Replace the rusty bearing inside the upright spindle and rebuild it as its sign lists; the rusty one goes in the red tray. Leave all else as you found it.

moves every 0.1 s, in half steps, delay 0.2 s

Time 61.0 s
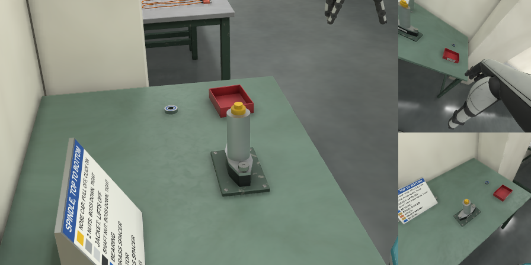C530 R620650686500600500401500517137t521485675i530648677m506649678r482650673l460647646e730636640

hold
B503500501
B511502504
R500500500 B522504507
B533506511
B541507514
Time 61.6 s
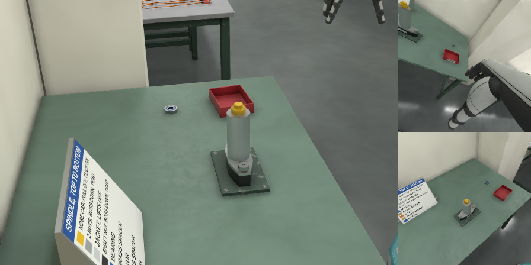C530 R615649685500600500401500516137t521484675i530648677m506649678r482650673l460647646e726636640

B549509517
B556510519
R498500500 B560511520
B563511521
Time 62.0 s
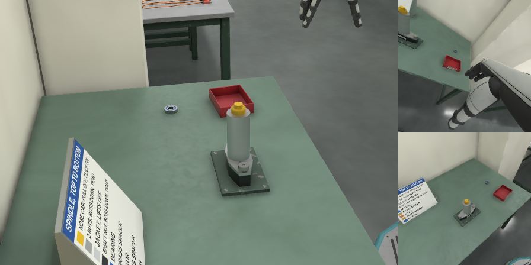C530 R591650678500600500401500511137t521484675i530648677m506649678r482650673l460647646e704636638

B564511522
B564511522
B563512521
B558511520
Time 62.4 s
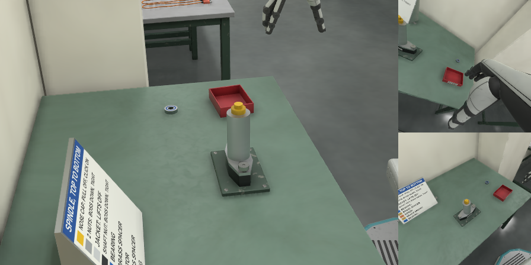C530 R560650667500600500400500504137t521484675i530648677m506649678r482650673l460647646e676636635

B551509518
B543507515
B535506512
B526504509
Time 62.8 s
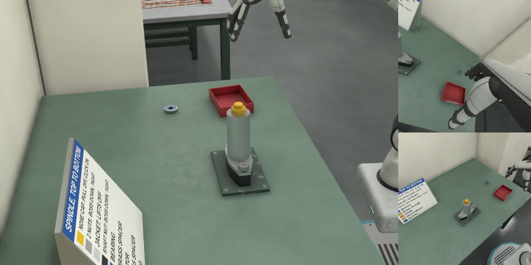C530 R535650656501600500400501498137t521484675i530648677m506649678r482650673l460647646e652636631

B515502505
hold
hold
hold
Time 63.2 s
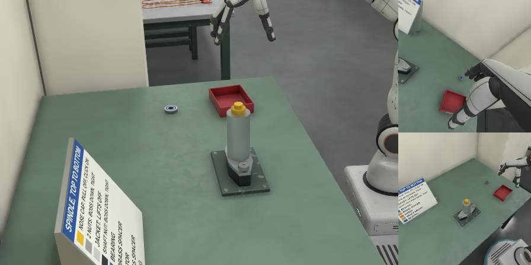C530 R527650653501600500400501497137t521484675i530648677m506649678r482650673l460647646e645636629

hold
R500500500
R502494500
R502482500e500484500
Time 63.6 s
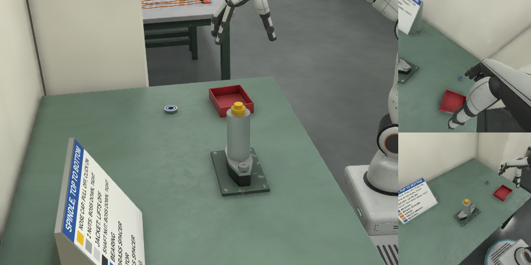C530 R527650653501600500400501497137t521484675i530648677m506649678r482650673l460647646e645636629

R502470500e502468500
R502458500e500460500
R500450500e496460501
R500450500e496460501
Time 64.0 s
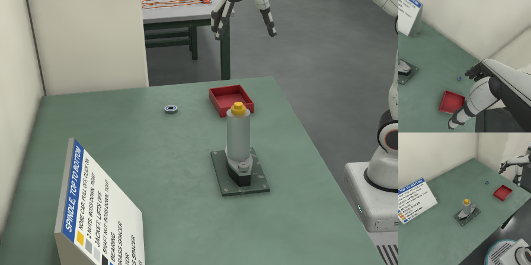C530 R527643653501600500400501497137t521484675i530648677m506649678r482650673l460647646e645631629

R502456500e498460500
R502458500e500460500
R502460500e500460500
R500460500e500460500
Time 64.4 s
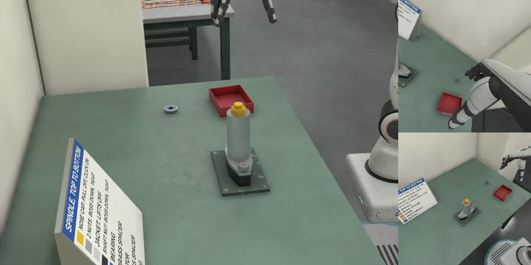C530 R527633653500600500400500497137t521484675i530648677m506649678r482650673l460647646e644622630

R502460500e500460500
R502460500e502460500
R502460500e502460500
R500460500e500460500
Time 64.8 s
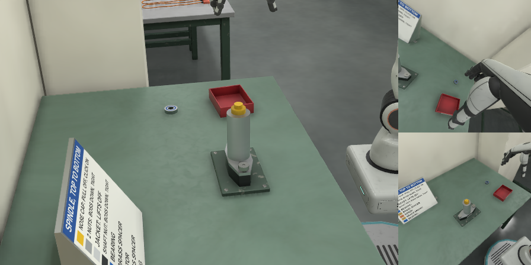C530 R527625653501600500400501497137t521484675i530648677m506649678r482650673l460647646e644613630

R500460500e500460500
R502462500e502460499
R502472500e509460498
R502486500e507474498
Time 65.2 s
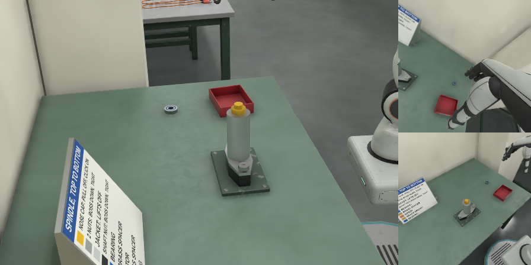C530 R527616653501600500400501497137t521484675i530648677m506649678r482650673l460647646e644604630

hold
hold
hold
hold
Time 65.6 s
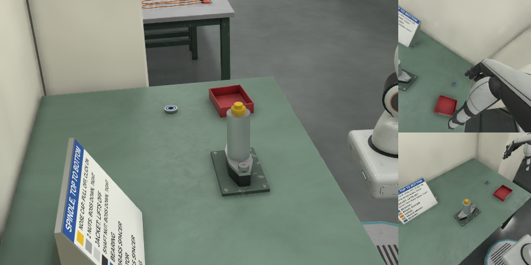C530 R527615653501600500400501497137t521484675i530648677m506649678r482650673l460647646e645601629

E498504
E488523
E474551
E462574
E460578
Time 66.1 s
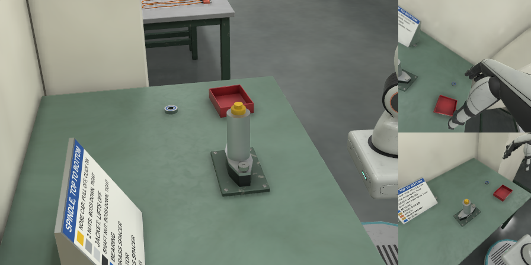C530 R527615653501600500400501497137t521484675i530648677m506649678r482650673l460647646e645601629

E470559
hold
hold
hold
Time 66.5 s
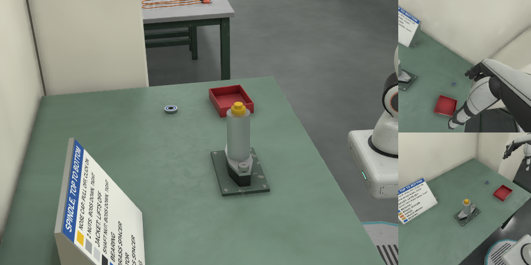C530 R527614653501600500400501497137t521484675i530648677m506649678r482650673l460647646e645601629

hold
hold
hold
R497504488500494500500
R493512470500488502500
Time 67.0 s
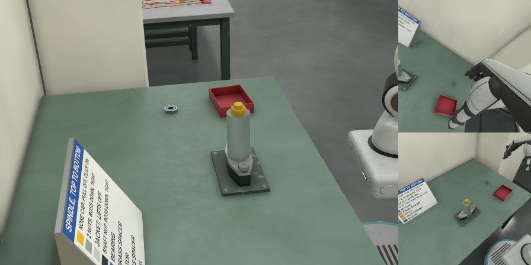C530 R527614653501600500400501497137t521484675i530648677m506649678r482650673l460647646e645601629

R491526443502480502500
R490538423502474502500
R494548414500470502500
R500552410500468502500
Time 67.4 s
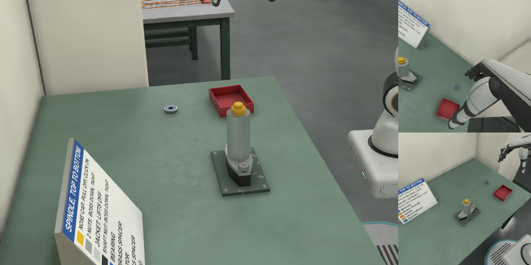C530 R525620642500600501402500483137t521484675i530648677m506649678r482650673l460647646e647601629

R510556412498470502500
R518558415498472500500
R526560423498474500500
R529558431496476500500
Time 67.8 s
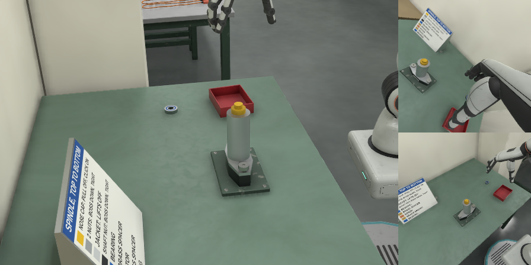C530 R527634620499600502409500458137t521484675i530649677m506649678r482650673l460647646e653601628

R524542449496484498500
R518526469498490498500
R509512488
R504502496498498500500
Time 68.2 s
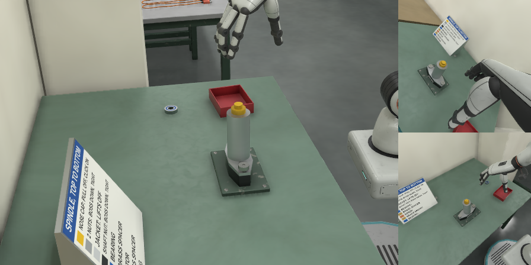C530 R532643610500600501415501448137t521484675i530648677m506649678r482650673l460647646e658602629

R500498500
R500498502
hold
hold
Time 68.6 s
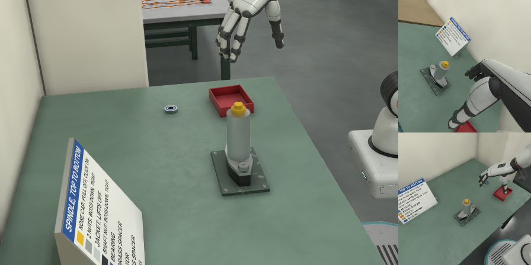C530 R532643610500600500415500448137t521484675i530648677m506649678r482650673l460647646e658602629

R502498502
hold
R502498502
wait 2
Rm500498500
Ri497500500m500479499r500489502l500498501
Ri494500500m500442482r500447494l502472509
Ri493500499m502423449r502412457l508428497
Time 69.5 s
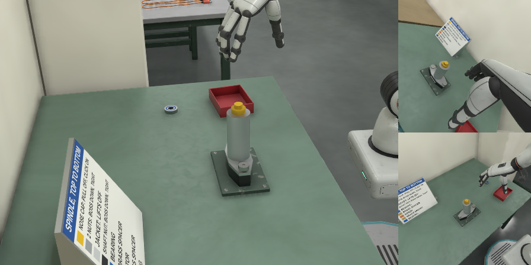C530 R532643610500600500415500448137t521485675i529649677m506643678r482648673l460647646e658602629

Ri495500499m503439433r503425428l510413459
Rm503472449r502464436l506443434
Rr501494468l502480447
Rm500499493l500500475
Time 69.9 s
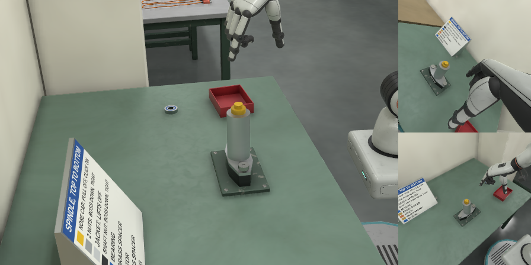C530 R532643610500600500415500448101t521484675i522648676m508564619r485557617l469560626e659602629

Rr501500497
Rt500502501i499491502m500500499r501501494l501501496
R500500498t500507501i499485502
R498502494500498500500t500512501i500482501
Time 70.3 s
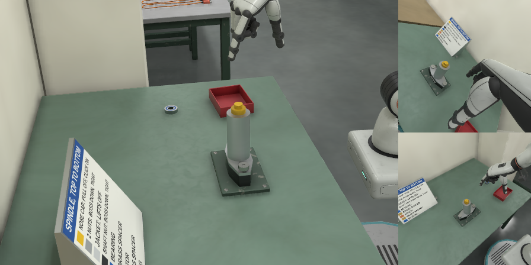C530 R532643610500600500415500448100t521484675i522648676m508562606r486556599l469555587e658602629

R498502492500496500500t500514501i500487500
R498502492i500488500
R497504488500496500500i500487501
R495508484500494500500t500502498i500487500
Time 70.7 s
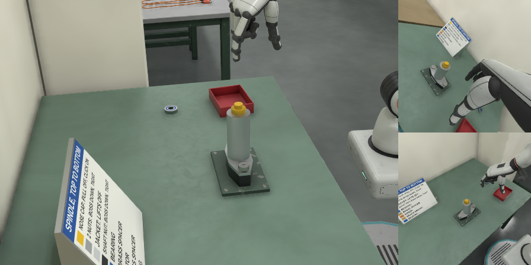C530 R532643608500600500416500446075t522499679i521628678m509562606r486557595l470555585e658602629

R493510478498492500500t500508499i500488493
R491510474498490502500t499511500i500489486
R489512471500490502500t500512500i502488480
R492512468500488500500t500512500i502490485
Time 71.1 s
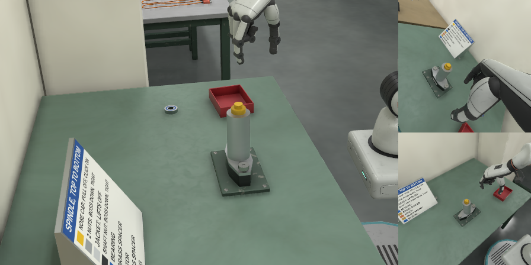C530 R530645604500600500418500442059t522506677i521610674m509562606r486557594l470555585e655601629

R492514466498488500500t500511496i501497492
R490514467498488500500t500510492i501497498
R490514467498488502500t500511484
R490514467498488502500t501511481i500497500
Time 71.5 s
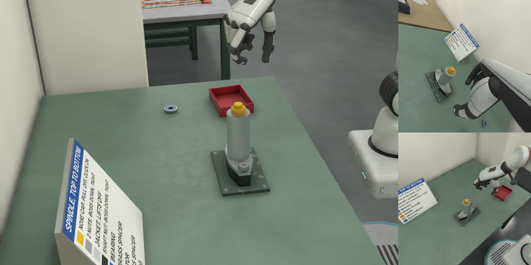C530 R528648597500600500424500435039t522521675i523599656m509562606r486557594l470555585e651601630

R490514465500488500500t502510486
R490514465500488500500t500503502i501495499m500500499r500500498l500500499
R490514465498488502500t499496504i500499500m500501500r500500499l501500500
R492512468498490502500t500500498m500501500
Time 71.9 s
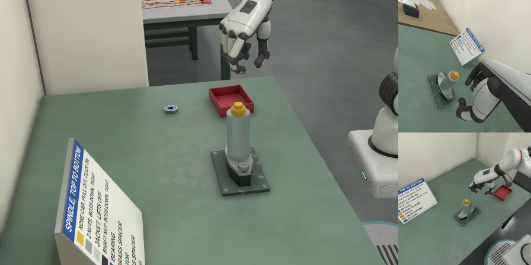C530 R525651589500600500430500428024t523534655i524597656m509562606r486557594l470555585e646601629

R490512467498490502500t501502494m500500501
R490512467498488502500t501504495
R491512470498488500500t501503498
R491510472498490500500
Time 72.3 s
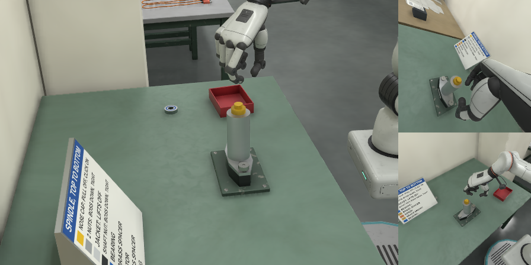C530 R523655581499600500437499423024t523534655i524596656m509562606r486557594l470555585e641601628

R493510476498492500500t500501500
R495508480498492502500
R497504486
R498502492500496500500
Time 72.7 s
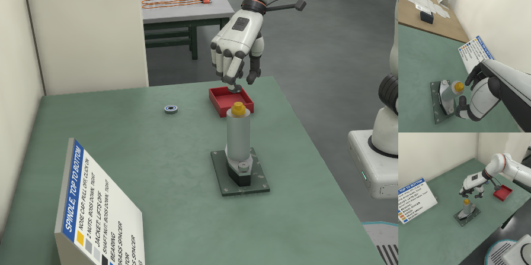C530 R521657575499600499443499418021t524536654i524596656m509562606r486557594l470555585e637601627

R498502494
R498502494500498500500
hold
R502500500
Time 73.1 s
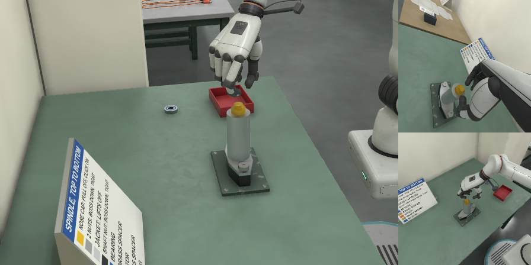C530 R520658572499600499445499416021t524536654i524596656m509562606r486557594l470555585e635602627

hold
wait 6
R494508496
R489518489
R487530485
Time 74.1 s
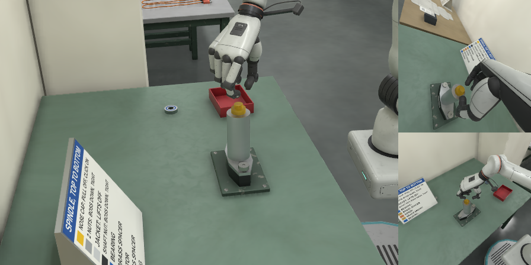C530 R520659572499600499445499416021t524536654i524596656m509562606r486557594l470555585e634602627

R487536487
R492538492
R498534498498500502500
R502526502
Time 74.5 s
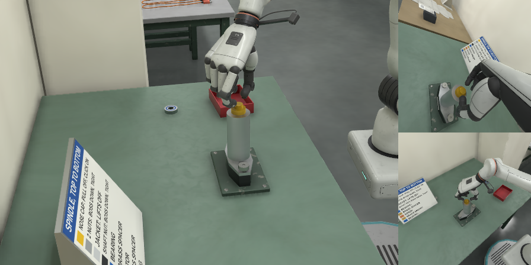C530 R517666569500600499446499416021t524536654i524596656m509562606r486557594l470555585e631602625

R504518504
R504508502
hold
R502506502t501500501i500501501
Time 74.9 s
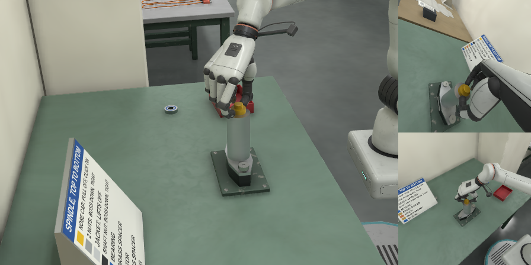C530 R516671569499600498446498416021t524537654i524596656m509562606r486557594l470555585e631602626

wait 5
Ri499501502
Rt501500502
hold
hold
R502506500t501499501
R502504500t501499500i500497500
Rt500499500i500495500
R504502502
R504502502i500495500
Rt501505499i501496499m500500499
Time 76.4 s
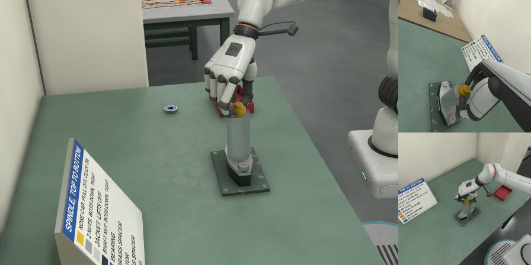C530 R517670569499600498446498416020t524537655i524593656m509562606r486557594l470555585e631602626

Rt501514495i502488494m500500496r500500497l500501497
Rt503522491i504480490m500499495r500500496l500500496
R504502502500498500500t502523491i504478489m500500495r500500496l501500496
Rt502523492i504478490m500500495r500500496l501501496
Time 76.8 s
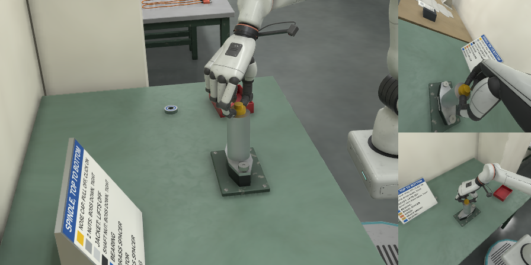C530 R517671569499600498445498416016t524540654i525592655m509562602r486557591l470556582e631602626

Rm500500495r500500496
R502498502m500500496r499500496l500501497
R502492500i504477489m500500496r499501496l500501497
R502484500t502522491m500500496r500501496l500501497
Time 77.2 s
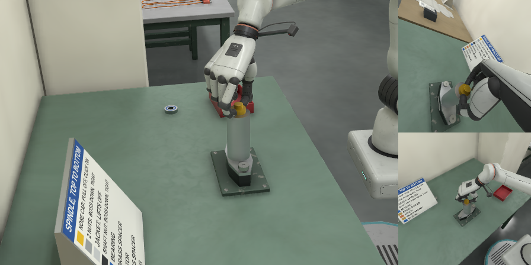C530 R517671569499600498446498416015t524541654i524592656m509561596r486557586l470557578e631602626

R502474502m500500496r500501496l500501497
R504466502m500501496r500501497l500501497
R504464502
R502472502m500502498r499502498l500501498
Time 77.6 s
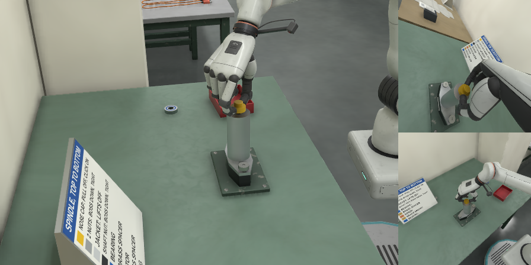C530 R517666569499600498446498416015t524541654i524591656m509562591r486558582l469558574e632602626

R500470502
R502470502
R502482502r500502499
hold
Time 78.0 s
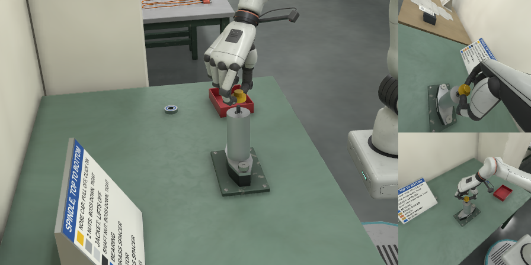C530 R517660569499600498446498416016t524541654i524591656m509564589r486560580l469559572e631602626

hold
hold
R516498503500502500500t503521491i504479490
R534496504500504500500t502517493i503483492
R562496503500508500500t502514495i503486494
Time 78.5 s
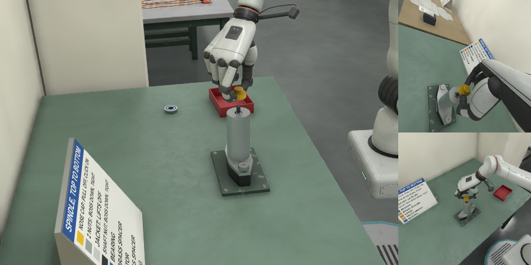C530 R517660569499600498446498416016t524541654i524591656m509564589r486561579l469559572e632602626

R584502504500512500500t501512496i502487495
R584528506500514500500t501511496i502489495
R572558506500516500500t501510496
R546582504500516498500t501509497i502490496
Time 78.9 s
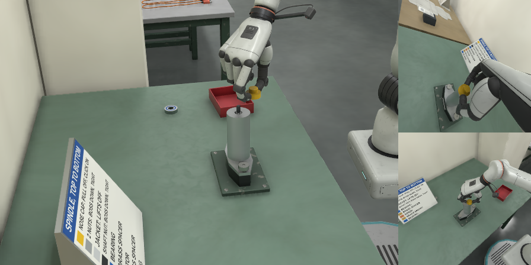C530 R531661569498600498440498420017t524540654i525591656m509564589r486561579l469559572e649601630

R530594503500514498500i502491496
R522600503500514500500
R522600503500514500500t501509497i501492497
R522598501500514500500
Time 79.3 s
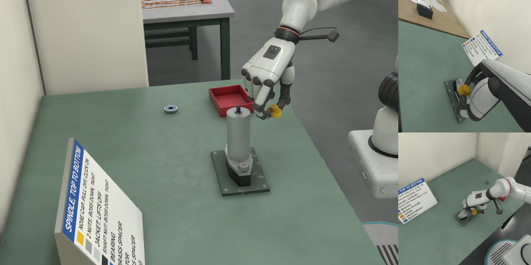C530 R541682570499600498430498429017t524539654i525591656m509564589r486561579l469559572e657602633

R522596503500514500500
R522594503500514502500t501508497
R516582503500512502500
R510566502
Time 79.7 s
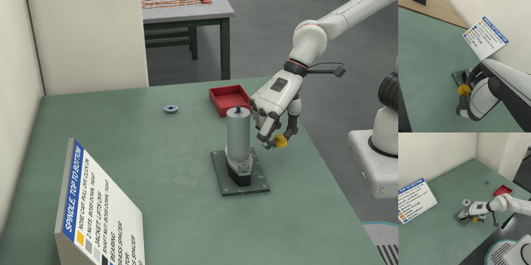C530 R546701570499600499423499436017t524539654i524592656m509564589r486561579l469559572e657602634

R504550502500502500500
R502530500
R502518500
R500508502
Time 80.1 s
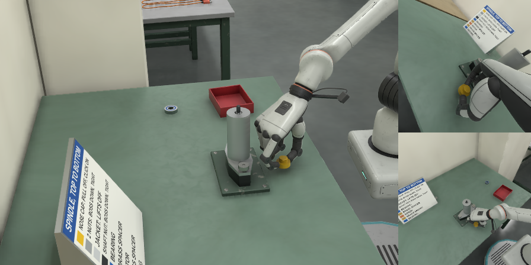C530 R547715570499600499421499439017t524539654i524591656m509564589r486561579l469559572e654601633

hold
R500498502
hold
hold
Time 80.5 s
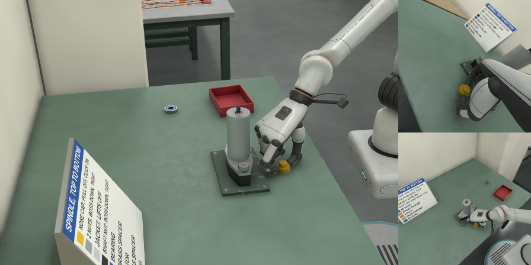C530 R547717570499600499421498439017t524539654i524591656m509564589r486561579l469559572e653601632

R500500502
R500502502
hold
R502502500
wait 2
Rt500506498i501494498
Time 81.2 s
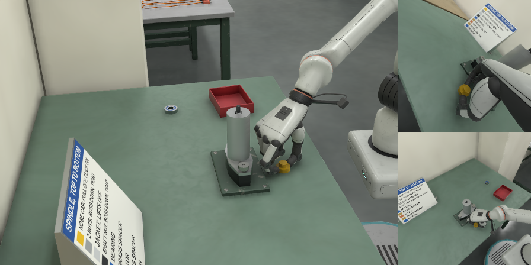C530 R547717570499600499421498439019t524538654i524592656m509564589r486561579l469559572e653601632

R502500502t500502499i500498499
Rt500499500i500501500
Rt500499500i500501500
Rt500498500i500502500
R500498500t500498500i500502500
R500484502t499494501i499507500m500499502r500499502l500499502
R500466500502502502500t500499500i499503500m500499506
R500450496504504502500t500502500m500498510r500497509l501497507
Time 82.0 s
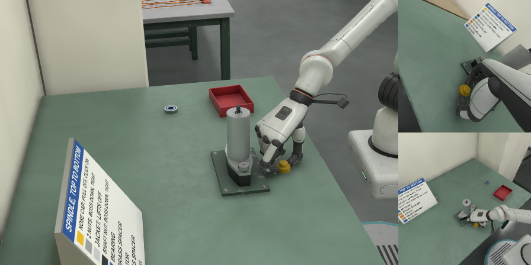C530 R548717570499600499421498439022t524536654i524594656m509564589r486561579l469559572e654601633

R503446488506506502500i500498501m500498510r500499506l501498505
R503458480510508502500m500500508r500499504l502497505
R503472474512510505500i500499500m500501506r500500503l501498504
R503480472514512507500m500501504
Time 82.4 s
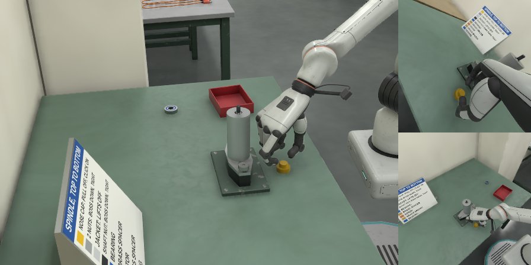C530 R548707569497600502419499442021t524536654i524596656m509561600r486559587l469556578e657602636

R501478470516514509500r500500503
R500476464518516509500r500500503l501500502
R496474460520518509500r500500503
R490474455524522509500l500501502
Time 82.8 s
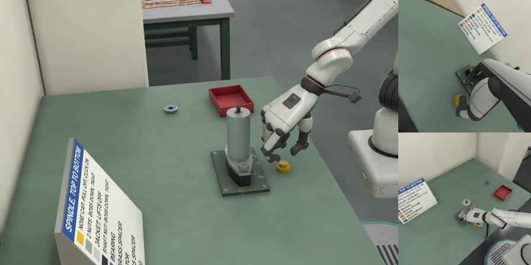C530 R548702563493599514413500450021t524537654i524596656m509562605r486558590l470554582e653601636

R482474453525524511500r500499502
R472478453525524511500l500501501
R462482454526524507500
R452488462528526505500
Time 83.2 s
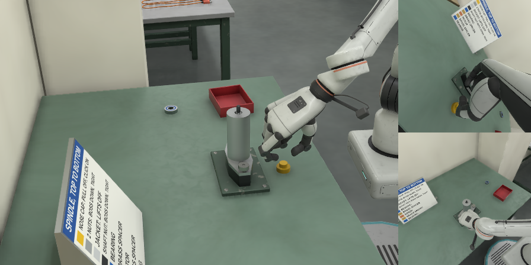C530 R545696553489594532406500466021t524537654i524596656m509562605r486558593l470555584e641601624

R441492473528526505500
R432500497524526505500
R427508524520524503500
R440510535514518501500
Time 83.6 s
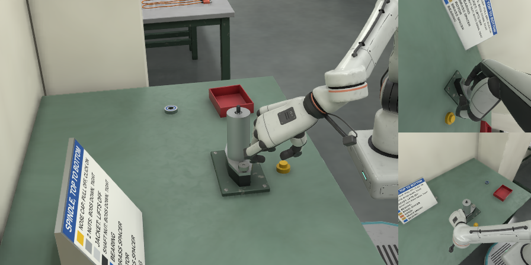C530 R534692546493586551401500485021t524537654i524596656m509562605r486557594l470555584e626607603

R458508532508510502500
R481504519504504502500
R494502510
hold
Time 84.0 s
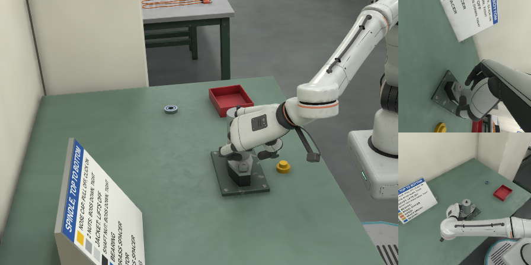C530 R522694553499581559400500498021t524537654i524596656m509562605r486557594l470555584e619611598

R502498502
hold
hold
hold
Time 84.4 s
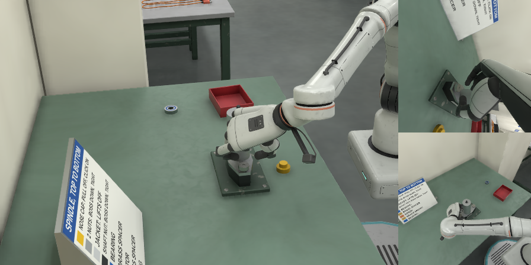C530 R522694553499581559400500498021t524537654i524596656m509562605r486557594l470555584e619611597

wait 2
R496506502
R490514500
R490520500
R494520500
R498520502
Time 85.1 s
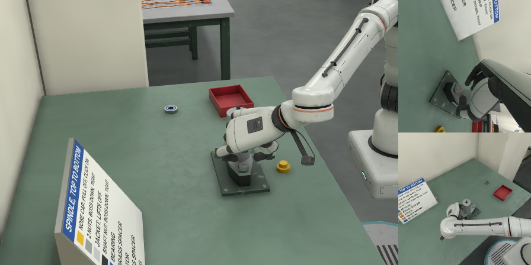C530 R520697553499581559400500498021t524537654i524596656m509562605r486557594l470555584e618612596

R502516502
R502506502
hold
R502498502
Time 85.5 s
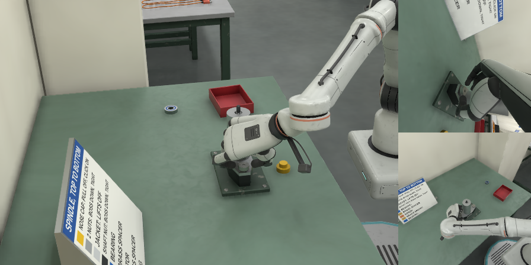C530 R520701553499581559400500498021t524537654i524596656m509562605r486557594l470555584e617613595

Rt501505500i501495500
hold
hold
Rt500502500i500495500
Ri500495500
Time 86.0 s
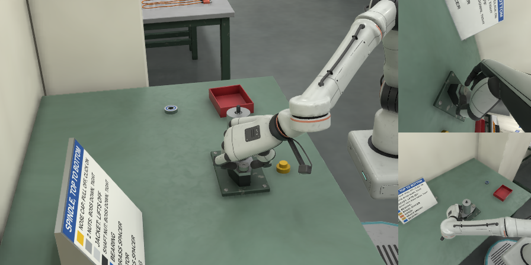C530 R520701553499581559400500498015t524541654i525592656m509562605r486557594l470555584e617613595

Rt500501500i500495500
Rt500503500i500501500
Rt500504500i500501500
Rt500503499i501495498
Rt501510496i502487495m500500497r500500496l500501497
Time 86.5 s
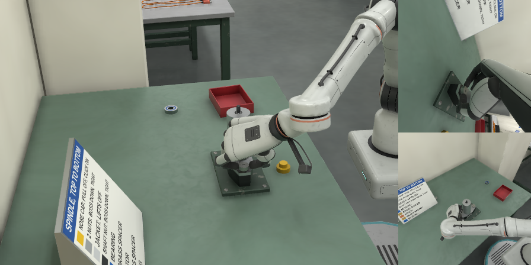C530 R520701553499581559400500498011t524544655i525590657m509562605r486557594l470555584e617613595

Rt502517492i504480490m500499495l501500496
Rt502519491i504479489r500500496l501501496
R502498502498492500500t502520491m500500495r500500496l501501496
R504498502496476500500t502516493i502484492m500500495r500500496
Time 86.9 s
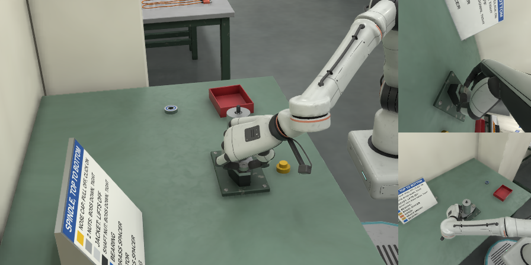C530 R520701553499581559400500498008t525545654i526586656m509561601r486557590l470556581e617613595

R504496502494466500500t502512495i502488495r500501496l501501497
R504496502494464500500t502514495i503486494m500500496r499501496l500501497
R502498502494464500500t501516493i503483492m500500496r499501496l500501497
R502498502492462500500t501518492i503481491m500500496r499501496l500501497
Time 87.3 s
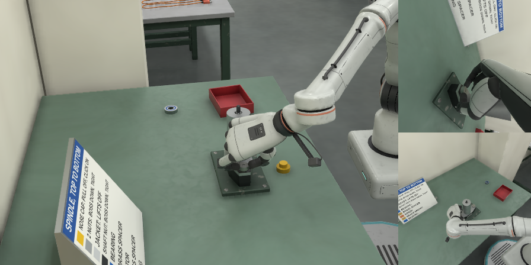C530 R519701552485582555404500473008t525545654i526586656m509562595r486558584l470558576e623608603

R502498504492462498500t502520491i503480490m500501496r500501497l500501497
R502498504494464498500r500501497
R502498504494464498500m500502498r500502498
R502498504494464498500
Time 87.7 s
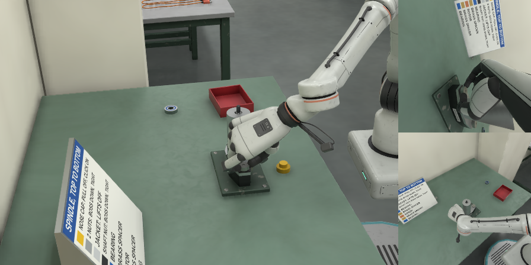C530 R519701552474584547413501450008t525545654i525586656m509562590r486559581l469559573e629604612

R500498504494464496500
R500498502494464496500
R502498502494466496500
R502500502494468496500
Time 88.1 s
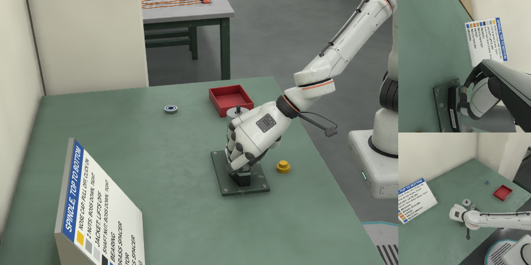C530 R519701551465587535430501428009t524545654i525586657m509564589r486560580l469559573e633602619

R500498502496472496500
R500498502496484498500
R500498502498494500500
hold
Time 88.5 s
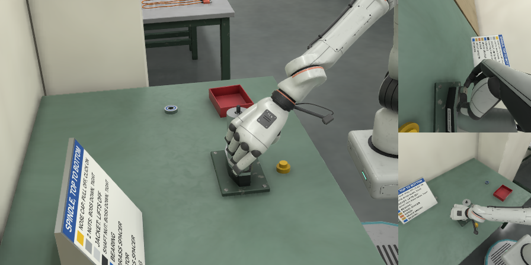C530 R519701551460588526446500416009t524545654i525586657m509564589r486560580l469559573e635602622

hold
R500500502502510502500t501512495i502489495
R500500502504520504500t500501500i500499500
R500500502504524506500t500499500i500501500
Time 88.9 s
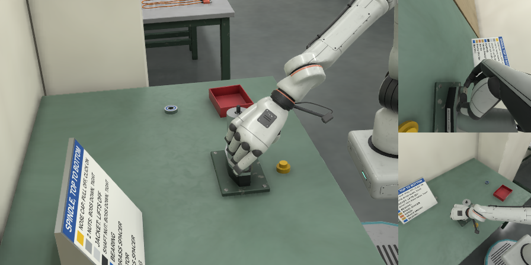C530 R519701551460588527444500417009t524545654i525586657m509564589r486560580l469559573e635602621

R500500502508528508500t500498500i500501500
R500500500509532510500t500498500i500501500
R499498488509528510500t500497500i500502500
R495498474508520508500t500495500i499507499m500499505r500498503l501498503
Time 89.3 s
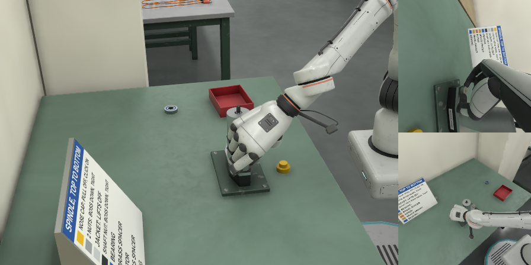C530 R519701551463583541426500432013t524542655i525588657m509564589r486560580l469559573e633603618

R489498483504512504500t500496500i499506499m500499508r500498509l500499505
R480498507502504502500t500499499m500499508r500498508l501496506
R469498521t500502498m500500509l501498507
R465498524i500499500m500499508r500500503l501499506
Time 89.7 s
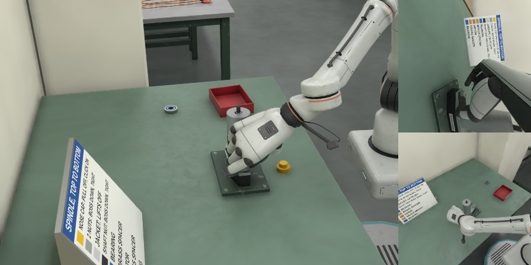C530 R517701549464581546421500438023t525534656i524594656m509562597r486558587l469557578e629604612

R493500526t498507497r500500503
R537500526t500508497m500500503r500500503l500500503
R553496515r500500503
R540496496t500502501r500500503
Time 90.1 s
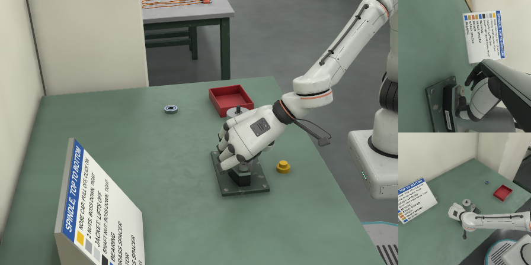C530 R517701555463581546422500438018t524538653i524594656m509561604r486558591l470556584e631603616

R533500484
R533500482
R505500478i501492497
R463500476i502490497
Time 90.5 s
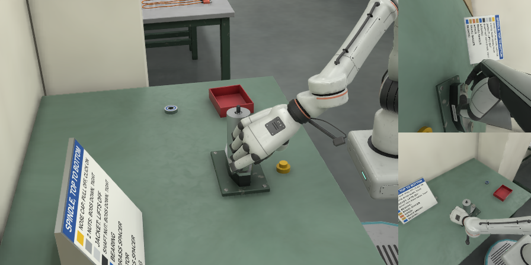C530 R524700552463581546422499438020t524540654i523600658m509562605r486557594l470555585e634602617

R450500490i501495498
R461500510i500500501
R465500522i499502501
R465498522t501508499
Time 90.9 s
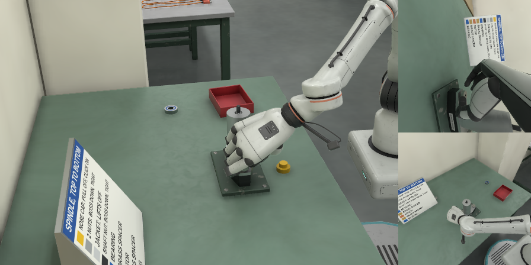C530 R517701550464581547421500438022t524533656i525591655m509562605r486557594l470555585e629604612

R497498524t502510498
R539500526t503511498i500501500
R553498513t502507498
R540496496t500501500
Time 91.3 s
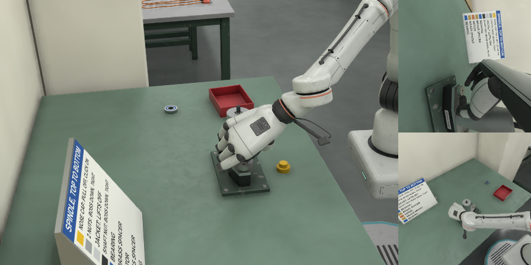C530 R517701555463581546422500438015t524541654i524593657m509562605r486558594l470555585e631603616

R533498484t499497500
R535500482t499496501i501493498
R505500478i501492497
R463500476i502490496
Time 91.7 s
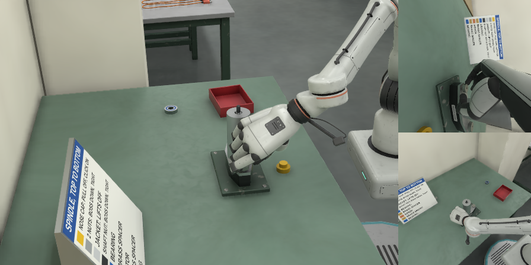C530 R524700552463581546422499438019t524541654i523600659m509562605r486557594l470555585e634602617

R451500488t500499500i501495498
R461500510i500500501
R467498522t500505499i499502501
R465498522t500508499
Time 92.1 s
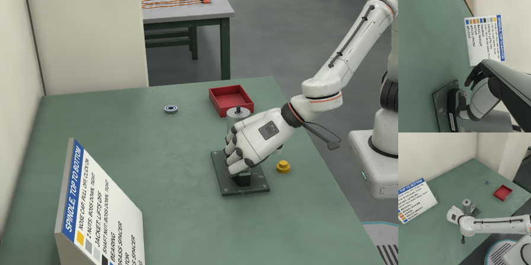C530 R517701550464581547421500438022t524533656i525591656m509562605r486558594l470555585e629604612

R495498524t500510498
R537498526t502511497
R553496515t502507498
R542498496t501501499
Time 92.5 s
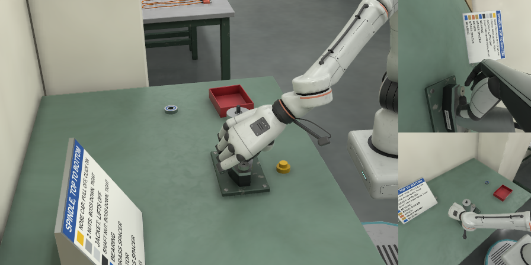C530 R518701555463581546422499438014t524542654i524593656m509562605r486558594l470555585e631603616

R535500484t500497501
R533500482i501493498
R503500478i501492497
R463500476i502490496
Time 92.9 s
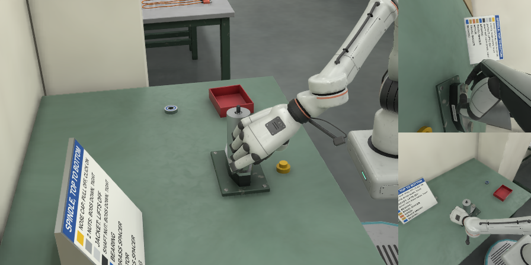C530 R524700552463581546422499438019t525541654i523600659m509562605r486558594l470555585e634602617

R450500490t500499500i501496498
R463500510i500501501
R467498522t500505499
R467498524t499508498
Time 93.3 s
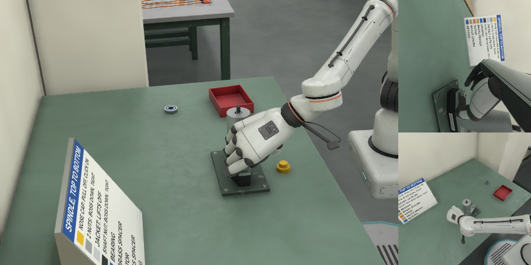C530 R517701550464581547421501438022t525533656i525592655m509562605r486558594l470555585e629604612

R495498526t499511498
R537498526t501511497
R543496520t501507498
Rt501500500
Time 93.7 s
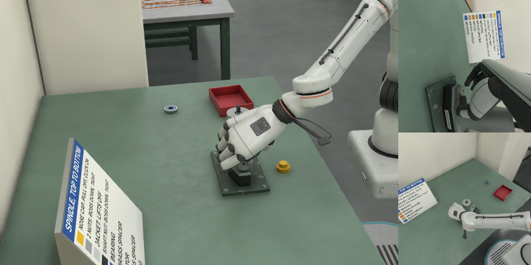C530 R517701555463581546422500438015t524542654i525593657m509562605r486558594l470555585e632603616

R504500504t500497501
Rt500496501i500498499
R504498502
R512498497i500497499
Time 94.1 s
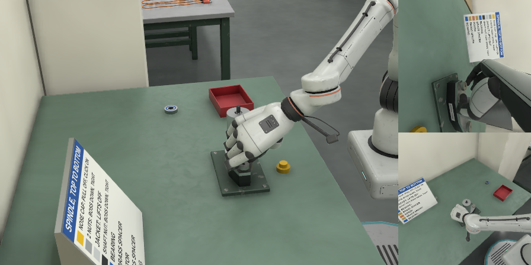C530 R519701556463581546422500438017t524541654i524595657m509562605r486558594l470555585e633603617

R523498487
R531500481i501495498
R535500480i501492497
R505500480i501491497
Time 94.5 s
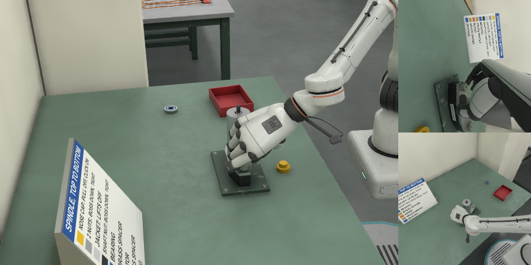C530 R523700552463581546422500438020t524540654i523599658m509562605r486558594l470555585e634603617

R465500478i502489496
R450498490
R461498510i500501500
R467498522i499504502
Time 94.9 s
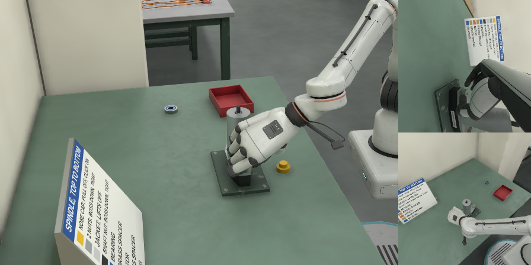C530 R517701549464581547421501438020t524534656i525589655m509562605r486558594l470555585e630604612

R467498522t499508499
R495498524t500510498
R537498524t501511497
R553496515
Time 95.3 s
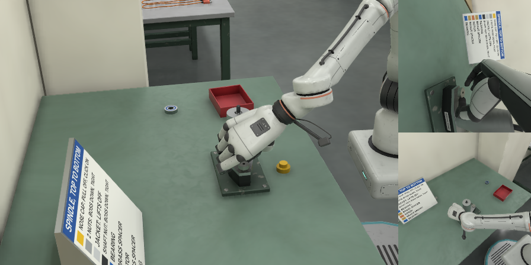C530 R515701554464581546422500438017t523540655i524593657m509562605r486558594l470555585e629604614

R542496496t500501500
R533498484t500497501
R535500482t500496501i501493497
R505500478i501492497
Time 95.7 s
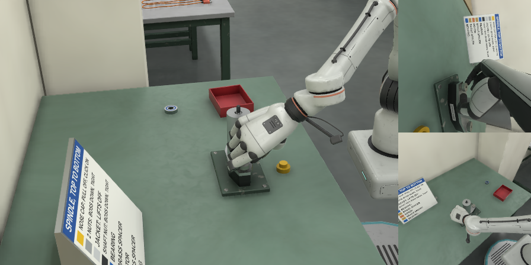C530 R522700553463581546422499438017t524543654i523599659m509562605r486558594l470555585e634603617

R463500476i502490496
R450500490
R461498510i500501500
R467498522
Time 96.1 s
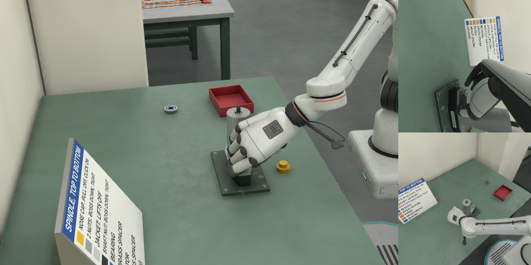C530 R518701549464581547421501438020t524535655i525591655m509562605r486558594l470555585e630604612

R467498522t499508499i499502501
R495498524t500511498
R537498526t502510498
R553496515t502506498
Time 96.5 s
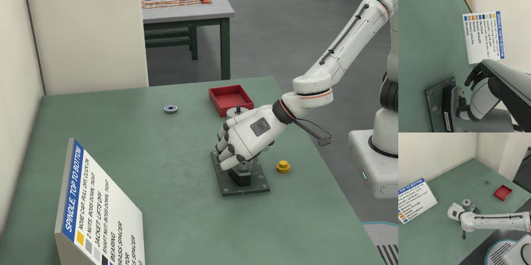C530 R514701553464581546422500438018t523538655i524593656m509562605r486558594l470555585e629604614

R542496496t501500499
R533500484t500497500
R533502482
R503502480i501493498
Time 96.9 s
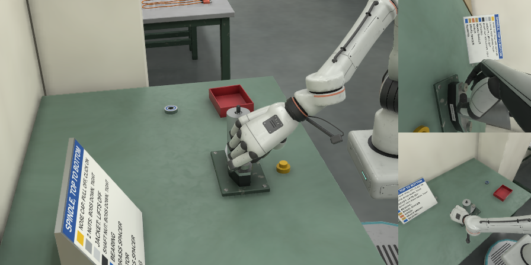C530 R522700553463581545422499438017t525542654i523599658m509562605r486558594l470555585e634602617

R463500478i502492498
R448500489i501496499
R461500510i500501500
R467496520
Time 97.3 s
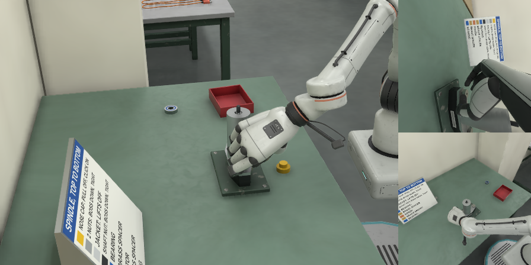C530 R518700549464581547421501438020t524536655i525592656m509562605r486558594l470555585e630604612

R467496522t499507499
R495498524t500510498
R539500526t502509498
R553496513t502506498
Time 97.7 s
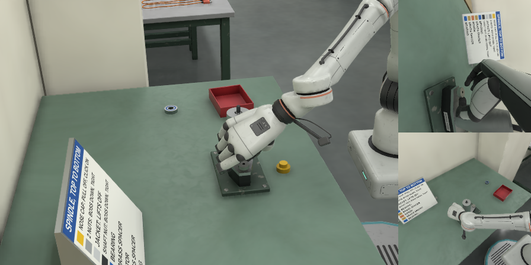C530 R514701554464581546422500438018t523538655i525594656m509562605r486558594l470555585e629604614

R542496496t501500500
R533500486t500497501
R531502483i500495499
R503502480i501493499
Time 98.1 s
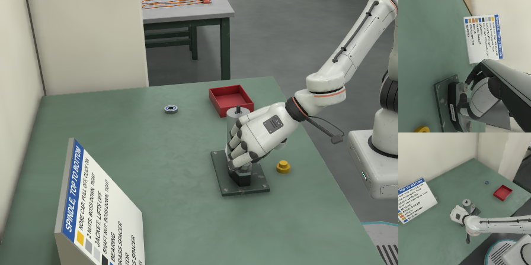C530 R522700553463581546422499438017t525542654i524599657m509562605r486558594l470555585e634602617

R463502476i501491497
R449500487i501496499
R461498510i500501500
R467496522
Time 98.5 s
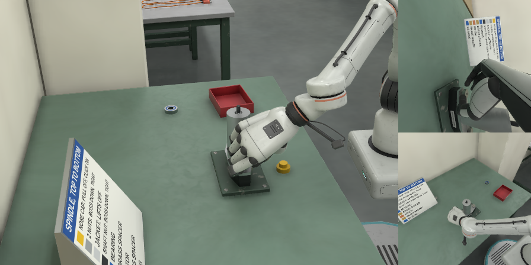C530 R518701549464581547421501438020t524535656i525592656m509562605r486558594l470555585e630604612

R467496522t499508498
R497498524t500510497
R539498526t502510497
R543496520t502506498
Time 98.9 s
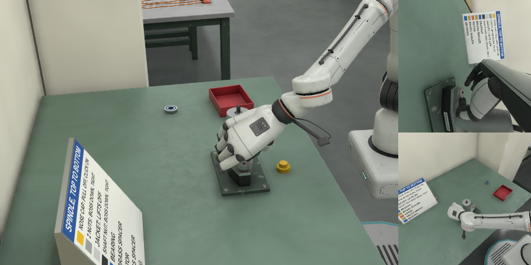C530 R514701554464581546422500438019t523538655i524593656m509562605r486558594l470555585e629604614

R519496511t501500500
R504500504t500497501
R502500502
hold
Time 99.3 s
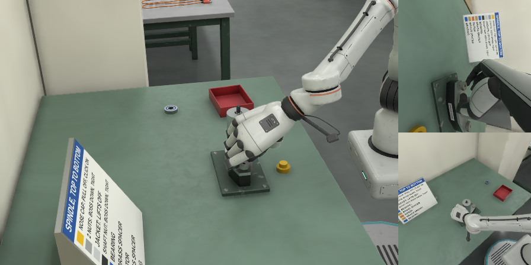C530 R519700556463581546422499438015t525542654i524595657m509562605r486558594l470555585e633603617

R510498496i500498499
R523498487
R531498481i500496499
R535498482i501493498
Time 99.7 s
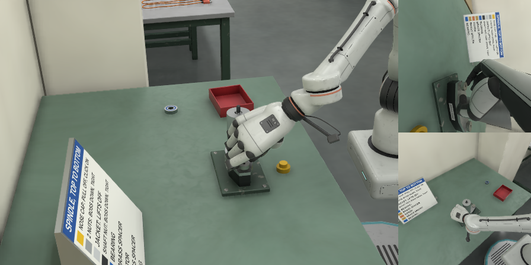C530 R521700554463581546421500438019t524540654i523598658m509562605r486558594l470555585e633603617

R511498479i502490497
R467500474i502489496
R451500486i501492496
R460498508i500501500
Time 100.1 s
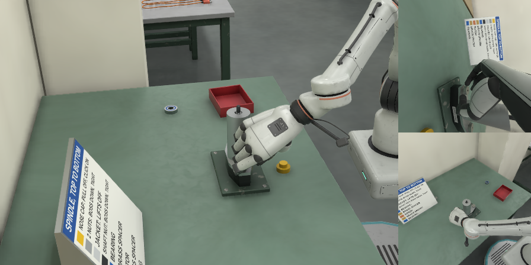C530 R521700549463581546421500438016t524540654i525591656m509562605r486558594l470555585e631603614

R467496522i499503501
R463496524t497508499
R479500527498498500500t493510499
R509502524494496498500t492513498
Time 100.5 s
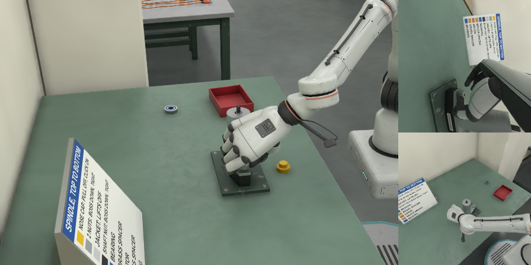C530 R515700551464581547421500439025t530531656i524593656m509562605r486558594l470555585e629604612

R528498509486496491500t496512497i500501500
R526496493479498483500
R514496491481498483500t501500499
R504496496t503498500
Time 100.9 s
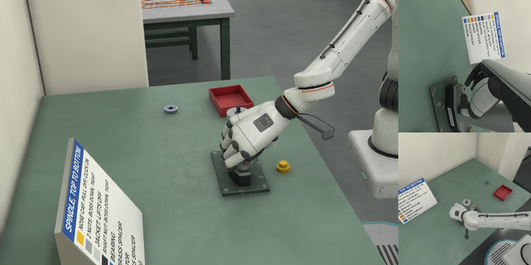C530 R519701552470588536422500437013t521544654i524594656m509562605r486558594l470555585e632603617

Rt504497500
hold
Rt502498500
Rt500499500
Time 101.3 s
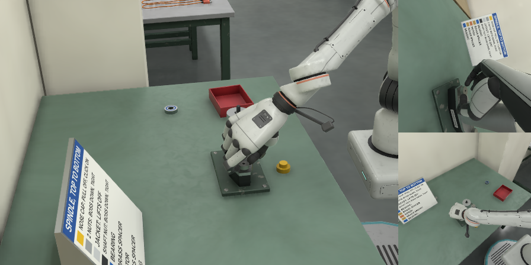C530 R519700552472590534423500437016t524541654i524594656m509562605r486558594l470555585e632603618

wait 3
R502500502
R500502504t500503500i500498500
R500502504t500505500i500496500
Ri500496500
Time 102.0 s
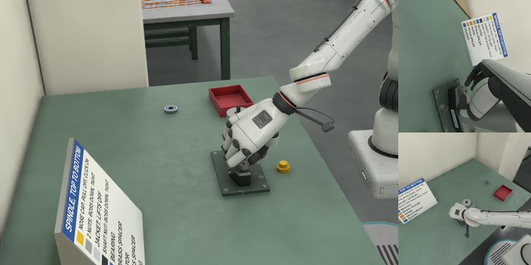C530 R519701552472590534423500437016t524540654i524594656m509562605r486558594l470555585e632603618

Rt500498500i501495500
Rt500497500i501495500
Ri501495500
Rt500501500i500499499
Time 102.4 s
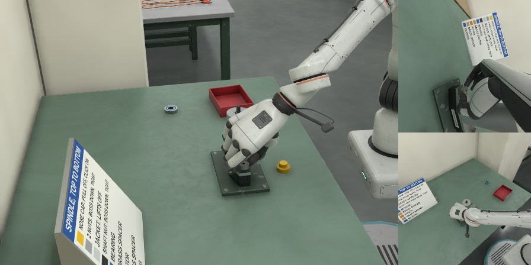C530 R519701552472590534423500437013t524541654i525588656m509562605r486558594l470555585e632603618

Rt500505499i500497498m500500497r500500497l501500498
Rt501509498i501494497m500499495r500500496l501501496
Rt501506498i501495498r500500496
Rt501506498i501494498m500500495r500500496l501501496
R502496502m500500495r500500496l501501496
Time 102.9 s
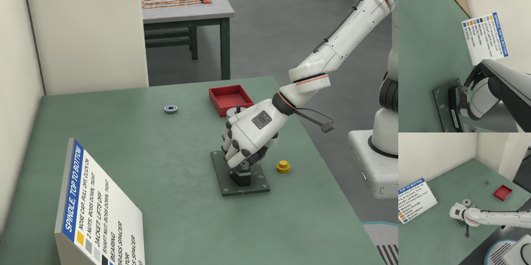C530 R519701552472590534423500437010t525543654i525587656m509561601r486557590l470556581e632603618

R502494502r500500496
R502494502t500506498i501493497m500500496r500501496l500501497
R502492502m500500496r499501496l500500497
R502490502t500507498i501492497m500500496r499501496l500501497
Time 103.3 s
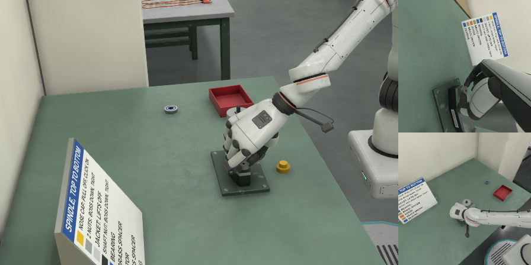C530 R519701552472590534423500437009t525544654i525587656m509561595r486558585l470557577e632603618

R502486502t500508497i501491496m500501496r499501496l500501497
R502474500t500509497i502490496
R506464496m500502498r500502498l500501498
R533474480498500500500
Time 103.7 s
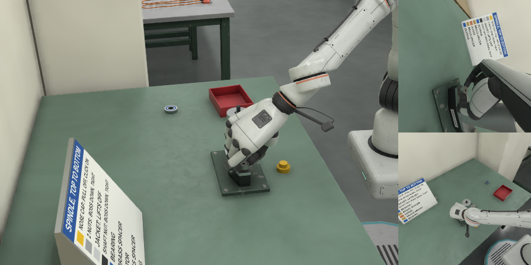C530 R519700552472590535423501437009t525544655i525587657m509562591r486559581l469558574e633602618

R560494459t501506498i501494498m500501499r500502499
R578522454i500497500
R584544462t499498503i499501504m500498516r500497514l501496512
R557536481t499500503i499500504
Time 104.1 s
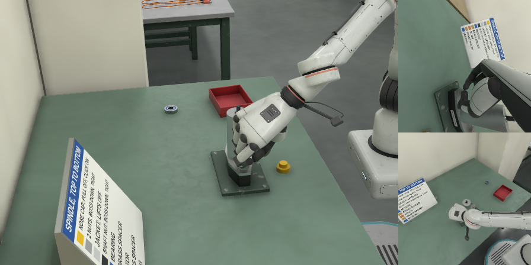C530 R527696545472590533423499436000t525554651i527576653m509564589r486560580l469559572e636602619

Rt499501503i500499503
Rt499504501i500496501
Rt500505500
R500498502500500500500t500501500i500501500
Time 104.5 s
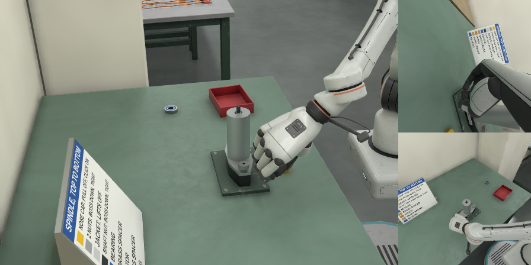C530 R537702542472590534423499437000t524555655i526576657m509561605r486557594l470555584e638602619

R496494504t500494500i499508499
R490488506t500488501i498513499
R473478513t500484500i498517499
R455468522t499486501i498514500
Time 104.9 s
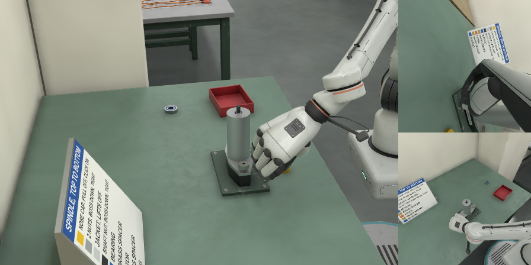C530 R536701542472590534423499437000t524553655i526579657m509562605r486557594l470555584e637602619

R446470535t500491501
R448482548t500496499
R458490544500500500500t500499499
R472494533
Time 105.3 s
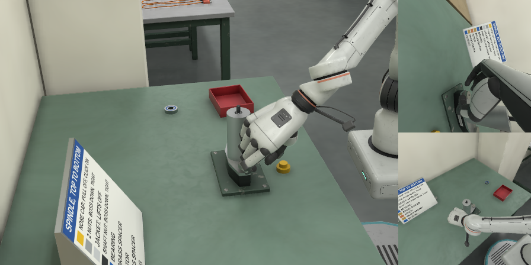C530 R525696549472590534423500437020t524537656i524596657m509562605r486557594l470555584e636602620

R487496517
R498498508
hold
hold
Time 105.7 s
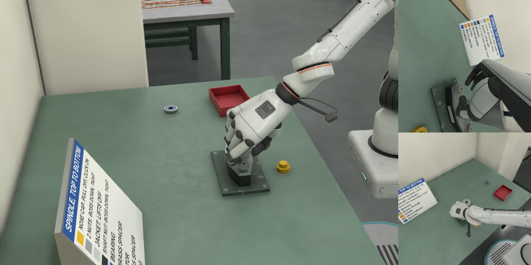C530 R521695553472590534423500437021t524537655i524596657m509562605r486557594l470555584e635602621

hold
hold
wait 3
R502494502502508500500
R502488500504516500500
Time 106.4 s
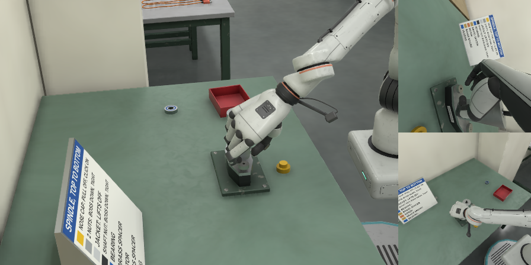C530 R521695553472590534423500437021t524537655i524596657m509562605r486557594l470555584e636602621

R500490498506522502500
R500496498508530502500
R502500498508532504500
R502502498508532504500
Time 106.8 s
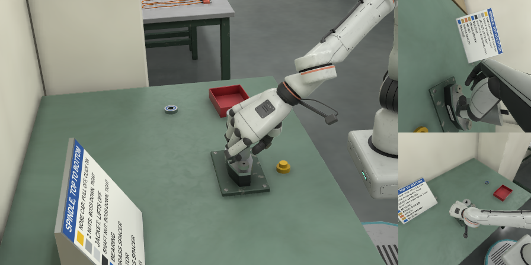C530 R521693553476588540415501448021t524537655i524596657m509562605r486557594l470555584e632603616

R502502498510534504500
R502502498510534502500
R500502500510532502500
R500502500510532502500
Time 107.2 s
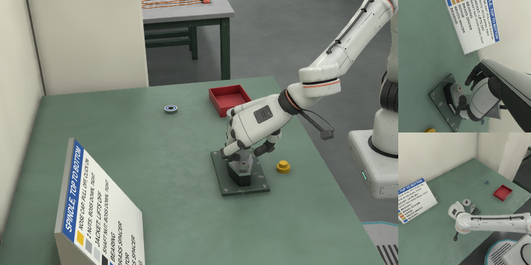C530 R522694553486585550404501471021t524537655i524596657m509562605r486557594l470555584e626606608

R500504500510530502500
R502504498508524500500
R502500500504514500500
R502498502502504500500
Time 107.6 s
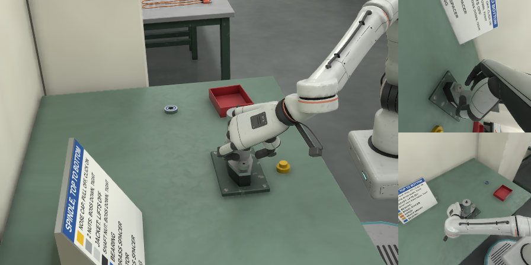C530 R522695553497582557400500494021t524537655i524596657m509562605r486557594l470555584e620610598

hold
hold
hold
hold
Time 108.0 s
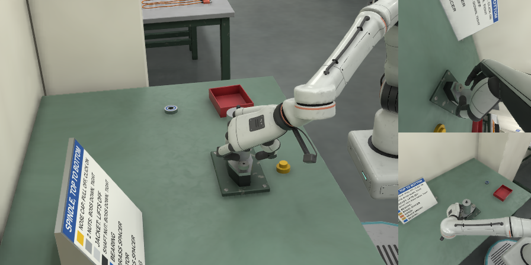C530 R522695553499581559400500498021t524537655i524596657m509562605r486557594l470555584e619611598

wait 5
R500498504
hold
hold
hold
R496504502
R490512502
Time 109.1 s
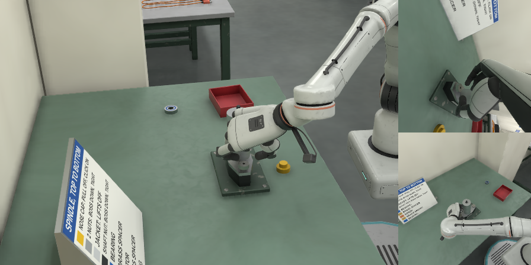C530 R522695553499581559400500498021t524537655i524596657m509562605r486557594l470555584e619611598

R490520502
R494520502
R498520502
R500516502
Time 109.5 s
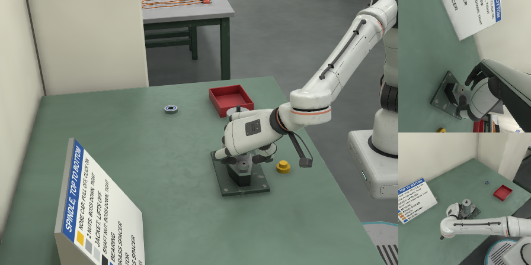C530 R520699553499581559400500498021t524537655i524596657m509562605r486557594l470555584e618612596

R502508502
hold
hold
Rt500504500i500497500
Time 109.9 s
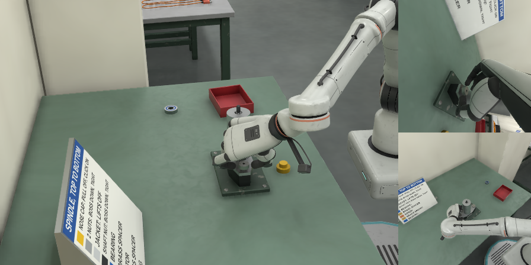C530 R520701553499581559400500498021t524537655i524596657m509562605r486557594l470555584e617613596

Rt501506500i501495500
Ri501495500
Ri500495500
Rt500501500i500495500
Rt500498500i501495500
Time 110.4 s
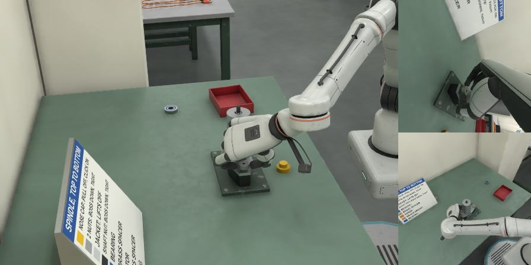C530 R520701553499581559400500498013t525543655i525591657m509562605r486557594l470555584e617613596

Ri500499500
Rt500506497i501493496m500500498r500500498l501500499
Rt501515494i502486492m500499495r500500496l501501496
Rt502520491i504480489r500500496
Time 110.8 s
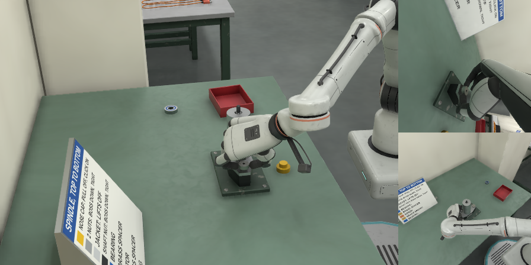C530 R520701553499581559400500498012t525542654i525588657m509562605r486557593l470555584e617613596

R502496502500498500500t502518492m500500495r500500496l501501496
R502496502498484500500t502517493i504482492m500500495r500500496l501501496
R504496502496470502500t501513496i502487495r500500496
R504496502494464502500t500509497i501491497m500500496r500501496l500501497
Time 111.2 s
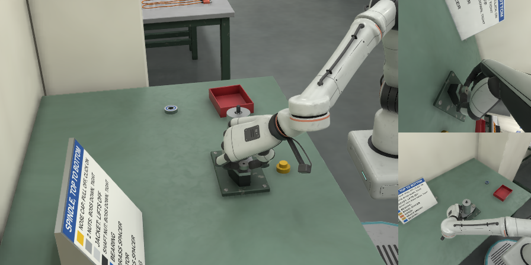C530 R520701553496581558400501493008t525545653i526586655m509561598r486557588l470557579e618612597

R504498502494462500500t501511496i501489495m500500496r500501496l500501497
R502498504494462498500t501513494i502486493m500500496r500501496l500501497
R502498504492464498500t502515493i503484492m500501496r499501496l500501497
R502498502492464498500t502517493i503482491
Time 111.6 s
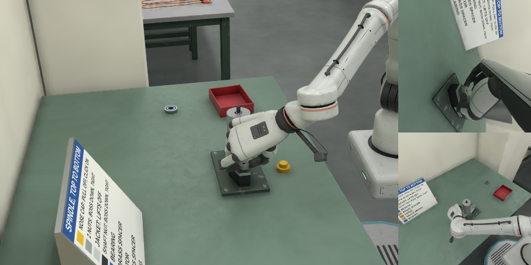C530 R519701552481583552406500466008t525545654i525586656m509561593r486558583l470558575e625606606

R502498504494464498500t502519492i504480490m500502498r499502498l500501498
R502498504494464498500m500502498l500501499
R502498504494464498500i504481490r500502499
R502498504494462496500r500502499
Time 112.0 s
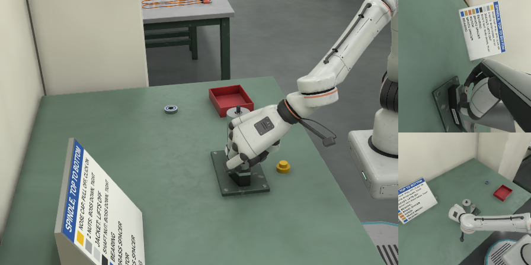C530 R519701552468585541421500439009t525545654i526586656m509564589r486560580l469559572e631603615

R502498504494464494500
R502498504494466496500
R502500504496470496500
R500498504496478498500
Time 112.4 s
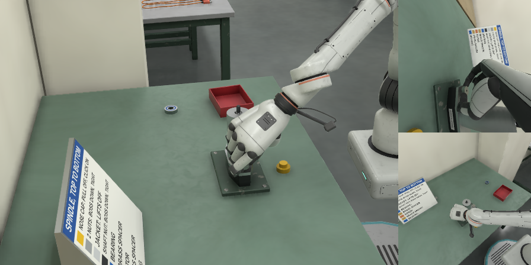C530 R519701551462587531438500422009t524545654i527586656m509564589r486561580l469560572e635602620

hold
R500498502498496500500
Rt503517492i502482490
Rt503513495i501486493m500501499r500501498l500500499
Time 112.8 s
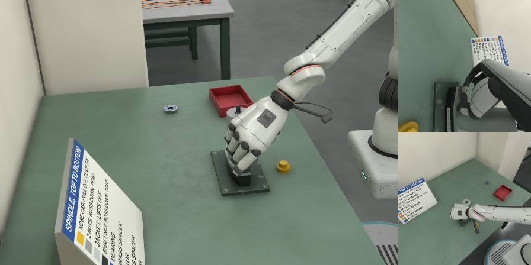C530 R518701551460588525446500416009t524545654i527586656m509564589r486561580l469560572e635602622

Rt502509497i500490495m500501498
R502498502502506500500t501505499i501495498m500500499r500500499
R504498502504514502500t499501500i501499500m500499501r500499501l500500501
R502496500504520506500t499500499i501500500
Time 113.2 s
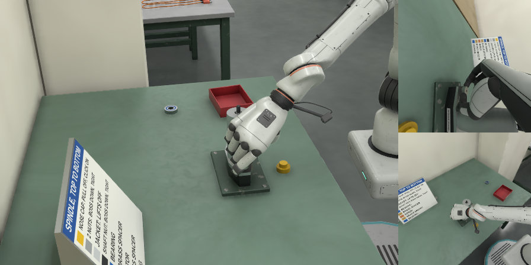C530 R519701551461588527444500417010t525544654i525587657m509565587r486561578l468560571e635602622

R502496500506524508500t499499499i501501499r500500501
R502496500510528510500t499499499i500501499
R500498496510530510500t500498499i500502499l501500500
R497496480508526508500t500495501i499506500m500499505r500498503l502498503
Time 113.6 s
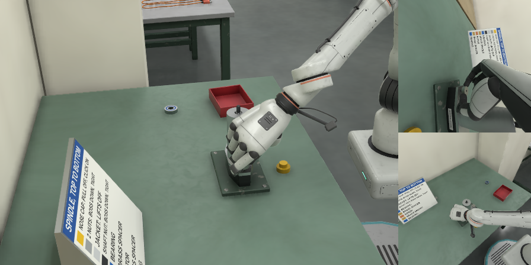C530 R519701552462584539429500430013t524542654i526589656m509564589r486561580l468560572e634602619

R493498476508518506500t500495501i499505500m500498510r500499505l501499505
R484498493t500497501m500498512r500495507l500498506
R475498515i499500500m499499510r500498508l500499503
R467500522m499500506r499500505l501497505
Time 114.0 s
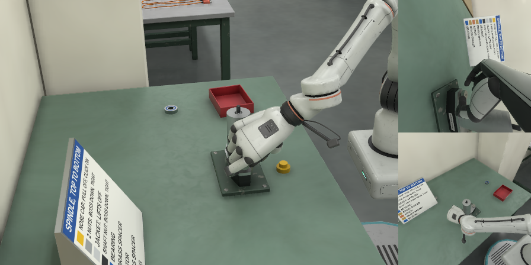C530 R517700549464581546421500438023t527534656i525594656m509561600r486557586l469558578e630604613

R473502527t496505499m500500504r500501505l501498505
R509500528t496508498r500500503l501499505
R545498524t498509498r500500503
R550496508t499504499r500499502l501500502
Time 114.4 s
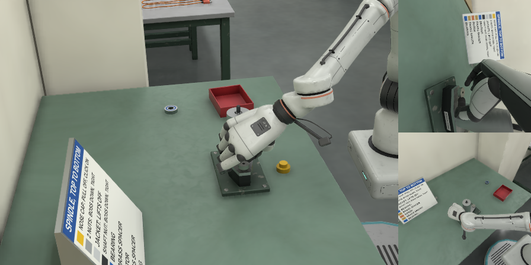C530 R516700555463581546422500438019t524538655i524594656m509561605r486558592l469555583e630604614

R537498490t501502500
R535502482t501500500
R525500479i501492497
R489500475i502490496
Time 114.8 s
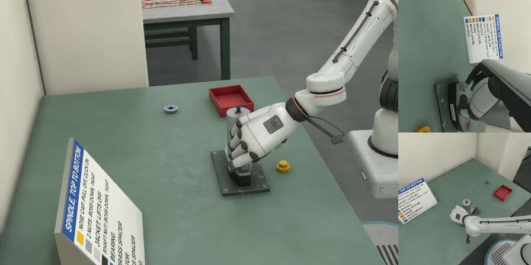C530 R524700552463581546422500438019t524541654i523600659m509561605r486557594l470555585e634602617

R457500478i502490496
R454500496i500498499
R465498516i499502501
R465496524t499506499
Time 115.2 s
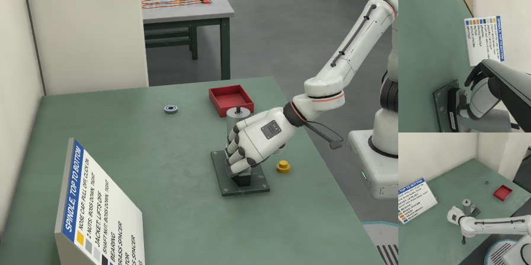C530 R518700549464581547421501438021t525534655i525591655m509561605r486557594l470555585e629604612

R471498529t496508499
R507498528t496511498
R543498524t498511498
R550498506t499505499
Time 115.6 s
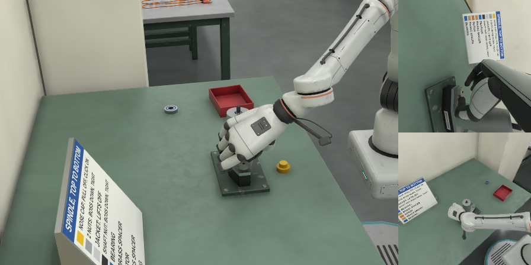C530 R515700554464581546422500438018t524539655i524593656m509561605r486557594l470555585e630604614

R537498490t500499500
R535500482t501497501
R525500479t501496501i501493498
R489500475i502490497
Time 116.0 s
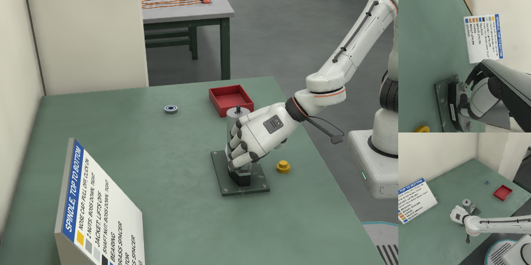C530 R523700553463581546422500438018t523542654i523601659m509561605r486557594l470555585e634602617

R457500478i502490497
R454500498i500498499
R465498516i499501501
R467496522t499506499i499503501
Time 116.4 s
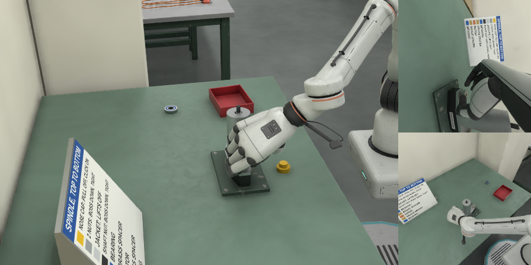C530 R518700549464581547421501438021t525534656i525591656m509561605r486557594l470555585e629604612

R473498529t496508498
R509498530t496512497
R543498524t498511497
R548498506t499504499
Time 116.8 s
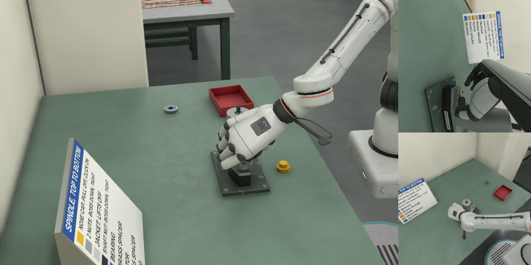C530 R515700554464581546422500438017t524539655i524594657m509561605r486557594l470555585e630603615

R532498492t501498501
R516500491
Rt501497501i501493497
Ri501491496
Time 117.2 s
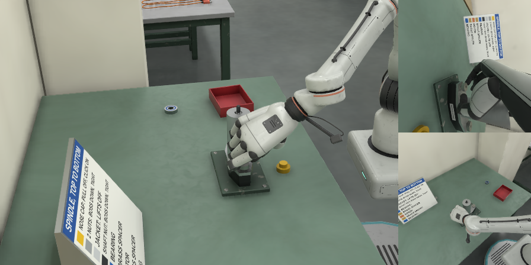C530 R521700554463581546422500438019t524541655i523600659m509561605r486557594l470555585e634603617

Ri502490496
R510500500i502489496
R522500493i502489495
R529498483i502487495
R499498474i503485494
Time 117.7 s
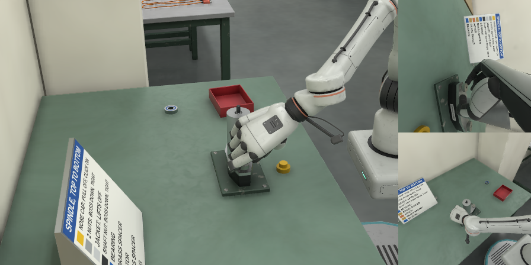C530 R522700554464581546421500438020t524540655i523600659m509561605r486557594l470555585e634603617

R461500476i503485494
R454500494
R463498514i499505502
R467496522i498507504
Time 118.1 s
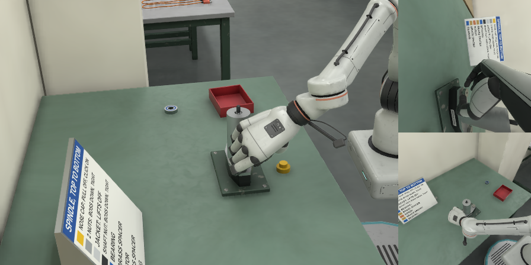C530 R519700548464581547421501438016t524537655i526586653m509561605r486557594l470555585e630604612

R467498526t496508498i498507503
R491498522496498500500t496510497
R521498515492498496500t498511497
R532496504485498487500t500509497
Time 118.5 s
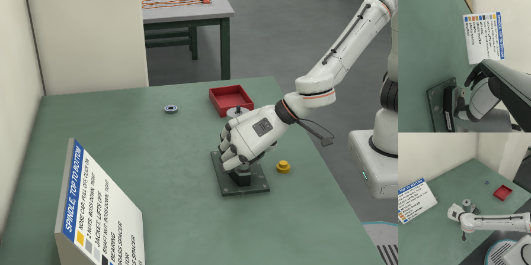C530 R514700553464582545422500438020t523536655i524593656m509561605r486557594l470555585e629604614

R522496491477498481500
R510496490483498487500t501499500
Rt501497501
R502498500498500498500t501497501
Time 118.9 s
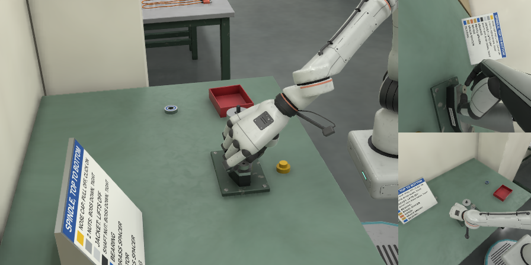C530 R519700552471589535423500437013t523544653i524593656m509561605r486557594l470555585e633603618

hold
hold
hold
hold
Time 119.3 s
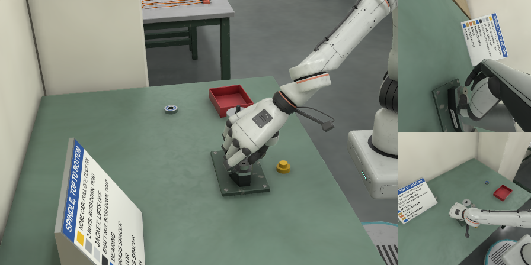C530 R519700551472590534423500437016t524541654i524593656m509561605r486557594l470555585e632603618

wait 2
R500502504
R500504506t500503500i500497500
Rt501505500i501495500
hold
Rt500498500i500495500
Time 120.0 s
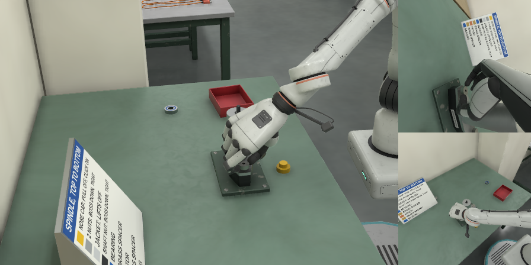C530 R519701552472590534423500437012t524543654i524591656m509561605r486557594l470555585e632603618

Ri499500500
Rt500501499i500497499m500500499r500500499l500500499
Rt501506498i501494497m500500496r500500496l500500496
Rt501509497i502492496m500499495l501500496
Rm500500495r500500496l501501496
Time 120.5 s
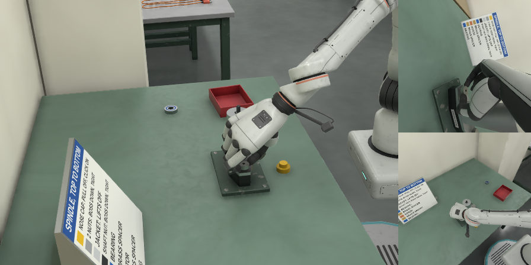C530 R519701552472590534423500437010t524544654i525588656m509561603r486557591l470555582e632603618

R502496502t500508498i501492497m500500495r500500496l501501496
R502494502m500500495r500500496
R502492502m500500496r500501496l501501497
R502492502i502491496m500500496r500501496l500501497
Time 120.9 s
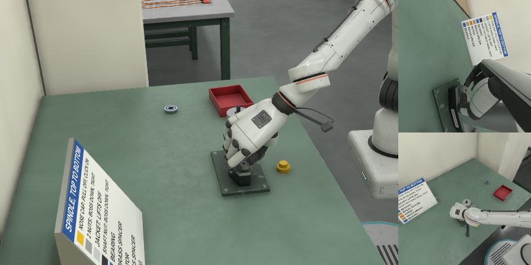C530 R519701552472590534423500437009t525545654i525587656m509561597r486557587l470556578e632603618

R500490502m500500496r500501496l500501497
R502486502
R502476500t501508497m500501497r499501497l500501498
R508472496
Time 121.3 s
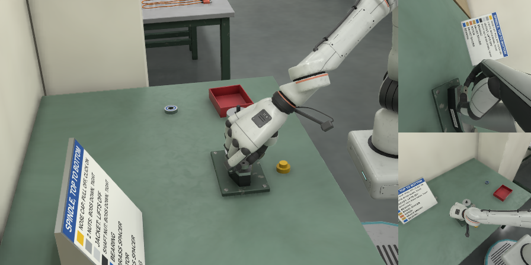C530 R519699552472590534423500437008t524545654i526587656m509561592r486558583l470557575e633602618

R531478477
R558494459i501492497m500502498r500502499l500501499
R578520456
R586542460
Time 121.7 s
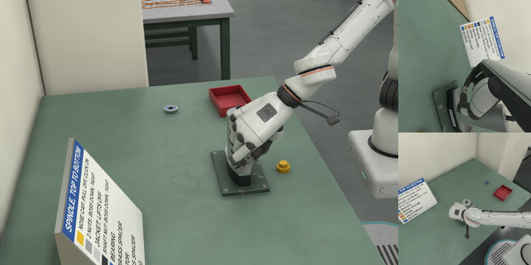C530 R525696547472590534423500437009t524545654i526587656m509563590r486558581l469559573e635602619

R581558472r499502499
R573562482
R549560490
R522552497
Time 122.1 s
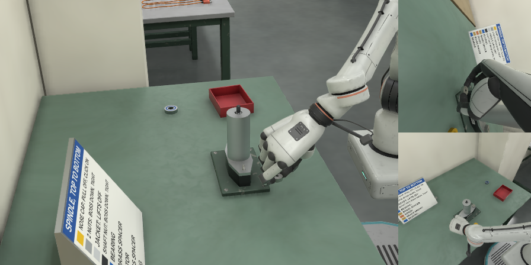C530 R543707540471590534423499437010t524545654i525587656m509564589r486561580l469559573e638602619

R506538500
R502522502
R502508502
hold
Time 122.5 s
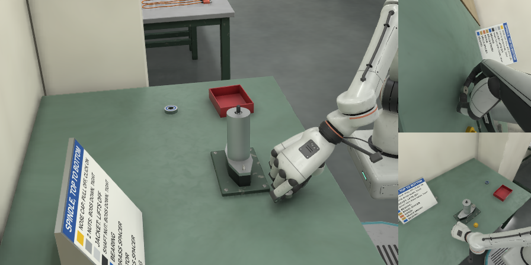C530 R546716539472590534423500437010t524545654i525587656m509564589r485561580l469559572e636602616

hold
R500500502t501506498i501494498
Rt500502499i500498499
Rt500499500i500501500
R500496502t500499500
R500482504t500498500i500502500
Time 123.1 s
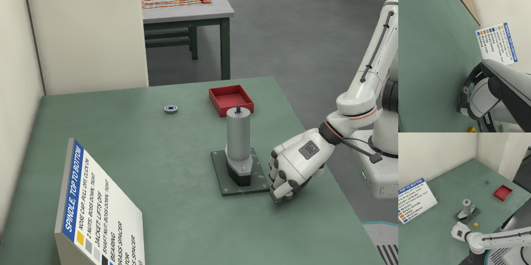C530 R546716539472590534423500437011t524544654i525587656m509564589r485561580l469559572e636602616

R502466506498502500500t500498500i500502500
R503452526494508496500t500494500i499506500m500499503r500499502l500499502
R502446550488514491500i499507500m500499508r500500505l500500504
R498446572483520489500t500497500i499505500m500499508r500498505l501497507
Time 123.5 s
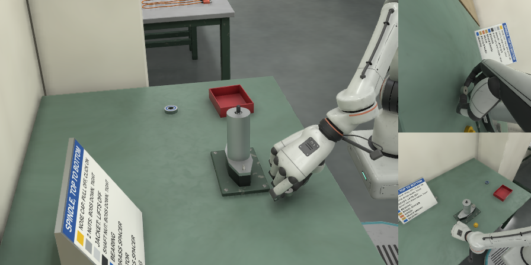C530 R546710541474591533421500438016t524541654i525591656m509564589r485561580l469559573e639602620

R500452582479524487500t500499500m500500509r500497509l501499504
R498462582475526487500m499500508r500498507l501497507
R496472576475524487500m499499507r500499507
R495480572473520487500m500499505r500500503l501498504
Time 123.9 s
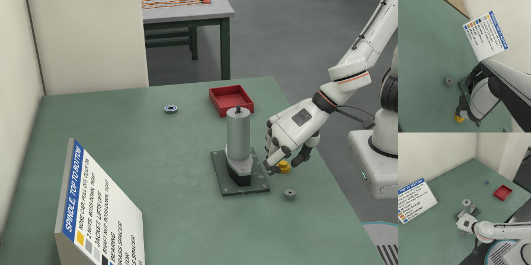C530 R546701555485596523413498450021t524537654i524596656m509563599r486558588l469557579e650601633

R493486570471518489500r500500502l501500502
R493490568468520490500r500500501
R493492564469520488500
R491492562469518488500
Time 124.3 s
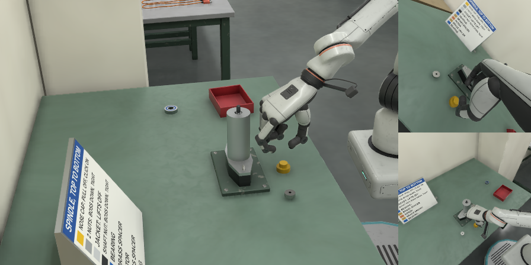C530 R545697569496600502406497465021t524537654i524596656m509561605r486557593l470555584e661603639

R489494562468518490500
R483494555470520493500
R474496549470520493500
R454496536472522495500
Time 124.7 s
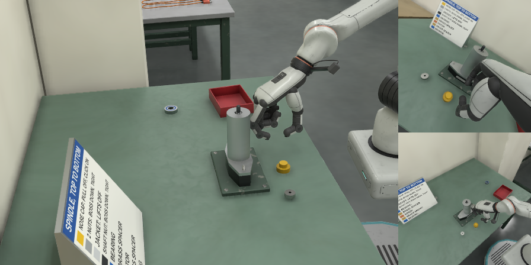C530 R543695582503596474402498482021t524537654i524596656m509562605r486557594l470555584e668604635

R437498525476526495500
R418500508480528497500
R410502494484528499500
R426502490488522501500
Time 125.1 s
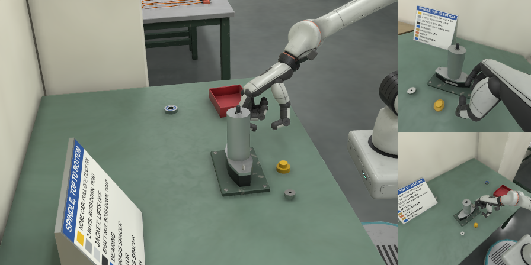C530 R529694587500590456400500500021t524537654i524596656m509562605r486557594l470555584e658602631

R454500494492514504500
R480498495
hold
hold
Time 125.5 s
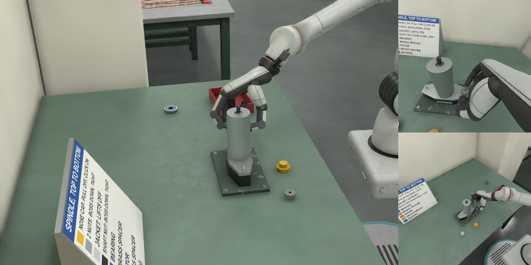C530 R518695585495587450401501511021t524537654i524596656m509562605r486557594l470555584e649601630

hold
hold
hold
R500498502
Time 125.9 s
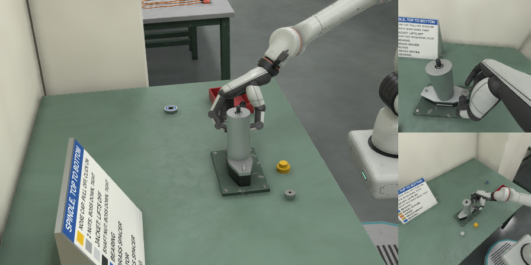C530 R518695585494587450401500511021t524537654i524596656m509562605r486557594l470555584e649601630

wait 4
R502500500
hold
hold
R500498500
hold
hold
R496508502
R490516504500502500500
R490522506
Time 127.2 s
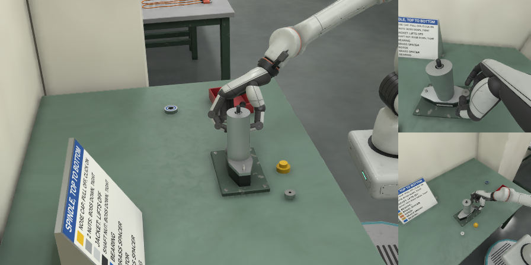C530 R517695585494587450401500511021t524537654i524596656m509562605r486557594l470555584e648601630

R494522504
R498520502500500500500
R500518502
hold
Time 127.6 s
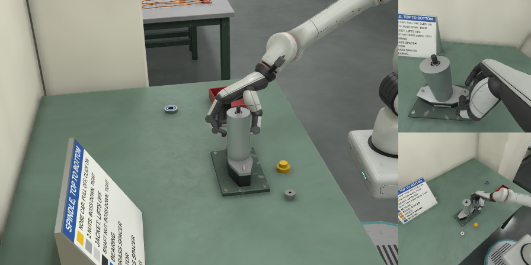C530 R515700585494587450401500512021t524537654i524596656m509562605r486557594l470555584e644601629

hold
hold
R502500500t500503500i500497500
Rt500505500i500495500
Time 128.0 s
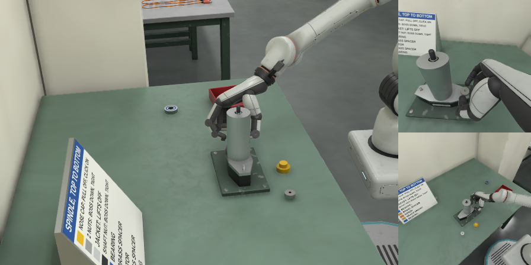C530 R515702585494587450401500512021t524537654i524596656m509562605r486557594l470555584e644601629

hold
Ri500495500
Rt500502500i500495500
Ri500495500
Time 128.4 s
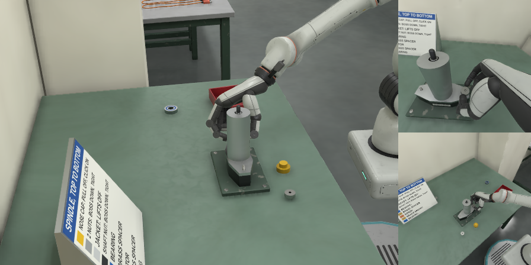C530 R515702585494587450401500512014t524542655i524591657m509562605r486557594l470555584e644601629

Rt500502500i500495500
Rt500503500i500500499
Rt501506497i502493496m500500498r500500499l500500499
Rt502513494i503485492m500500495r500500496l501500496
R500498500500498500500t502519491i504479490
R500498500500484500500m500500495r500500496l501501496
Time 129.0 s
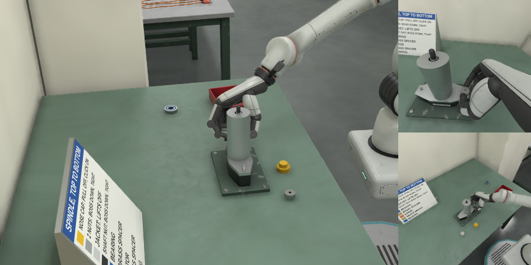C530 R515702585494587450401500512009t525545654i526587656m509562603r486557592l470555583e644601629

R500498500500472500500t502520492i504479490m500500495r500500496l501501496
R498498500500466500500r500501496
R498498500500464500500t503520491m500500496r500501496l501501497
R500498500498464502500m500500496r500501496l500501497
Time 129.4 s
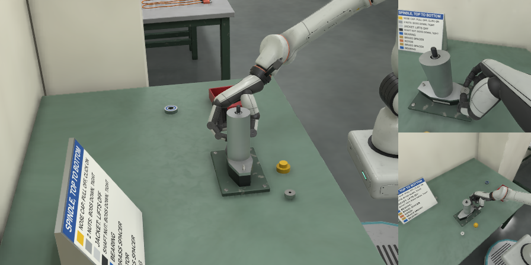C530 R515702585503587451400500494008t524545654i528586657m509562597r486557587l470557578e638601629

R500498500498464502500
R500498498498464500500m500500496r500501496l500501497
R500500498500466500500
R500500498500466500500m500501497r499501497l500501498
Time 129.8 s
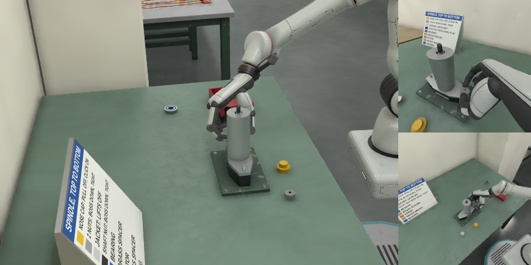C530 R516702585518587454407500464008t523545654i529586657m509562592r486559582l470558574e628603629

R500500498498464500500
R500500498498464500500t505519491m500502499r499502499l500501499
R502500498500466500500
R502500498500466500500
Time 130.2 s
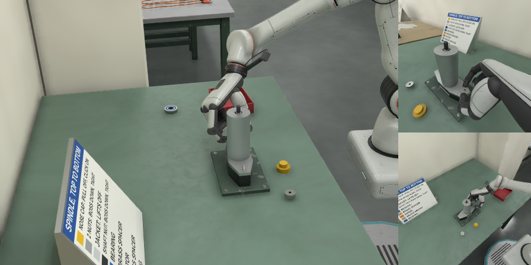C530 R516702585530587460420500440008t524545654i529586657m509563589r485560580l469559572e617606630

R502500496498466500500
R502500496498466500500
R504500498500468500500
R504500498500480500500
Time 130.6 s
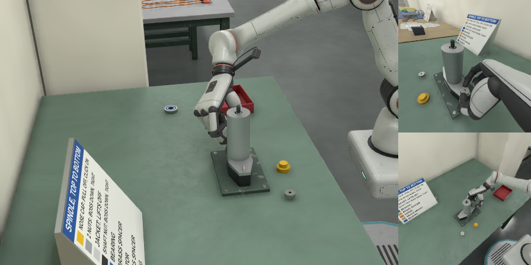C530 R516702585538587468436500423009t524545654i529586657m509564589r485560580l469559572e606610631

hold
hold
R504500500500516500500t504515494i500483491r500501499
R504498500500532500500t501505498i499494497r500500499
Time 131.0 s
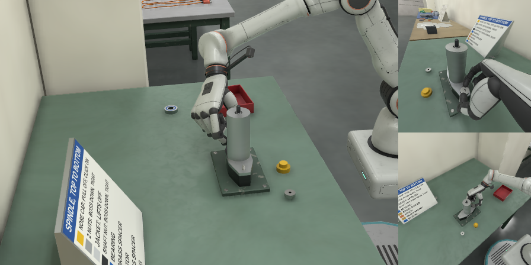C530 R516702585541587472443500418009t524545654i529586657m509564589r485560580l469559572e602612631

R506498500500540502500t500499500i500501500r500499500
R506500504502540502500r500499500
R509500516502540502500t500499500i501502500
R513498527504540504500t501498500i501502500r500501500
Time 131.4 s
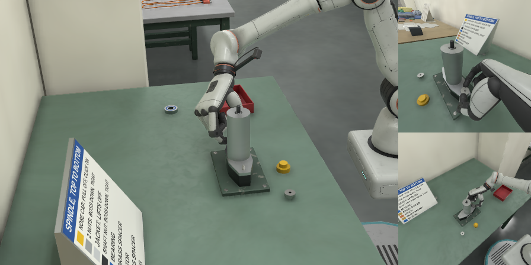C530 R516702585532587462424500435011t524544654i528588657m509564589r486560580l469559572e613607631

R521498515504540504500t500495500i500505499m500499502r500500502l500499502
R528500491504538502500t500497500i499502498m500499508r500499505
R533502478502524500500i496498497m500497511l501497507
R525500473502512500500i496495497m500498510r500498509l501498504
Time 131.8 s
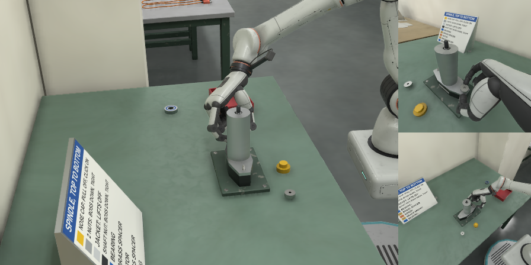C530 R519702586520588457409500459020t524540654i528598658m509563592r486559582l468559574e628603630

R487500477i497494497m500500508l501498508
R449498483i498495498r500499507
R448500505i499499500r500500503l501499506
R469498527i500500501m499500502r500500503l501500502
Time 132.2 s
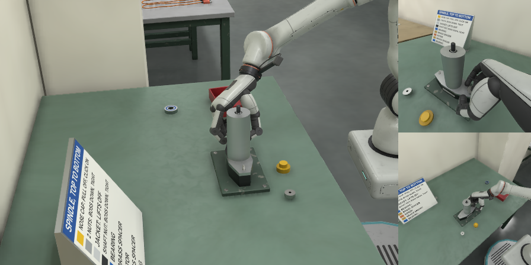C530 R516702581518588457407501464016t524540654i524593655m509562604r486557591l469556582e627603629

R476496537l501500501
R476498539
R509500528t495511497
R547502512t497512497
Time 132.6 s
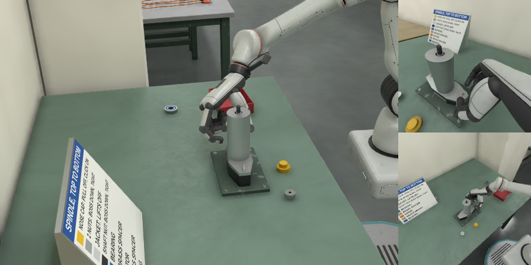C530 R511701587517588457407500464024t525532656i524594656m508561606r486557594l470556584e623604630

R552500497t499506499
R535498482t501499500
R529500471
R525500471t501497501i501493499
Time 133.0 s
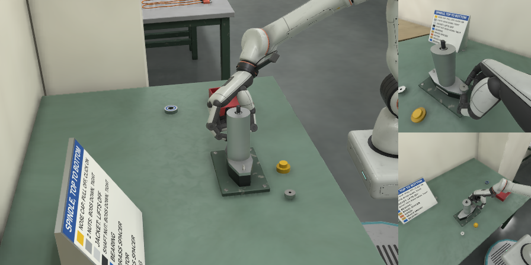C530 R518701586517588456407500464016t523543654i523599658m508562606r486557594l470556584e631602629

R489500475i501492498
R451500484i501493498
R450500506i500499499
R471498527
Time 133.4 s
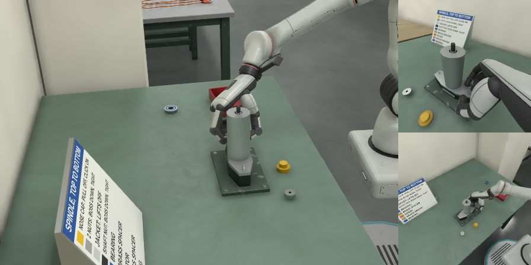C530 R516702581517588457407501464016t524540655i525592656m508561606r486557594l470556584e627603629

R474496537i499502501
R476498537t496507497
R509498528t496512496
R547500512t499512497
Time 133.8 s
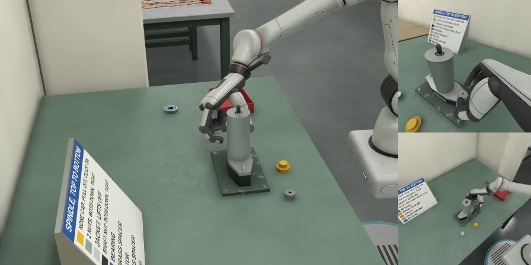C530 R511701587517588457407500464024t524532657i524594657m508562606r486557594l470556584e623604630

R552498495t500505499
R537498480t501499501
R527500471t501497501
R523502471i501493498
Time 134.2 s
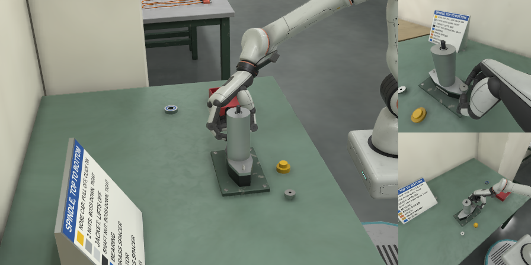C530 R519701586516588456407500464017t523543654i523599658m508562606r486557594l470556584e631602629

R489500475i501491497
R451498484i501493497
R448498503i500498499
R469500525i500501501
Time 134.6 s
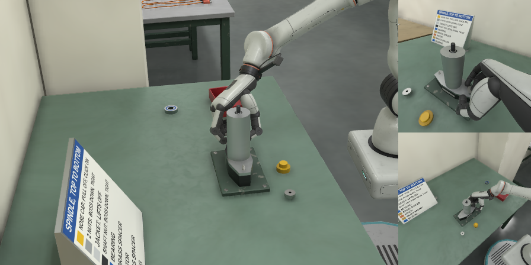C530 R516701581517588457407501464016t524540655i524592656m508561605r486557594l470556584e628603629

R476498537
R476498537t496507498
R509500528t495511497
R547500512t497512496
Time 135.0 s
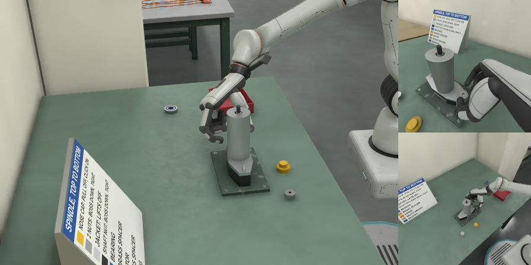C530 R511701587517588456407500464023t524533656i524594657m508561606r486557594l470556584e623604630

R552498495t500505498
R535498482t501499500
R527500473
R523500471i501493498
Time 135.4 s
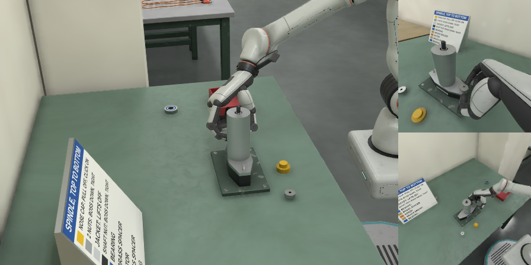C530 R519701586516588456407500464017t523542653i523599658m508562606r486557594l470556584e631602629

R489500473t501499501i501491498
R453500482i501493498
R456500490i500499499
Ri500501500
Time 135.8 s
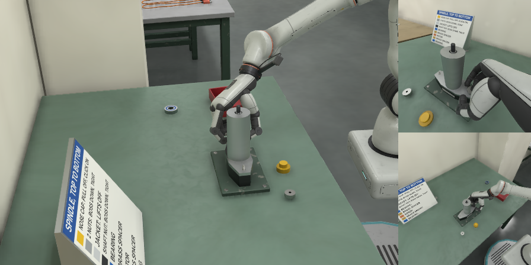C530 R515702580518588457407501464016t525540655i525592656m508561606r486557594l470556584e628603629

Rt499501499
Rt499502499
R498498504
R491498518i499501500
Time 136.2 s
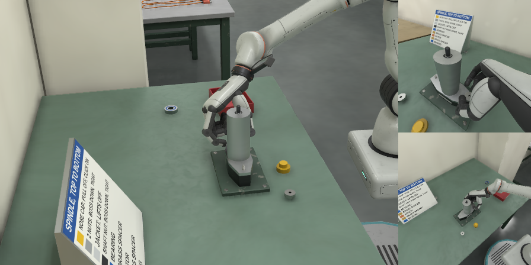C530 R514701580517588456407501464018t525538655i525593656m508562606r486557594l470556584e626603628

R484498531t498503499
R476498539
R476498537t495509497
R509500528t495513496
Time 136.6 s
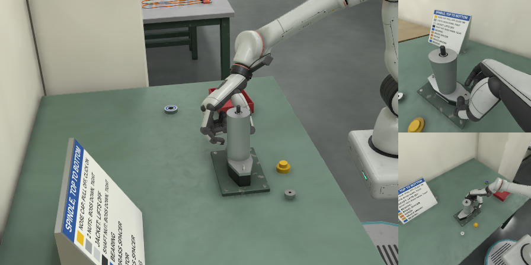C530 R512701584517588456407500464026t527531657i524594656m508562606r486557594l470556584e624603629

R547502512t498513496
R552498495t500507498
R535496480t501499501
R527500471t502496501
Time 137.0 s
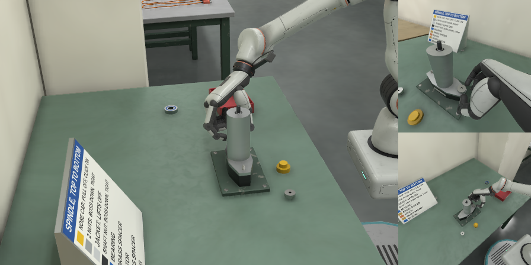C530 R518701588516588456407500464014t522544653i524596657m508562606r486557594l470556584e630602630

R523502471t502495501i501493498
R489500475i501491498
R451498484i501493499
R450498504i500498500
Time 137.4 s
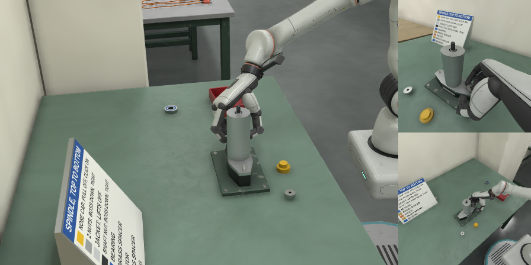C530 R519701582517588457407500464017t524540654i524594656m508561605r486557594l470556584e631602629

R471500525i500501500
R476498537
R476498537t495508498
R509500526t495511497
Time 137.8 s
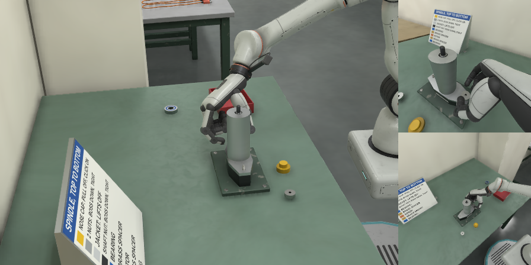C530 R512701586517588457407501464025t527531657i524593656m508562606r486557594l470556584e624604629

R547502512t497512497
R552500495
R535498482t501500500
R527500471t501497501
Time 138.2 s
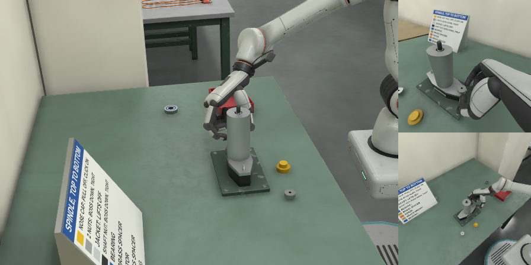C530 R518701588516588456407500464015t523543654i524596657m508562606r486557594l470556584e630602630

R525500471i501494499
R489500475i501492498
R451498484i501493498
R450500504i500498499
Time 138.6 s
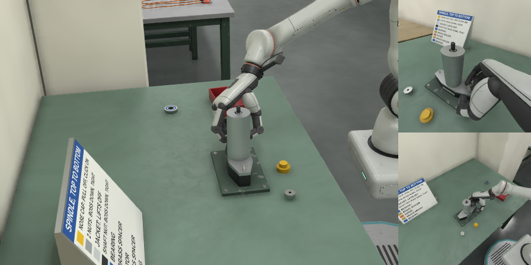C530 R518701581517588457407500464016t524540655i524593656m508561606r486557594l470556584e631602629

R469500525i500501500
R474496537
R476496537t496508498
R509500528t496511496
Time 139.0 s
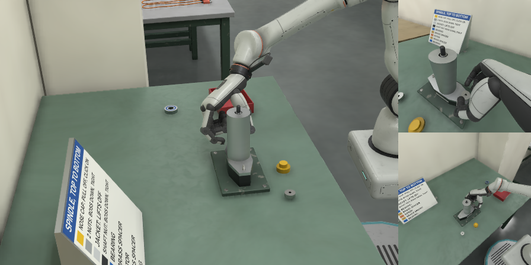C530 R512701584518588457407501464025t527531657i525593656m508562606r486557594l470556584e624604629

R547500512t499512496
R552498495t500506498
R535498482t501500500
R527500473t501497501i500497500
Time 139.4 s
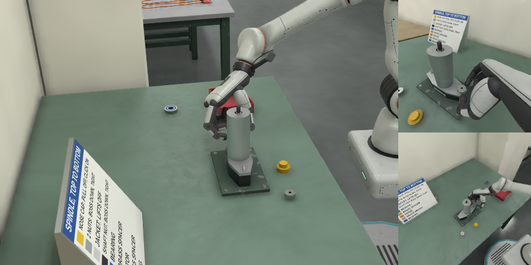C530 R517701588516588456407500464015t523543653i524596657m508562606r486557594l470556584e630602630

R523500471i500494499
R489500475i500492499
R451500484i500495499
R448500503i500499499
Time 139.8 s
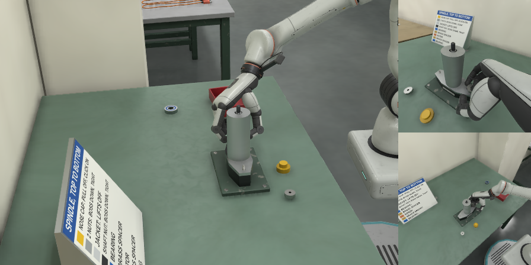C530 R520701582517588457407500464016t524540654i524594657m508561605r486557594l470556584e631602629

R469498525i500501500
R476496537
R476498539t496507498
R509500528t495510497
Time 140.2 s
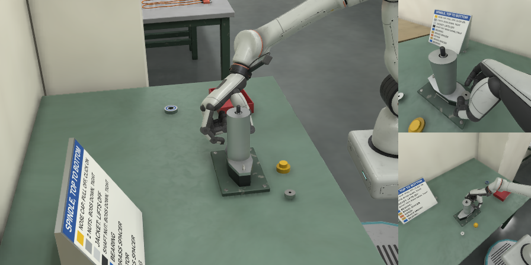C530 R512701584518588457407501464025t527532657i524594657m508561606r486557594l470556584e624604629

R548502510t498511497
R554500495
R535498482t501500501
R527500473t501498501
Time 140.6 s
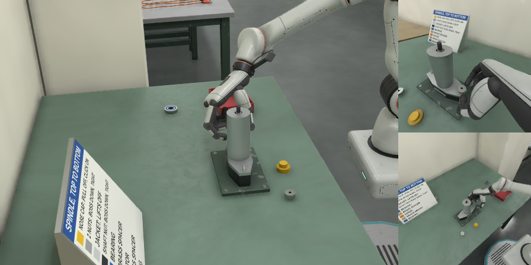C530 R518701587516588456407500464016t523543654i524598658m508562606r486557594l470556584e630602630

R523500471i501494498
R489500475t501498500i501493498
R451498482i501495498
R454500490i500499500
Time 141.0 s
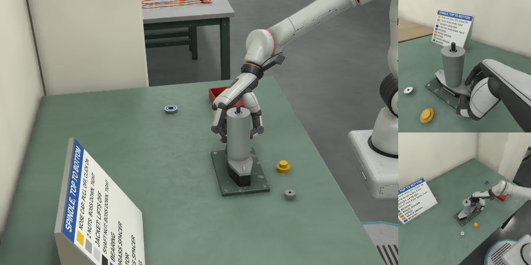C530 R520701582517588457407500464016t524540655i525594656m508561606r486557594l470556584e631602629

Ri499501500
hold
hold
R491498518t498502499
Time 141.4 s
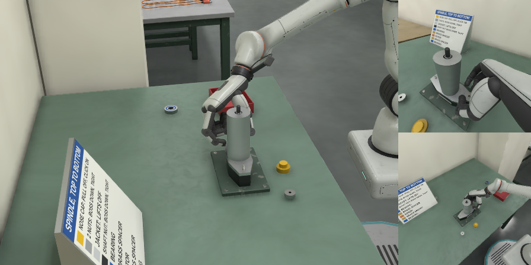C530 R514701580518588457407501464018t526538655i524594656m508562606r486557594l470556584e626603628

R484498531
R476498541t496503499
R476498541t492506498
R508500538t490508497
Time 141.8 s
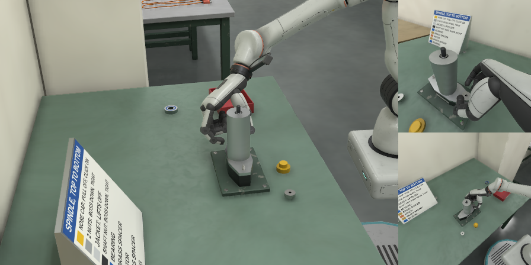C530 R512701583517588456407501464023t533534657i524594656m508562606r486557594l470556584e624603629

R543506524t489513496
R548504498t494508497
R535498480t500501500
R529498471t502497501i500498500
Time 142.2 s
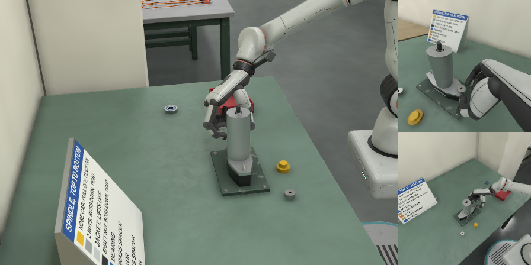C530 R517701588516588456406500465015t522543653i524596657m508562606r486557594l470556584e630602630

R526500467i501494499
R489500471500498500500i502491498
R453498482i501492498
R450498504i500498499
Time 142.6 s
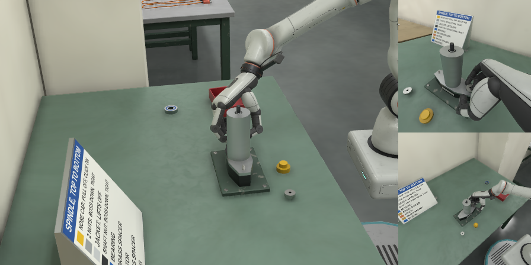C530 R519701582517588456407500464017t523540654i524594657m508561606r486557594l470556584e631602629

R469500525t501500500i500501500
R474498537
R474498539t495508498i500501501
R499500528t492511497
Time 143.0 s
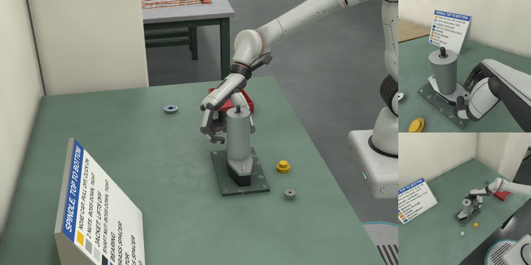C530 R512701584518588456407501464025t530531657i525593656m508562606r486557594l470556584e624604629

R523504511500498500500t491514496
R528502491496488498500t495511496
R519498483492478498500t499503499
R507500488494484498500t502498501
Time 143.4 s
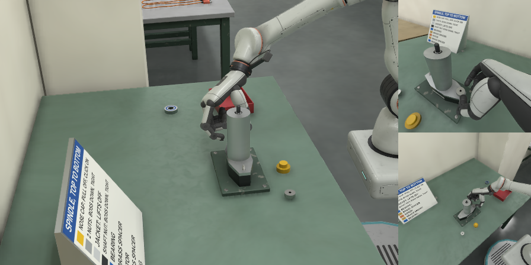C530 R515701587519588456408500461013t522543653i525594657m508562606r486557594l470556584e625603630

R502498494t503496502
Rt504497501
hold
Rt501499500
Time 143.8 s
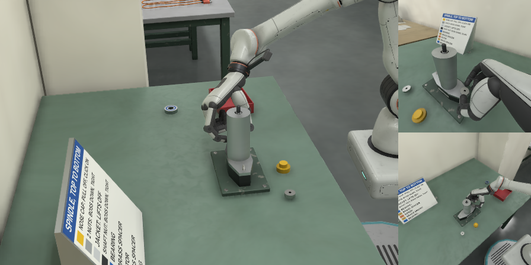C530 R516701585523587455411500455016t524540655i525594657m508562606r486557594l470556584e622604630

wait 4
R502502504
R502504504500498500500t500503500i500497500
R502504504t500506500i500495500
R502500502i500494500
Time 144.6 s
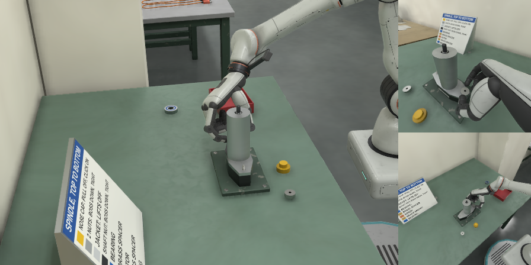C530 R516701585523587455411500454017t525539655i525594657m508562606r486557594l470556584e622604630

Ri500494500
Rt499497500i500494500
Rt500499499i501498498
Rt500503498i501495497m500501497r500500497l500500498
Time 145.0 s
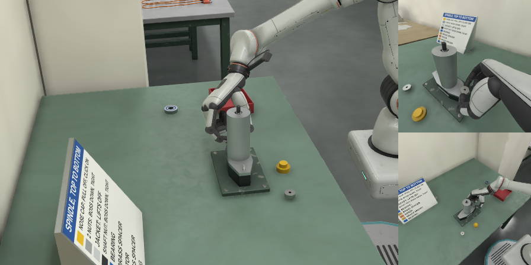C530 R516702585523586455411500454010t525544655i525588658m508561605r486557594l470556584e622604630

Rt501507497i502492495m501500495r500500496l501500496
Rt501508497r500500496
R502496500t501508497i502490496m500500495r500500496l501501496
R502492502i501491497m500500495r500500496l501501496
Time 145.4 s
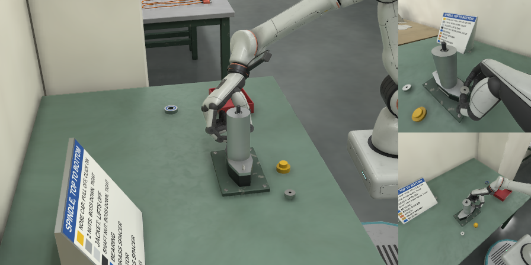C530 R516702585523587456411500454009t525544654i526587656m509562601r486557590l470556581e622604630

R502490502r500500496
Ri501491496m500500496r500501496l500501497
R504490500m500500496r500501496l500501497
R504486502
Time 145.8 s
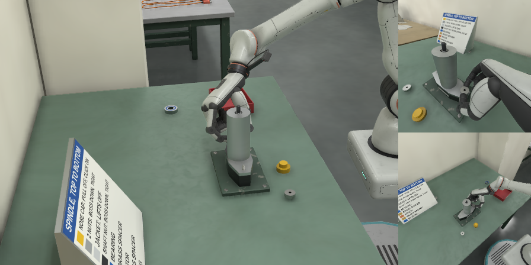C530 R516701585523586455411500454009t524544654i525586657m509562596r486557585l470557577e622604630

R502482502m500501496r499501496l500501497
R502478504
R499480526
R498492550m500501498r500502499l500501499
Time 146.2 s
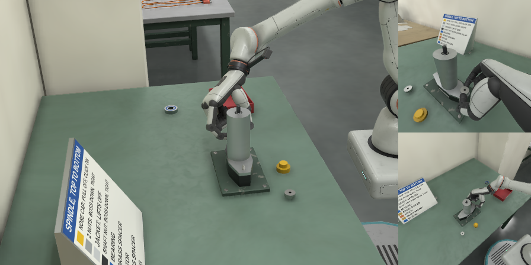C530 R516698585523586455411500454009t525544654i525586657m509562591r486558581l470558574e624604630

R497522568
R501550570
R505564560r499502499
R508564544
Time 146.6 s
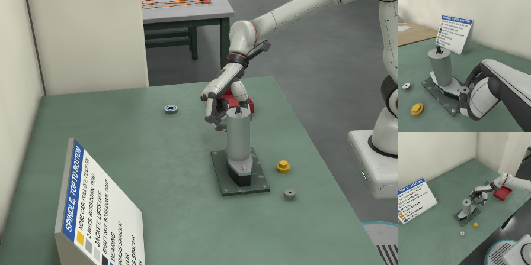C530 R515700597523587456411500454010t525544654i525586657m509564589r486560580l469559572e620605633

R505556524
R504542508
R502528502
R502516502
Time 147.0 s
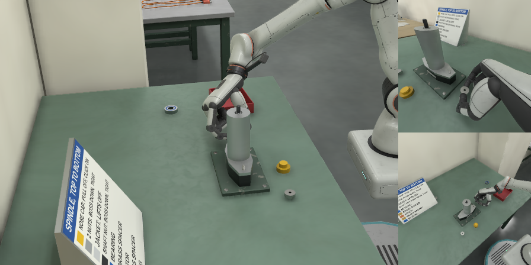C530 R516714604523586455411500454010t525544654i525586657m509564589r485561579l469559572e615607636

R502506500
hold
hold
hold
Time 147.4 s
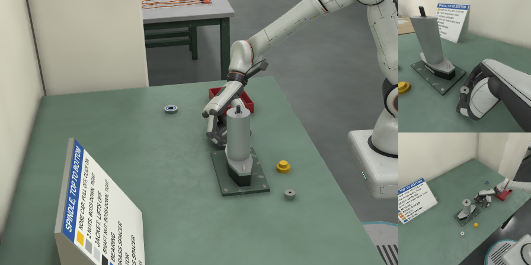C530 R516717605523586455411500454010t525544654i525586657m509564589r485561579l469559572e613607636

R502500500
R502502502
hold
R502502500
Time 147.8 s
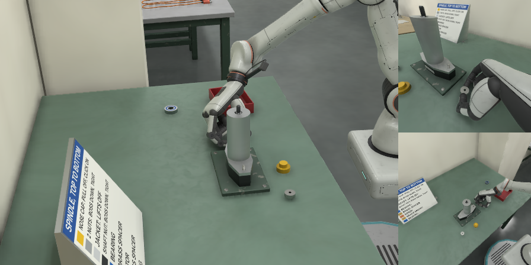C530 R516717605523586455411500454010t525544654i525586656m509564589r485561579l469559572e613607636

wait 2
R502500500t500506498i501494497
Rt500502499i500498499
Rt500499500i500501500
R502496500t500499500i500501500
R502482500t500498500i500502500
R502464500t500498500i500502500
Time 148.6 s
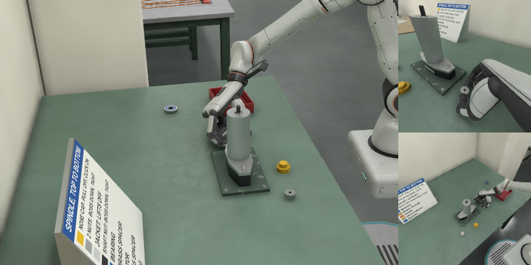C530 R516717605523586455411500454012t525542654i525587656m509564589r485561579l469559572e614607636

R502440502t499494500i499507500m500499503r500499502l500499502
R502426502i499508500m500499508r500500505
R502434500t499498501i499506500m500497510r500498505l501497507
R502452500m500499510r500497509l501499504
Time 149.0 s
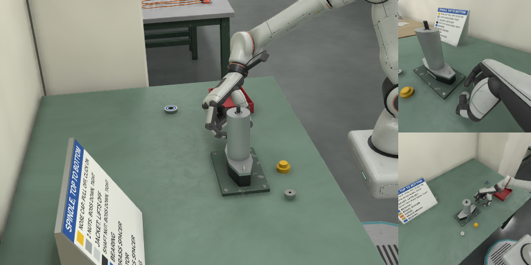C530 R516705605523587455411500454020t524537654i524594656m509563592r486560582l468559574e619605635

R502474500m500500508l501498508
Rm500501506r500501505
Rr500500503l501499505
Rr500500503
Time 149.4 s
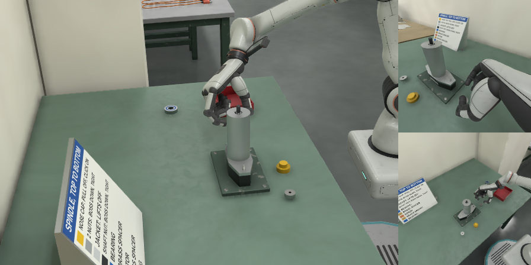C530 R516699605523587456411500454020t524537655i524596656m509562604r486558590l469556582e622604634

Rr500499502
Rt500496505i500506508m499500506
Rt500483517i501522519m498502529
Rt501463522i505540521m498531559
Rt499458515i508542511m500577563l500500501
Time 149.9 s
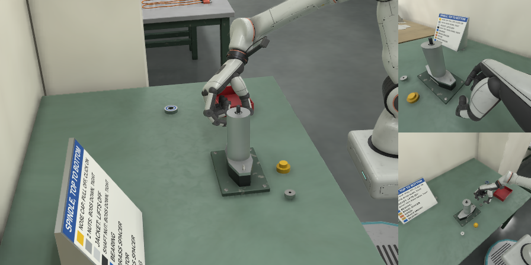C530 R516699605523586455411500454025t524535658i524600662m509561609r486558593l470556584e622604634

Rt499467504i507524502m502574541r500499501
Rt498483498i505511498m502555512
Rt498492498i503504499m501523500l501500500
hold
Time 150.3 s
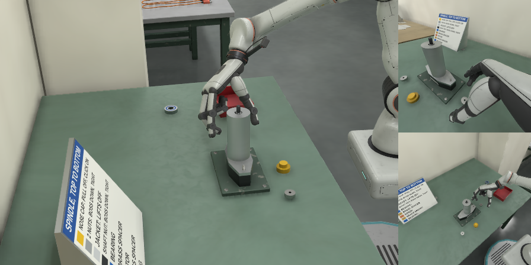C530 R516699605523586455411500454128t523490677i531645678m508634678r486557594l469556585e621604634

Rt499505501i501497501m500498500
R500486498504498502500t500513501i500489501m500489500
R498470494508496504500t500516501i500486501m500488500
R499440488514490509500t500513500i500489500m500488500
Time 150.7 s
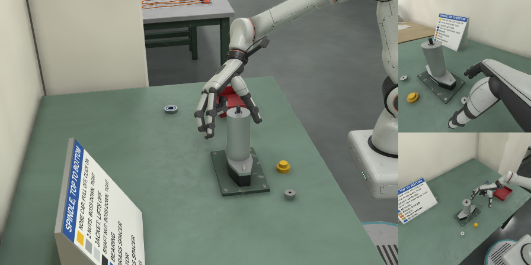C530 R516699605523587456411500454136t521488676i534646678m509646678r486557594l470556585e622604634

R497416484519484513500t500512500i500490500m500488500
R495398480523482515500t500513500i500489500m500488500
R497398474523480515500t500514500i500489500m500488500
R496406464521478517500t500511500i500490500m500488500
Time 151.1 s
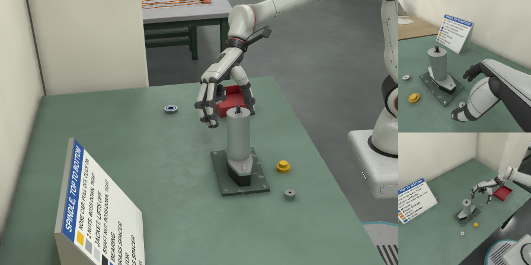C530 R515685602520593468416499446102t521506677i534629678m509629678r486557594l470556585e628603631

R496422454519476517500t500503500i500490500m500490500
R499438440517472515500t500502500i500496500m500495500
R502450428513472515500t500501500i500496500m500497500
R504466422511472513500t500503500i500499500r500500499l500500499
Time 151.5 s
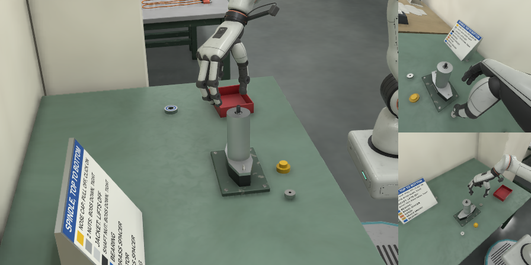C530 R513666595511599487426499432077t521518677i533616678m509615678r486557594l470556585e630602629

R508476422509474512500t500499500r500501500l501500500
R515488429506480510500t500502500i500498500m500498500l501500500
R523500439502488508500t500501500i500499500m501500500
R522506453500494506500t500501500
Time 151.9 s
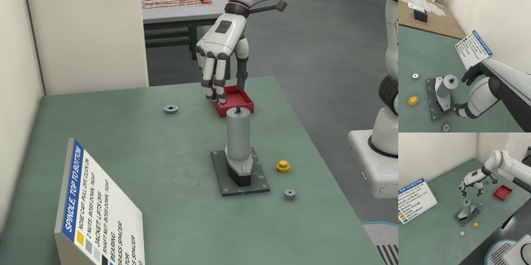C530 R514660576503600499443500418074t521519677i533614678m509613678r486557594l470556584e629603626

R520508465498496504500m500501500
R513504483
R506500496498500502500
hold
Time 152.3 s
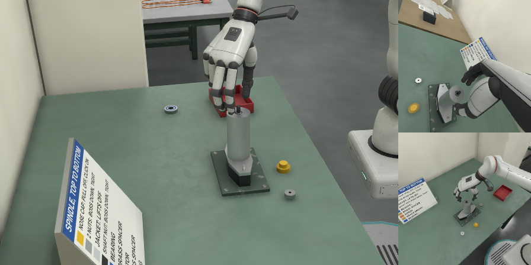C530 R517661568499600499446499416072t521520677i533613678m509613678r486557594l470556585e631602626

hold
hold
hold
hold
hold
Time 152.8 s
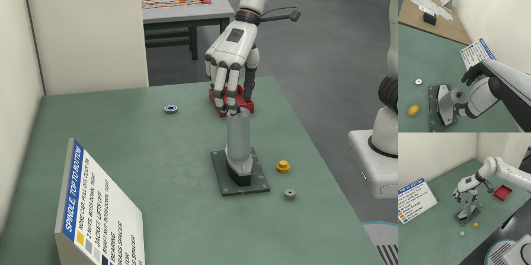C530 R517661568499600499446498416072t521520677i533613678m509613678r486557594l470556585e632602626

hold
R502510502
R502524502
R500532502
R502532502
R502528502
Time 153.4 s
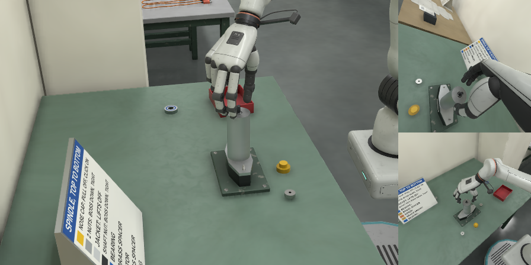C530 R517665568499600499446498416072t521520677i533613678m509613678r486557594l470556585e632602626

R502520502
R502510502
hold
hold
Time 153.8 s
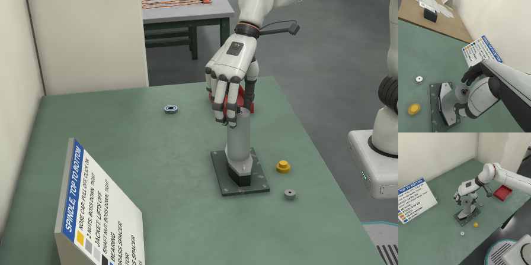C530 R517671568499600499446498416072t521520677i533613678m509614678r486557594l470556585e632602626

Rt500503500i500497500m500497500
Rt500505500i500495500m500495500
Ri500495500m500495500
Rt500504500i500494500m500495500
Rt500504500i500494500m500495500
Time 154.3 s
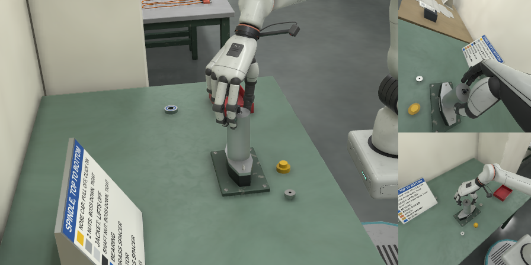C530 R517670568499600498446498416064t522524677i533609678m509609678r486557594l470556585e632602626

Ri500494500m500495500
Rt500499500i500494500m500495500
Ri500498500m500495500
Rm500495500
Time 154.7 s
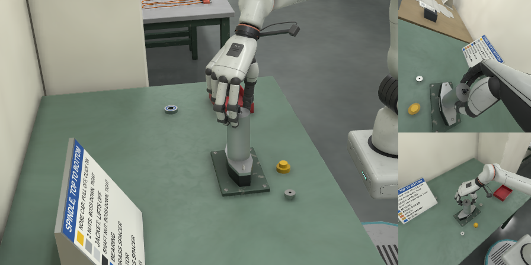C530 R517670568499600499446498416057t522526677i533603679m509604678r486557594l470556585e632602626

Rt500508499i500495499m500498499r500500499
Rt501520497i499490498m500494498r500500496l500500497
Rt502531493i499484496m500488495l500500496
Rt502532493i498484496m500486495r500500496l501500496
Rt503532493i498482496m499485495r500500496l501501496
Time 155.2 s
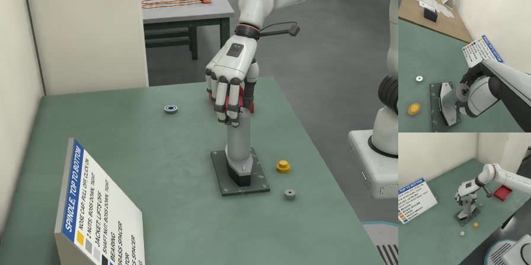C530 R518671568499600499446498416053t521527676i534601678m509601678r486557591l470556582e632602626

Rr500500496
R502488500r500501496l500501497
R502478502r500501496l500501497
R502466502
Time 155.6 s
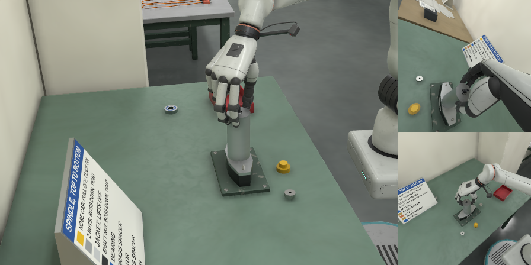C530 R517670568499600499446498416052t521527677i534600678m508600677r486557586l470557578e632602626

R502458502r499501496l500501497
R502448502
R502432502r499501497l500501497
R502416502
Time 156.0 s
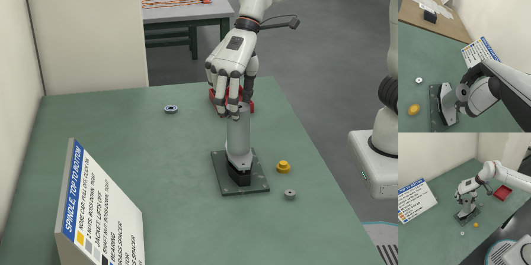C530 R517662568499600499446498416052t522527677i535599678m508600677r486558582l469558574e632602626

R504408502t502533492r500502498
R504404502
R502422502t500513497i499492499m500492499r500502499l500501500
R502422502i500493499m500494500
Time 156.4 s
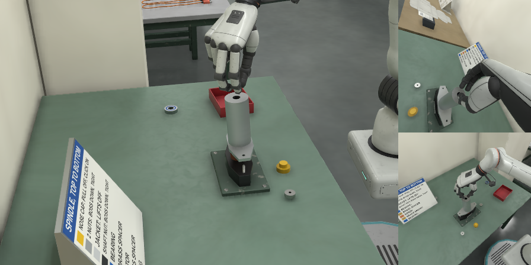C530 R518645568498600498446498416006t524558669i532583674m508586673r486560580l469559572e630602625

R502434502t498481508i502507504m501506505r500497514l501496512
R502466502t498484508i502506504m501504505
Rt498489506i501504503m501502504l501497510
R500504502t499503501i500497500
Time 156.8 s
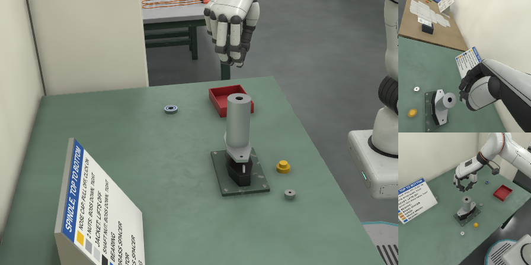C530 R518632568499600498446498416019t522546676i534586678m509588677r486557592l470555583e626603624

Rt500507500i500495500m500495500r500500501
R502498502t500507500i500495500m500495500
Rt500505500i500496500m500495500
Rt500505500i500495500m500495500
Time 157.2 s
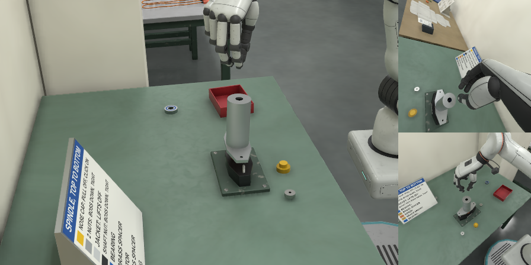C530 R517632568499600498446498416008t521553677i534581678m509582678r486557594l470555585e626603624

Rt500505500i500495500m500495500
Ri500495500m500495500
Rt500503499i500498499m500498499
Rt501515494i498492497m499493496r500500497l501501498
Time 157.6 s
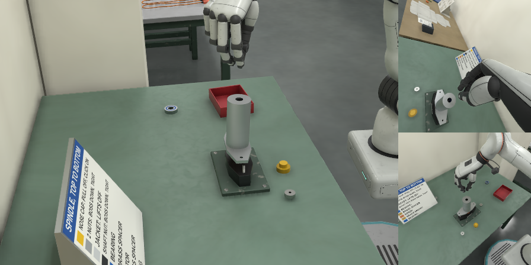C530 R517632568499600498446498416000t522559677i534575678m509576678r486557594l470555585e626603624

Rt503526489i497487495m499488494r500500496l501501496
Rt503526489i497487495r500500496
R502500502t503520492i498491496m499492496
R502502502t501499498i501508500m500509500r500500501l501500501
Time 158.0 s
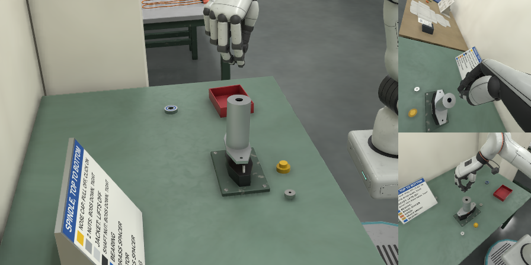C530 R517632568499600498446498416000t521562675i534573677m509573677r486557590l470556581e626603624

R502506502t500472502i503531503m500525502r500500503l500500503
R504510502t500463503i501534503m500541503
R504516502t499460502i500528500m500531501r500500503l500500502
R502520502i498515498m500517499l500499501
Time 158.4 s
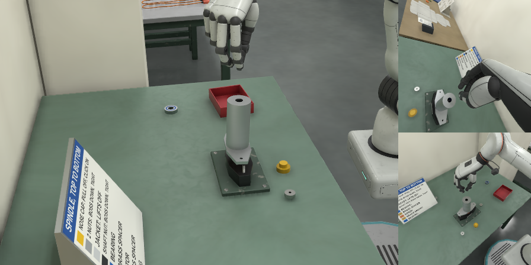C530 R517634568499600499446498416036t522541677i536599680m509597679r486557592l470556583e627603624

R502524502m500504499l500499501
R504522502t500498500m500501500
R502522502i499500500
R502524502
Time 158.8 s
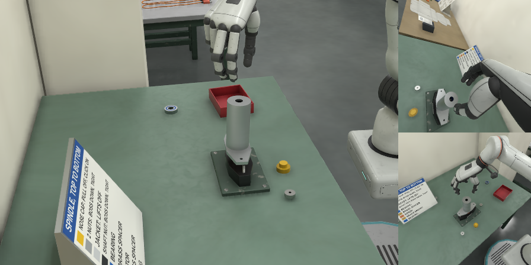C530 R518639568499600499446498416074t521519677i534614678m509614678r486557594l470555585e629603625

R502526502
R504524502
R502524502
R502522502
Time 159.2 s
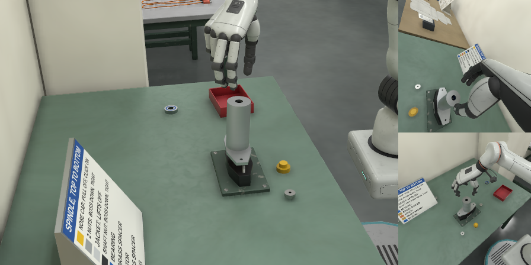C530 R518645568499600499446498416073t521520677i533613678m509614678r486557594l470555585e630602625

R502522502
R502518502
R502514502
R504510502
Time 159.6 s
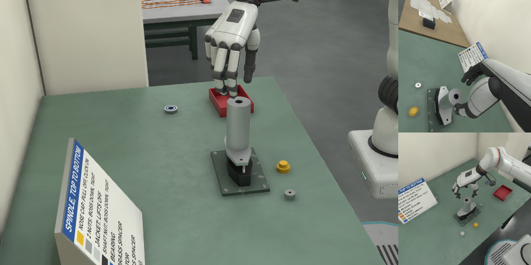C530 R518650568499600499446498416073t521520677i533613678m509614678r486557594l470555585e631602625

R502506502
hold
hold
hold
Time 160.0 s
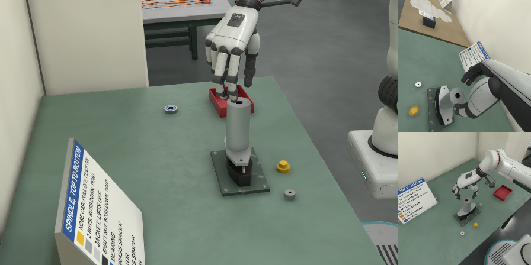C530 R518652568499600498446498416073t521520677i533613678m509614678r486557594l470555585e631602626

hold
hold
hold
hold
hold
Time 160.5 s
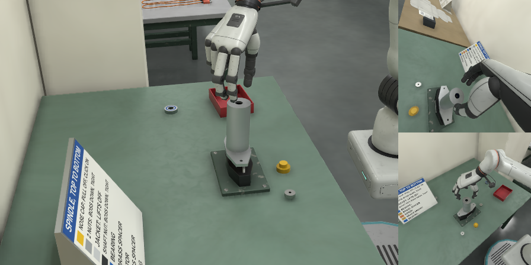C530 R518652568499600498446498416073t521520677i533613678m509614678r486557594l470555585e631602626

hold
hold
hold
hold
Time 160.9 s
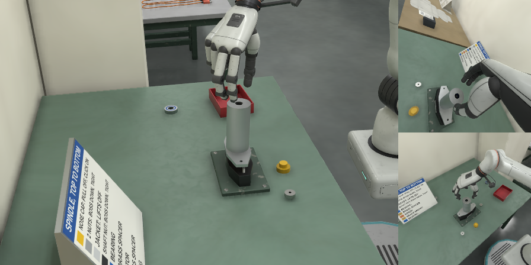C530 R518651568499600498446498416073t521520677i533613678m509614678r486557594l470555585e631602626

R502510502
R502522502
R502536502
R500542502
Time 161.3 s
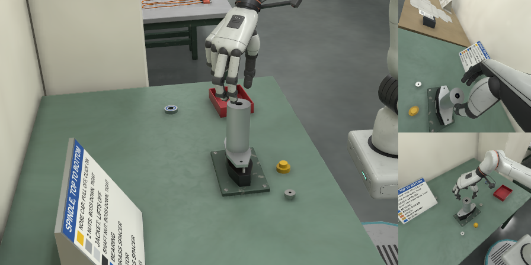C530 R518654568499600498446498416073t521520677i533613678m509614678r486557594l470555585e632602626

R500542502
R500534502
R502526502
R502520502
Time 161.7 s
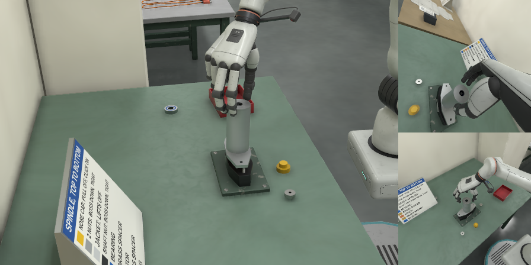C530 R517663568499600498446498416073t521520677i533613678m509614678r486557594l470555585e632602626

hold
hold
R502498502
Rt500505500i500495500m500495500
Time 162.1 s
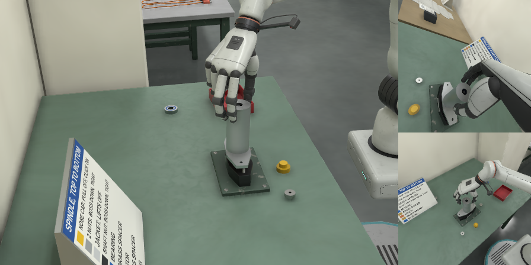C530 R518666568499600498446498416073t521520677i533613678m509614678r486557594l470555585e632602626

hold
Rt500505500i500495500m500495500
Rt500504500i500495500m500495500
Rt500504500i500495500m500495500
Rt500504500i500495500m500495500
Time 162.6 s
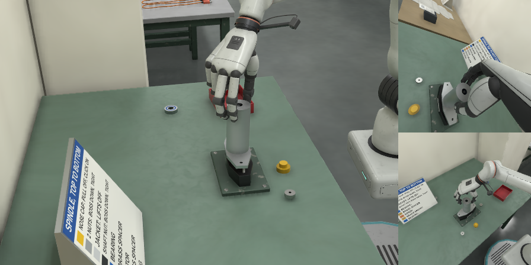C530 R518666568499600498446498416061t521525677i533607678m509608678r486557594l470555585e632602626

Rt500499500i500495500m500495500
Ri500499500m500495500
Rt500502500i500499500m501500500
Rt501518497i500494498m500496498r500500498l501501498
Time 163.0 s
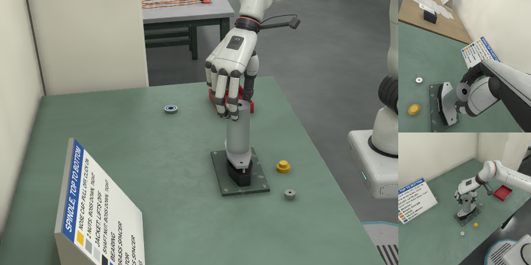C530 R518666568499600498446498416056t521525677i533602678m509602678r486557594l470555585e632602626

Rt503532493i499486497m500490496r500500496l501501496
Rt504540489i498481495m499483494r500500496
Rr500500496l501501496
Ri497480495m499482494r500500496l501501496
R502494500r500500496
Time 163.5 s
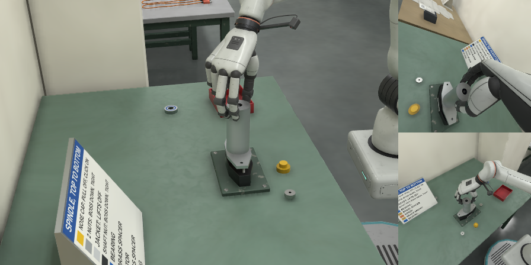C530 R518666568499600498446498416052t521529676i534602678m509602677r486557590l470556581e632602626

R502486500r500501496l500500497
R502478500m500483495r500501496l500500497
R502472500
R502466500t503538489r499501496l500501497
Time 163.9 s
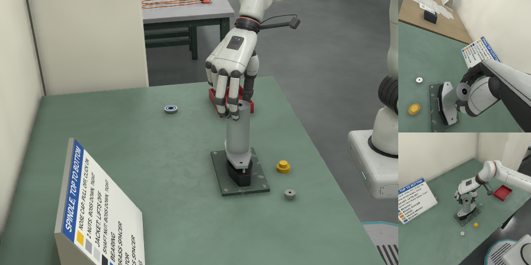C530 R518665568499600499446498416052t521529677i533602678m508601677r486558584l470557576e632602626

R502456500
R502452502
R502452502r500502499l500501499
R502458500
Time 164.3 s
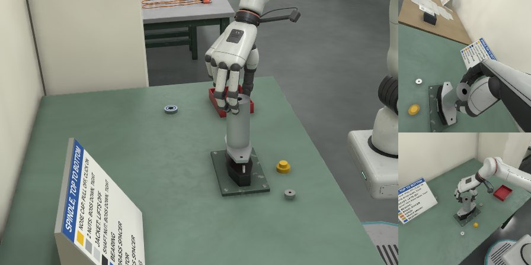C530 R517659568499600499446498416052t521529677i533602678m508601678r486558581l469558573e632602626

R502464500
R504474500r499502499
R502482502
hold
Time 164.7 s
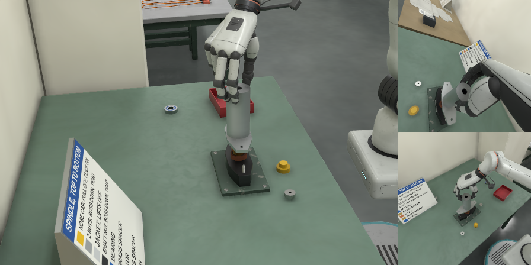C530 R517653568499600499446499416052t521529677i533602678m508601678r486560580l469559573e631602626

hold
R504492500
hold
hold
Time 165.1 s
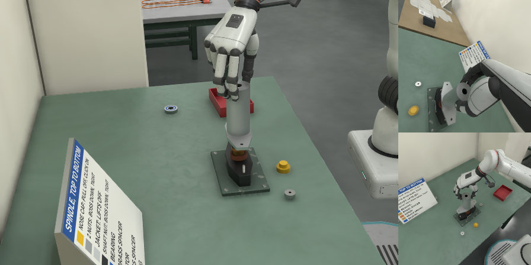C530 R517652568499600499446499416052t521529677i533602678m508601678r485561580l469559572e631602625

hold
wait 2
R502484502
R502470502
R502452502
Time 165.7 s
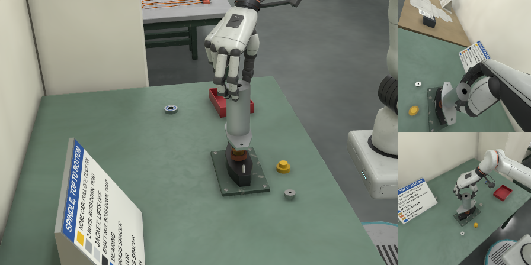C530 R517651568499600499446499416052t521529677i533602678m508601678r485561580l469559572e631602625

R504438502
R504430502
R502426502
R502436500
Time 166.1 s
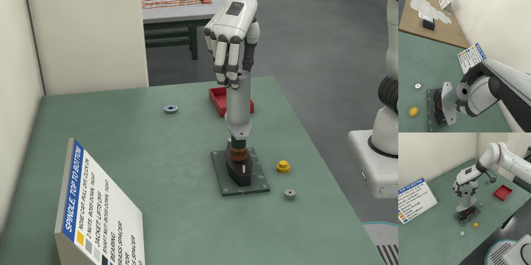C530 R518640568499600499446498416051t521529677i533602678m508601678r485561580l469559572e629603625

R502444494
R508462468
R513482439
R516494417
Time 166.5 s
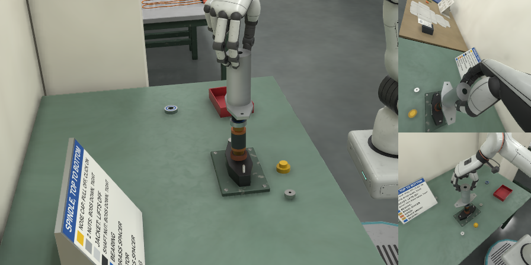C530 R518628565499600498446498416051t521529677i533602678m508601678r485561580l469559572e625604623

R518496411
R520496409
R518496409
R518496409
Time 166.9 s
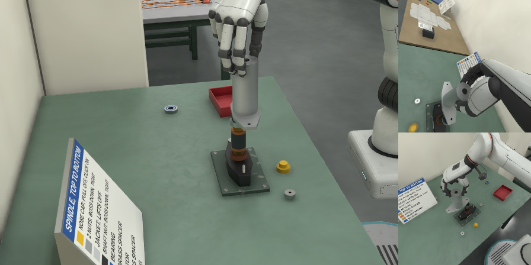C530 R522628543499600499446499416051t521529677i533602678m508601678r485561580l469559572e621605618

R518500413
R518508413t502537490m500482494
R516520417
R513542433
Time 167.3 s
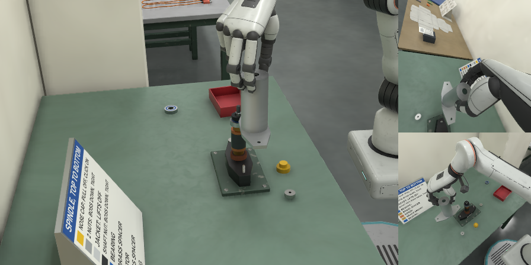C530 R525629525499600499446499416051t521529677i533602678m508601678r485561580l469559572e617608610

R510564450
R507576474
R504582492
R502586500
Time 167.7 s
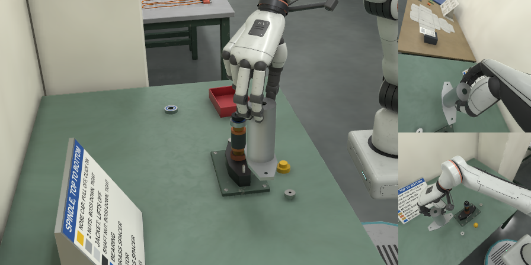C530 R527642513499600500446499416051t521529677i533602678m509601678r485561580l469559572e618608607

R502588502498500500500
R502586504
R502586506
R502582504
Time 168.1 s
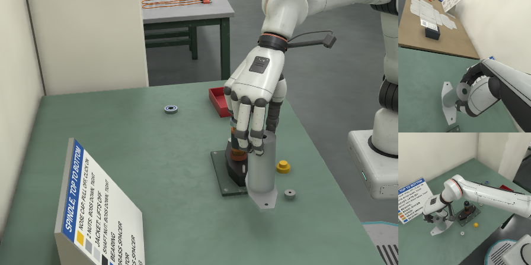C530 R527665512499600499446499416051t521529677i533602678m509601678r485561580l469559572e621607609

R502570502
R502556502
R502540504
R502524504
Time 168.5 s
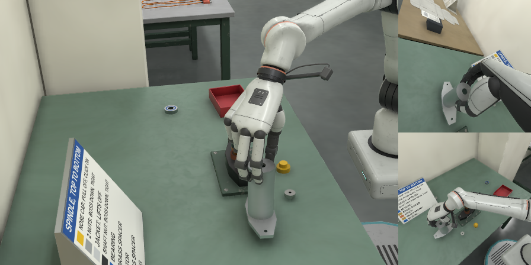C530 R527679512499600499446499416051t521529677i533602678m509601678r485561580l469559572e621607610

R500514504
R502504502
hold
hold
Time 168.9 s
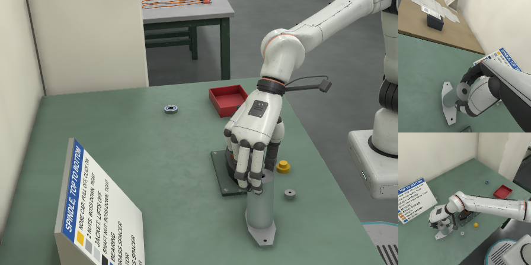C530 R527683512499600499446498416051t521529677i534602678m509602678r485561580l469559572e621607609

hold
R502498502t501519496i499490498m500490497
Rt499500500i500499500m500499500
Rt500499500i500501500m500501500
Rt500499500i500502500m500502500
Rt501499500i500502500m500502500
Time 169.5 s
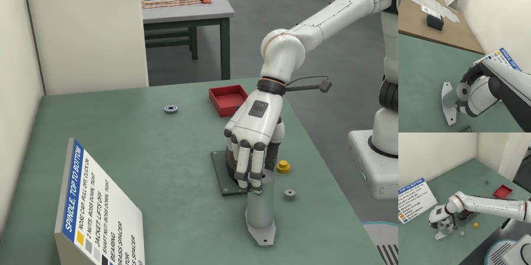C530 R527683512499600499446499416056t520526677i534603678m509603678r485561580l469559572e621607609

R502496502t500498500i500503500m500503500
R502488502t501493500i500509500m500508500r500497504l501498503
R502478502t500492500i500509500m500509500r501496505l501496505
R502464502t500495500i500506500r500498509l501498507
R502458502r500499506l500499504
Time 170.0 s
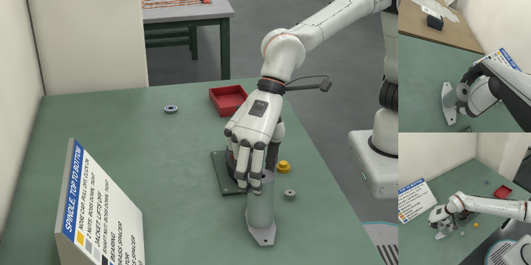C530 R527682512499600499446498416066t521522677i534610678m509609678r486559582l469558574e621607610

R502462502l501500503
R502474502r500500503l501500502
R502486502r500500503l501500502
Rr500500503l500500503
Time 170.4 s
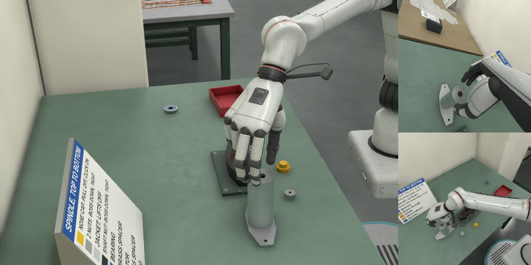C530 R527674512499600498446498416074t521519677i534613678m509614678r486557589l470556580e622606610

Rr500500503
Rl500500503
Rl501500502
Rt500497501i498505501m500493497
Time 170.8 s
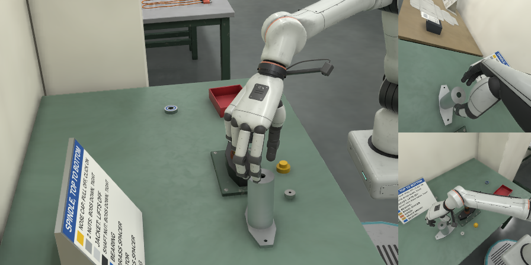C530 R527673512499600499446498416073t521519677i534613678m509614678r486557593l469556583e622606610

Rt500486502i495517502m498470482
Rt501475501i493526501m499453455
Rt501472498i492524498m500459443
Rt500480497i492517496m502479454
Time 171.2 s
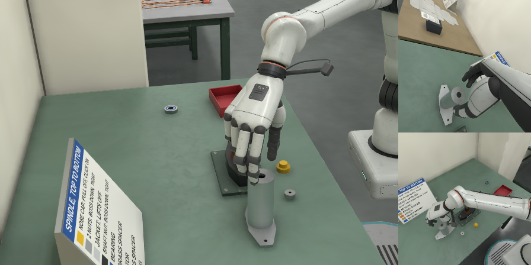C530 R527673512499600499446498416081t521505679i529631680m507582658r486557594l470556585e622606610

Rt500490497i495508497m501494477
Rm501497490
Rm500500493
R502498504t500506501i500498500m500501494
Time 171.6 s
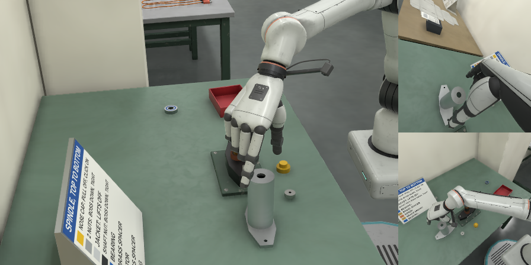C530 R527673512499600499446498416098t521485675i522648677m509561611r486557594l470556585e622606610

R502494510498504498500t500512502i500492502
R501488520496510498500t500516501i500488501
R500482536494518496500t500513500i500492499
R502476548492526492500t500511500i500494499
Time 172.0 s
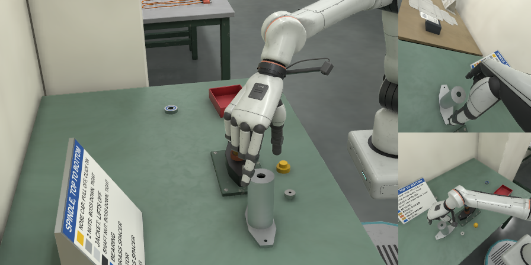C530 R527672514500600497443498418082t522496677i522637680m509562605r486557594l470556585e623606611

R501472554492530492500t500511500i500493499
R503472552492530492500t500514500i500488500
R501474552492528492500t500511500i500489500
R501476552494528492500t500509499i499488500
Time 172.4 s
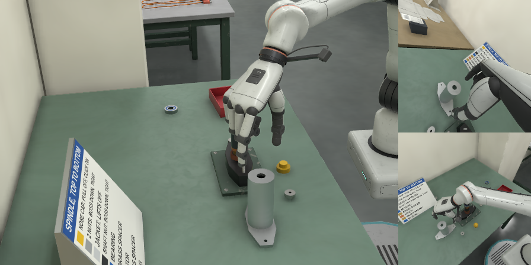C530 R528667524505599490427497432061t522512677i522626678m509562605r486557594l470556585e629603618

R500480550494528492500t500508493i499488494
R500482548492528494500t500509487i500489490
R498486550492530496500t500507487i502489481
R496488548492530496500t500502494i502490484
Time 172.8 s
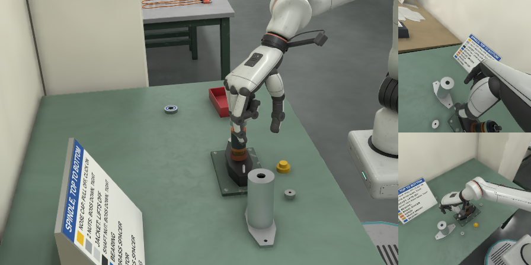C530 R527663535508598482414498450040t522525670i521609672m509562605r486557594l470556585e636602623

R494490546492530496500t502505490i501496491
R494494544492530498500t502508493i501495497
R494496544494528498500t501505493i500499499
R492498542494528500500t501502498
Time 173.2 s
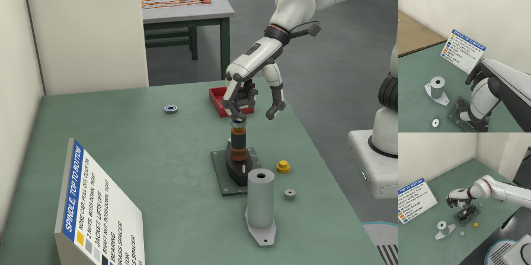C530 R526661544506596473404498472028t524532657i523600657m509562605r486557594l470556585e642601627

R490500542492530500500t501500498
R492500542492532500500t500500499
R492502542492530500500
R492502540492530500500t499500500
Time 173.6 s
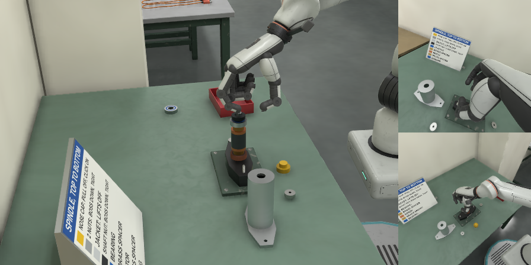C530 R523661553500594466400498494026t524534655i523599656m509562605r486557594l470556585e648601630

R492502540492530498500
R492500540492530500500
R492514540494528500500
R494526538496524500500
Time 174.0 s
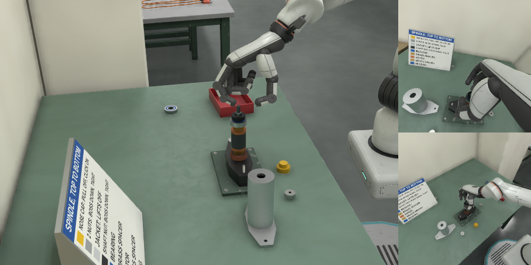C530 R521661561492592461402499518026t524534654i523599656m509562605r486557594l470556585e652601632

R495530528498514500500
R499528516
R500518508
R500506504500500500500
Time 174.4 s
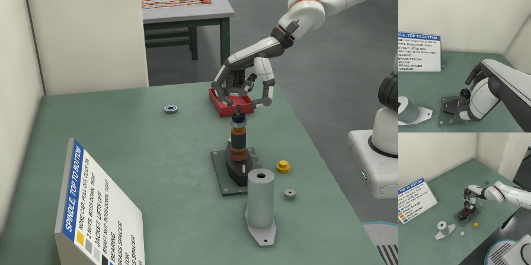C530 R520667566488590459404500529026t524534655i523599656m509562605r486557594l470556585e653601633

hold
hold
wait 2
R502498502
hold
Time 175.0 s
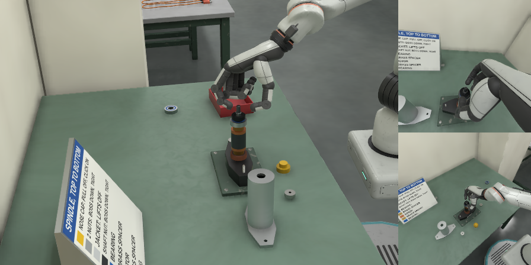C530 R519668567488590459404500529026t524534655i523599656m509562605r486557594l470556585e653601633

hold
R496506504
R490514506
R490520506
R494520504
R498518504
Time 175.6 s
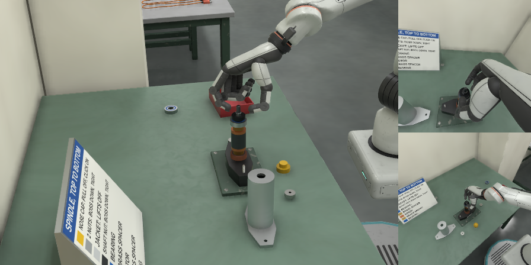C530 R518672567488591459404500529026t524534655i523599656m509562605r486557594l470556585e652601632

R500516502
R502510502
hold
hold
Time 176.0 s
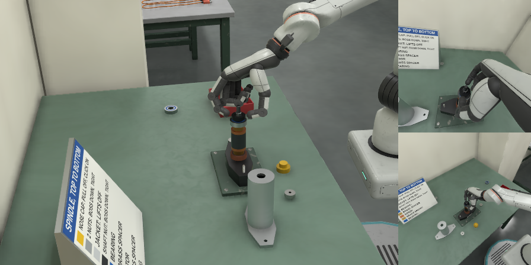C530 R517675568488591459404500529026t524534655i523599656m509562605r486557594l470556585e651601632

Rt500504500i500497500
Rt501506500i501495500
Ri501495500
Ri501495500
Rt499497500i500495500
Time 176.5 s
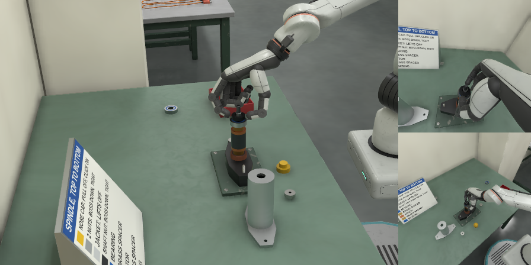C530 R517675568488590459404500529019t524539655i524595657m509561605r486557594l470556585e651601632

Ri500495500
Rt500502499i500497498
Rt501512496i502489495m500500496r500500497l500500497
Rt502520493i503483491m500500495r500500496l501500496
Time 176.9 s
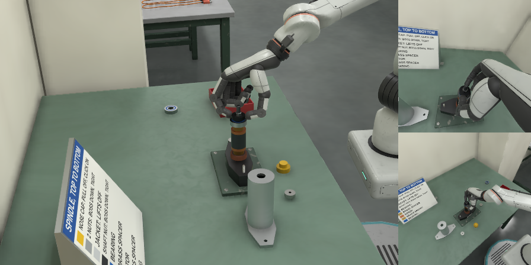C530 R517675568488591459404500529019t523536655i524592657m509561605r486557594l470556585e651601632

Rt502519493i504481491r500500496
R502498502500498500500t503520493i504480491m500500495r500500496l501501496
R500498502500484500500m500500496r500500496
R500498502500470500500m500500496r500501496l501501497
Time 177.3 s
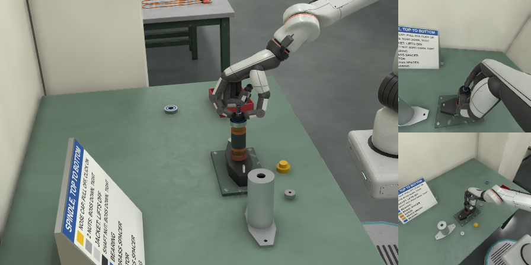C530 R517675568488591459404500528014t524541654i525591656m509561600r486557590l470556581e651601632

R500498500500464500500t501519492m500500496r500501496l500501497
R500498500500464502500
R500498500500464502500m500500496r499501496l500501497
R500498500500462502500m500501496r499501496l500501497
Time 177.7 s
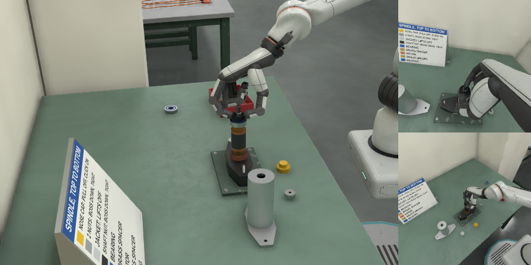C530 R518675568498591458400501507014t526541654i525590656m509562595r486558585l470557577e649601630

R500498500500462500500
R500498500500462500500m500502498r500502498l500501498
R500498500498462500500
R500498500498462502500
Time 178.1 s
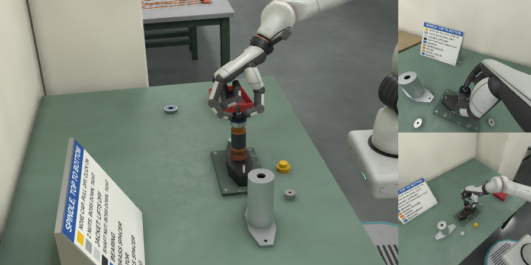C530 R518675568509591459402501480014t526541654i525591656m509563590r486559581l469559573e642601628

R500498500498462502500m500501499r499502499
R500498500498462500500
R500498500500464500500
R502498500500464502500
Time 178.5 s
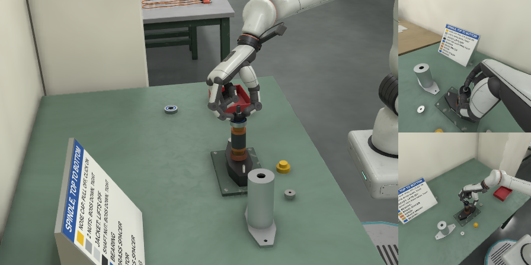C530 R518675568520591463412500453015t524542654i525591656m509564589r486561580l469559572e632602627

R502498500498464500500
R502498500498466500500
R502500500500480500500
R502498500500492500500
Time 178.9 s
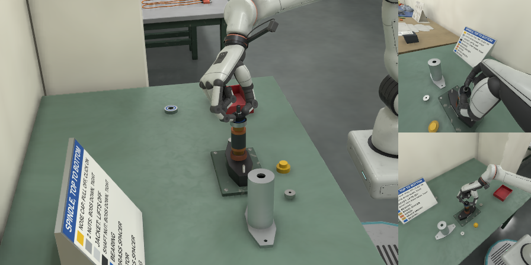C530 R518675568529591470428500431015t524542654i525591656m509564589r485561580l469559572e621604626

hold
hold
R504498502496516498500t501514495i502484493
R504498502494532496500t501505498i501494498
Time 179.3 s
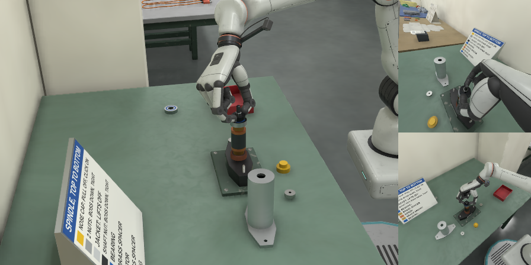C530 R518675568531591472433501426015t524542654i526591656m509564589r485561580l469559572e619605626

R504498504494538498500t500499500i500501500
R502498500494540498500
R497498478494538498500t500498500i500502500
R492498462494534498500i500502500
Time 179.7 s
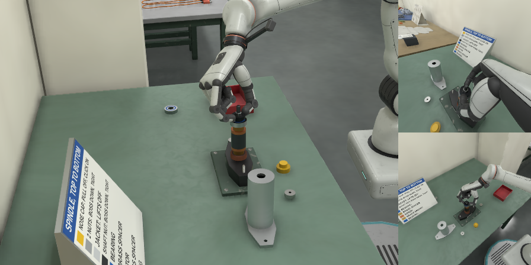C530 R518675567527589462418500443017t523540654i525592657m509564589r485561580l469559572e628603627

R485500485496524500500t500498500i499505500m500499503r500499502l500499502
R477500523498512502500t500500499m500499508r500500505
R466500548i499503500m500499508r500499506l501497507
R465500554m500500509r501495507l501499504
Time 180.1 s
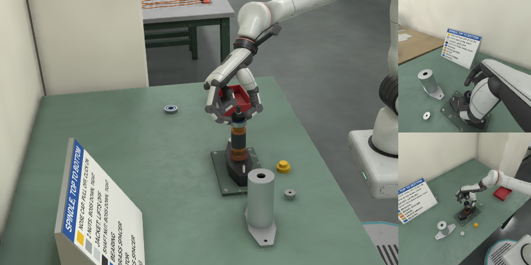C530 R516674563520586454408500461026t526533656i525595657m509564590r485561581l468559573e632602627

R508502546t492507496m500499508r501496506l501498508
R555506525t492509496m500499507r500498506
R567500491t498504499r500501505l501499505
R536498464t501501501m500500502r500500503
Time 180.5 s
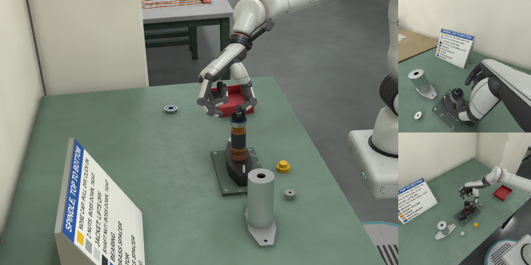C530 R516675572519586453407500462025t523534654i524597657m509563602r486556589l469556581e636601628

R493500444i501493498m500500501r500500502l501500501
R465502444i502490497
R461500484i500496499
R473498525500500500500i499500500
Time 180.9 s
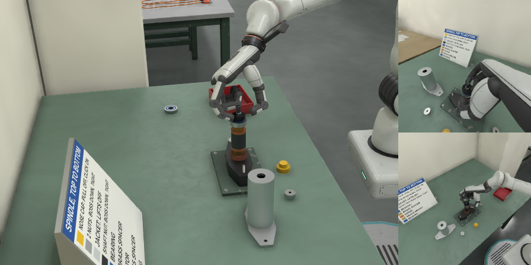C530 R519674564519587454407500462023t523536655i524598657m509562605r486557593l470555584e635602627

R467496550i500501501
R465498554t496507497i500501500
R508500542t495511496
R559502521t498511496
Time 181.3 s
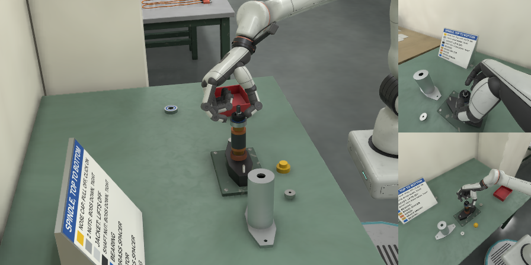C530 R514674568519587454407500462031t526527658i524597656m509562605r486557594l470555584e631602628

R567498491t500504499
R534498464t501499500
R495500444t501498501
R467500444t501498501i502490498
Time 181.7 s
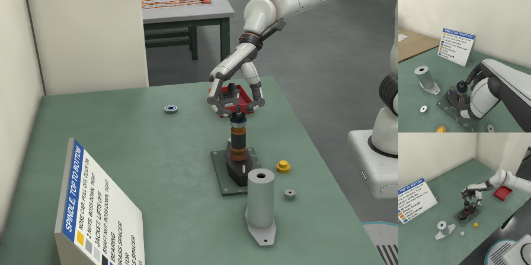C530 R521674570518586453407499463024t523538654i523605658m509562605r486557594l470555584e640601629

R461500484
R471500523i500499500m500500501
R468498550i499501500
R465500554t495506498
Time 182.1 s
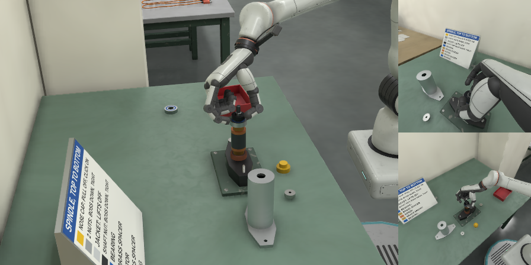C530 R516674564520586454408501462027t528531656i524596656m509562605r486557594l470555584e632602627

R508502542t494510497
R557504521t496511496
R567498491t500504499
R536496464t501499500
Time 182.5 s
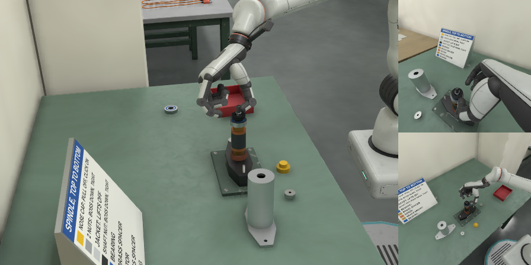C530 R516675572519586453407500462023t522536655i524597656m509562606r486557594l470555584e636601628

R493500444i501493499
R465502444t501498501i502490498
R461500484
R471498525i500499500
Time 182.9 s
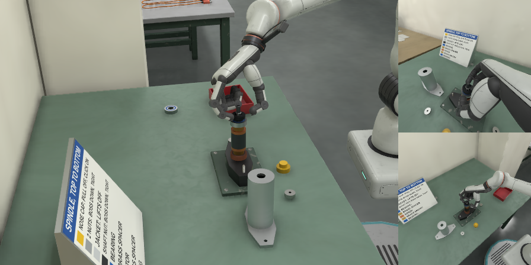C530 R519674564519587454407500462023t523536654i524598657m509562605r486557594l470555584e635602627

R468498550i500501500
R465500554t496506498
R508502542t495511496i500501500
R559502521t497511496
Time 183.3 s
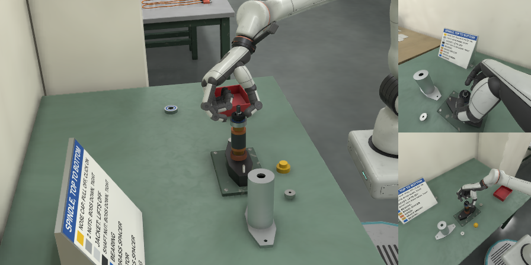C530 R514674568519587454407500462031t527527657i524597656m509562606r486557594l470555584e631602628

R565496491t499504498
R532496463t501499500
R493502444t501497501i501493498
R465502444i501490498
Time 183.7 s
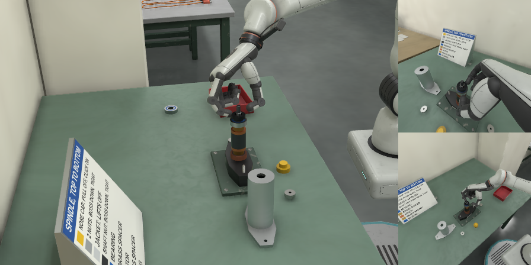C530 R521674569518586453407499463025t522538653i523605658m509562606r486557594l470555584e640601628

R461498484
R475498521i500499500
R485498529t499503500i500501501
R489498517t497507499
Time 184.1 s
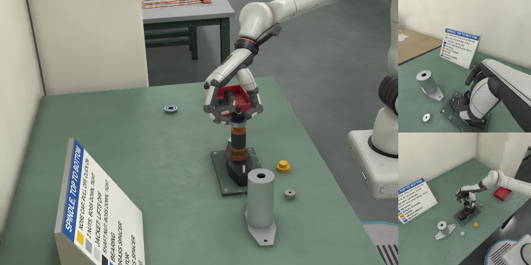C530 R516674563520586454408501462026t526531655i524596656m509562605r486557594l470555584e632602627

R492500508t496509498i500501500
Rt496510497
Rt496512497
R481500517t496513496
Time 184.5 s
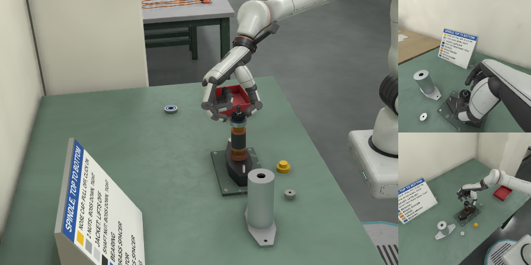C530 R515674565519586453407500462030t526529656i524597656m509562606r486557594l470555584e633602627

R464500536t496514496
R486502541t496516495
R541502528t499517495
R568498501t501510497
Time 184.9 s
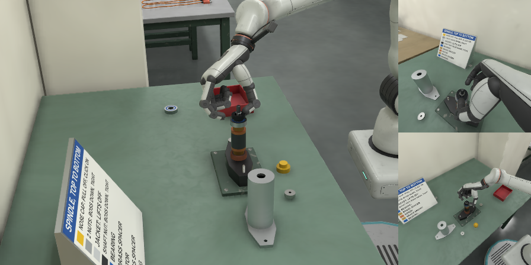C530 R512674570519587454407500462027t521531656i524598656m509562606r486557594l470555584e631602628

R549496474t502496501
R508500450t502492503
R473502439t502491503i501490498
R460502466i501492499
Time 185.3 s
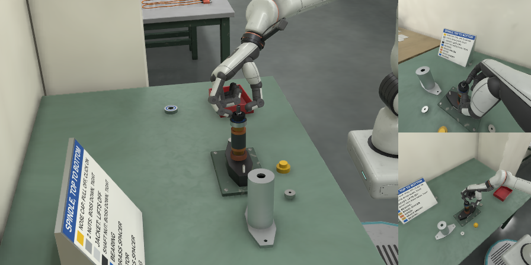C530 R521674569518586453407499463020t522542652i523605658m509562606r486557594l470555584e639601628

R468500508i500499500
R470498541
R459498554
R488500549t495509497i500501500
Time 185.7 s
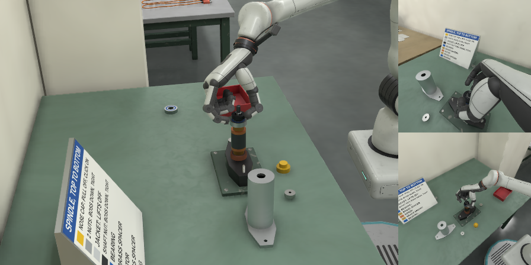C530 R516674564520586454408501462028t527530656i524596656m509562605r486557594l470555584e632602627

R538504534t494512496
R566500501
R549496472t501500500
R508498450
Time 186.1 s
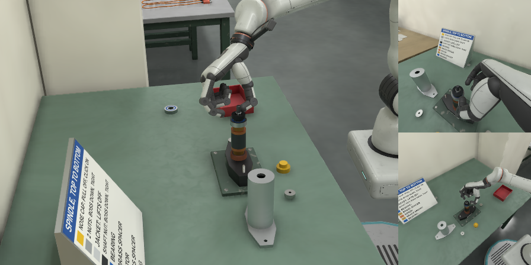C530 R518674572519586453407500462021t522537654i524598656m509562606r486557594l470555584e638601629

R473502439t502497501i502490498
R458500466i501492498
R470498509t500499500i500499500
R472498543
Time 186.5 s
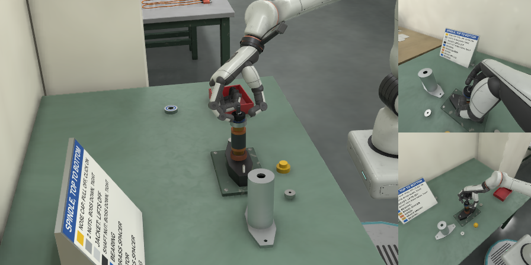C530 R517674562520586454408501462024t525534655i524596656m509562605r486557594l470555584e633602627

R461498554t497505498
R486500549t495509497i500501500
R538502534t494512496
R566500503t498509497
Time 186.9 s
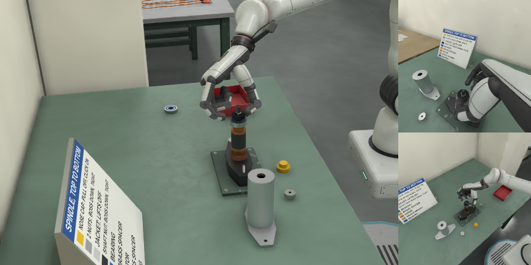C530 R513674570519587454407500462030t525528657i524597656m509562606r486557594l470555584e631602628

R549496472t500501500
R508498450t502498501
R473500439i501491498
R458500466t501498501i501492499
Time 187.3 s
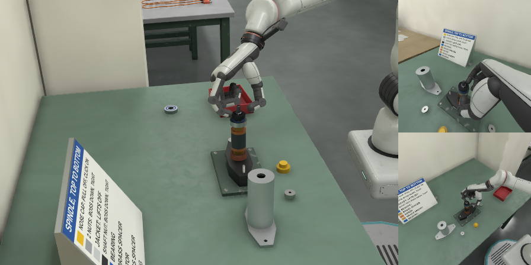C530 R521674568518586453407499463024t522539654i523605658m509562606r486557594l470555584e639601628

R468500508i500499500
R470498543
R461498556t496504498
R488502549t494509497
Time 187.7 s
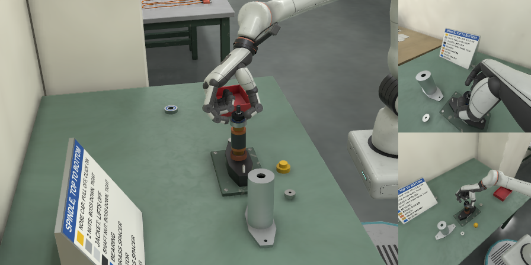C530 R515674564520586454408501462028t528530657i524596656m509562605r486557594l470555584e632602627

R538504534t494512495
R566500503t498508497
R551496474t500501500
R508498450t501498501
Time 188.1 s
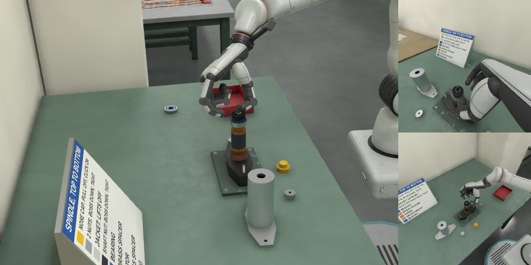C530 R520674572518586453407499463022t522538653i523601657m509562606r486557594l470555584e638601629

R473500439i502491498
R460500466t501498501i501492498
R468498508i500499500
R470498543
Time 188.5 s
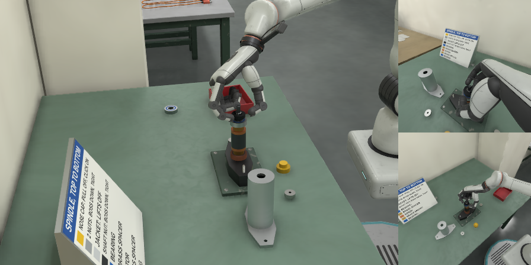C530 R518674562519586454407500462023t523536654i524597656m509562605r486557594l470555584e633602627

R459498554t497505498
R488502547t495510497i500501500
R541504530t496512496
R568500501t499506498
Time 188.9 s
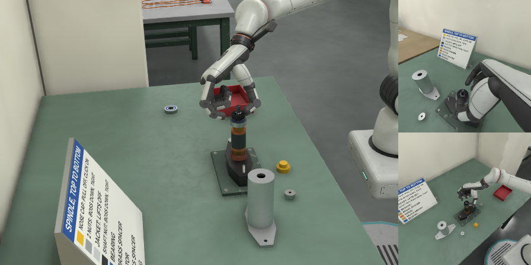C530 R512673570519587454407500462029t524529657i524597656m509562606r486557594l470555584e631602628

R551496474t501500500
R506498450t502497501
R471502441t501497501i501490498
R464500456i501493498
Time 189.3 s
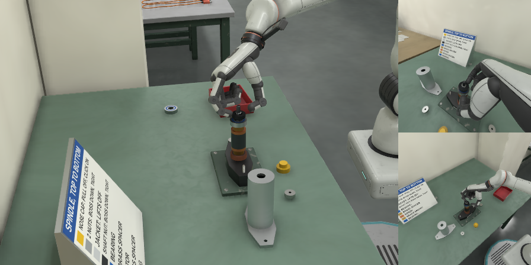C530 R521673568518586453407499463025t523538654i523605658m509562606r486557594l470555584e639601628

R481498475i500499500
hold
hold
Ri500501500
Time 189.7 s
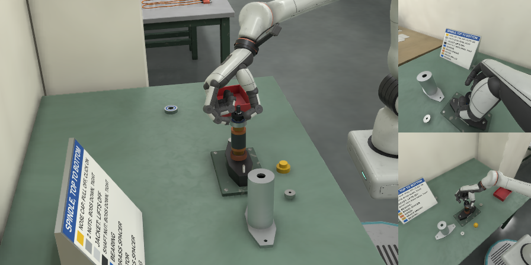C530 R516674560520587454408501462023t524535655i524596656m509562605r486557594l470555584e633602627

hold
hold
R500498504t500501500
hold
hold
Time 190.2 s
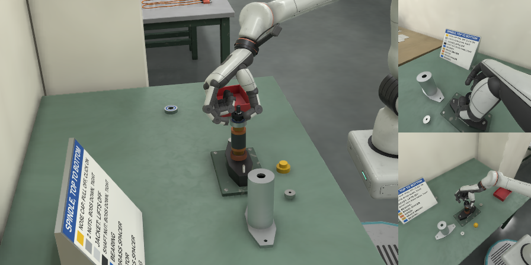C530 R516674560519587454407500462024t524535655i524598656m509562606r486557594l470555584e633602627

R498498506
R491498522t499501499
R484498541
R469498553t496504498
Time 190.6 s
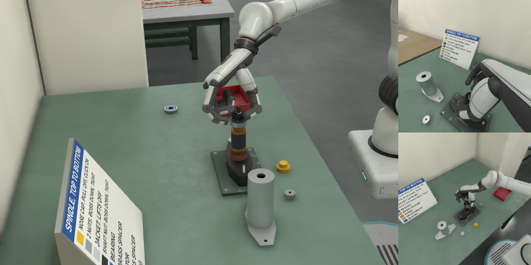C530 R516674562519586454407500462026t527533656i524598656m509562606r486557594l470555584e633602627

R465500558t492506497
R510508549t491510496
R554504541t486513495
R560502495t492507497
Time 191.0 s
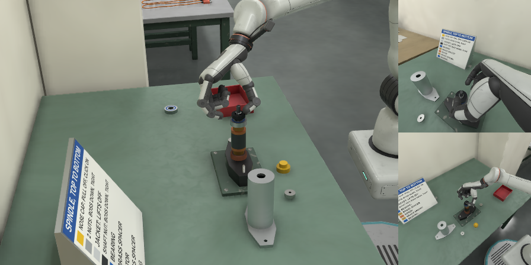C530 R514673571518587454407500463026t528532655i524598656m509562606r486557594l470555584e633602628

R534498460t498499501
R495500442t501497502i501495499
R467500442i501492499
R463500482
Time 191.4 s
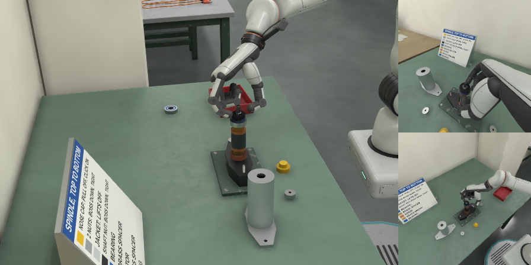C530 R520673566519587453407500463023t522537654i524600657m509562606r486557594l470555584e638601628

R473498527i500499500
R467498550i500501500
R465500554t495508498
R508504542t493511496
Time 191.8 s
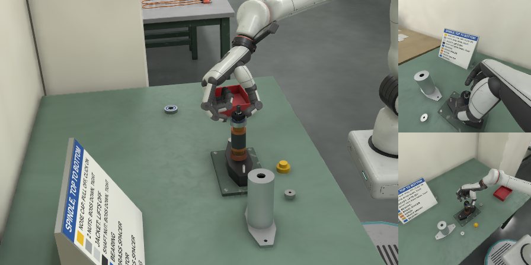C530 R513673568519587454407500462031t528527657i524597656m509562606r486557594l470555584e631602627

R559506519t495513496
R569498489t499503499
R540496466t501499501
R502502466t502497501
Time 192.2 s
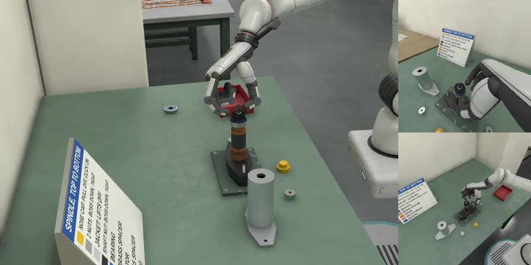C530 R520673571518586453407499463022t522539653i523603658m509562606r486557594l470555584e639601629

R479504481502498498500i501491498
R478500499508498502500
R490496506516500507500i500498500
R500494504512500507500i500501500
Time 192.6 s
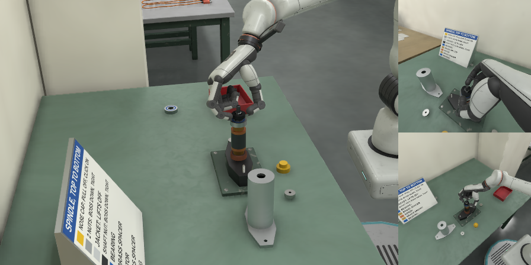C530 R518674567519588456408501462022t523536654i524596656m509562606r486557594l470555584e636601628

hold
Ri500501500
hold
hold
hold
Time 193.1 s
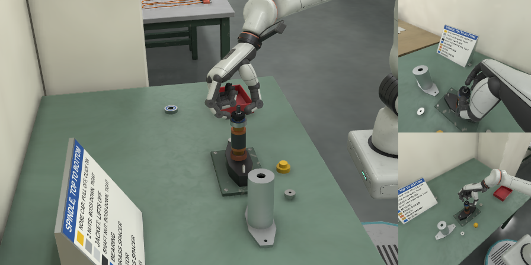C530 R517673567516590461408500462023t524536654i524597656m509562606r486557594l470555584e637601628

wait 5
R504500500
R504502500
hold
hold
hold
R502500502
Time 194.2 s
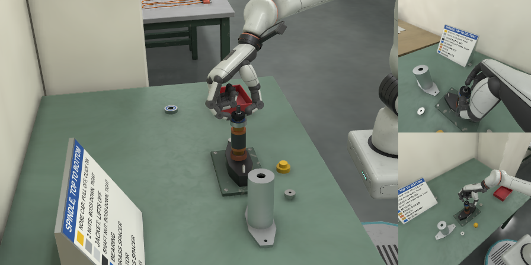C530 R518674567516590461408500462023t524536654i524597656m509562606r486557594l470555584e637601628

R504502504t500503500i500498500
Rt501505500i501495500
hold
Ri500495500
Rt500499500i500499500
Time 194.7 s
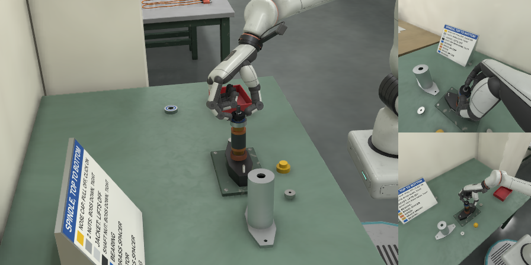C530 R518674568516590461408500462017t524540655i525594656m509562606r486557594l470555584e637601628

Rt500502498i500496498m500500497r500501497l500500498
Rt500506497i501493497m500499495r500500496l501500496
Rt500508497i501492497r500500496
Rt500508498i501492497m500500495r500500496l501501496
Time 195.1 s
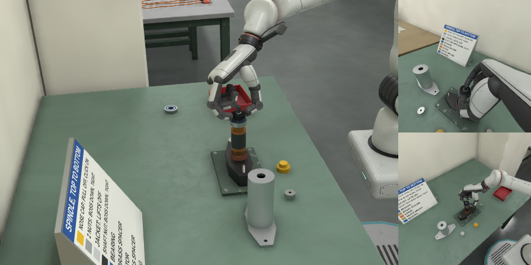C530 R518674568516590461408500462016t524540654i524592656m509562603r486557591l470556582e637601628

R502496502t501508498m500500495r500500496l501501496
R502494502i501492497r500501496
R502492502m500500496r500501496l500501497
R502492502m500500496r499501496l500501497
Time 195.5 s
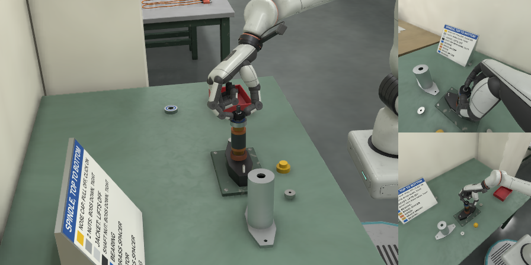C530 R518674568516590461408500462015t524541654i524592656m509561597r486557586l470557578e637601628

R502494502
R502492502t500508497m500501496r499501497l500501497
R502482500
R502472500
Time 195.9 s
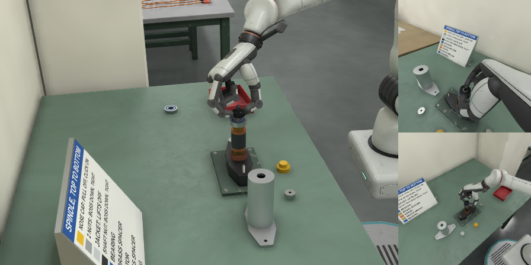C530 R518673568516590461408500462015t524541654i524592656m509562592r486558582l469558574e637601628

R502464500m500502498r500502498l500501499
R504460502
R518462509
R533468518
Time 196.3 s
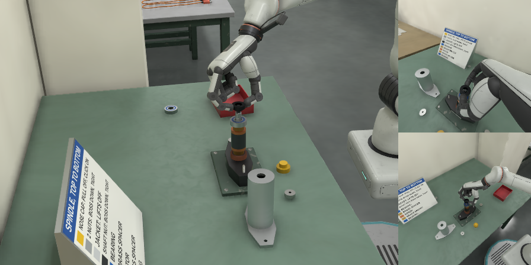C530 R518666568516591461408500462016t524541654i524592656m509564589r486560580l469559573e638601628

R558492533
R578522542
R570558535
R553588527
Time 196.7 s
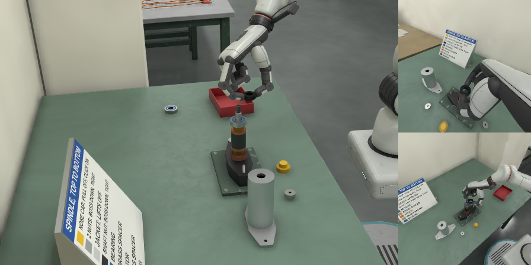C530 R530664574515590460407499462016t524541654i524592656m509564589r486560580l469559572e651601630

R537602522
R535604520
R535602520
R535602520
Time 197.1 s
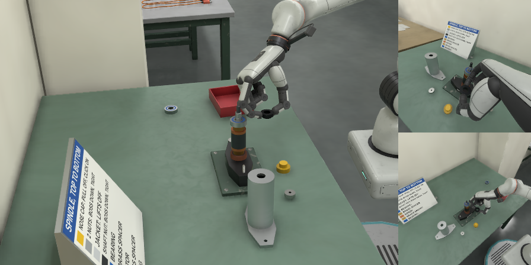C530 R540688579516590460408500462016t524541654i524592656m509564589r486560580l469559572e657602630

R531598520
R529592517
R519576511
R510556506
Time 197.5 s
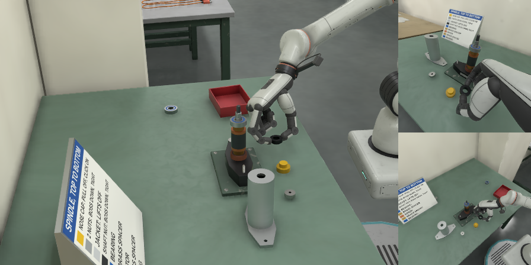C530 R547709583516590460408500462016t524541654i524592656m509564589r486560580l469559572e655601630

R504536504
R502520502
R500508500
hold
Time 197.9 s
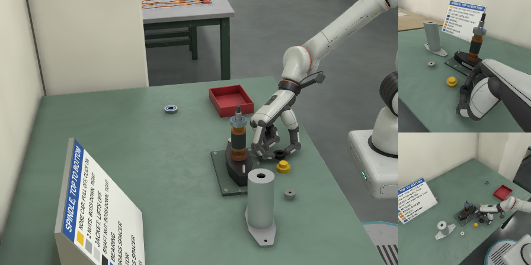C530 R548716583517590460408500462016t524541654i524592656m509564589r486560580l469559572e651601629

hold
R500498502
hold
R500500502
R500502500
hold
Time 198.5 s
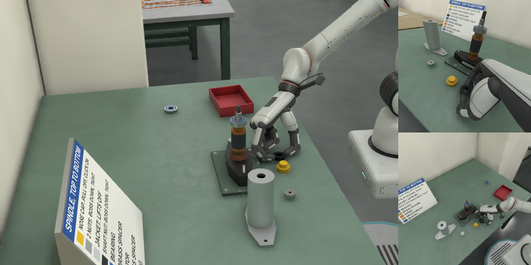C530 R548717583516590461408500462016t524541654i524592656m509564589r486560580l469559572e650601629

hold
Rt500506498i501494498r500501500
Rt500502500i500498500
Rt500499500i500501500r500499500
R502496502t500499500r500499500
R502484502t500498500i500502500
R500466502t500501500i500499500
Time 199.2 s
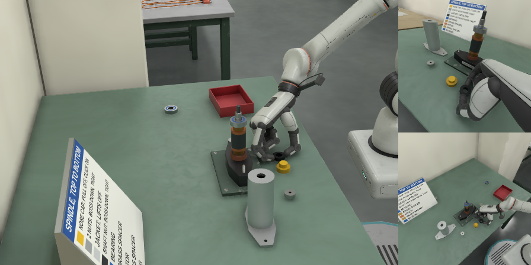C530 R548717583516591461408500462018t524539654i524593656m509564589r486560580l469559572e651601629

R492442506t500498500i500502500
R482426509t499493500i499507500m500498506r500500504l501498503
R471410515t499493501m500497510r500499505l501496505
R463400518m500497511r500496506l501497507
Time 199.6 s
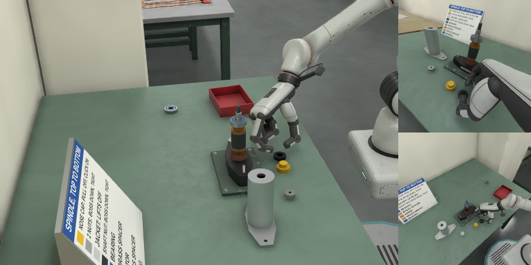C530 R546705584516591461407500462022t524537654i524596656m509564590r486559581l469559573e656601629

R459396518m500500509r500498508l500499504
R455400514t500499500m500501506l501500503
R440412501m500501504r500501505l501500502
R423430484500500500500r500500503l501500502
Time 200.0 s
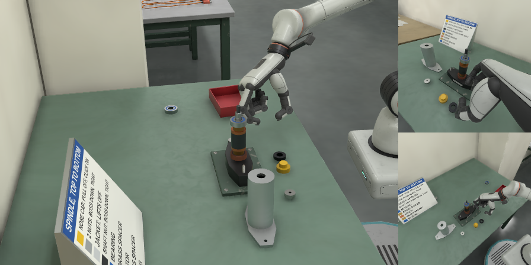C530 R537683588516591461407500462028t523532655i523601656m509562603r486557590l469556580e656601629

R412454464r500500503l500500503
R418474448m500500501
R451490438l500500503
R489496433
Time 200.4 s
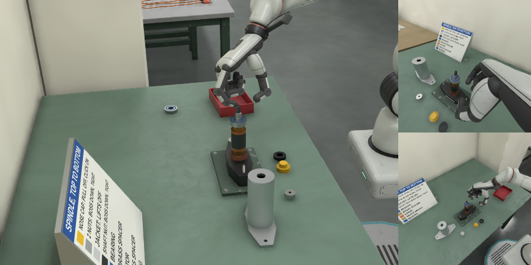C530 R519672581517591462408501462029t523532655i523601656m509562605r486557594l470556583e639601629

R511498442
R516500461
R513502479
hold
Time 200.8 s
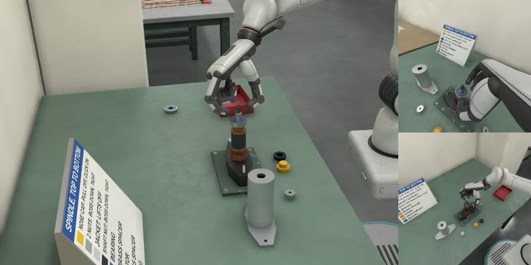C530 R519672569516591462408501462029t523532655i523601656m509562605r486557594l470556585e638601628

hold
hold
hold
hold
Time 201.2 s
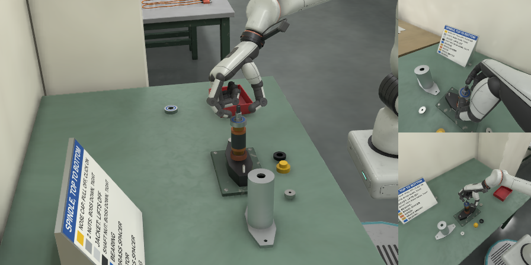C530 R519672568516591461407500462029t523532655i523601656m509562605r486557594l470556585e639601628

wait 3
R496506500
R492514500
R492520500
R496522502
R500520502
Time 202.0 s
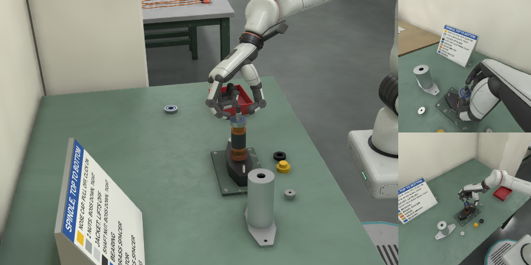C530 R518675567516591461408500462029t523532655i523601656m509562605r486557594l470556585e637601628

R502514500
R502508502
R502502502
hold
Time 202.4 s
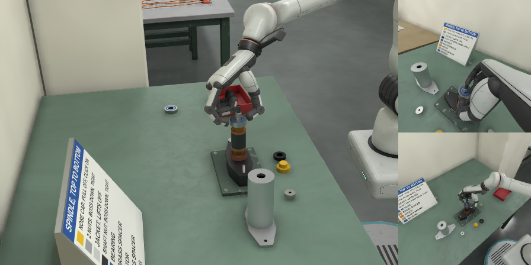C530 R517679567516591461408500462029t523532655i523601656m509562605r486557594l470556585e636601627

Rt500506500i500497500
Rt501508500i501495500
hold
Rt500500499i500495500
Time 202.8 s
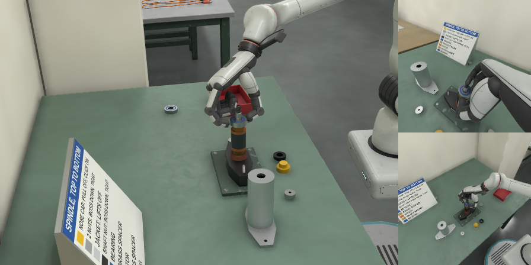C530 R518679567516591461407500462024t523535655i524598656m509562605r486557594l470556585e636601628

Rt500503498i500497499
Rt501513495i502488495m500500496r499501497l501500497
Rt502523492i503481491m500499495r500500496l501501496
Rt503525491i504479490r500500496
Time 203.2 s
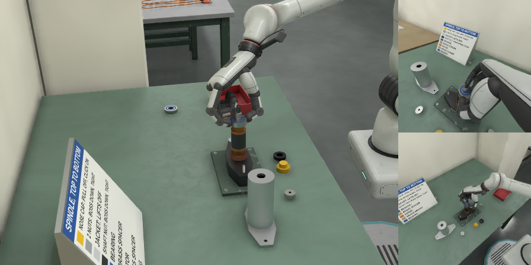C530 R518679567516591461407500462022t523536654i524595656m509562605r486557593l470556584e636601628

Rt503525491i504478490m500500495r500500496l501501496
R500488502m500500495r500500496
R500478502r500500496l501501497
R500470500m500500496r500501496l500501497
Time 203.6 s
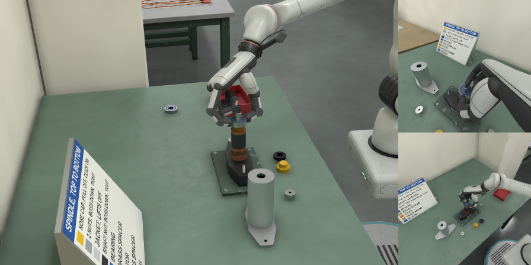C530 R518679567516591461407500462020t523537655i524594656m509561597r486557587l470557578e636601628

R500466502m500500496r500501496l500501497
R500460502
R500448502t504525490m500501496r499501496l500501497
R502436504
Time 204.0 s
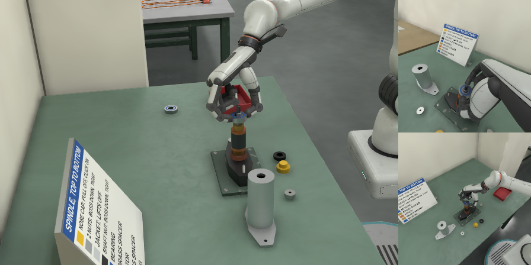C530 R518673567516591461407500462019t523538655i524595656m509561593r486558583l470558575e637601628

R508434508
R529454531m500502498r500502498l500500499
R551484555
R561520565
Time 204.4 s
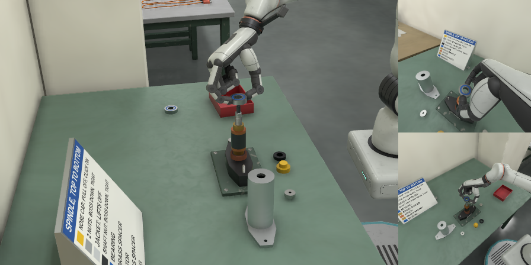C530 R520661570516591461407500462020t524538654i524595656m509563590r486559580l469559573e641601629

R557552559
R548580550
R538594542
R534600538
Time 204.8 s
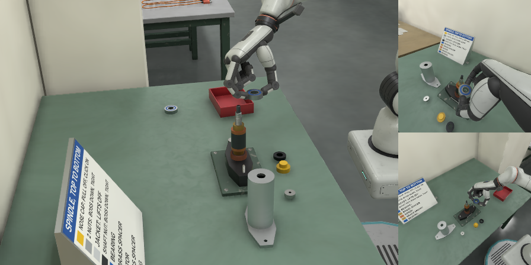C530 R533674584515591460407499462021t524538654i524595656m509564589r486560579l469559573e653601629

R532596536
R534598538
R532596536
R532592534
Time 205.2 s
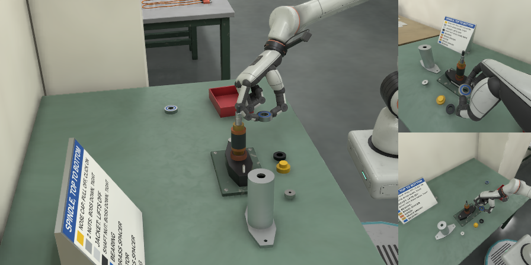C530 R539692591516590460407499462021t524538654i524595656m509564589r486560579l469559572e655601629

R529586531
R517570521
R508552510
R504536504
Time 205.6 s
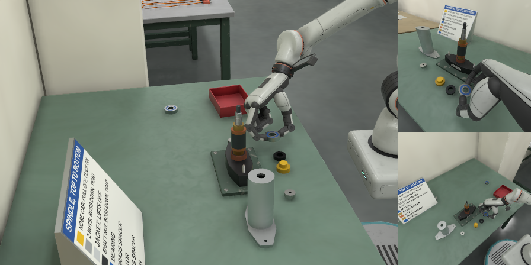C530 R545711597516590460407499462021t524538654i524595656m509564589r486560579l469559573e651601629

R502520500
R500508500
hold
hold
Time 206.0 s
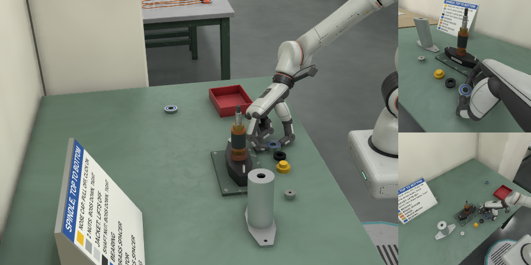C530 R545716597516590460408500462021t524538654i524595656m509564589r486560579l469559573e647601629

hold
Rt501513496i502488495
R500498500t500501500i500499500
Rt500499500i500501500
R500496500t500499500i500501500
R500482502t500499500i500502500
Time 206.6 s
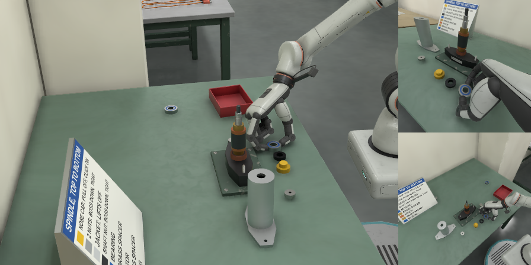C530 R545716597516591461408500462023t523536655i524595656m509564589r486560579l469559573e648601629

R500462502t500498500i500503500
R500442500t499496501i499505500m500498506r500500504l501498503
R502428500m500497510r500498505l501496505
R502434500t500498500m500498512r500498510l501498507
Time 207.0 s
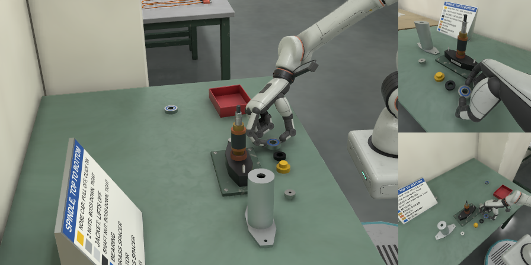C530 R545709597516591461407500462027t523533655i524599656m509564590r486560580l469559573e653601628

R502452500m500500509l500499504
R500476500m500501506l500500503
Rm500500504r500500503l500500502
Rr500500503l501500502
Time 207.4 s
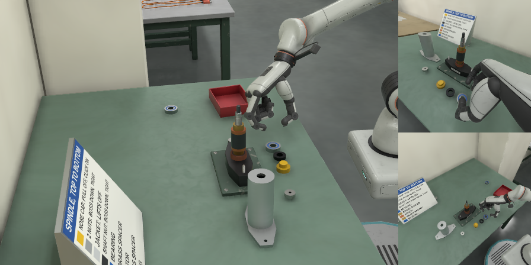C530 R545698597516591461407500462030t523531655i523602657m509562603r486558590l469556580e658602628

Rl501500502
Rr500499502l501500502
Rl500500503
Rt500500502i500501503m500500502l500500502
Rt501493510i500511513m499501516
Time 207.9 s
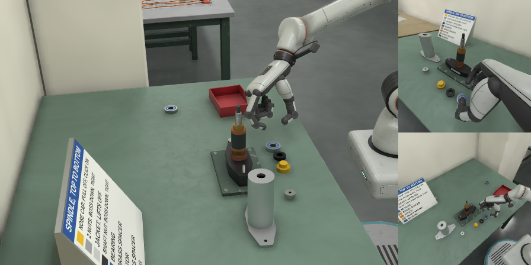C530 R545698597516591461407500462029t523531655i523602657m509561605r486557593l470556584e658602628

Rt501476520i504528521m498513545
Rt499462518i509540516m499553565
Rt499463509i509528507m501583553
Rt498478501i507512501m502572526
Ri503506499m502535503
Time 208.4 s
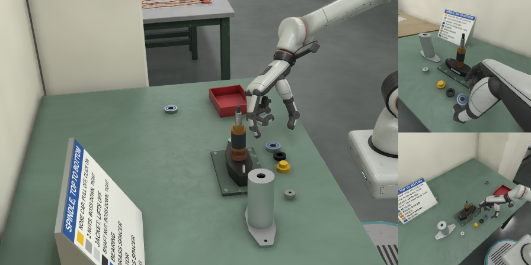C530 R545698597516591461407500462094t523500676i529639678m507592666r486557593l469556584e658602628

Rt499497499m501512499
hold
R500496500t500506501i500495501m500495501
R500488500502498500500t500512501i500489501m500488500
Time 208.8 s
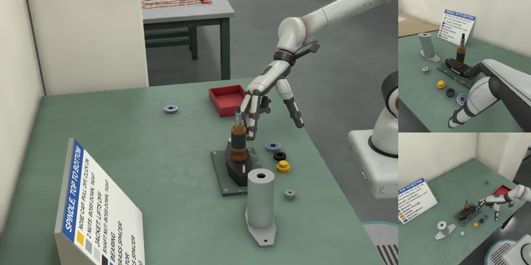C530 R545698597516591461407500462137t522485675i533648677m509648678r486557593l469556584e658602628

R498474498504496502500t500516501i500488500m500488500
R496452496506494504500t499512500i500490499m500489499
R496436494508490504500t499512500i500490500m500488500
R496424492510488504500t500513500i500487500m500488500
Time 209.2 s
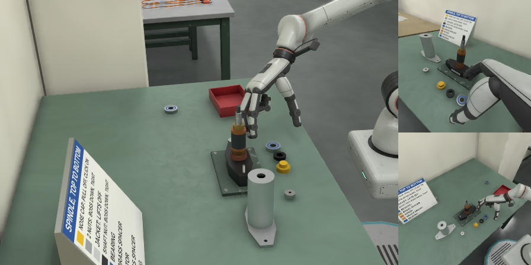C530 R544693596515592464409499460112t522501677i533634678m509635678r486557593l469556584e660602628

R494418490512486505500t500513500i500487500m500488500
R494414490512486507500t500511500i500489500m500488500
R493418488512486507500t500510500i500488500m500488500
R487420481512484507500t500509500i500488500m500488500
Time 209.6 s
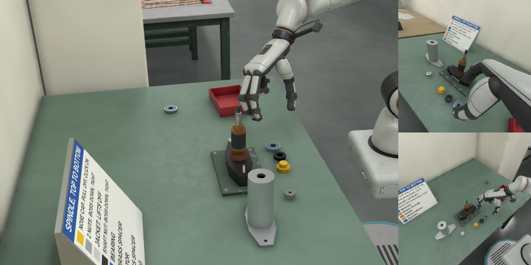C530 R543678595515595472412500452085t521515677i533620678m509621678r486557593l469556584e663603628

R479428473512480509500t500509500i500488500m500488500
R470442464512478509500t500508500i500495500m500495500
R460456456510476510500t500502500i500496500m500496500
R454476450508476510500t500503500
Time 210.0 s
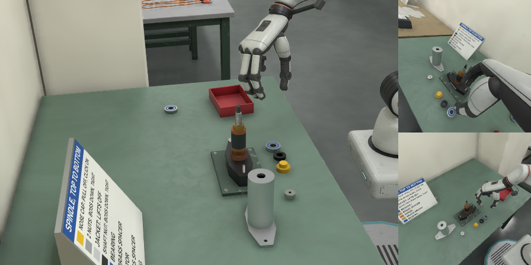C530 R539661591511598484420499440059t521526677i533606678m509606678r486557593l469556584e657602630

R451488446508476510500t500503500i500497500m500497500
R449494443508476510500t500499500i501500500m500499500
R449496443505476512500t500501500
R451500446505478512500
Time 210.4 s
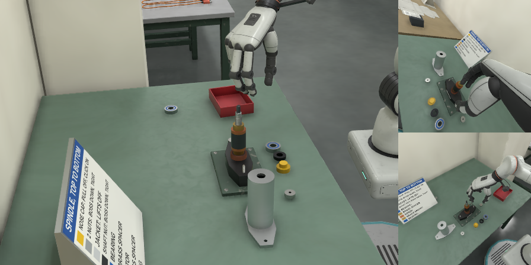C530 R529656580507600493432499427052t521530677i533603678m509603678r486557593l469556584e643601629

R458510454504480510500t500501500
R473530473502488506500i500499500
R488548489500496504500
R498556498
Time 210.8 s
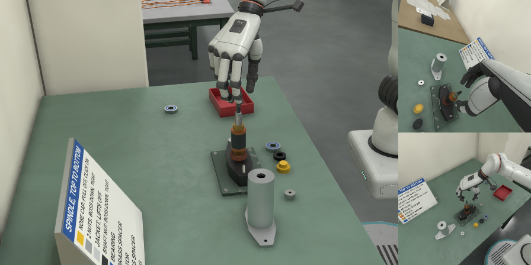C530 R518658569501600499445500416053t521530677i534604678m509603678r486557593l469556584e631602626

R502552502498500502500
R502538504
R502522504
hold
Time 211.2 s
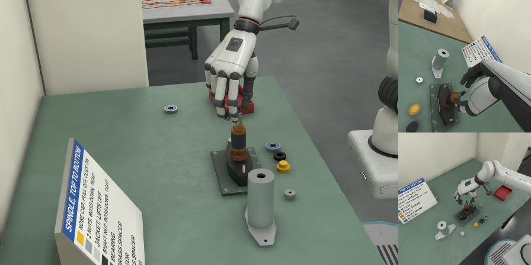C530 R517669568500600499446499416052t521530677i534603678m509603678r486557593l469556584e631602626

R504500502
hold
hold
hold
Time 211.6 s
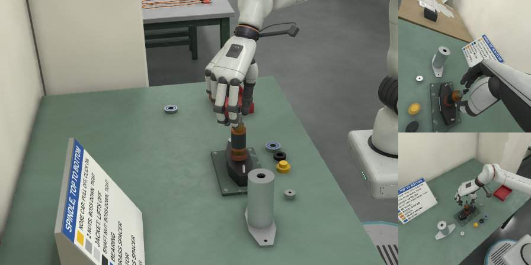C530 R517671568499600499446499416052t521530677i534603678m509603678r486557593l469556584e632602626

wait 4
R502512502
R502526502
R500538502
R502538502
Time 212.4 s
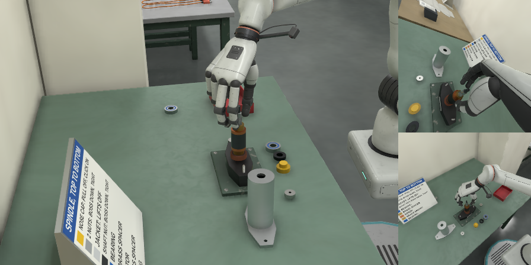C530 R518674568499600499446499416052t521530677i534603678m509603678r486557593l469556584e631602626

R502532502
R502522502
R502510502
R502502502
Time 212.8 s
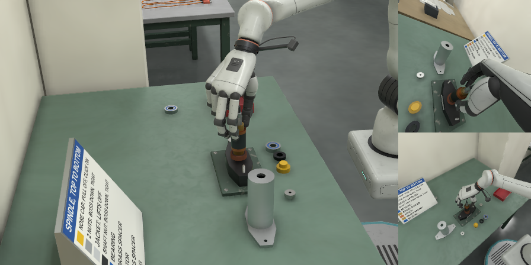C530 R518682568500600499446499416052t521530677i534603678m509603678r486557593l469556584e631602625

hold
Rt500503500i500497500m500498500
Rt500505500i500495500m500495500
R502498500t500505500i500495500
Rt500505500i500495500m500495500
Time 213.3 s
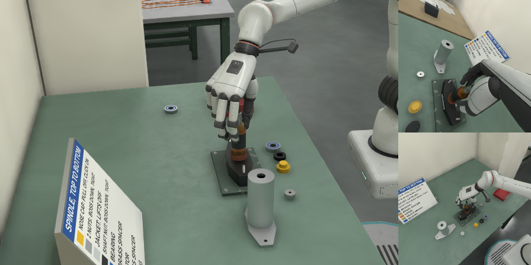C530 R517682568499600499446499416048t521532677i534600678m509601678r486557593l469556584e631602625

Rt500505500i500495500m500495500
Rt500505500i500495500m500495500
Rt500499500i500495500m500495500
Ri500495500m500495500
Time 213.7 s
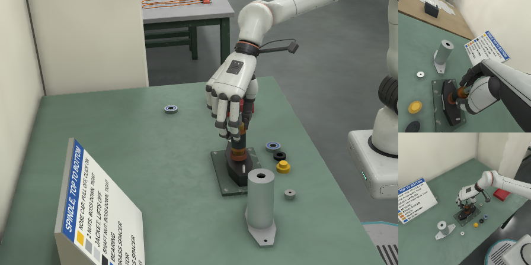C530 R518682568499600499446499416036t521537677i534593678m509594678r486557593l469556584e631602625

Ri500495500m500495500
Ri499495500m500501500
Rt500507499i499498499m500498499
Rt501519496i498493498m500493497r500501497l501500498
Rt502525494i498490497m499489496r500500496l501501496
Rt502520495i499491497m499491497r500500496
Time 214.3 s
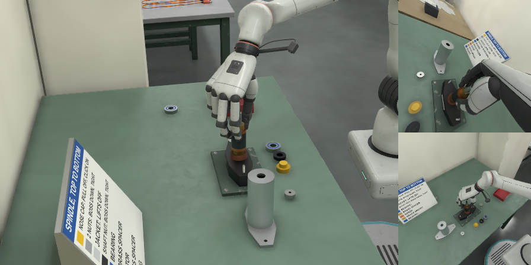C530 R518682568499600499446499416033t521536677i534589678m509591678r486557593l469556584e631602625

Rt502522494i499489496m499490496r500500496l501501496
Rr500500496l501501497
Rr499500496l501501497
R502490502r499501496l500501497
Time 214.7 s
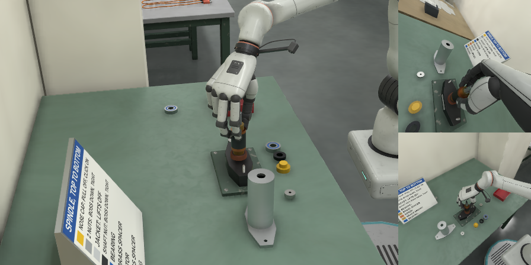C530 R518682568499600499446499416030t521538676i534589678m508590677r486557588l470557579e631602625

R502480502
R502464502t502523494m500490496r500501496l500501497
R502450502t502526492i497487496m500489495r500501496l500501497
R502434502t503529491i497486495m500487495l500501497
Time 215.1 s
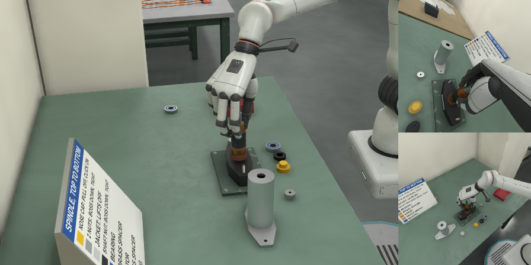C530 R517679568499600499446498416030t521538676i534589678m508590677r486558583l469558575e631602626

R502424502t503530491i497485496m500486495r500502498
R502422502i498485495
R502422502r499502499
R502422502
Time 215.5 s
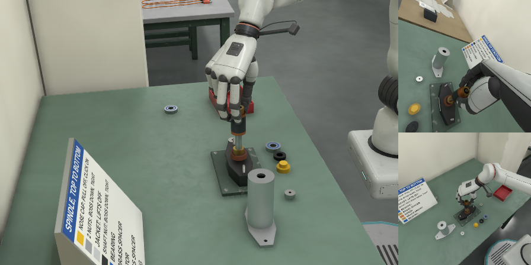C530 R517664568499600499446498416030t521539676i534589678m509590678r486560580l469559573e632602626

R504424500
R518438495
R537450488
R559470479
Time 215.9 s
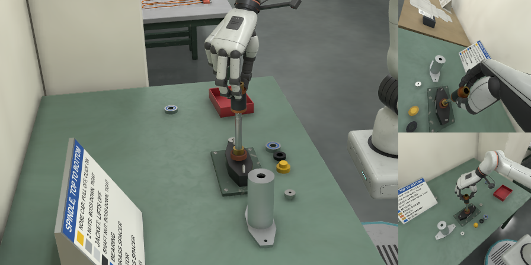C530 R518650568499600499446498416030t521538676i535588678m509590678r485560580l469559572e632602626

R571494473
R571522473
R563544477
R547562484
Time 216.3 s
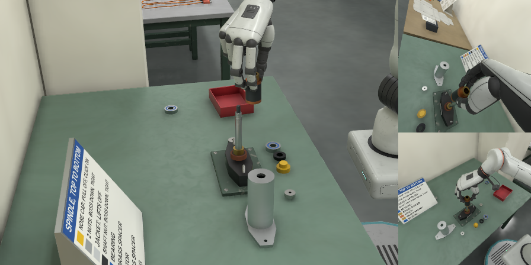C530 R531646562499600499446498416030t521538676i535588678m509590678r485560580l469559572e643601628

R535574490
R528578491
R526580491
R526580491
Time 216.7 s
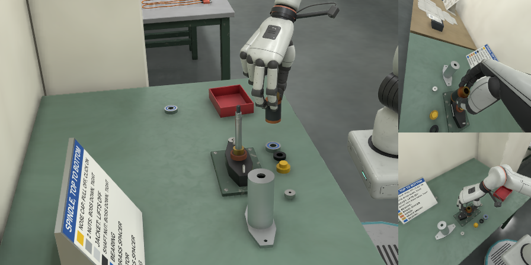C530 R541664559499600499446499416030t521538676i535588678m509590678r485560580l469559572e650601631

R526580491
R528578491
R528578491
R524572493
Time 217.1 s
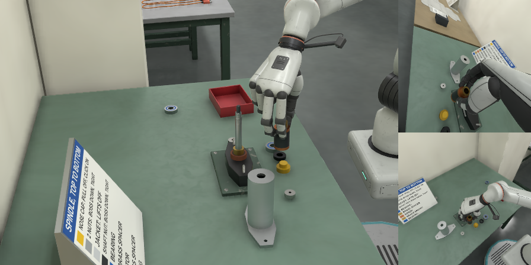C530 R546680556499600499446499416030t521538676i535588678m509590678r485560580l469559572e652601632

R520566495
R512554497
R506540500
R502524502
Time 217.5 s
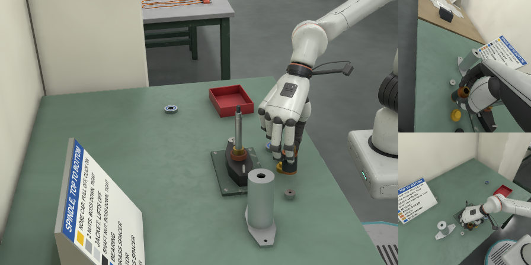C530 R551696555499600499446499416030t521538676i535588678m509590678r485560580l469559572e651601632

R502514502t504530491m499486494r500501499
R500504502
hold
hold
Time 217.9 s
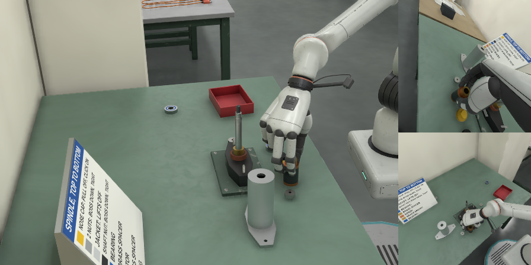C530 R551702554499600499446498416029t521538676i535588678m509589678r486561579l469559572e650601632

Rt502515496i498493498m500493497
Rt499500500i500499500m500499500
Rt500499500i500501500m500501500
Rt500499500i500502500m500502500
Rt500499500i500502500m500502500
R500498502t500498500i500503500m500503500
R500486502t500492500i500510500m500510500r500498505l501498504
R502474502t501492500i499512500m500511500l500498504
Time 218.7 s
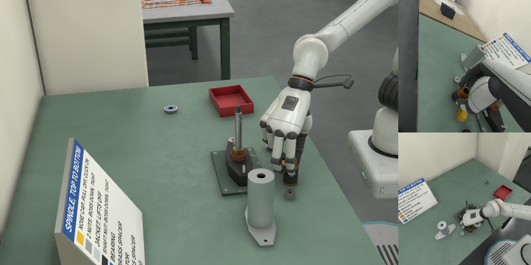C530 R551702555499600499446499416036t521535677i535592678m509592678r486561579l469559572e650601632

R502458502t501495500i499509500r500498510l501497508
R500450502t501500500r500499507l500499505
R500454502r500500505l500500504
R500468502t500501500r500500503l501500502
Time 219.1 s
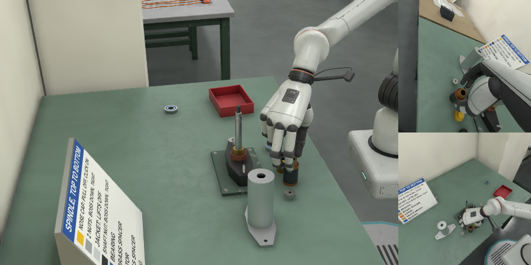C530 R551692555499600499446498416053t521529677i534603678m509603678r486558589l469556580e653601633

R500484500r500500503l501500502
Rl501500502
R502500502r500499502l500500502
Rr500499502
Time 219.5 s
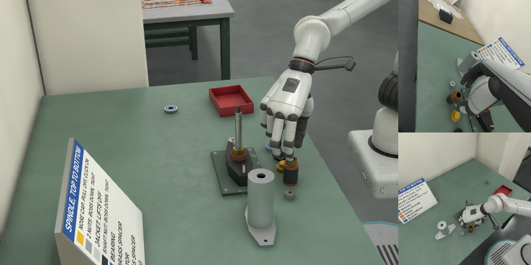C530 R551689554499600499446498416053t522529677i534603678m509603678r486558592l469556583e654601634

hold
Rt500496501i499507502m500494497
Rt499482502i496522503m499476482
Rt499467501i493530501m499460454l501499501
Rt500462498i492534497m500468441
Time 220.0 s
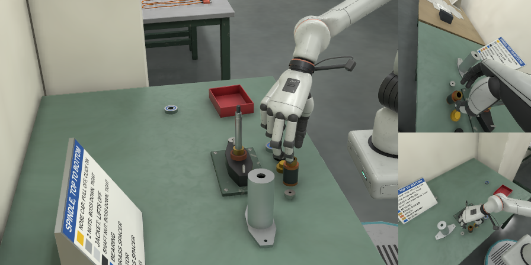C530 R551690555499600499446499416058t521524678i532612680m508594672r486557594l469556584e654601634

Rt501472496i492524495m501485450
Rm501497478
Rm501499491
Ri499502500m500500496
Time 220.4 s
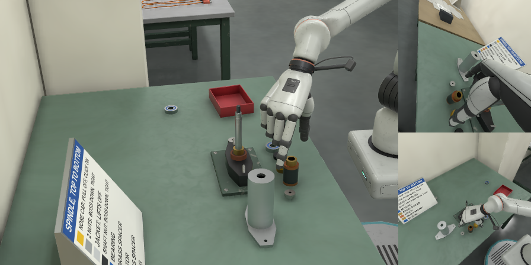C530 R551690555499600499446499416098t522485675i523647677m508562609r486557594l470555585e654601634

Rt500505501i500496501
R500498506498502500500t500512502i500486502
R499496514496506498500t500517502i500482502
R501494528494514494500t499514501i499485501
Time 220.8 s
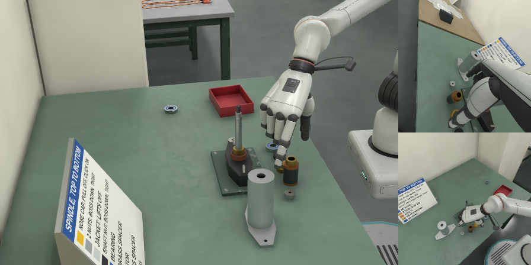C530 R551690555499600498445498416091t522490676i522642677m508562606r486557594l470555585e654601634

R500494538492518492500t499510500i499488500
R500494544492522490500t500509500i500489500
R502494544490522490500t500510500i500489500
R502494546490522490500t500510500i500489498
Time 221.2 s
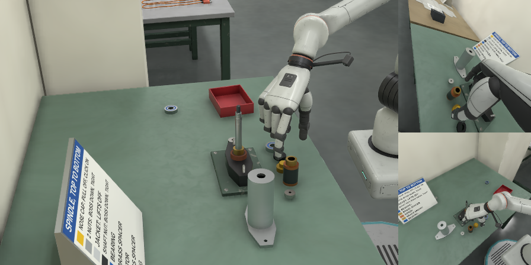C530 R551688562505600492435497424066t521506677i521623678m508562606r486557594l470555585e659602635

R500496546492522490500t500509499i500489491
R494496546492522490500t500508499i501488484
R492496546490522490500t500508494i502488481
R484498545490522490500t500509488i502490488
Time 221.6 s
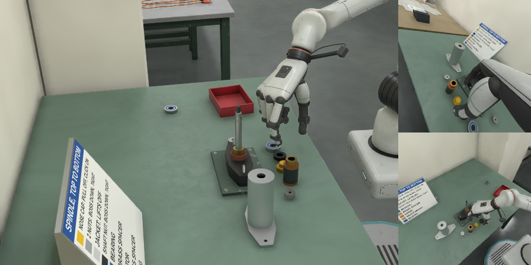C530 R551687571510598483423497437045t521518676i522607669m508562606r486557594l470555585e664603634

R478500545490520490500t501509483i501497494
R466504544489520489500t500504491i500498499
R454506546487520489500t501504490
R440508539486518491500t501504494i500498500
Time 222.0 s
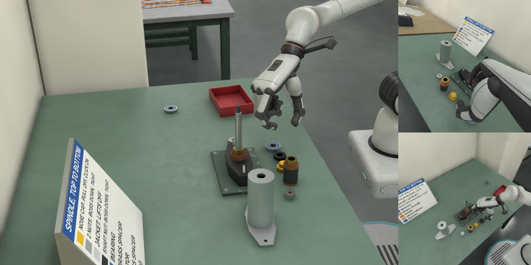C530 R545687581515594471412499452030t522529661i524598657m508562605r486557594l470555585e663603631

R430512531488514493500t501504494
R425512512492510496500t501504498
R424512492496508498500
R427510478t501503500
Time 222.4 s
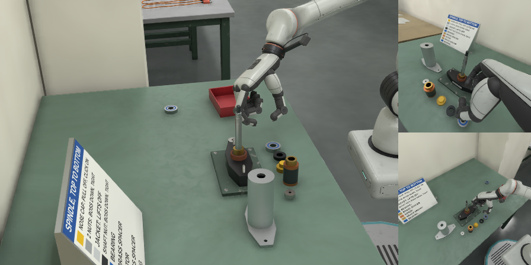C530 R532689586517591462408501460025t523533655i524597657m508562605r486557594l470555585e648601629

R431510471
R450508460t500501500
R472506453
R494502450
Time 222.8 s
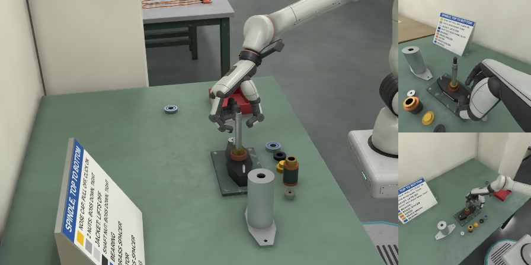C530 R517692580518591461408502462023t524536655i524597657m508562605r486557594l470555585e633602628

R512500453
R518498461
R515500473498500502500
R509500486
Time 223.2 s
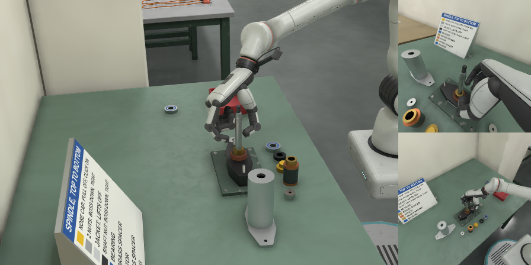C530 R518693569517591462408501462022t524536655i524597657m508562605r486557594l470555585e632602627

hold
hold
hold
hold
hold
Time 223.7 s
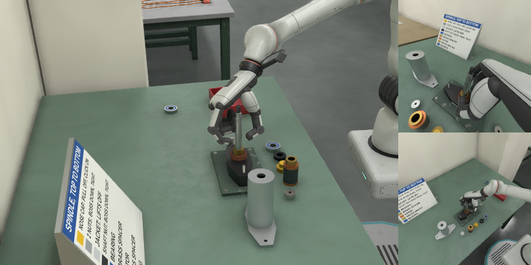C530 R519693568516591461408500462022t524536655i524597657m508562605r486557594l470555585e633602627

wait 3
R498512500
R494526498
R496530498
R500526500t500502500i500497500
R502514502t501505500i501495500
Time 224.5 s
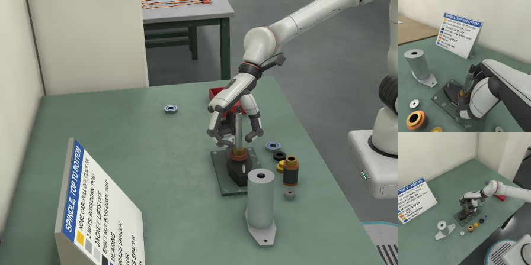C530 R518697567517591461408500462022t524536655i524597657m508562605r486557594l470555585e630602627

Ri501495500
Ri501495500
Rt500502500i500495500
Ri500495500
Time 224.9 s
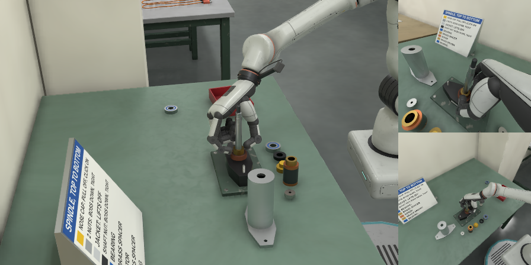C530 R518699567516591461408500462016t525540655i525593657m508562605r486557594l470555585e630602626

Rt499497500i500494500
Ri501494500
Rt500500499i500499499
Rt501505499i501497498m500500499r500500498l500500499
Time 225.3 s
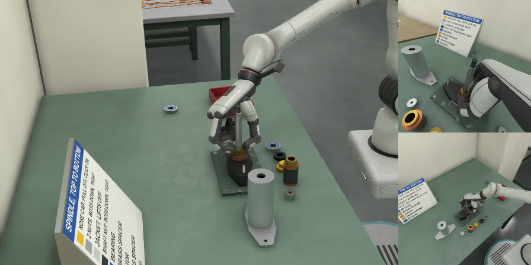C530 R518699567516591461408500462014t524540655i525588657m508562605r486557594l470555585e630602626

Rt501509497i501494496m501500495r500500496l501500496
Rt501510497i501492496r500500496
R500496502m500500495r500500496l501501496
R500486502t501509498i501491497m500500495r500500496l501501496
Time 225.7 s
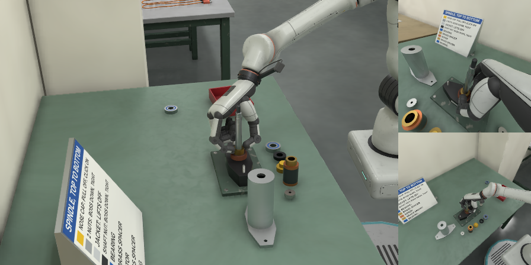C530 R518699567516591461408500462011t524542654i526586656m509562602r486557591l470555582e630602626

R502472502r500500496
R502448502t501509497m500500496r500501496l500501497
R502430502m500500496r500501496l500501497
R502422502
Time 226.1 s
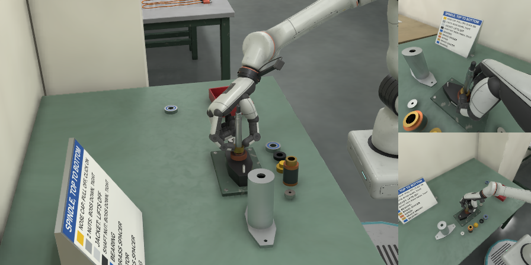C530 R518695567516591461408500462010t525542655i525586657m509562596r486557587l470557578e632602627

R502422502m500500496r499501496l500501497
R502420500
R502418500m500501497r499501497l500501498
R502420502m500502498r500502498l500501498
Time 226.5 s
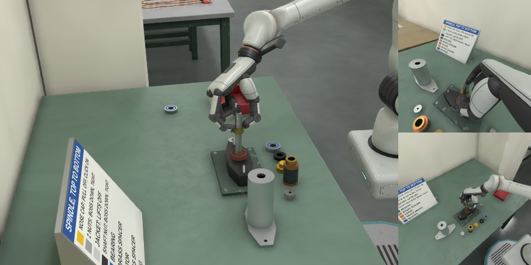C530 R517679567516591461407500462010t525542655i525586657m509562592r486558582l470558574e636601628

R506426508
R520446535
R535472564500500500500r499502499
R542510580
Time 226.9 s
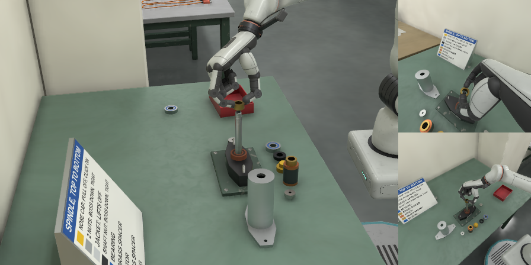C530 R519661570516591461407500462011t525542655i525586657m509564589r486560580l469559572e640601628

R544546582
R539576572
R535592564
R531598558
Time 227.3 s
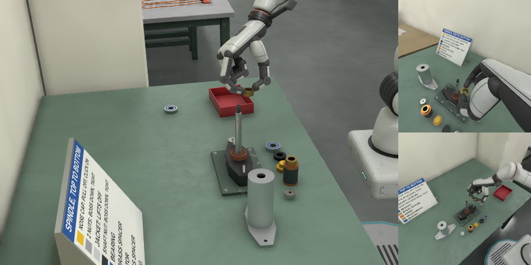C530 R527667585515591460407499463011t525542655i525586657m509564589r485561579l469559572e650601629

R531598558
R531596558
R529596557
R529594555
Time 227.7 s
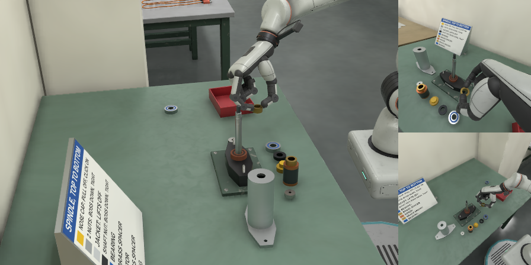C530 R534688598516590460407499462011t525542655i525586657m509564589r485561579l469559572e650601628

R528588551
R520576537
R509560518
R504540506
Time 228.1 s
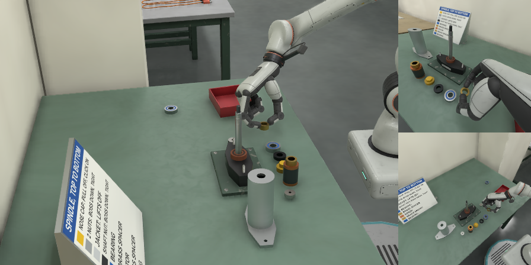C530 R540708609516590460407500462011t525542655i525586657m509564589r485561579l469559572e645601629

R502522502
R502508500
hold
Rt499509497
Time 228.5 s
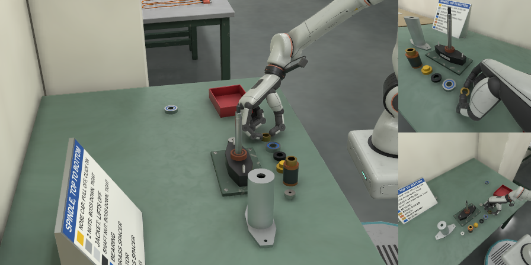C530 R540715611516590460408500462011t525542654i525586657m509564589r485561579l469559572e641601630

hold
Rt499507498i501493497
Rt500502499i500498499
R500500500t500499500i500501500
Ri500501500
R502498500t500498500i500502500
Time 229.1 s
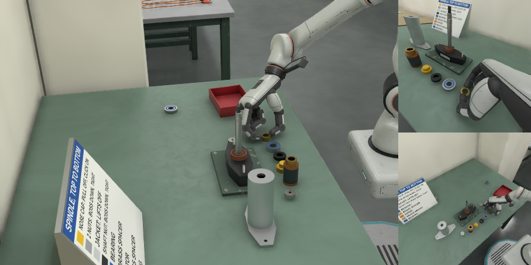C530 R540715611516591461407500462013t525542654i525587657m509564589r485561579l469559572e641601630

R502484500t500497500i500502500
R500466496
R491448478t500493500i499509499m500499505r500499502l500499502
R480438455t498490504i498513500m500498510r500497509l501497508
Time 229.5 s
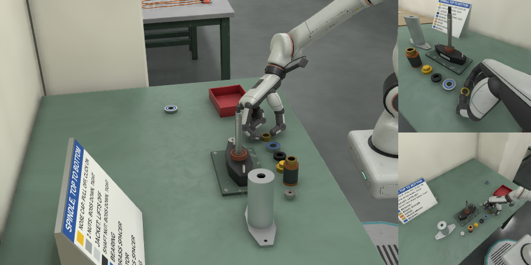C530 R540712610516591461407500462017t525539654i525589657m509564589r485561579l469559572e644601630

R471434435t498494502m500498512r501499507l500498506
R460436422t499498500i499505500m500500509r501499504l501497505
R444452421m500500506r500500503l502498504
R430476424m500500504r499501504l502498504
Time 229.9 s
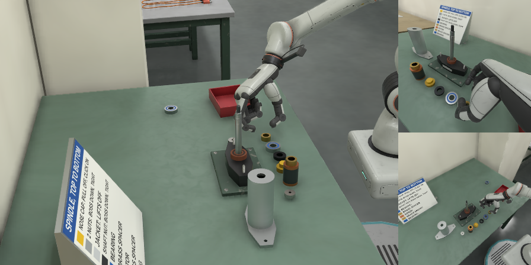C530 R535700599517591461408501462029t523531657i523601657m509561600r486559587l469557578e647601629

R421496428r499501504
R427506430r500500503l500500502
R457508432l500501502
R493506436r500499502
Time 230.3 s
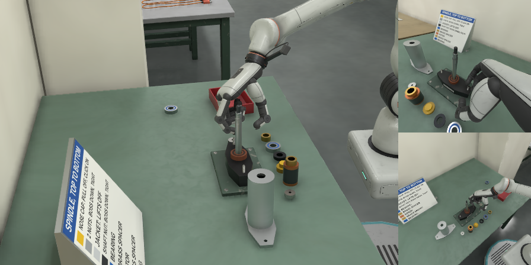C530 R520696583518591462408502461029t523531655i523601657m509561605r485559591l470554583e632602628

R513504447
R516502463r500499501
R511500483r500499501
R506500494
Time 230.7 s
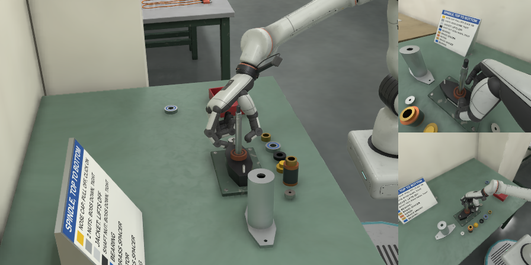C530 R518697569517591462408501462029t523532655i523601657m509561605r486558593l470555584e631602627

hold
hold
hold
hold
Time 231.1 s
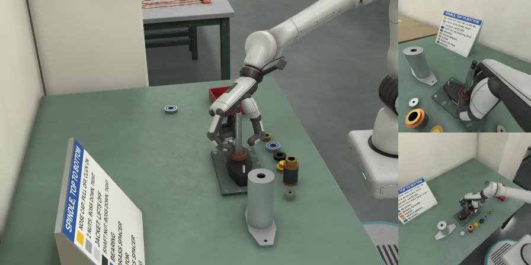C530 R519697568516591461407500462029t523532655i523601657m509561605r486557594l470555584e632602627

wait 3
R498506502
R496514502
R498520500
R500520500
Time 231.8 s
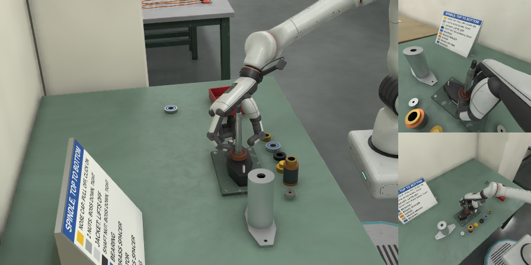C530 R518699568516591461408500462029t523532655i523601657m509561605r486557594l470555584e630602627

R502518502
R502516502
hold
R502502500
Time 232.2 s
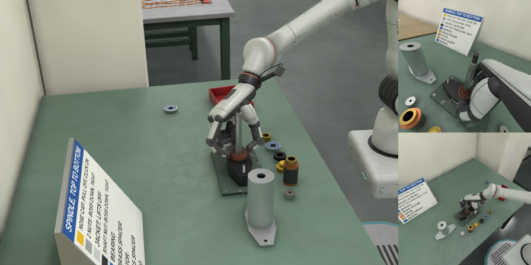C530 R518703568516591461408500462029t523532655i523601657m509561605r486557594l470555584e628603626

hold
Rt501505500i501495500
hold
Ri500495500
Rt500500499i501495500
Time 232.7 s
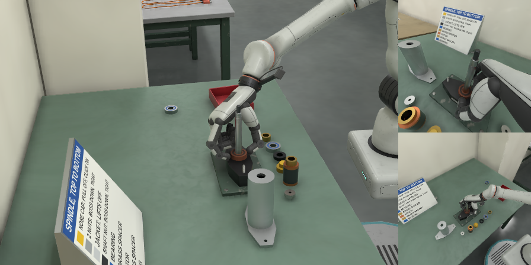C530 R518704568516591461407500462025t524534655i524599656m509561605r486557594l470555584e628603626

R500498502t500504498i501496498
Rt501514495i502488495m500500496r500500497l500501497
Rt502524492i503481491m500499495r500500496l501501496
Rt503525491i504479490r500500496
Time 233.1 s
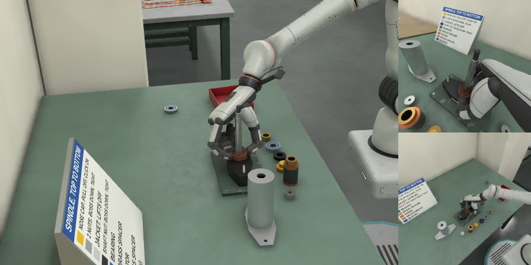C530 R518704568516591461408500462021t524536654i524595656m509561604r486557593l470556584e628603626

R502492502t502525491i504478490m500500495r500500496l501501496
R502482502i504477490m500500495r500500496
R500474502r500501496l501501497
R500468502m500500496r500501496l500501497
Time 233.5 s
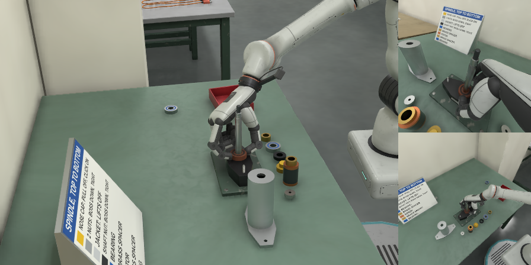C530 R518704568516591461407500462019t523538655i524595656m509561598r486557588l470557579e629603626

R500462502t504524490m500500496r500501496l500501497
R500450504
R500438504m500501497r500501496l500501497
R500432502
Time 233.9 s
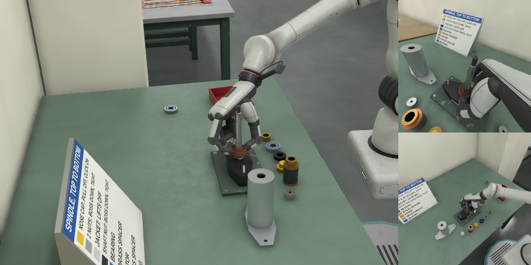C530 R518696568516591461407500462019t524538655i524595657m509561593r486558583l469558575e631602627

R500426502
R500420502m500502498r499502499
R500420502
R500418502
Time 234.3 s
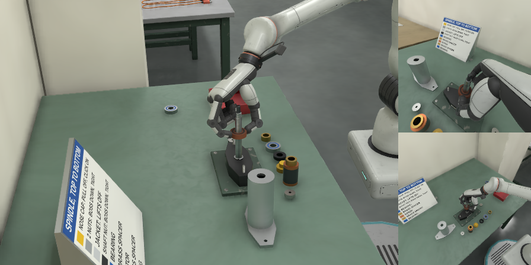C530 R518683568516591461407500462020t524538655i524595657m509562591r486559580l469559573e636601627

R500418502
R500422506
R497440530
R493472568
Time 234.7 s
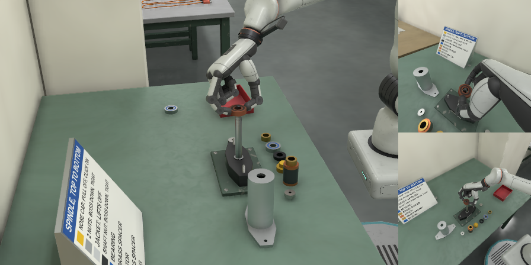C530 R517666568516591461407500462020t524538655i524595657m509564589r486560580l469559573e638601628

R493500596500508500500
R497516606502520500500
R503524602504530498500
R504532592504534498500
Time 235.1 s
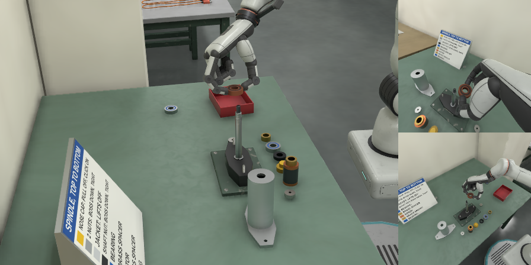C530 R516662586512591460405500469020t524538655i524595657m509564589r486560580l469559573e641601629

R506536584506536500500
R506536582508538500500
R506536582508538498500
R506538582506538498500
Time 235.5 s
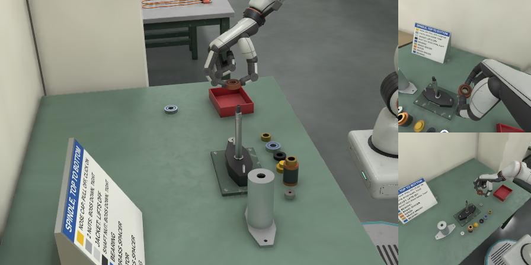C530 R516668603503592460400500492020t524538655i524595657m509564589r486560580l469559573e650601629

R506540584508538498500
R506540584508538498500
R506542582508538498500
R506544580508536498500
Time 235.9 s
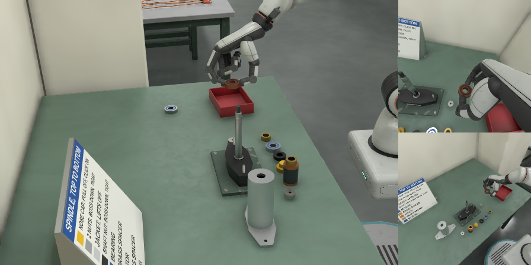C530 R516677623492593464403501524020t524538655i524595657m509564589r486560580l469559573e655601628

R504544580508536498500
R504548582508538496500
R506550580508538496500
R506550582510538496500
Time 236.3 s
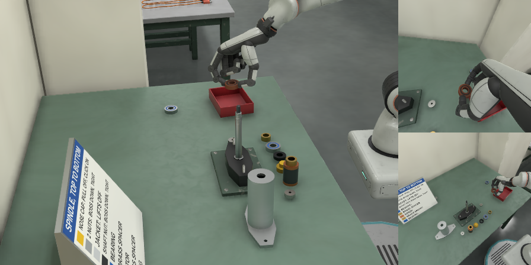C530 R517687641485595471413502550020t524538655i524595657m509564589r486560580l469559573e656601627

R504548580510538494500
R504550580508538494500
R503544568506532496500
R504532548506522498500
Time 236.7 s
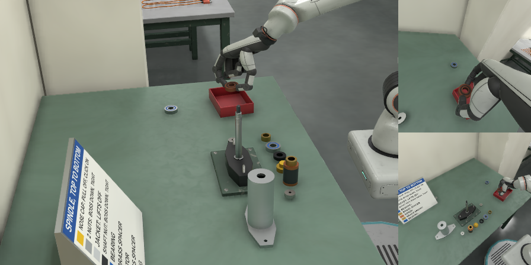C530 R517696657482596479428501570020t524538655i524595657m509564589r486560580l469559573e650601628

R503518526506514498500
R502508510
hold
hold
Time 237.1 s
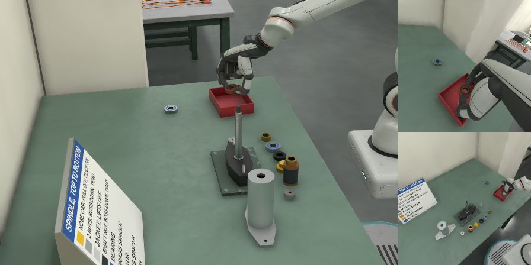C530 R517702666480597484439501580020t524538655i524595657m509564589r486560580l469559573e647601629

hold
R502500500
R502500500
hold
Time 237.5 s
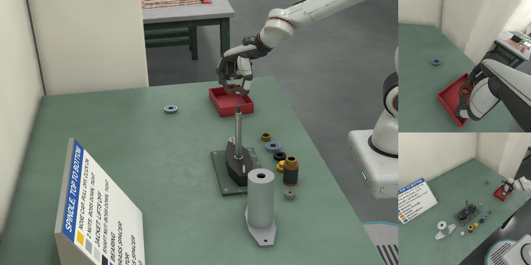C530 R517702666481597485439500580020t524538655i524595657m509564589r486560580l469559573e647601629

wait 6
R498504504504490496500t502522491i504478489r500501499l500500499
R496510508506482492500t501518493i503482491
R493516512508476490500t501514495i503485493
R493518512510472490500t500512496i502488495
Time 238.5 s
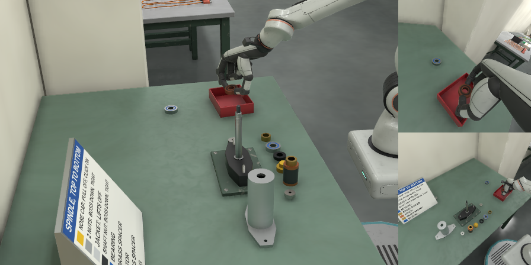C530 R517703667483598486436500576020t524538655i524595656m509564589r486561580l469559572e645601629

R495526512508476492500t501511496i502489495
R498534508506482494500t501510497i502491496
R500538504504490496500
R500534502t500509497i501492497
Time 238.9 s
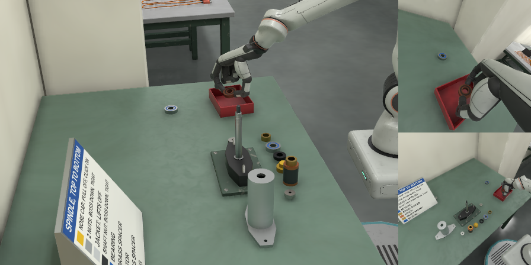C530 R516708670493599491422500563021t524537655i524595656m509564589r486561579l468559572e639601631

R500528500
R502518500
R502508500t501508498i501492497
hold
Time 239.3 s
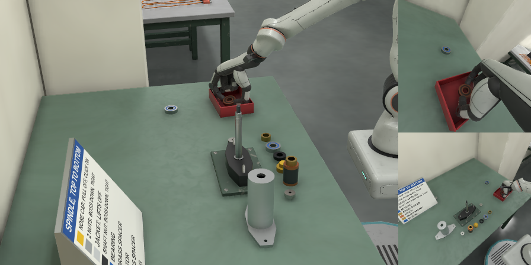C530 R516715670494599491421500561022t523537655i524595656m509564589r486561579l468559572e636601632

hold
Rt501504499i501496499
R502502500t499500500i500499500
Rt500499500i500501500
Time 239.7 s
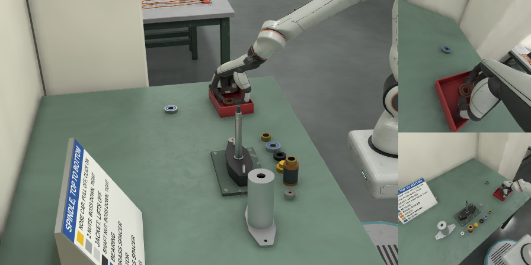C530 R516716670494599492421500561022t524537654i524595656m509564589r486561579l468559572e636601632

R502500500t500498500i500502500
Rt500498500i500502500
R502498500t499497500i499503500
R502484500t499496502i499504500
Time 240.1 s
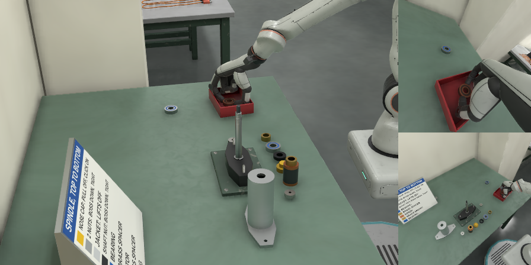C530 R516716670494599492421500561025t524535654i524597656m509564589r486561579l468559572e636602632

R502466498t499496502i499504500
R500450490500496500500t500499500m500499503r500499502l500499502
R501442478498492500500m500498507r500498506l501498505
R503440448494482502500m500499508r500498505l501499504
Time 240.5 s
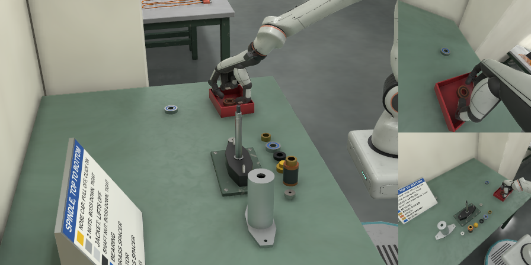C530 R516710669494599492420500560031t523531656i523602656m509564590r486561580l468559572e639601631

R502444418490470502500m500500509r500498509l501498507
R501444402488466501500m500500508l501499505
R501442398486464501500m500500507r500499507l500500504
R501442396484462501500r500500503l501500502
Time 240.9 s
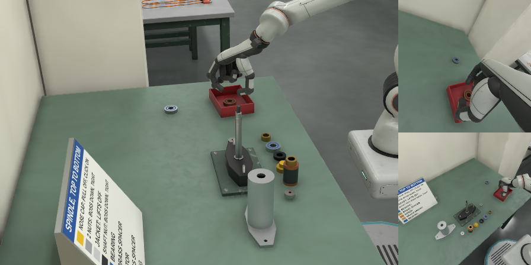C530 R516697653495599485411502545030t523531655i523602656m509562601r486558589l469556580e647601629

R501444398484464501500r500500503l501500502
R501444398486464501500m500500501r500499502l501500502
R501444396486464501500l500500502
R501444398484464501500l500499502
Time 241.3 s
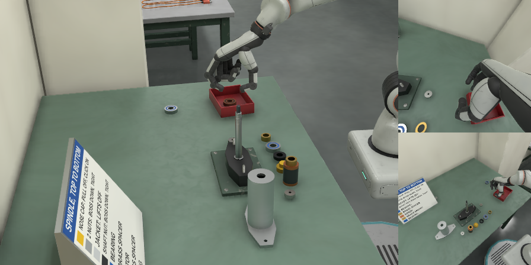C530 R517685630499597476402504518030t523531655i523602656m509562605r486557593l470556583e651601628

R501442398484462501500
R499442398484462501500
R499444398484464499500l501500500
R501446398484464499500
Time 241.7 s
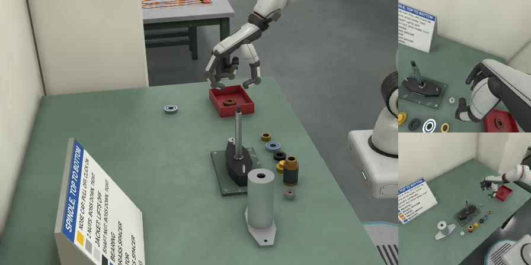C530 R517672607506595468401503490029t523531655i523602656m509562605r486557594l469555585e649601629

R495448402484466501500
R470460420488474501500
R444480451490480500500
R439516511
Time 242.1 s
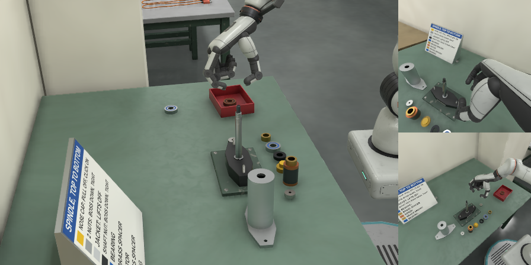C530 R515661586514592463406501466029t523531655i523602656m509562605r486557594l470555584e639601629

R447544563
R456554588
R458554590
R458554588
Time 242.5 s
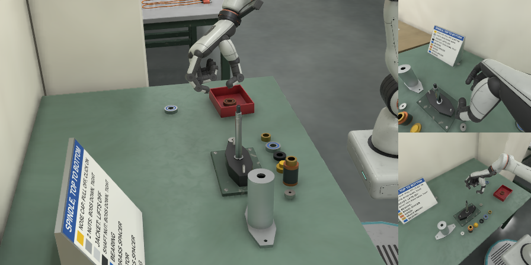C530 R502669598517591461408501462029t523531655i523602656m509562605r486557594l470555584e624603631

R458556590
R458554588
R458554588
R460552588
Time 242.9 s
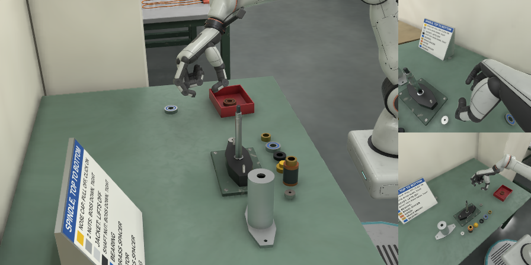C530 R493680614517590460408501462029t523531655i523602656m509562605r486557594l470555584e612608636

R460552586
R458552586502500502500
R458552586
R458554588
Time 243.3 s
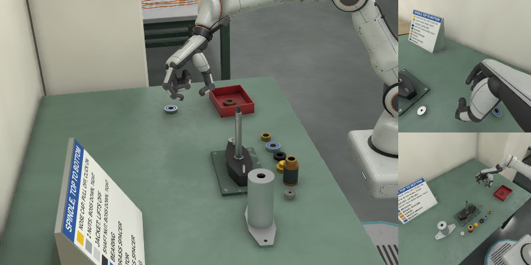C530 R484692634517590461408500462029t523531655i523602656m509562605r486557594l470555584e599616645

R460554586
R462550582
R464546576
R471536559
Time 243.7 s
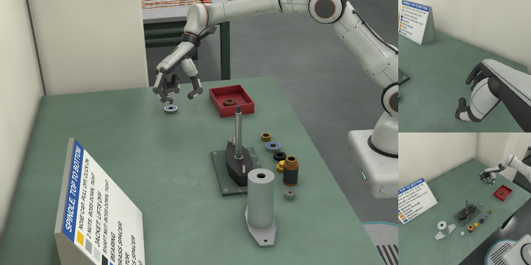C530 R474704653517590461408501461029t523531655i523602656m509562605r486557594l470555584e586629655

R480522537
R493508516
R500500504
hold
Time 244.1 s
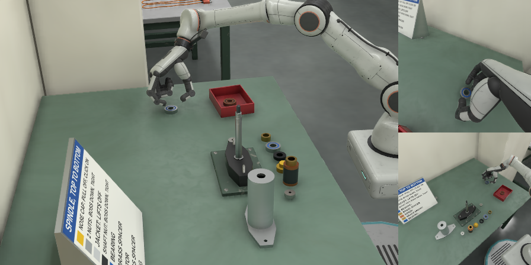C530 R470710662517590461408500462029t523531655i523602656m509562605r486557594l470555584e581638660

hold
hold
hold
R502496496
hold
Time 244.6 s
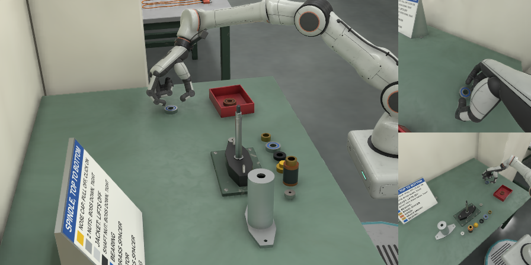C530 R470710662516591461408500462029t523531655i523602656m509562605r486557594l470555584e581638660

hold
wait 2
R502496498
hold
hold
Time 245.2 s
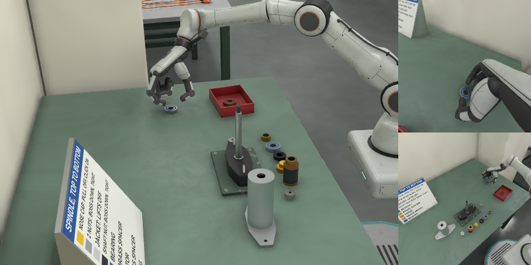C530 R470709662516591461408500462029t523531655i523602656m509562605r486557594l470555584e581637660

hold
R496506500
R490514500
R488520497
R492520498
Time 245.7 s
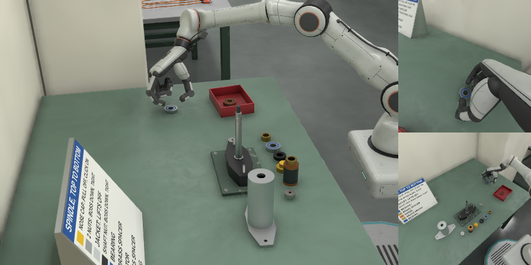C530 R468711662516591461408500462029t523531655i523602656m509562605r486557594l470555584e580639660

R496520500
R500516500t500503500i500497500
R502506500t501505500i501495500
Rt501506500
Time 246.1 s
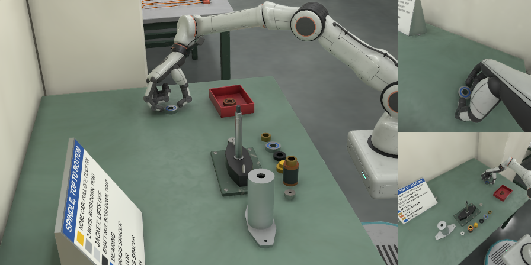C530 R467716662517591461408500462029t523532655i523601656m509562605r486557594l470555584e578641661

R502498500t501506500i501495500
Rt500499500i499500500
Rt500502499i500497499m500500499r500501499l500500499
Rt500506498i501494498m500499495r500500496l500500496
Rt501509497i502491497l501500496
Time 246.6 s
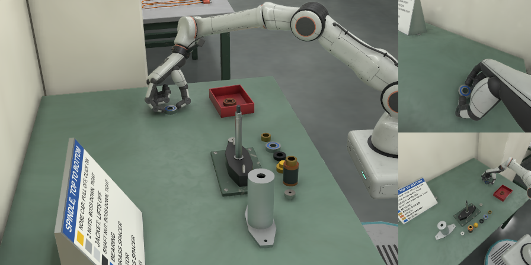C530 R467716662516591461408500462023t524536655i524597656m509562605r486557594l470555584e578641661

Ri501492497m500500495r500500496l501501496
Rt501509497i501491497m500500495r500500496l501501496
R502494498r500500496
R502482498m500500496r500501496l500501497
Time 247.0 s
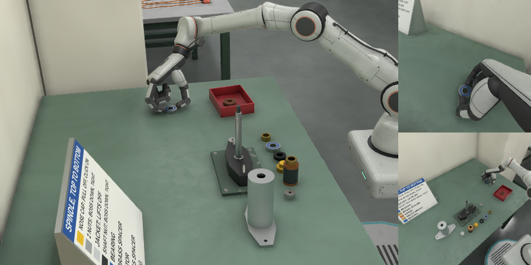C530 R467716662516591461408500462020t524537654i524596656m509562599r486557589l470556580e578641661

R504466494m500500496r500501496l500501497
R513450479
R524442459m500500496r499501496l500501497
R535440436
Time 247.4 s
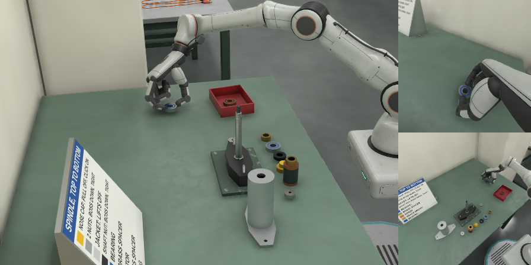C530 R468710660516591461408500462020t524537654i524596656m509562593r486558584l470558575e580638659

R544444418m500501497r499501497l500501498
R551446406
R551446408m500502498r500502499l500501499
R551444408
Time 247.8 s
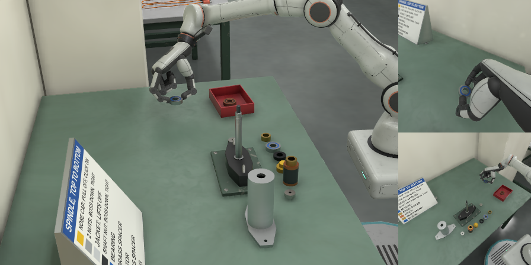C530 R475699646516591461407500462020t524537654i524596656m509562590r486558581l469559573e591622650

R550444410
R551444408r500502499
R551444408
R550446410
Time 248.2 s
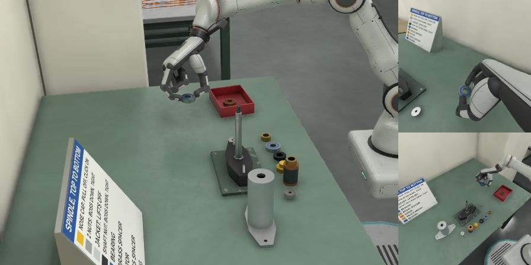C530 R486688626516591461407500462021t524537654i524596656m509564589r486560580l469560572e605611640

R548446410
R548444410
R548444412
R550446412
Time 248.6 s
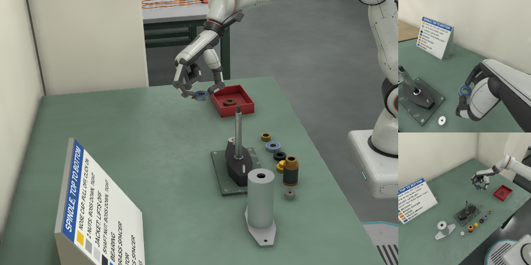C530 R497676605516591461407500462021t524537654i524596656m509564589r486561579l469560572e619605633

R550448410
R548458416
R544470422
R539486430
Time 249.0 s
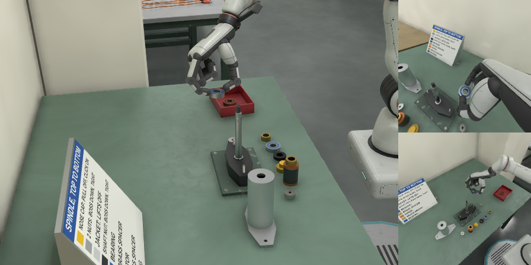C530 R507665586516591462407500462021t524537655i524595656m509564589r486561579l469560572e631602629

R537496436
R528500449
R522502465498500500500
R511500485
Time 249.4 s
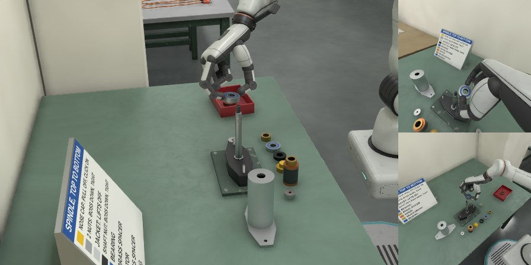C530 R516663569516591462407500462021t524537655i524595656m509564589r486561579l469560572e637601628

R504500496
hold
hold
hold
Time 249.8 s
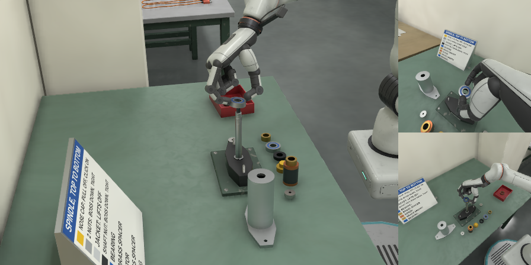C530 R517663567516591461407500462021t524537655i524595656m509564589r486561579l469560572e638601628

hold
R502498504
R502498506
hold
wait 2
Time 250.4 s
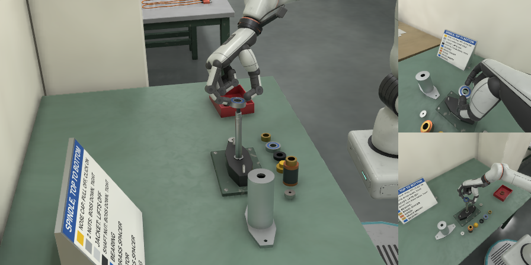C530 R517663567516591461407500462021t524537655i524595656m509564589r486561579l469560572e638601628

R500508500
R500518498
R500526498
R502526500
R502526502
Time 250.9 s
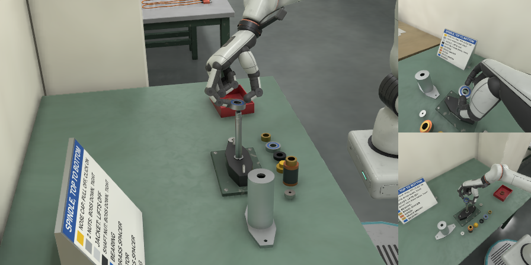C530 R517666567516591461407500462021t524537655i524595656m509564589r486561579l469560572e637601628

R500522502
R502520502
hold
hold
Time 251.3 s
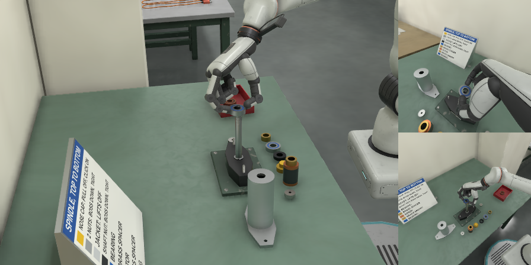C530 R517670567516591461407500462021t526537653i524595655m509564589r486561579l469560572e637601628

R502508500
R502504498
hold
R500504500
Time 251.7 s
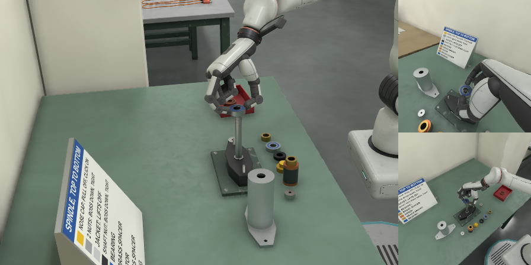C530 R517670567516591461407500462021t525537654i524595655m509564589r486561579l469560572e637601628

R498504502
hold
R500506504
R502506504
R504504504
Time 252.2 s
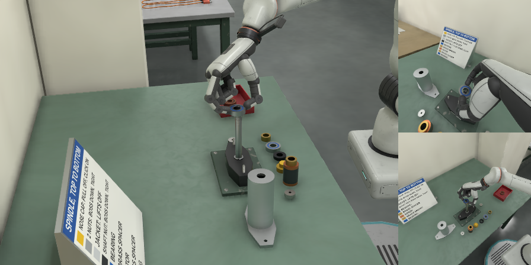C530 R517670567516591461407500462021t525537654i524595655m509564589r486561579l469560572e637601628

R506504504t498509498
R506506502
R504506500
R502506498
hold
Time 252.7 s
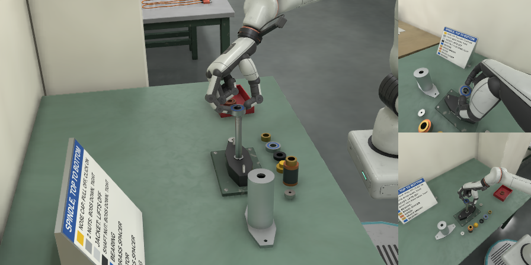C530 R517669567516591461407500462021t524537654i524595655m509564589r486561579l469560572e637601628

R500508500
R500510502
R500512502
R500514502
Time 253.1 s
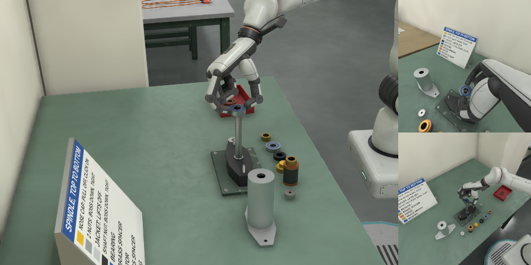C530 R517669567516591461407500462021t524537654i524595655m509564589r486561579l469560572e637601628

hold
hold
R502508498
R502504496
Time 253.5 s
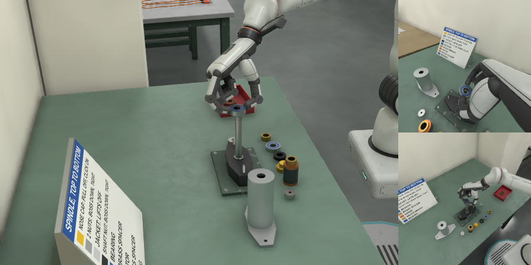C530 R517670567516591461407500462021t524537653i524595655m509564589r486561579l469560572e637601628

R498504498
R496504500
R496506502
R496506504
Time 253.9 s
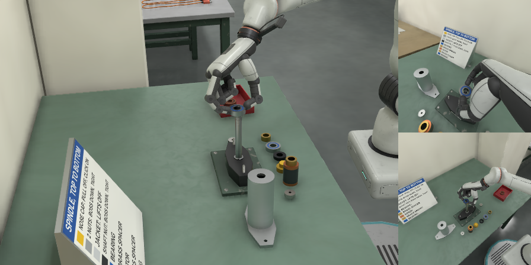C530 R517669567516591461407500462022t524537654i524595655m509564589r486561579l469560572e637601628

R500506506
R502506508
R506504506
R508504504
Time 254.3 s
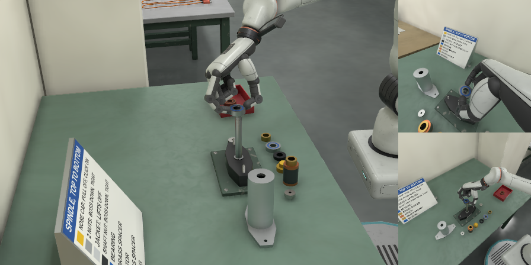C530 R517669567516591461407500462022t524537654i524595655m509564589r486561579l469560572e637601628

R508506500
R506506498
R502506496
R500506496
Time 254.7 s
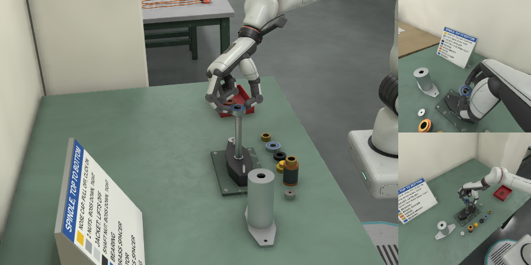C530 R518669567516591461407500462021t523537654i524595655m509564589r486561579l469560572e638601628

R498508498
R498510502
R500512502
R500514502
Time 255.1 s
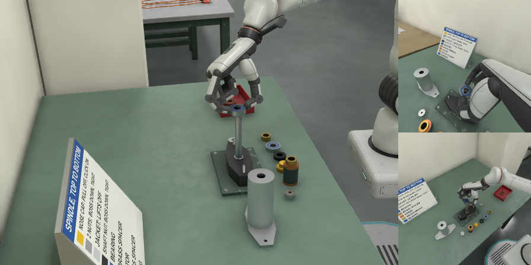C530 R517670567516591461407500462021t524537654i524595655m509564589r486561579l469560572e637601628

hold
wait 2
R502508498
R502504494
R498504496
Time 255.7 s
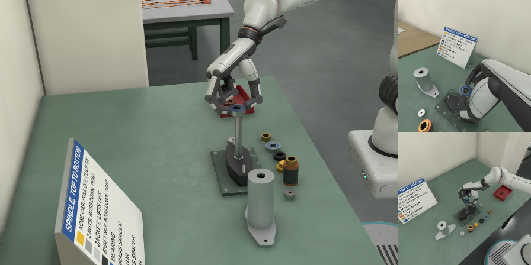C530 R517670567516591461407500462022t524537653i524595655m509564589r486561579l469560572e637601628

R494504498
R494504502
R496506506
R500506508
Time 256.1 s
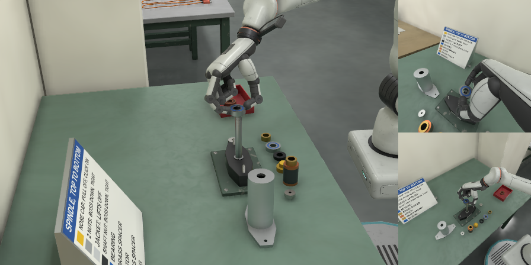C530 R517669566516591461407500462022t523536654i524594655m509564589r486561579l469560572e636601627

R504504508
R508504508
R510506504
R510506500
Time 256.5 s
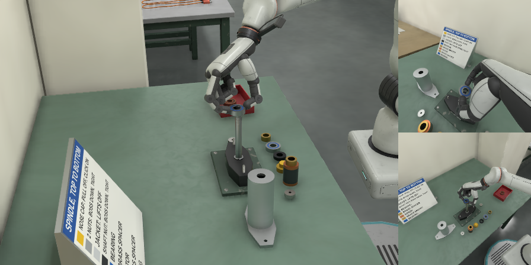C530 R517669567516591461407500462021t524537654i524595655m509564589r486561579l469560572e637601628

R506504496
R500500494
R496498494
R496500500
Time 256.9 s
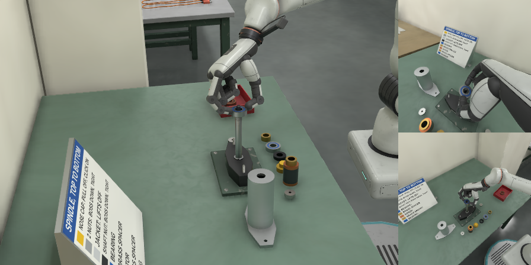C530 R518670567516591461407500462021t522537654i524595656m509564589r486561579l469560572e638601628

R496502504
R498506504
R498506504
hold
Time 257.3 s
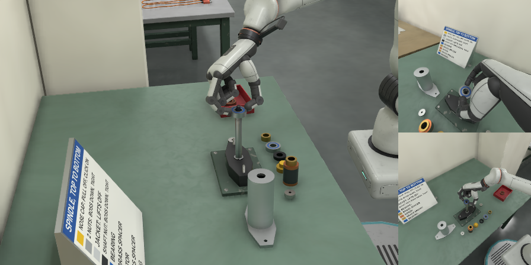C530 R518671567516591461407500462022t523536655i524594656m509564589r486561579l469560572e637601628

hold
hold
R500506502
R500512502
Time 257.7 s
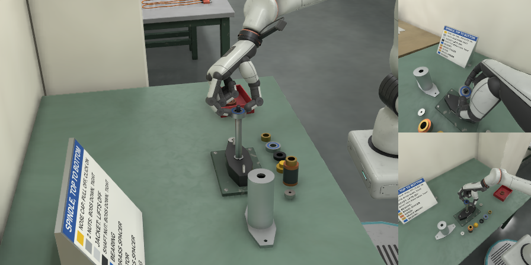C530 R517671567516591461407500462022t523536655i524594656m509564589r486561579l469560572e637601628

R500514500t501509498i501494498
R500512500t501507498i501495498
Rt500502500i500498500
Rt499500500i500501500
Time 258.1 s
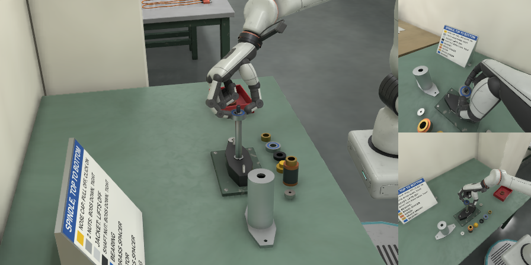C530 R518673567516591461407500462022t524536654i524594655m509564589r486561579l469560572e637601628

Rt499499500i500502500
R500500502500498500500t499499500i500503500
R500494500500486500500t499498500i500503500
R502484500500476500500t500503500i500498501m500498517r500496514l501496513
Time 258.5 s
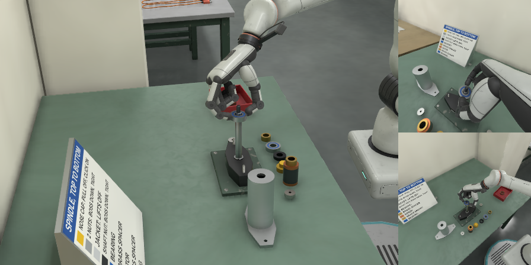C530 R517674567516591461408500462025t523533655i524596656m509564589r486561579l469560572e636601628

R502480500500472500500i500496501
R504480500498472500500t501503500
R504486500498482500500i500495500
R502494502i500498500r500500501
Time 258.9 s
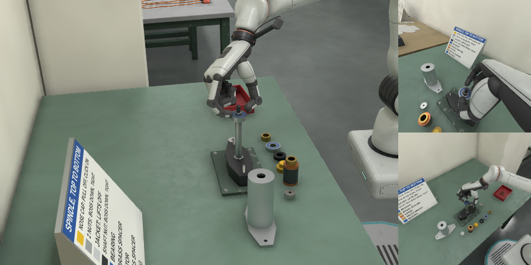C530 R518671567523591465417500444021t524536655i524593657m509562605r486557593l469555585e630602627

Rt500503499i500498499m500500499r500500499l501500499
Rt500502500i500498500m499500500r500500501l501500500
Rt500506500i500497500
R502500502m500500501r500500501
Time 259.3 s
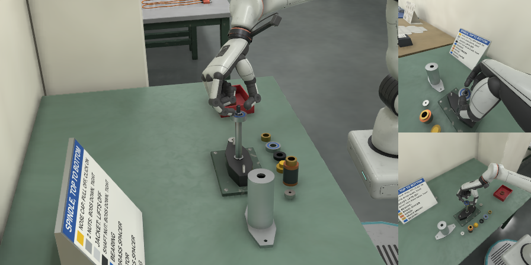C530 R518670567524591465418500442017t524538654i525591656m509562605r486557593l470556585e629602627

R502506502t500505500
R502514502t500503500
R502520502t500499499i500498499
R504524502t501502499i501496499m500500497r500500497l500500498
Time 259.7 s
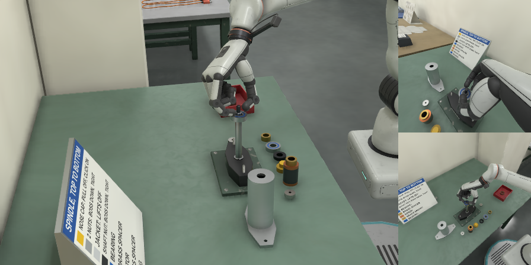C530 R518672567524591465418500442011t524543655i525589656m509561605r486557594l470555585e629603627

R502532502t500504499i501494499m500499495r500500496l501500496
R502540502t499505499r500500496
R502548502i500497500m500500495r500500496l501501496
R502550502t498502501i500498501m500500495r500500496l501501496
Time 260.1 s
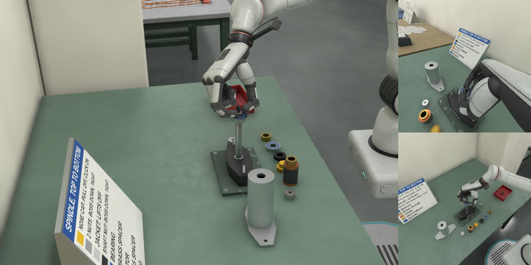C530 R518674567523591465418499442003t527547652i526582653m509561601r486557590l470556582e629602627

R502550502t497499502i499500502r500500496
R502552502t497498503i499501503m500500496r500501496l500501497
R504552502t496497504i499502504m500501496r500501496l500500497
R502546502m500502498r499502498l499501498
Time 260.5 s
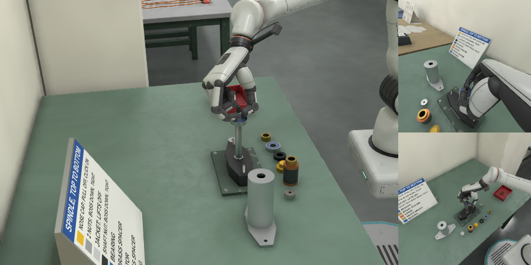C530 R518676567523591465418498443002t529549650i526582652m509561596r486557586l471557577e628603627

Rt496496504i499503504m500501501r499502500l500501500
Rm500500504r499501503l500500502
R504530502i499504504m500500505r500500504l501499503
R504518502m500500505r500499504l501499504
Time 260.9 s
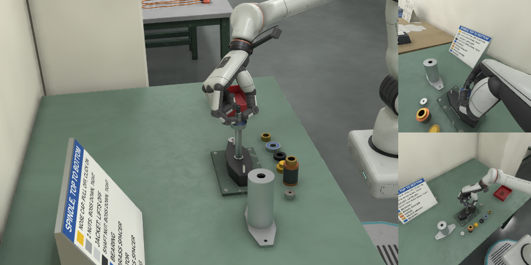C530 R518678567523591465418499443002t529548650i526581652m509562595r486559585l469558577e628603627

R502502502502498498500m500500504r500499503l501499503
R502490502500490498500t496496504r500499503l501499503
R502484500500484498500t497498503i500500502m500500502
R502494500500488500500i499503500m500500502r500500502
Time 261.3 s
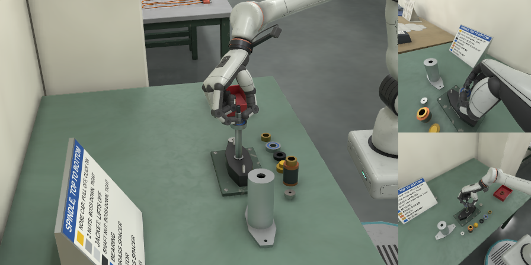C530 R518677567525591466420500440007t526546653i526585656m509562600r486558589l470556581e627603627

R502510500498494500500i499503500m499500503r500500503l500500503
R502520502m499500503r500500503
R502524502m500500503
R502530502t498499501m500500502r500500501
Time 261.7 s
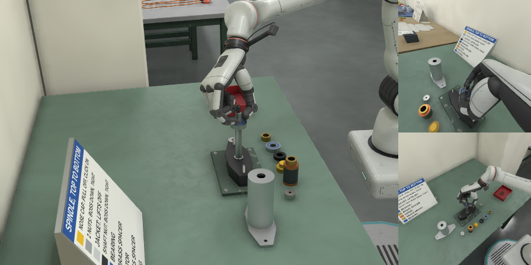C530 R518677567527591467424500435007t526546654i525587656m509562603r486557593l470556584e624603626

R502536502i499502502
R502536502t496498502
Ri499503503
Rt495498502i499503504
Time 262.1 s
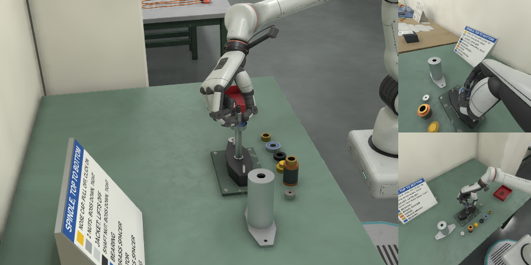C530 R518679567527591467424499435007t527546654i525587654m509561605r486557593l470556585e624603626

hold
R502526502t495497502i499504504
R502532502i498504504
R502538502t495497502
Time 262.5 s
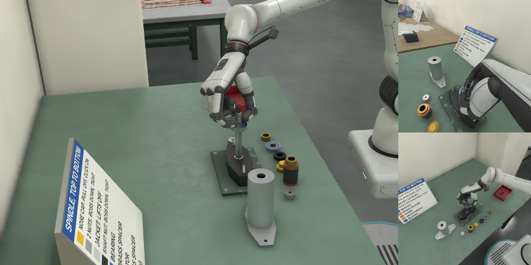C530 R519679567527591467424499436007t525546654i526587655m509561605r486557593l470556585e624604626

R502542504t495497503i498505505
R502526500i499503502
R502508502500500500500
Rt501500500i500500499
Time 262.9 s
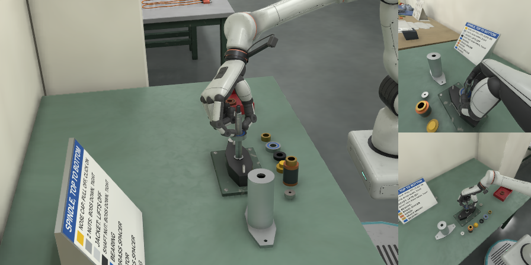C530 R519686567527591468424500435012t521544656i524591660m509562605r486557593l470556585e623604626

hold
Rt503501499i501498498
R502500500t503502499i501498498
R502512500
R502526502t501501499
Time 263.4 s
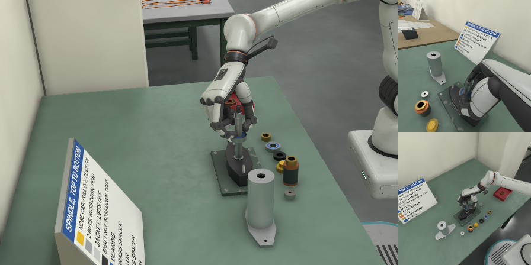C530 R519686567528591468424500435011t523544655i525590658m509562605r486557593l470556585e623604626

R502538502
R502542502i500499500
R502538502i499499500
R502532502
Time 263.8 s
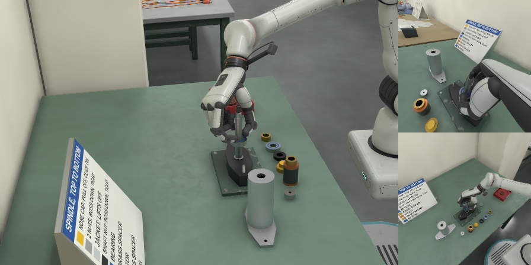C530 R519693567528591468424500435009t524545654i525589657m509562605r486557593l470556585e621605626

R502526502
R502524502i500499500
R504532502
R504540502i499501502
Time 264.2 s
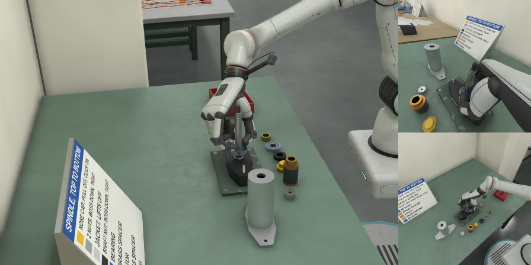C530 R519697567527590467424500435007t526546653i525587655m509562605r486557593l470556585e619605626

R504546502t497498503i499503503
R504546502
R504544500t496497503i498504504
R504546500i498505504
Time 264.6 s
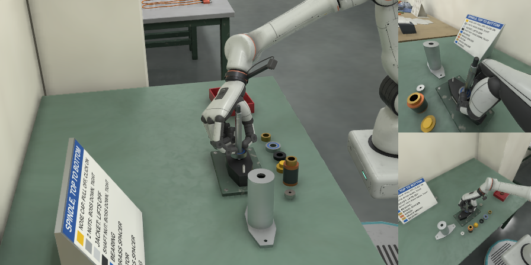C530 R518701567527591467424499435006t527547653i526586654m509561605r486557593l470556585e618605626

Rt494496504i498505505
R506546500t493496505i498506505
Ri498507506
Rt492495506
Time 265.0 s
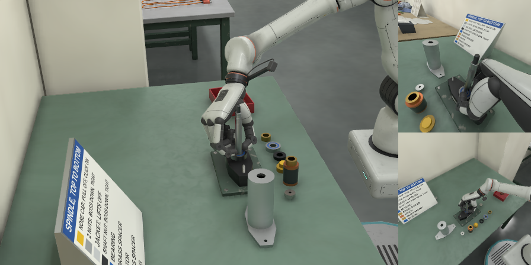C530 R518702567526591467423499436006t527547652i526585654m509561605r486557593l470556585e618605626

R504544500t491491506i497511506
R504530500t490488506i496515506
R504512500t490486506i496516506
R502490502t490485506i496517506
R498472510t492486505
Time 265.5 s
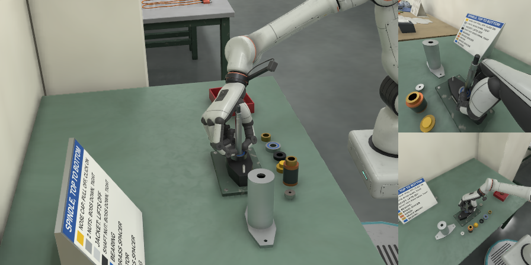C530 R518701567527591468423500436009t525546653i525589655m509562605r486557593l470556585e618605626

R478468531i500498499
R465472556498502500500t503498499i501495496
R484486579498512500500t506504497i501495496
R520494593500522500500t507505496i501498498
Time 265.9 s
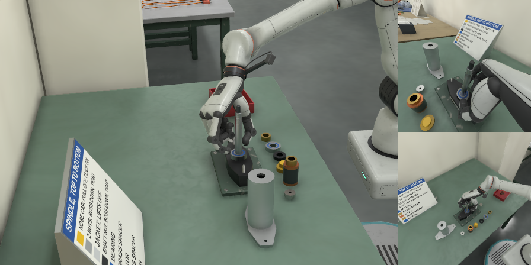C530 R514696573527591468423500436029t517530659i523599659m509562605r486557593l470556585e617606627

R551500595500528500500i500499499
R570508591500530500500t502502498
R576520588502526500500
R578532580502520500500t500501500
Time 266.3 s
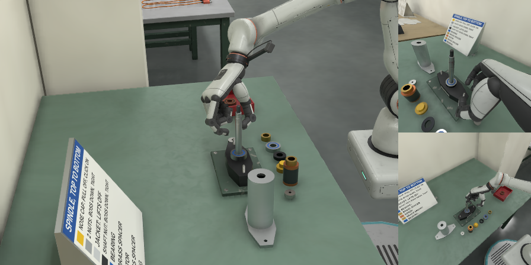C530 R520695591521590463414499450023t524535655i524597657m509562605r486557593l470556585e632602630

R579546570502512498500
R571554556
R554546539
R535530524502500498500
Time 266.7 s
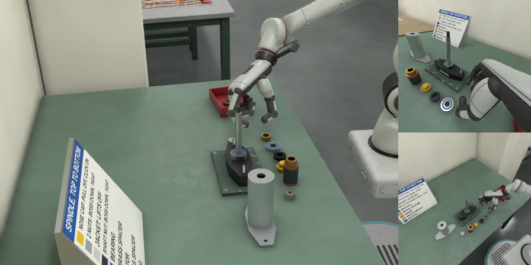C530 R536703607515590460407499462022t524536655i524597656m509562605r486557593l470556585e646601629

R517516513
hold
R502500500502498498500
hold
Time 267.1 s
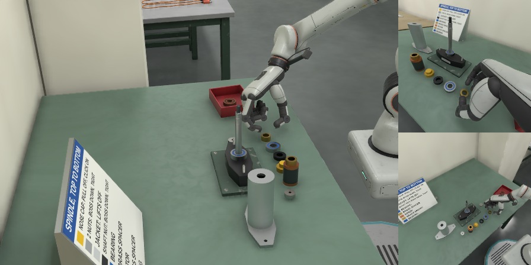C530 R543709612515590460407499463022t524536655i524597656m509562605r486557593l470556585e647601629

hold
hold
R500500500
hold
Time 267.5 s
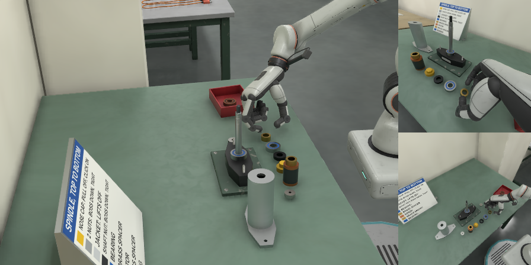C530 R543709612516591461408500462022t524536655i524597656m509562605r486557593l470556585e647601629

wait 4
R500500500
hold
hold
hold
R496508498
R492516496
R492520496
R496522500
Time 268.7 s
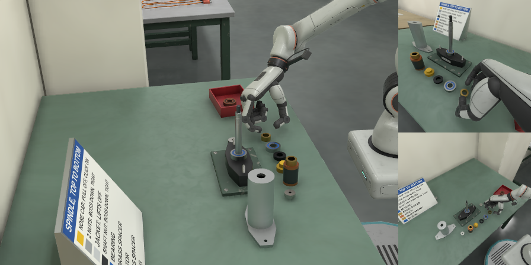C530 R542710611516591461408500462022t524536655i524597656m509562605r486557593l470556585e645601629

R498520500
R500516500
hold
R502502502
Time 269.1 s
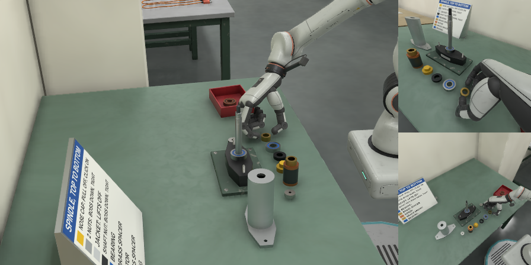C530 R541715611516591461408500462022t524536655i524597656m509562605r486557593l470556585e642601630

hold
Rt501505500i501495500
hold
hold
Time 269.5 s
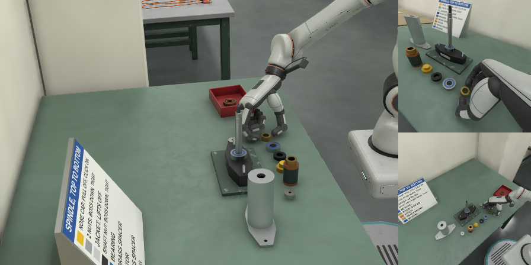C530 R541716611516591461408500462022t524536655i524597656m509562605r486557593l470556585e642601630

Rt500502500i500495500
Ri500495500
Rt500501500i500495500
Rt500503500i501495500
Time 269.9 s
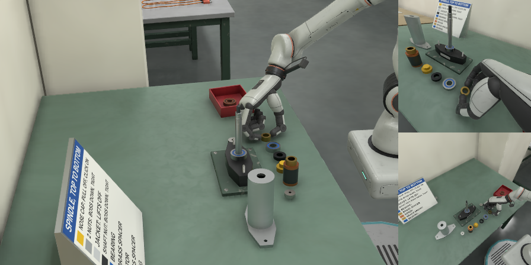C530 R541716611516591461408500462014t525541655i525591657m509562605r486557593l470556585e642601630

Rt500500499i500498499
Rt500503498i501496498m500500497r500500498l500500498
Rt500507497i501493496m500500495r500500496l501500496
Rt500508497r500500496l501501496
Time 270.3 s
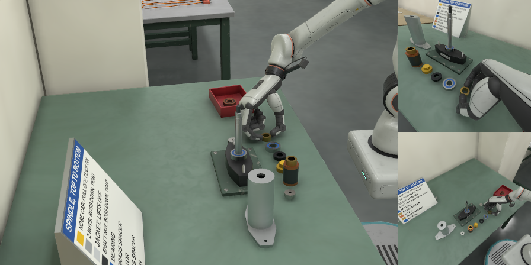C530 R541716611516591461408500462012t524541654i525588656m509562605r486557593l470556584e642601630

Rt501509497i501492497m500500495r500500496l501501496
R500492500m500500496r500500496l501501496
R500478500m500500496r500501496
R498460496m500500496r500501496l500501497
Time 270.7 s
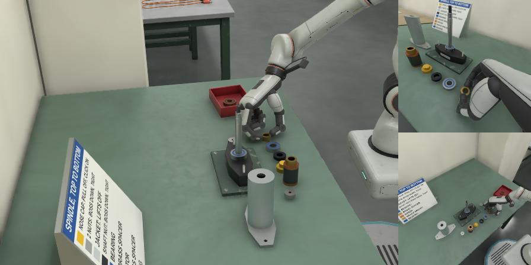C530 R541716611516591461408500462011t524543654i525587656m509562599r486557588l470557580e642601630

R495444488i501491497m500500496r500501496l500501497
R487430473m500500496r499501496l500501497
R480420459m500501496r499501496l500501497
R472412449
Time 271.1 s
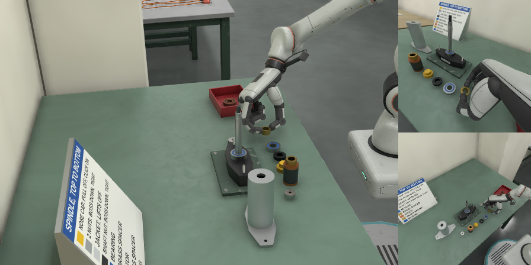C530 R540706609516591461407500462010t524543654i525587656m509562594r486558583l470558575e648601629

R471412445t501509497m500502498r500502498l500501498
R471412445
R473414447
R473414447
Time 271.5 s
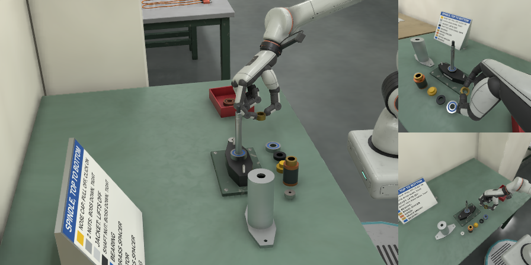C530 R534687597516591462408500462011t524543654i525587657m509563590r486560580l469559573e651601629

R471412445
R469422442
R469442440
R469468440
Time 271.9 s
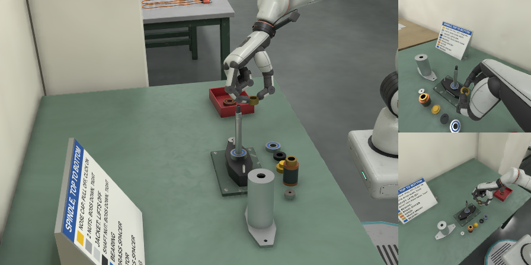C530 R527668585516591462408500462011t524543654i525587657m509564590r486560580l469559572e648601629

R469486440
R471498447
R478504461
R489504477
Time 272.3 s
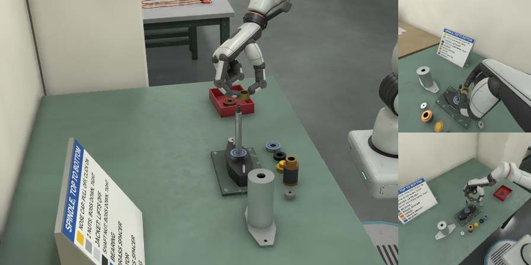C530 R520662572517591462408501462011t524543654i525587657m509564590r486560580l469559572e640601628

R496500494
hold
hold
hold
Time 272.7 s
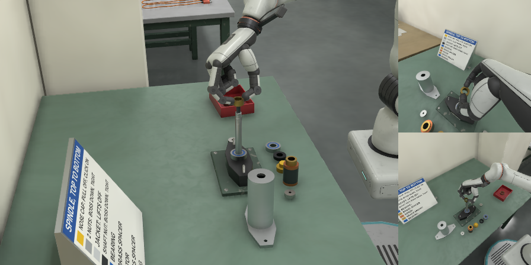C530 R517663567516591461408500462011t524543654i525587657m509564590r486560580l469559572e638601628

hold
hold
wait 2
R502508502
R502518502
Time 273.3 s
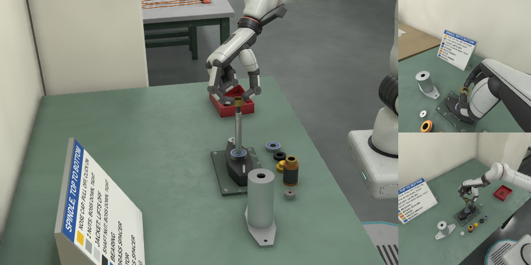C530 R517663567516591461408500462011t524543654i525587657m509564590r486560580l469559572e638601628

R502522502
R502524502
R502524502
R502520500
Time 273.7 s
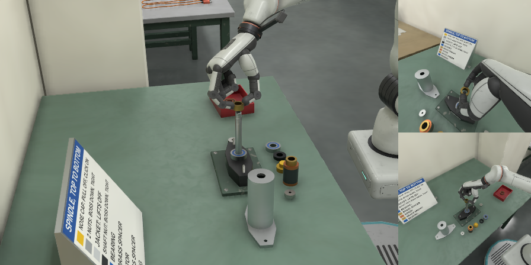C530 R518668567516591461408500462011t524543654i525587657m509564590r486560580l469559572e638601628

R502512502
hold
hold
hold
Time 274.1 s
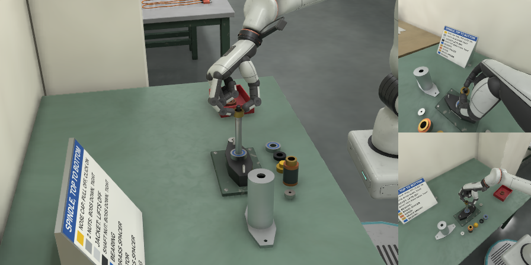C530 R517671567516591461408500462011t524543654i525587657m509564590r486560580l469559572e637601628

Rt502508498i502491496m500500499r499501499
R502500500
R502514500
R502530502
R502552502
R502566502
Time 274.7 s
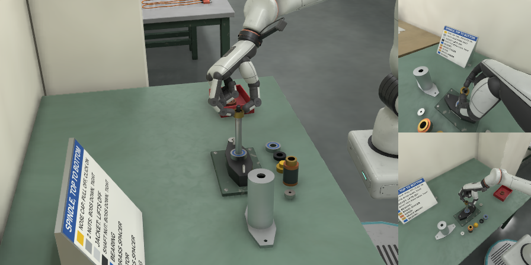C530 R518675567516591461408500462012t525542655i525587657m509564589r485561579l469559572e637601628

R502572502
R502572502
R502566502
R502556502
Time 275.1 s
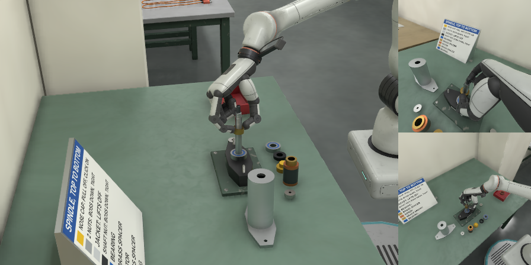C530 R518688567516591461408500462012t525542655i526587657m509564589r485561579l469559572e633602627

R502538502
R502524502
R502510502
hold
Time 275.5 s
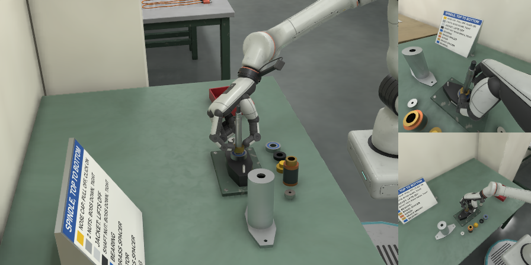C530 R518699567516591461408500462012t525542655i526587657m509564589r485561579l469559572e630602626

hold
R502498500t501507498i501494497
Rt500502499i500498499
Rt500499500i500501500
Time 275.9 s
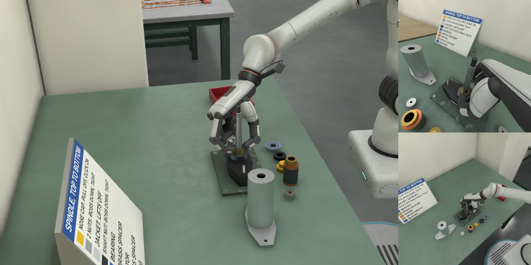C530 R518700568516591461408500462012t526542655i526587657m509564589r485561579l469559572e630602626

R502496502i500501500
R502484504t500498500i500502500
R499470512t500497500i500502500
R492470538t499494500i499507500m500499503r500499502l500499502
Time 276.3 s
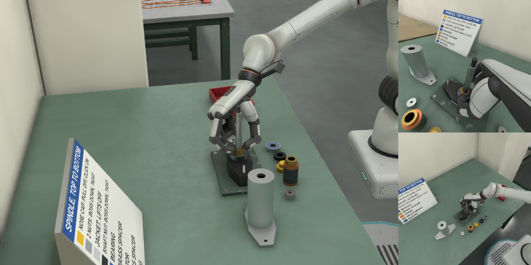C530 R518699568516591461408500462014t526541655i525589657m509564589r485561579l469559572e630602627

R493476564i499508500m500499508
R525480565t499498500m500497511r500497509l501497507
R560476553t499500500m500498510r500498506l501499504
R584476536m500500508l501498508
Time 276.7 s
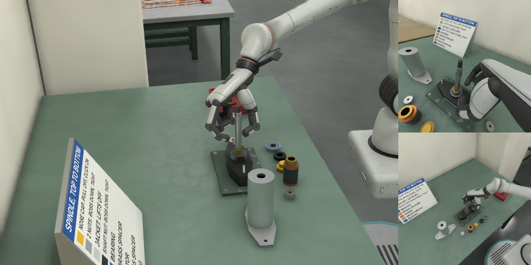C530 R518693579516591461407500462023t525536655i524597657m509562596r486559583l468558575e634602628

R591478524m500501505r500500503l501499506
R573484516m500501503
R552490511r500500503
R526496505m500500501r500500503l501500501
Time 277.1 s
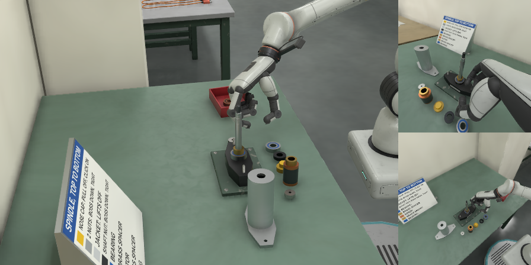C530 R535689585514591460407499463023t524536655i524597657m509562605r486558589l469556583e653601629

Rr500500503l501500501
Rr500500503
hold
hold
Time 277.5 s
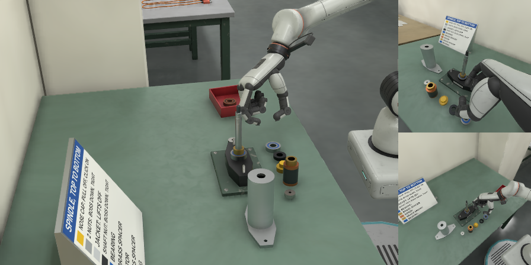C530 R539688585516591461407500462022t524536655i524597657m509562605r486558592l470556584e656602629

hold
Rt500499501i499502502m500500501
Rt500492511i499512513m499501516
Rt499474521i501531521m498513545
Rt501462520i504543517m499553566
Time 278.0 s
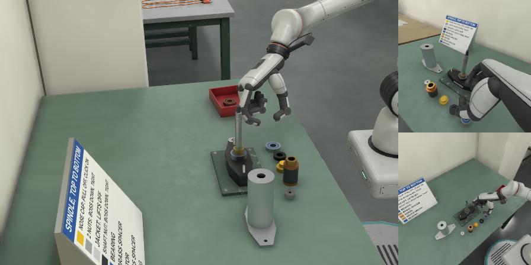C530 R539688585516591461408500462026t524534658i523601661m509561609r486558593l470556585e656602629

Rt498459509i509535506m501583553
Ri506514500m501572525
Ri506505499m502535503
Rt499496499m501512499
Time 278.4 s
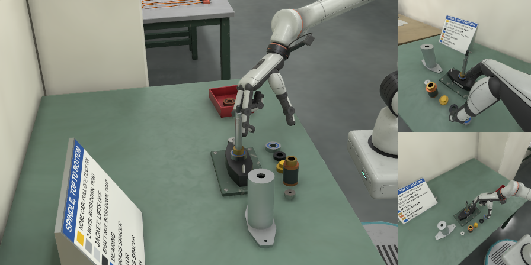C530 R539688585516591461408500462135t522487676i531644679m508643678r486558593l470556585e656602629

hold
R502498502t499507501i501498500m500495500
R508496500502498500500t500511501i500492500m500488500
R514494499506494502500t500512501i500490500m500488500
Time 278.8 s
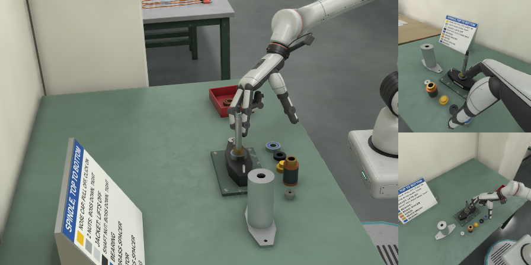C530 R539688585516591461408500462137t521486676i533645678m509647678r486558593l470556585e656602629

R522490497510490506500t500512500m500488500
R528488495512488507500t500512500i501493499m500488500
R532486494514486507500t500512500i500490500m500488500
R532488492514486509500t500512500i500490500m500488500
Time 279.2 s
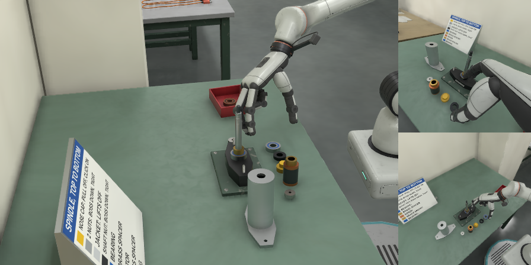C530 R543687585515594468410499456108t521503677i533633678m509630678r486558593l470556585e661602630

R533488490514484509500t500511500i500489500m500488500
R531490487514484507500t500510500i500490500m500488500
R525492483512484507500t500509500i500489500m500488500
R523494477512482507500t500509500i500489500m500488500
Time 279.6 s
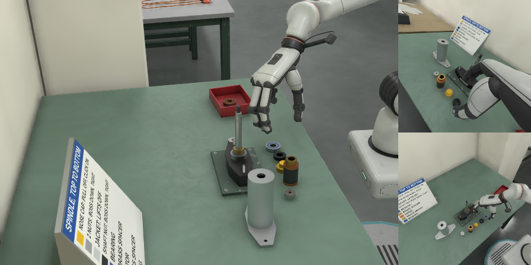C530 R550684583511597480416499446079t521517677i534619678m509615678r486558593l470556585e668604632

R519496473510482506500t500509500i500488500m500495500
R514500469508482508500t500498500i500499500m500499500
R508504464508482508500t500503499i500498499m500497499r500500499l500500499
R502508456508482506500t500501500i500497500m500498500r500499501l501500500
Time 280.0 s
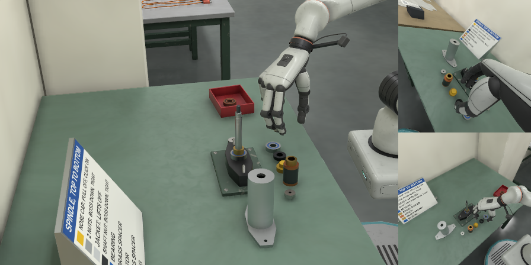C530 R554684577507599490425499434062t521524677i533608678m509606678r486558593l470556585e669604635

R497512448506482506500t500505500l501500500
R493514444504480506500t500501500i500501500r500500501
R493514444502480506500t500507499i500498499m500497499r500501498l500500499
R493514448502482506500t500502500i500499500m500499500r500501500l500500501
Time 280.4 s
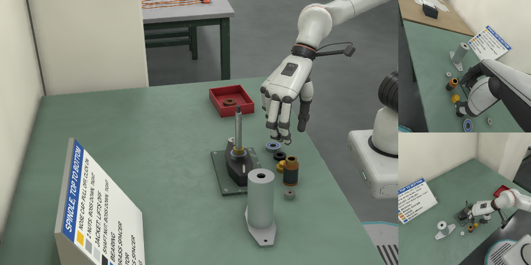C530 R553687567504600496434500425055t522528677i533605678m509604678r486557594l470556584e662603636

R494512454502484506500t500504500i500496500m500498500r500500499l500500499
R496510464500488504500t500498501i500500501m500502501r500500501l500500501
R497506478498492504500t500499500i501500500
R497502488i500501500
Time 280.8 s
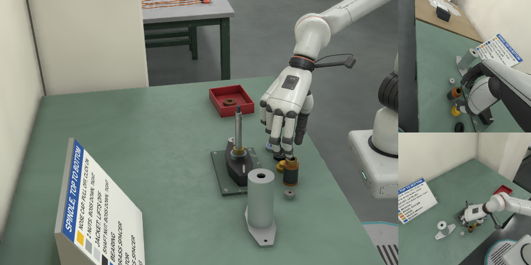C530 R551690556500600499444500417050t522531676i533603678m509602678r486557593l470556584e655601634

R500500496498498502500
hold
hold
hold
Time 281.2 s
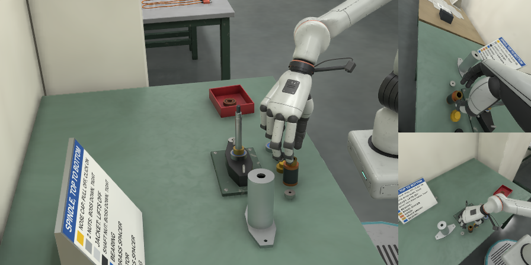C530 R551690554499600499446498416053t521530676i534604678m509604678r486557594l470556585e654601634

R500498502
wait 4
R500512502
R500528502
R500540504
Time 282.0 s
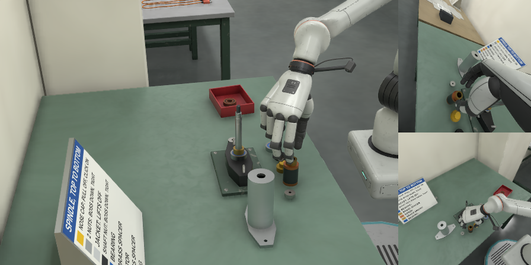C530 R551690554499600498446498416053t521530676i533604678m509604678r486557594l470556585e654601633

R502542504
R500534502
R500524502
R502510502
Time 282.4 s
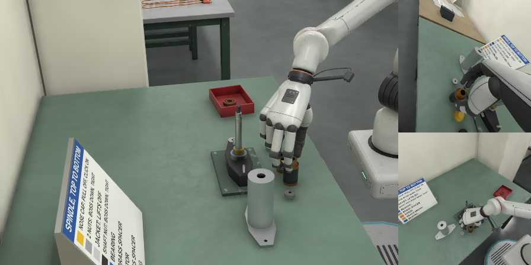C530 R551699555499600498446498416053t521530676i533604678m509604678r486557594l470556585e651601632

R502502502
hold
Rt500502500i500497500m500497500
Rt500505500i500495500m500494500
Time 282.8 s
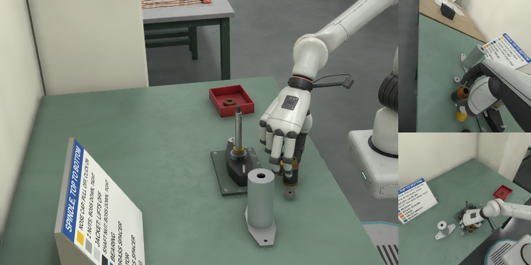C530 R551701555499600498446498416052t521530676i533603678m509603678r486557594l470556585e651601632

Ri500495500
Rt500504500i500495500m500494500
Rt500503500i500495500m500494500
Rt500503500i500495500m500494500
Rt500503500i500495500m500494500
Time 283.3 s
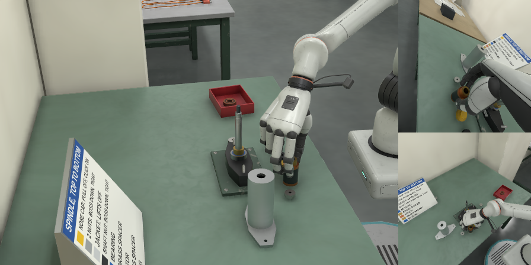C530 R551701555499600498446498416041t522535676i533597678m509596678r486557594l470556585e651601632

Rt500499500i500495500m500494500
Ri500495500m500499500
Ri500494500
Ri500494500m500501499
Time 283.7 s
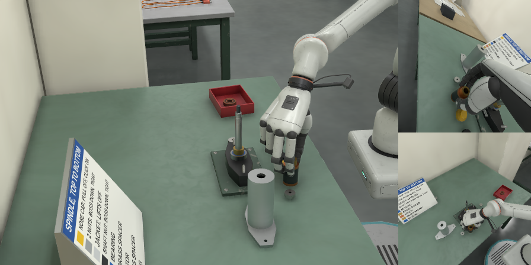C530 R551701555499600498446498416034t522535677i534591678m509590679r486557594l470556585e651601632

Rt500512498i499495499m500493498r500500498l501500498
Rt502524494i498491496m500488495r500500496l501500496
Rt503534490i498487494m499484494r500500496
Rt503529492i498488495m499487495r500500496l501501496
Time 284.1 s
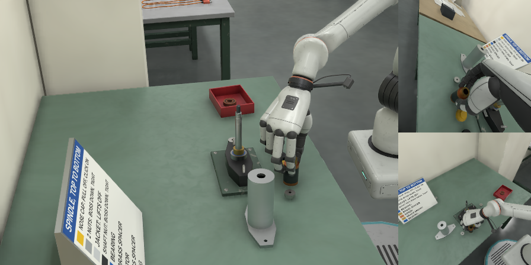C530 R551701555499600498446498416032t521535677i534588679m509588678r486557593l470556584e651601632

Rt502521495i499491497m499490497r500500496l501501496
R500496502r500500496
R500488502m500490496r500501496l500501497
R500478502r500501496l500501497
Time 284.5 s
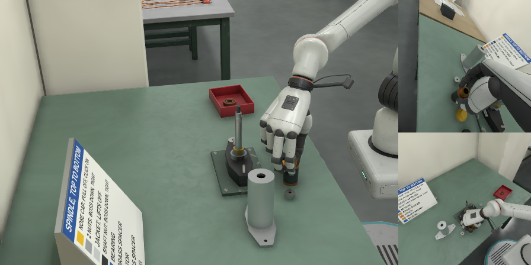C530 R551701555499600498446498416030t522537676i534588678m508588678r486557587l470557579e651601632

R498456502t502523494i498490497m500489495r500501496l500501497
R494438504t502526493i498488497m500488495r499501496l500501497
R486422507t502529492i497487496m499486494l500501497
R477414511t503530491i497486495r499502498
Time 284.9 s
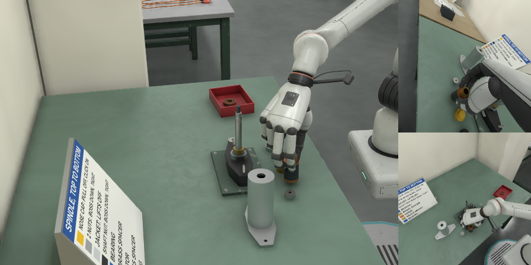C530 R550695555499600498446498416030t522537676i534588678m509588678r486558583l470558575e653601633

R473412513l500501499
R471414515r500502499
R471414515
R473414513
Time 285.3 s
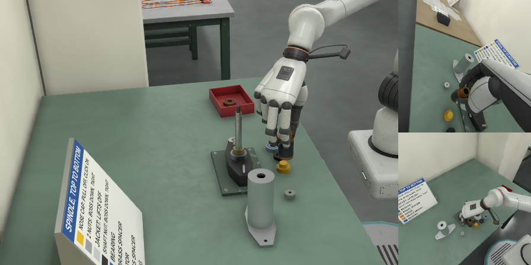C530 R545675557499600498446498416030t522537676i533588678m508588678r486560580l469559572e653601632

R473412513
R471414513
R465422516
R457436520
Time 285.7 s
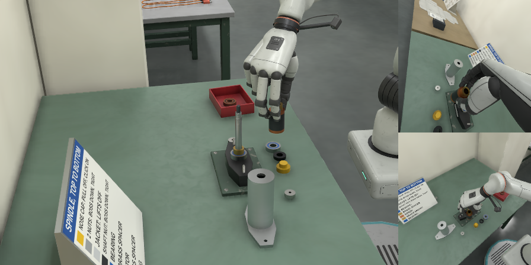C530 R539659559499600498446498416030t522537676i533588678m508588678r486560580l469560572e648601630

R449460524
R443482527
R443496525
R447502523
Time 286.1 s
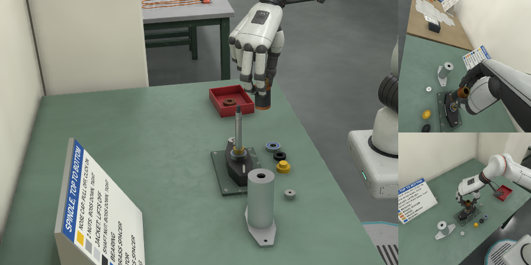C530 R529648564499600498446498416030t522537676i533588678m508588678r486560580l469560572e639601627

R461502518
R477500513
R492498508
hold
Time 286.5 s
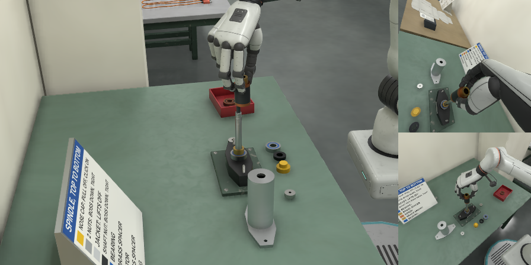C530 R518648568500600498446498416030t522537676i533588678m508588678r486560580l469560572e631602625

hold
Rt502530491m500485493
hold
hold
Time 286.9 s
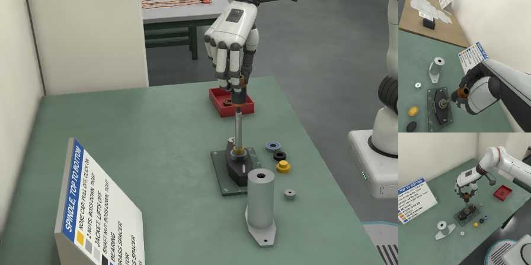C530 R517649568499600498446498416030t522537676i533588678m508588678r486560580l469560572e631602625

R502504500
R502514498
R502522500
R502524502
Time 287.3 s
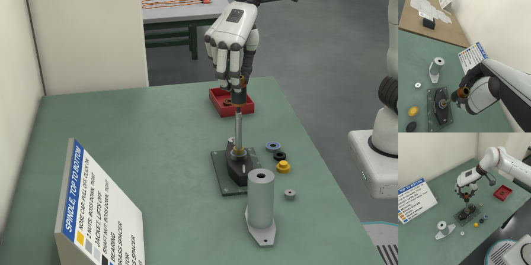C530 R517650568499600498446498416030t522537676i533588678m509588678r486560580l469560572e631602625

R502522502
R502518502
R502508502
R502500502
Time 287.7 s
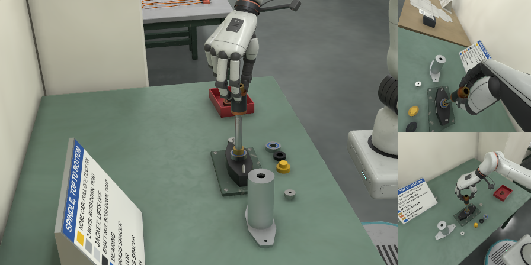C530 R517656568499600498446498416030t522537676i533588678m509588678r486560580l469560572e631602626

hold
hold
R502512502
R502528502
R502542502
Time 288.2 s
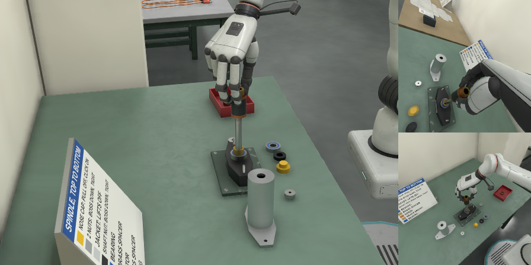C530 R517657568499600498446498416030t522537676i533588678m509588677r486560580l469560572e632602626

R502544502
R502538502
R502532502500500500500
R504532502
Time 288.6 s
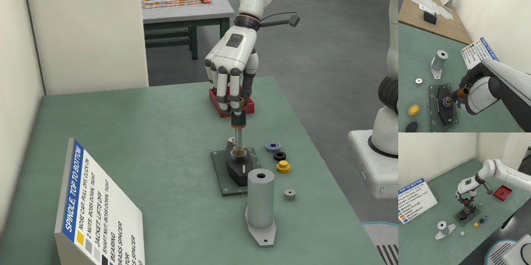C530 R517667568499600498446498416030t522537676i533588678m509588677r486560580l469560572e632602626

R504538502
R502538500
R502540502
R502532502
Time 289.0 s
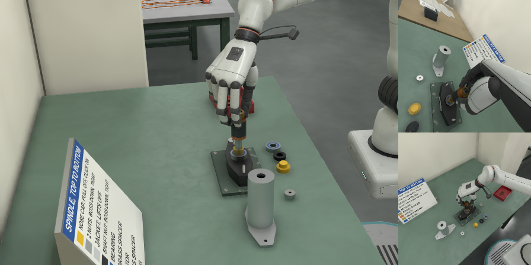C530 R518675568499600499446498416030t522537676i533588678m509588677r486560580l469560572e631602626

R502520502
R504506502
R502500502
hold
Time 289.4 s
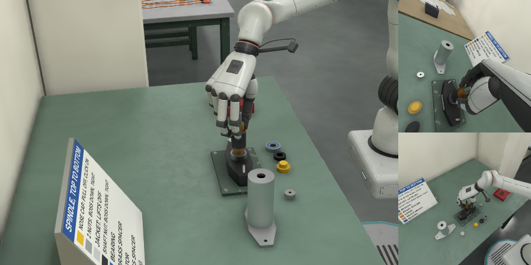C530 R517682568499600498446498416030t522537676i533588678m509588677r486560580l469560572e631602625

Rt501530491i498487496
hold
hold
hold
hold
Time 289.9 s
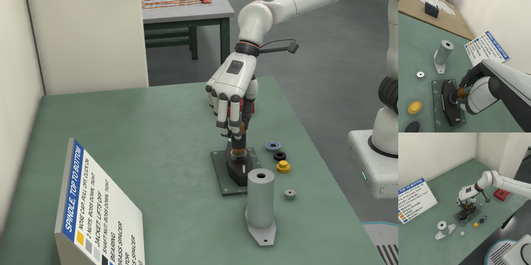C530 R517682568499600498446498416030t521537676i533588678m509588677r486560580l469560572e631602625

hold
Rt500515496i499493498m500492497
Rt500499500i500499500m500499500
Ri500501500m500501500
Rt500499500i500502500m500502500
Rt500499500i500503500m500502500
R502496502t500498500i500503500m500503500
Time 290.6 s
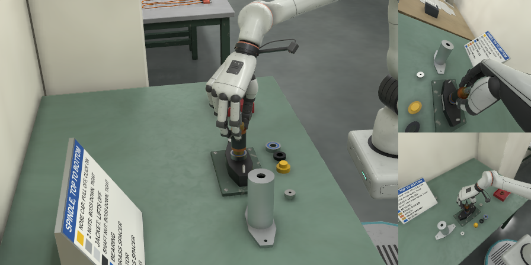C530 R517682568499600498446498416034t521535676i534590678m509590678r486560580l469560572e631602625

R502480502t500492500i500511500m500512500r500499502l501497503
R502464502i500512500m500513500r500497509l500498504
R500450504t500496500i500509500m500509500l501497508
R492446508t500501500r500499505l500500505
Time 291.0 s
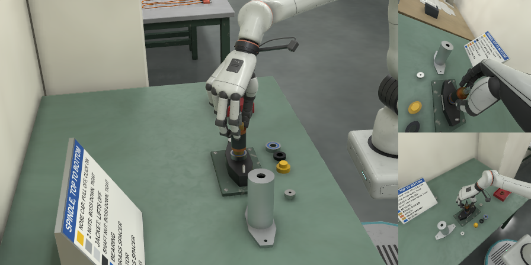C530 R518677568499600498446498416053t521528676i534601678m509602678r486558585l469557576e631602626

R465460524r500500503l501499503
R442480539r500500503l500500502
R442494541l501500502
R458496530r500500503l501500502
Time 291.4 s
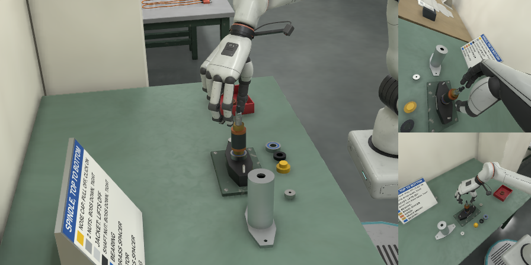C530 R509670573499600498446498416052t521529676i534603678m509603678r486557590l469556581e626603625

R481498515r500500503l501500502
Rl500500502
Rl500499502
hold
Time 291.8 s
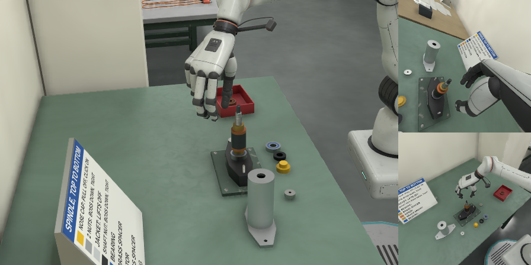C530 R504670576500600498446498416052t521530676i534603678m509603678r486557593l470556583e620605625

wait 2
Rt500499501i500503501m500499500
Rt500489502i498514503m499489495
Rt500474502i495529502m498469471
Rt500464500i490536499m500460442
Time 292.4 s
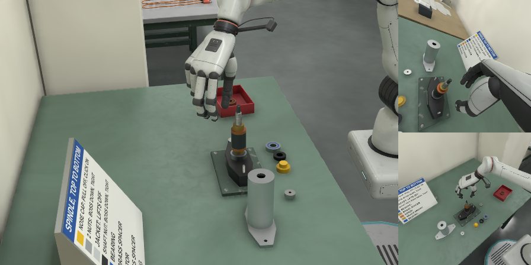C530 R504670576499600498446498416054t521529677i534605679m509602678r486557594l469555585e621605625

Rt501469498i491529496m502472442
Rt500479496i493516495
Rm501500484
Rt500496499m500501493
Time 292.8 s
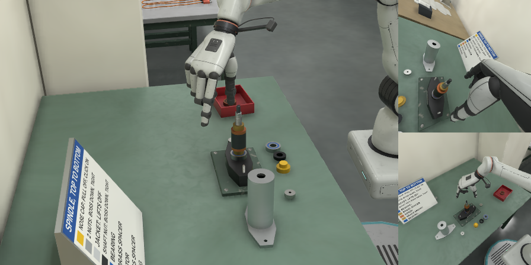C530 R504670576499600498446498416091t521490677i524645678m509561616r486557594l469555585e621605625

Rm500501495
R504498504500502500500t500507501i499497500
R506500506t500512502i500492500
R511504513498504498500t500512501i500493499
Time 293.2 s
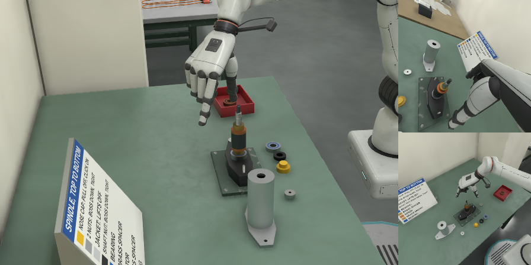C530 R504670576499600498446498416096t521485675i522642678m509562606r486557594l469555585e621604625

R517510521494508494500t500512500i500494498
R521512529492512492500t500510500i500493499
R526514535492516492500t500511500i500489500
R528516537492516490500t500511500i500487500
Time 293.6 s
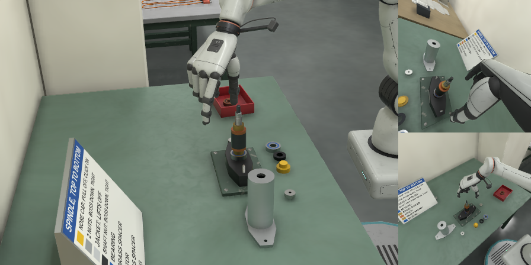C530 R507672579502600496442498419075t522501677i521631678m509562605r486557594l469555585e624604626

R530518540492516490500t500510500i500488500
R530520540492516490500t500510500i500488494
R530518538494516490500t500509498i500488486
R530520536494516490500t500509493i502488480
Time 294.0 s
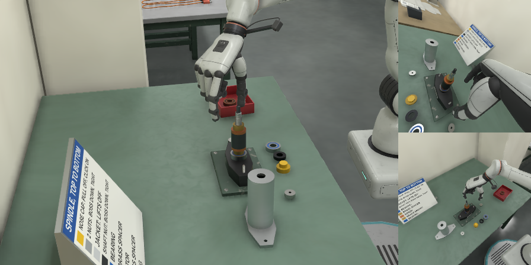C530 R513676587508599489432497427054t522513677i521616678m509562605r486557594l469555585e630602629

R532524534492516490500t500509486i500496491
R535528530492516492500t501508484i501497493
R539534526492516492500t500504491
R541538522492516492500t500504493i500500499
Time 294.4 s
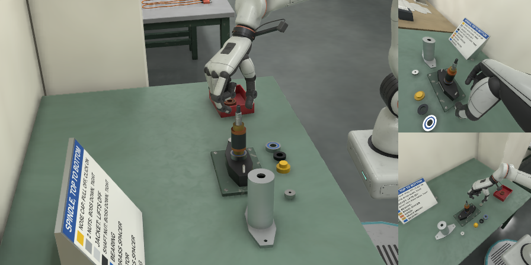C530 R520681594514597481423499436035t522526667i522603661m509562605r486557594l469555585e637601629

R541542514492514494500t500505498i500497501m500500499r500500499l501500499
R542544508494512494500t500501497i500500499m499500500r500499500l501500500
R542546504494512494500t500501502i501497498m500500499r500500499
R542546504494512496500t500506500i501494496m500500496r500501496l500501497
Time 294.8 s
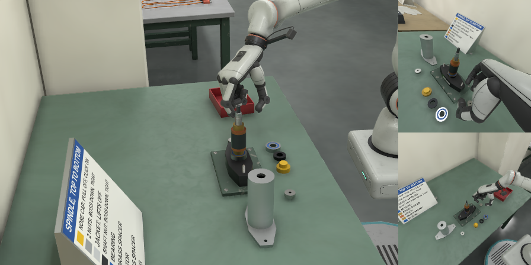C530 R529690597516595473416499446028t522532658i523601659m509562605r486557593l470555584e644601629

R542544504494512496500t500500499i500501500m500500501r499500500l500500501
R542544502492512496500t501499496m500500502r500500502l500500501
R542544502492512496500t501496497i499505501r500500503
R536540504494510496500r500500501
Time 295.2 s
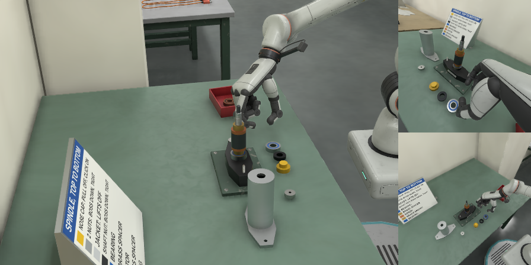C530 R538700598517593467411500454024t522534658i524598656m509562604r486557592l470556583e650601629

R530532503496508498500
R522522503498506498500
R514514501498504498500
R506508500
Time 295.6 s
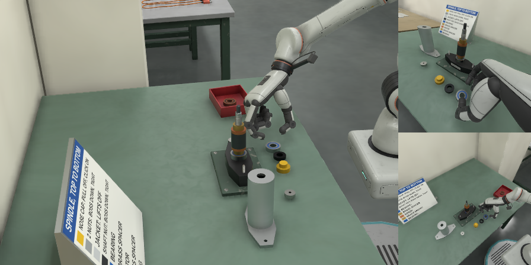C530 R545708598516591461408499461029t523532655i523602657m509562606r486557594l470555585e654601628

hold
hold
hold
hold
hold
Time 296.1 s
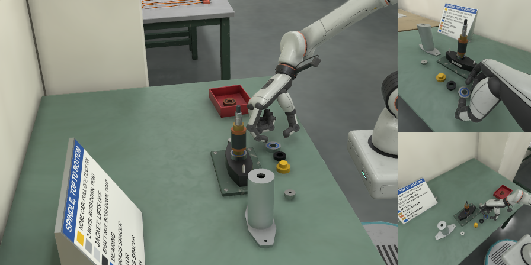C530 R547709598516591461408500462029t523532655i523602657m509562606r486557594l470555585e654601628

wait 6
R500500500
hold
hold
hold
R496506498
R492514496
R492522496
R494522496
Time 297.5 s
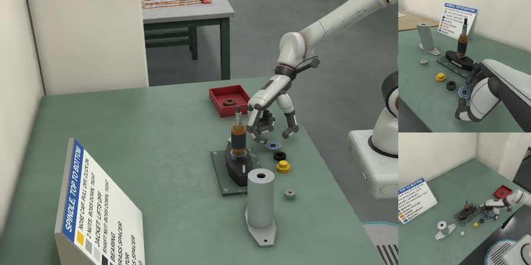C530 R546711597516591461408500462029t523532655i523602657m509562606r486557594l470555585e652601628

R496520498
R500516500t501506500i501497500
R502510502t501508500i501495500
hold
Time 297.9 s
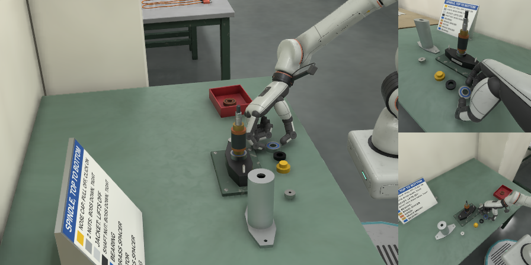C530 R545715596516591461408500462028t523532655i523601657m509562606r486557594l470555585e648601629

Ri500495500
Rt500500499i500498499
Rt500503498i500495498m500500496r500500497l500500497
Rt500507497i501492497m500499495r500500496l501500496
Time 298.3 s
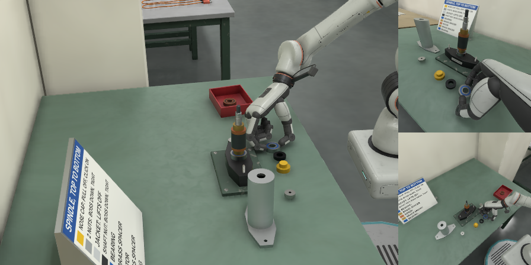C530 R545716596516591461408500462021t524537655i524597657m509562606r486557594l470555585e648601629

Rt500508497r500500496l501501496
Rt500509497i501492497m500500495r500500496l501501496
Rm500500495r500500496l501501496
R500498502r500501496
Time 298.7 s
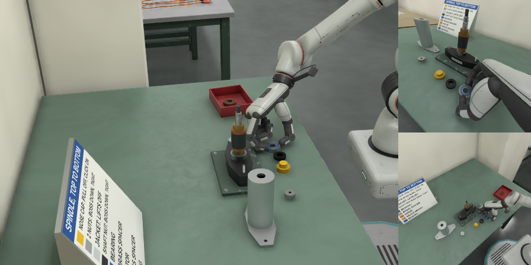C530 R545716596516591461408500462020t524538654i524596656m509561600r486557589l470556580e648601629

R500484500m500500496r500501496l500501497
R498466500t500507498i501493498m500500496r500501496l500501497
R494444494t501506498i501494498m500500496r500501496l500501497
R487428485i501495499m500501496r500501496l500501497
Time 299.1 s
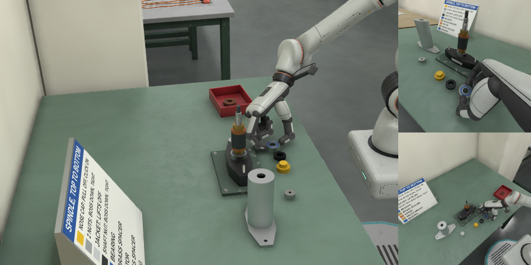C530 R545713596516591461408500462020t524538654i524596656m509561594r486558584l470558576e650601629

R475412475i501494498
R470402466t500507498i501493498m500502498r499502498l500501498
R466398462t500508497i501492497m500502498
R464396462t500509497r499502499
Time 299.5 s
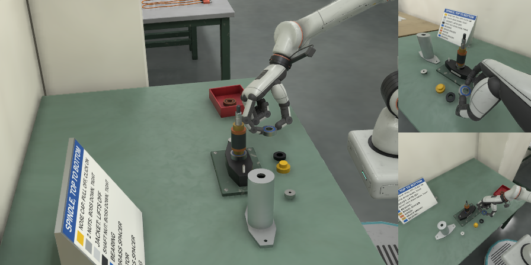C530 R540694591516591461407500462020t524538654i524596656m509563590r486559580l469559573e655601629

R466396462i502491497r500502499
R466398460
R460414458
R456436454
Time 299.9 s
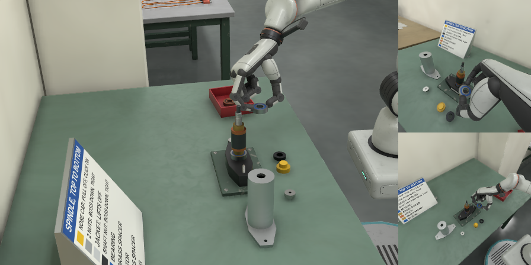C530 R532672582516591461407500462021t524538654i524596656m509564589r486561579l469559572e653601630

R452462450
R454486450
R460500458
R471504471
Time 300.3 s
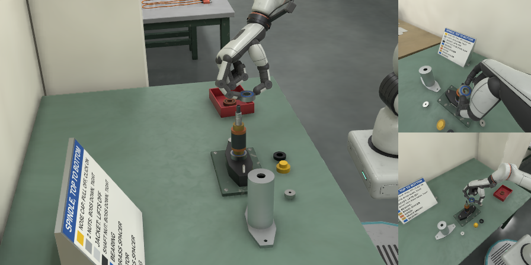C530 R522663571517591462408501462021t524538654i525596656m509564589r486561579l469559572e642601629

R487502485
hold
hold
hold
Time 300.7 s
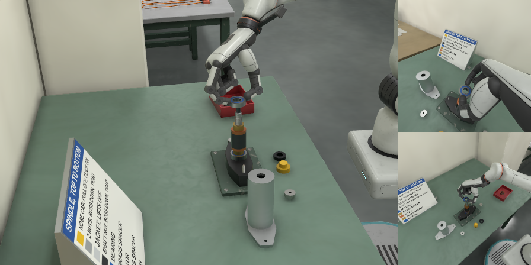C530 R517663567516591461408500462021t524538654i525596656m509564589r486561579l469559572e637601628

hold
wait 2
R502498504
hold
R502498502
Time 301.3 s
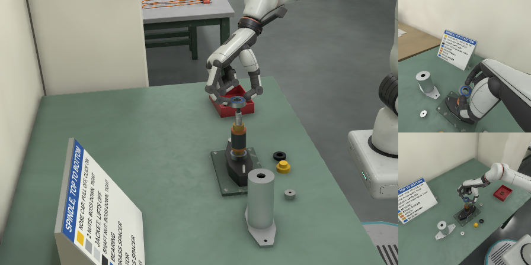C530 R518663567516591461408500462021t524538654i525596656m509564589r486561579l469559572e638601628

hold
hold
R502508500
R504518500t502509497i501491497
R502526500
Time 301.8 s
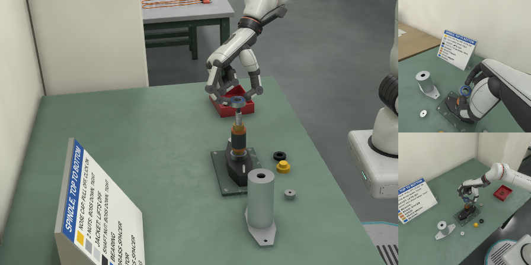C530 R518664567516591461408500462021t524538654i525596656m509564589r486561579l469559572e638601628

R502526502
R502526502t500506498i500494498
R502520502t500504499i500497499
R502514502t500505499i500496499m500500501
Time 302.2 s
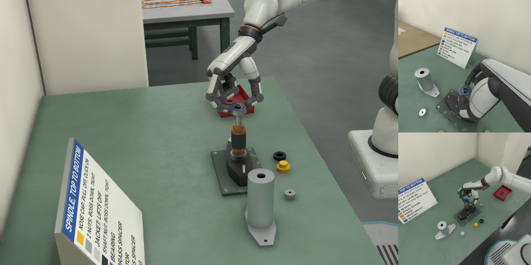C530 R518670567516591461408500462021t525538655i524596656m509564589r486561579l469559572e638601628

Rt500504499i500497499r500500501l500500501
hold
Rl501500501
hold
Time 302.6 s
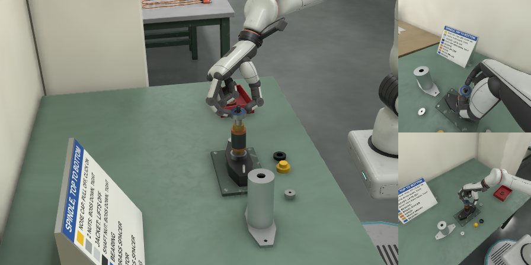C530 R518672567516591461408500462022t525538655i524596656m509564590r486561580l469559573e637601628

R502504500m500499501
R502510500r499499501l501500501
R500514502m500499502
R500512502t500503499i500497499m500500501
Rt500501500i500499500m500501500r500501499
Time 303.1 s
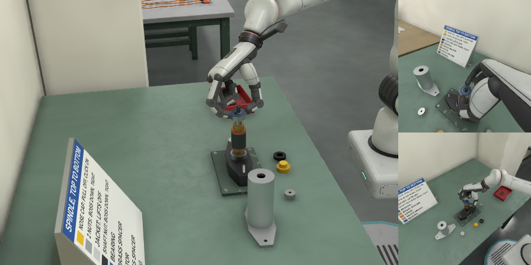C530 R518674567516591461408500462021t525537655i524596656m509563591r485560581l469559574e637601628

Rt499500500i500501500m500500499r501501499l500500499
Rt500499500i500502500m500500499
R502500500500498500500t500498500i500503500
R502492500500488500500t499498500i499503500
R500482500500476500500t499501500i500497500m500499515r499496513l501496512
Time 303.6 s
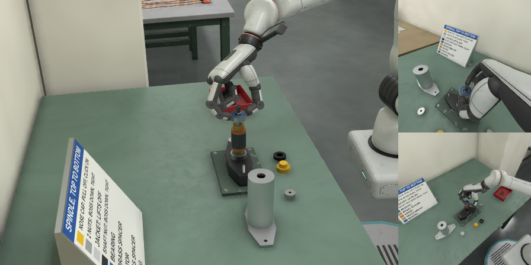C530 R518674567516591461408500462024t525535655i524598656m509563590r486561581l469559573e637601628

R500480500500472500500t499502500i501491500
R502482498500472500500t500504500i500499500
R502486498498482500500t500507499i500498499m500500501r500500501l501501500
Rt500504500i500496500m500500501r500500501l501500500
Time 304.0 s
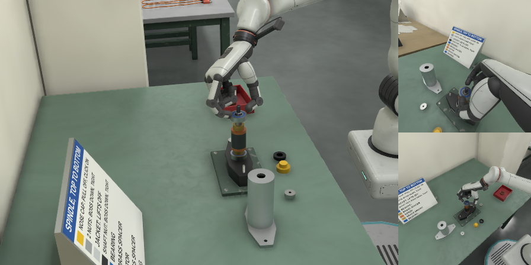C530 R518671567522591465415500447021t524536655i524594656m509562604r486557592l469555584e630602627

Ri500496500
Rt500501501i500496501
Rt500502500i500497500
R502500502t500503500
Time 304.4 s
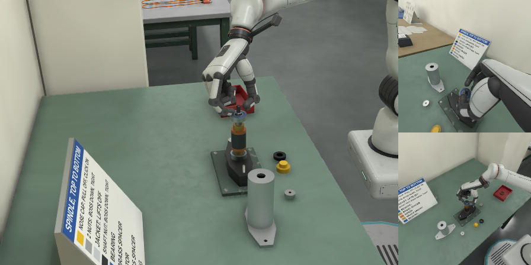C530 R518670567524591465418500442015t524541655i524592656m509562605r486557594l470555584e629602627

R502506502t500503500
R502514502t500501499i500497499m500500499r500500499l500501500
R502520502t500501500i500499500m500500501r501500500
R502524502i500498500m500500501r501500500
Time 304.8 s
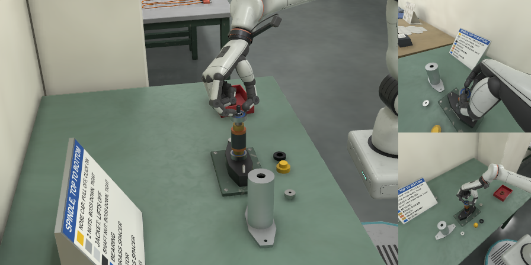C530 R518672567524590465418500442010t524544654i525589656m509562605r486557594l470555584e629602627

R502532502t500503499i501497499m500500497r500501497l500500498
R502538502t500505498i501494498m500499495r499500496l501500496
R502540502t499505499r499500496l501501496
R502540504i500498501m500500495r500500496l501501496
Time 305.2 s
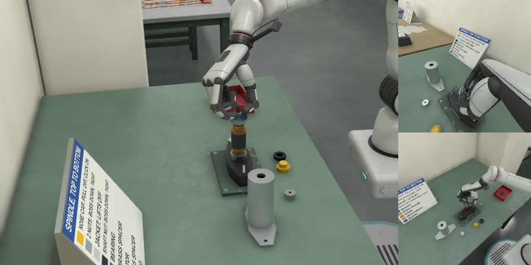C530 R518675566524590465418499443004t527548652i526584653m509561602r486558591l470556582e629602627

R500538504t498500502m500500495r500501496l501501496
R502542502502500498500t497499503i499501503r500501496
R502542502t497498503i499502503m500500496r500501496l500501497
Rt497497503i499503503m500501497
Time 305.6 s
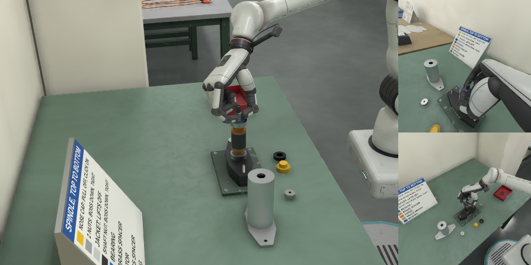C530 R518677567523591464418498443001t528550650i527582652m509561596r486558586l470557577e628602627

Rm500502499r500501499
R502542502t496496504m500501502r500501502l500499502
R502540502t497497503r500500502
R502526502t499499501i500501501m500499500r500499500l500500501
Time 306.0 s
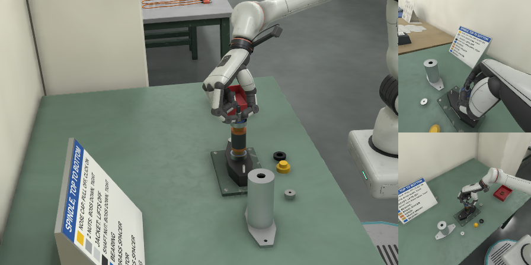C530 R518677567523591465418498443002t529549650i527582652m509562594r486559584l469558576e628603627

R502510502t500499500i500501500m500499498r500500498l500501498
R502486502t500498500r500500498
R498464508t500497500i500502500m500500499
R480456531t500497500i500503500
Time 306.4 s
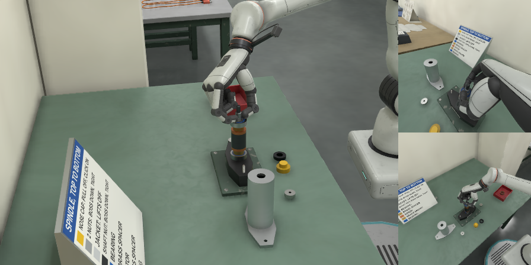C530 R518676567524591466418500443003t529548650i527583652m509561594r486558584l469558576e628603627

R471470557500502500500m500500501r500500501l501500501
R501488568500510500500t497492503i498509503m500500506r500499503l500500502
R545500566500520500500t496489504i497512503m500500508
R579514554500526500500t496490504i497511504m500500508r500499503l500499502
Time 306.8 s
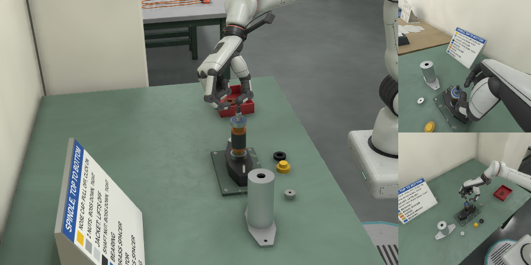C530 R515670577523591465416500445009t528544651i526587652m509561595r486558585l469558576e629603628

R592532541500526500500m500501506r500500503l502497505
R583560522502518500500i500503501
R570584507502508498500t499499500i500501500r500500503l501498504
R558596499i500501500r499500503l500500503
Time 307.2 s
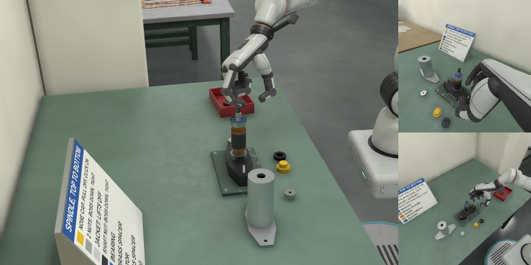C530 R532677585515590460408499461025t524534655i524598656m509562604r486557589l470555581e652601629

R552600495502500498500m500500501r499500503
R548596494r500500503
R544590494r500500502
R534568496
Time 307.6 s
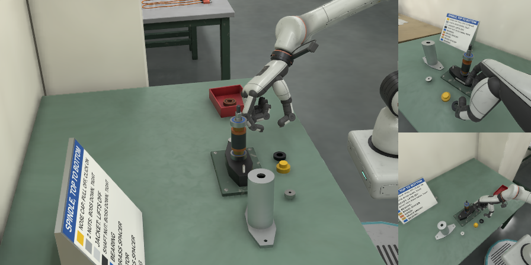C530 R545701584516591461407500462026t524534654i524599656m509562605r486557593l470555584e658602630

R522542499
R510520500
hold
hold
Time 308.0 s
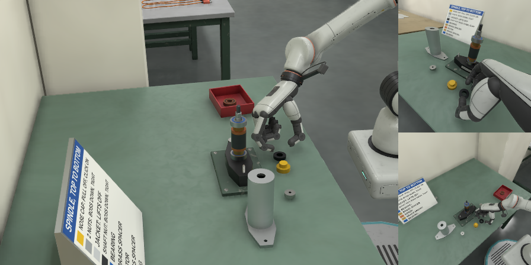C530 R549709584516591461407500462026t524534654i524599656m509562606r486557593l470555584e657602630

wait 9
R500500500
hold
hold
hold
R496512500
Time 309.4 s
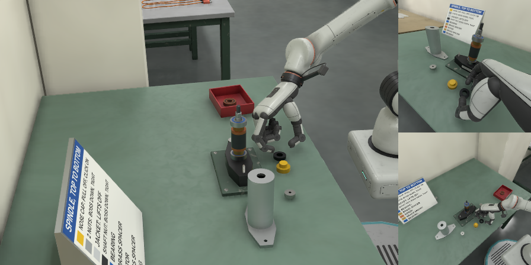C530 R549709584516591461407500462026t524534654i524599656m509562606r486557593l470555584e657602630

R492526498
R494530498
R498526500
hold
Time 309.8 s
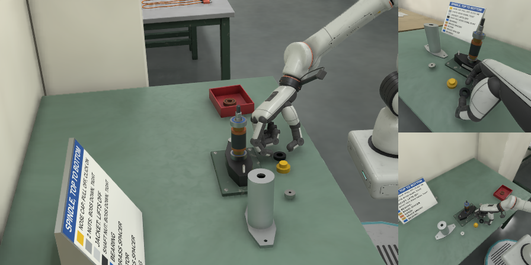C530 R548714583517591461408501462026t524534654i524599656m509562606r486557593l470555584e653601630

R500504502
hold
R502500500t500504500i500497500
Rt500506500i500495500
R500498500t501506500
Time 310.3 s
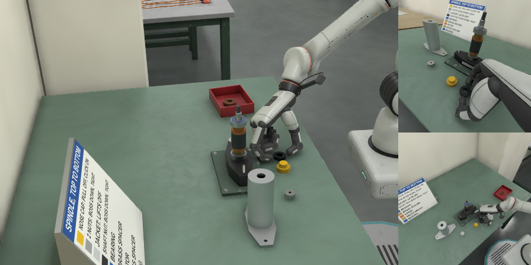C530 R548716583516591461407500462026t524534654i524599656m509562606r486557593l470555584e651601629

Ri501495500
Ri501495500
Rt500501500i501495500
Rt500499499i500499499m500500499
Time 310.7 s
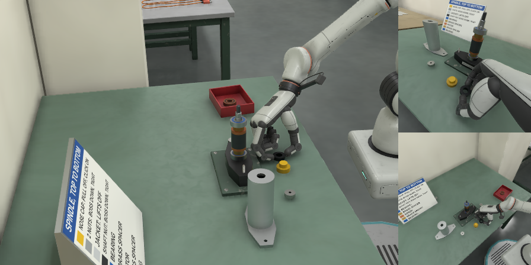C530 R548716583516591461407500462017t524540655i524593657m509562606r486557593l470555584e651601629

Rt500502498i500497498m500500496r500501497l500501498
Rt500506498i500495497m500499495r500500496l501501496
Rm500500495r500500496
Rt501508498i501493498m500500495r500500496l501501496
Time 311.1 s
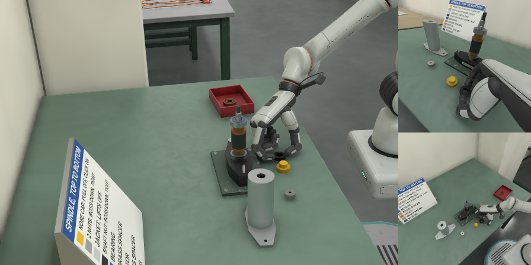C530 R548716583516591461407500462017t524539654i524592656m509562603r486558592l470556583e651601629

Rm500500496r500500496l501501497
R502496502m500500496r500501496l501501497
R502482502m500500496r500501496l500501497
R500466500m500500496r500501496l500501497
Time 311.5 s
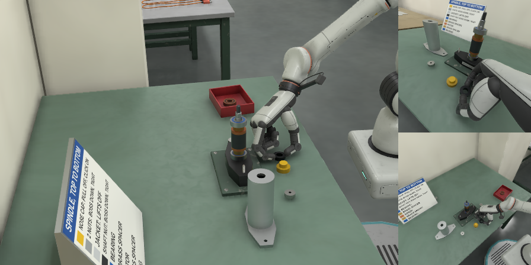C530 R548716583516591461407500462015t524541654i525591656m509562597r486557587l470557578e652601629

R492444498m500500496r500501496l500501497
R486428493m500501496r499501497l500501497
R477410489
R471400485m500502498r499502498l500501498
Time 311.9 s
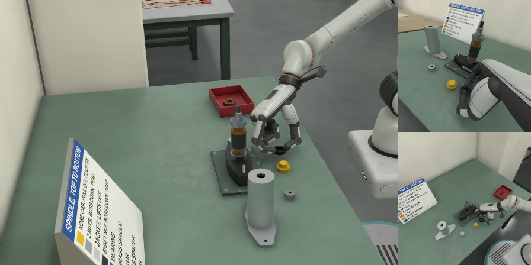C530 R547707583516591461407500462015t524541654i525591656m509562592r486559582l470558574e657602630

R467396482
R465394482
R465394482
R465400482
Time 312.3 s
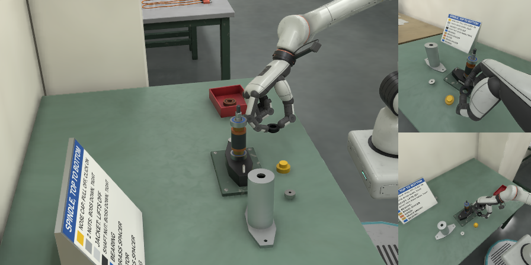C530 R540685579516591461407500462016t524541654i525591656m509564589r485560580l469560572e658602630

R459416478
R451436474
R443466471
R441490471
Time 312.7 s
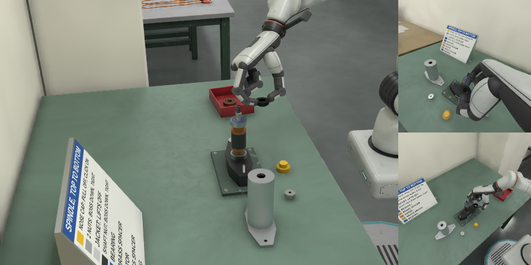C530 R531665574516591462407500462016t524541654i525591656m509564589r485560580l469560572e650601630

R449502476
R463504482
R482502491
hold
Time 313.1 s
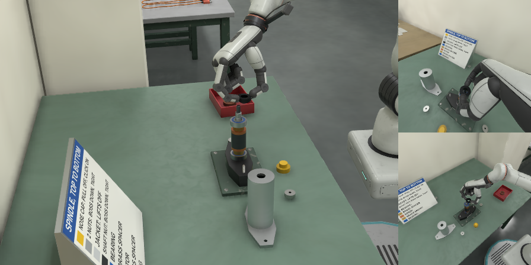C530 R520663568517591462408501462016t524541654i525591656m509564589r485560580l469560572e639601628

hold
R502498502
R502500502
R502508502
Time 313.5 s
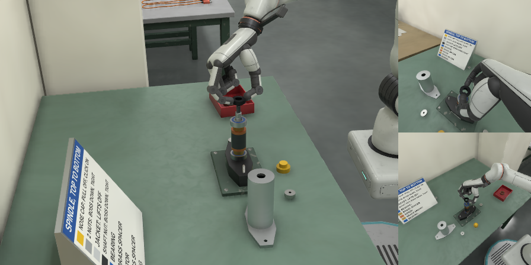C530 R518663567516591461407500462016t524541654i525591656m509564589r485560580l469560572e638601628

R504516502
R502522502
R502524502
R502524502
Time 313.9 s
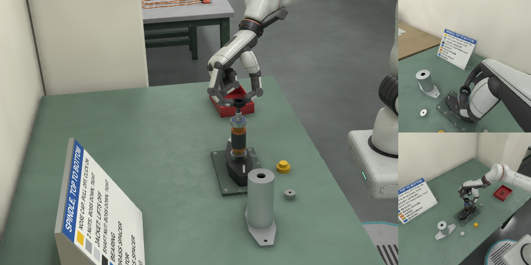C530 R518666567516591461407500462016t524541654i525591656m509564589r485560580l469560572e638601628

R502520502
R502510502
hold
hold
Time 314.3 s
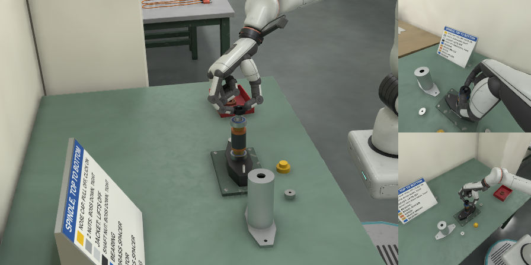C530 R518671567516591461407500462016t524541654i525591656m509564589r485560580l469560572e638601628

hold
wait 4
R502508502
R502518502498500500500t501505498i501495498
R500514502490500496500t500502500i500498500
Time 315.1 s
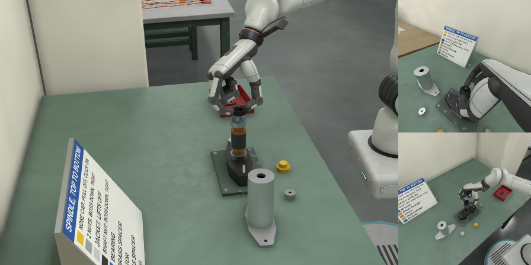C530 R518671568516591461407500462016t524541654i525591656m509564589r485560580l469560572e638601628

R498504502484500493500t500499500i500501500
R500500504488500495500i500501500
R498500502t499498500i500502500
R486498503t499497500i500502500
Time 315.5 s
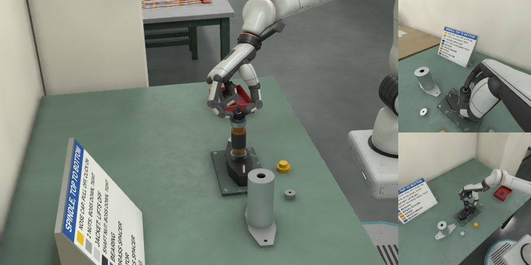C530 R518673567519587455407500462017t525540654i524592656m509564589r485560580l469560572e636601628

R474498503t499495501i499504500
R483500489t499498500
R495500472t498501498
R498502460t498504497r501500500l499500500
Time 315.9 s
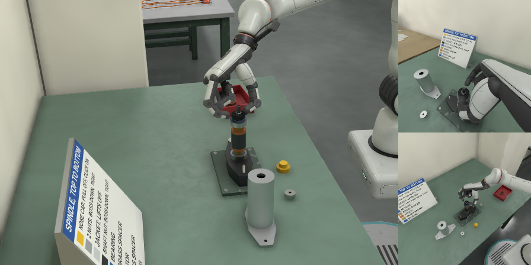C530 R515673567519587454408501462027t526532656i524596656m509564589r485560580l469560572e633602627

R500504464
R526504507t497505498
R552502549t497505499
R539496560t498503499
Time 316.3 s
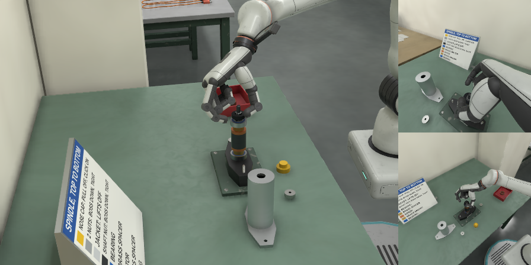C530 R516673561519587454407501462026t525533654i524597656m509564589r486560580l468560572e634602627

R510498549t501501501m500498506r499500504l501500502
R502502546t501499501i501491497
R502502536i502489496m500499505r499499503
R480500495t501499501i502488497r500499502l501500502
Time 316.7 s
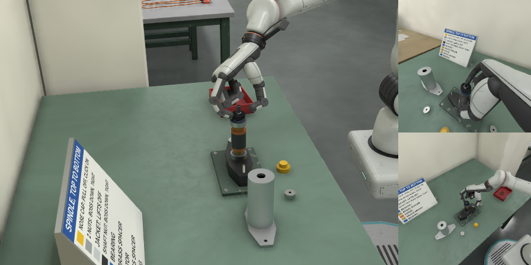C530 R521673573519587454407500462026t523537654i523605658m509562594r486560583l468559574e640601629

R454498452i502489497
R467498442r500499502l500499502
R494500454i500502501m500500504r500498504l500499502
R502500456t501506499i499504501r500500503l500499502
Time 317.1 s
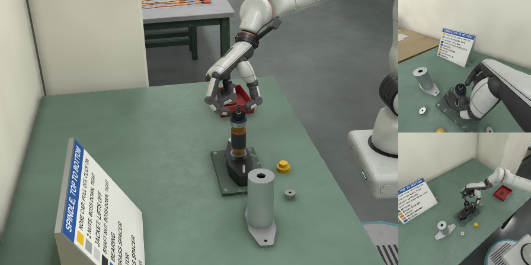C530 R515673568520587454408501462024t523532655i525593655m509562595r486559585l469559576e632602627

R500502462t500508498i499505501r500499503l501500502
R524502505t499508498r500500501l501499502
R552502549t499507498
R539498560
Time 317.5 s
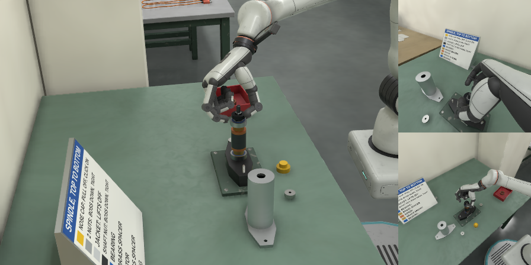C530 R516673561519587454408501462024t525534655i524597656m509562599r486558588l469558578e634602627

R512498551t500499500m500499501r500500501l501499501
R502502546t500497501i501492498
R502502536i501489498
R480502495i502488498l500500501
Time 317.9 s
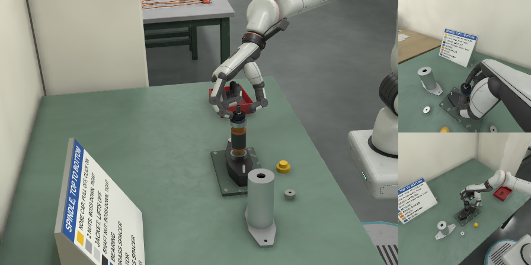C530 R521673571518587454407500462024t524538654i523605657m509562600r486558589l469557580e640601629

R454500452i502489497
R465500440
R492498452i500502500m500500502r500500501l501499502
R502500456i499504501
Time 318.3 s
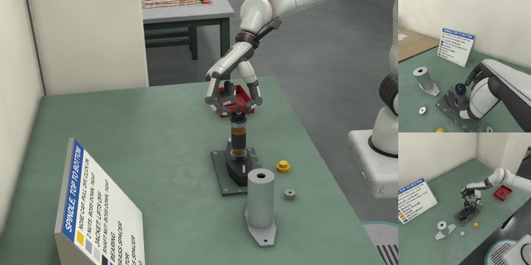C530 R515674568520587454408501462024t523532655i525593655m509562600r486558590l469557581e632602627

R502502462t501508499i499505502r500500501
R526504505t499508498
R552500549t499507499
R539496560t499503499
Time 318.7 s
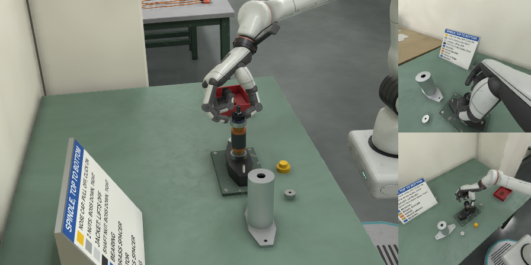C530 R516674561519587454408501462024t525534655i524597656m509562602r486558591l470556582e634602627

R512498549t500499500r500500501
R500504546t500497500i501491497
R500502538i501488497
R478500495i501488497
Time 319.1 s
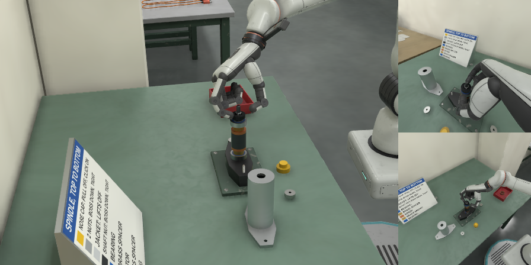C530 R521673571518587454407499462025t524538654i523606659m509562602r486557591l470556582e640601629

R454500452i502489497
R465500440i501494498
R492500452i500502500m500500502r500500501l500500501
R502500454t501506500i499505501
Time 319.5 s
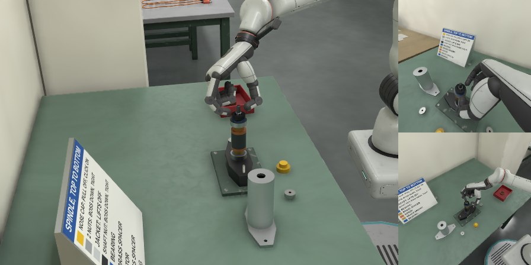C530 R515674568520587454408501462024t523533654i525593655m509562602r486557592l470556582e632602627

R496502456t500507499
R493502474t499507499
Rt499506499
Rt499504499
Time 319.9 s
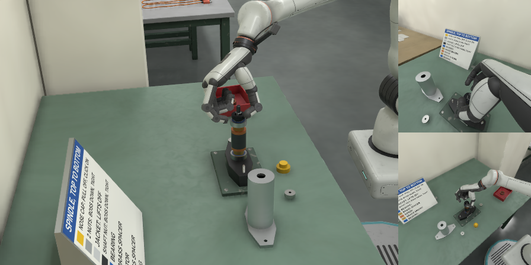C530 R515673559519587454407501462024t525534655i524597656m509562604r486557593l470556583e631602626

Rt498503499
R506498508t498502499
R532498534t498501499
R553500561t498499499
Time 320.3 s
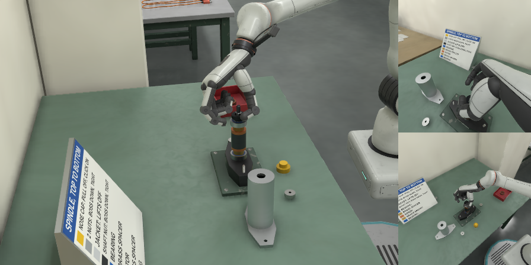C530 R515674559519587454407500462020t525538654i524597656m509562604r486557593l470556583e632602626

R539498564t497498500
R512500549t500497501
R502504544i501492499
R502504536i501490498
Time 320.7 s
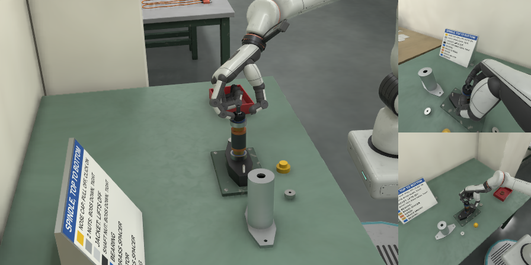C530 R521673570518587454407499463025t523538654i523605658m509562604r486557593l470556583e640601629

R480502495i501489498
R456502452i501491498
R465500440i500495499
R492498452i500501500l500500501
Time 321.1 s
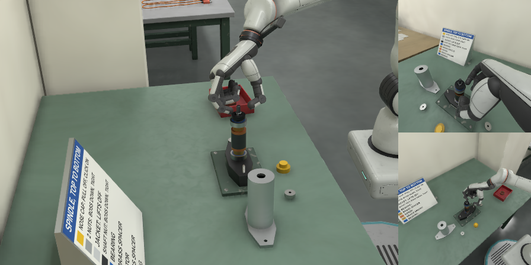C530 R516674570519587454407500462021t523536655i524595656m509562604r486557593l470556583e634602628

R502498454i500503500
R502502460t501508498i499504501
R526504505t500508498
R552502551t500507498
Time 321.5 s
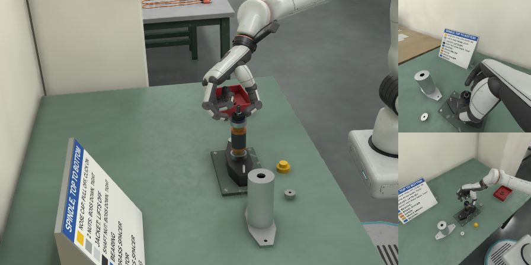C530 R516673561519587454408500462026t524531656i524596656m509562604r486557593l469556584e632602627

R539498560
R512498549t500499500
R502504546t499497501i501492497
R502504538i502489497
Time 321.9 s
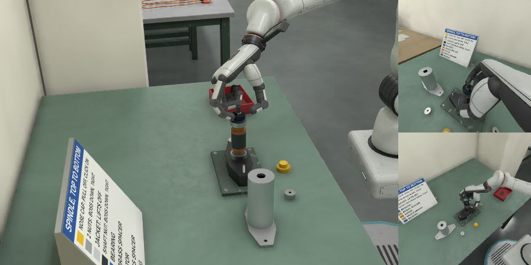C530 R521673569518587454407499462024t524539653i523606659m509562604r486557593l469556584e640601628

R478502493i502488497
R454500450i502490497
R467500440i501495498
R492498454i499502501m500500501r500500501
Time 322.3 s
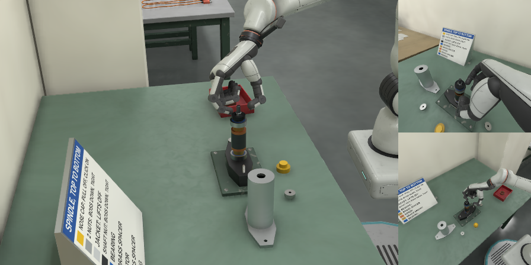C530 R517674572519587454407500462022t523536655i524595656m509562604r486557593l469556584e634602628

R500498456t502506500i499504502
R500502460t502508498
R526504503t500508498
R552502549t500507498i500501500
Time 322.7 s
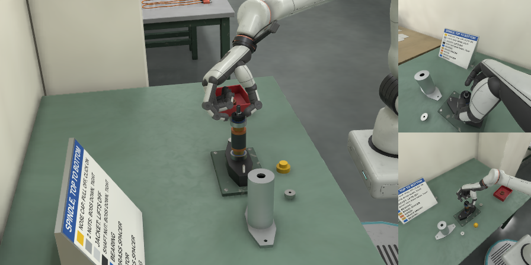C530 R515673562519587454407500462027t524531656i524596656m509562605r486557594l469556584e632602627

R539496560t499503499
R512498549t499499500
R502504546t499497501i500492498
R502502536i501489497
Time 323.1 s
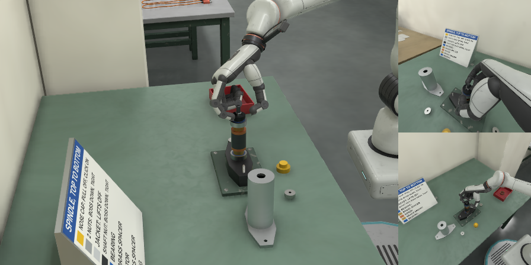C530 R521673569518587454407499462024t524539654i523606659m509562605r486557594l469556584e640601629

R478502493i502488497
R454500452i502489497
R467500442i501495498
R492500454i499502501
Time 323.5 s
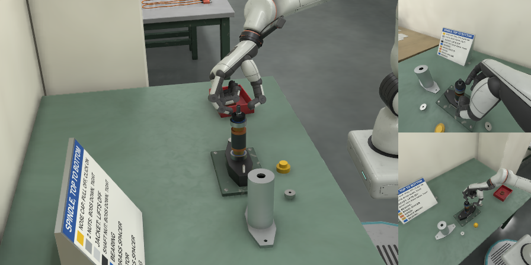C530 R517674572519587454407500462022t523536655i524595656m509562605r486557594l469556584e634602628

R500500454i499504501
R502502460t501508498
R526504505t500508498i500502500
R552502549t500507498
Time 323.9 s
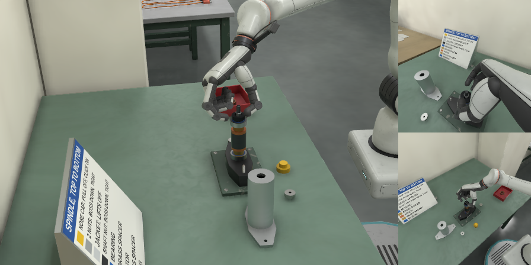C530 R516674561519587454407501462026t524533655i524596656m509562605r486557594l469556584e632602627

R537496558t499503499
R512498549t500499500
R502504546t499497501i500493499
R500508540i500490498
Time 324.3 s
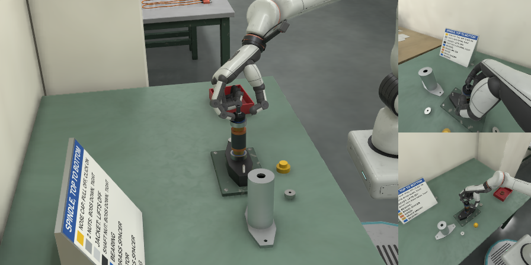C530 R521673569518587453407499462023t524539654i524605658m509562605r486557594l469556584e640601629

R478506497i501488497
R454500452i501490497
R467500440i500495499
R492498452i499501501
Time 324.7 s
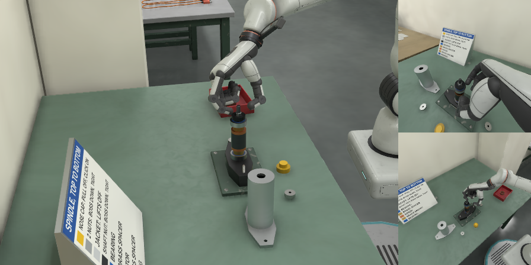C530 R518674572519587454407500462022t523536655i524596656m509562605r486557594l469556584e634602628

R502498454t503506500i499503501
R496502448t506507499i499504501
R494504460t508509498
R495506486t503509498i500501500
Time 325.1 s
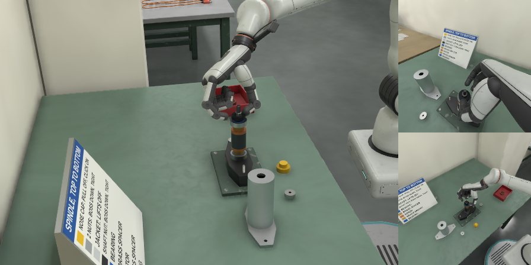C530 R516673563519587454408500462028t521529656i524596656m509562605r486557594l469556584e632602627

hold
hold
Rt500501500
R502498500t499499500
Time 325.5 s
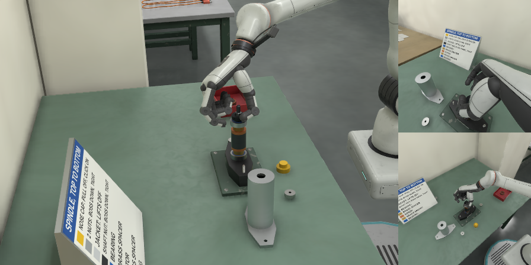C530 R514674559519587454407500462019t526539654i524597656m509562605r486557594l469556584e631602626

R519498517t498498500
R548500548
R551498565t498497500
R525498553t498498501
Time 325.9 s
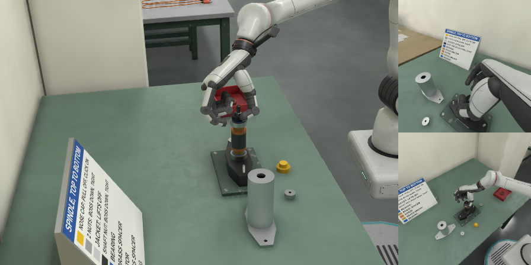C530 R517674562519587454407500462020t526539654i524597656m509562605r486557594l469556584e636601628

R504502544t499498501
R502508548i500491498
R491508522i500489497
R463502470i501489497
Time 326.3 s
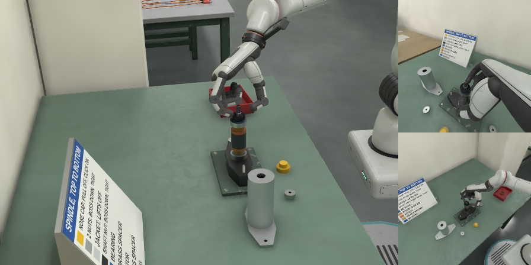C530 R521673572518587454407499462027t524536655i523606658m509562605r486557594l469556584e640601629

R457500442i501493498
R479500445i500499500
R500498456i500502501
R500500454t503507499i499503501
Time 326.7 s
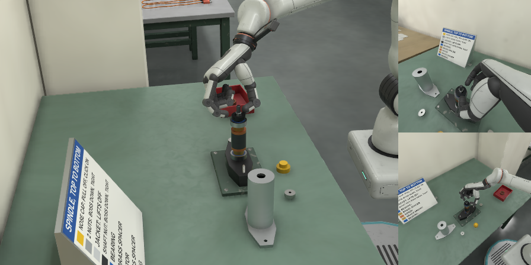C530 R515674567520587454408501462027t522530655i524594655m509562605r486557594l469556584e632602627

R511504475t504509498
R541506526t501509498
R549500558i500501500
R525496553t499500500
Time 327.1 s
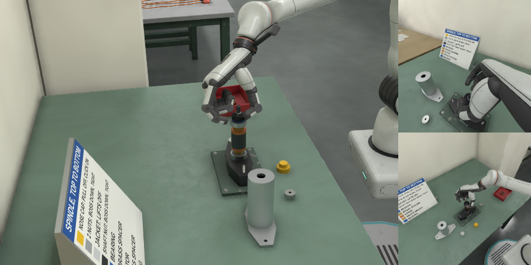C530 R519674564519587454407500462021t525537654i524597656m509562606r486557594l469556584e636601628

R504502544t499498501
R502506548t499497501i500491498
R491508522i500489498
R463502470i501488497
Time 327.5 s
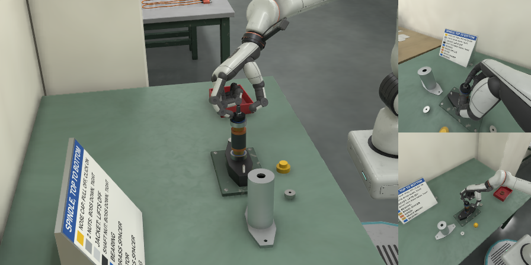C530 R521673572518587454407499462026t524537654i523606658m509562605r486557594l469556584e640601629

R457500442i501492498
R479500447i500499500
R498498456i499503501
R498498454t503507499
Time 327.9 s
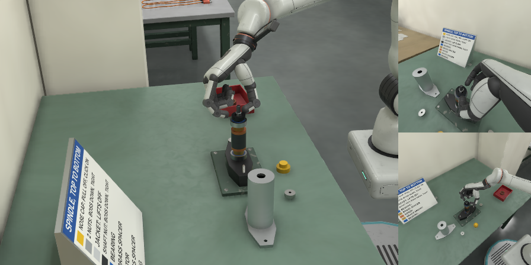C530 R515674567520587454408501462026t522530655i524593655m509562605r486557594l469556584e632602627

R511500475t505510497
R541502528t502510497i500501500
R549500558t501507498
R525496553t500501500
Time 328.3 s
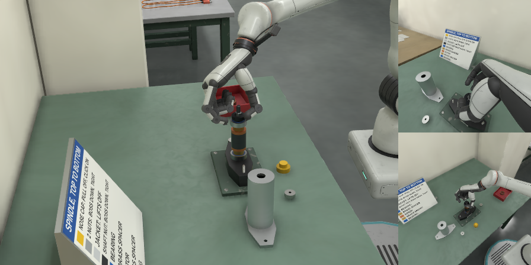C530 R517674562519587454408501462023t525536655i524597656m509562605r486557594l469556584e636601628

R504500546t499498501
R502506548t499496501i500490498
R491506522i500489497
R463502472i501487497
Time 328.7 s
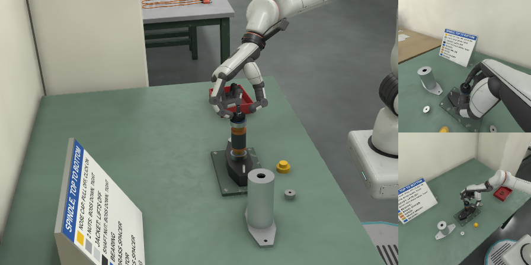C530 R521673572518587454407499462025t524538654i523606658m509562605r486557594l469556584e640601629

R457500444i501492497
R479500445500498500500i500499500
R502496454500490502500i499503501
R504498450504478504500t502507499
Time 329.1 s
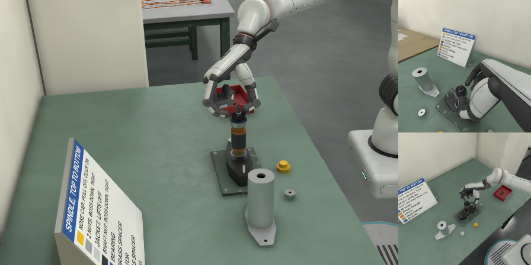C530 R515674567520587454408501461026t522530655i524593655m509562605r486557594l469556584e632602627

R510502466506468504500t504509498i500503501
R524502509506462504500t501509497
R522498539506462504500t500506498i500501500
R502496540506462504500
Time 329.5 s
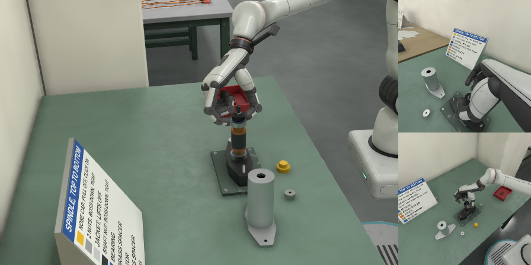C530 R518674561525589461416500445023t525536655i524597656m509562605r486557594l469556584e627603626

R491500524504470502500t499499501
R494500510t499497501
R500498504t499496501
hold
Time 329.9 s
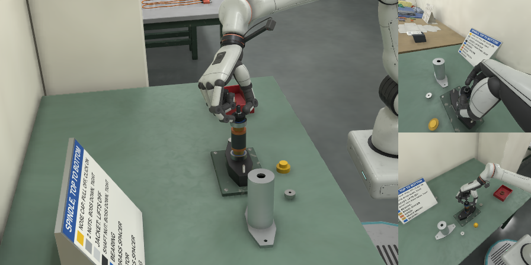C530 R518674568531591471432500427020t524538654i524598656m509562605r486557594l469556584e620605626

hold
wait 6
R502500500t501504500i500497500
Rt501507500i501495500
Rt501506500
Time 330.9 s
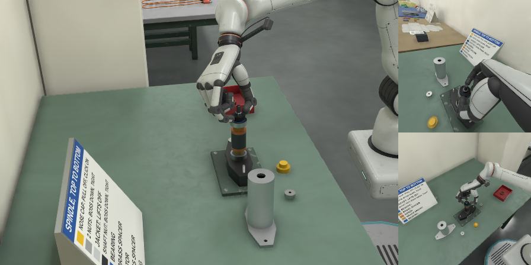C530 R518674568531591471432500427023t523535654i524597656m509562605r486557594l469556584e620605626

Rt499500500i501495500
Rt500501499i500497499
Rt501509496i502489495m500500496r500500497l501500497
Rt502518493i503483492m500499495r500500496l501501496
Rt502520492i503481491r500500496
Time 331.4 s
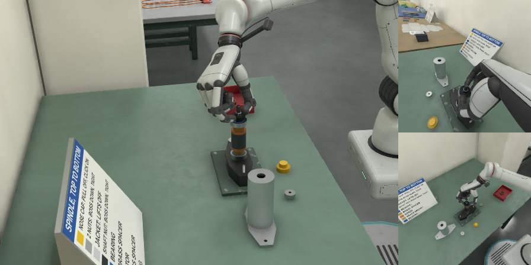C530 R518675568531591471432500427017t524539654i525593657m509562605r486557594l469556584e619605626

Rt502521492i503480491m500500495r500500496l501501496
R502496502498514500500m500500495r500500496
R502496504498528500500r500501496l501501497
R504496504500532502500m500500496r500501496l500501497
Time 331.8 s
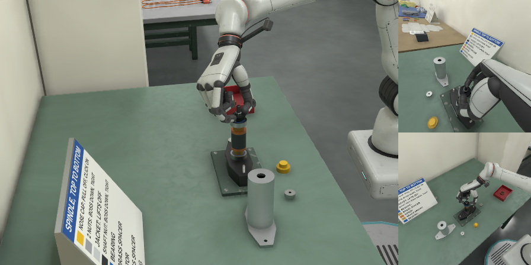C530 R518675568531591471431500428014t524541654i525591656m509561598r486557588l470557579e621604626

R504496504500532502500m500500496r500501496l500501497
R502496504500534502500
R502498502500534502500i504480490m500501496r499501496l500501497
R504498502500534502500
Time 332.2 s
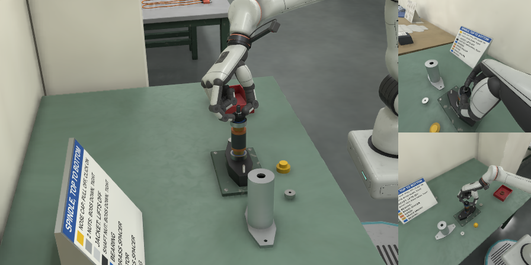C530 R518675568523590464416500446013t521542654i524591656m509561593r486558583l470558575e631602627

R504498502500536500500
R502500502502536500500t508519493m500502499r500502499l500501499
R502500502502536502500
R502500500500536502500
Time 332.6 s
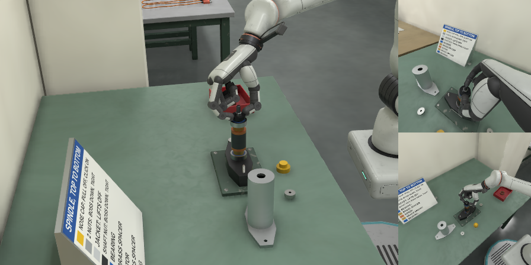C530 R518674568513590459404501472014t518542653i526591657m509563590r486559580l469559573e640601628

R504502496500534500500
R504502496500534500500t510520492r499501499
R504502496502534500500
R502502496502522500500
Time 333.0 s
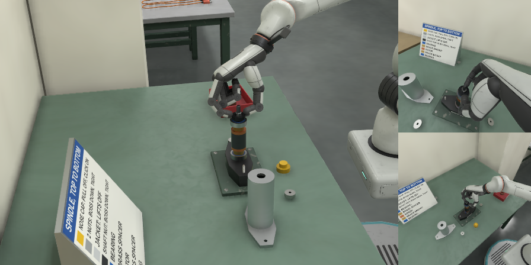C530 R517674568503590457400500494015t518541654i526590656m509564589r486560580l469560572e648601630

hold
hold
hold
R502502498t505511497i501490496
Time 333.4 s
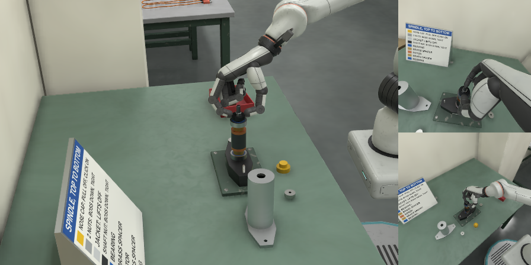C530 R517674568497591458400500506015t521541654i526590657m509564589r485561579l469560572e649601630

R502500498t499500500i500499500
Rt500499500i500501500
R502502500500498500500t500498500i500502500
R500504502500484500500t500497500i500502500
R500504502500470500500t500497500i500503500
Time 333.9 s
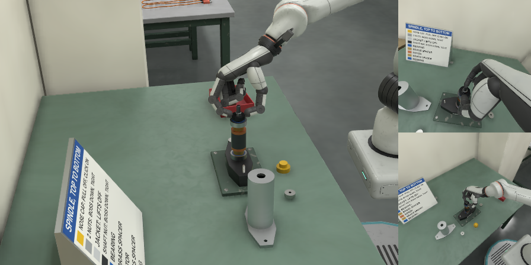C530 R518674568497591458400500506017t520540654i525592657m509564589r485561579l469560572e649601630

R498502500500462500500t501495500i499506499m500498506r500498505l501497503
R498498500500458500500t502497500i498506499m500499508l500498504
R498498500500454500500t503498501i499503500m500500508r500498510l501497508
R498496500498452500500i499500500m500500509r500498507l501499505
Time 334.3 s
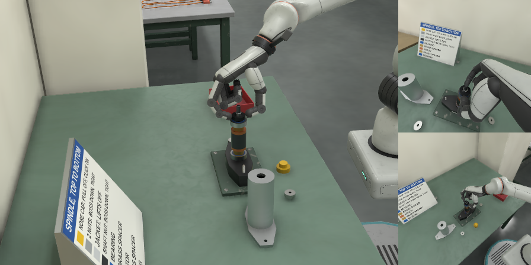C530 R518675567509591460402500479024t521535654i525598656m509562594r486559583l469558575e643601629

R500496500498452500500m500499507r500500505
R500498502498452500500m500499506r500500503l500500502
R500498502498454498500r500500503l500500502
R498498500498454498500l500500502
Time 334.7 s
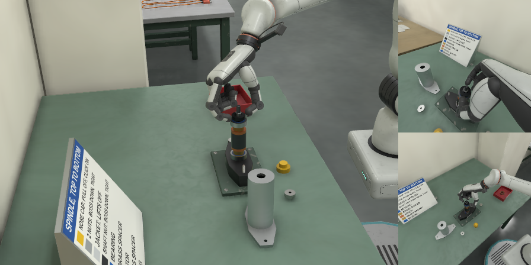C530 R518675567521591464414500450024t523535655i524598656m509562603r486558590l469557580e631602627

R500498500498464500500t501506500i500495500r500499502l501499503
R502500500498482498500
Ri501495500
R502498502t500498499i501495500
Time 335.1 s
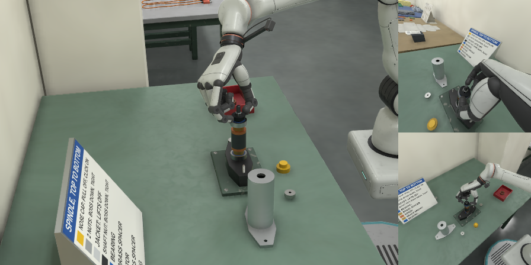C530 R518675568530591471432500427020t524537655i524596656m509562605r486557593l469556583e620605626

Ri500499500
Rt501506497i501493497m500500498r500501498l500500499
Rt501515495i502486493m500499495r500500496l501501496
Rt502520493i504481491r500500496
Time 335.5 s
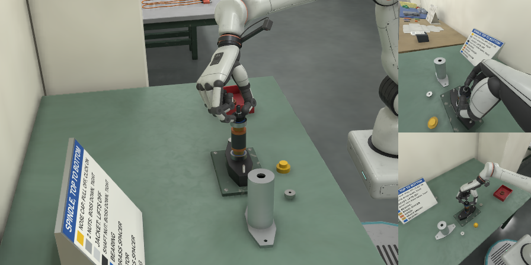C530 R518675568531590471432500426019t524537654i524593657m509562605r486557593l470555584e619605626

R502498502500508502500m500500495r500500496l501501496
R502496504500522502500t502520493i504480491m500500495r500500496l501501497
R504496504500530500500r500501496l501501497
R504496504500534500500m500500496r500501496l500501497
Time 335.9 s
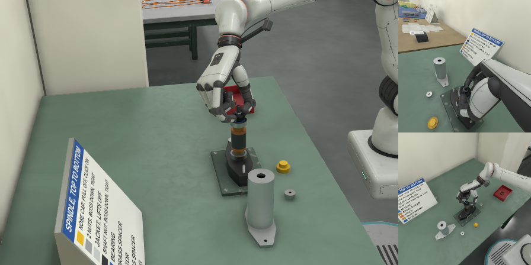C530 R518675568530591470429500429015t524541653i526591656m509562599r486557589l470557580e622604626

R502498504500534502500m500500496r500501496l500501497
R504498502500534502500
R504498502500534502500t506520492m500501496r500501496l500501497
R504500502500534502500
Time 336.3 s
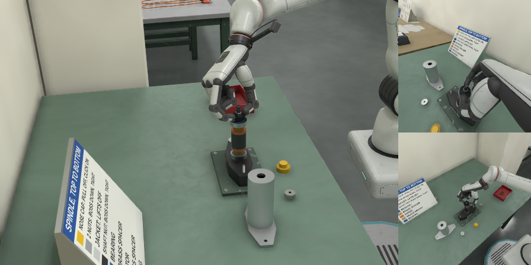C530 R518674568521590463412500452013t520542653i527591656m509561593r486558583l470558575e633602627

R504500502500534500500
R502502502502536500500t509519493m500502498r499502498l500501499
R502502502502536500500
R502502504502536500500
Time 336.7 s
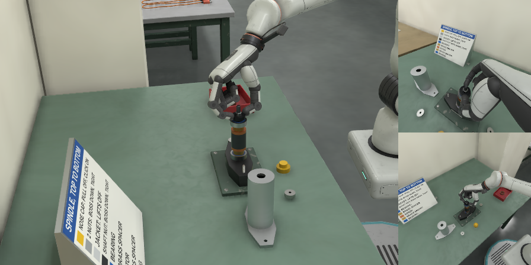C530 R518674567512590459404500472014t518542653i527591657m509563590r486559581l469559573e642601628

R502502504502536500500
R502502506502536500500
R502502508500528500500
Rt508519492r500501499
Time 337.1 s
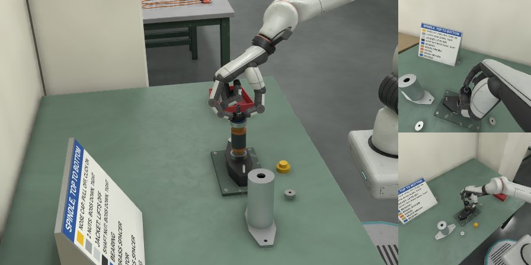C530 R518674566501591458400500497015t521541654i527590657m509564589r486560580l469560572e648601630

R499502512500506500500
hold
hold
hold
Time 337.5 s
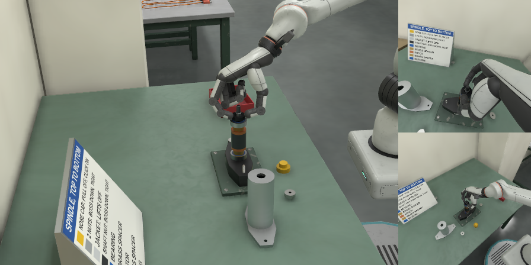C530 R518674566497590457400500506015t522542653i527590657m509564589r486561579l469560572e649601630

R499500512t504510497i500490495
Rt499500500i500499500
Rt499499500i500501500
R500498508t498499499i500502500
R502486504t499498499i500503500
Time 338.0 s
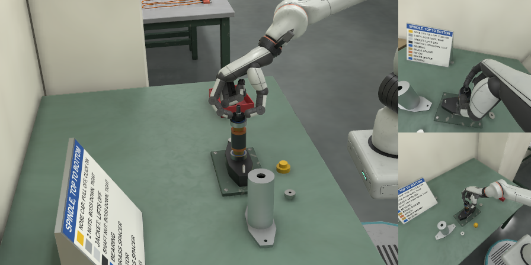C530 R517674567497590458400500506016t523540654i527591657m509564589r486561579l469560572e649601631

R502468498t499497500i500503500
R511456477t500494501i499508500m500498506r500498505l501497503
R518454457t501495501i498506499m500497510l500498504
R518462457i497504499m500498512r500498510l501497508
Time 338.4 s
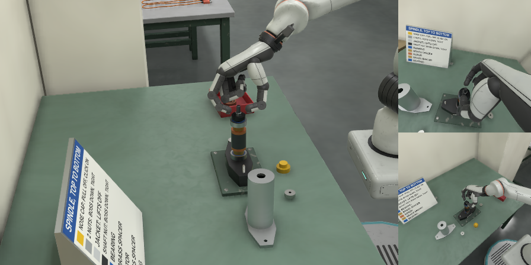C530 R519667564497590457400500507024t522535654i527597657m509563592r486559582l469558574e650601631

R514474469m499500509r500499507l501499505
R509486482t501500500m499500506r500500505
Ri499500500m500500504r500500503l500500502
Rr500500503l500500502
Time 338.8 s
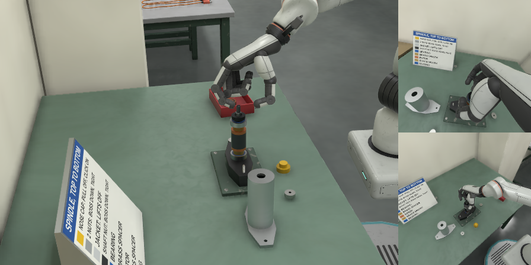C530 R521663558497591458400500507026t523533654i524599656m509562603r486558589l469556580e650601631

Rl500500502
Rr500499502l501500502
Rr500499502
Rt500499502i500502503m500500501
Rt501492511i500512513m499501516l500500501
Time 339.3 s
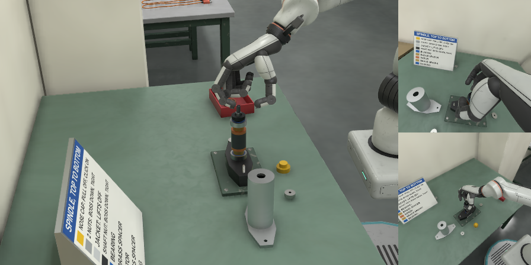C530 R521663558497591458400500507026t523534654i523599656m509562605r486557593l470556583e650601631

Rt500475521i503530521m498513545
Rt500463520i504541517m498554566
Rt501461509i507534506m501583553l501499501
Rt498476500i506513500m502572525
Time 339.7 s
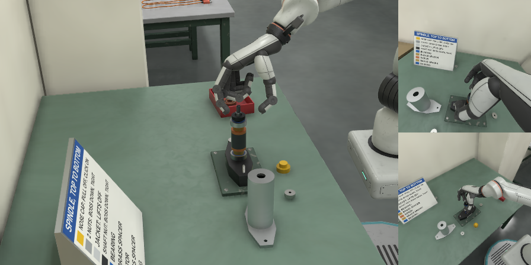C530 R521663558497591458400500507073t524510675i525632678m507576653r486557594l469556584e650601631

Rt498489498i506505499m502535503
Rt497496499m501512500
Rm500504500
R500498498502496500500t500509501i501495501m500494500
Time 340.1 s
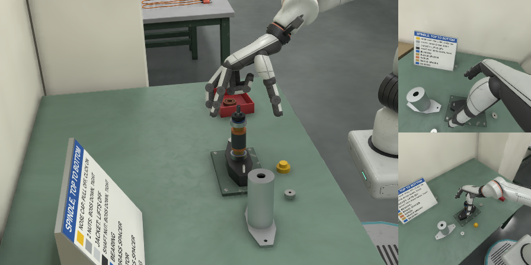C530 R521663558497591458400500507137t521485675i533648677m509648678r486557594l470555585e650601631

R501496488506486502500t500511501i500488501m500489500
R501494478508478502500t500511501i500486501m500488500
R501494470510470502500t500511500i500489500m500488500
R502494466512466503500t500512500i500489500m500488500
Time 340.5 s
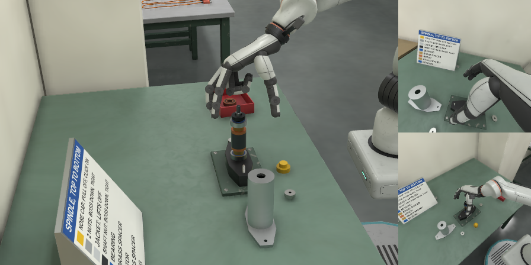C530 R521662555500592461400499497121t521496677i533636678m509638678r486557594l470555585e648601630

R502494462514466505500t500511500i500489500m500488500
R502494462512466505500t500512500i500490500m500488500
R502496460512464505500t500511500i500490500m500488500
R504500458512464505500t500510500i500490500m500495500
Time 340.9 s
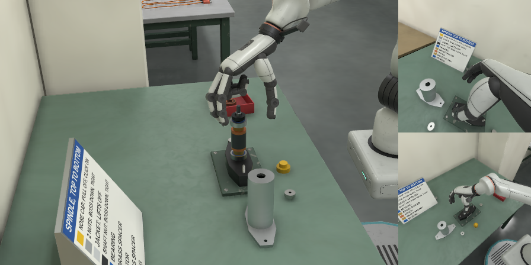C530 R522661547506596472404498471093t521509677i533623678m509623678r486557594l470555585e641601627

R506502456510466504500t500503500i500496500m500495500
R506504454510468506500t500503500i500497500m500497500
R507508448510466506500t500504500i500498500r500500499l500500499
R509514444510466506500t500499500i500499500r500500499l500500499
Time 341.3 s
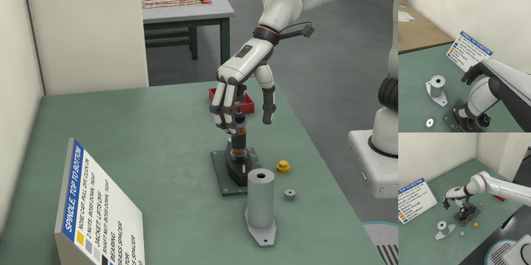C530 R523662538508598483415498447076t521518677i533615678m509615678r486557594l470555585e633602622

R511522438510468508500t500503500i500498500m500497500
R515530433508468510500t500499500i501500500m500499500r500500501l500500501
R518536427507468512500t500501500r500500501l500500501
R515536429505470512500m500501500
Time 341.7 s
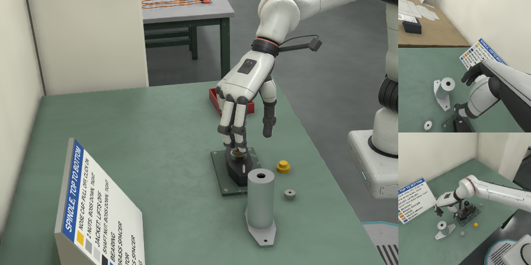C530 R525667524505600494432499427071t521520677i533613678m509612678r486557593l470555584e626604615

R513528447504478508500m500501500
R508516468502488504500
R504504490
hold
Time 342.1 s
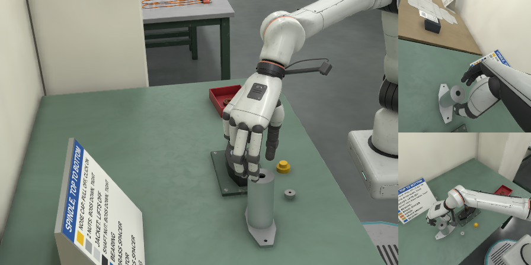C530 R527674512499600500446499416072t521520677i534613678m509613678r486557594l470555585e621607609

hold
R502498502
hold
hold
hold
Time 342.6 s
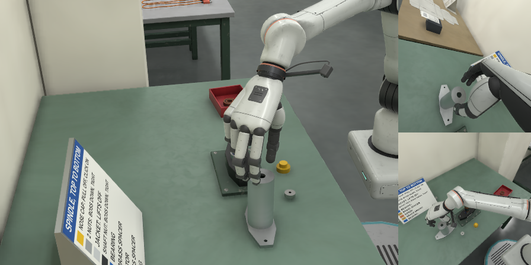C530 R527674512499600499446499416072t521520677i534613678m509613678r486557594l470555585e621607609

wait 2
R502508502
R502520502
R502528502
R502530502
R502526502
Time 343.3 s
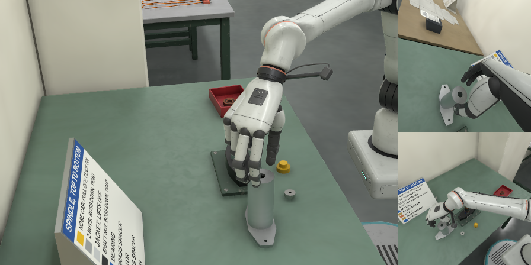C530 R527677512500600499446499416072t521520677i534613678m509613678r486557594l470555585e621607609

R502518502
R502508504
hold
hold
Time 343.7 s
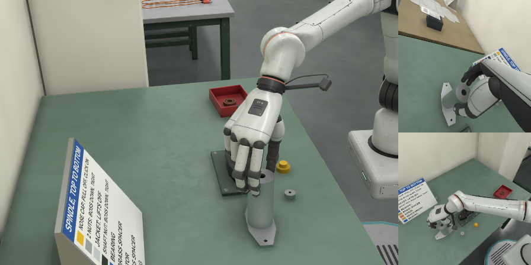C530 R527683512499600499446499416072t521520677i534613678m509613678r486557594l470555585e621607609

Rt500503500i499497500m500497500
Rt500505500i499494500m500495500
Rm500495500
Rt500504500i500494500m500495500
Rt500504500i500494500m500495500
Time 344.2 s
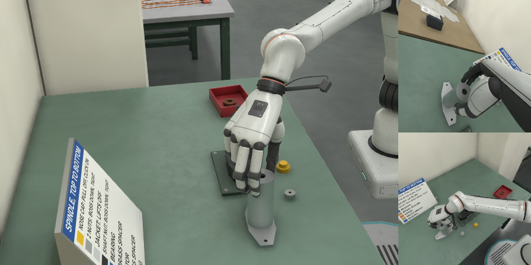C530 R527683512499600499446499416065t522523677i533609678m509610678r486557594l470555585e621607609

Rt500504500i500494500m500495500
Rt500499500i500494500m500495500
Ri500499500m500495500
Rm500495500
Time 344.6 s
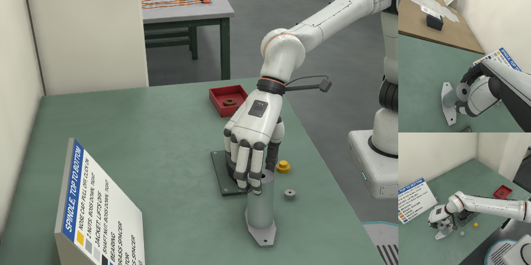C530 R527683512499600499446499416056t522526677i533603679m509603678r486557594l470555585e621607609

Rt500502500i500498500m500499500
Rt501514498i500492498m500496498r500501498l501500498
Rt501526495i499486497m500491496r500500496l501500496
Rt502534492i498483496m500486495r500500496
Rr500500496l501501496
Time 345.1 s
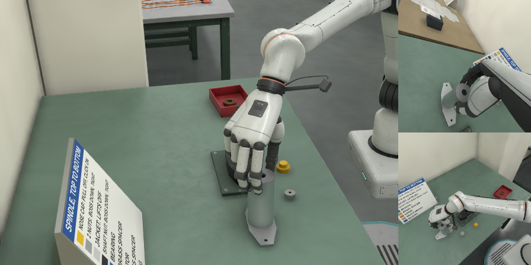C530 R527683512499600499446499416054t522525677i534600678m509600678r486557593l470555584e621607609

R502494500i498482496m499485496r500500496l501501496
R502488502r500500496
R502478502r500501496l500501497
R502462502t503532493m500485495r500501496l500501497
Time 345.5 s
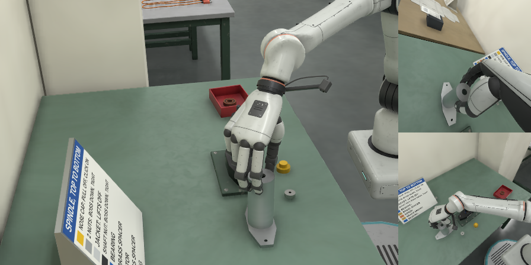C530 R527683512500600499446499416052t521527676i534600678m508600678r486557587l471556578e621607609

R502450502
R502428502r499501496l500501497
R502412502
R502402502
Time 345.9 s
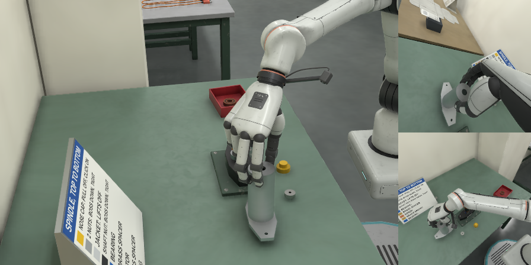C530 R527675512500600499446499416052t521527677i534599678m509600678r487558584l470557575e621607610

R502402504500498500500r500502498l500501498
R502398506
R502398510
R499406522r499502499
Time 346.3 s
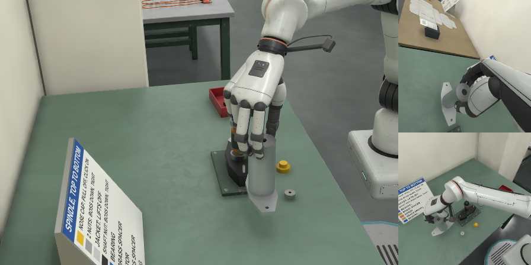C530 R527654512499600498446498416052t521527677i534599678m509600678r486559580l469559573e620607609

R494410538
R491424560
R490444578
R488464592
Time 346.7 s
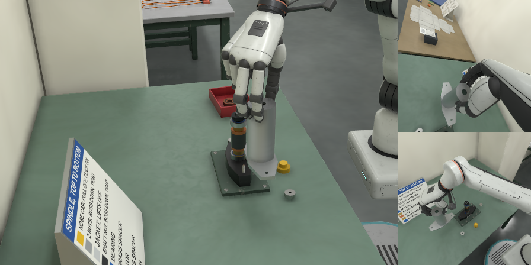C530 R526634518499600498446498416052t521527677i534599678m509600678r485561579l469559572e617608609

R485478597
R485492597
R485498597
R487500597
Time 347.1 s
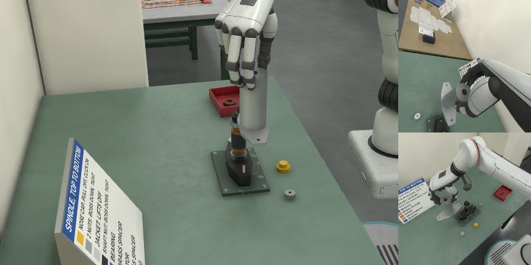C530 R523628537499600498446498416052t521527677i534599678m509600678r485561579l469559572e620605616

R487500597
R488498588
R490500576
R493498554
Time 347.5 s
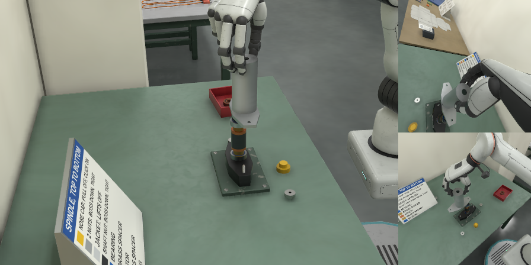C530 R519628558499600498446497416052t521527677i534599678m509600678r485561579l469559572e624604622

R496498532
R499498514
hold
hold
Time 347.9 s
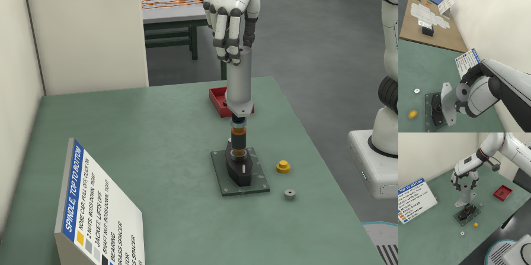C530 R517628568499600498446498416052t521527677i534599678m509600678r485561579l469559572e624604624

hold
hold
hold
hold
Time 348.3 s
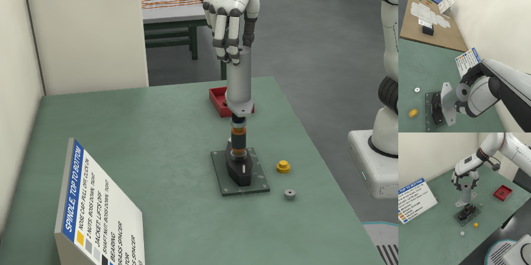C530 R517628568500600498446498416052t521527677i534599678m509600678r485561579l469559572e624604624

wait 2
R502506502500496502500
R502518502500492502500
R504536502500494502500
R504546502
R504542502
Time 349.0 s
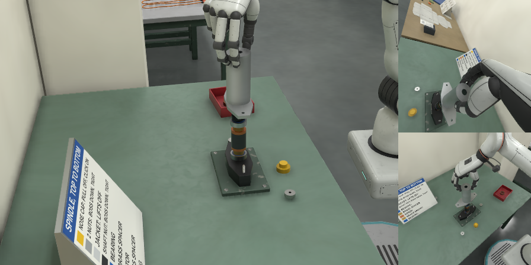C530 R517632568499600499449498414052t521527677i534599678m509600678r485561579l469559572e626603624

R502536502
R502528502
R502520502
R502510502
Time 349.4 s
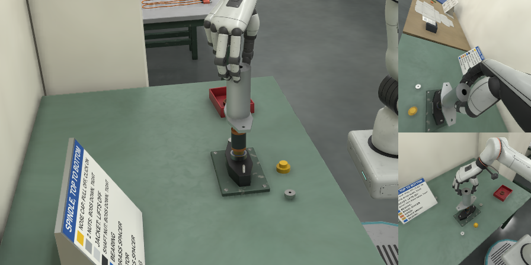C530 R517642568498600499450498414052t521527677i534599678m509600678r485561579l469559572e628603625

hold
hold
Rt504533493
hold
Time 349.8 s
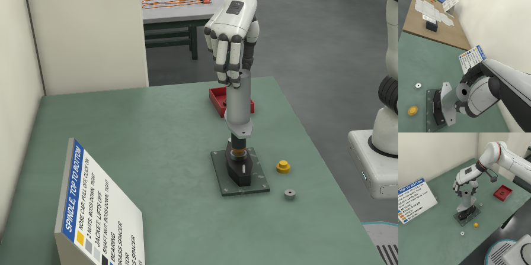C530 R517644568498600499450498414052t521527677i534599678m509600678r485561579l469559572e629603625

hold
hold
hold
hold
R502514502500498500500
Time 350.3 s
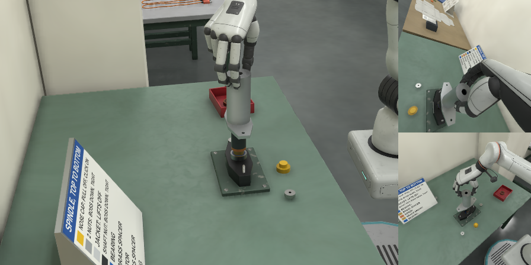C530 R517644568498600499450498414052t523527677i534600678m509599678r485561579l469559572e629603625

R502532502
R502556502
R502572502
R502576502500498500500
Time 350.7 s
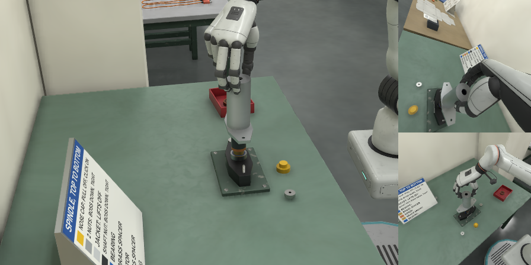C530 R518653568498600499450498413052t523527677i534600678m509599678r485561579l469559572e630602625

R500566502
R502550502
R502536502
R502526502t502533492
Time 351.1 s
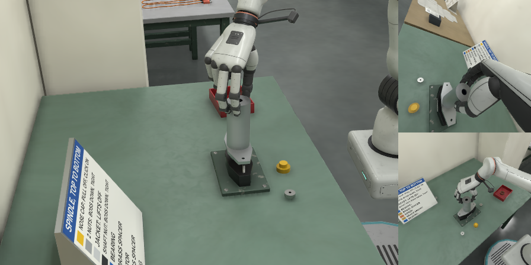C530 R517665568499600499451498413052t523527677i534600678m509599678r485561579l469559572e630602625

R502520502
R502512502
R502502502
hold
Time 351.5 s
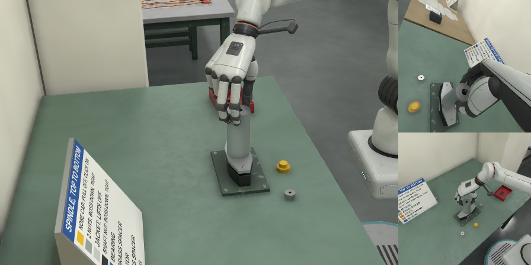C530 R517670568499600499451498413052t522527677i534600678m509599678r485561579l469559572e630602625

hold
R502506502t502541489i497478494m500482494
R502516502t503543488i496477494m500481493
R502522502
R502528502
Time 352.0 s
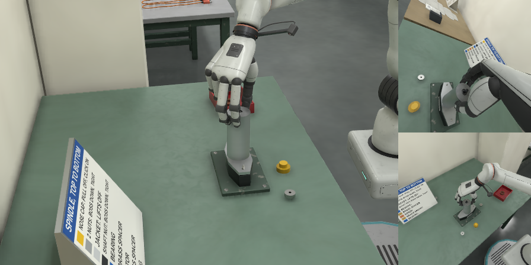C530 R517671568498600499451498413051t522527677i534599678m509599678r485561579l469559572e630602625

R502536502
R502544502
R502544502
R502540502
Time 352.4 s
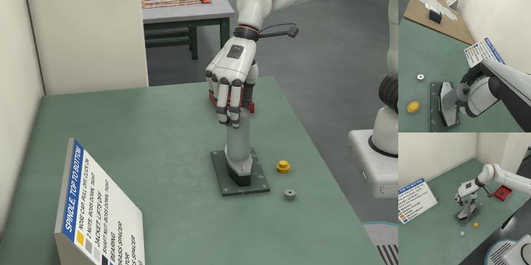C530 R517672568497600498451497413051t521527676i533599678m509599676r485561579l469559572e631602626

hold
hold
R502520502
R502506502t503533492i498483496m499486496
R502502502t501512498i500494499m500495499
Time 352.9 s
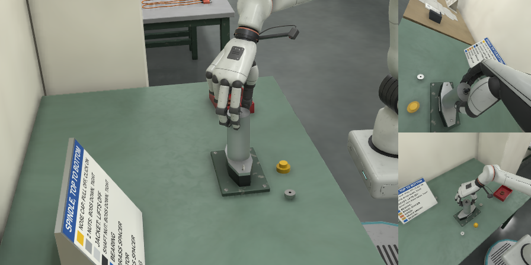C530 R517672568497600498451497413051t521527677i533599678m509599676r485561579l469559572e631602626

R502502502t500499500i500501500m501500500
Rt500499500m501501500
Rt500499500i499502500m500502500
Rt500499500i499502500m500502500
R502498502t500496500i500507500m500506500r500499502l500499502
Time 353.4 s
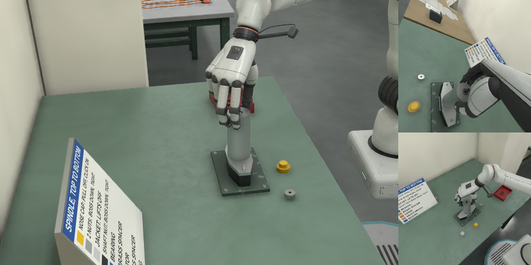C530 R517672568498600499451498413056t521524677i534601678m509601677r485561579l469559572e630602625

R502484502t500492500i500514500m500512501
R502468500t500495500i500511500r500497508l500499506
R510456496t500499500i500505500m500506501r500498505l502496506
R523454487r501496506l501498508
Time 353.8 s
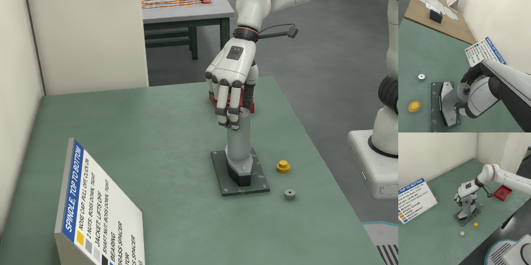C530 R517670568498600499451498413071t521519677i533612678m509610677r486560581l468558574e631602625

R542458470r501497505
R558468459r500498504l500501504
R554476463r500500503l501500503
R535484476
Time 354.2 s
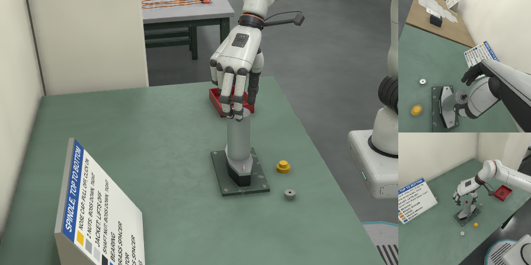C530 R524662563498600499451498413073t521519677i533614678m509613678r487555590l469556582e637601626

R517492489r500501502
hold
Rr499501502
hold
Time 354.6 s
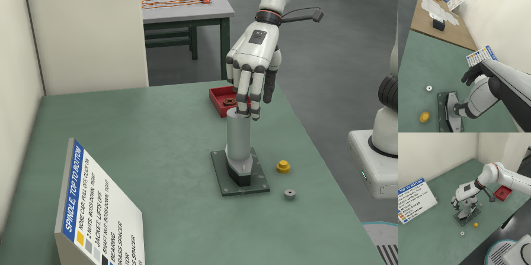C530 R530659558498600499451498413073t521519677i533614678m509613678r486556592l470556584e640601627

hold
Rt500497501i499505501m499494498
Rt500486502i496517502m498470483
Rt500474501i493523501m498453455
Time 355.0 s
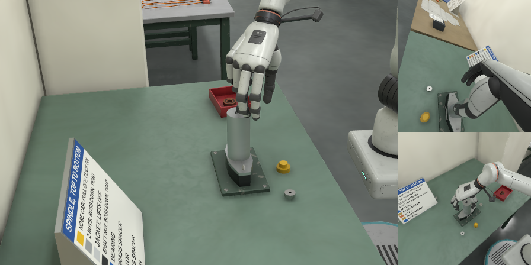C530 R530659558498600499451498413074t521519677i533615679m509612678r486557594l470556585e640601627

Rt500472498i492528497m500458443
Rt500479496i492518496m501479453
Rt500490497
Rm501498490
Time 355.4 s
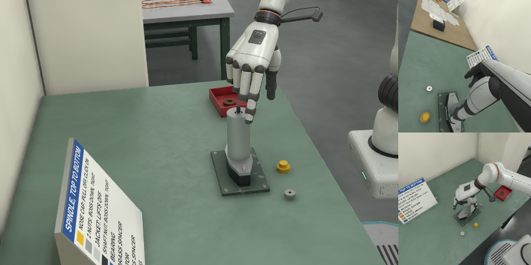C530 R530659558498600499451498413094t521489676i524646677m508562619r486557594l470556585e640601627

Rm501501493
Rt500507502i500498501
R504500500t500513502i500493502
R506502498500502502500t501516501i500488501
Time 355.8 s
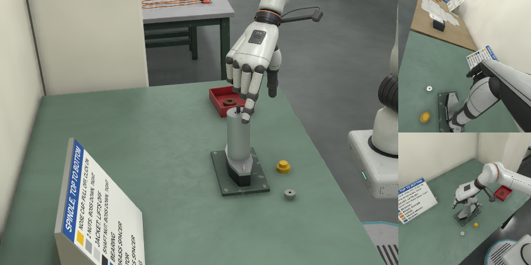C530 R530659558498600499451498413098t521486675i522647677m509562607r486557594l470556585e640601627

R508508494502504504500t500512500i499489501
R512512493504504504500t500509499i500490499
R519516487504506506500t500511500i500489500
R521520483506510508500t500514500i500489500
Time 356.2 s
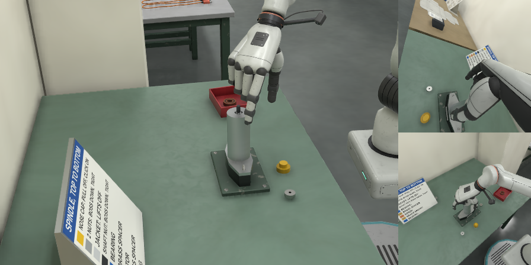C530 R532661556496600501449499414071t521504676i521631678m509562606r486557594l470556585e642601628

R525524479508510508500t500513500i500488500
R525528477508510508500t500510499i500489500
R525528477508512510500t500508494i500489495
R527528479508512510500t500509487i500488487
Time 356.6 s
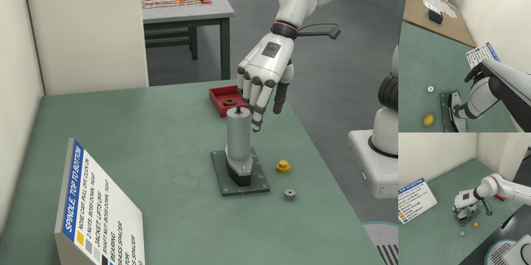C530 R536666552491599506443500418051t521518676i521618678m509562606r486557594l470556585e647601630

R527530479508510510500t501508485i502488480
R523534479508510510500t500503491i502490484
R521538479508510508500t502505490i502492491
R521540481508510508500t501508493i500497498
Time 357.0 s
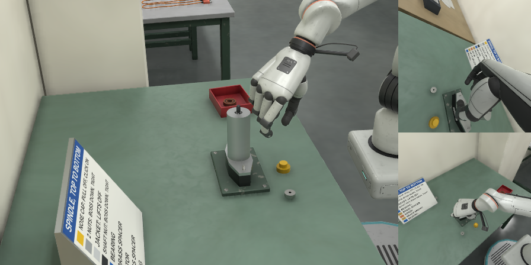C530 R541674548484598514436500423032t522529662i523601659m509562606r486557594l470556585e649601632

R519544485508510508500t501505494i500497499
R515544487508508508500t500502498
R511546488506506508500t500501500
R510548492506506506500i500499500
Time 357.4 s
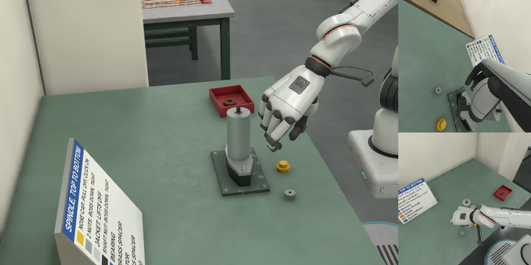C530 R545683544479596521430500428024t523534654i524597656m509562606r486557594l470556585e648601632

R508550494506506506500t500503500m500500499
R506550492506506506500t501505499i501497499m500500497r500501498l500500498
R506550494506506506500t501501500i500500501m499500500r500501500l500499500
R508548494506506506500m500500501
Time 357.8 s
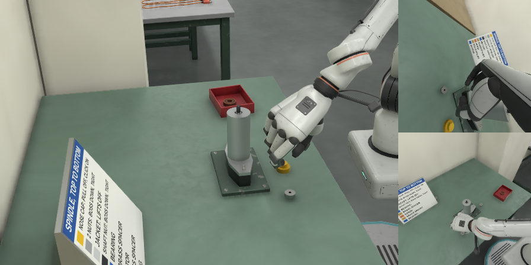C530 R546695542475593527427500432019t524538654i524595656m509562604r486557593l470556584e645601628

R508544494506506504500i499501501r500500501l501500501
R506540494504506504500
R504532496504504504500
R504524498504502504500
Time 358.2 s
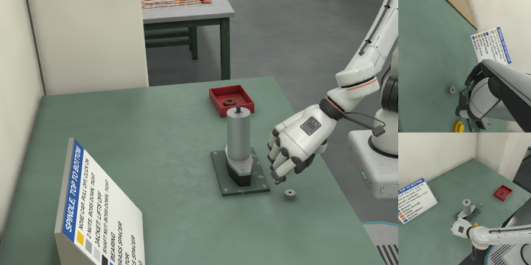C530 R547704541474591531424500435021t524537655i524596657m509562605r486557594l470555585e641601623

R504518500
R502512500
R500504500500500500500
hold
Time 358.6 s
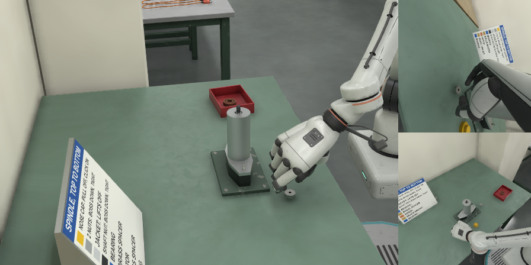C530 R548708540472590534423500436021t524537655i524596657m509562605r486557594l470556585e640601621

hold
hold
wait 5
R500512500
R498526498
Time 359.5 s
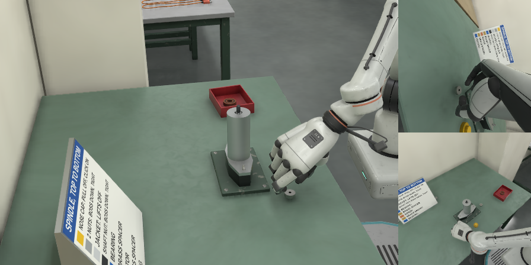C530 R548709540472590534423500436021t524537655i524596657m509562605r486557594l470556585e640602620

R498530498
R500524500
R502514502
R502504502
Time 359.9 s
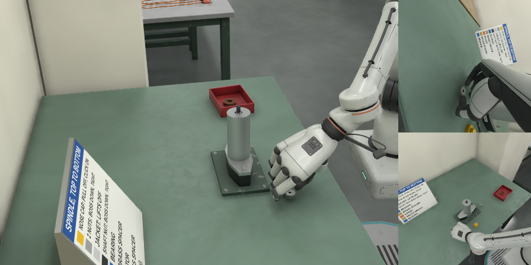C530 R548715539473590534423500436021t524537655i524596657m509562605r486557594l470556585e637602617

hold
Rt500504500i500497500
Rt500506500i501494500
hold
R500498502i501494500
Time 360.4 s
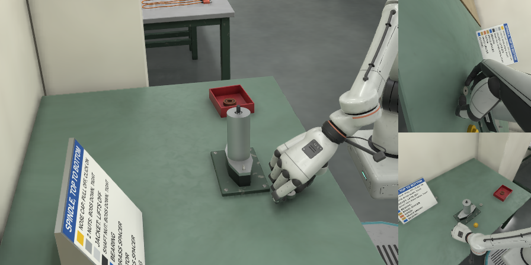C530 R548715539472590534423500436018t524539655i524594657m509562605r486557594l470556585e637602617

Ri500494500
Rt500501500i500494500
Rt500498499i500499499
Rt501502498i501497497m500500497r500500498l500500498
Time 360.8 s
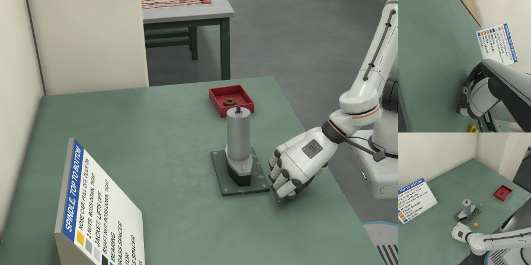C530 R548715539472590534423500436011t524542655i525588657m509562605r486557594l470556585e637602617

Rt501506497i501495496m500499495r500500496l501500496
Rr500500496
Rt500508498i501493498m500500495r500500496l501501496
Rm500500495r500500496l501501496
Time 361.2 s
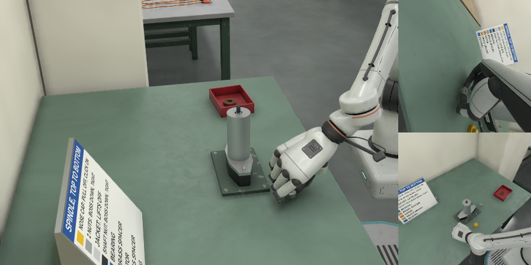C530 R548715539472590534423500436010t525543654i525586655m509561601r486557590l470556581e637602617

R500496502r500501496
R500484502t501507498m500500496r500501496l500501497
R498470502m500500496r500501496l500501497
R488456503
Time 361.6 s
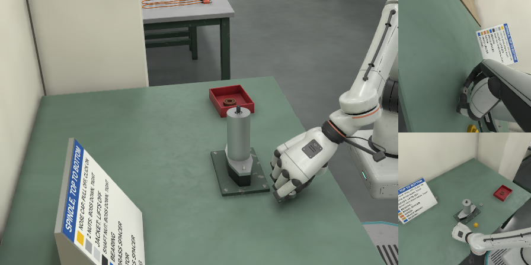C530 R548715539472590534423500436009t524543654i525586656m509561596r486557586l470557578e638602618

R472446509500502500500m500501496r500501496l500501497
R447440513
R427444516
R423454522m500502498r499502498l500501499
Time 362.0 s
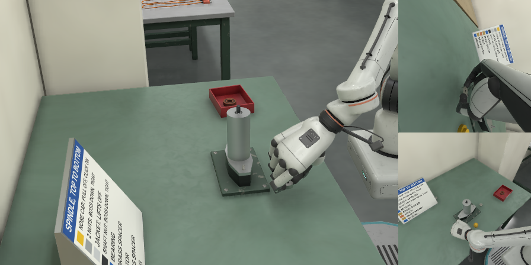C530 R543705540472590534423500437010t524543654i525586656m509562591r486558582l469558574e639602620

R431468529
R440482535
R450496540
R462500534
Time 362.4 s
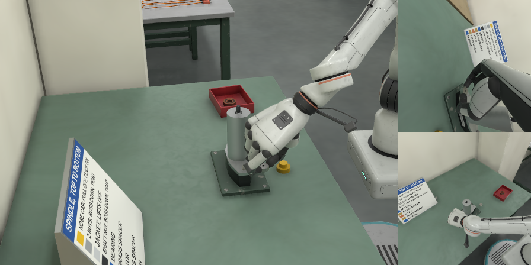C530 R525696546473590534423501437011t524543654i525586656m509564589r486560580l469559572e635602619

R475500527
R487500513
hold
R502498502
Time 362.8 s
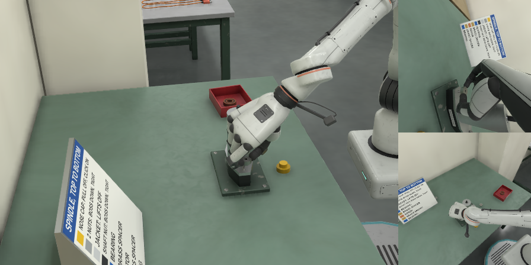C530 R519697552473590534422501437011t524543654i525586656m509564589r486560580l469559572e633602619

hold
R502498502500500502500
R500504502
R500510502
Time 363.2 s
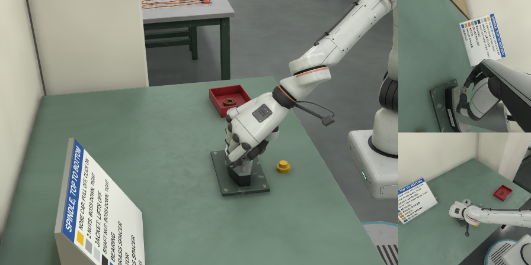C530 R519697552473590534423500437011t524543654i525586656m509564589r486560580l469559572e633602619

R500514502
R502512502
R502506502
hold
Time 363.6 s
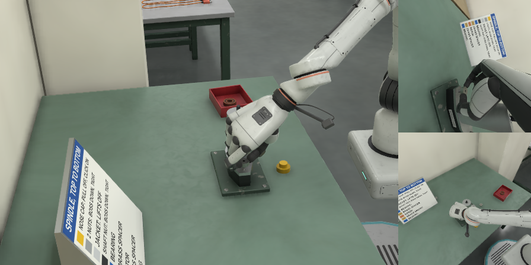C530 R519700552472590534423500437011t524543654i525586656m509564589r486560580l469559572e633603618

hold
R502500502
R502504502502500500500t501505498i501495498r500501500
R502502502514502509500t500502499i500498499
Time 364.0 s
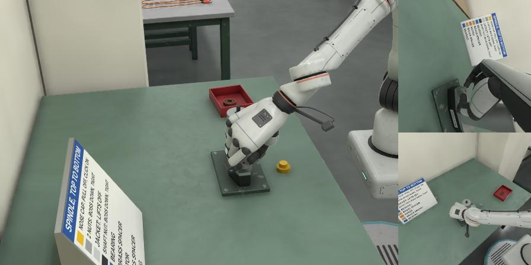C530 R519700552472590534423500437011t524543654i525586656m509564589r486560580l469559572e633603618

R504498502521502517500t500499500i500500499r500499500
R504498500519502517500t500498500i500501500r500499500
R506498502511502511500t500498500i500501500
R520498503t500497500i500502500
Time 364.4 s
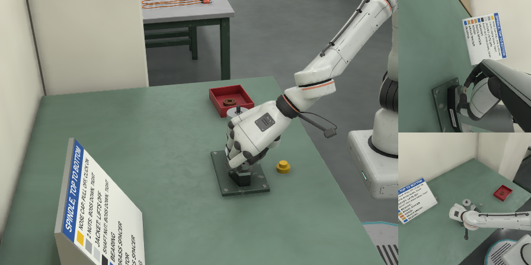C530 R519700552466583543422500438012t524543654i525587656m509564589r486560580l469559572e632603615

R530498509t499496500i499505499m500499502r500500502l500499502
R515498521t500498500i500503498m500499508r500497504l500500504
R491500530r500498508l501497507
R461500516t500501500i501494497m499500509r500499506l501499504
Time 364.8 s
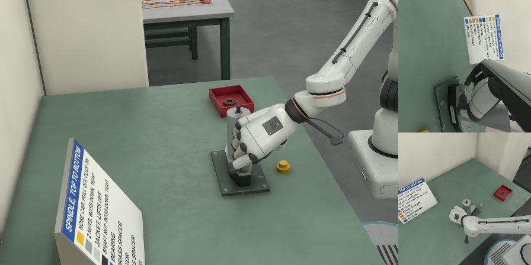C530 R522700553463581546421500438021t524539654i523599658m509564590r486559581l469559573e634603617

R448498491i501493498m499499508r500500504l501497507
R473496471m500499507r500500503l501498504
R508498466i500499501m500499505r500500503l501498504
R522496461r500500503l501500502
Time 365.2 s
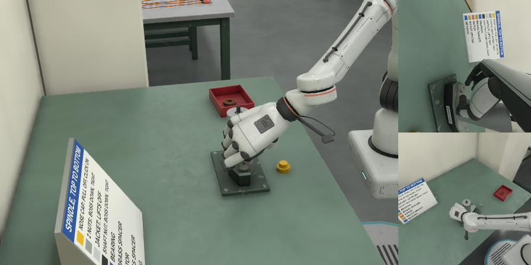C530 R514700553465581547421501438021t522536655i525593655m509562603r486557589l469555582e629604613

R524496461t504508499r500500503
R530498497t505511497r500500503
R536500540t504512497l500500501
R519498557t502505498
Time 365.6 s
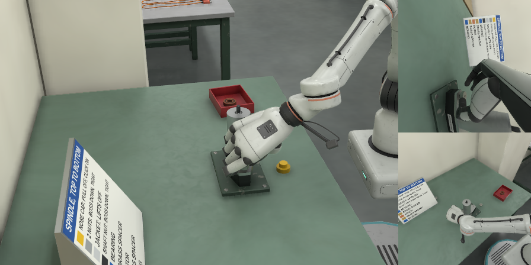C530 R519700547463581546422500438023t523534656i524593656m509562605r486557592l470555584e631604613

R490498546t500499500
R459500518t498497501
R446500491i501492498
R471498471i500497499
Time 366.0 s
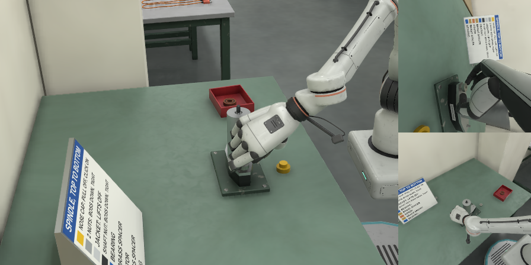C530 R519700556463581546422500438017t525542654i524598658m509562605r486557594l470555585e632603616

R508498466i500499500
R524496459t503503499i500501500
R524496461t506507498
R532498496t507510497
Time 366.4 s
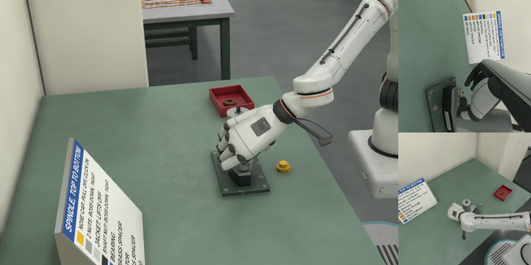C530 R516700551464581546421501438024t520533657i524593656m509562605r486557594l470555585e629604612

R538500538t504512497
R519498555t501505499
R488498543t499499500
R459502518t498497501i500494499
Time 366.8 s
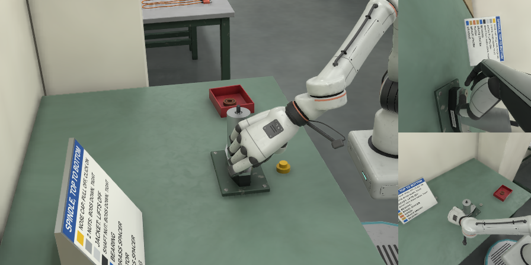C530 R522700553463581545422499437016t526543654i524599658m509562605r486557594l470555585e634602617

R448502491i500492498
R473498471i500497499
R508498466i500499500
R522496459i500501500
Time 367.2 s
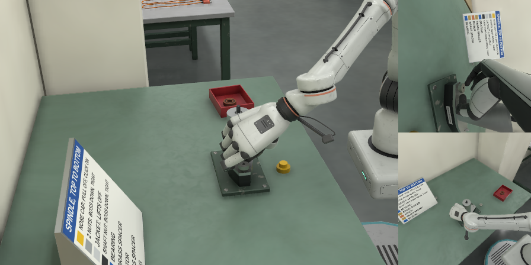C530 R514700554464581546421501438018t524538655i524593656m509562605r486557594l470555585e629604613

R524496461t504507497
R532496496t505511496
R538498540t504512496
R519498555t501504499
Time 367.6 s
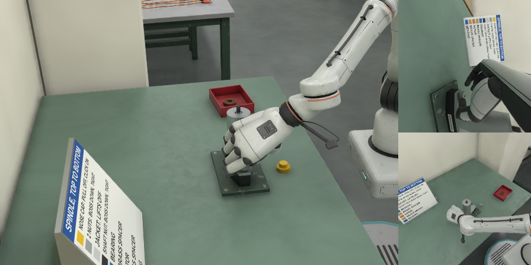C530 R520700548463581546422500438019t524538655i524594656m509562605r486557594l470555585e631604613

R488498543t499499501
R459502516i500494499
R446502491t499498501i501492498
R471500471
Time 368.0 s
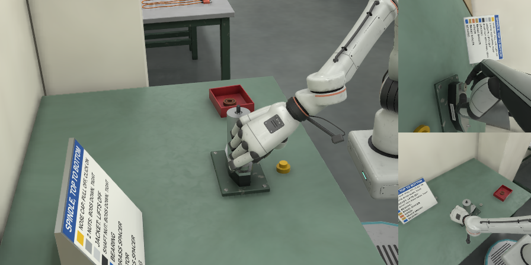C530 R519700556463581546422500438017t525541654i524598657m509562605r486557594l470555585e632603616

R510498466t500499500i500499500
R524496459t502503499
R524496461t505507498
R532498496t505510497i500501500
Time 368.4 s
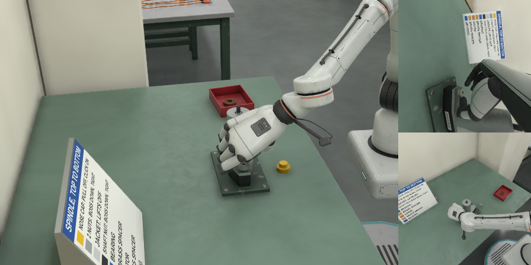C530 R516700551464581546421500438024t520533657i524593656m509562605r486557594l470555585e629604612

R540500536t504511497
R530498540t501504499
Rt499499500
Ri500494498
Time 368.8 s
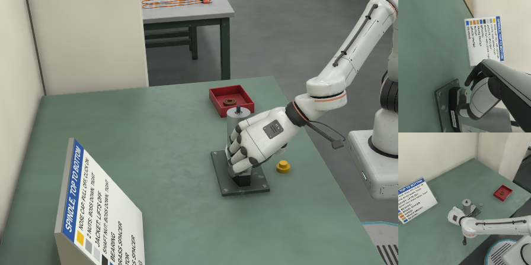C530 R523700552463581546422499438017t526542654i524597658m509562605r486557594l470555585e634603617

Ri501493498
Ri501492498
R497498516i501491497
R486498531i501490497
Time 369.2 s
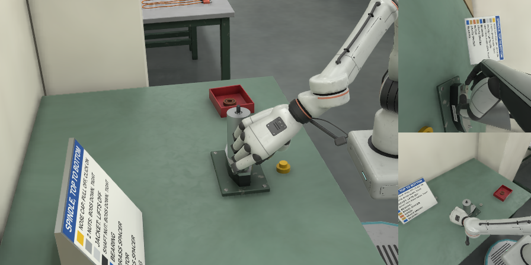C530 R523700552463581546422500438019t524540654i524599658m509562605r486557594l470555585e634603617

R467500526i501489497
R448502503i501488497
R461502478i501491497
R496498468i500501500
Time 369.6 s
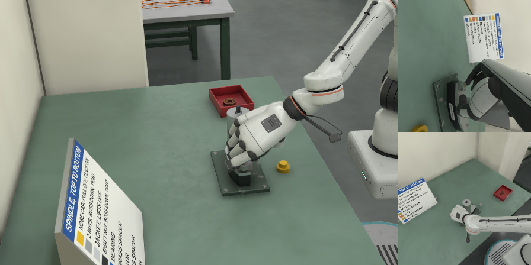C530 R517700556464581546421500438016t524540654i525591656m509562605r486557594l470555585e631603615

R520496463i499505501
R522496455t503505499i499505502
R529498477t504508498i499503501
R537500524t504509497
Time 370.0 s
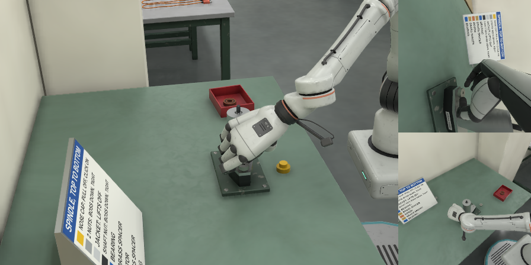C530 R517700548464581546421500438023t522533657i524592656m509562605r486557594l470555585e629604612

R527500553t503508497
R501498552t500501500
R471500527t499498501
R448502501i501492498
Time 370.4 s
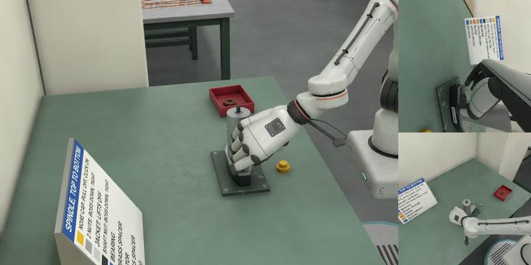C530 R521700554463581545422499437017t526543653i523600658m509562605r486557594l470555585e634602617

R459500478i501494499
R494498468i500499500
R520496463
R522496455i500501500
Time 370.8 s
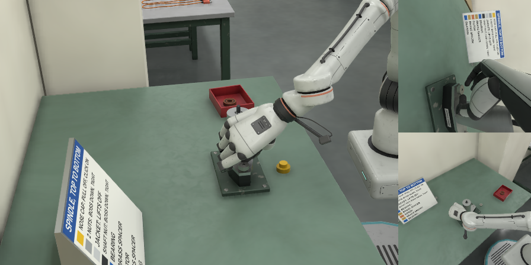C530 R514701553464581546421501438019t522537656i524592656m509562605r486557594l470555585e629604613

R529498477t505509497
R539500524t504511497
R527498553t503509497
R501498552t500501500
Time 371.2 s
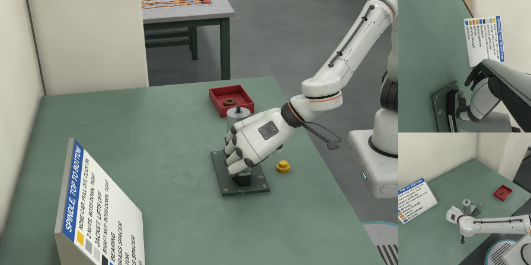C530 R520700548463581546422500438018t524538655i525593656m509562605r486557594l470555585e632603614

R471500529t499498501
R448502501i500492498
R459500478t499498501i500495499
R496498468t499499500i500499500
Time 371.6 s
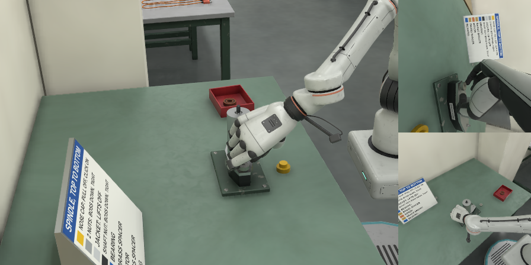C530 R518700556464581546422500438016t525541654i524595657m509562605r486557594l470555585e631603615

R520498461
R522498455i500501500
R529498479t505508497
R539500526t505510497
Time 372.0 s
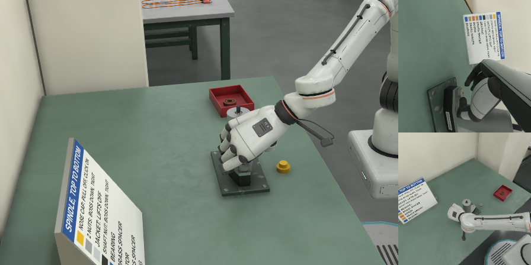C530 R517701550464581546421500438024t520532657i524593657m509562605r486557594l470555585e629604612

R530498551t504509497
R501498552t501501500
R469500528t499498501i500496499
R446502503i500492498
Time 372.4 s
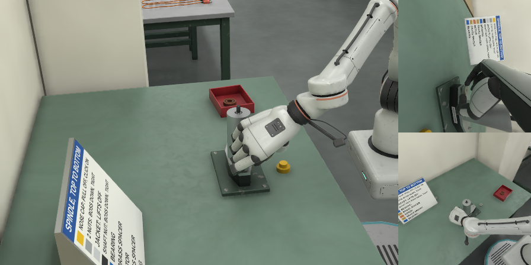C530 R522700553462581545422499437017t526542653i524599657m509562605r486557594l470555585e634602617

R459502478
R498498468i500499500
R520496463
R522496457t504505498
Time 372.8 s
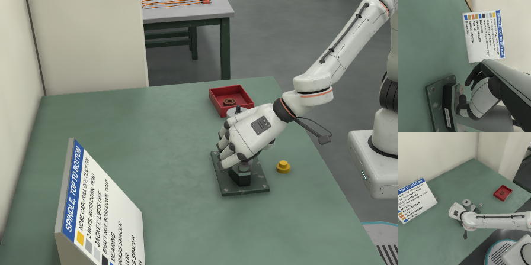C530 R514701552464581546421501438021t521535656i524593656m509562605r486557594l470555585e629604613

R529500479t506508497
R543502520t508511497
R530500549t505509498
R502496550t500501500
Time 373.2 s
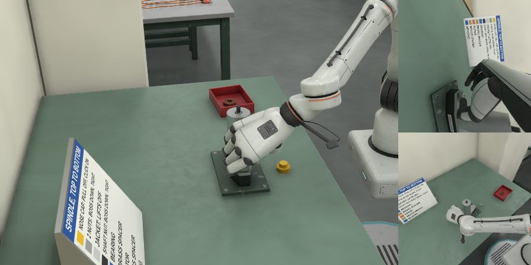C530 R520701549464581546422500438018t524538655i524593656m509562605r486557594l470555585e632603614

R468498532t499498501
R446504505t498497501i500493499
R451504488
R478498491i500499500
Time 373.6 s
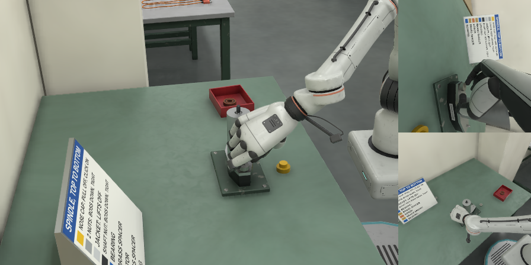C530 R518700556463581546422500438016t525541654i524595657m509562605r486557594l470555585e631603615

hold
R502496500
hold
Rt500501499
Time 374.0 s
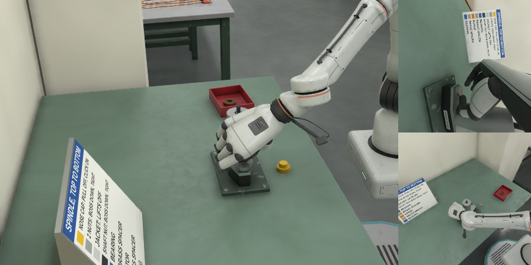C530 R513701554464581546421500438017t524539655i524593657m509562605r486557594l470555585e629604614

R504498498
R515498485t501502499
R523498471
R524498461
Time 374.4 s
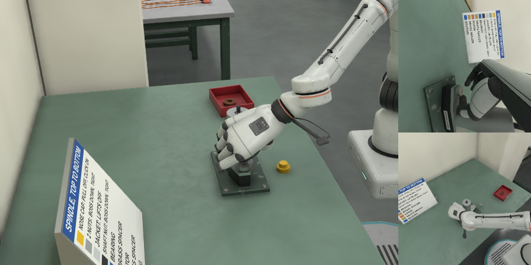C530 R514701553464581546422500438019t521537655i524593657m509562605r486557594l470555585e629604613

R526500463t507506498
R536502502t509509498
R538504540500500500500t509511497
R515498555498494498500t502504499
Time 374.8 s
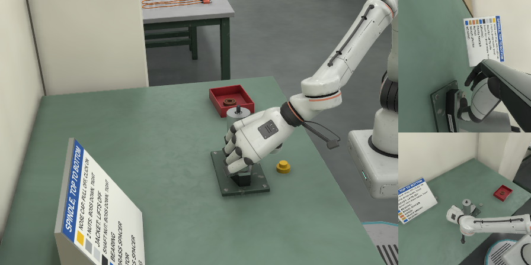C530 R521701550463581546422500438016t525540654i524593657m509562605r486557594l470555585e631604613

R488498541494484496500t499499500
R477502519492476492500t497497501
R480502497491472488500i501494499
R491502490493472490500i501494499
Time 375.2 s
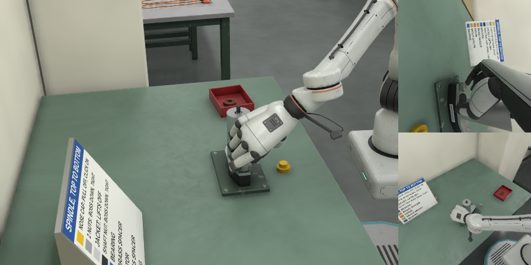C530 R519700554461583539430500429017t525541654i524597657m509562605r486557594l470555585e635602620

R500498492492476492500
R506496496492478494500i500500499
R502496498494486496500i499501500
hold
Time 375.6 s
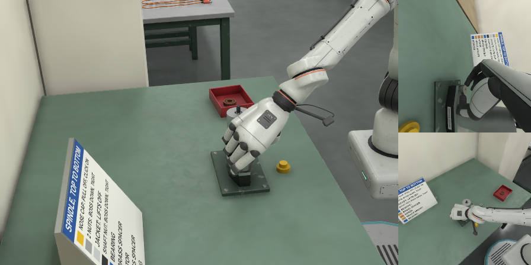C530 R519701552460588527445501417016t524540654i525592656m509562605r486557594l470555585e635602622

hold
hold
hold
hold
hold
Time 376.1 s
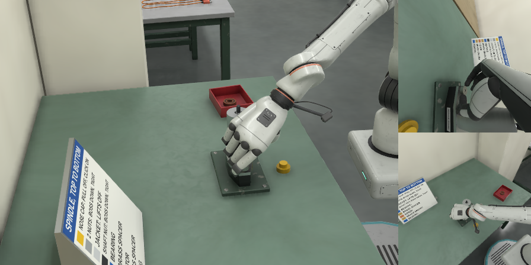C530 R519701552461588525446500416016t524540654i524593657m509562605r486557594l470555585e635602622

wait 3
R500500500t500503500i500497500
Rt501505500i501495500
hold
Rt500499500i501495500
Rt500498500i500495500
Rt500501499i500497499
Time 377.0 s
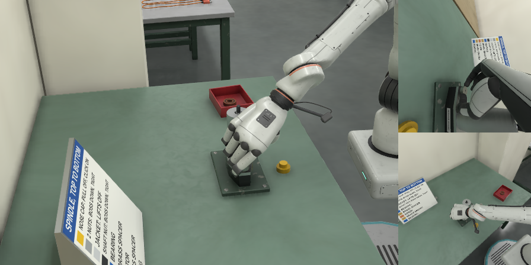C530 R518701551460588525446500416011t524543655i525589657m509562605r486557594l470555585e635602622

Rt501511496i501490495m500500497r500501497l500501497
Rt502519492i503483490m500500495r500500496l501501496
R502498502500502500500t502520491i504481489r500500496
R502498502500514502500t502520492i504480490m500500495r500500496l501501496
R502498502502524502500m500500496r500500496
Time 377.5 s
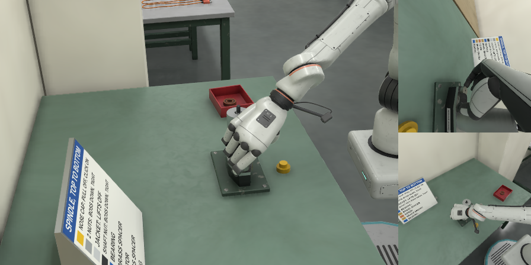C530 R518701551461588525446500416008t524544654i525586656m509562601r486557590l470556582e635602622

R502498502504530504500m500500496r500500496l501501497
R502498502504534504500t504520491m500500496r500501496l500501497
R500498502504534504500m500500496r499501496l500501497
R500498504504534504500m500500496r499501496l500501497
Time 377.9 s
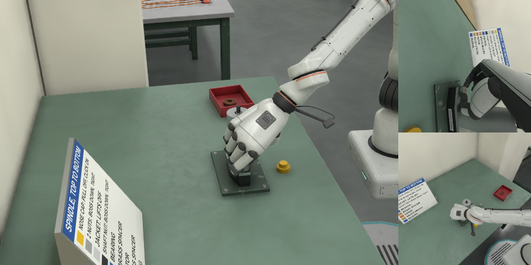C530 R519701551465587534432501427008t522545654i526586656m509562596r486557586l470557578e633602619

R500498502504536504500m500501496r499501496l500501497
R500498502506536504500
R502498502506536504500
R502498502506536502500m500501498r500502499l500500499
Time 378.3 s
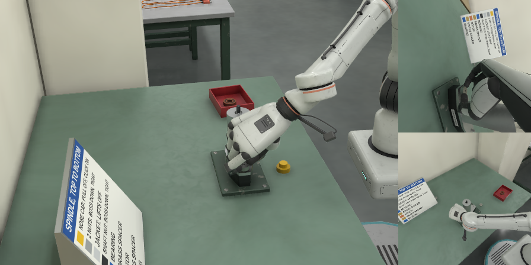C530 R519701552473586544415500447008t522545654i526586656m509562591r486558581l469559574e629604612

R500498504506534502500
R500500504506534502500
R502500504504526500500t508521490r500502499
hold
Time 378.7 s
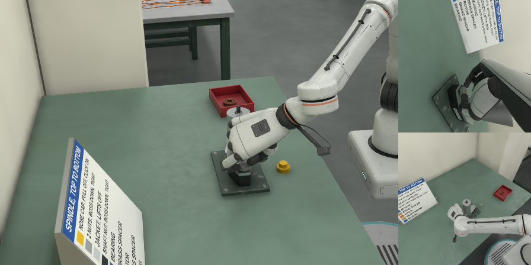C530 R519701552485583553404499473008t520545654i526585656m509564589r486560580l469559573e624607604

hold
Rt508519491i502483492
R504498504t504509497i501492497
Rt500499500i501500500
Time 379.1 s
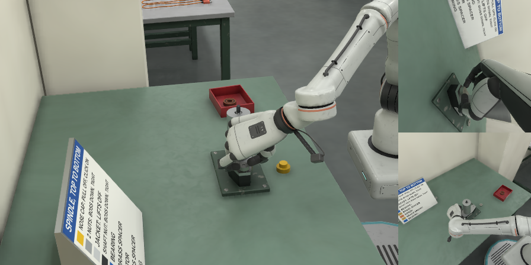C530 R519701552488583555403500478008t520545654i526585656m509564589r486562579l469559572e622608603

R502500506500498500500i501501500
R502502506498480500500t500498500i500502500
R502502506494458500500t500497500i499502500
R504500504492448498500t500496500i499504500
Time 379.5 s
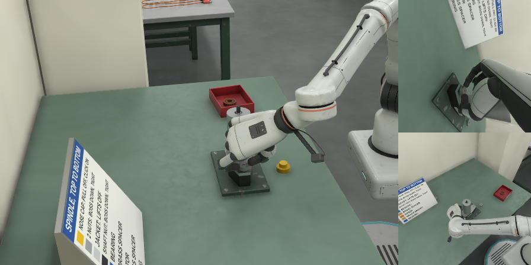C530 R519701552485583554404500472011t520544654i527587656m509564589r486562579l469559572e624607604

R504500502492448496500t502494500i498508500m500498507r500497506l501498505
R504498502492448496500t503497500m500499508r500498505l500498504
R504498504490448496500i499503500m500499508r500497509l501497508
R504496502492456496500t502500500m500500509r500499506
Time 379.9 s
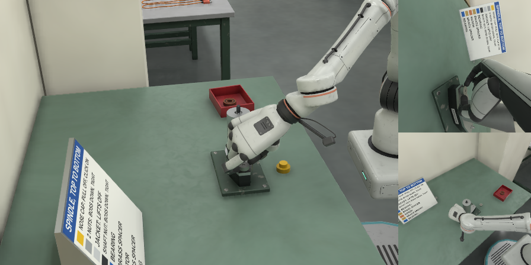C530 R519701552469585542421501438019t522538654i525594656m509562594r486559584l469557576e631603616

R502496502494464496500m500500508r500500505l501500504
R500498502494468496500m500500506r500500503l501500502
R498496502494476498500t501505500i500496500m500500503r500499505l501500503
hold
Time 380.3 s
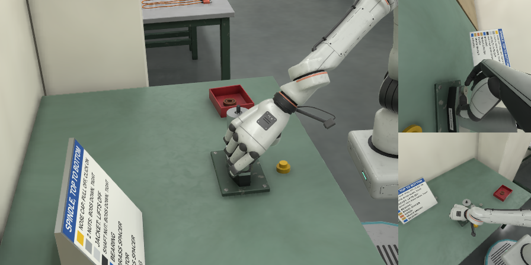C530 R519701551462588529442501419019t523538654i525594656m509562604r486558590l469556582e635602621

Ri500495500l500500502
Ri500495500
R502496502t500497500
Ri501495500
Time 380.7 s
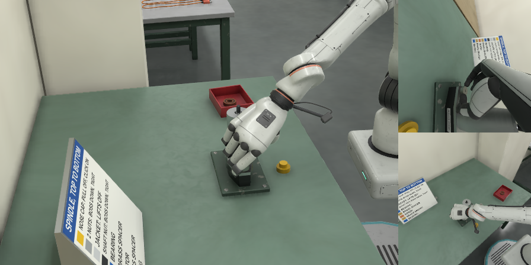C530 R518701551461588526446500416012t524542654i525589656m509562605r486557594l470556584e635602622

Rt500499500i500499500
Rt501509497i501493496m500500498r500500498l501500498
Rt502517494i503486492m500500495r500500496l501501496
Rt502521491i504481489r500500496
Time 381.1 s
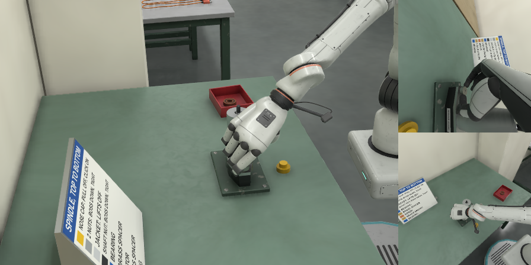C530 R518701551461588526446500416012t524542654i525587656m509562605r486557594l470556584e635602622

Rt502519493m500500495r500500496l501501496
Rt502519493i503481490m500500496r500500496l501501497
R502498500500506502500i503480490m500500496r500500496l501501497
R502500500502518502500m500500496r499501496l500501497
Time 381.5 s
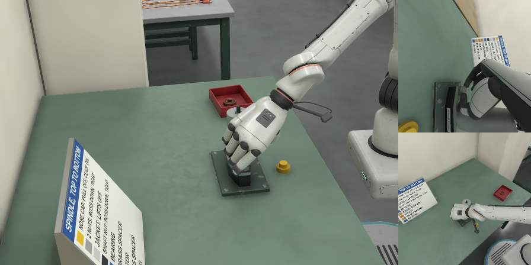C530 R518701551461588526445500416008t524545653i525586656m509562598r486557588l470557579e635602622

R502500502502526504500m500500496r499501496l500500497
R500500502504532504500t504519492m500500496r500501496l500501497
R498500504504534504500m500500496r500501496l500501497
R498500504504536504500
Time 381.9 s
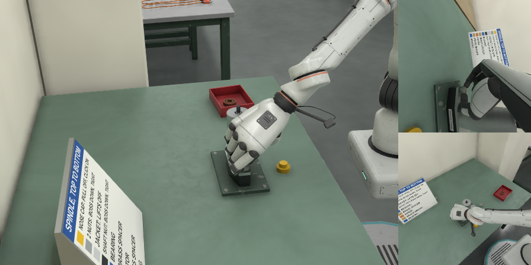C530 R519701551464587533432500427008t522545654i525586656m509562593r486558584l470558575e634602619

R500500504504536504500i504481490m500502498r499502498l500501498
R500498504506536504500
R500498506506536502500t508520491m500502499r499502498
R500500506504536502500
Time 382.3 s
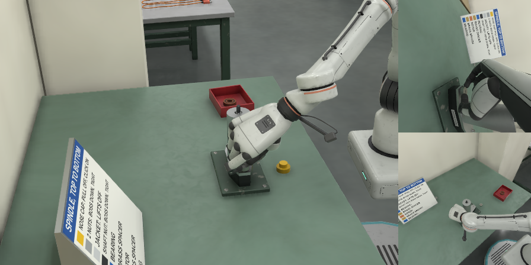C530 R519701552473585546414500450008t520545655i527585656m509564590r486560580l469559573e630604613

R500500506504536502500
R500500506506536502500
R500500506506532500500
R502500508502520500500
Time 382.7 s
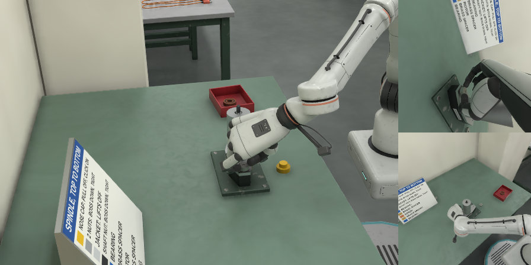C530 R519701552483583553405500470009t520545655i528585655m509564589r485560580l469560572e624607605

Rt509520489i501482491
hold
hold
R502498510t507514494i502488495
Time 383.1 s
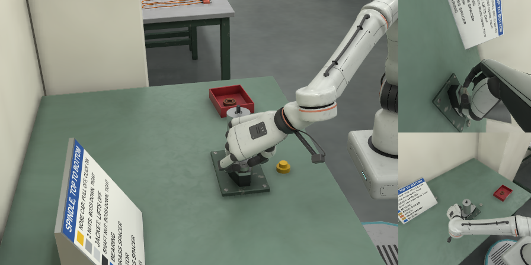C530 R519701552487583555403500477009t521545654i525585656m509564589r485560580l469560572e622608603

Rt499503499i501497499
R504500504t497499501i501501500
R504498504t497498501i500502500
R504486504t499497500i501502500
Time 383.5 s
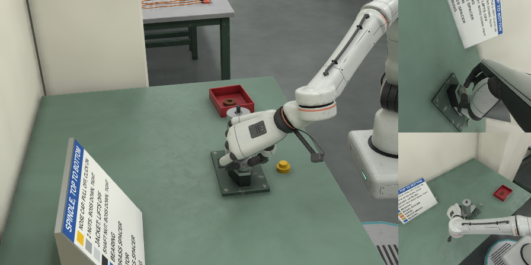C530 R519700552487583555402500478010t520544654i526587656m509564589r485560580l469560572e622608603

R508472500500502500500t499497500i500502500
R529468485498506500500t500494500i499507500m500499504r500499502l500499502
R555472473494508498500t502495500i498507500m500498509r501496505l501496504
R577482484486506497500t503496500m500497511r500498508l500498506
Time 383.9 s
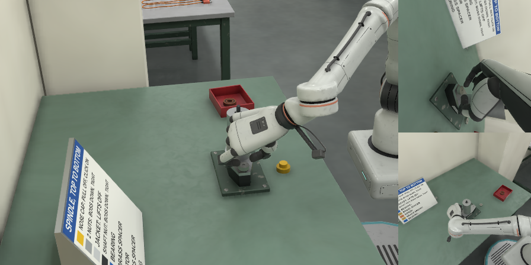C530 R522696551489583555402500480015t519541654i526590656m509564590r485560580l469559572e624608603

R586490510478502495500t503499500m500499510r500499505l502497506
R572498544472496493500t502500500m500500507r500500503l501499508
R555502567468490490500i499501500r500500503
R538506576466488490500t501500500
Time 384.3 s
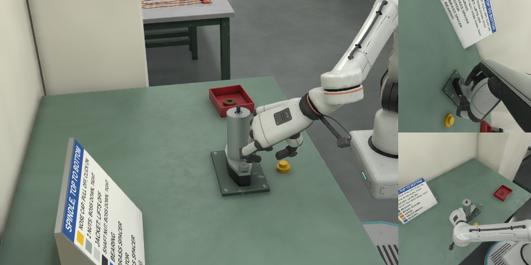C530 R538694552491590542402499481020t523537654i525595656m509562603r486558587l470555580e635603615

R526506575466488490500m500500501r500500503
R514506575467490488500r500500503
R505504570467492488500r500500503
R497504564470494491500r500500503
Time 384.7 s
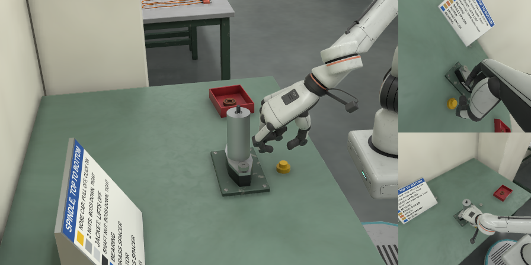C530 R545696566496598518404501472021t524537654i524596656m509562605r486557591l470555584e652601635

R493502558474496493500
R491504552476496493500
R492504550478496491500i500501501
R489504552478496491500
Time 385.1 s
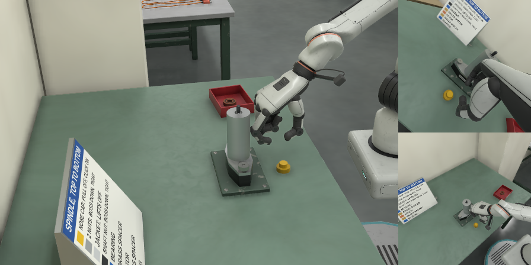C530 R544697578501600497405500467021t524537654i524596656m509562605r486557594l470555584e662603637

R490506550476496493500
R483510551476496491500
R477512555474494491500
R461516558474492491500
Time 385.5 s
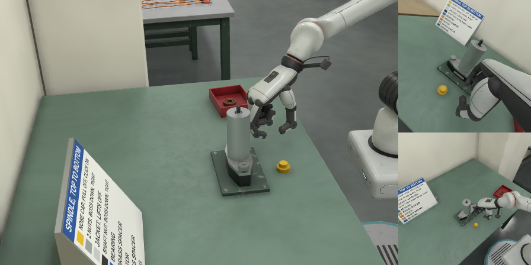C530 R542699588509598480407501464021t524537654i524597657m509562605r486557594l470555584e662602631

R441524559474492491500
R425532554476490491500
R420538548480490491500
R426534540486492493500
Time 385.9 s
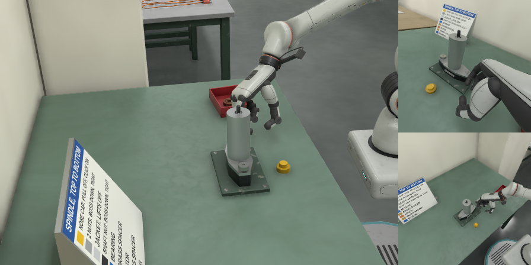C530 R530703599517591462409500458021t524537654i524597657m509562605r486557594l470555584e639601630

R447524527490496496500
R471512515494498500500
R492504504
hold
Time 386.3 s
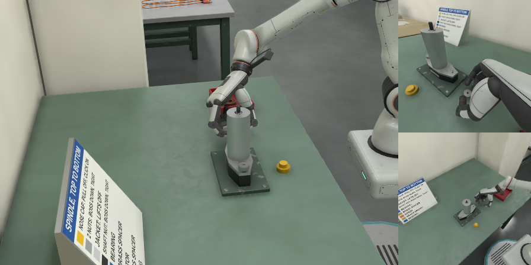C530 R518709605524586455411500454021t524537654i524597657m509562605r486557594l470555584e619605635

hold
R502498500
hold
hold
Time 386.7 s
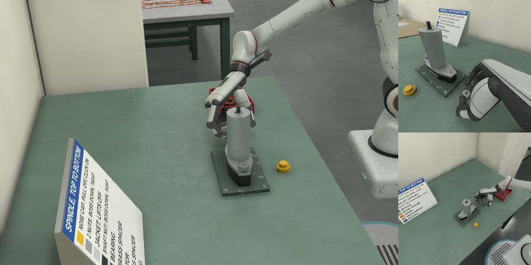C530 R518709605523587455411499454021t524537654i524597657m509562605r486557594l470555584e619605635

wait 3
R498506502
R492514502
R492520502
R496522502
R500520502
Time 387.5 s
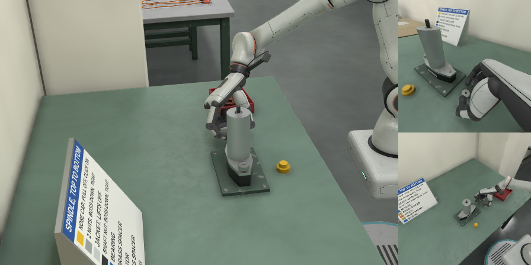C530 R517711605523587455411500454021t524537654i524597657m509562605r486557594l470555584e616606635

R500516500
R500508500
hold
hold
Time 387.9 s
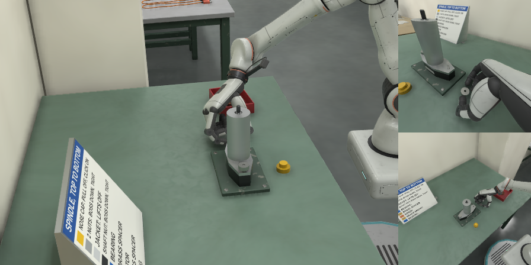C530 R516716605523586455411500454021t524537654i524597657m509562605r486557594l470555584e614607636

Rt500503500i500497500
Rt501505500i501495500
Ri501495500
Ri500495500
Ri500495500
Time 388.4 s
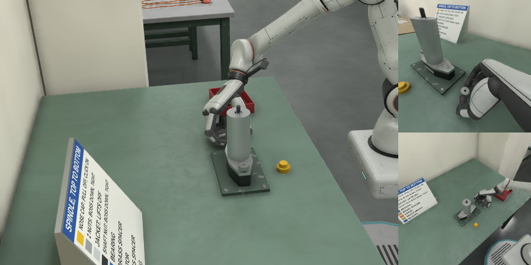C530 R516716605523587455411500454014t524541654i525592657m509562605r486557594l470555584e614607636

Rt500502500i500495500
Rt500502500i501494500
Rt500499500i500499499
Rt500501499i501497498m500500499r500500499
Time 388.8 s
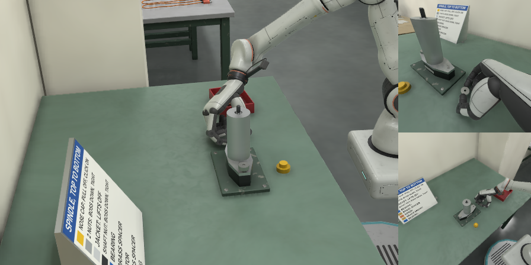C530 R516716605523587455411500454011t524543655i525587658m509562605r486557594l470555584e614607636

Rt500505498i501495497m500500496r500500496l501501497
Rt501508497i501493497m500499495l501501496
Rm500500495r500500496
R502496500t501508498i501493498m500500495r500500496l501501496
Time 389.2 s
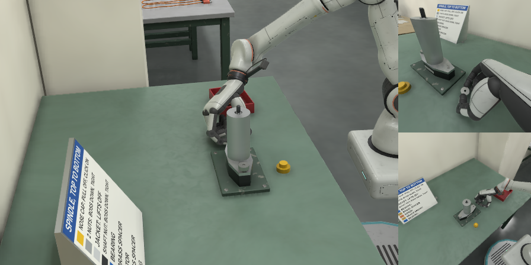C530 R516716605523587455411500454009t524543654i525586656m509561601r486557590l470556581e614607636

R502484500m500500496r500500496
R502468500m500500496r500501496l500501497
R502450492i501493497m500500496r500501496l500501497
R503438480
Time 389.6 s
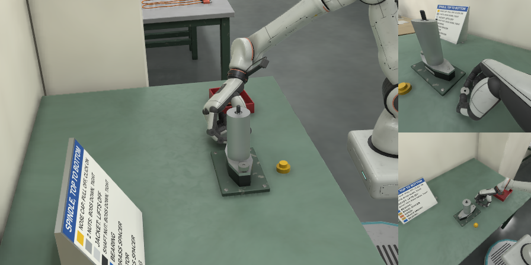C530 R516713605523587455411499454009t525544655i525586657m509561596r486557586l470557577e616606635

R502432460m500500496r499501496l500501497
R503436442
R501456436m500501497r499501497l500501497
R501480438
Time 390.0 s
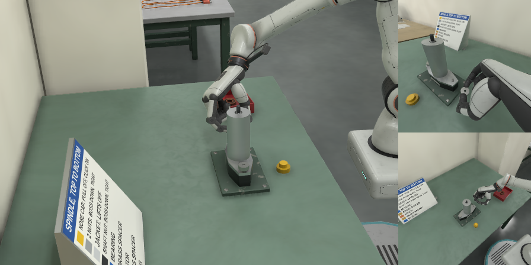C530 R516699597522587456411500454009t525543655i525586657m509562591r486559582l469559574e623604632

R501496448m500502498r500502498
R502500464
R503500482
R502500496
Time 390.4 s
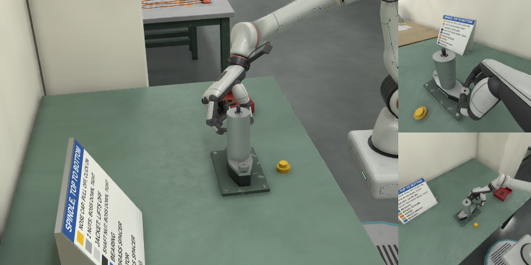C530 R516697586523587456411500454010t525543655i525586657m509564589r486560580l469559572e624604630

hold
hold
R502504500
R500510500
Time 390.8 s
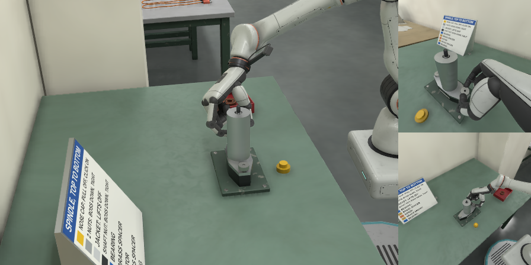C530 R516697585523587455411500454010t525543655i525586657m509564589r486560579l469559572e624604630

R500514500
R500512502
R502506502
hold
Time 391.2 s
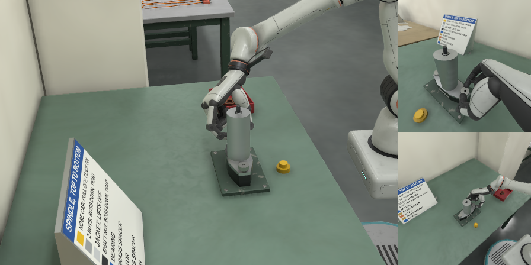C530 R516700585523587455411500454010t525543655i525586657m509564589r486560579l469559572e623604630

hold
R502498500
hold
R502502500
R502504500500502500500t501506498i501495498
R504500500504512500500t500502499i500498499
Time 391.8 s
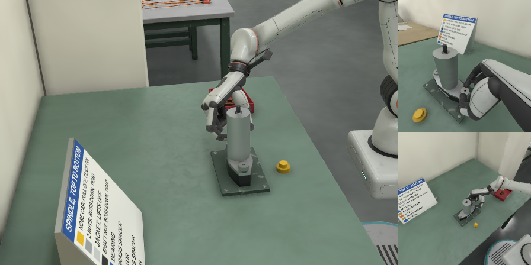C530 R516700585523587455411500454010t525543655i525586657m509564589r486560579l469559572e622604630

R504494500506520502500t500499500i500501500
R504496500504516504500t500498500
R500498502502506502500t501498500i500501499
R488498505t500497500i500502499
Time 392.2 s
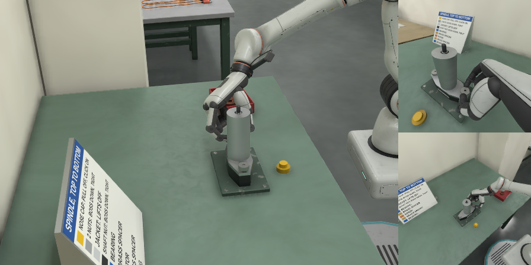C530 R516701585517588456407500464012t524542655i525588657m509564589r486560579l469559572e628603629

R478498505t499495500i499506499m500499503r500499502l500499502
R484498493m500499508r500496504
R495500478m500497510r500498509l501497507
R498498466m500498510r500499506l501498505
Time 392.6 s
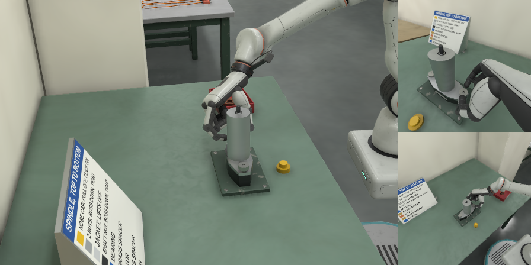C530 R513701585517588456407500464022t525535656i524593656m509563592r486559581l469558573e625603629

R502500466t499504498m500500508r500500504l502497505
R522500497t499506498m499501506r500500503l501499506
R545500530t499506498
R536498542t500503500r500500503
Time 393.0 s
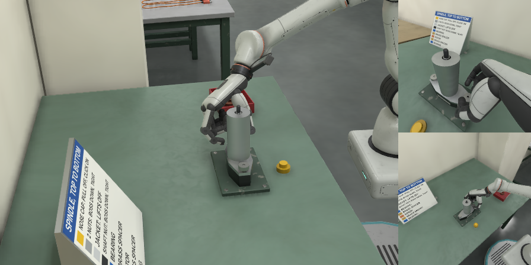C530 R514701579517588456407500464021t524535655i524594656m509561603r486557588l470555579e627603629

R512498539m500500501r500500503l500500502
R502502540t501501501r500500503
R498504536i501492498
R480502503i502491498
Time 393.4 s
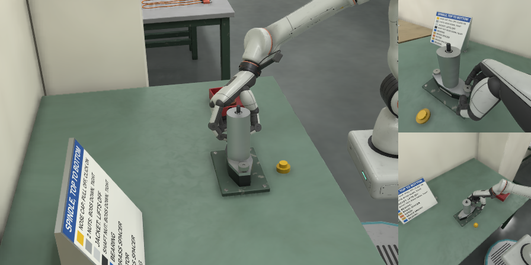C530 R519700587516588456407499464020t523539654i523600658m508562605r486557592l470555584e631602630

R459502470i501491498r500500501
R468500458
R492498464i499501500
R500498464
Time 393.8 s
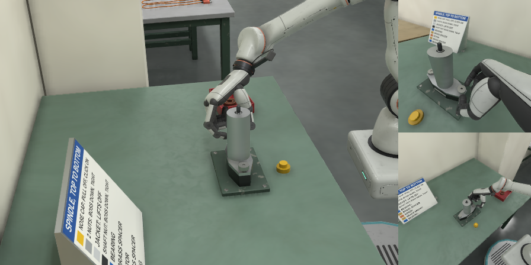C530 R513701586518588456407500463019t523537655i525592656m509561605r486557594l470555585e625603629

R502500466t502508499
R522500495t501510498
R545500528t500509497i500501500
R536498542t500503499
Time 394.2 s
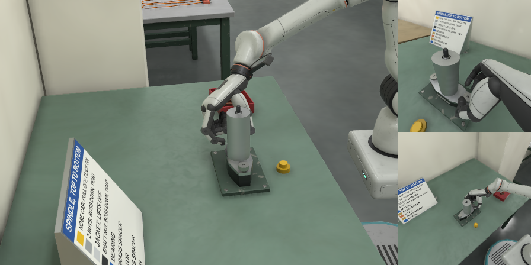C530 R514701579517588456407500463019t525537655i524593656m509562605r486557594l470555585e627603629

R512498539t499499500
R502500540t499497501i500497499
R498502536i500493498
R480502505i501491498
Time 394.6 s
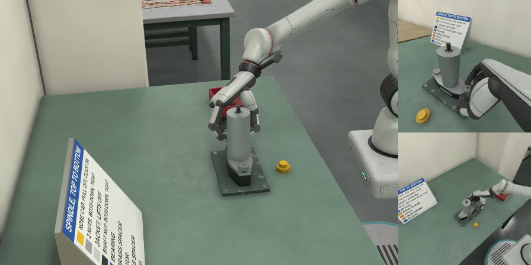C530 R519700587516588456407499464018t524542654i524600658m509562605r486557594l470555585e631602630

R459502470t500499500i501491497
R468500458i500496499
R492498464i500501500
R500498464
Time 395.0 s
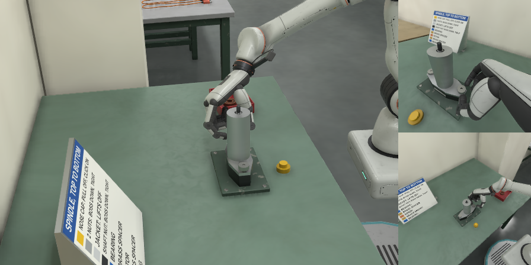C530 R513701585518588457407501463020t523535655i525592656m509561605r486557594l470555585e625603629

R504500466t503509499
R522500495t501510498
R545498528t500509498
R536498542t500503499
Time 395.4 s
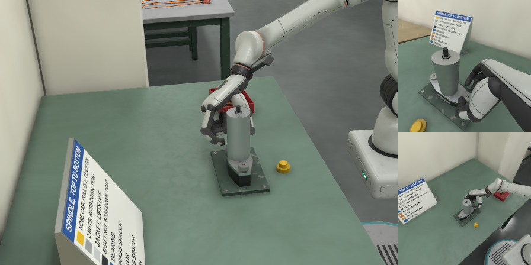C530 R514701579517588456407500463019t525538655i524593656m509562605r486557594l470555585e627603629

R512498539t500498500
R502502540t499497501
R498502536t499497501i500493499
R480502505i500491498
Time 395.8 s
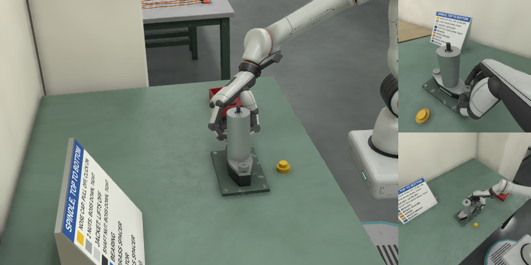C530 R519700587516588456407499464018t525542654i524600658m509562605r486557594l470555585e631602630

R459502470i501491498
R468500458i500497499
R492498464i500501500
R500498464
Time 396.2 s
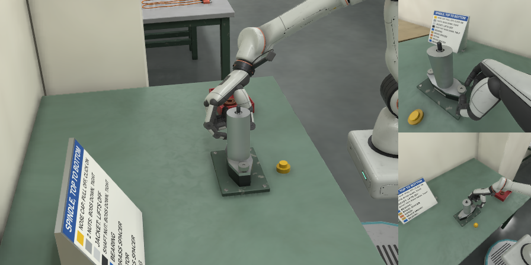C530 R513701586518588456407500463019t523537655i524592656m509561605r486557594l470555585e625603629

R498500462t503509498
R497500476t502510497
Rt500509497
R500498500t500506499
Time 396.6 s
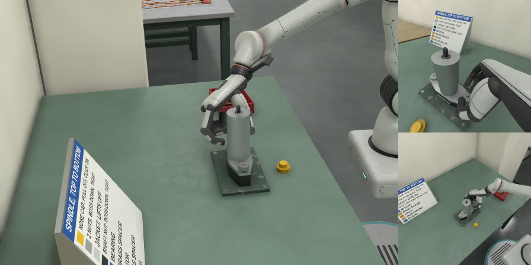C530 R513701579517588456407500463019t525537655i524593656m509561605r486557594l470555585e625603628

Rt499504499
Rt498503499
R517498515
R542498532t498501500
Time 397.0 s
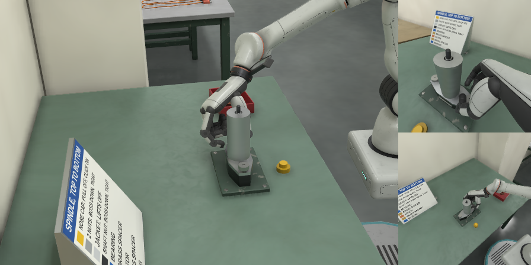C530 R513701578517588456407500464014t526543654i524593656m509561605r486557594l470555585e625603628

R544498542t497499501
R520498541t499497501
R504500540t500496501
R502504542
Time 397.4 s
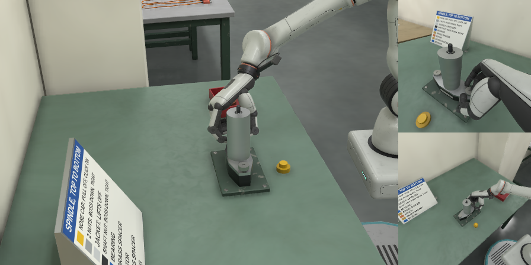C530 R519701585516588456407499464016t524543654i524598658m509562605r486557594l470555585e631602629

R489504519i500492498
R465502480i501491498
R462500462i501494498
R484500461i500499500
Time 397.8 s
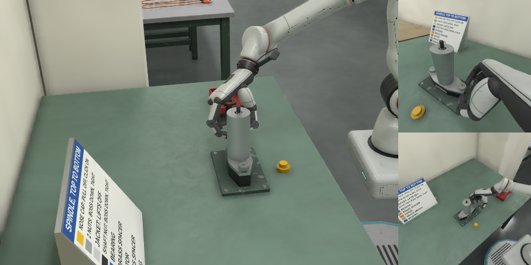C530 R516701589517588456407500464017t524540655i524594657m509561605r486557594l470555585e627603630

R500500464i500501501
R500500460t502507499i500502501
R513500483t501510498
R539502518t500509498
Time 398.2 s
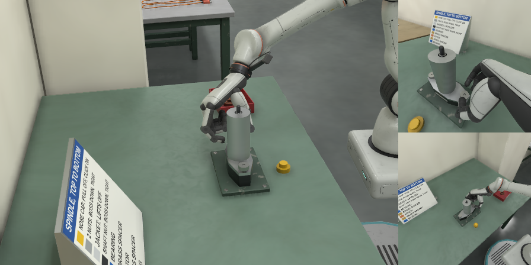C530 R513701581517588456407500463023t524533656i525593657m509561605r486557594l470555585e625603629

R544500540t500506499
R522498541t499500500
R504498538t499497501
R502502540i500494498
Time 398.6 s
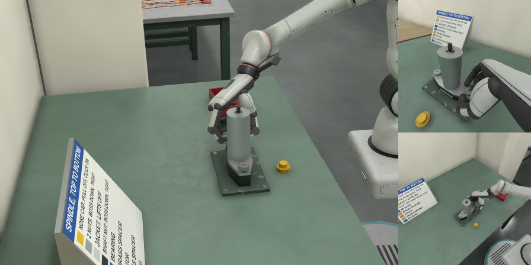C530 R519701584516588456407499464015t525543654i524597658m509562605r486557594l470555585e631602629

R487502519i500491497
R463502482t500499500i501490497
R462500460i501493497
R484498461i500499500
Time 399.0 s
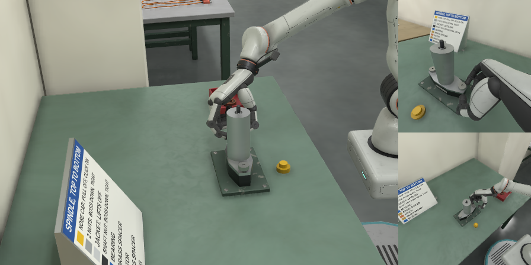C530 R516701589517588456407500464017t524540655i524594657m509561605r486557594l470555585e626603630

R500496464i499502501
R502498460t503508499
R513500483t502510498i500501500
R539500516t501510498
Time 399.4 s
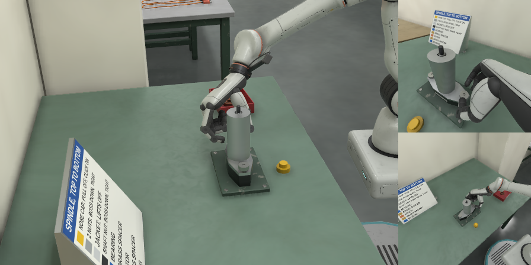C530 R513701581517588456407500463024t524532656i524593656m509561605r486557594l470555585e625603629

R542498538t500506498
R522498541t499500500
R502500538t499497500
R502502542
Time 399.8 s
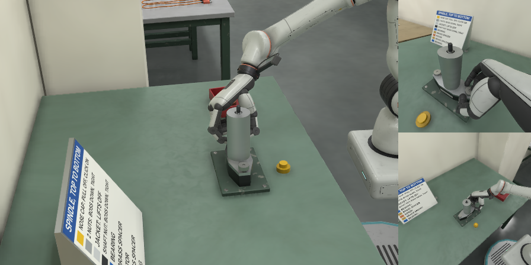C530 R519701585516588456407499464015t525543654i524598658m509562605r486557594l470555585e631602629

R489502519i501492498
R465502480i501491498
R462502460i500493498
R482500461t500500501i500499500
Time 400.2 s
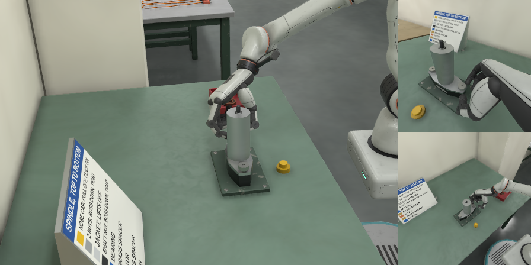C530 R516701589517588456407500464017t524540654i524594656m509561605r486557594l470555585e627603630

R500498466i500501500
R500500460t502507500i500502501
R513502481t502509499
R539500514t502511498
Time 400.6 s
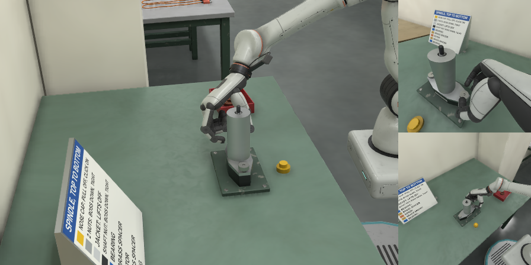C530 R513701582517588456407500463023t523533656i525592656m509561605r486557594l470555585e625603629

R542498538t500507498
R522496541t499500500
R504500538t499497500
R500502544i499495498
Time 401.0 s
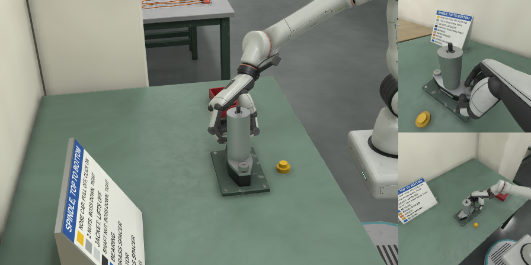C530 R519701584516588456407499464014t525543654i525596658m509562605r486557594l470555585e631602629

R485504525i500492496
R463502486i500489496
R462500462i501493497
R484498461i500499500
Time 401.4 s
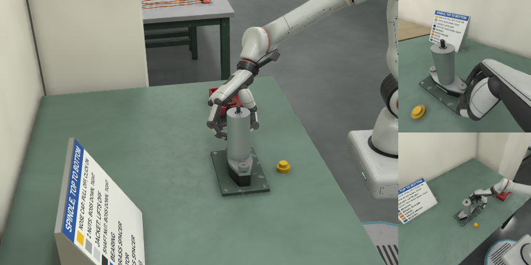C530 R515701588517588456407500464017t524540654i524593656m509561605r486557594l470555585e626603630

R500498464i500501501
R500500458t504507500i500502501
R498500464t506509500
Rt505512498
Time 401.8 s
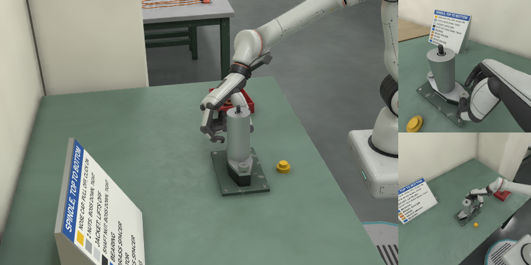C530 R513701583517588456407500463023t519532655i525592656m509561605r486557594l470555585e625603629

Rt502509498
Rt500505498
hold
R517498513t498501499
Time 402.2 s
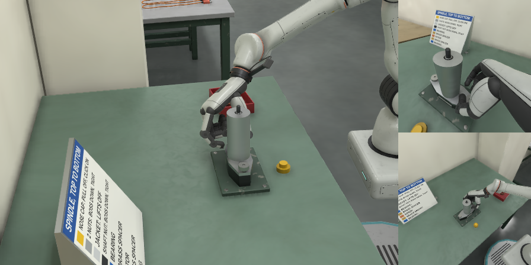C530 R513702578517588456407500464014t527542655i525593656m509562605r486557594l470555585e625603628

R543498530t498500499
R544498542t497498500
R522498541t498497501
R504500538t499496501
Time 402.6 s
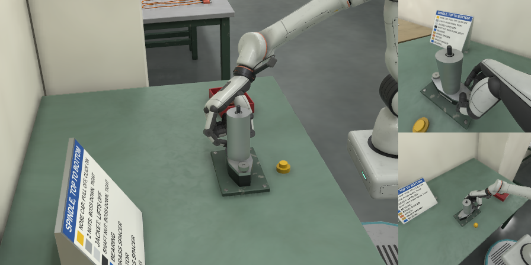C530 R518702582516588456407499464012t525544653i525593656m509562605r486557594l470555585e631602629

R500504542t500497501
R487506523i499492498
R465506486i500491498
R462502462i500493498
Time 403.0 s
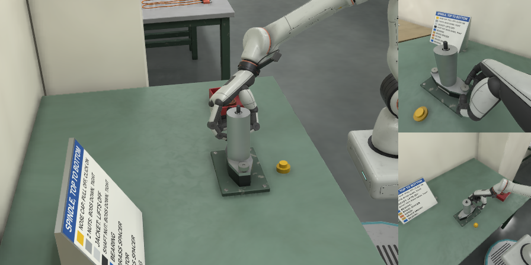C530 R518701590516588456407499464019t524540654i524599658m509562605r486557594l470555585e629602630

R482498461i500499500
R500496464i500501500
R502500458t504507499
R515500477t506510498i500501500
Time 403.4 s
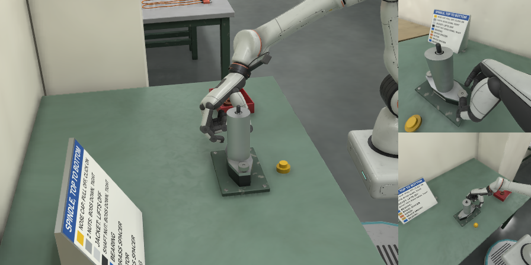C530 R513701584518588456407500463023t521533656i524592656m509561605r486557594l470555585e625603629

R539500512t504512497
R542498538t502508498
R522498541t499500500
R504500538t499497501
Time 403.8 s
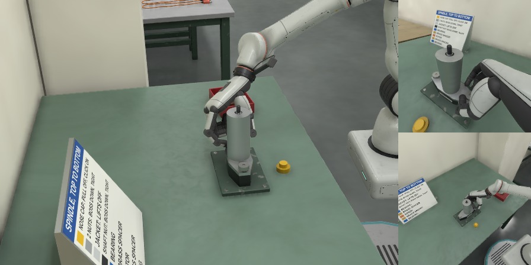C530 R518702582517588456407500464014t526542654i524593656m509562605r486557594l470555585e631602629

R500502544t498496501
R485502523i500491497
R463500484500498498500i501489497
R462498460500486500500i501493498
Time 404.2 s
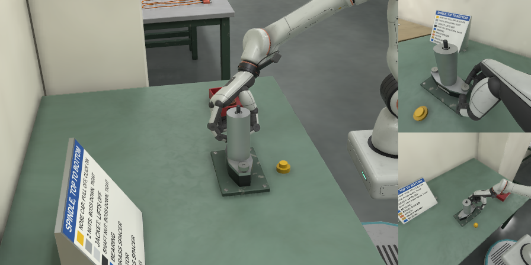C530 R518702590517588456407500464019t525540654i524599658m509562605r486557594l470555585e629602630

R486498457500472500500i500499500
R506498460498466500500i500502501
R510502456496464500500t504506500
R515500477496462498500t504509499
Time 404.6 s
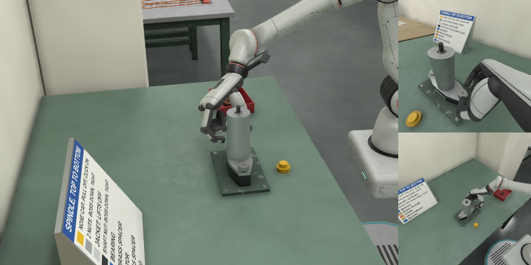C530 R513701584524588459413500451022t521533655i525591656m509561605r486557594l470555585e618605629

R521500511498462498500t503511498
R514498533498462498500t501508498
R497498530496462496500
R489500517498470496500t499498500
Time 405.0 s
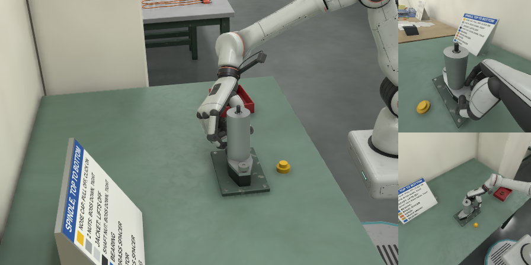C530 R518702583536588467433500426014t526543654i525593657m509562605r486557594l470555585e610608630

hold
Rt498497500
Rt499498500
hold
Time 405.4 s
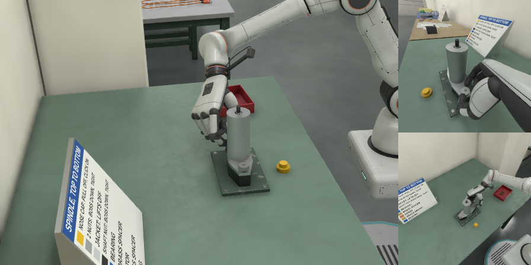C530 R516702585541587472443500418015t525541654i525593657m509562605r486557594l470555585e602612631

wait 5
R500498502t500504500i500497500
Rt500506500i500495500
Ri500495500
Rt500498500i500494500
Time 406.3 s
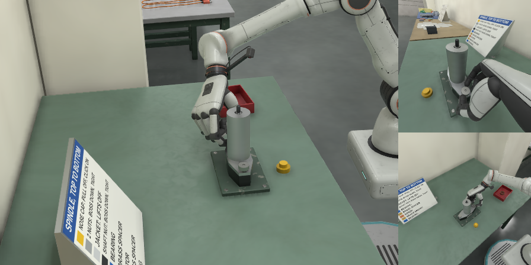C530 R516702585541587472443500418013t524542654i525591657m509561605r486557594l470555585e602612631

Ri501494500
R502498500t501502499i501496498r500500499l500500499
Rt501511496i502489494m500500496r500500496l501501497
Rt502519492i503483489l501501496
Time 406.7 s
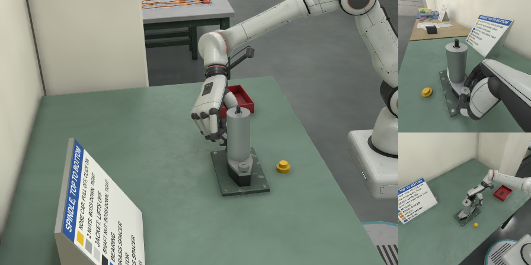C530 R516702585541587472443500418012t524541654i525587658m509561605r486557594l470555585e602612631

R502498502498502500500t502519491i504481489m500500495r500500496l501501496
R502496502498516502500t502520492i504479490m500500495r500500496l501501496
R502496502500530502500r500500496
R504496502500536500500i503480489m500500496r500501496l501501497
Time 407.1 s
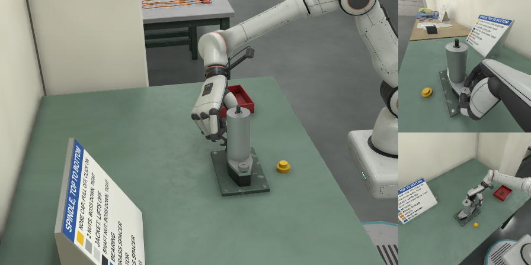C530 R516702585541586470441500419009t525544653i526586656m509561600r486557589l470556580e604611631

R502498502500540500500t504520492m500500496r500501496l500501497
R502498502500540502500
R502498502500538502500t506520492i503479487m500500496r499501496l500501497
R502498502500538502500i502479487m500501496l500501497
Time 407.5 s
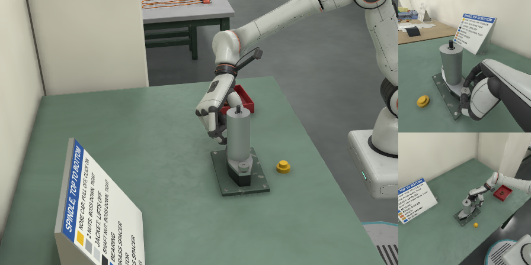C530 R516702585532586461422501438008t521545653i527586658m509562595r486558584l470558576e615606631

R502500500500540502500
R504500500500540502500m500502498r500502498l500501498
R502502504500538502500
R502502506500538500500t510521491i504480488m500501499
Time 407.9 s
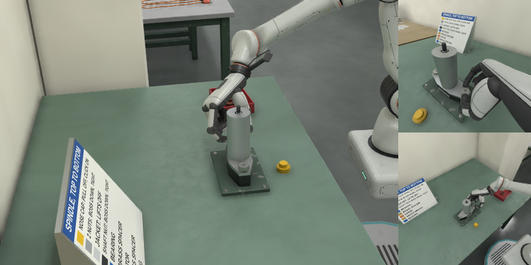C530 R516701584519586453407500463009t519544653i526586657m509563591r486559581l469559573e627603629

R502502506500536500500
R502502506502524502500
hold
hold
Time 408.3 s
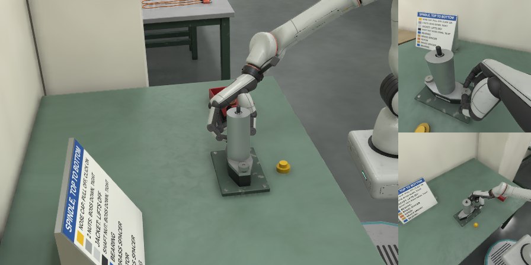C530 R516701584506586450401500488009t519545653i527585657m509564589r486560580l469559572e636601629

Rt511520493r499501499
Rt508515495i501485491
R500500506t503505498i500495497r500501500
Rt499500499i501500500r501499500
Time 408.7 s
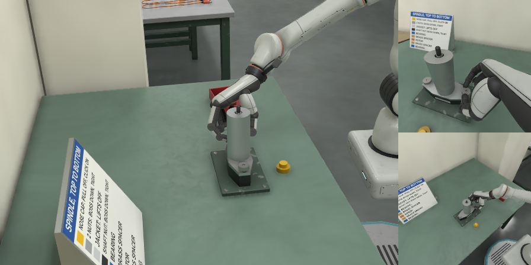C530 R516702584505587450401500489009t520545653i527585657m509564589r486561580l469559572e637601629

Rt499499499i501501500
R500496502t499498500i500502500
R502484502t499498500i499503500
R506472504t499500500i500501500
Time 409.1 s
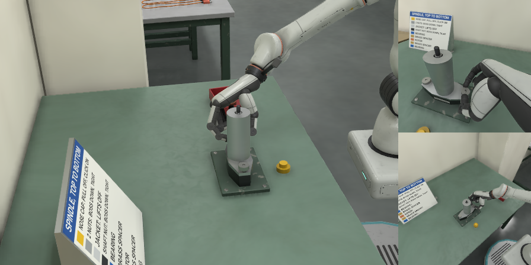C530 R515701585505587450401500490011t520543653i527587658m509564589r487560580l469559572e637601629

R523470521500504500500t501501501i499502500m500499504r499499502l500499502
R544472536500506500500t503502501i499501499m500499508r499499505l501496504
R568482533502498500500t504502501m500499508r499499505l501497507
R583496516504488500500t504501501m500500509r500499509l501499504
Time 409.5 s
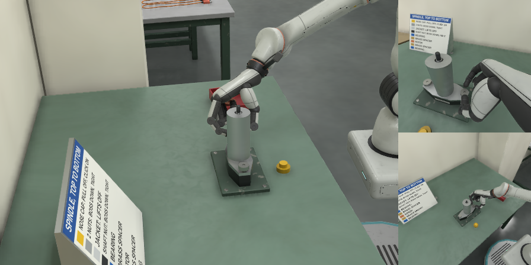C530 R518696588503587450400499492012t519543653i526589657m509563592r486559581l469559573e646601629

R583508488508476500500i499500500m500499508r500499507l500500503
R576514466508468498500r500499507l500500502
R571522449508466498500m500500503r500500503l500500502
R567528441508470500500i500499500m500500502r500500503l501500502
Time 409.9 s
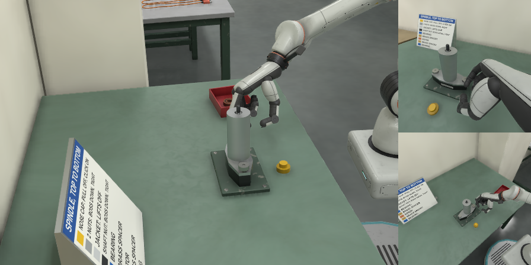C530 R535696589507589454402498481011t524544655i525590657m509562603r486557590l469556579e658602629

R555536433504478500500l501500502
R541540432502486498500l501500502
R527532447l500500503
R514520467
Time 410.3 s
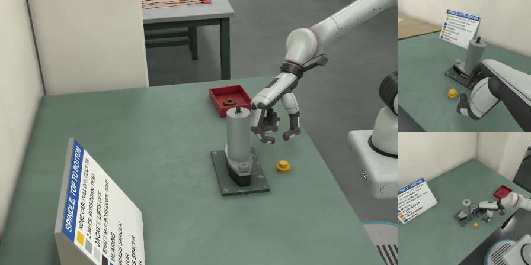C530 R549703576515591461407499464010t524544655i525589657m509561605r486557594l470556582e660602632

R505508484
Rl501499501
R502500500
hold
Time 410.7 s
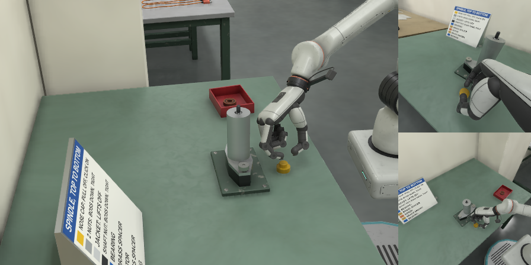C530 R551707570516591461407500462010t524544655i525589657m509561605r486557594l469556584e659602632

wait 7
R500500502
hold
hold
hold
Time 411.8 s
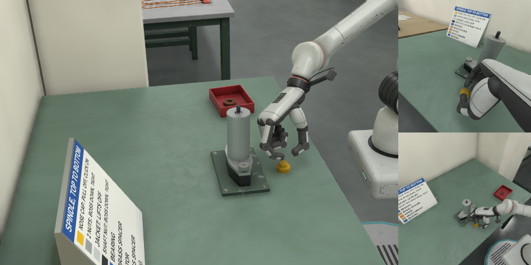C530 R552707570516591461407500462010t524544655i525589657m509561605r486557594l470555585e659602632

R492506498
R484512497
R484520497
R490522500
R496520500
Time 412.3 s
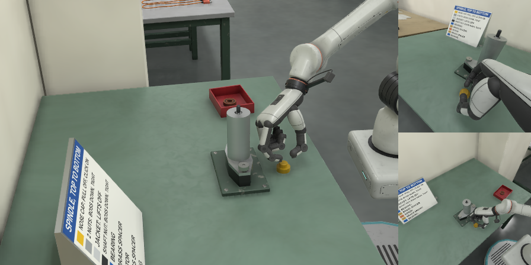C530 R549709569516591461407500462010t524544655i525589657m509561605r486557594l470555585e654601631

R498516500t500503500i500497500
R500508500t500505500i500495500
Ri500495500
Rt500499499i500499499
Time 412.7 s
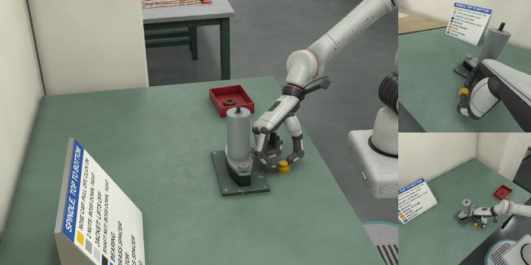C530 R548713569516591461407500462009t524545655i525588657m509561605r486557594l470555585e651601631

Rt501504498i501495497m500501498r500500498l500501498
Rt501509496i502490495m500499495r500500496l501500496
Rt501511496i502489495m500500495r500500496l501501496
Rt501506497i501494497m500500495r500500496l501501496
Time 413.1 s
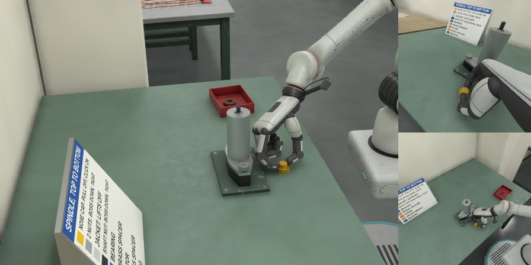C530 R548714569516591461407500462007t524546654i525586656m509562604r486557593l470556583e651601631

R500496502t501504498i501496498m500500495r500500496l501501496
R500482502m500500496r500500496
R500464502m500500496r500501496l500501497
R496444502m500500496r500501496l500501497
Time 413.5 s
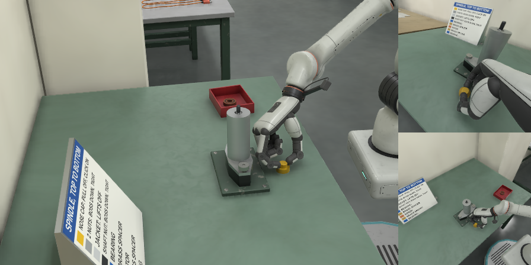C530 R548713569516591461407500462006t525546654i526586656m509561597r486557588l470557578e652601631

R490426502t500506498i500495498m500500496r500501496l500501497
R482406499t501508497i501493497m500501496r499501496l500501497
R476392499t501509497i501492497
R474388501t501510496i502491496m500502498r499502498l500501498
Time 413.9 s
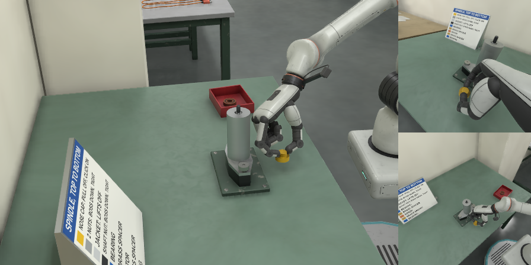C530 R546697569516591461407500462006t524546654i525585656m509562592r486558582l470558574e658602632

R474386501t501511495i502490495m500502498r500502498l500501499
R468384500t502513495i502491495
R460390500t502515495i502488494r500502499
R450422498
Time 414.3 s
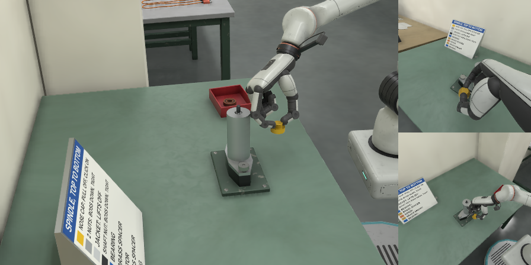C530 R541675568515591461407499462007t524546654i526584656m509564589r486560580l469559572e660602632

R438450497
R430480497
R428498497
R440504499
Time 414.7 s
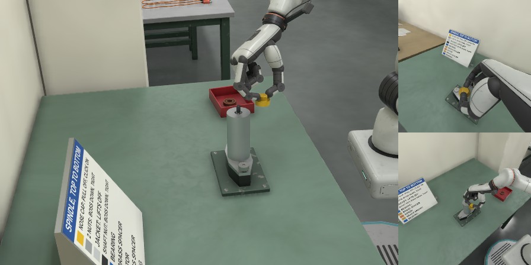C530 R528660568516591462408501462006t525547654i526585657m509564589r486561580l469560572e647601630

R458504500498500502500
R480500499
hold
Rt501511495i502488494
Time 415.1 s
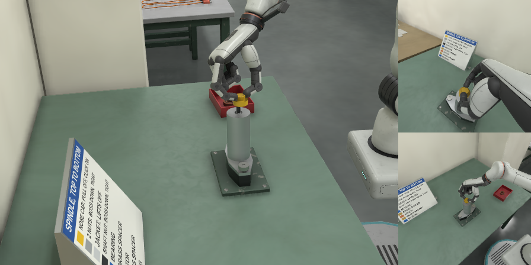C530 R518661567517591461408501461006t525547654i526585657m509564589r486561580l469560572e637601628

Rt500507497i501492496r499501499
Rt500505498i500493497
Ri501493497
R502502504
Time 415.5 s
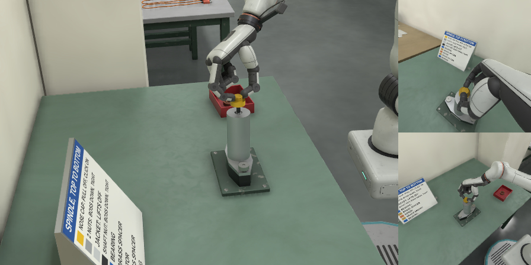C530 R517661567516591461408500462007t524547654i525585656m509564589r485562579l469560572e638601628

R504510504
R504514504
R504516504
R502514502
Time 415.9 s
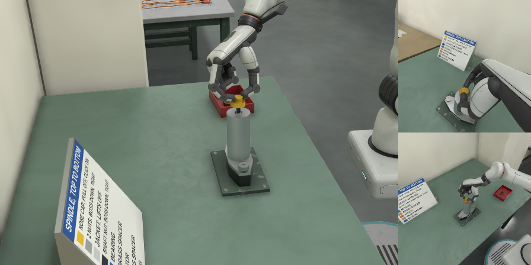C530 R518662567516591461408500462007t524546654i526585656m509564589r485562579l469560572e638601628

hold
hold
hold
hold
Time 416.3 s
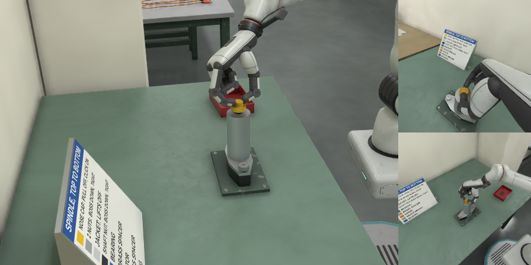C530 R518665567516591461408500462007t524546654i526585656m509564589r485562579l469560572e638601628

R502508502
R502518502
R502524502
R502524502
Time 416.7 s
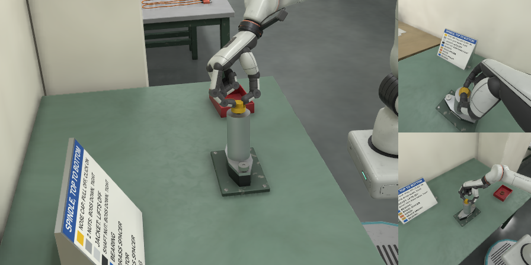C530 R518667567516591461408500462007t524546654i526585656m509564589r485562579l469560572e638601628

R502532502t500508498i501492497
R502538502t500510498i501491497
R502538500t500511498i501490497
R502534500t500512497
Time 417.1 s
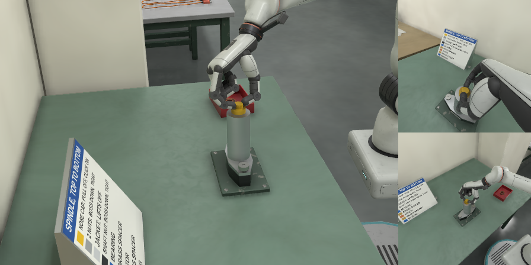C530 R518667568515591460408498462007t526546653i526585655m509564589r485562579l469560572e638601628

R502524500t500514497i502488496
R502512502i502487496
R502498502t500514496
R502488500i502487495
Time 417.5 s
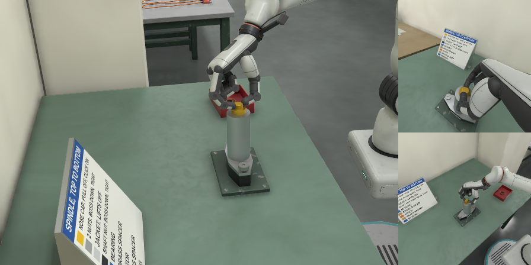C530 R518667568515591461408499462006t526547653i526585656m509564589r485562579l469560572e638601628

R502488500
Rt501512495i502488494
Rt501513494i502486493
Rt502513494
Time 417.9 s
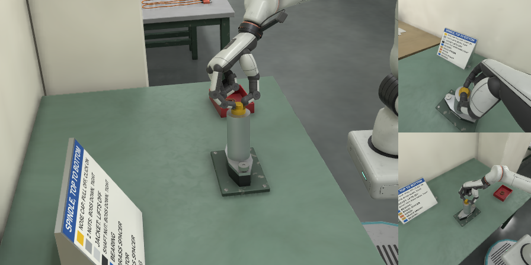C530 R518666568516591461408500462006t524547654i525585657m509564589r485562579l469560572e638601628

Rt502512495i503488494
Rt502509496i502490495
Rt501508497i501492496
R502494502t501506498i501493497
Rt501504498i501496498
Rt500501499i500499499
R502498502t500499500i500501500
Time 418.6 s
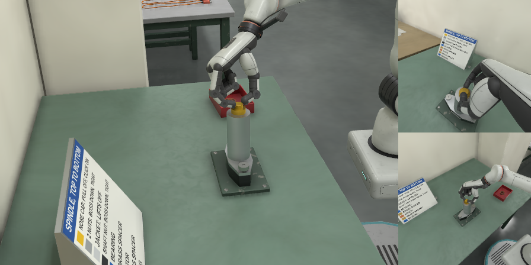C530 R518666567516591461408500462006t525547655i525585657m509564589r485562579l469560572e638601628

R502498502t500498500i500502500
R502496502t500497500i500502500
R502486502t500497500i500503500
R502474504m500499505r500498503l501498503
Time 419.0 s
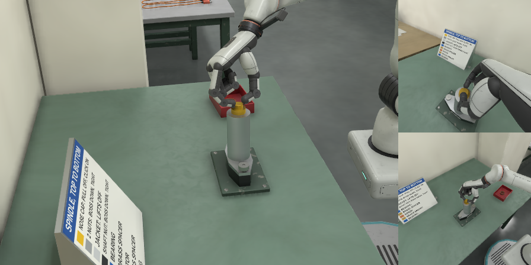C530 R518665568516591461408500462008t525546654i525586657m509564589r485562579l469560572e638601628

R507464514502500502500t499493500i499507500m500498510r500498504l500498505
R517458529506498502500t499488501i498512500m500497511r500497509l501497508
R528454551512496505500t495485509i496516507m500499510r500499505
R537454570514496507500t496486516i497517517m500500506l501500504
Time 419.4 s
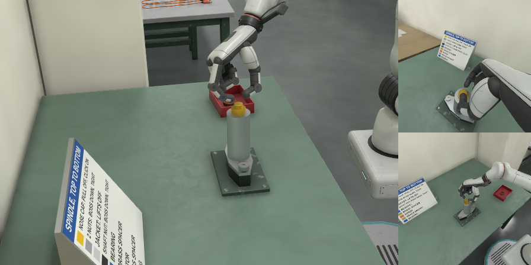C530 R519660570515591462408500462015t524541654i525591657m509562596r485560583l469558576e641601628

R538454576516494507500t498487518i498512517m500501504r500500503l501500502
R537458570516494505500t501492512m500500502l501500502
R527468553512496503500t501495506i500501504r500500503l500500502
R516480533508498500500t500496502i500500501m500500501r500500503l500500502
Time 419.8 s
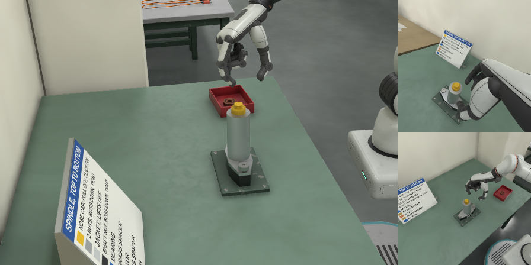C530 R526650584511595472409499459044t520522672i521612674m509562604r486558589l469556581e650601630

R507492514t500501500
R502498506502498498500r500499502l501499501
Rr500499502l501499501
hold
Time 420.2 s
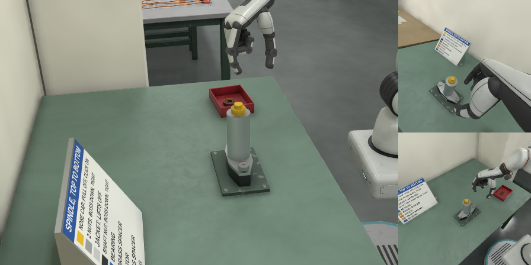C530 R529646591511596476409500458046t521520676i521612676m509562605r486558592l469556584e652601629

hold
hold
hold
hold
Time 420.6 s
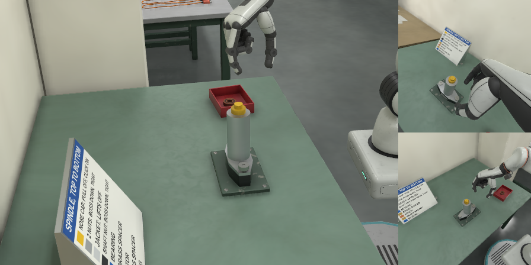C530 R529646591511596476410500457045t521521675i521612676m509562605r486557594l470555585e652601629

hold
hold
hold
hold
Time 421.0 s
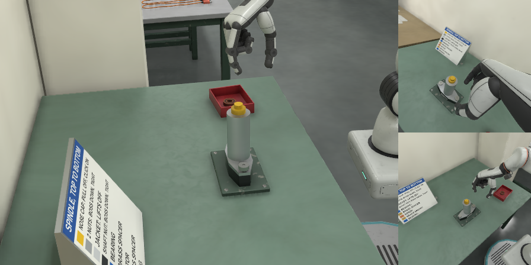C530 R529646591511596476410500457045t521521675i521612676m509562605r486557594l470555585e652601629

hold
hold
hold
hold
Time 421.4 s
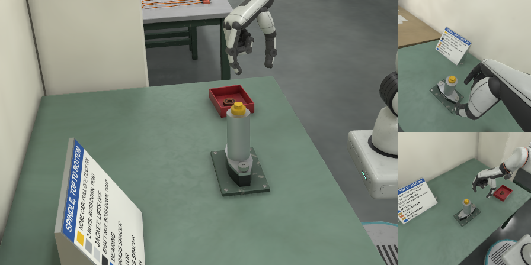C530 R529646591511596476410500457045t521521675i521612676m509562605r486557594l470555585e652601629

done
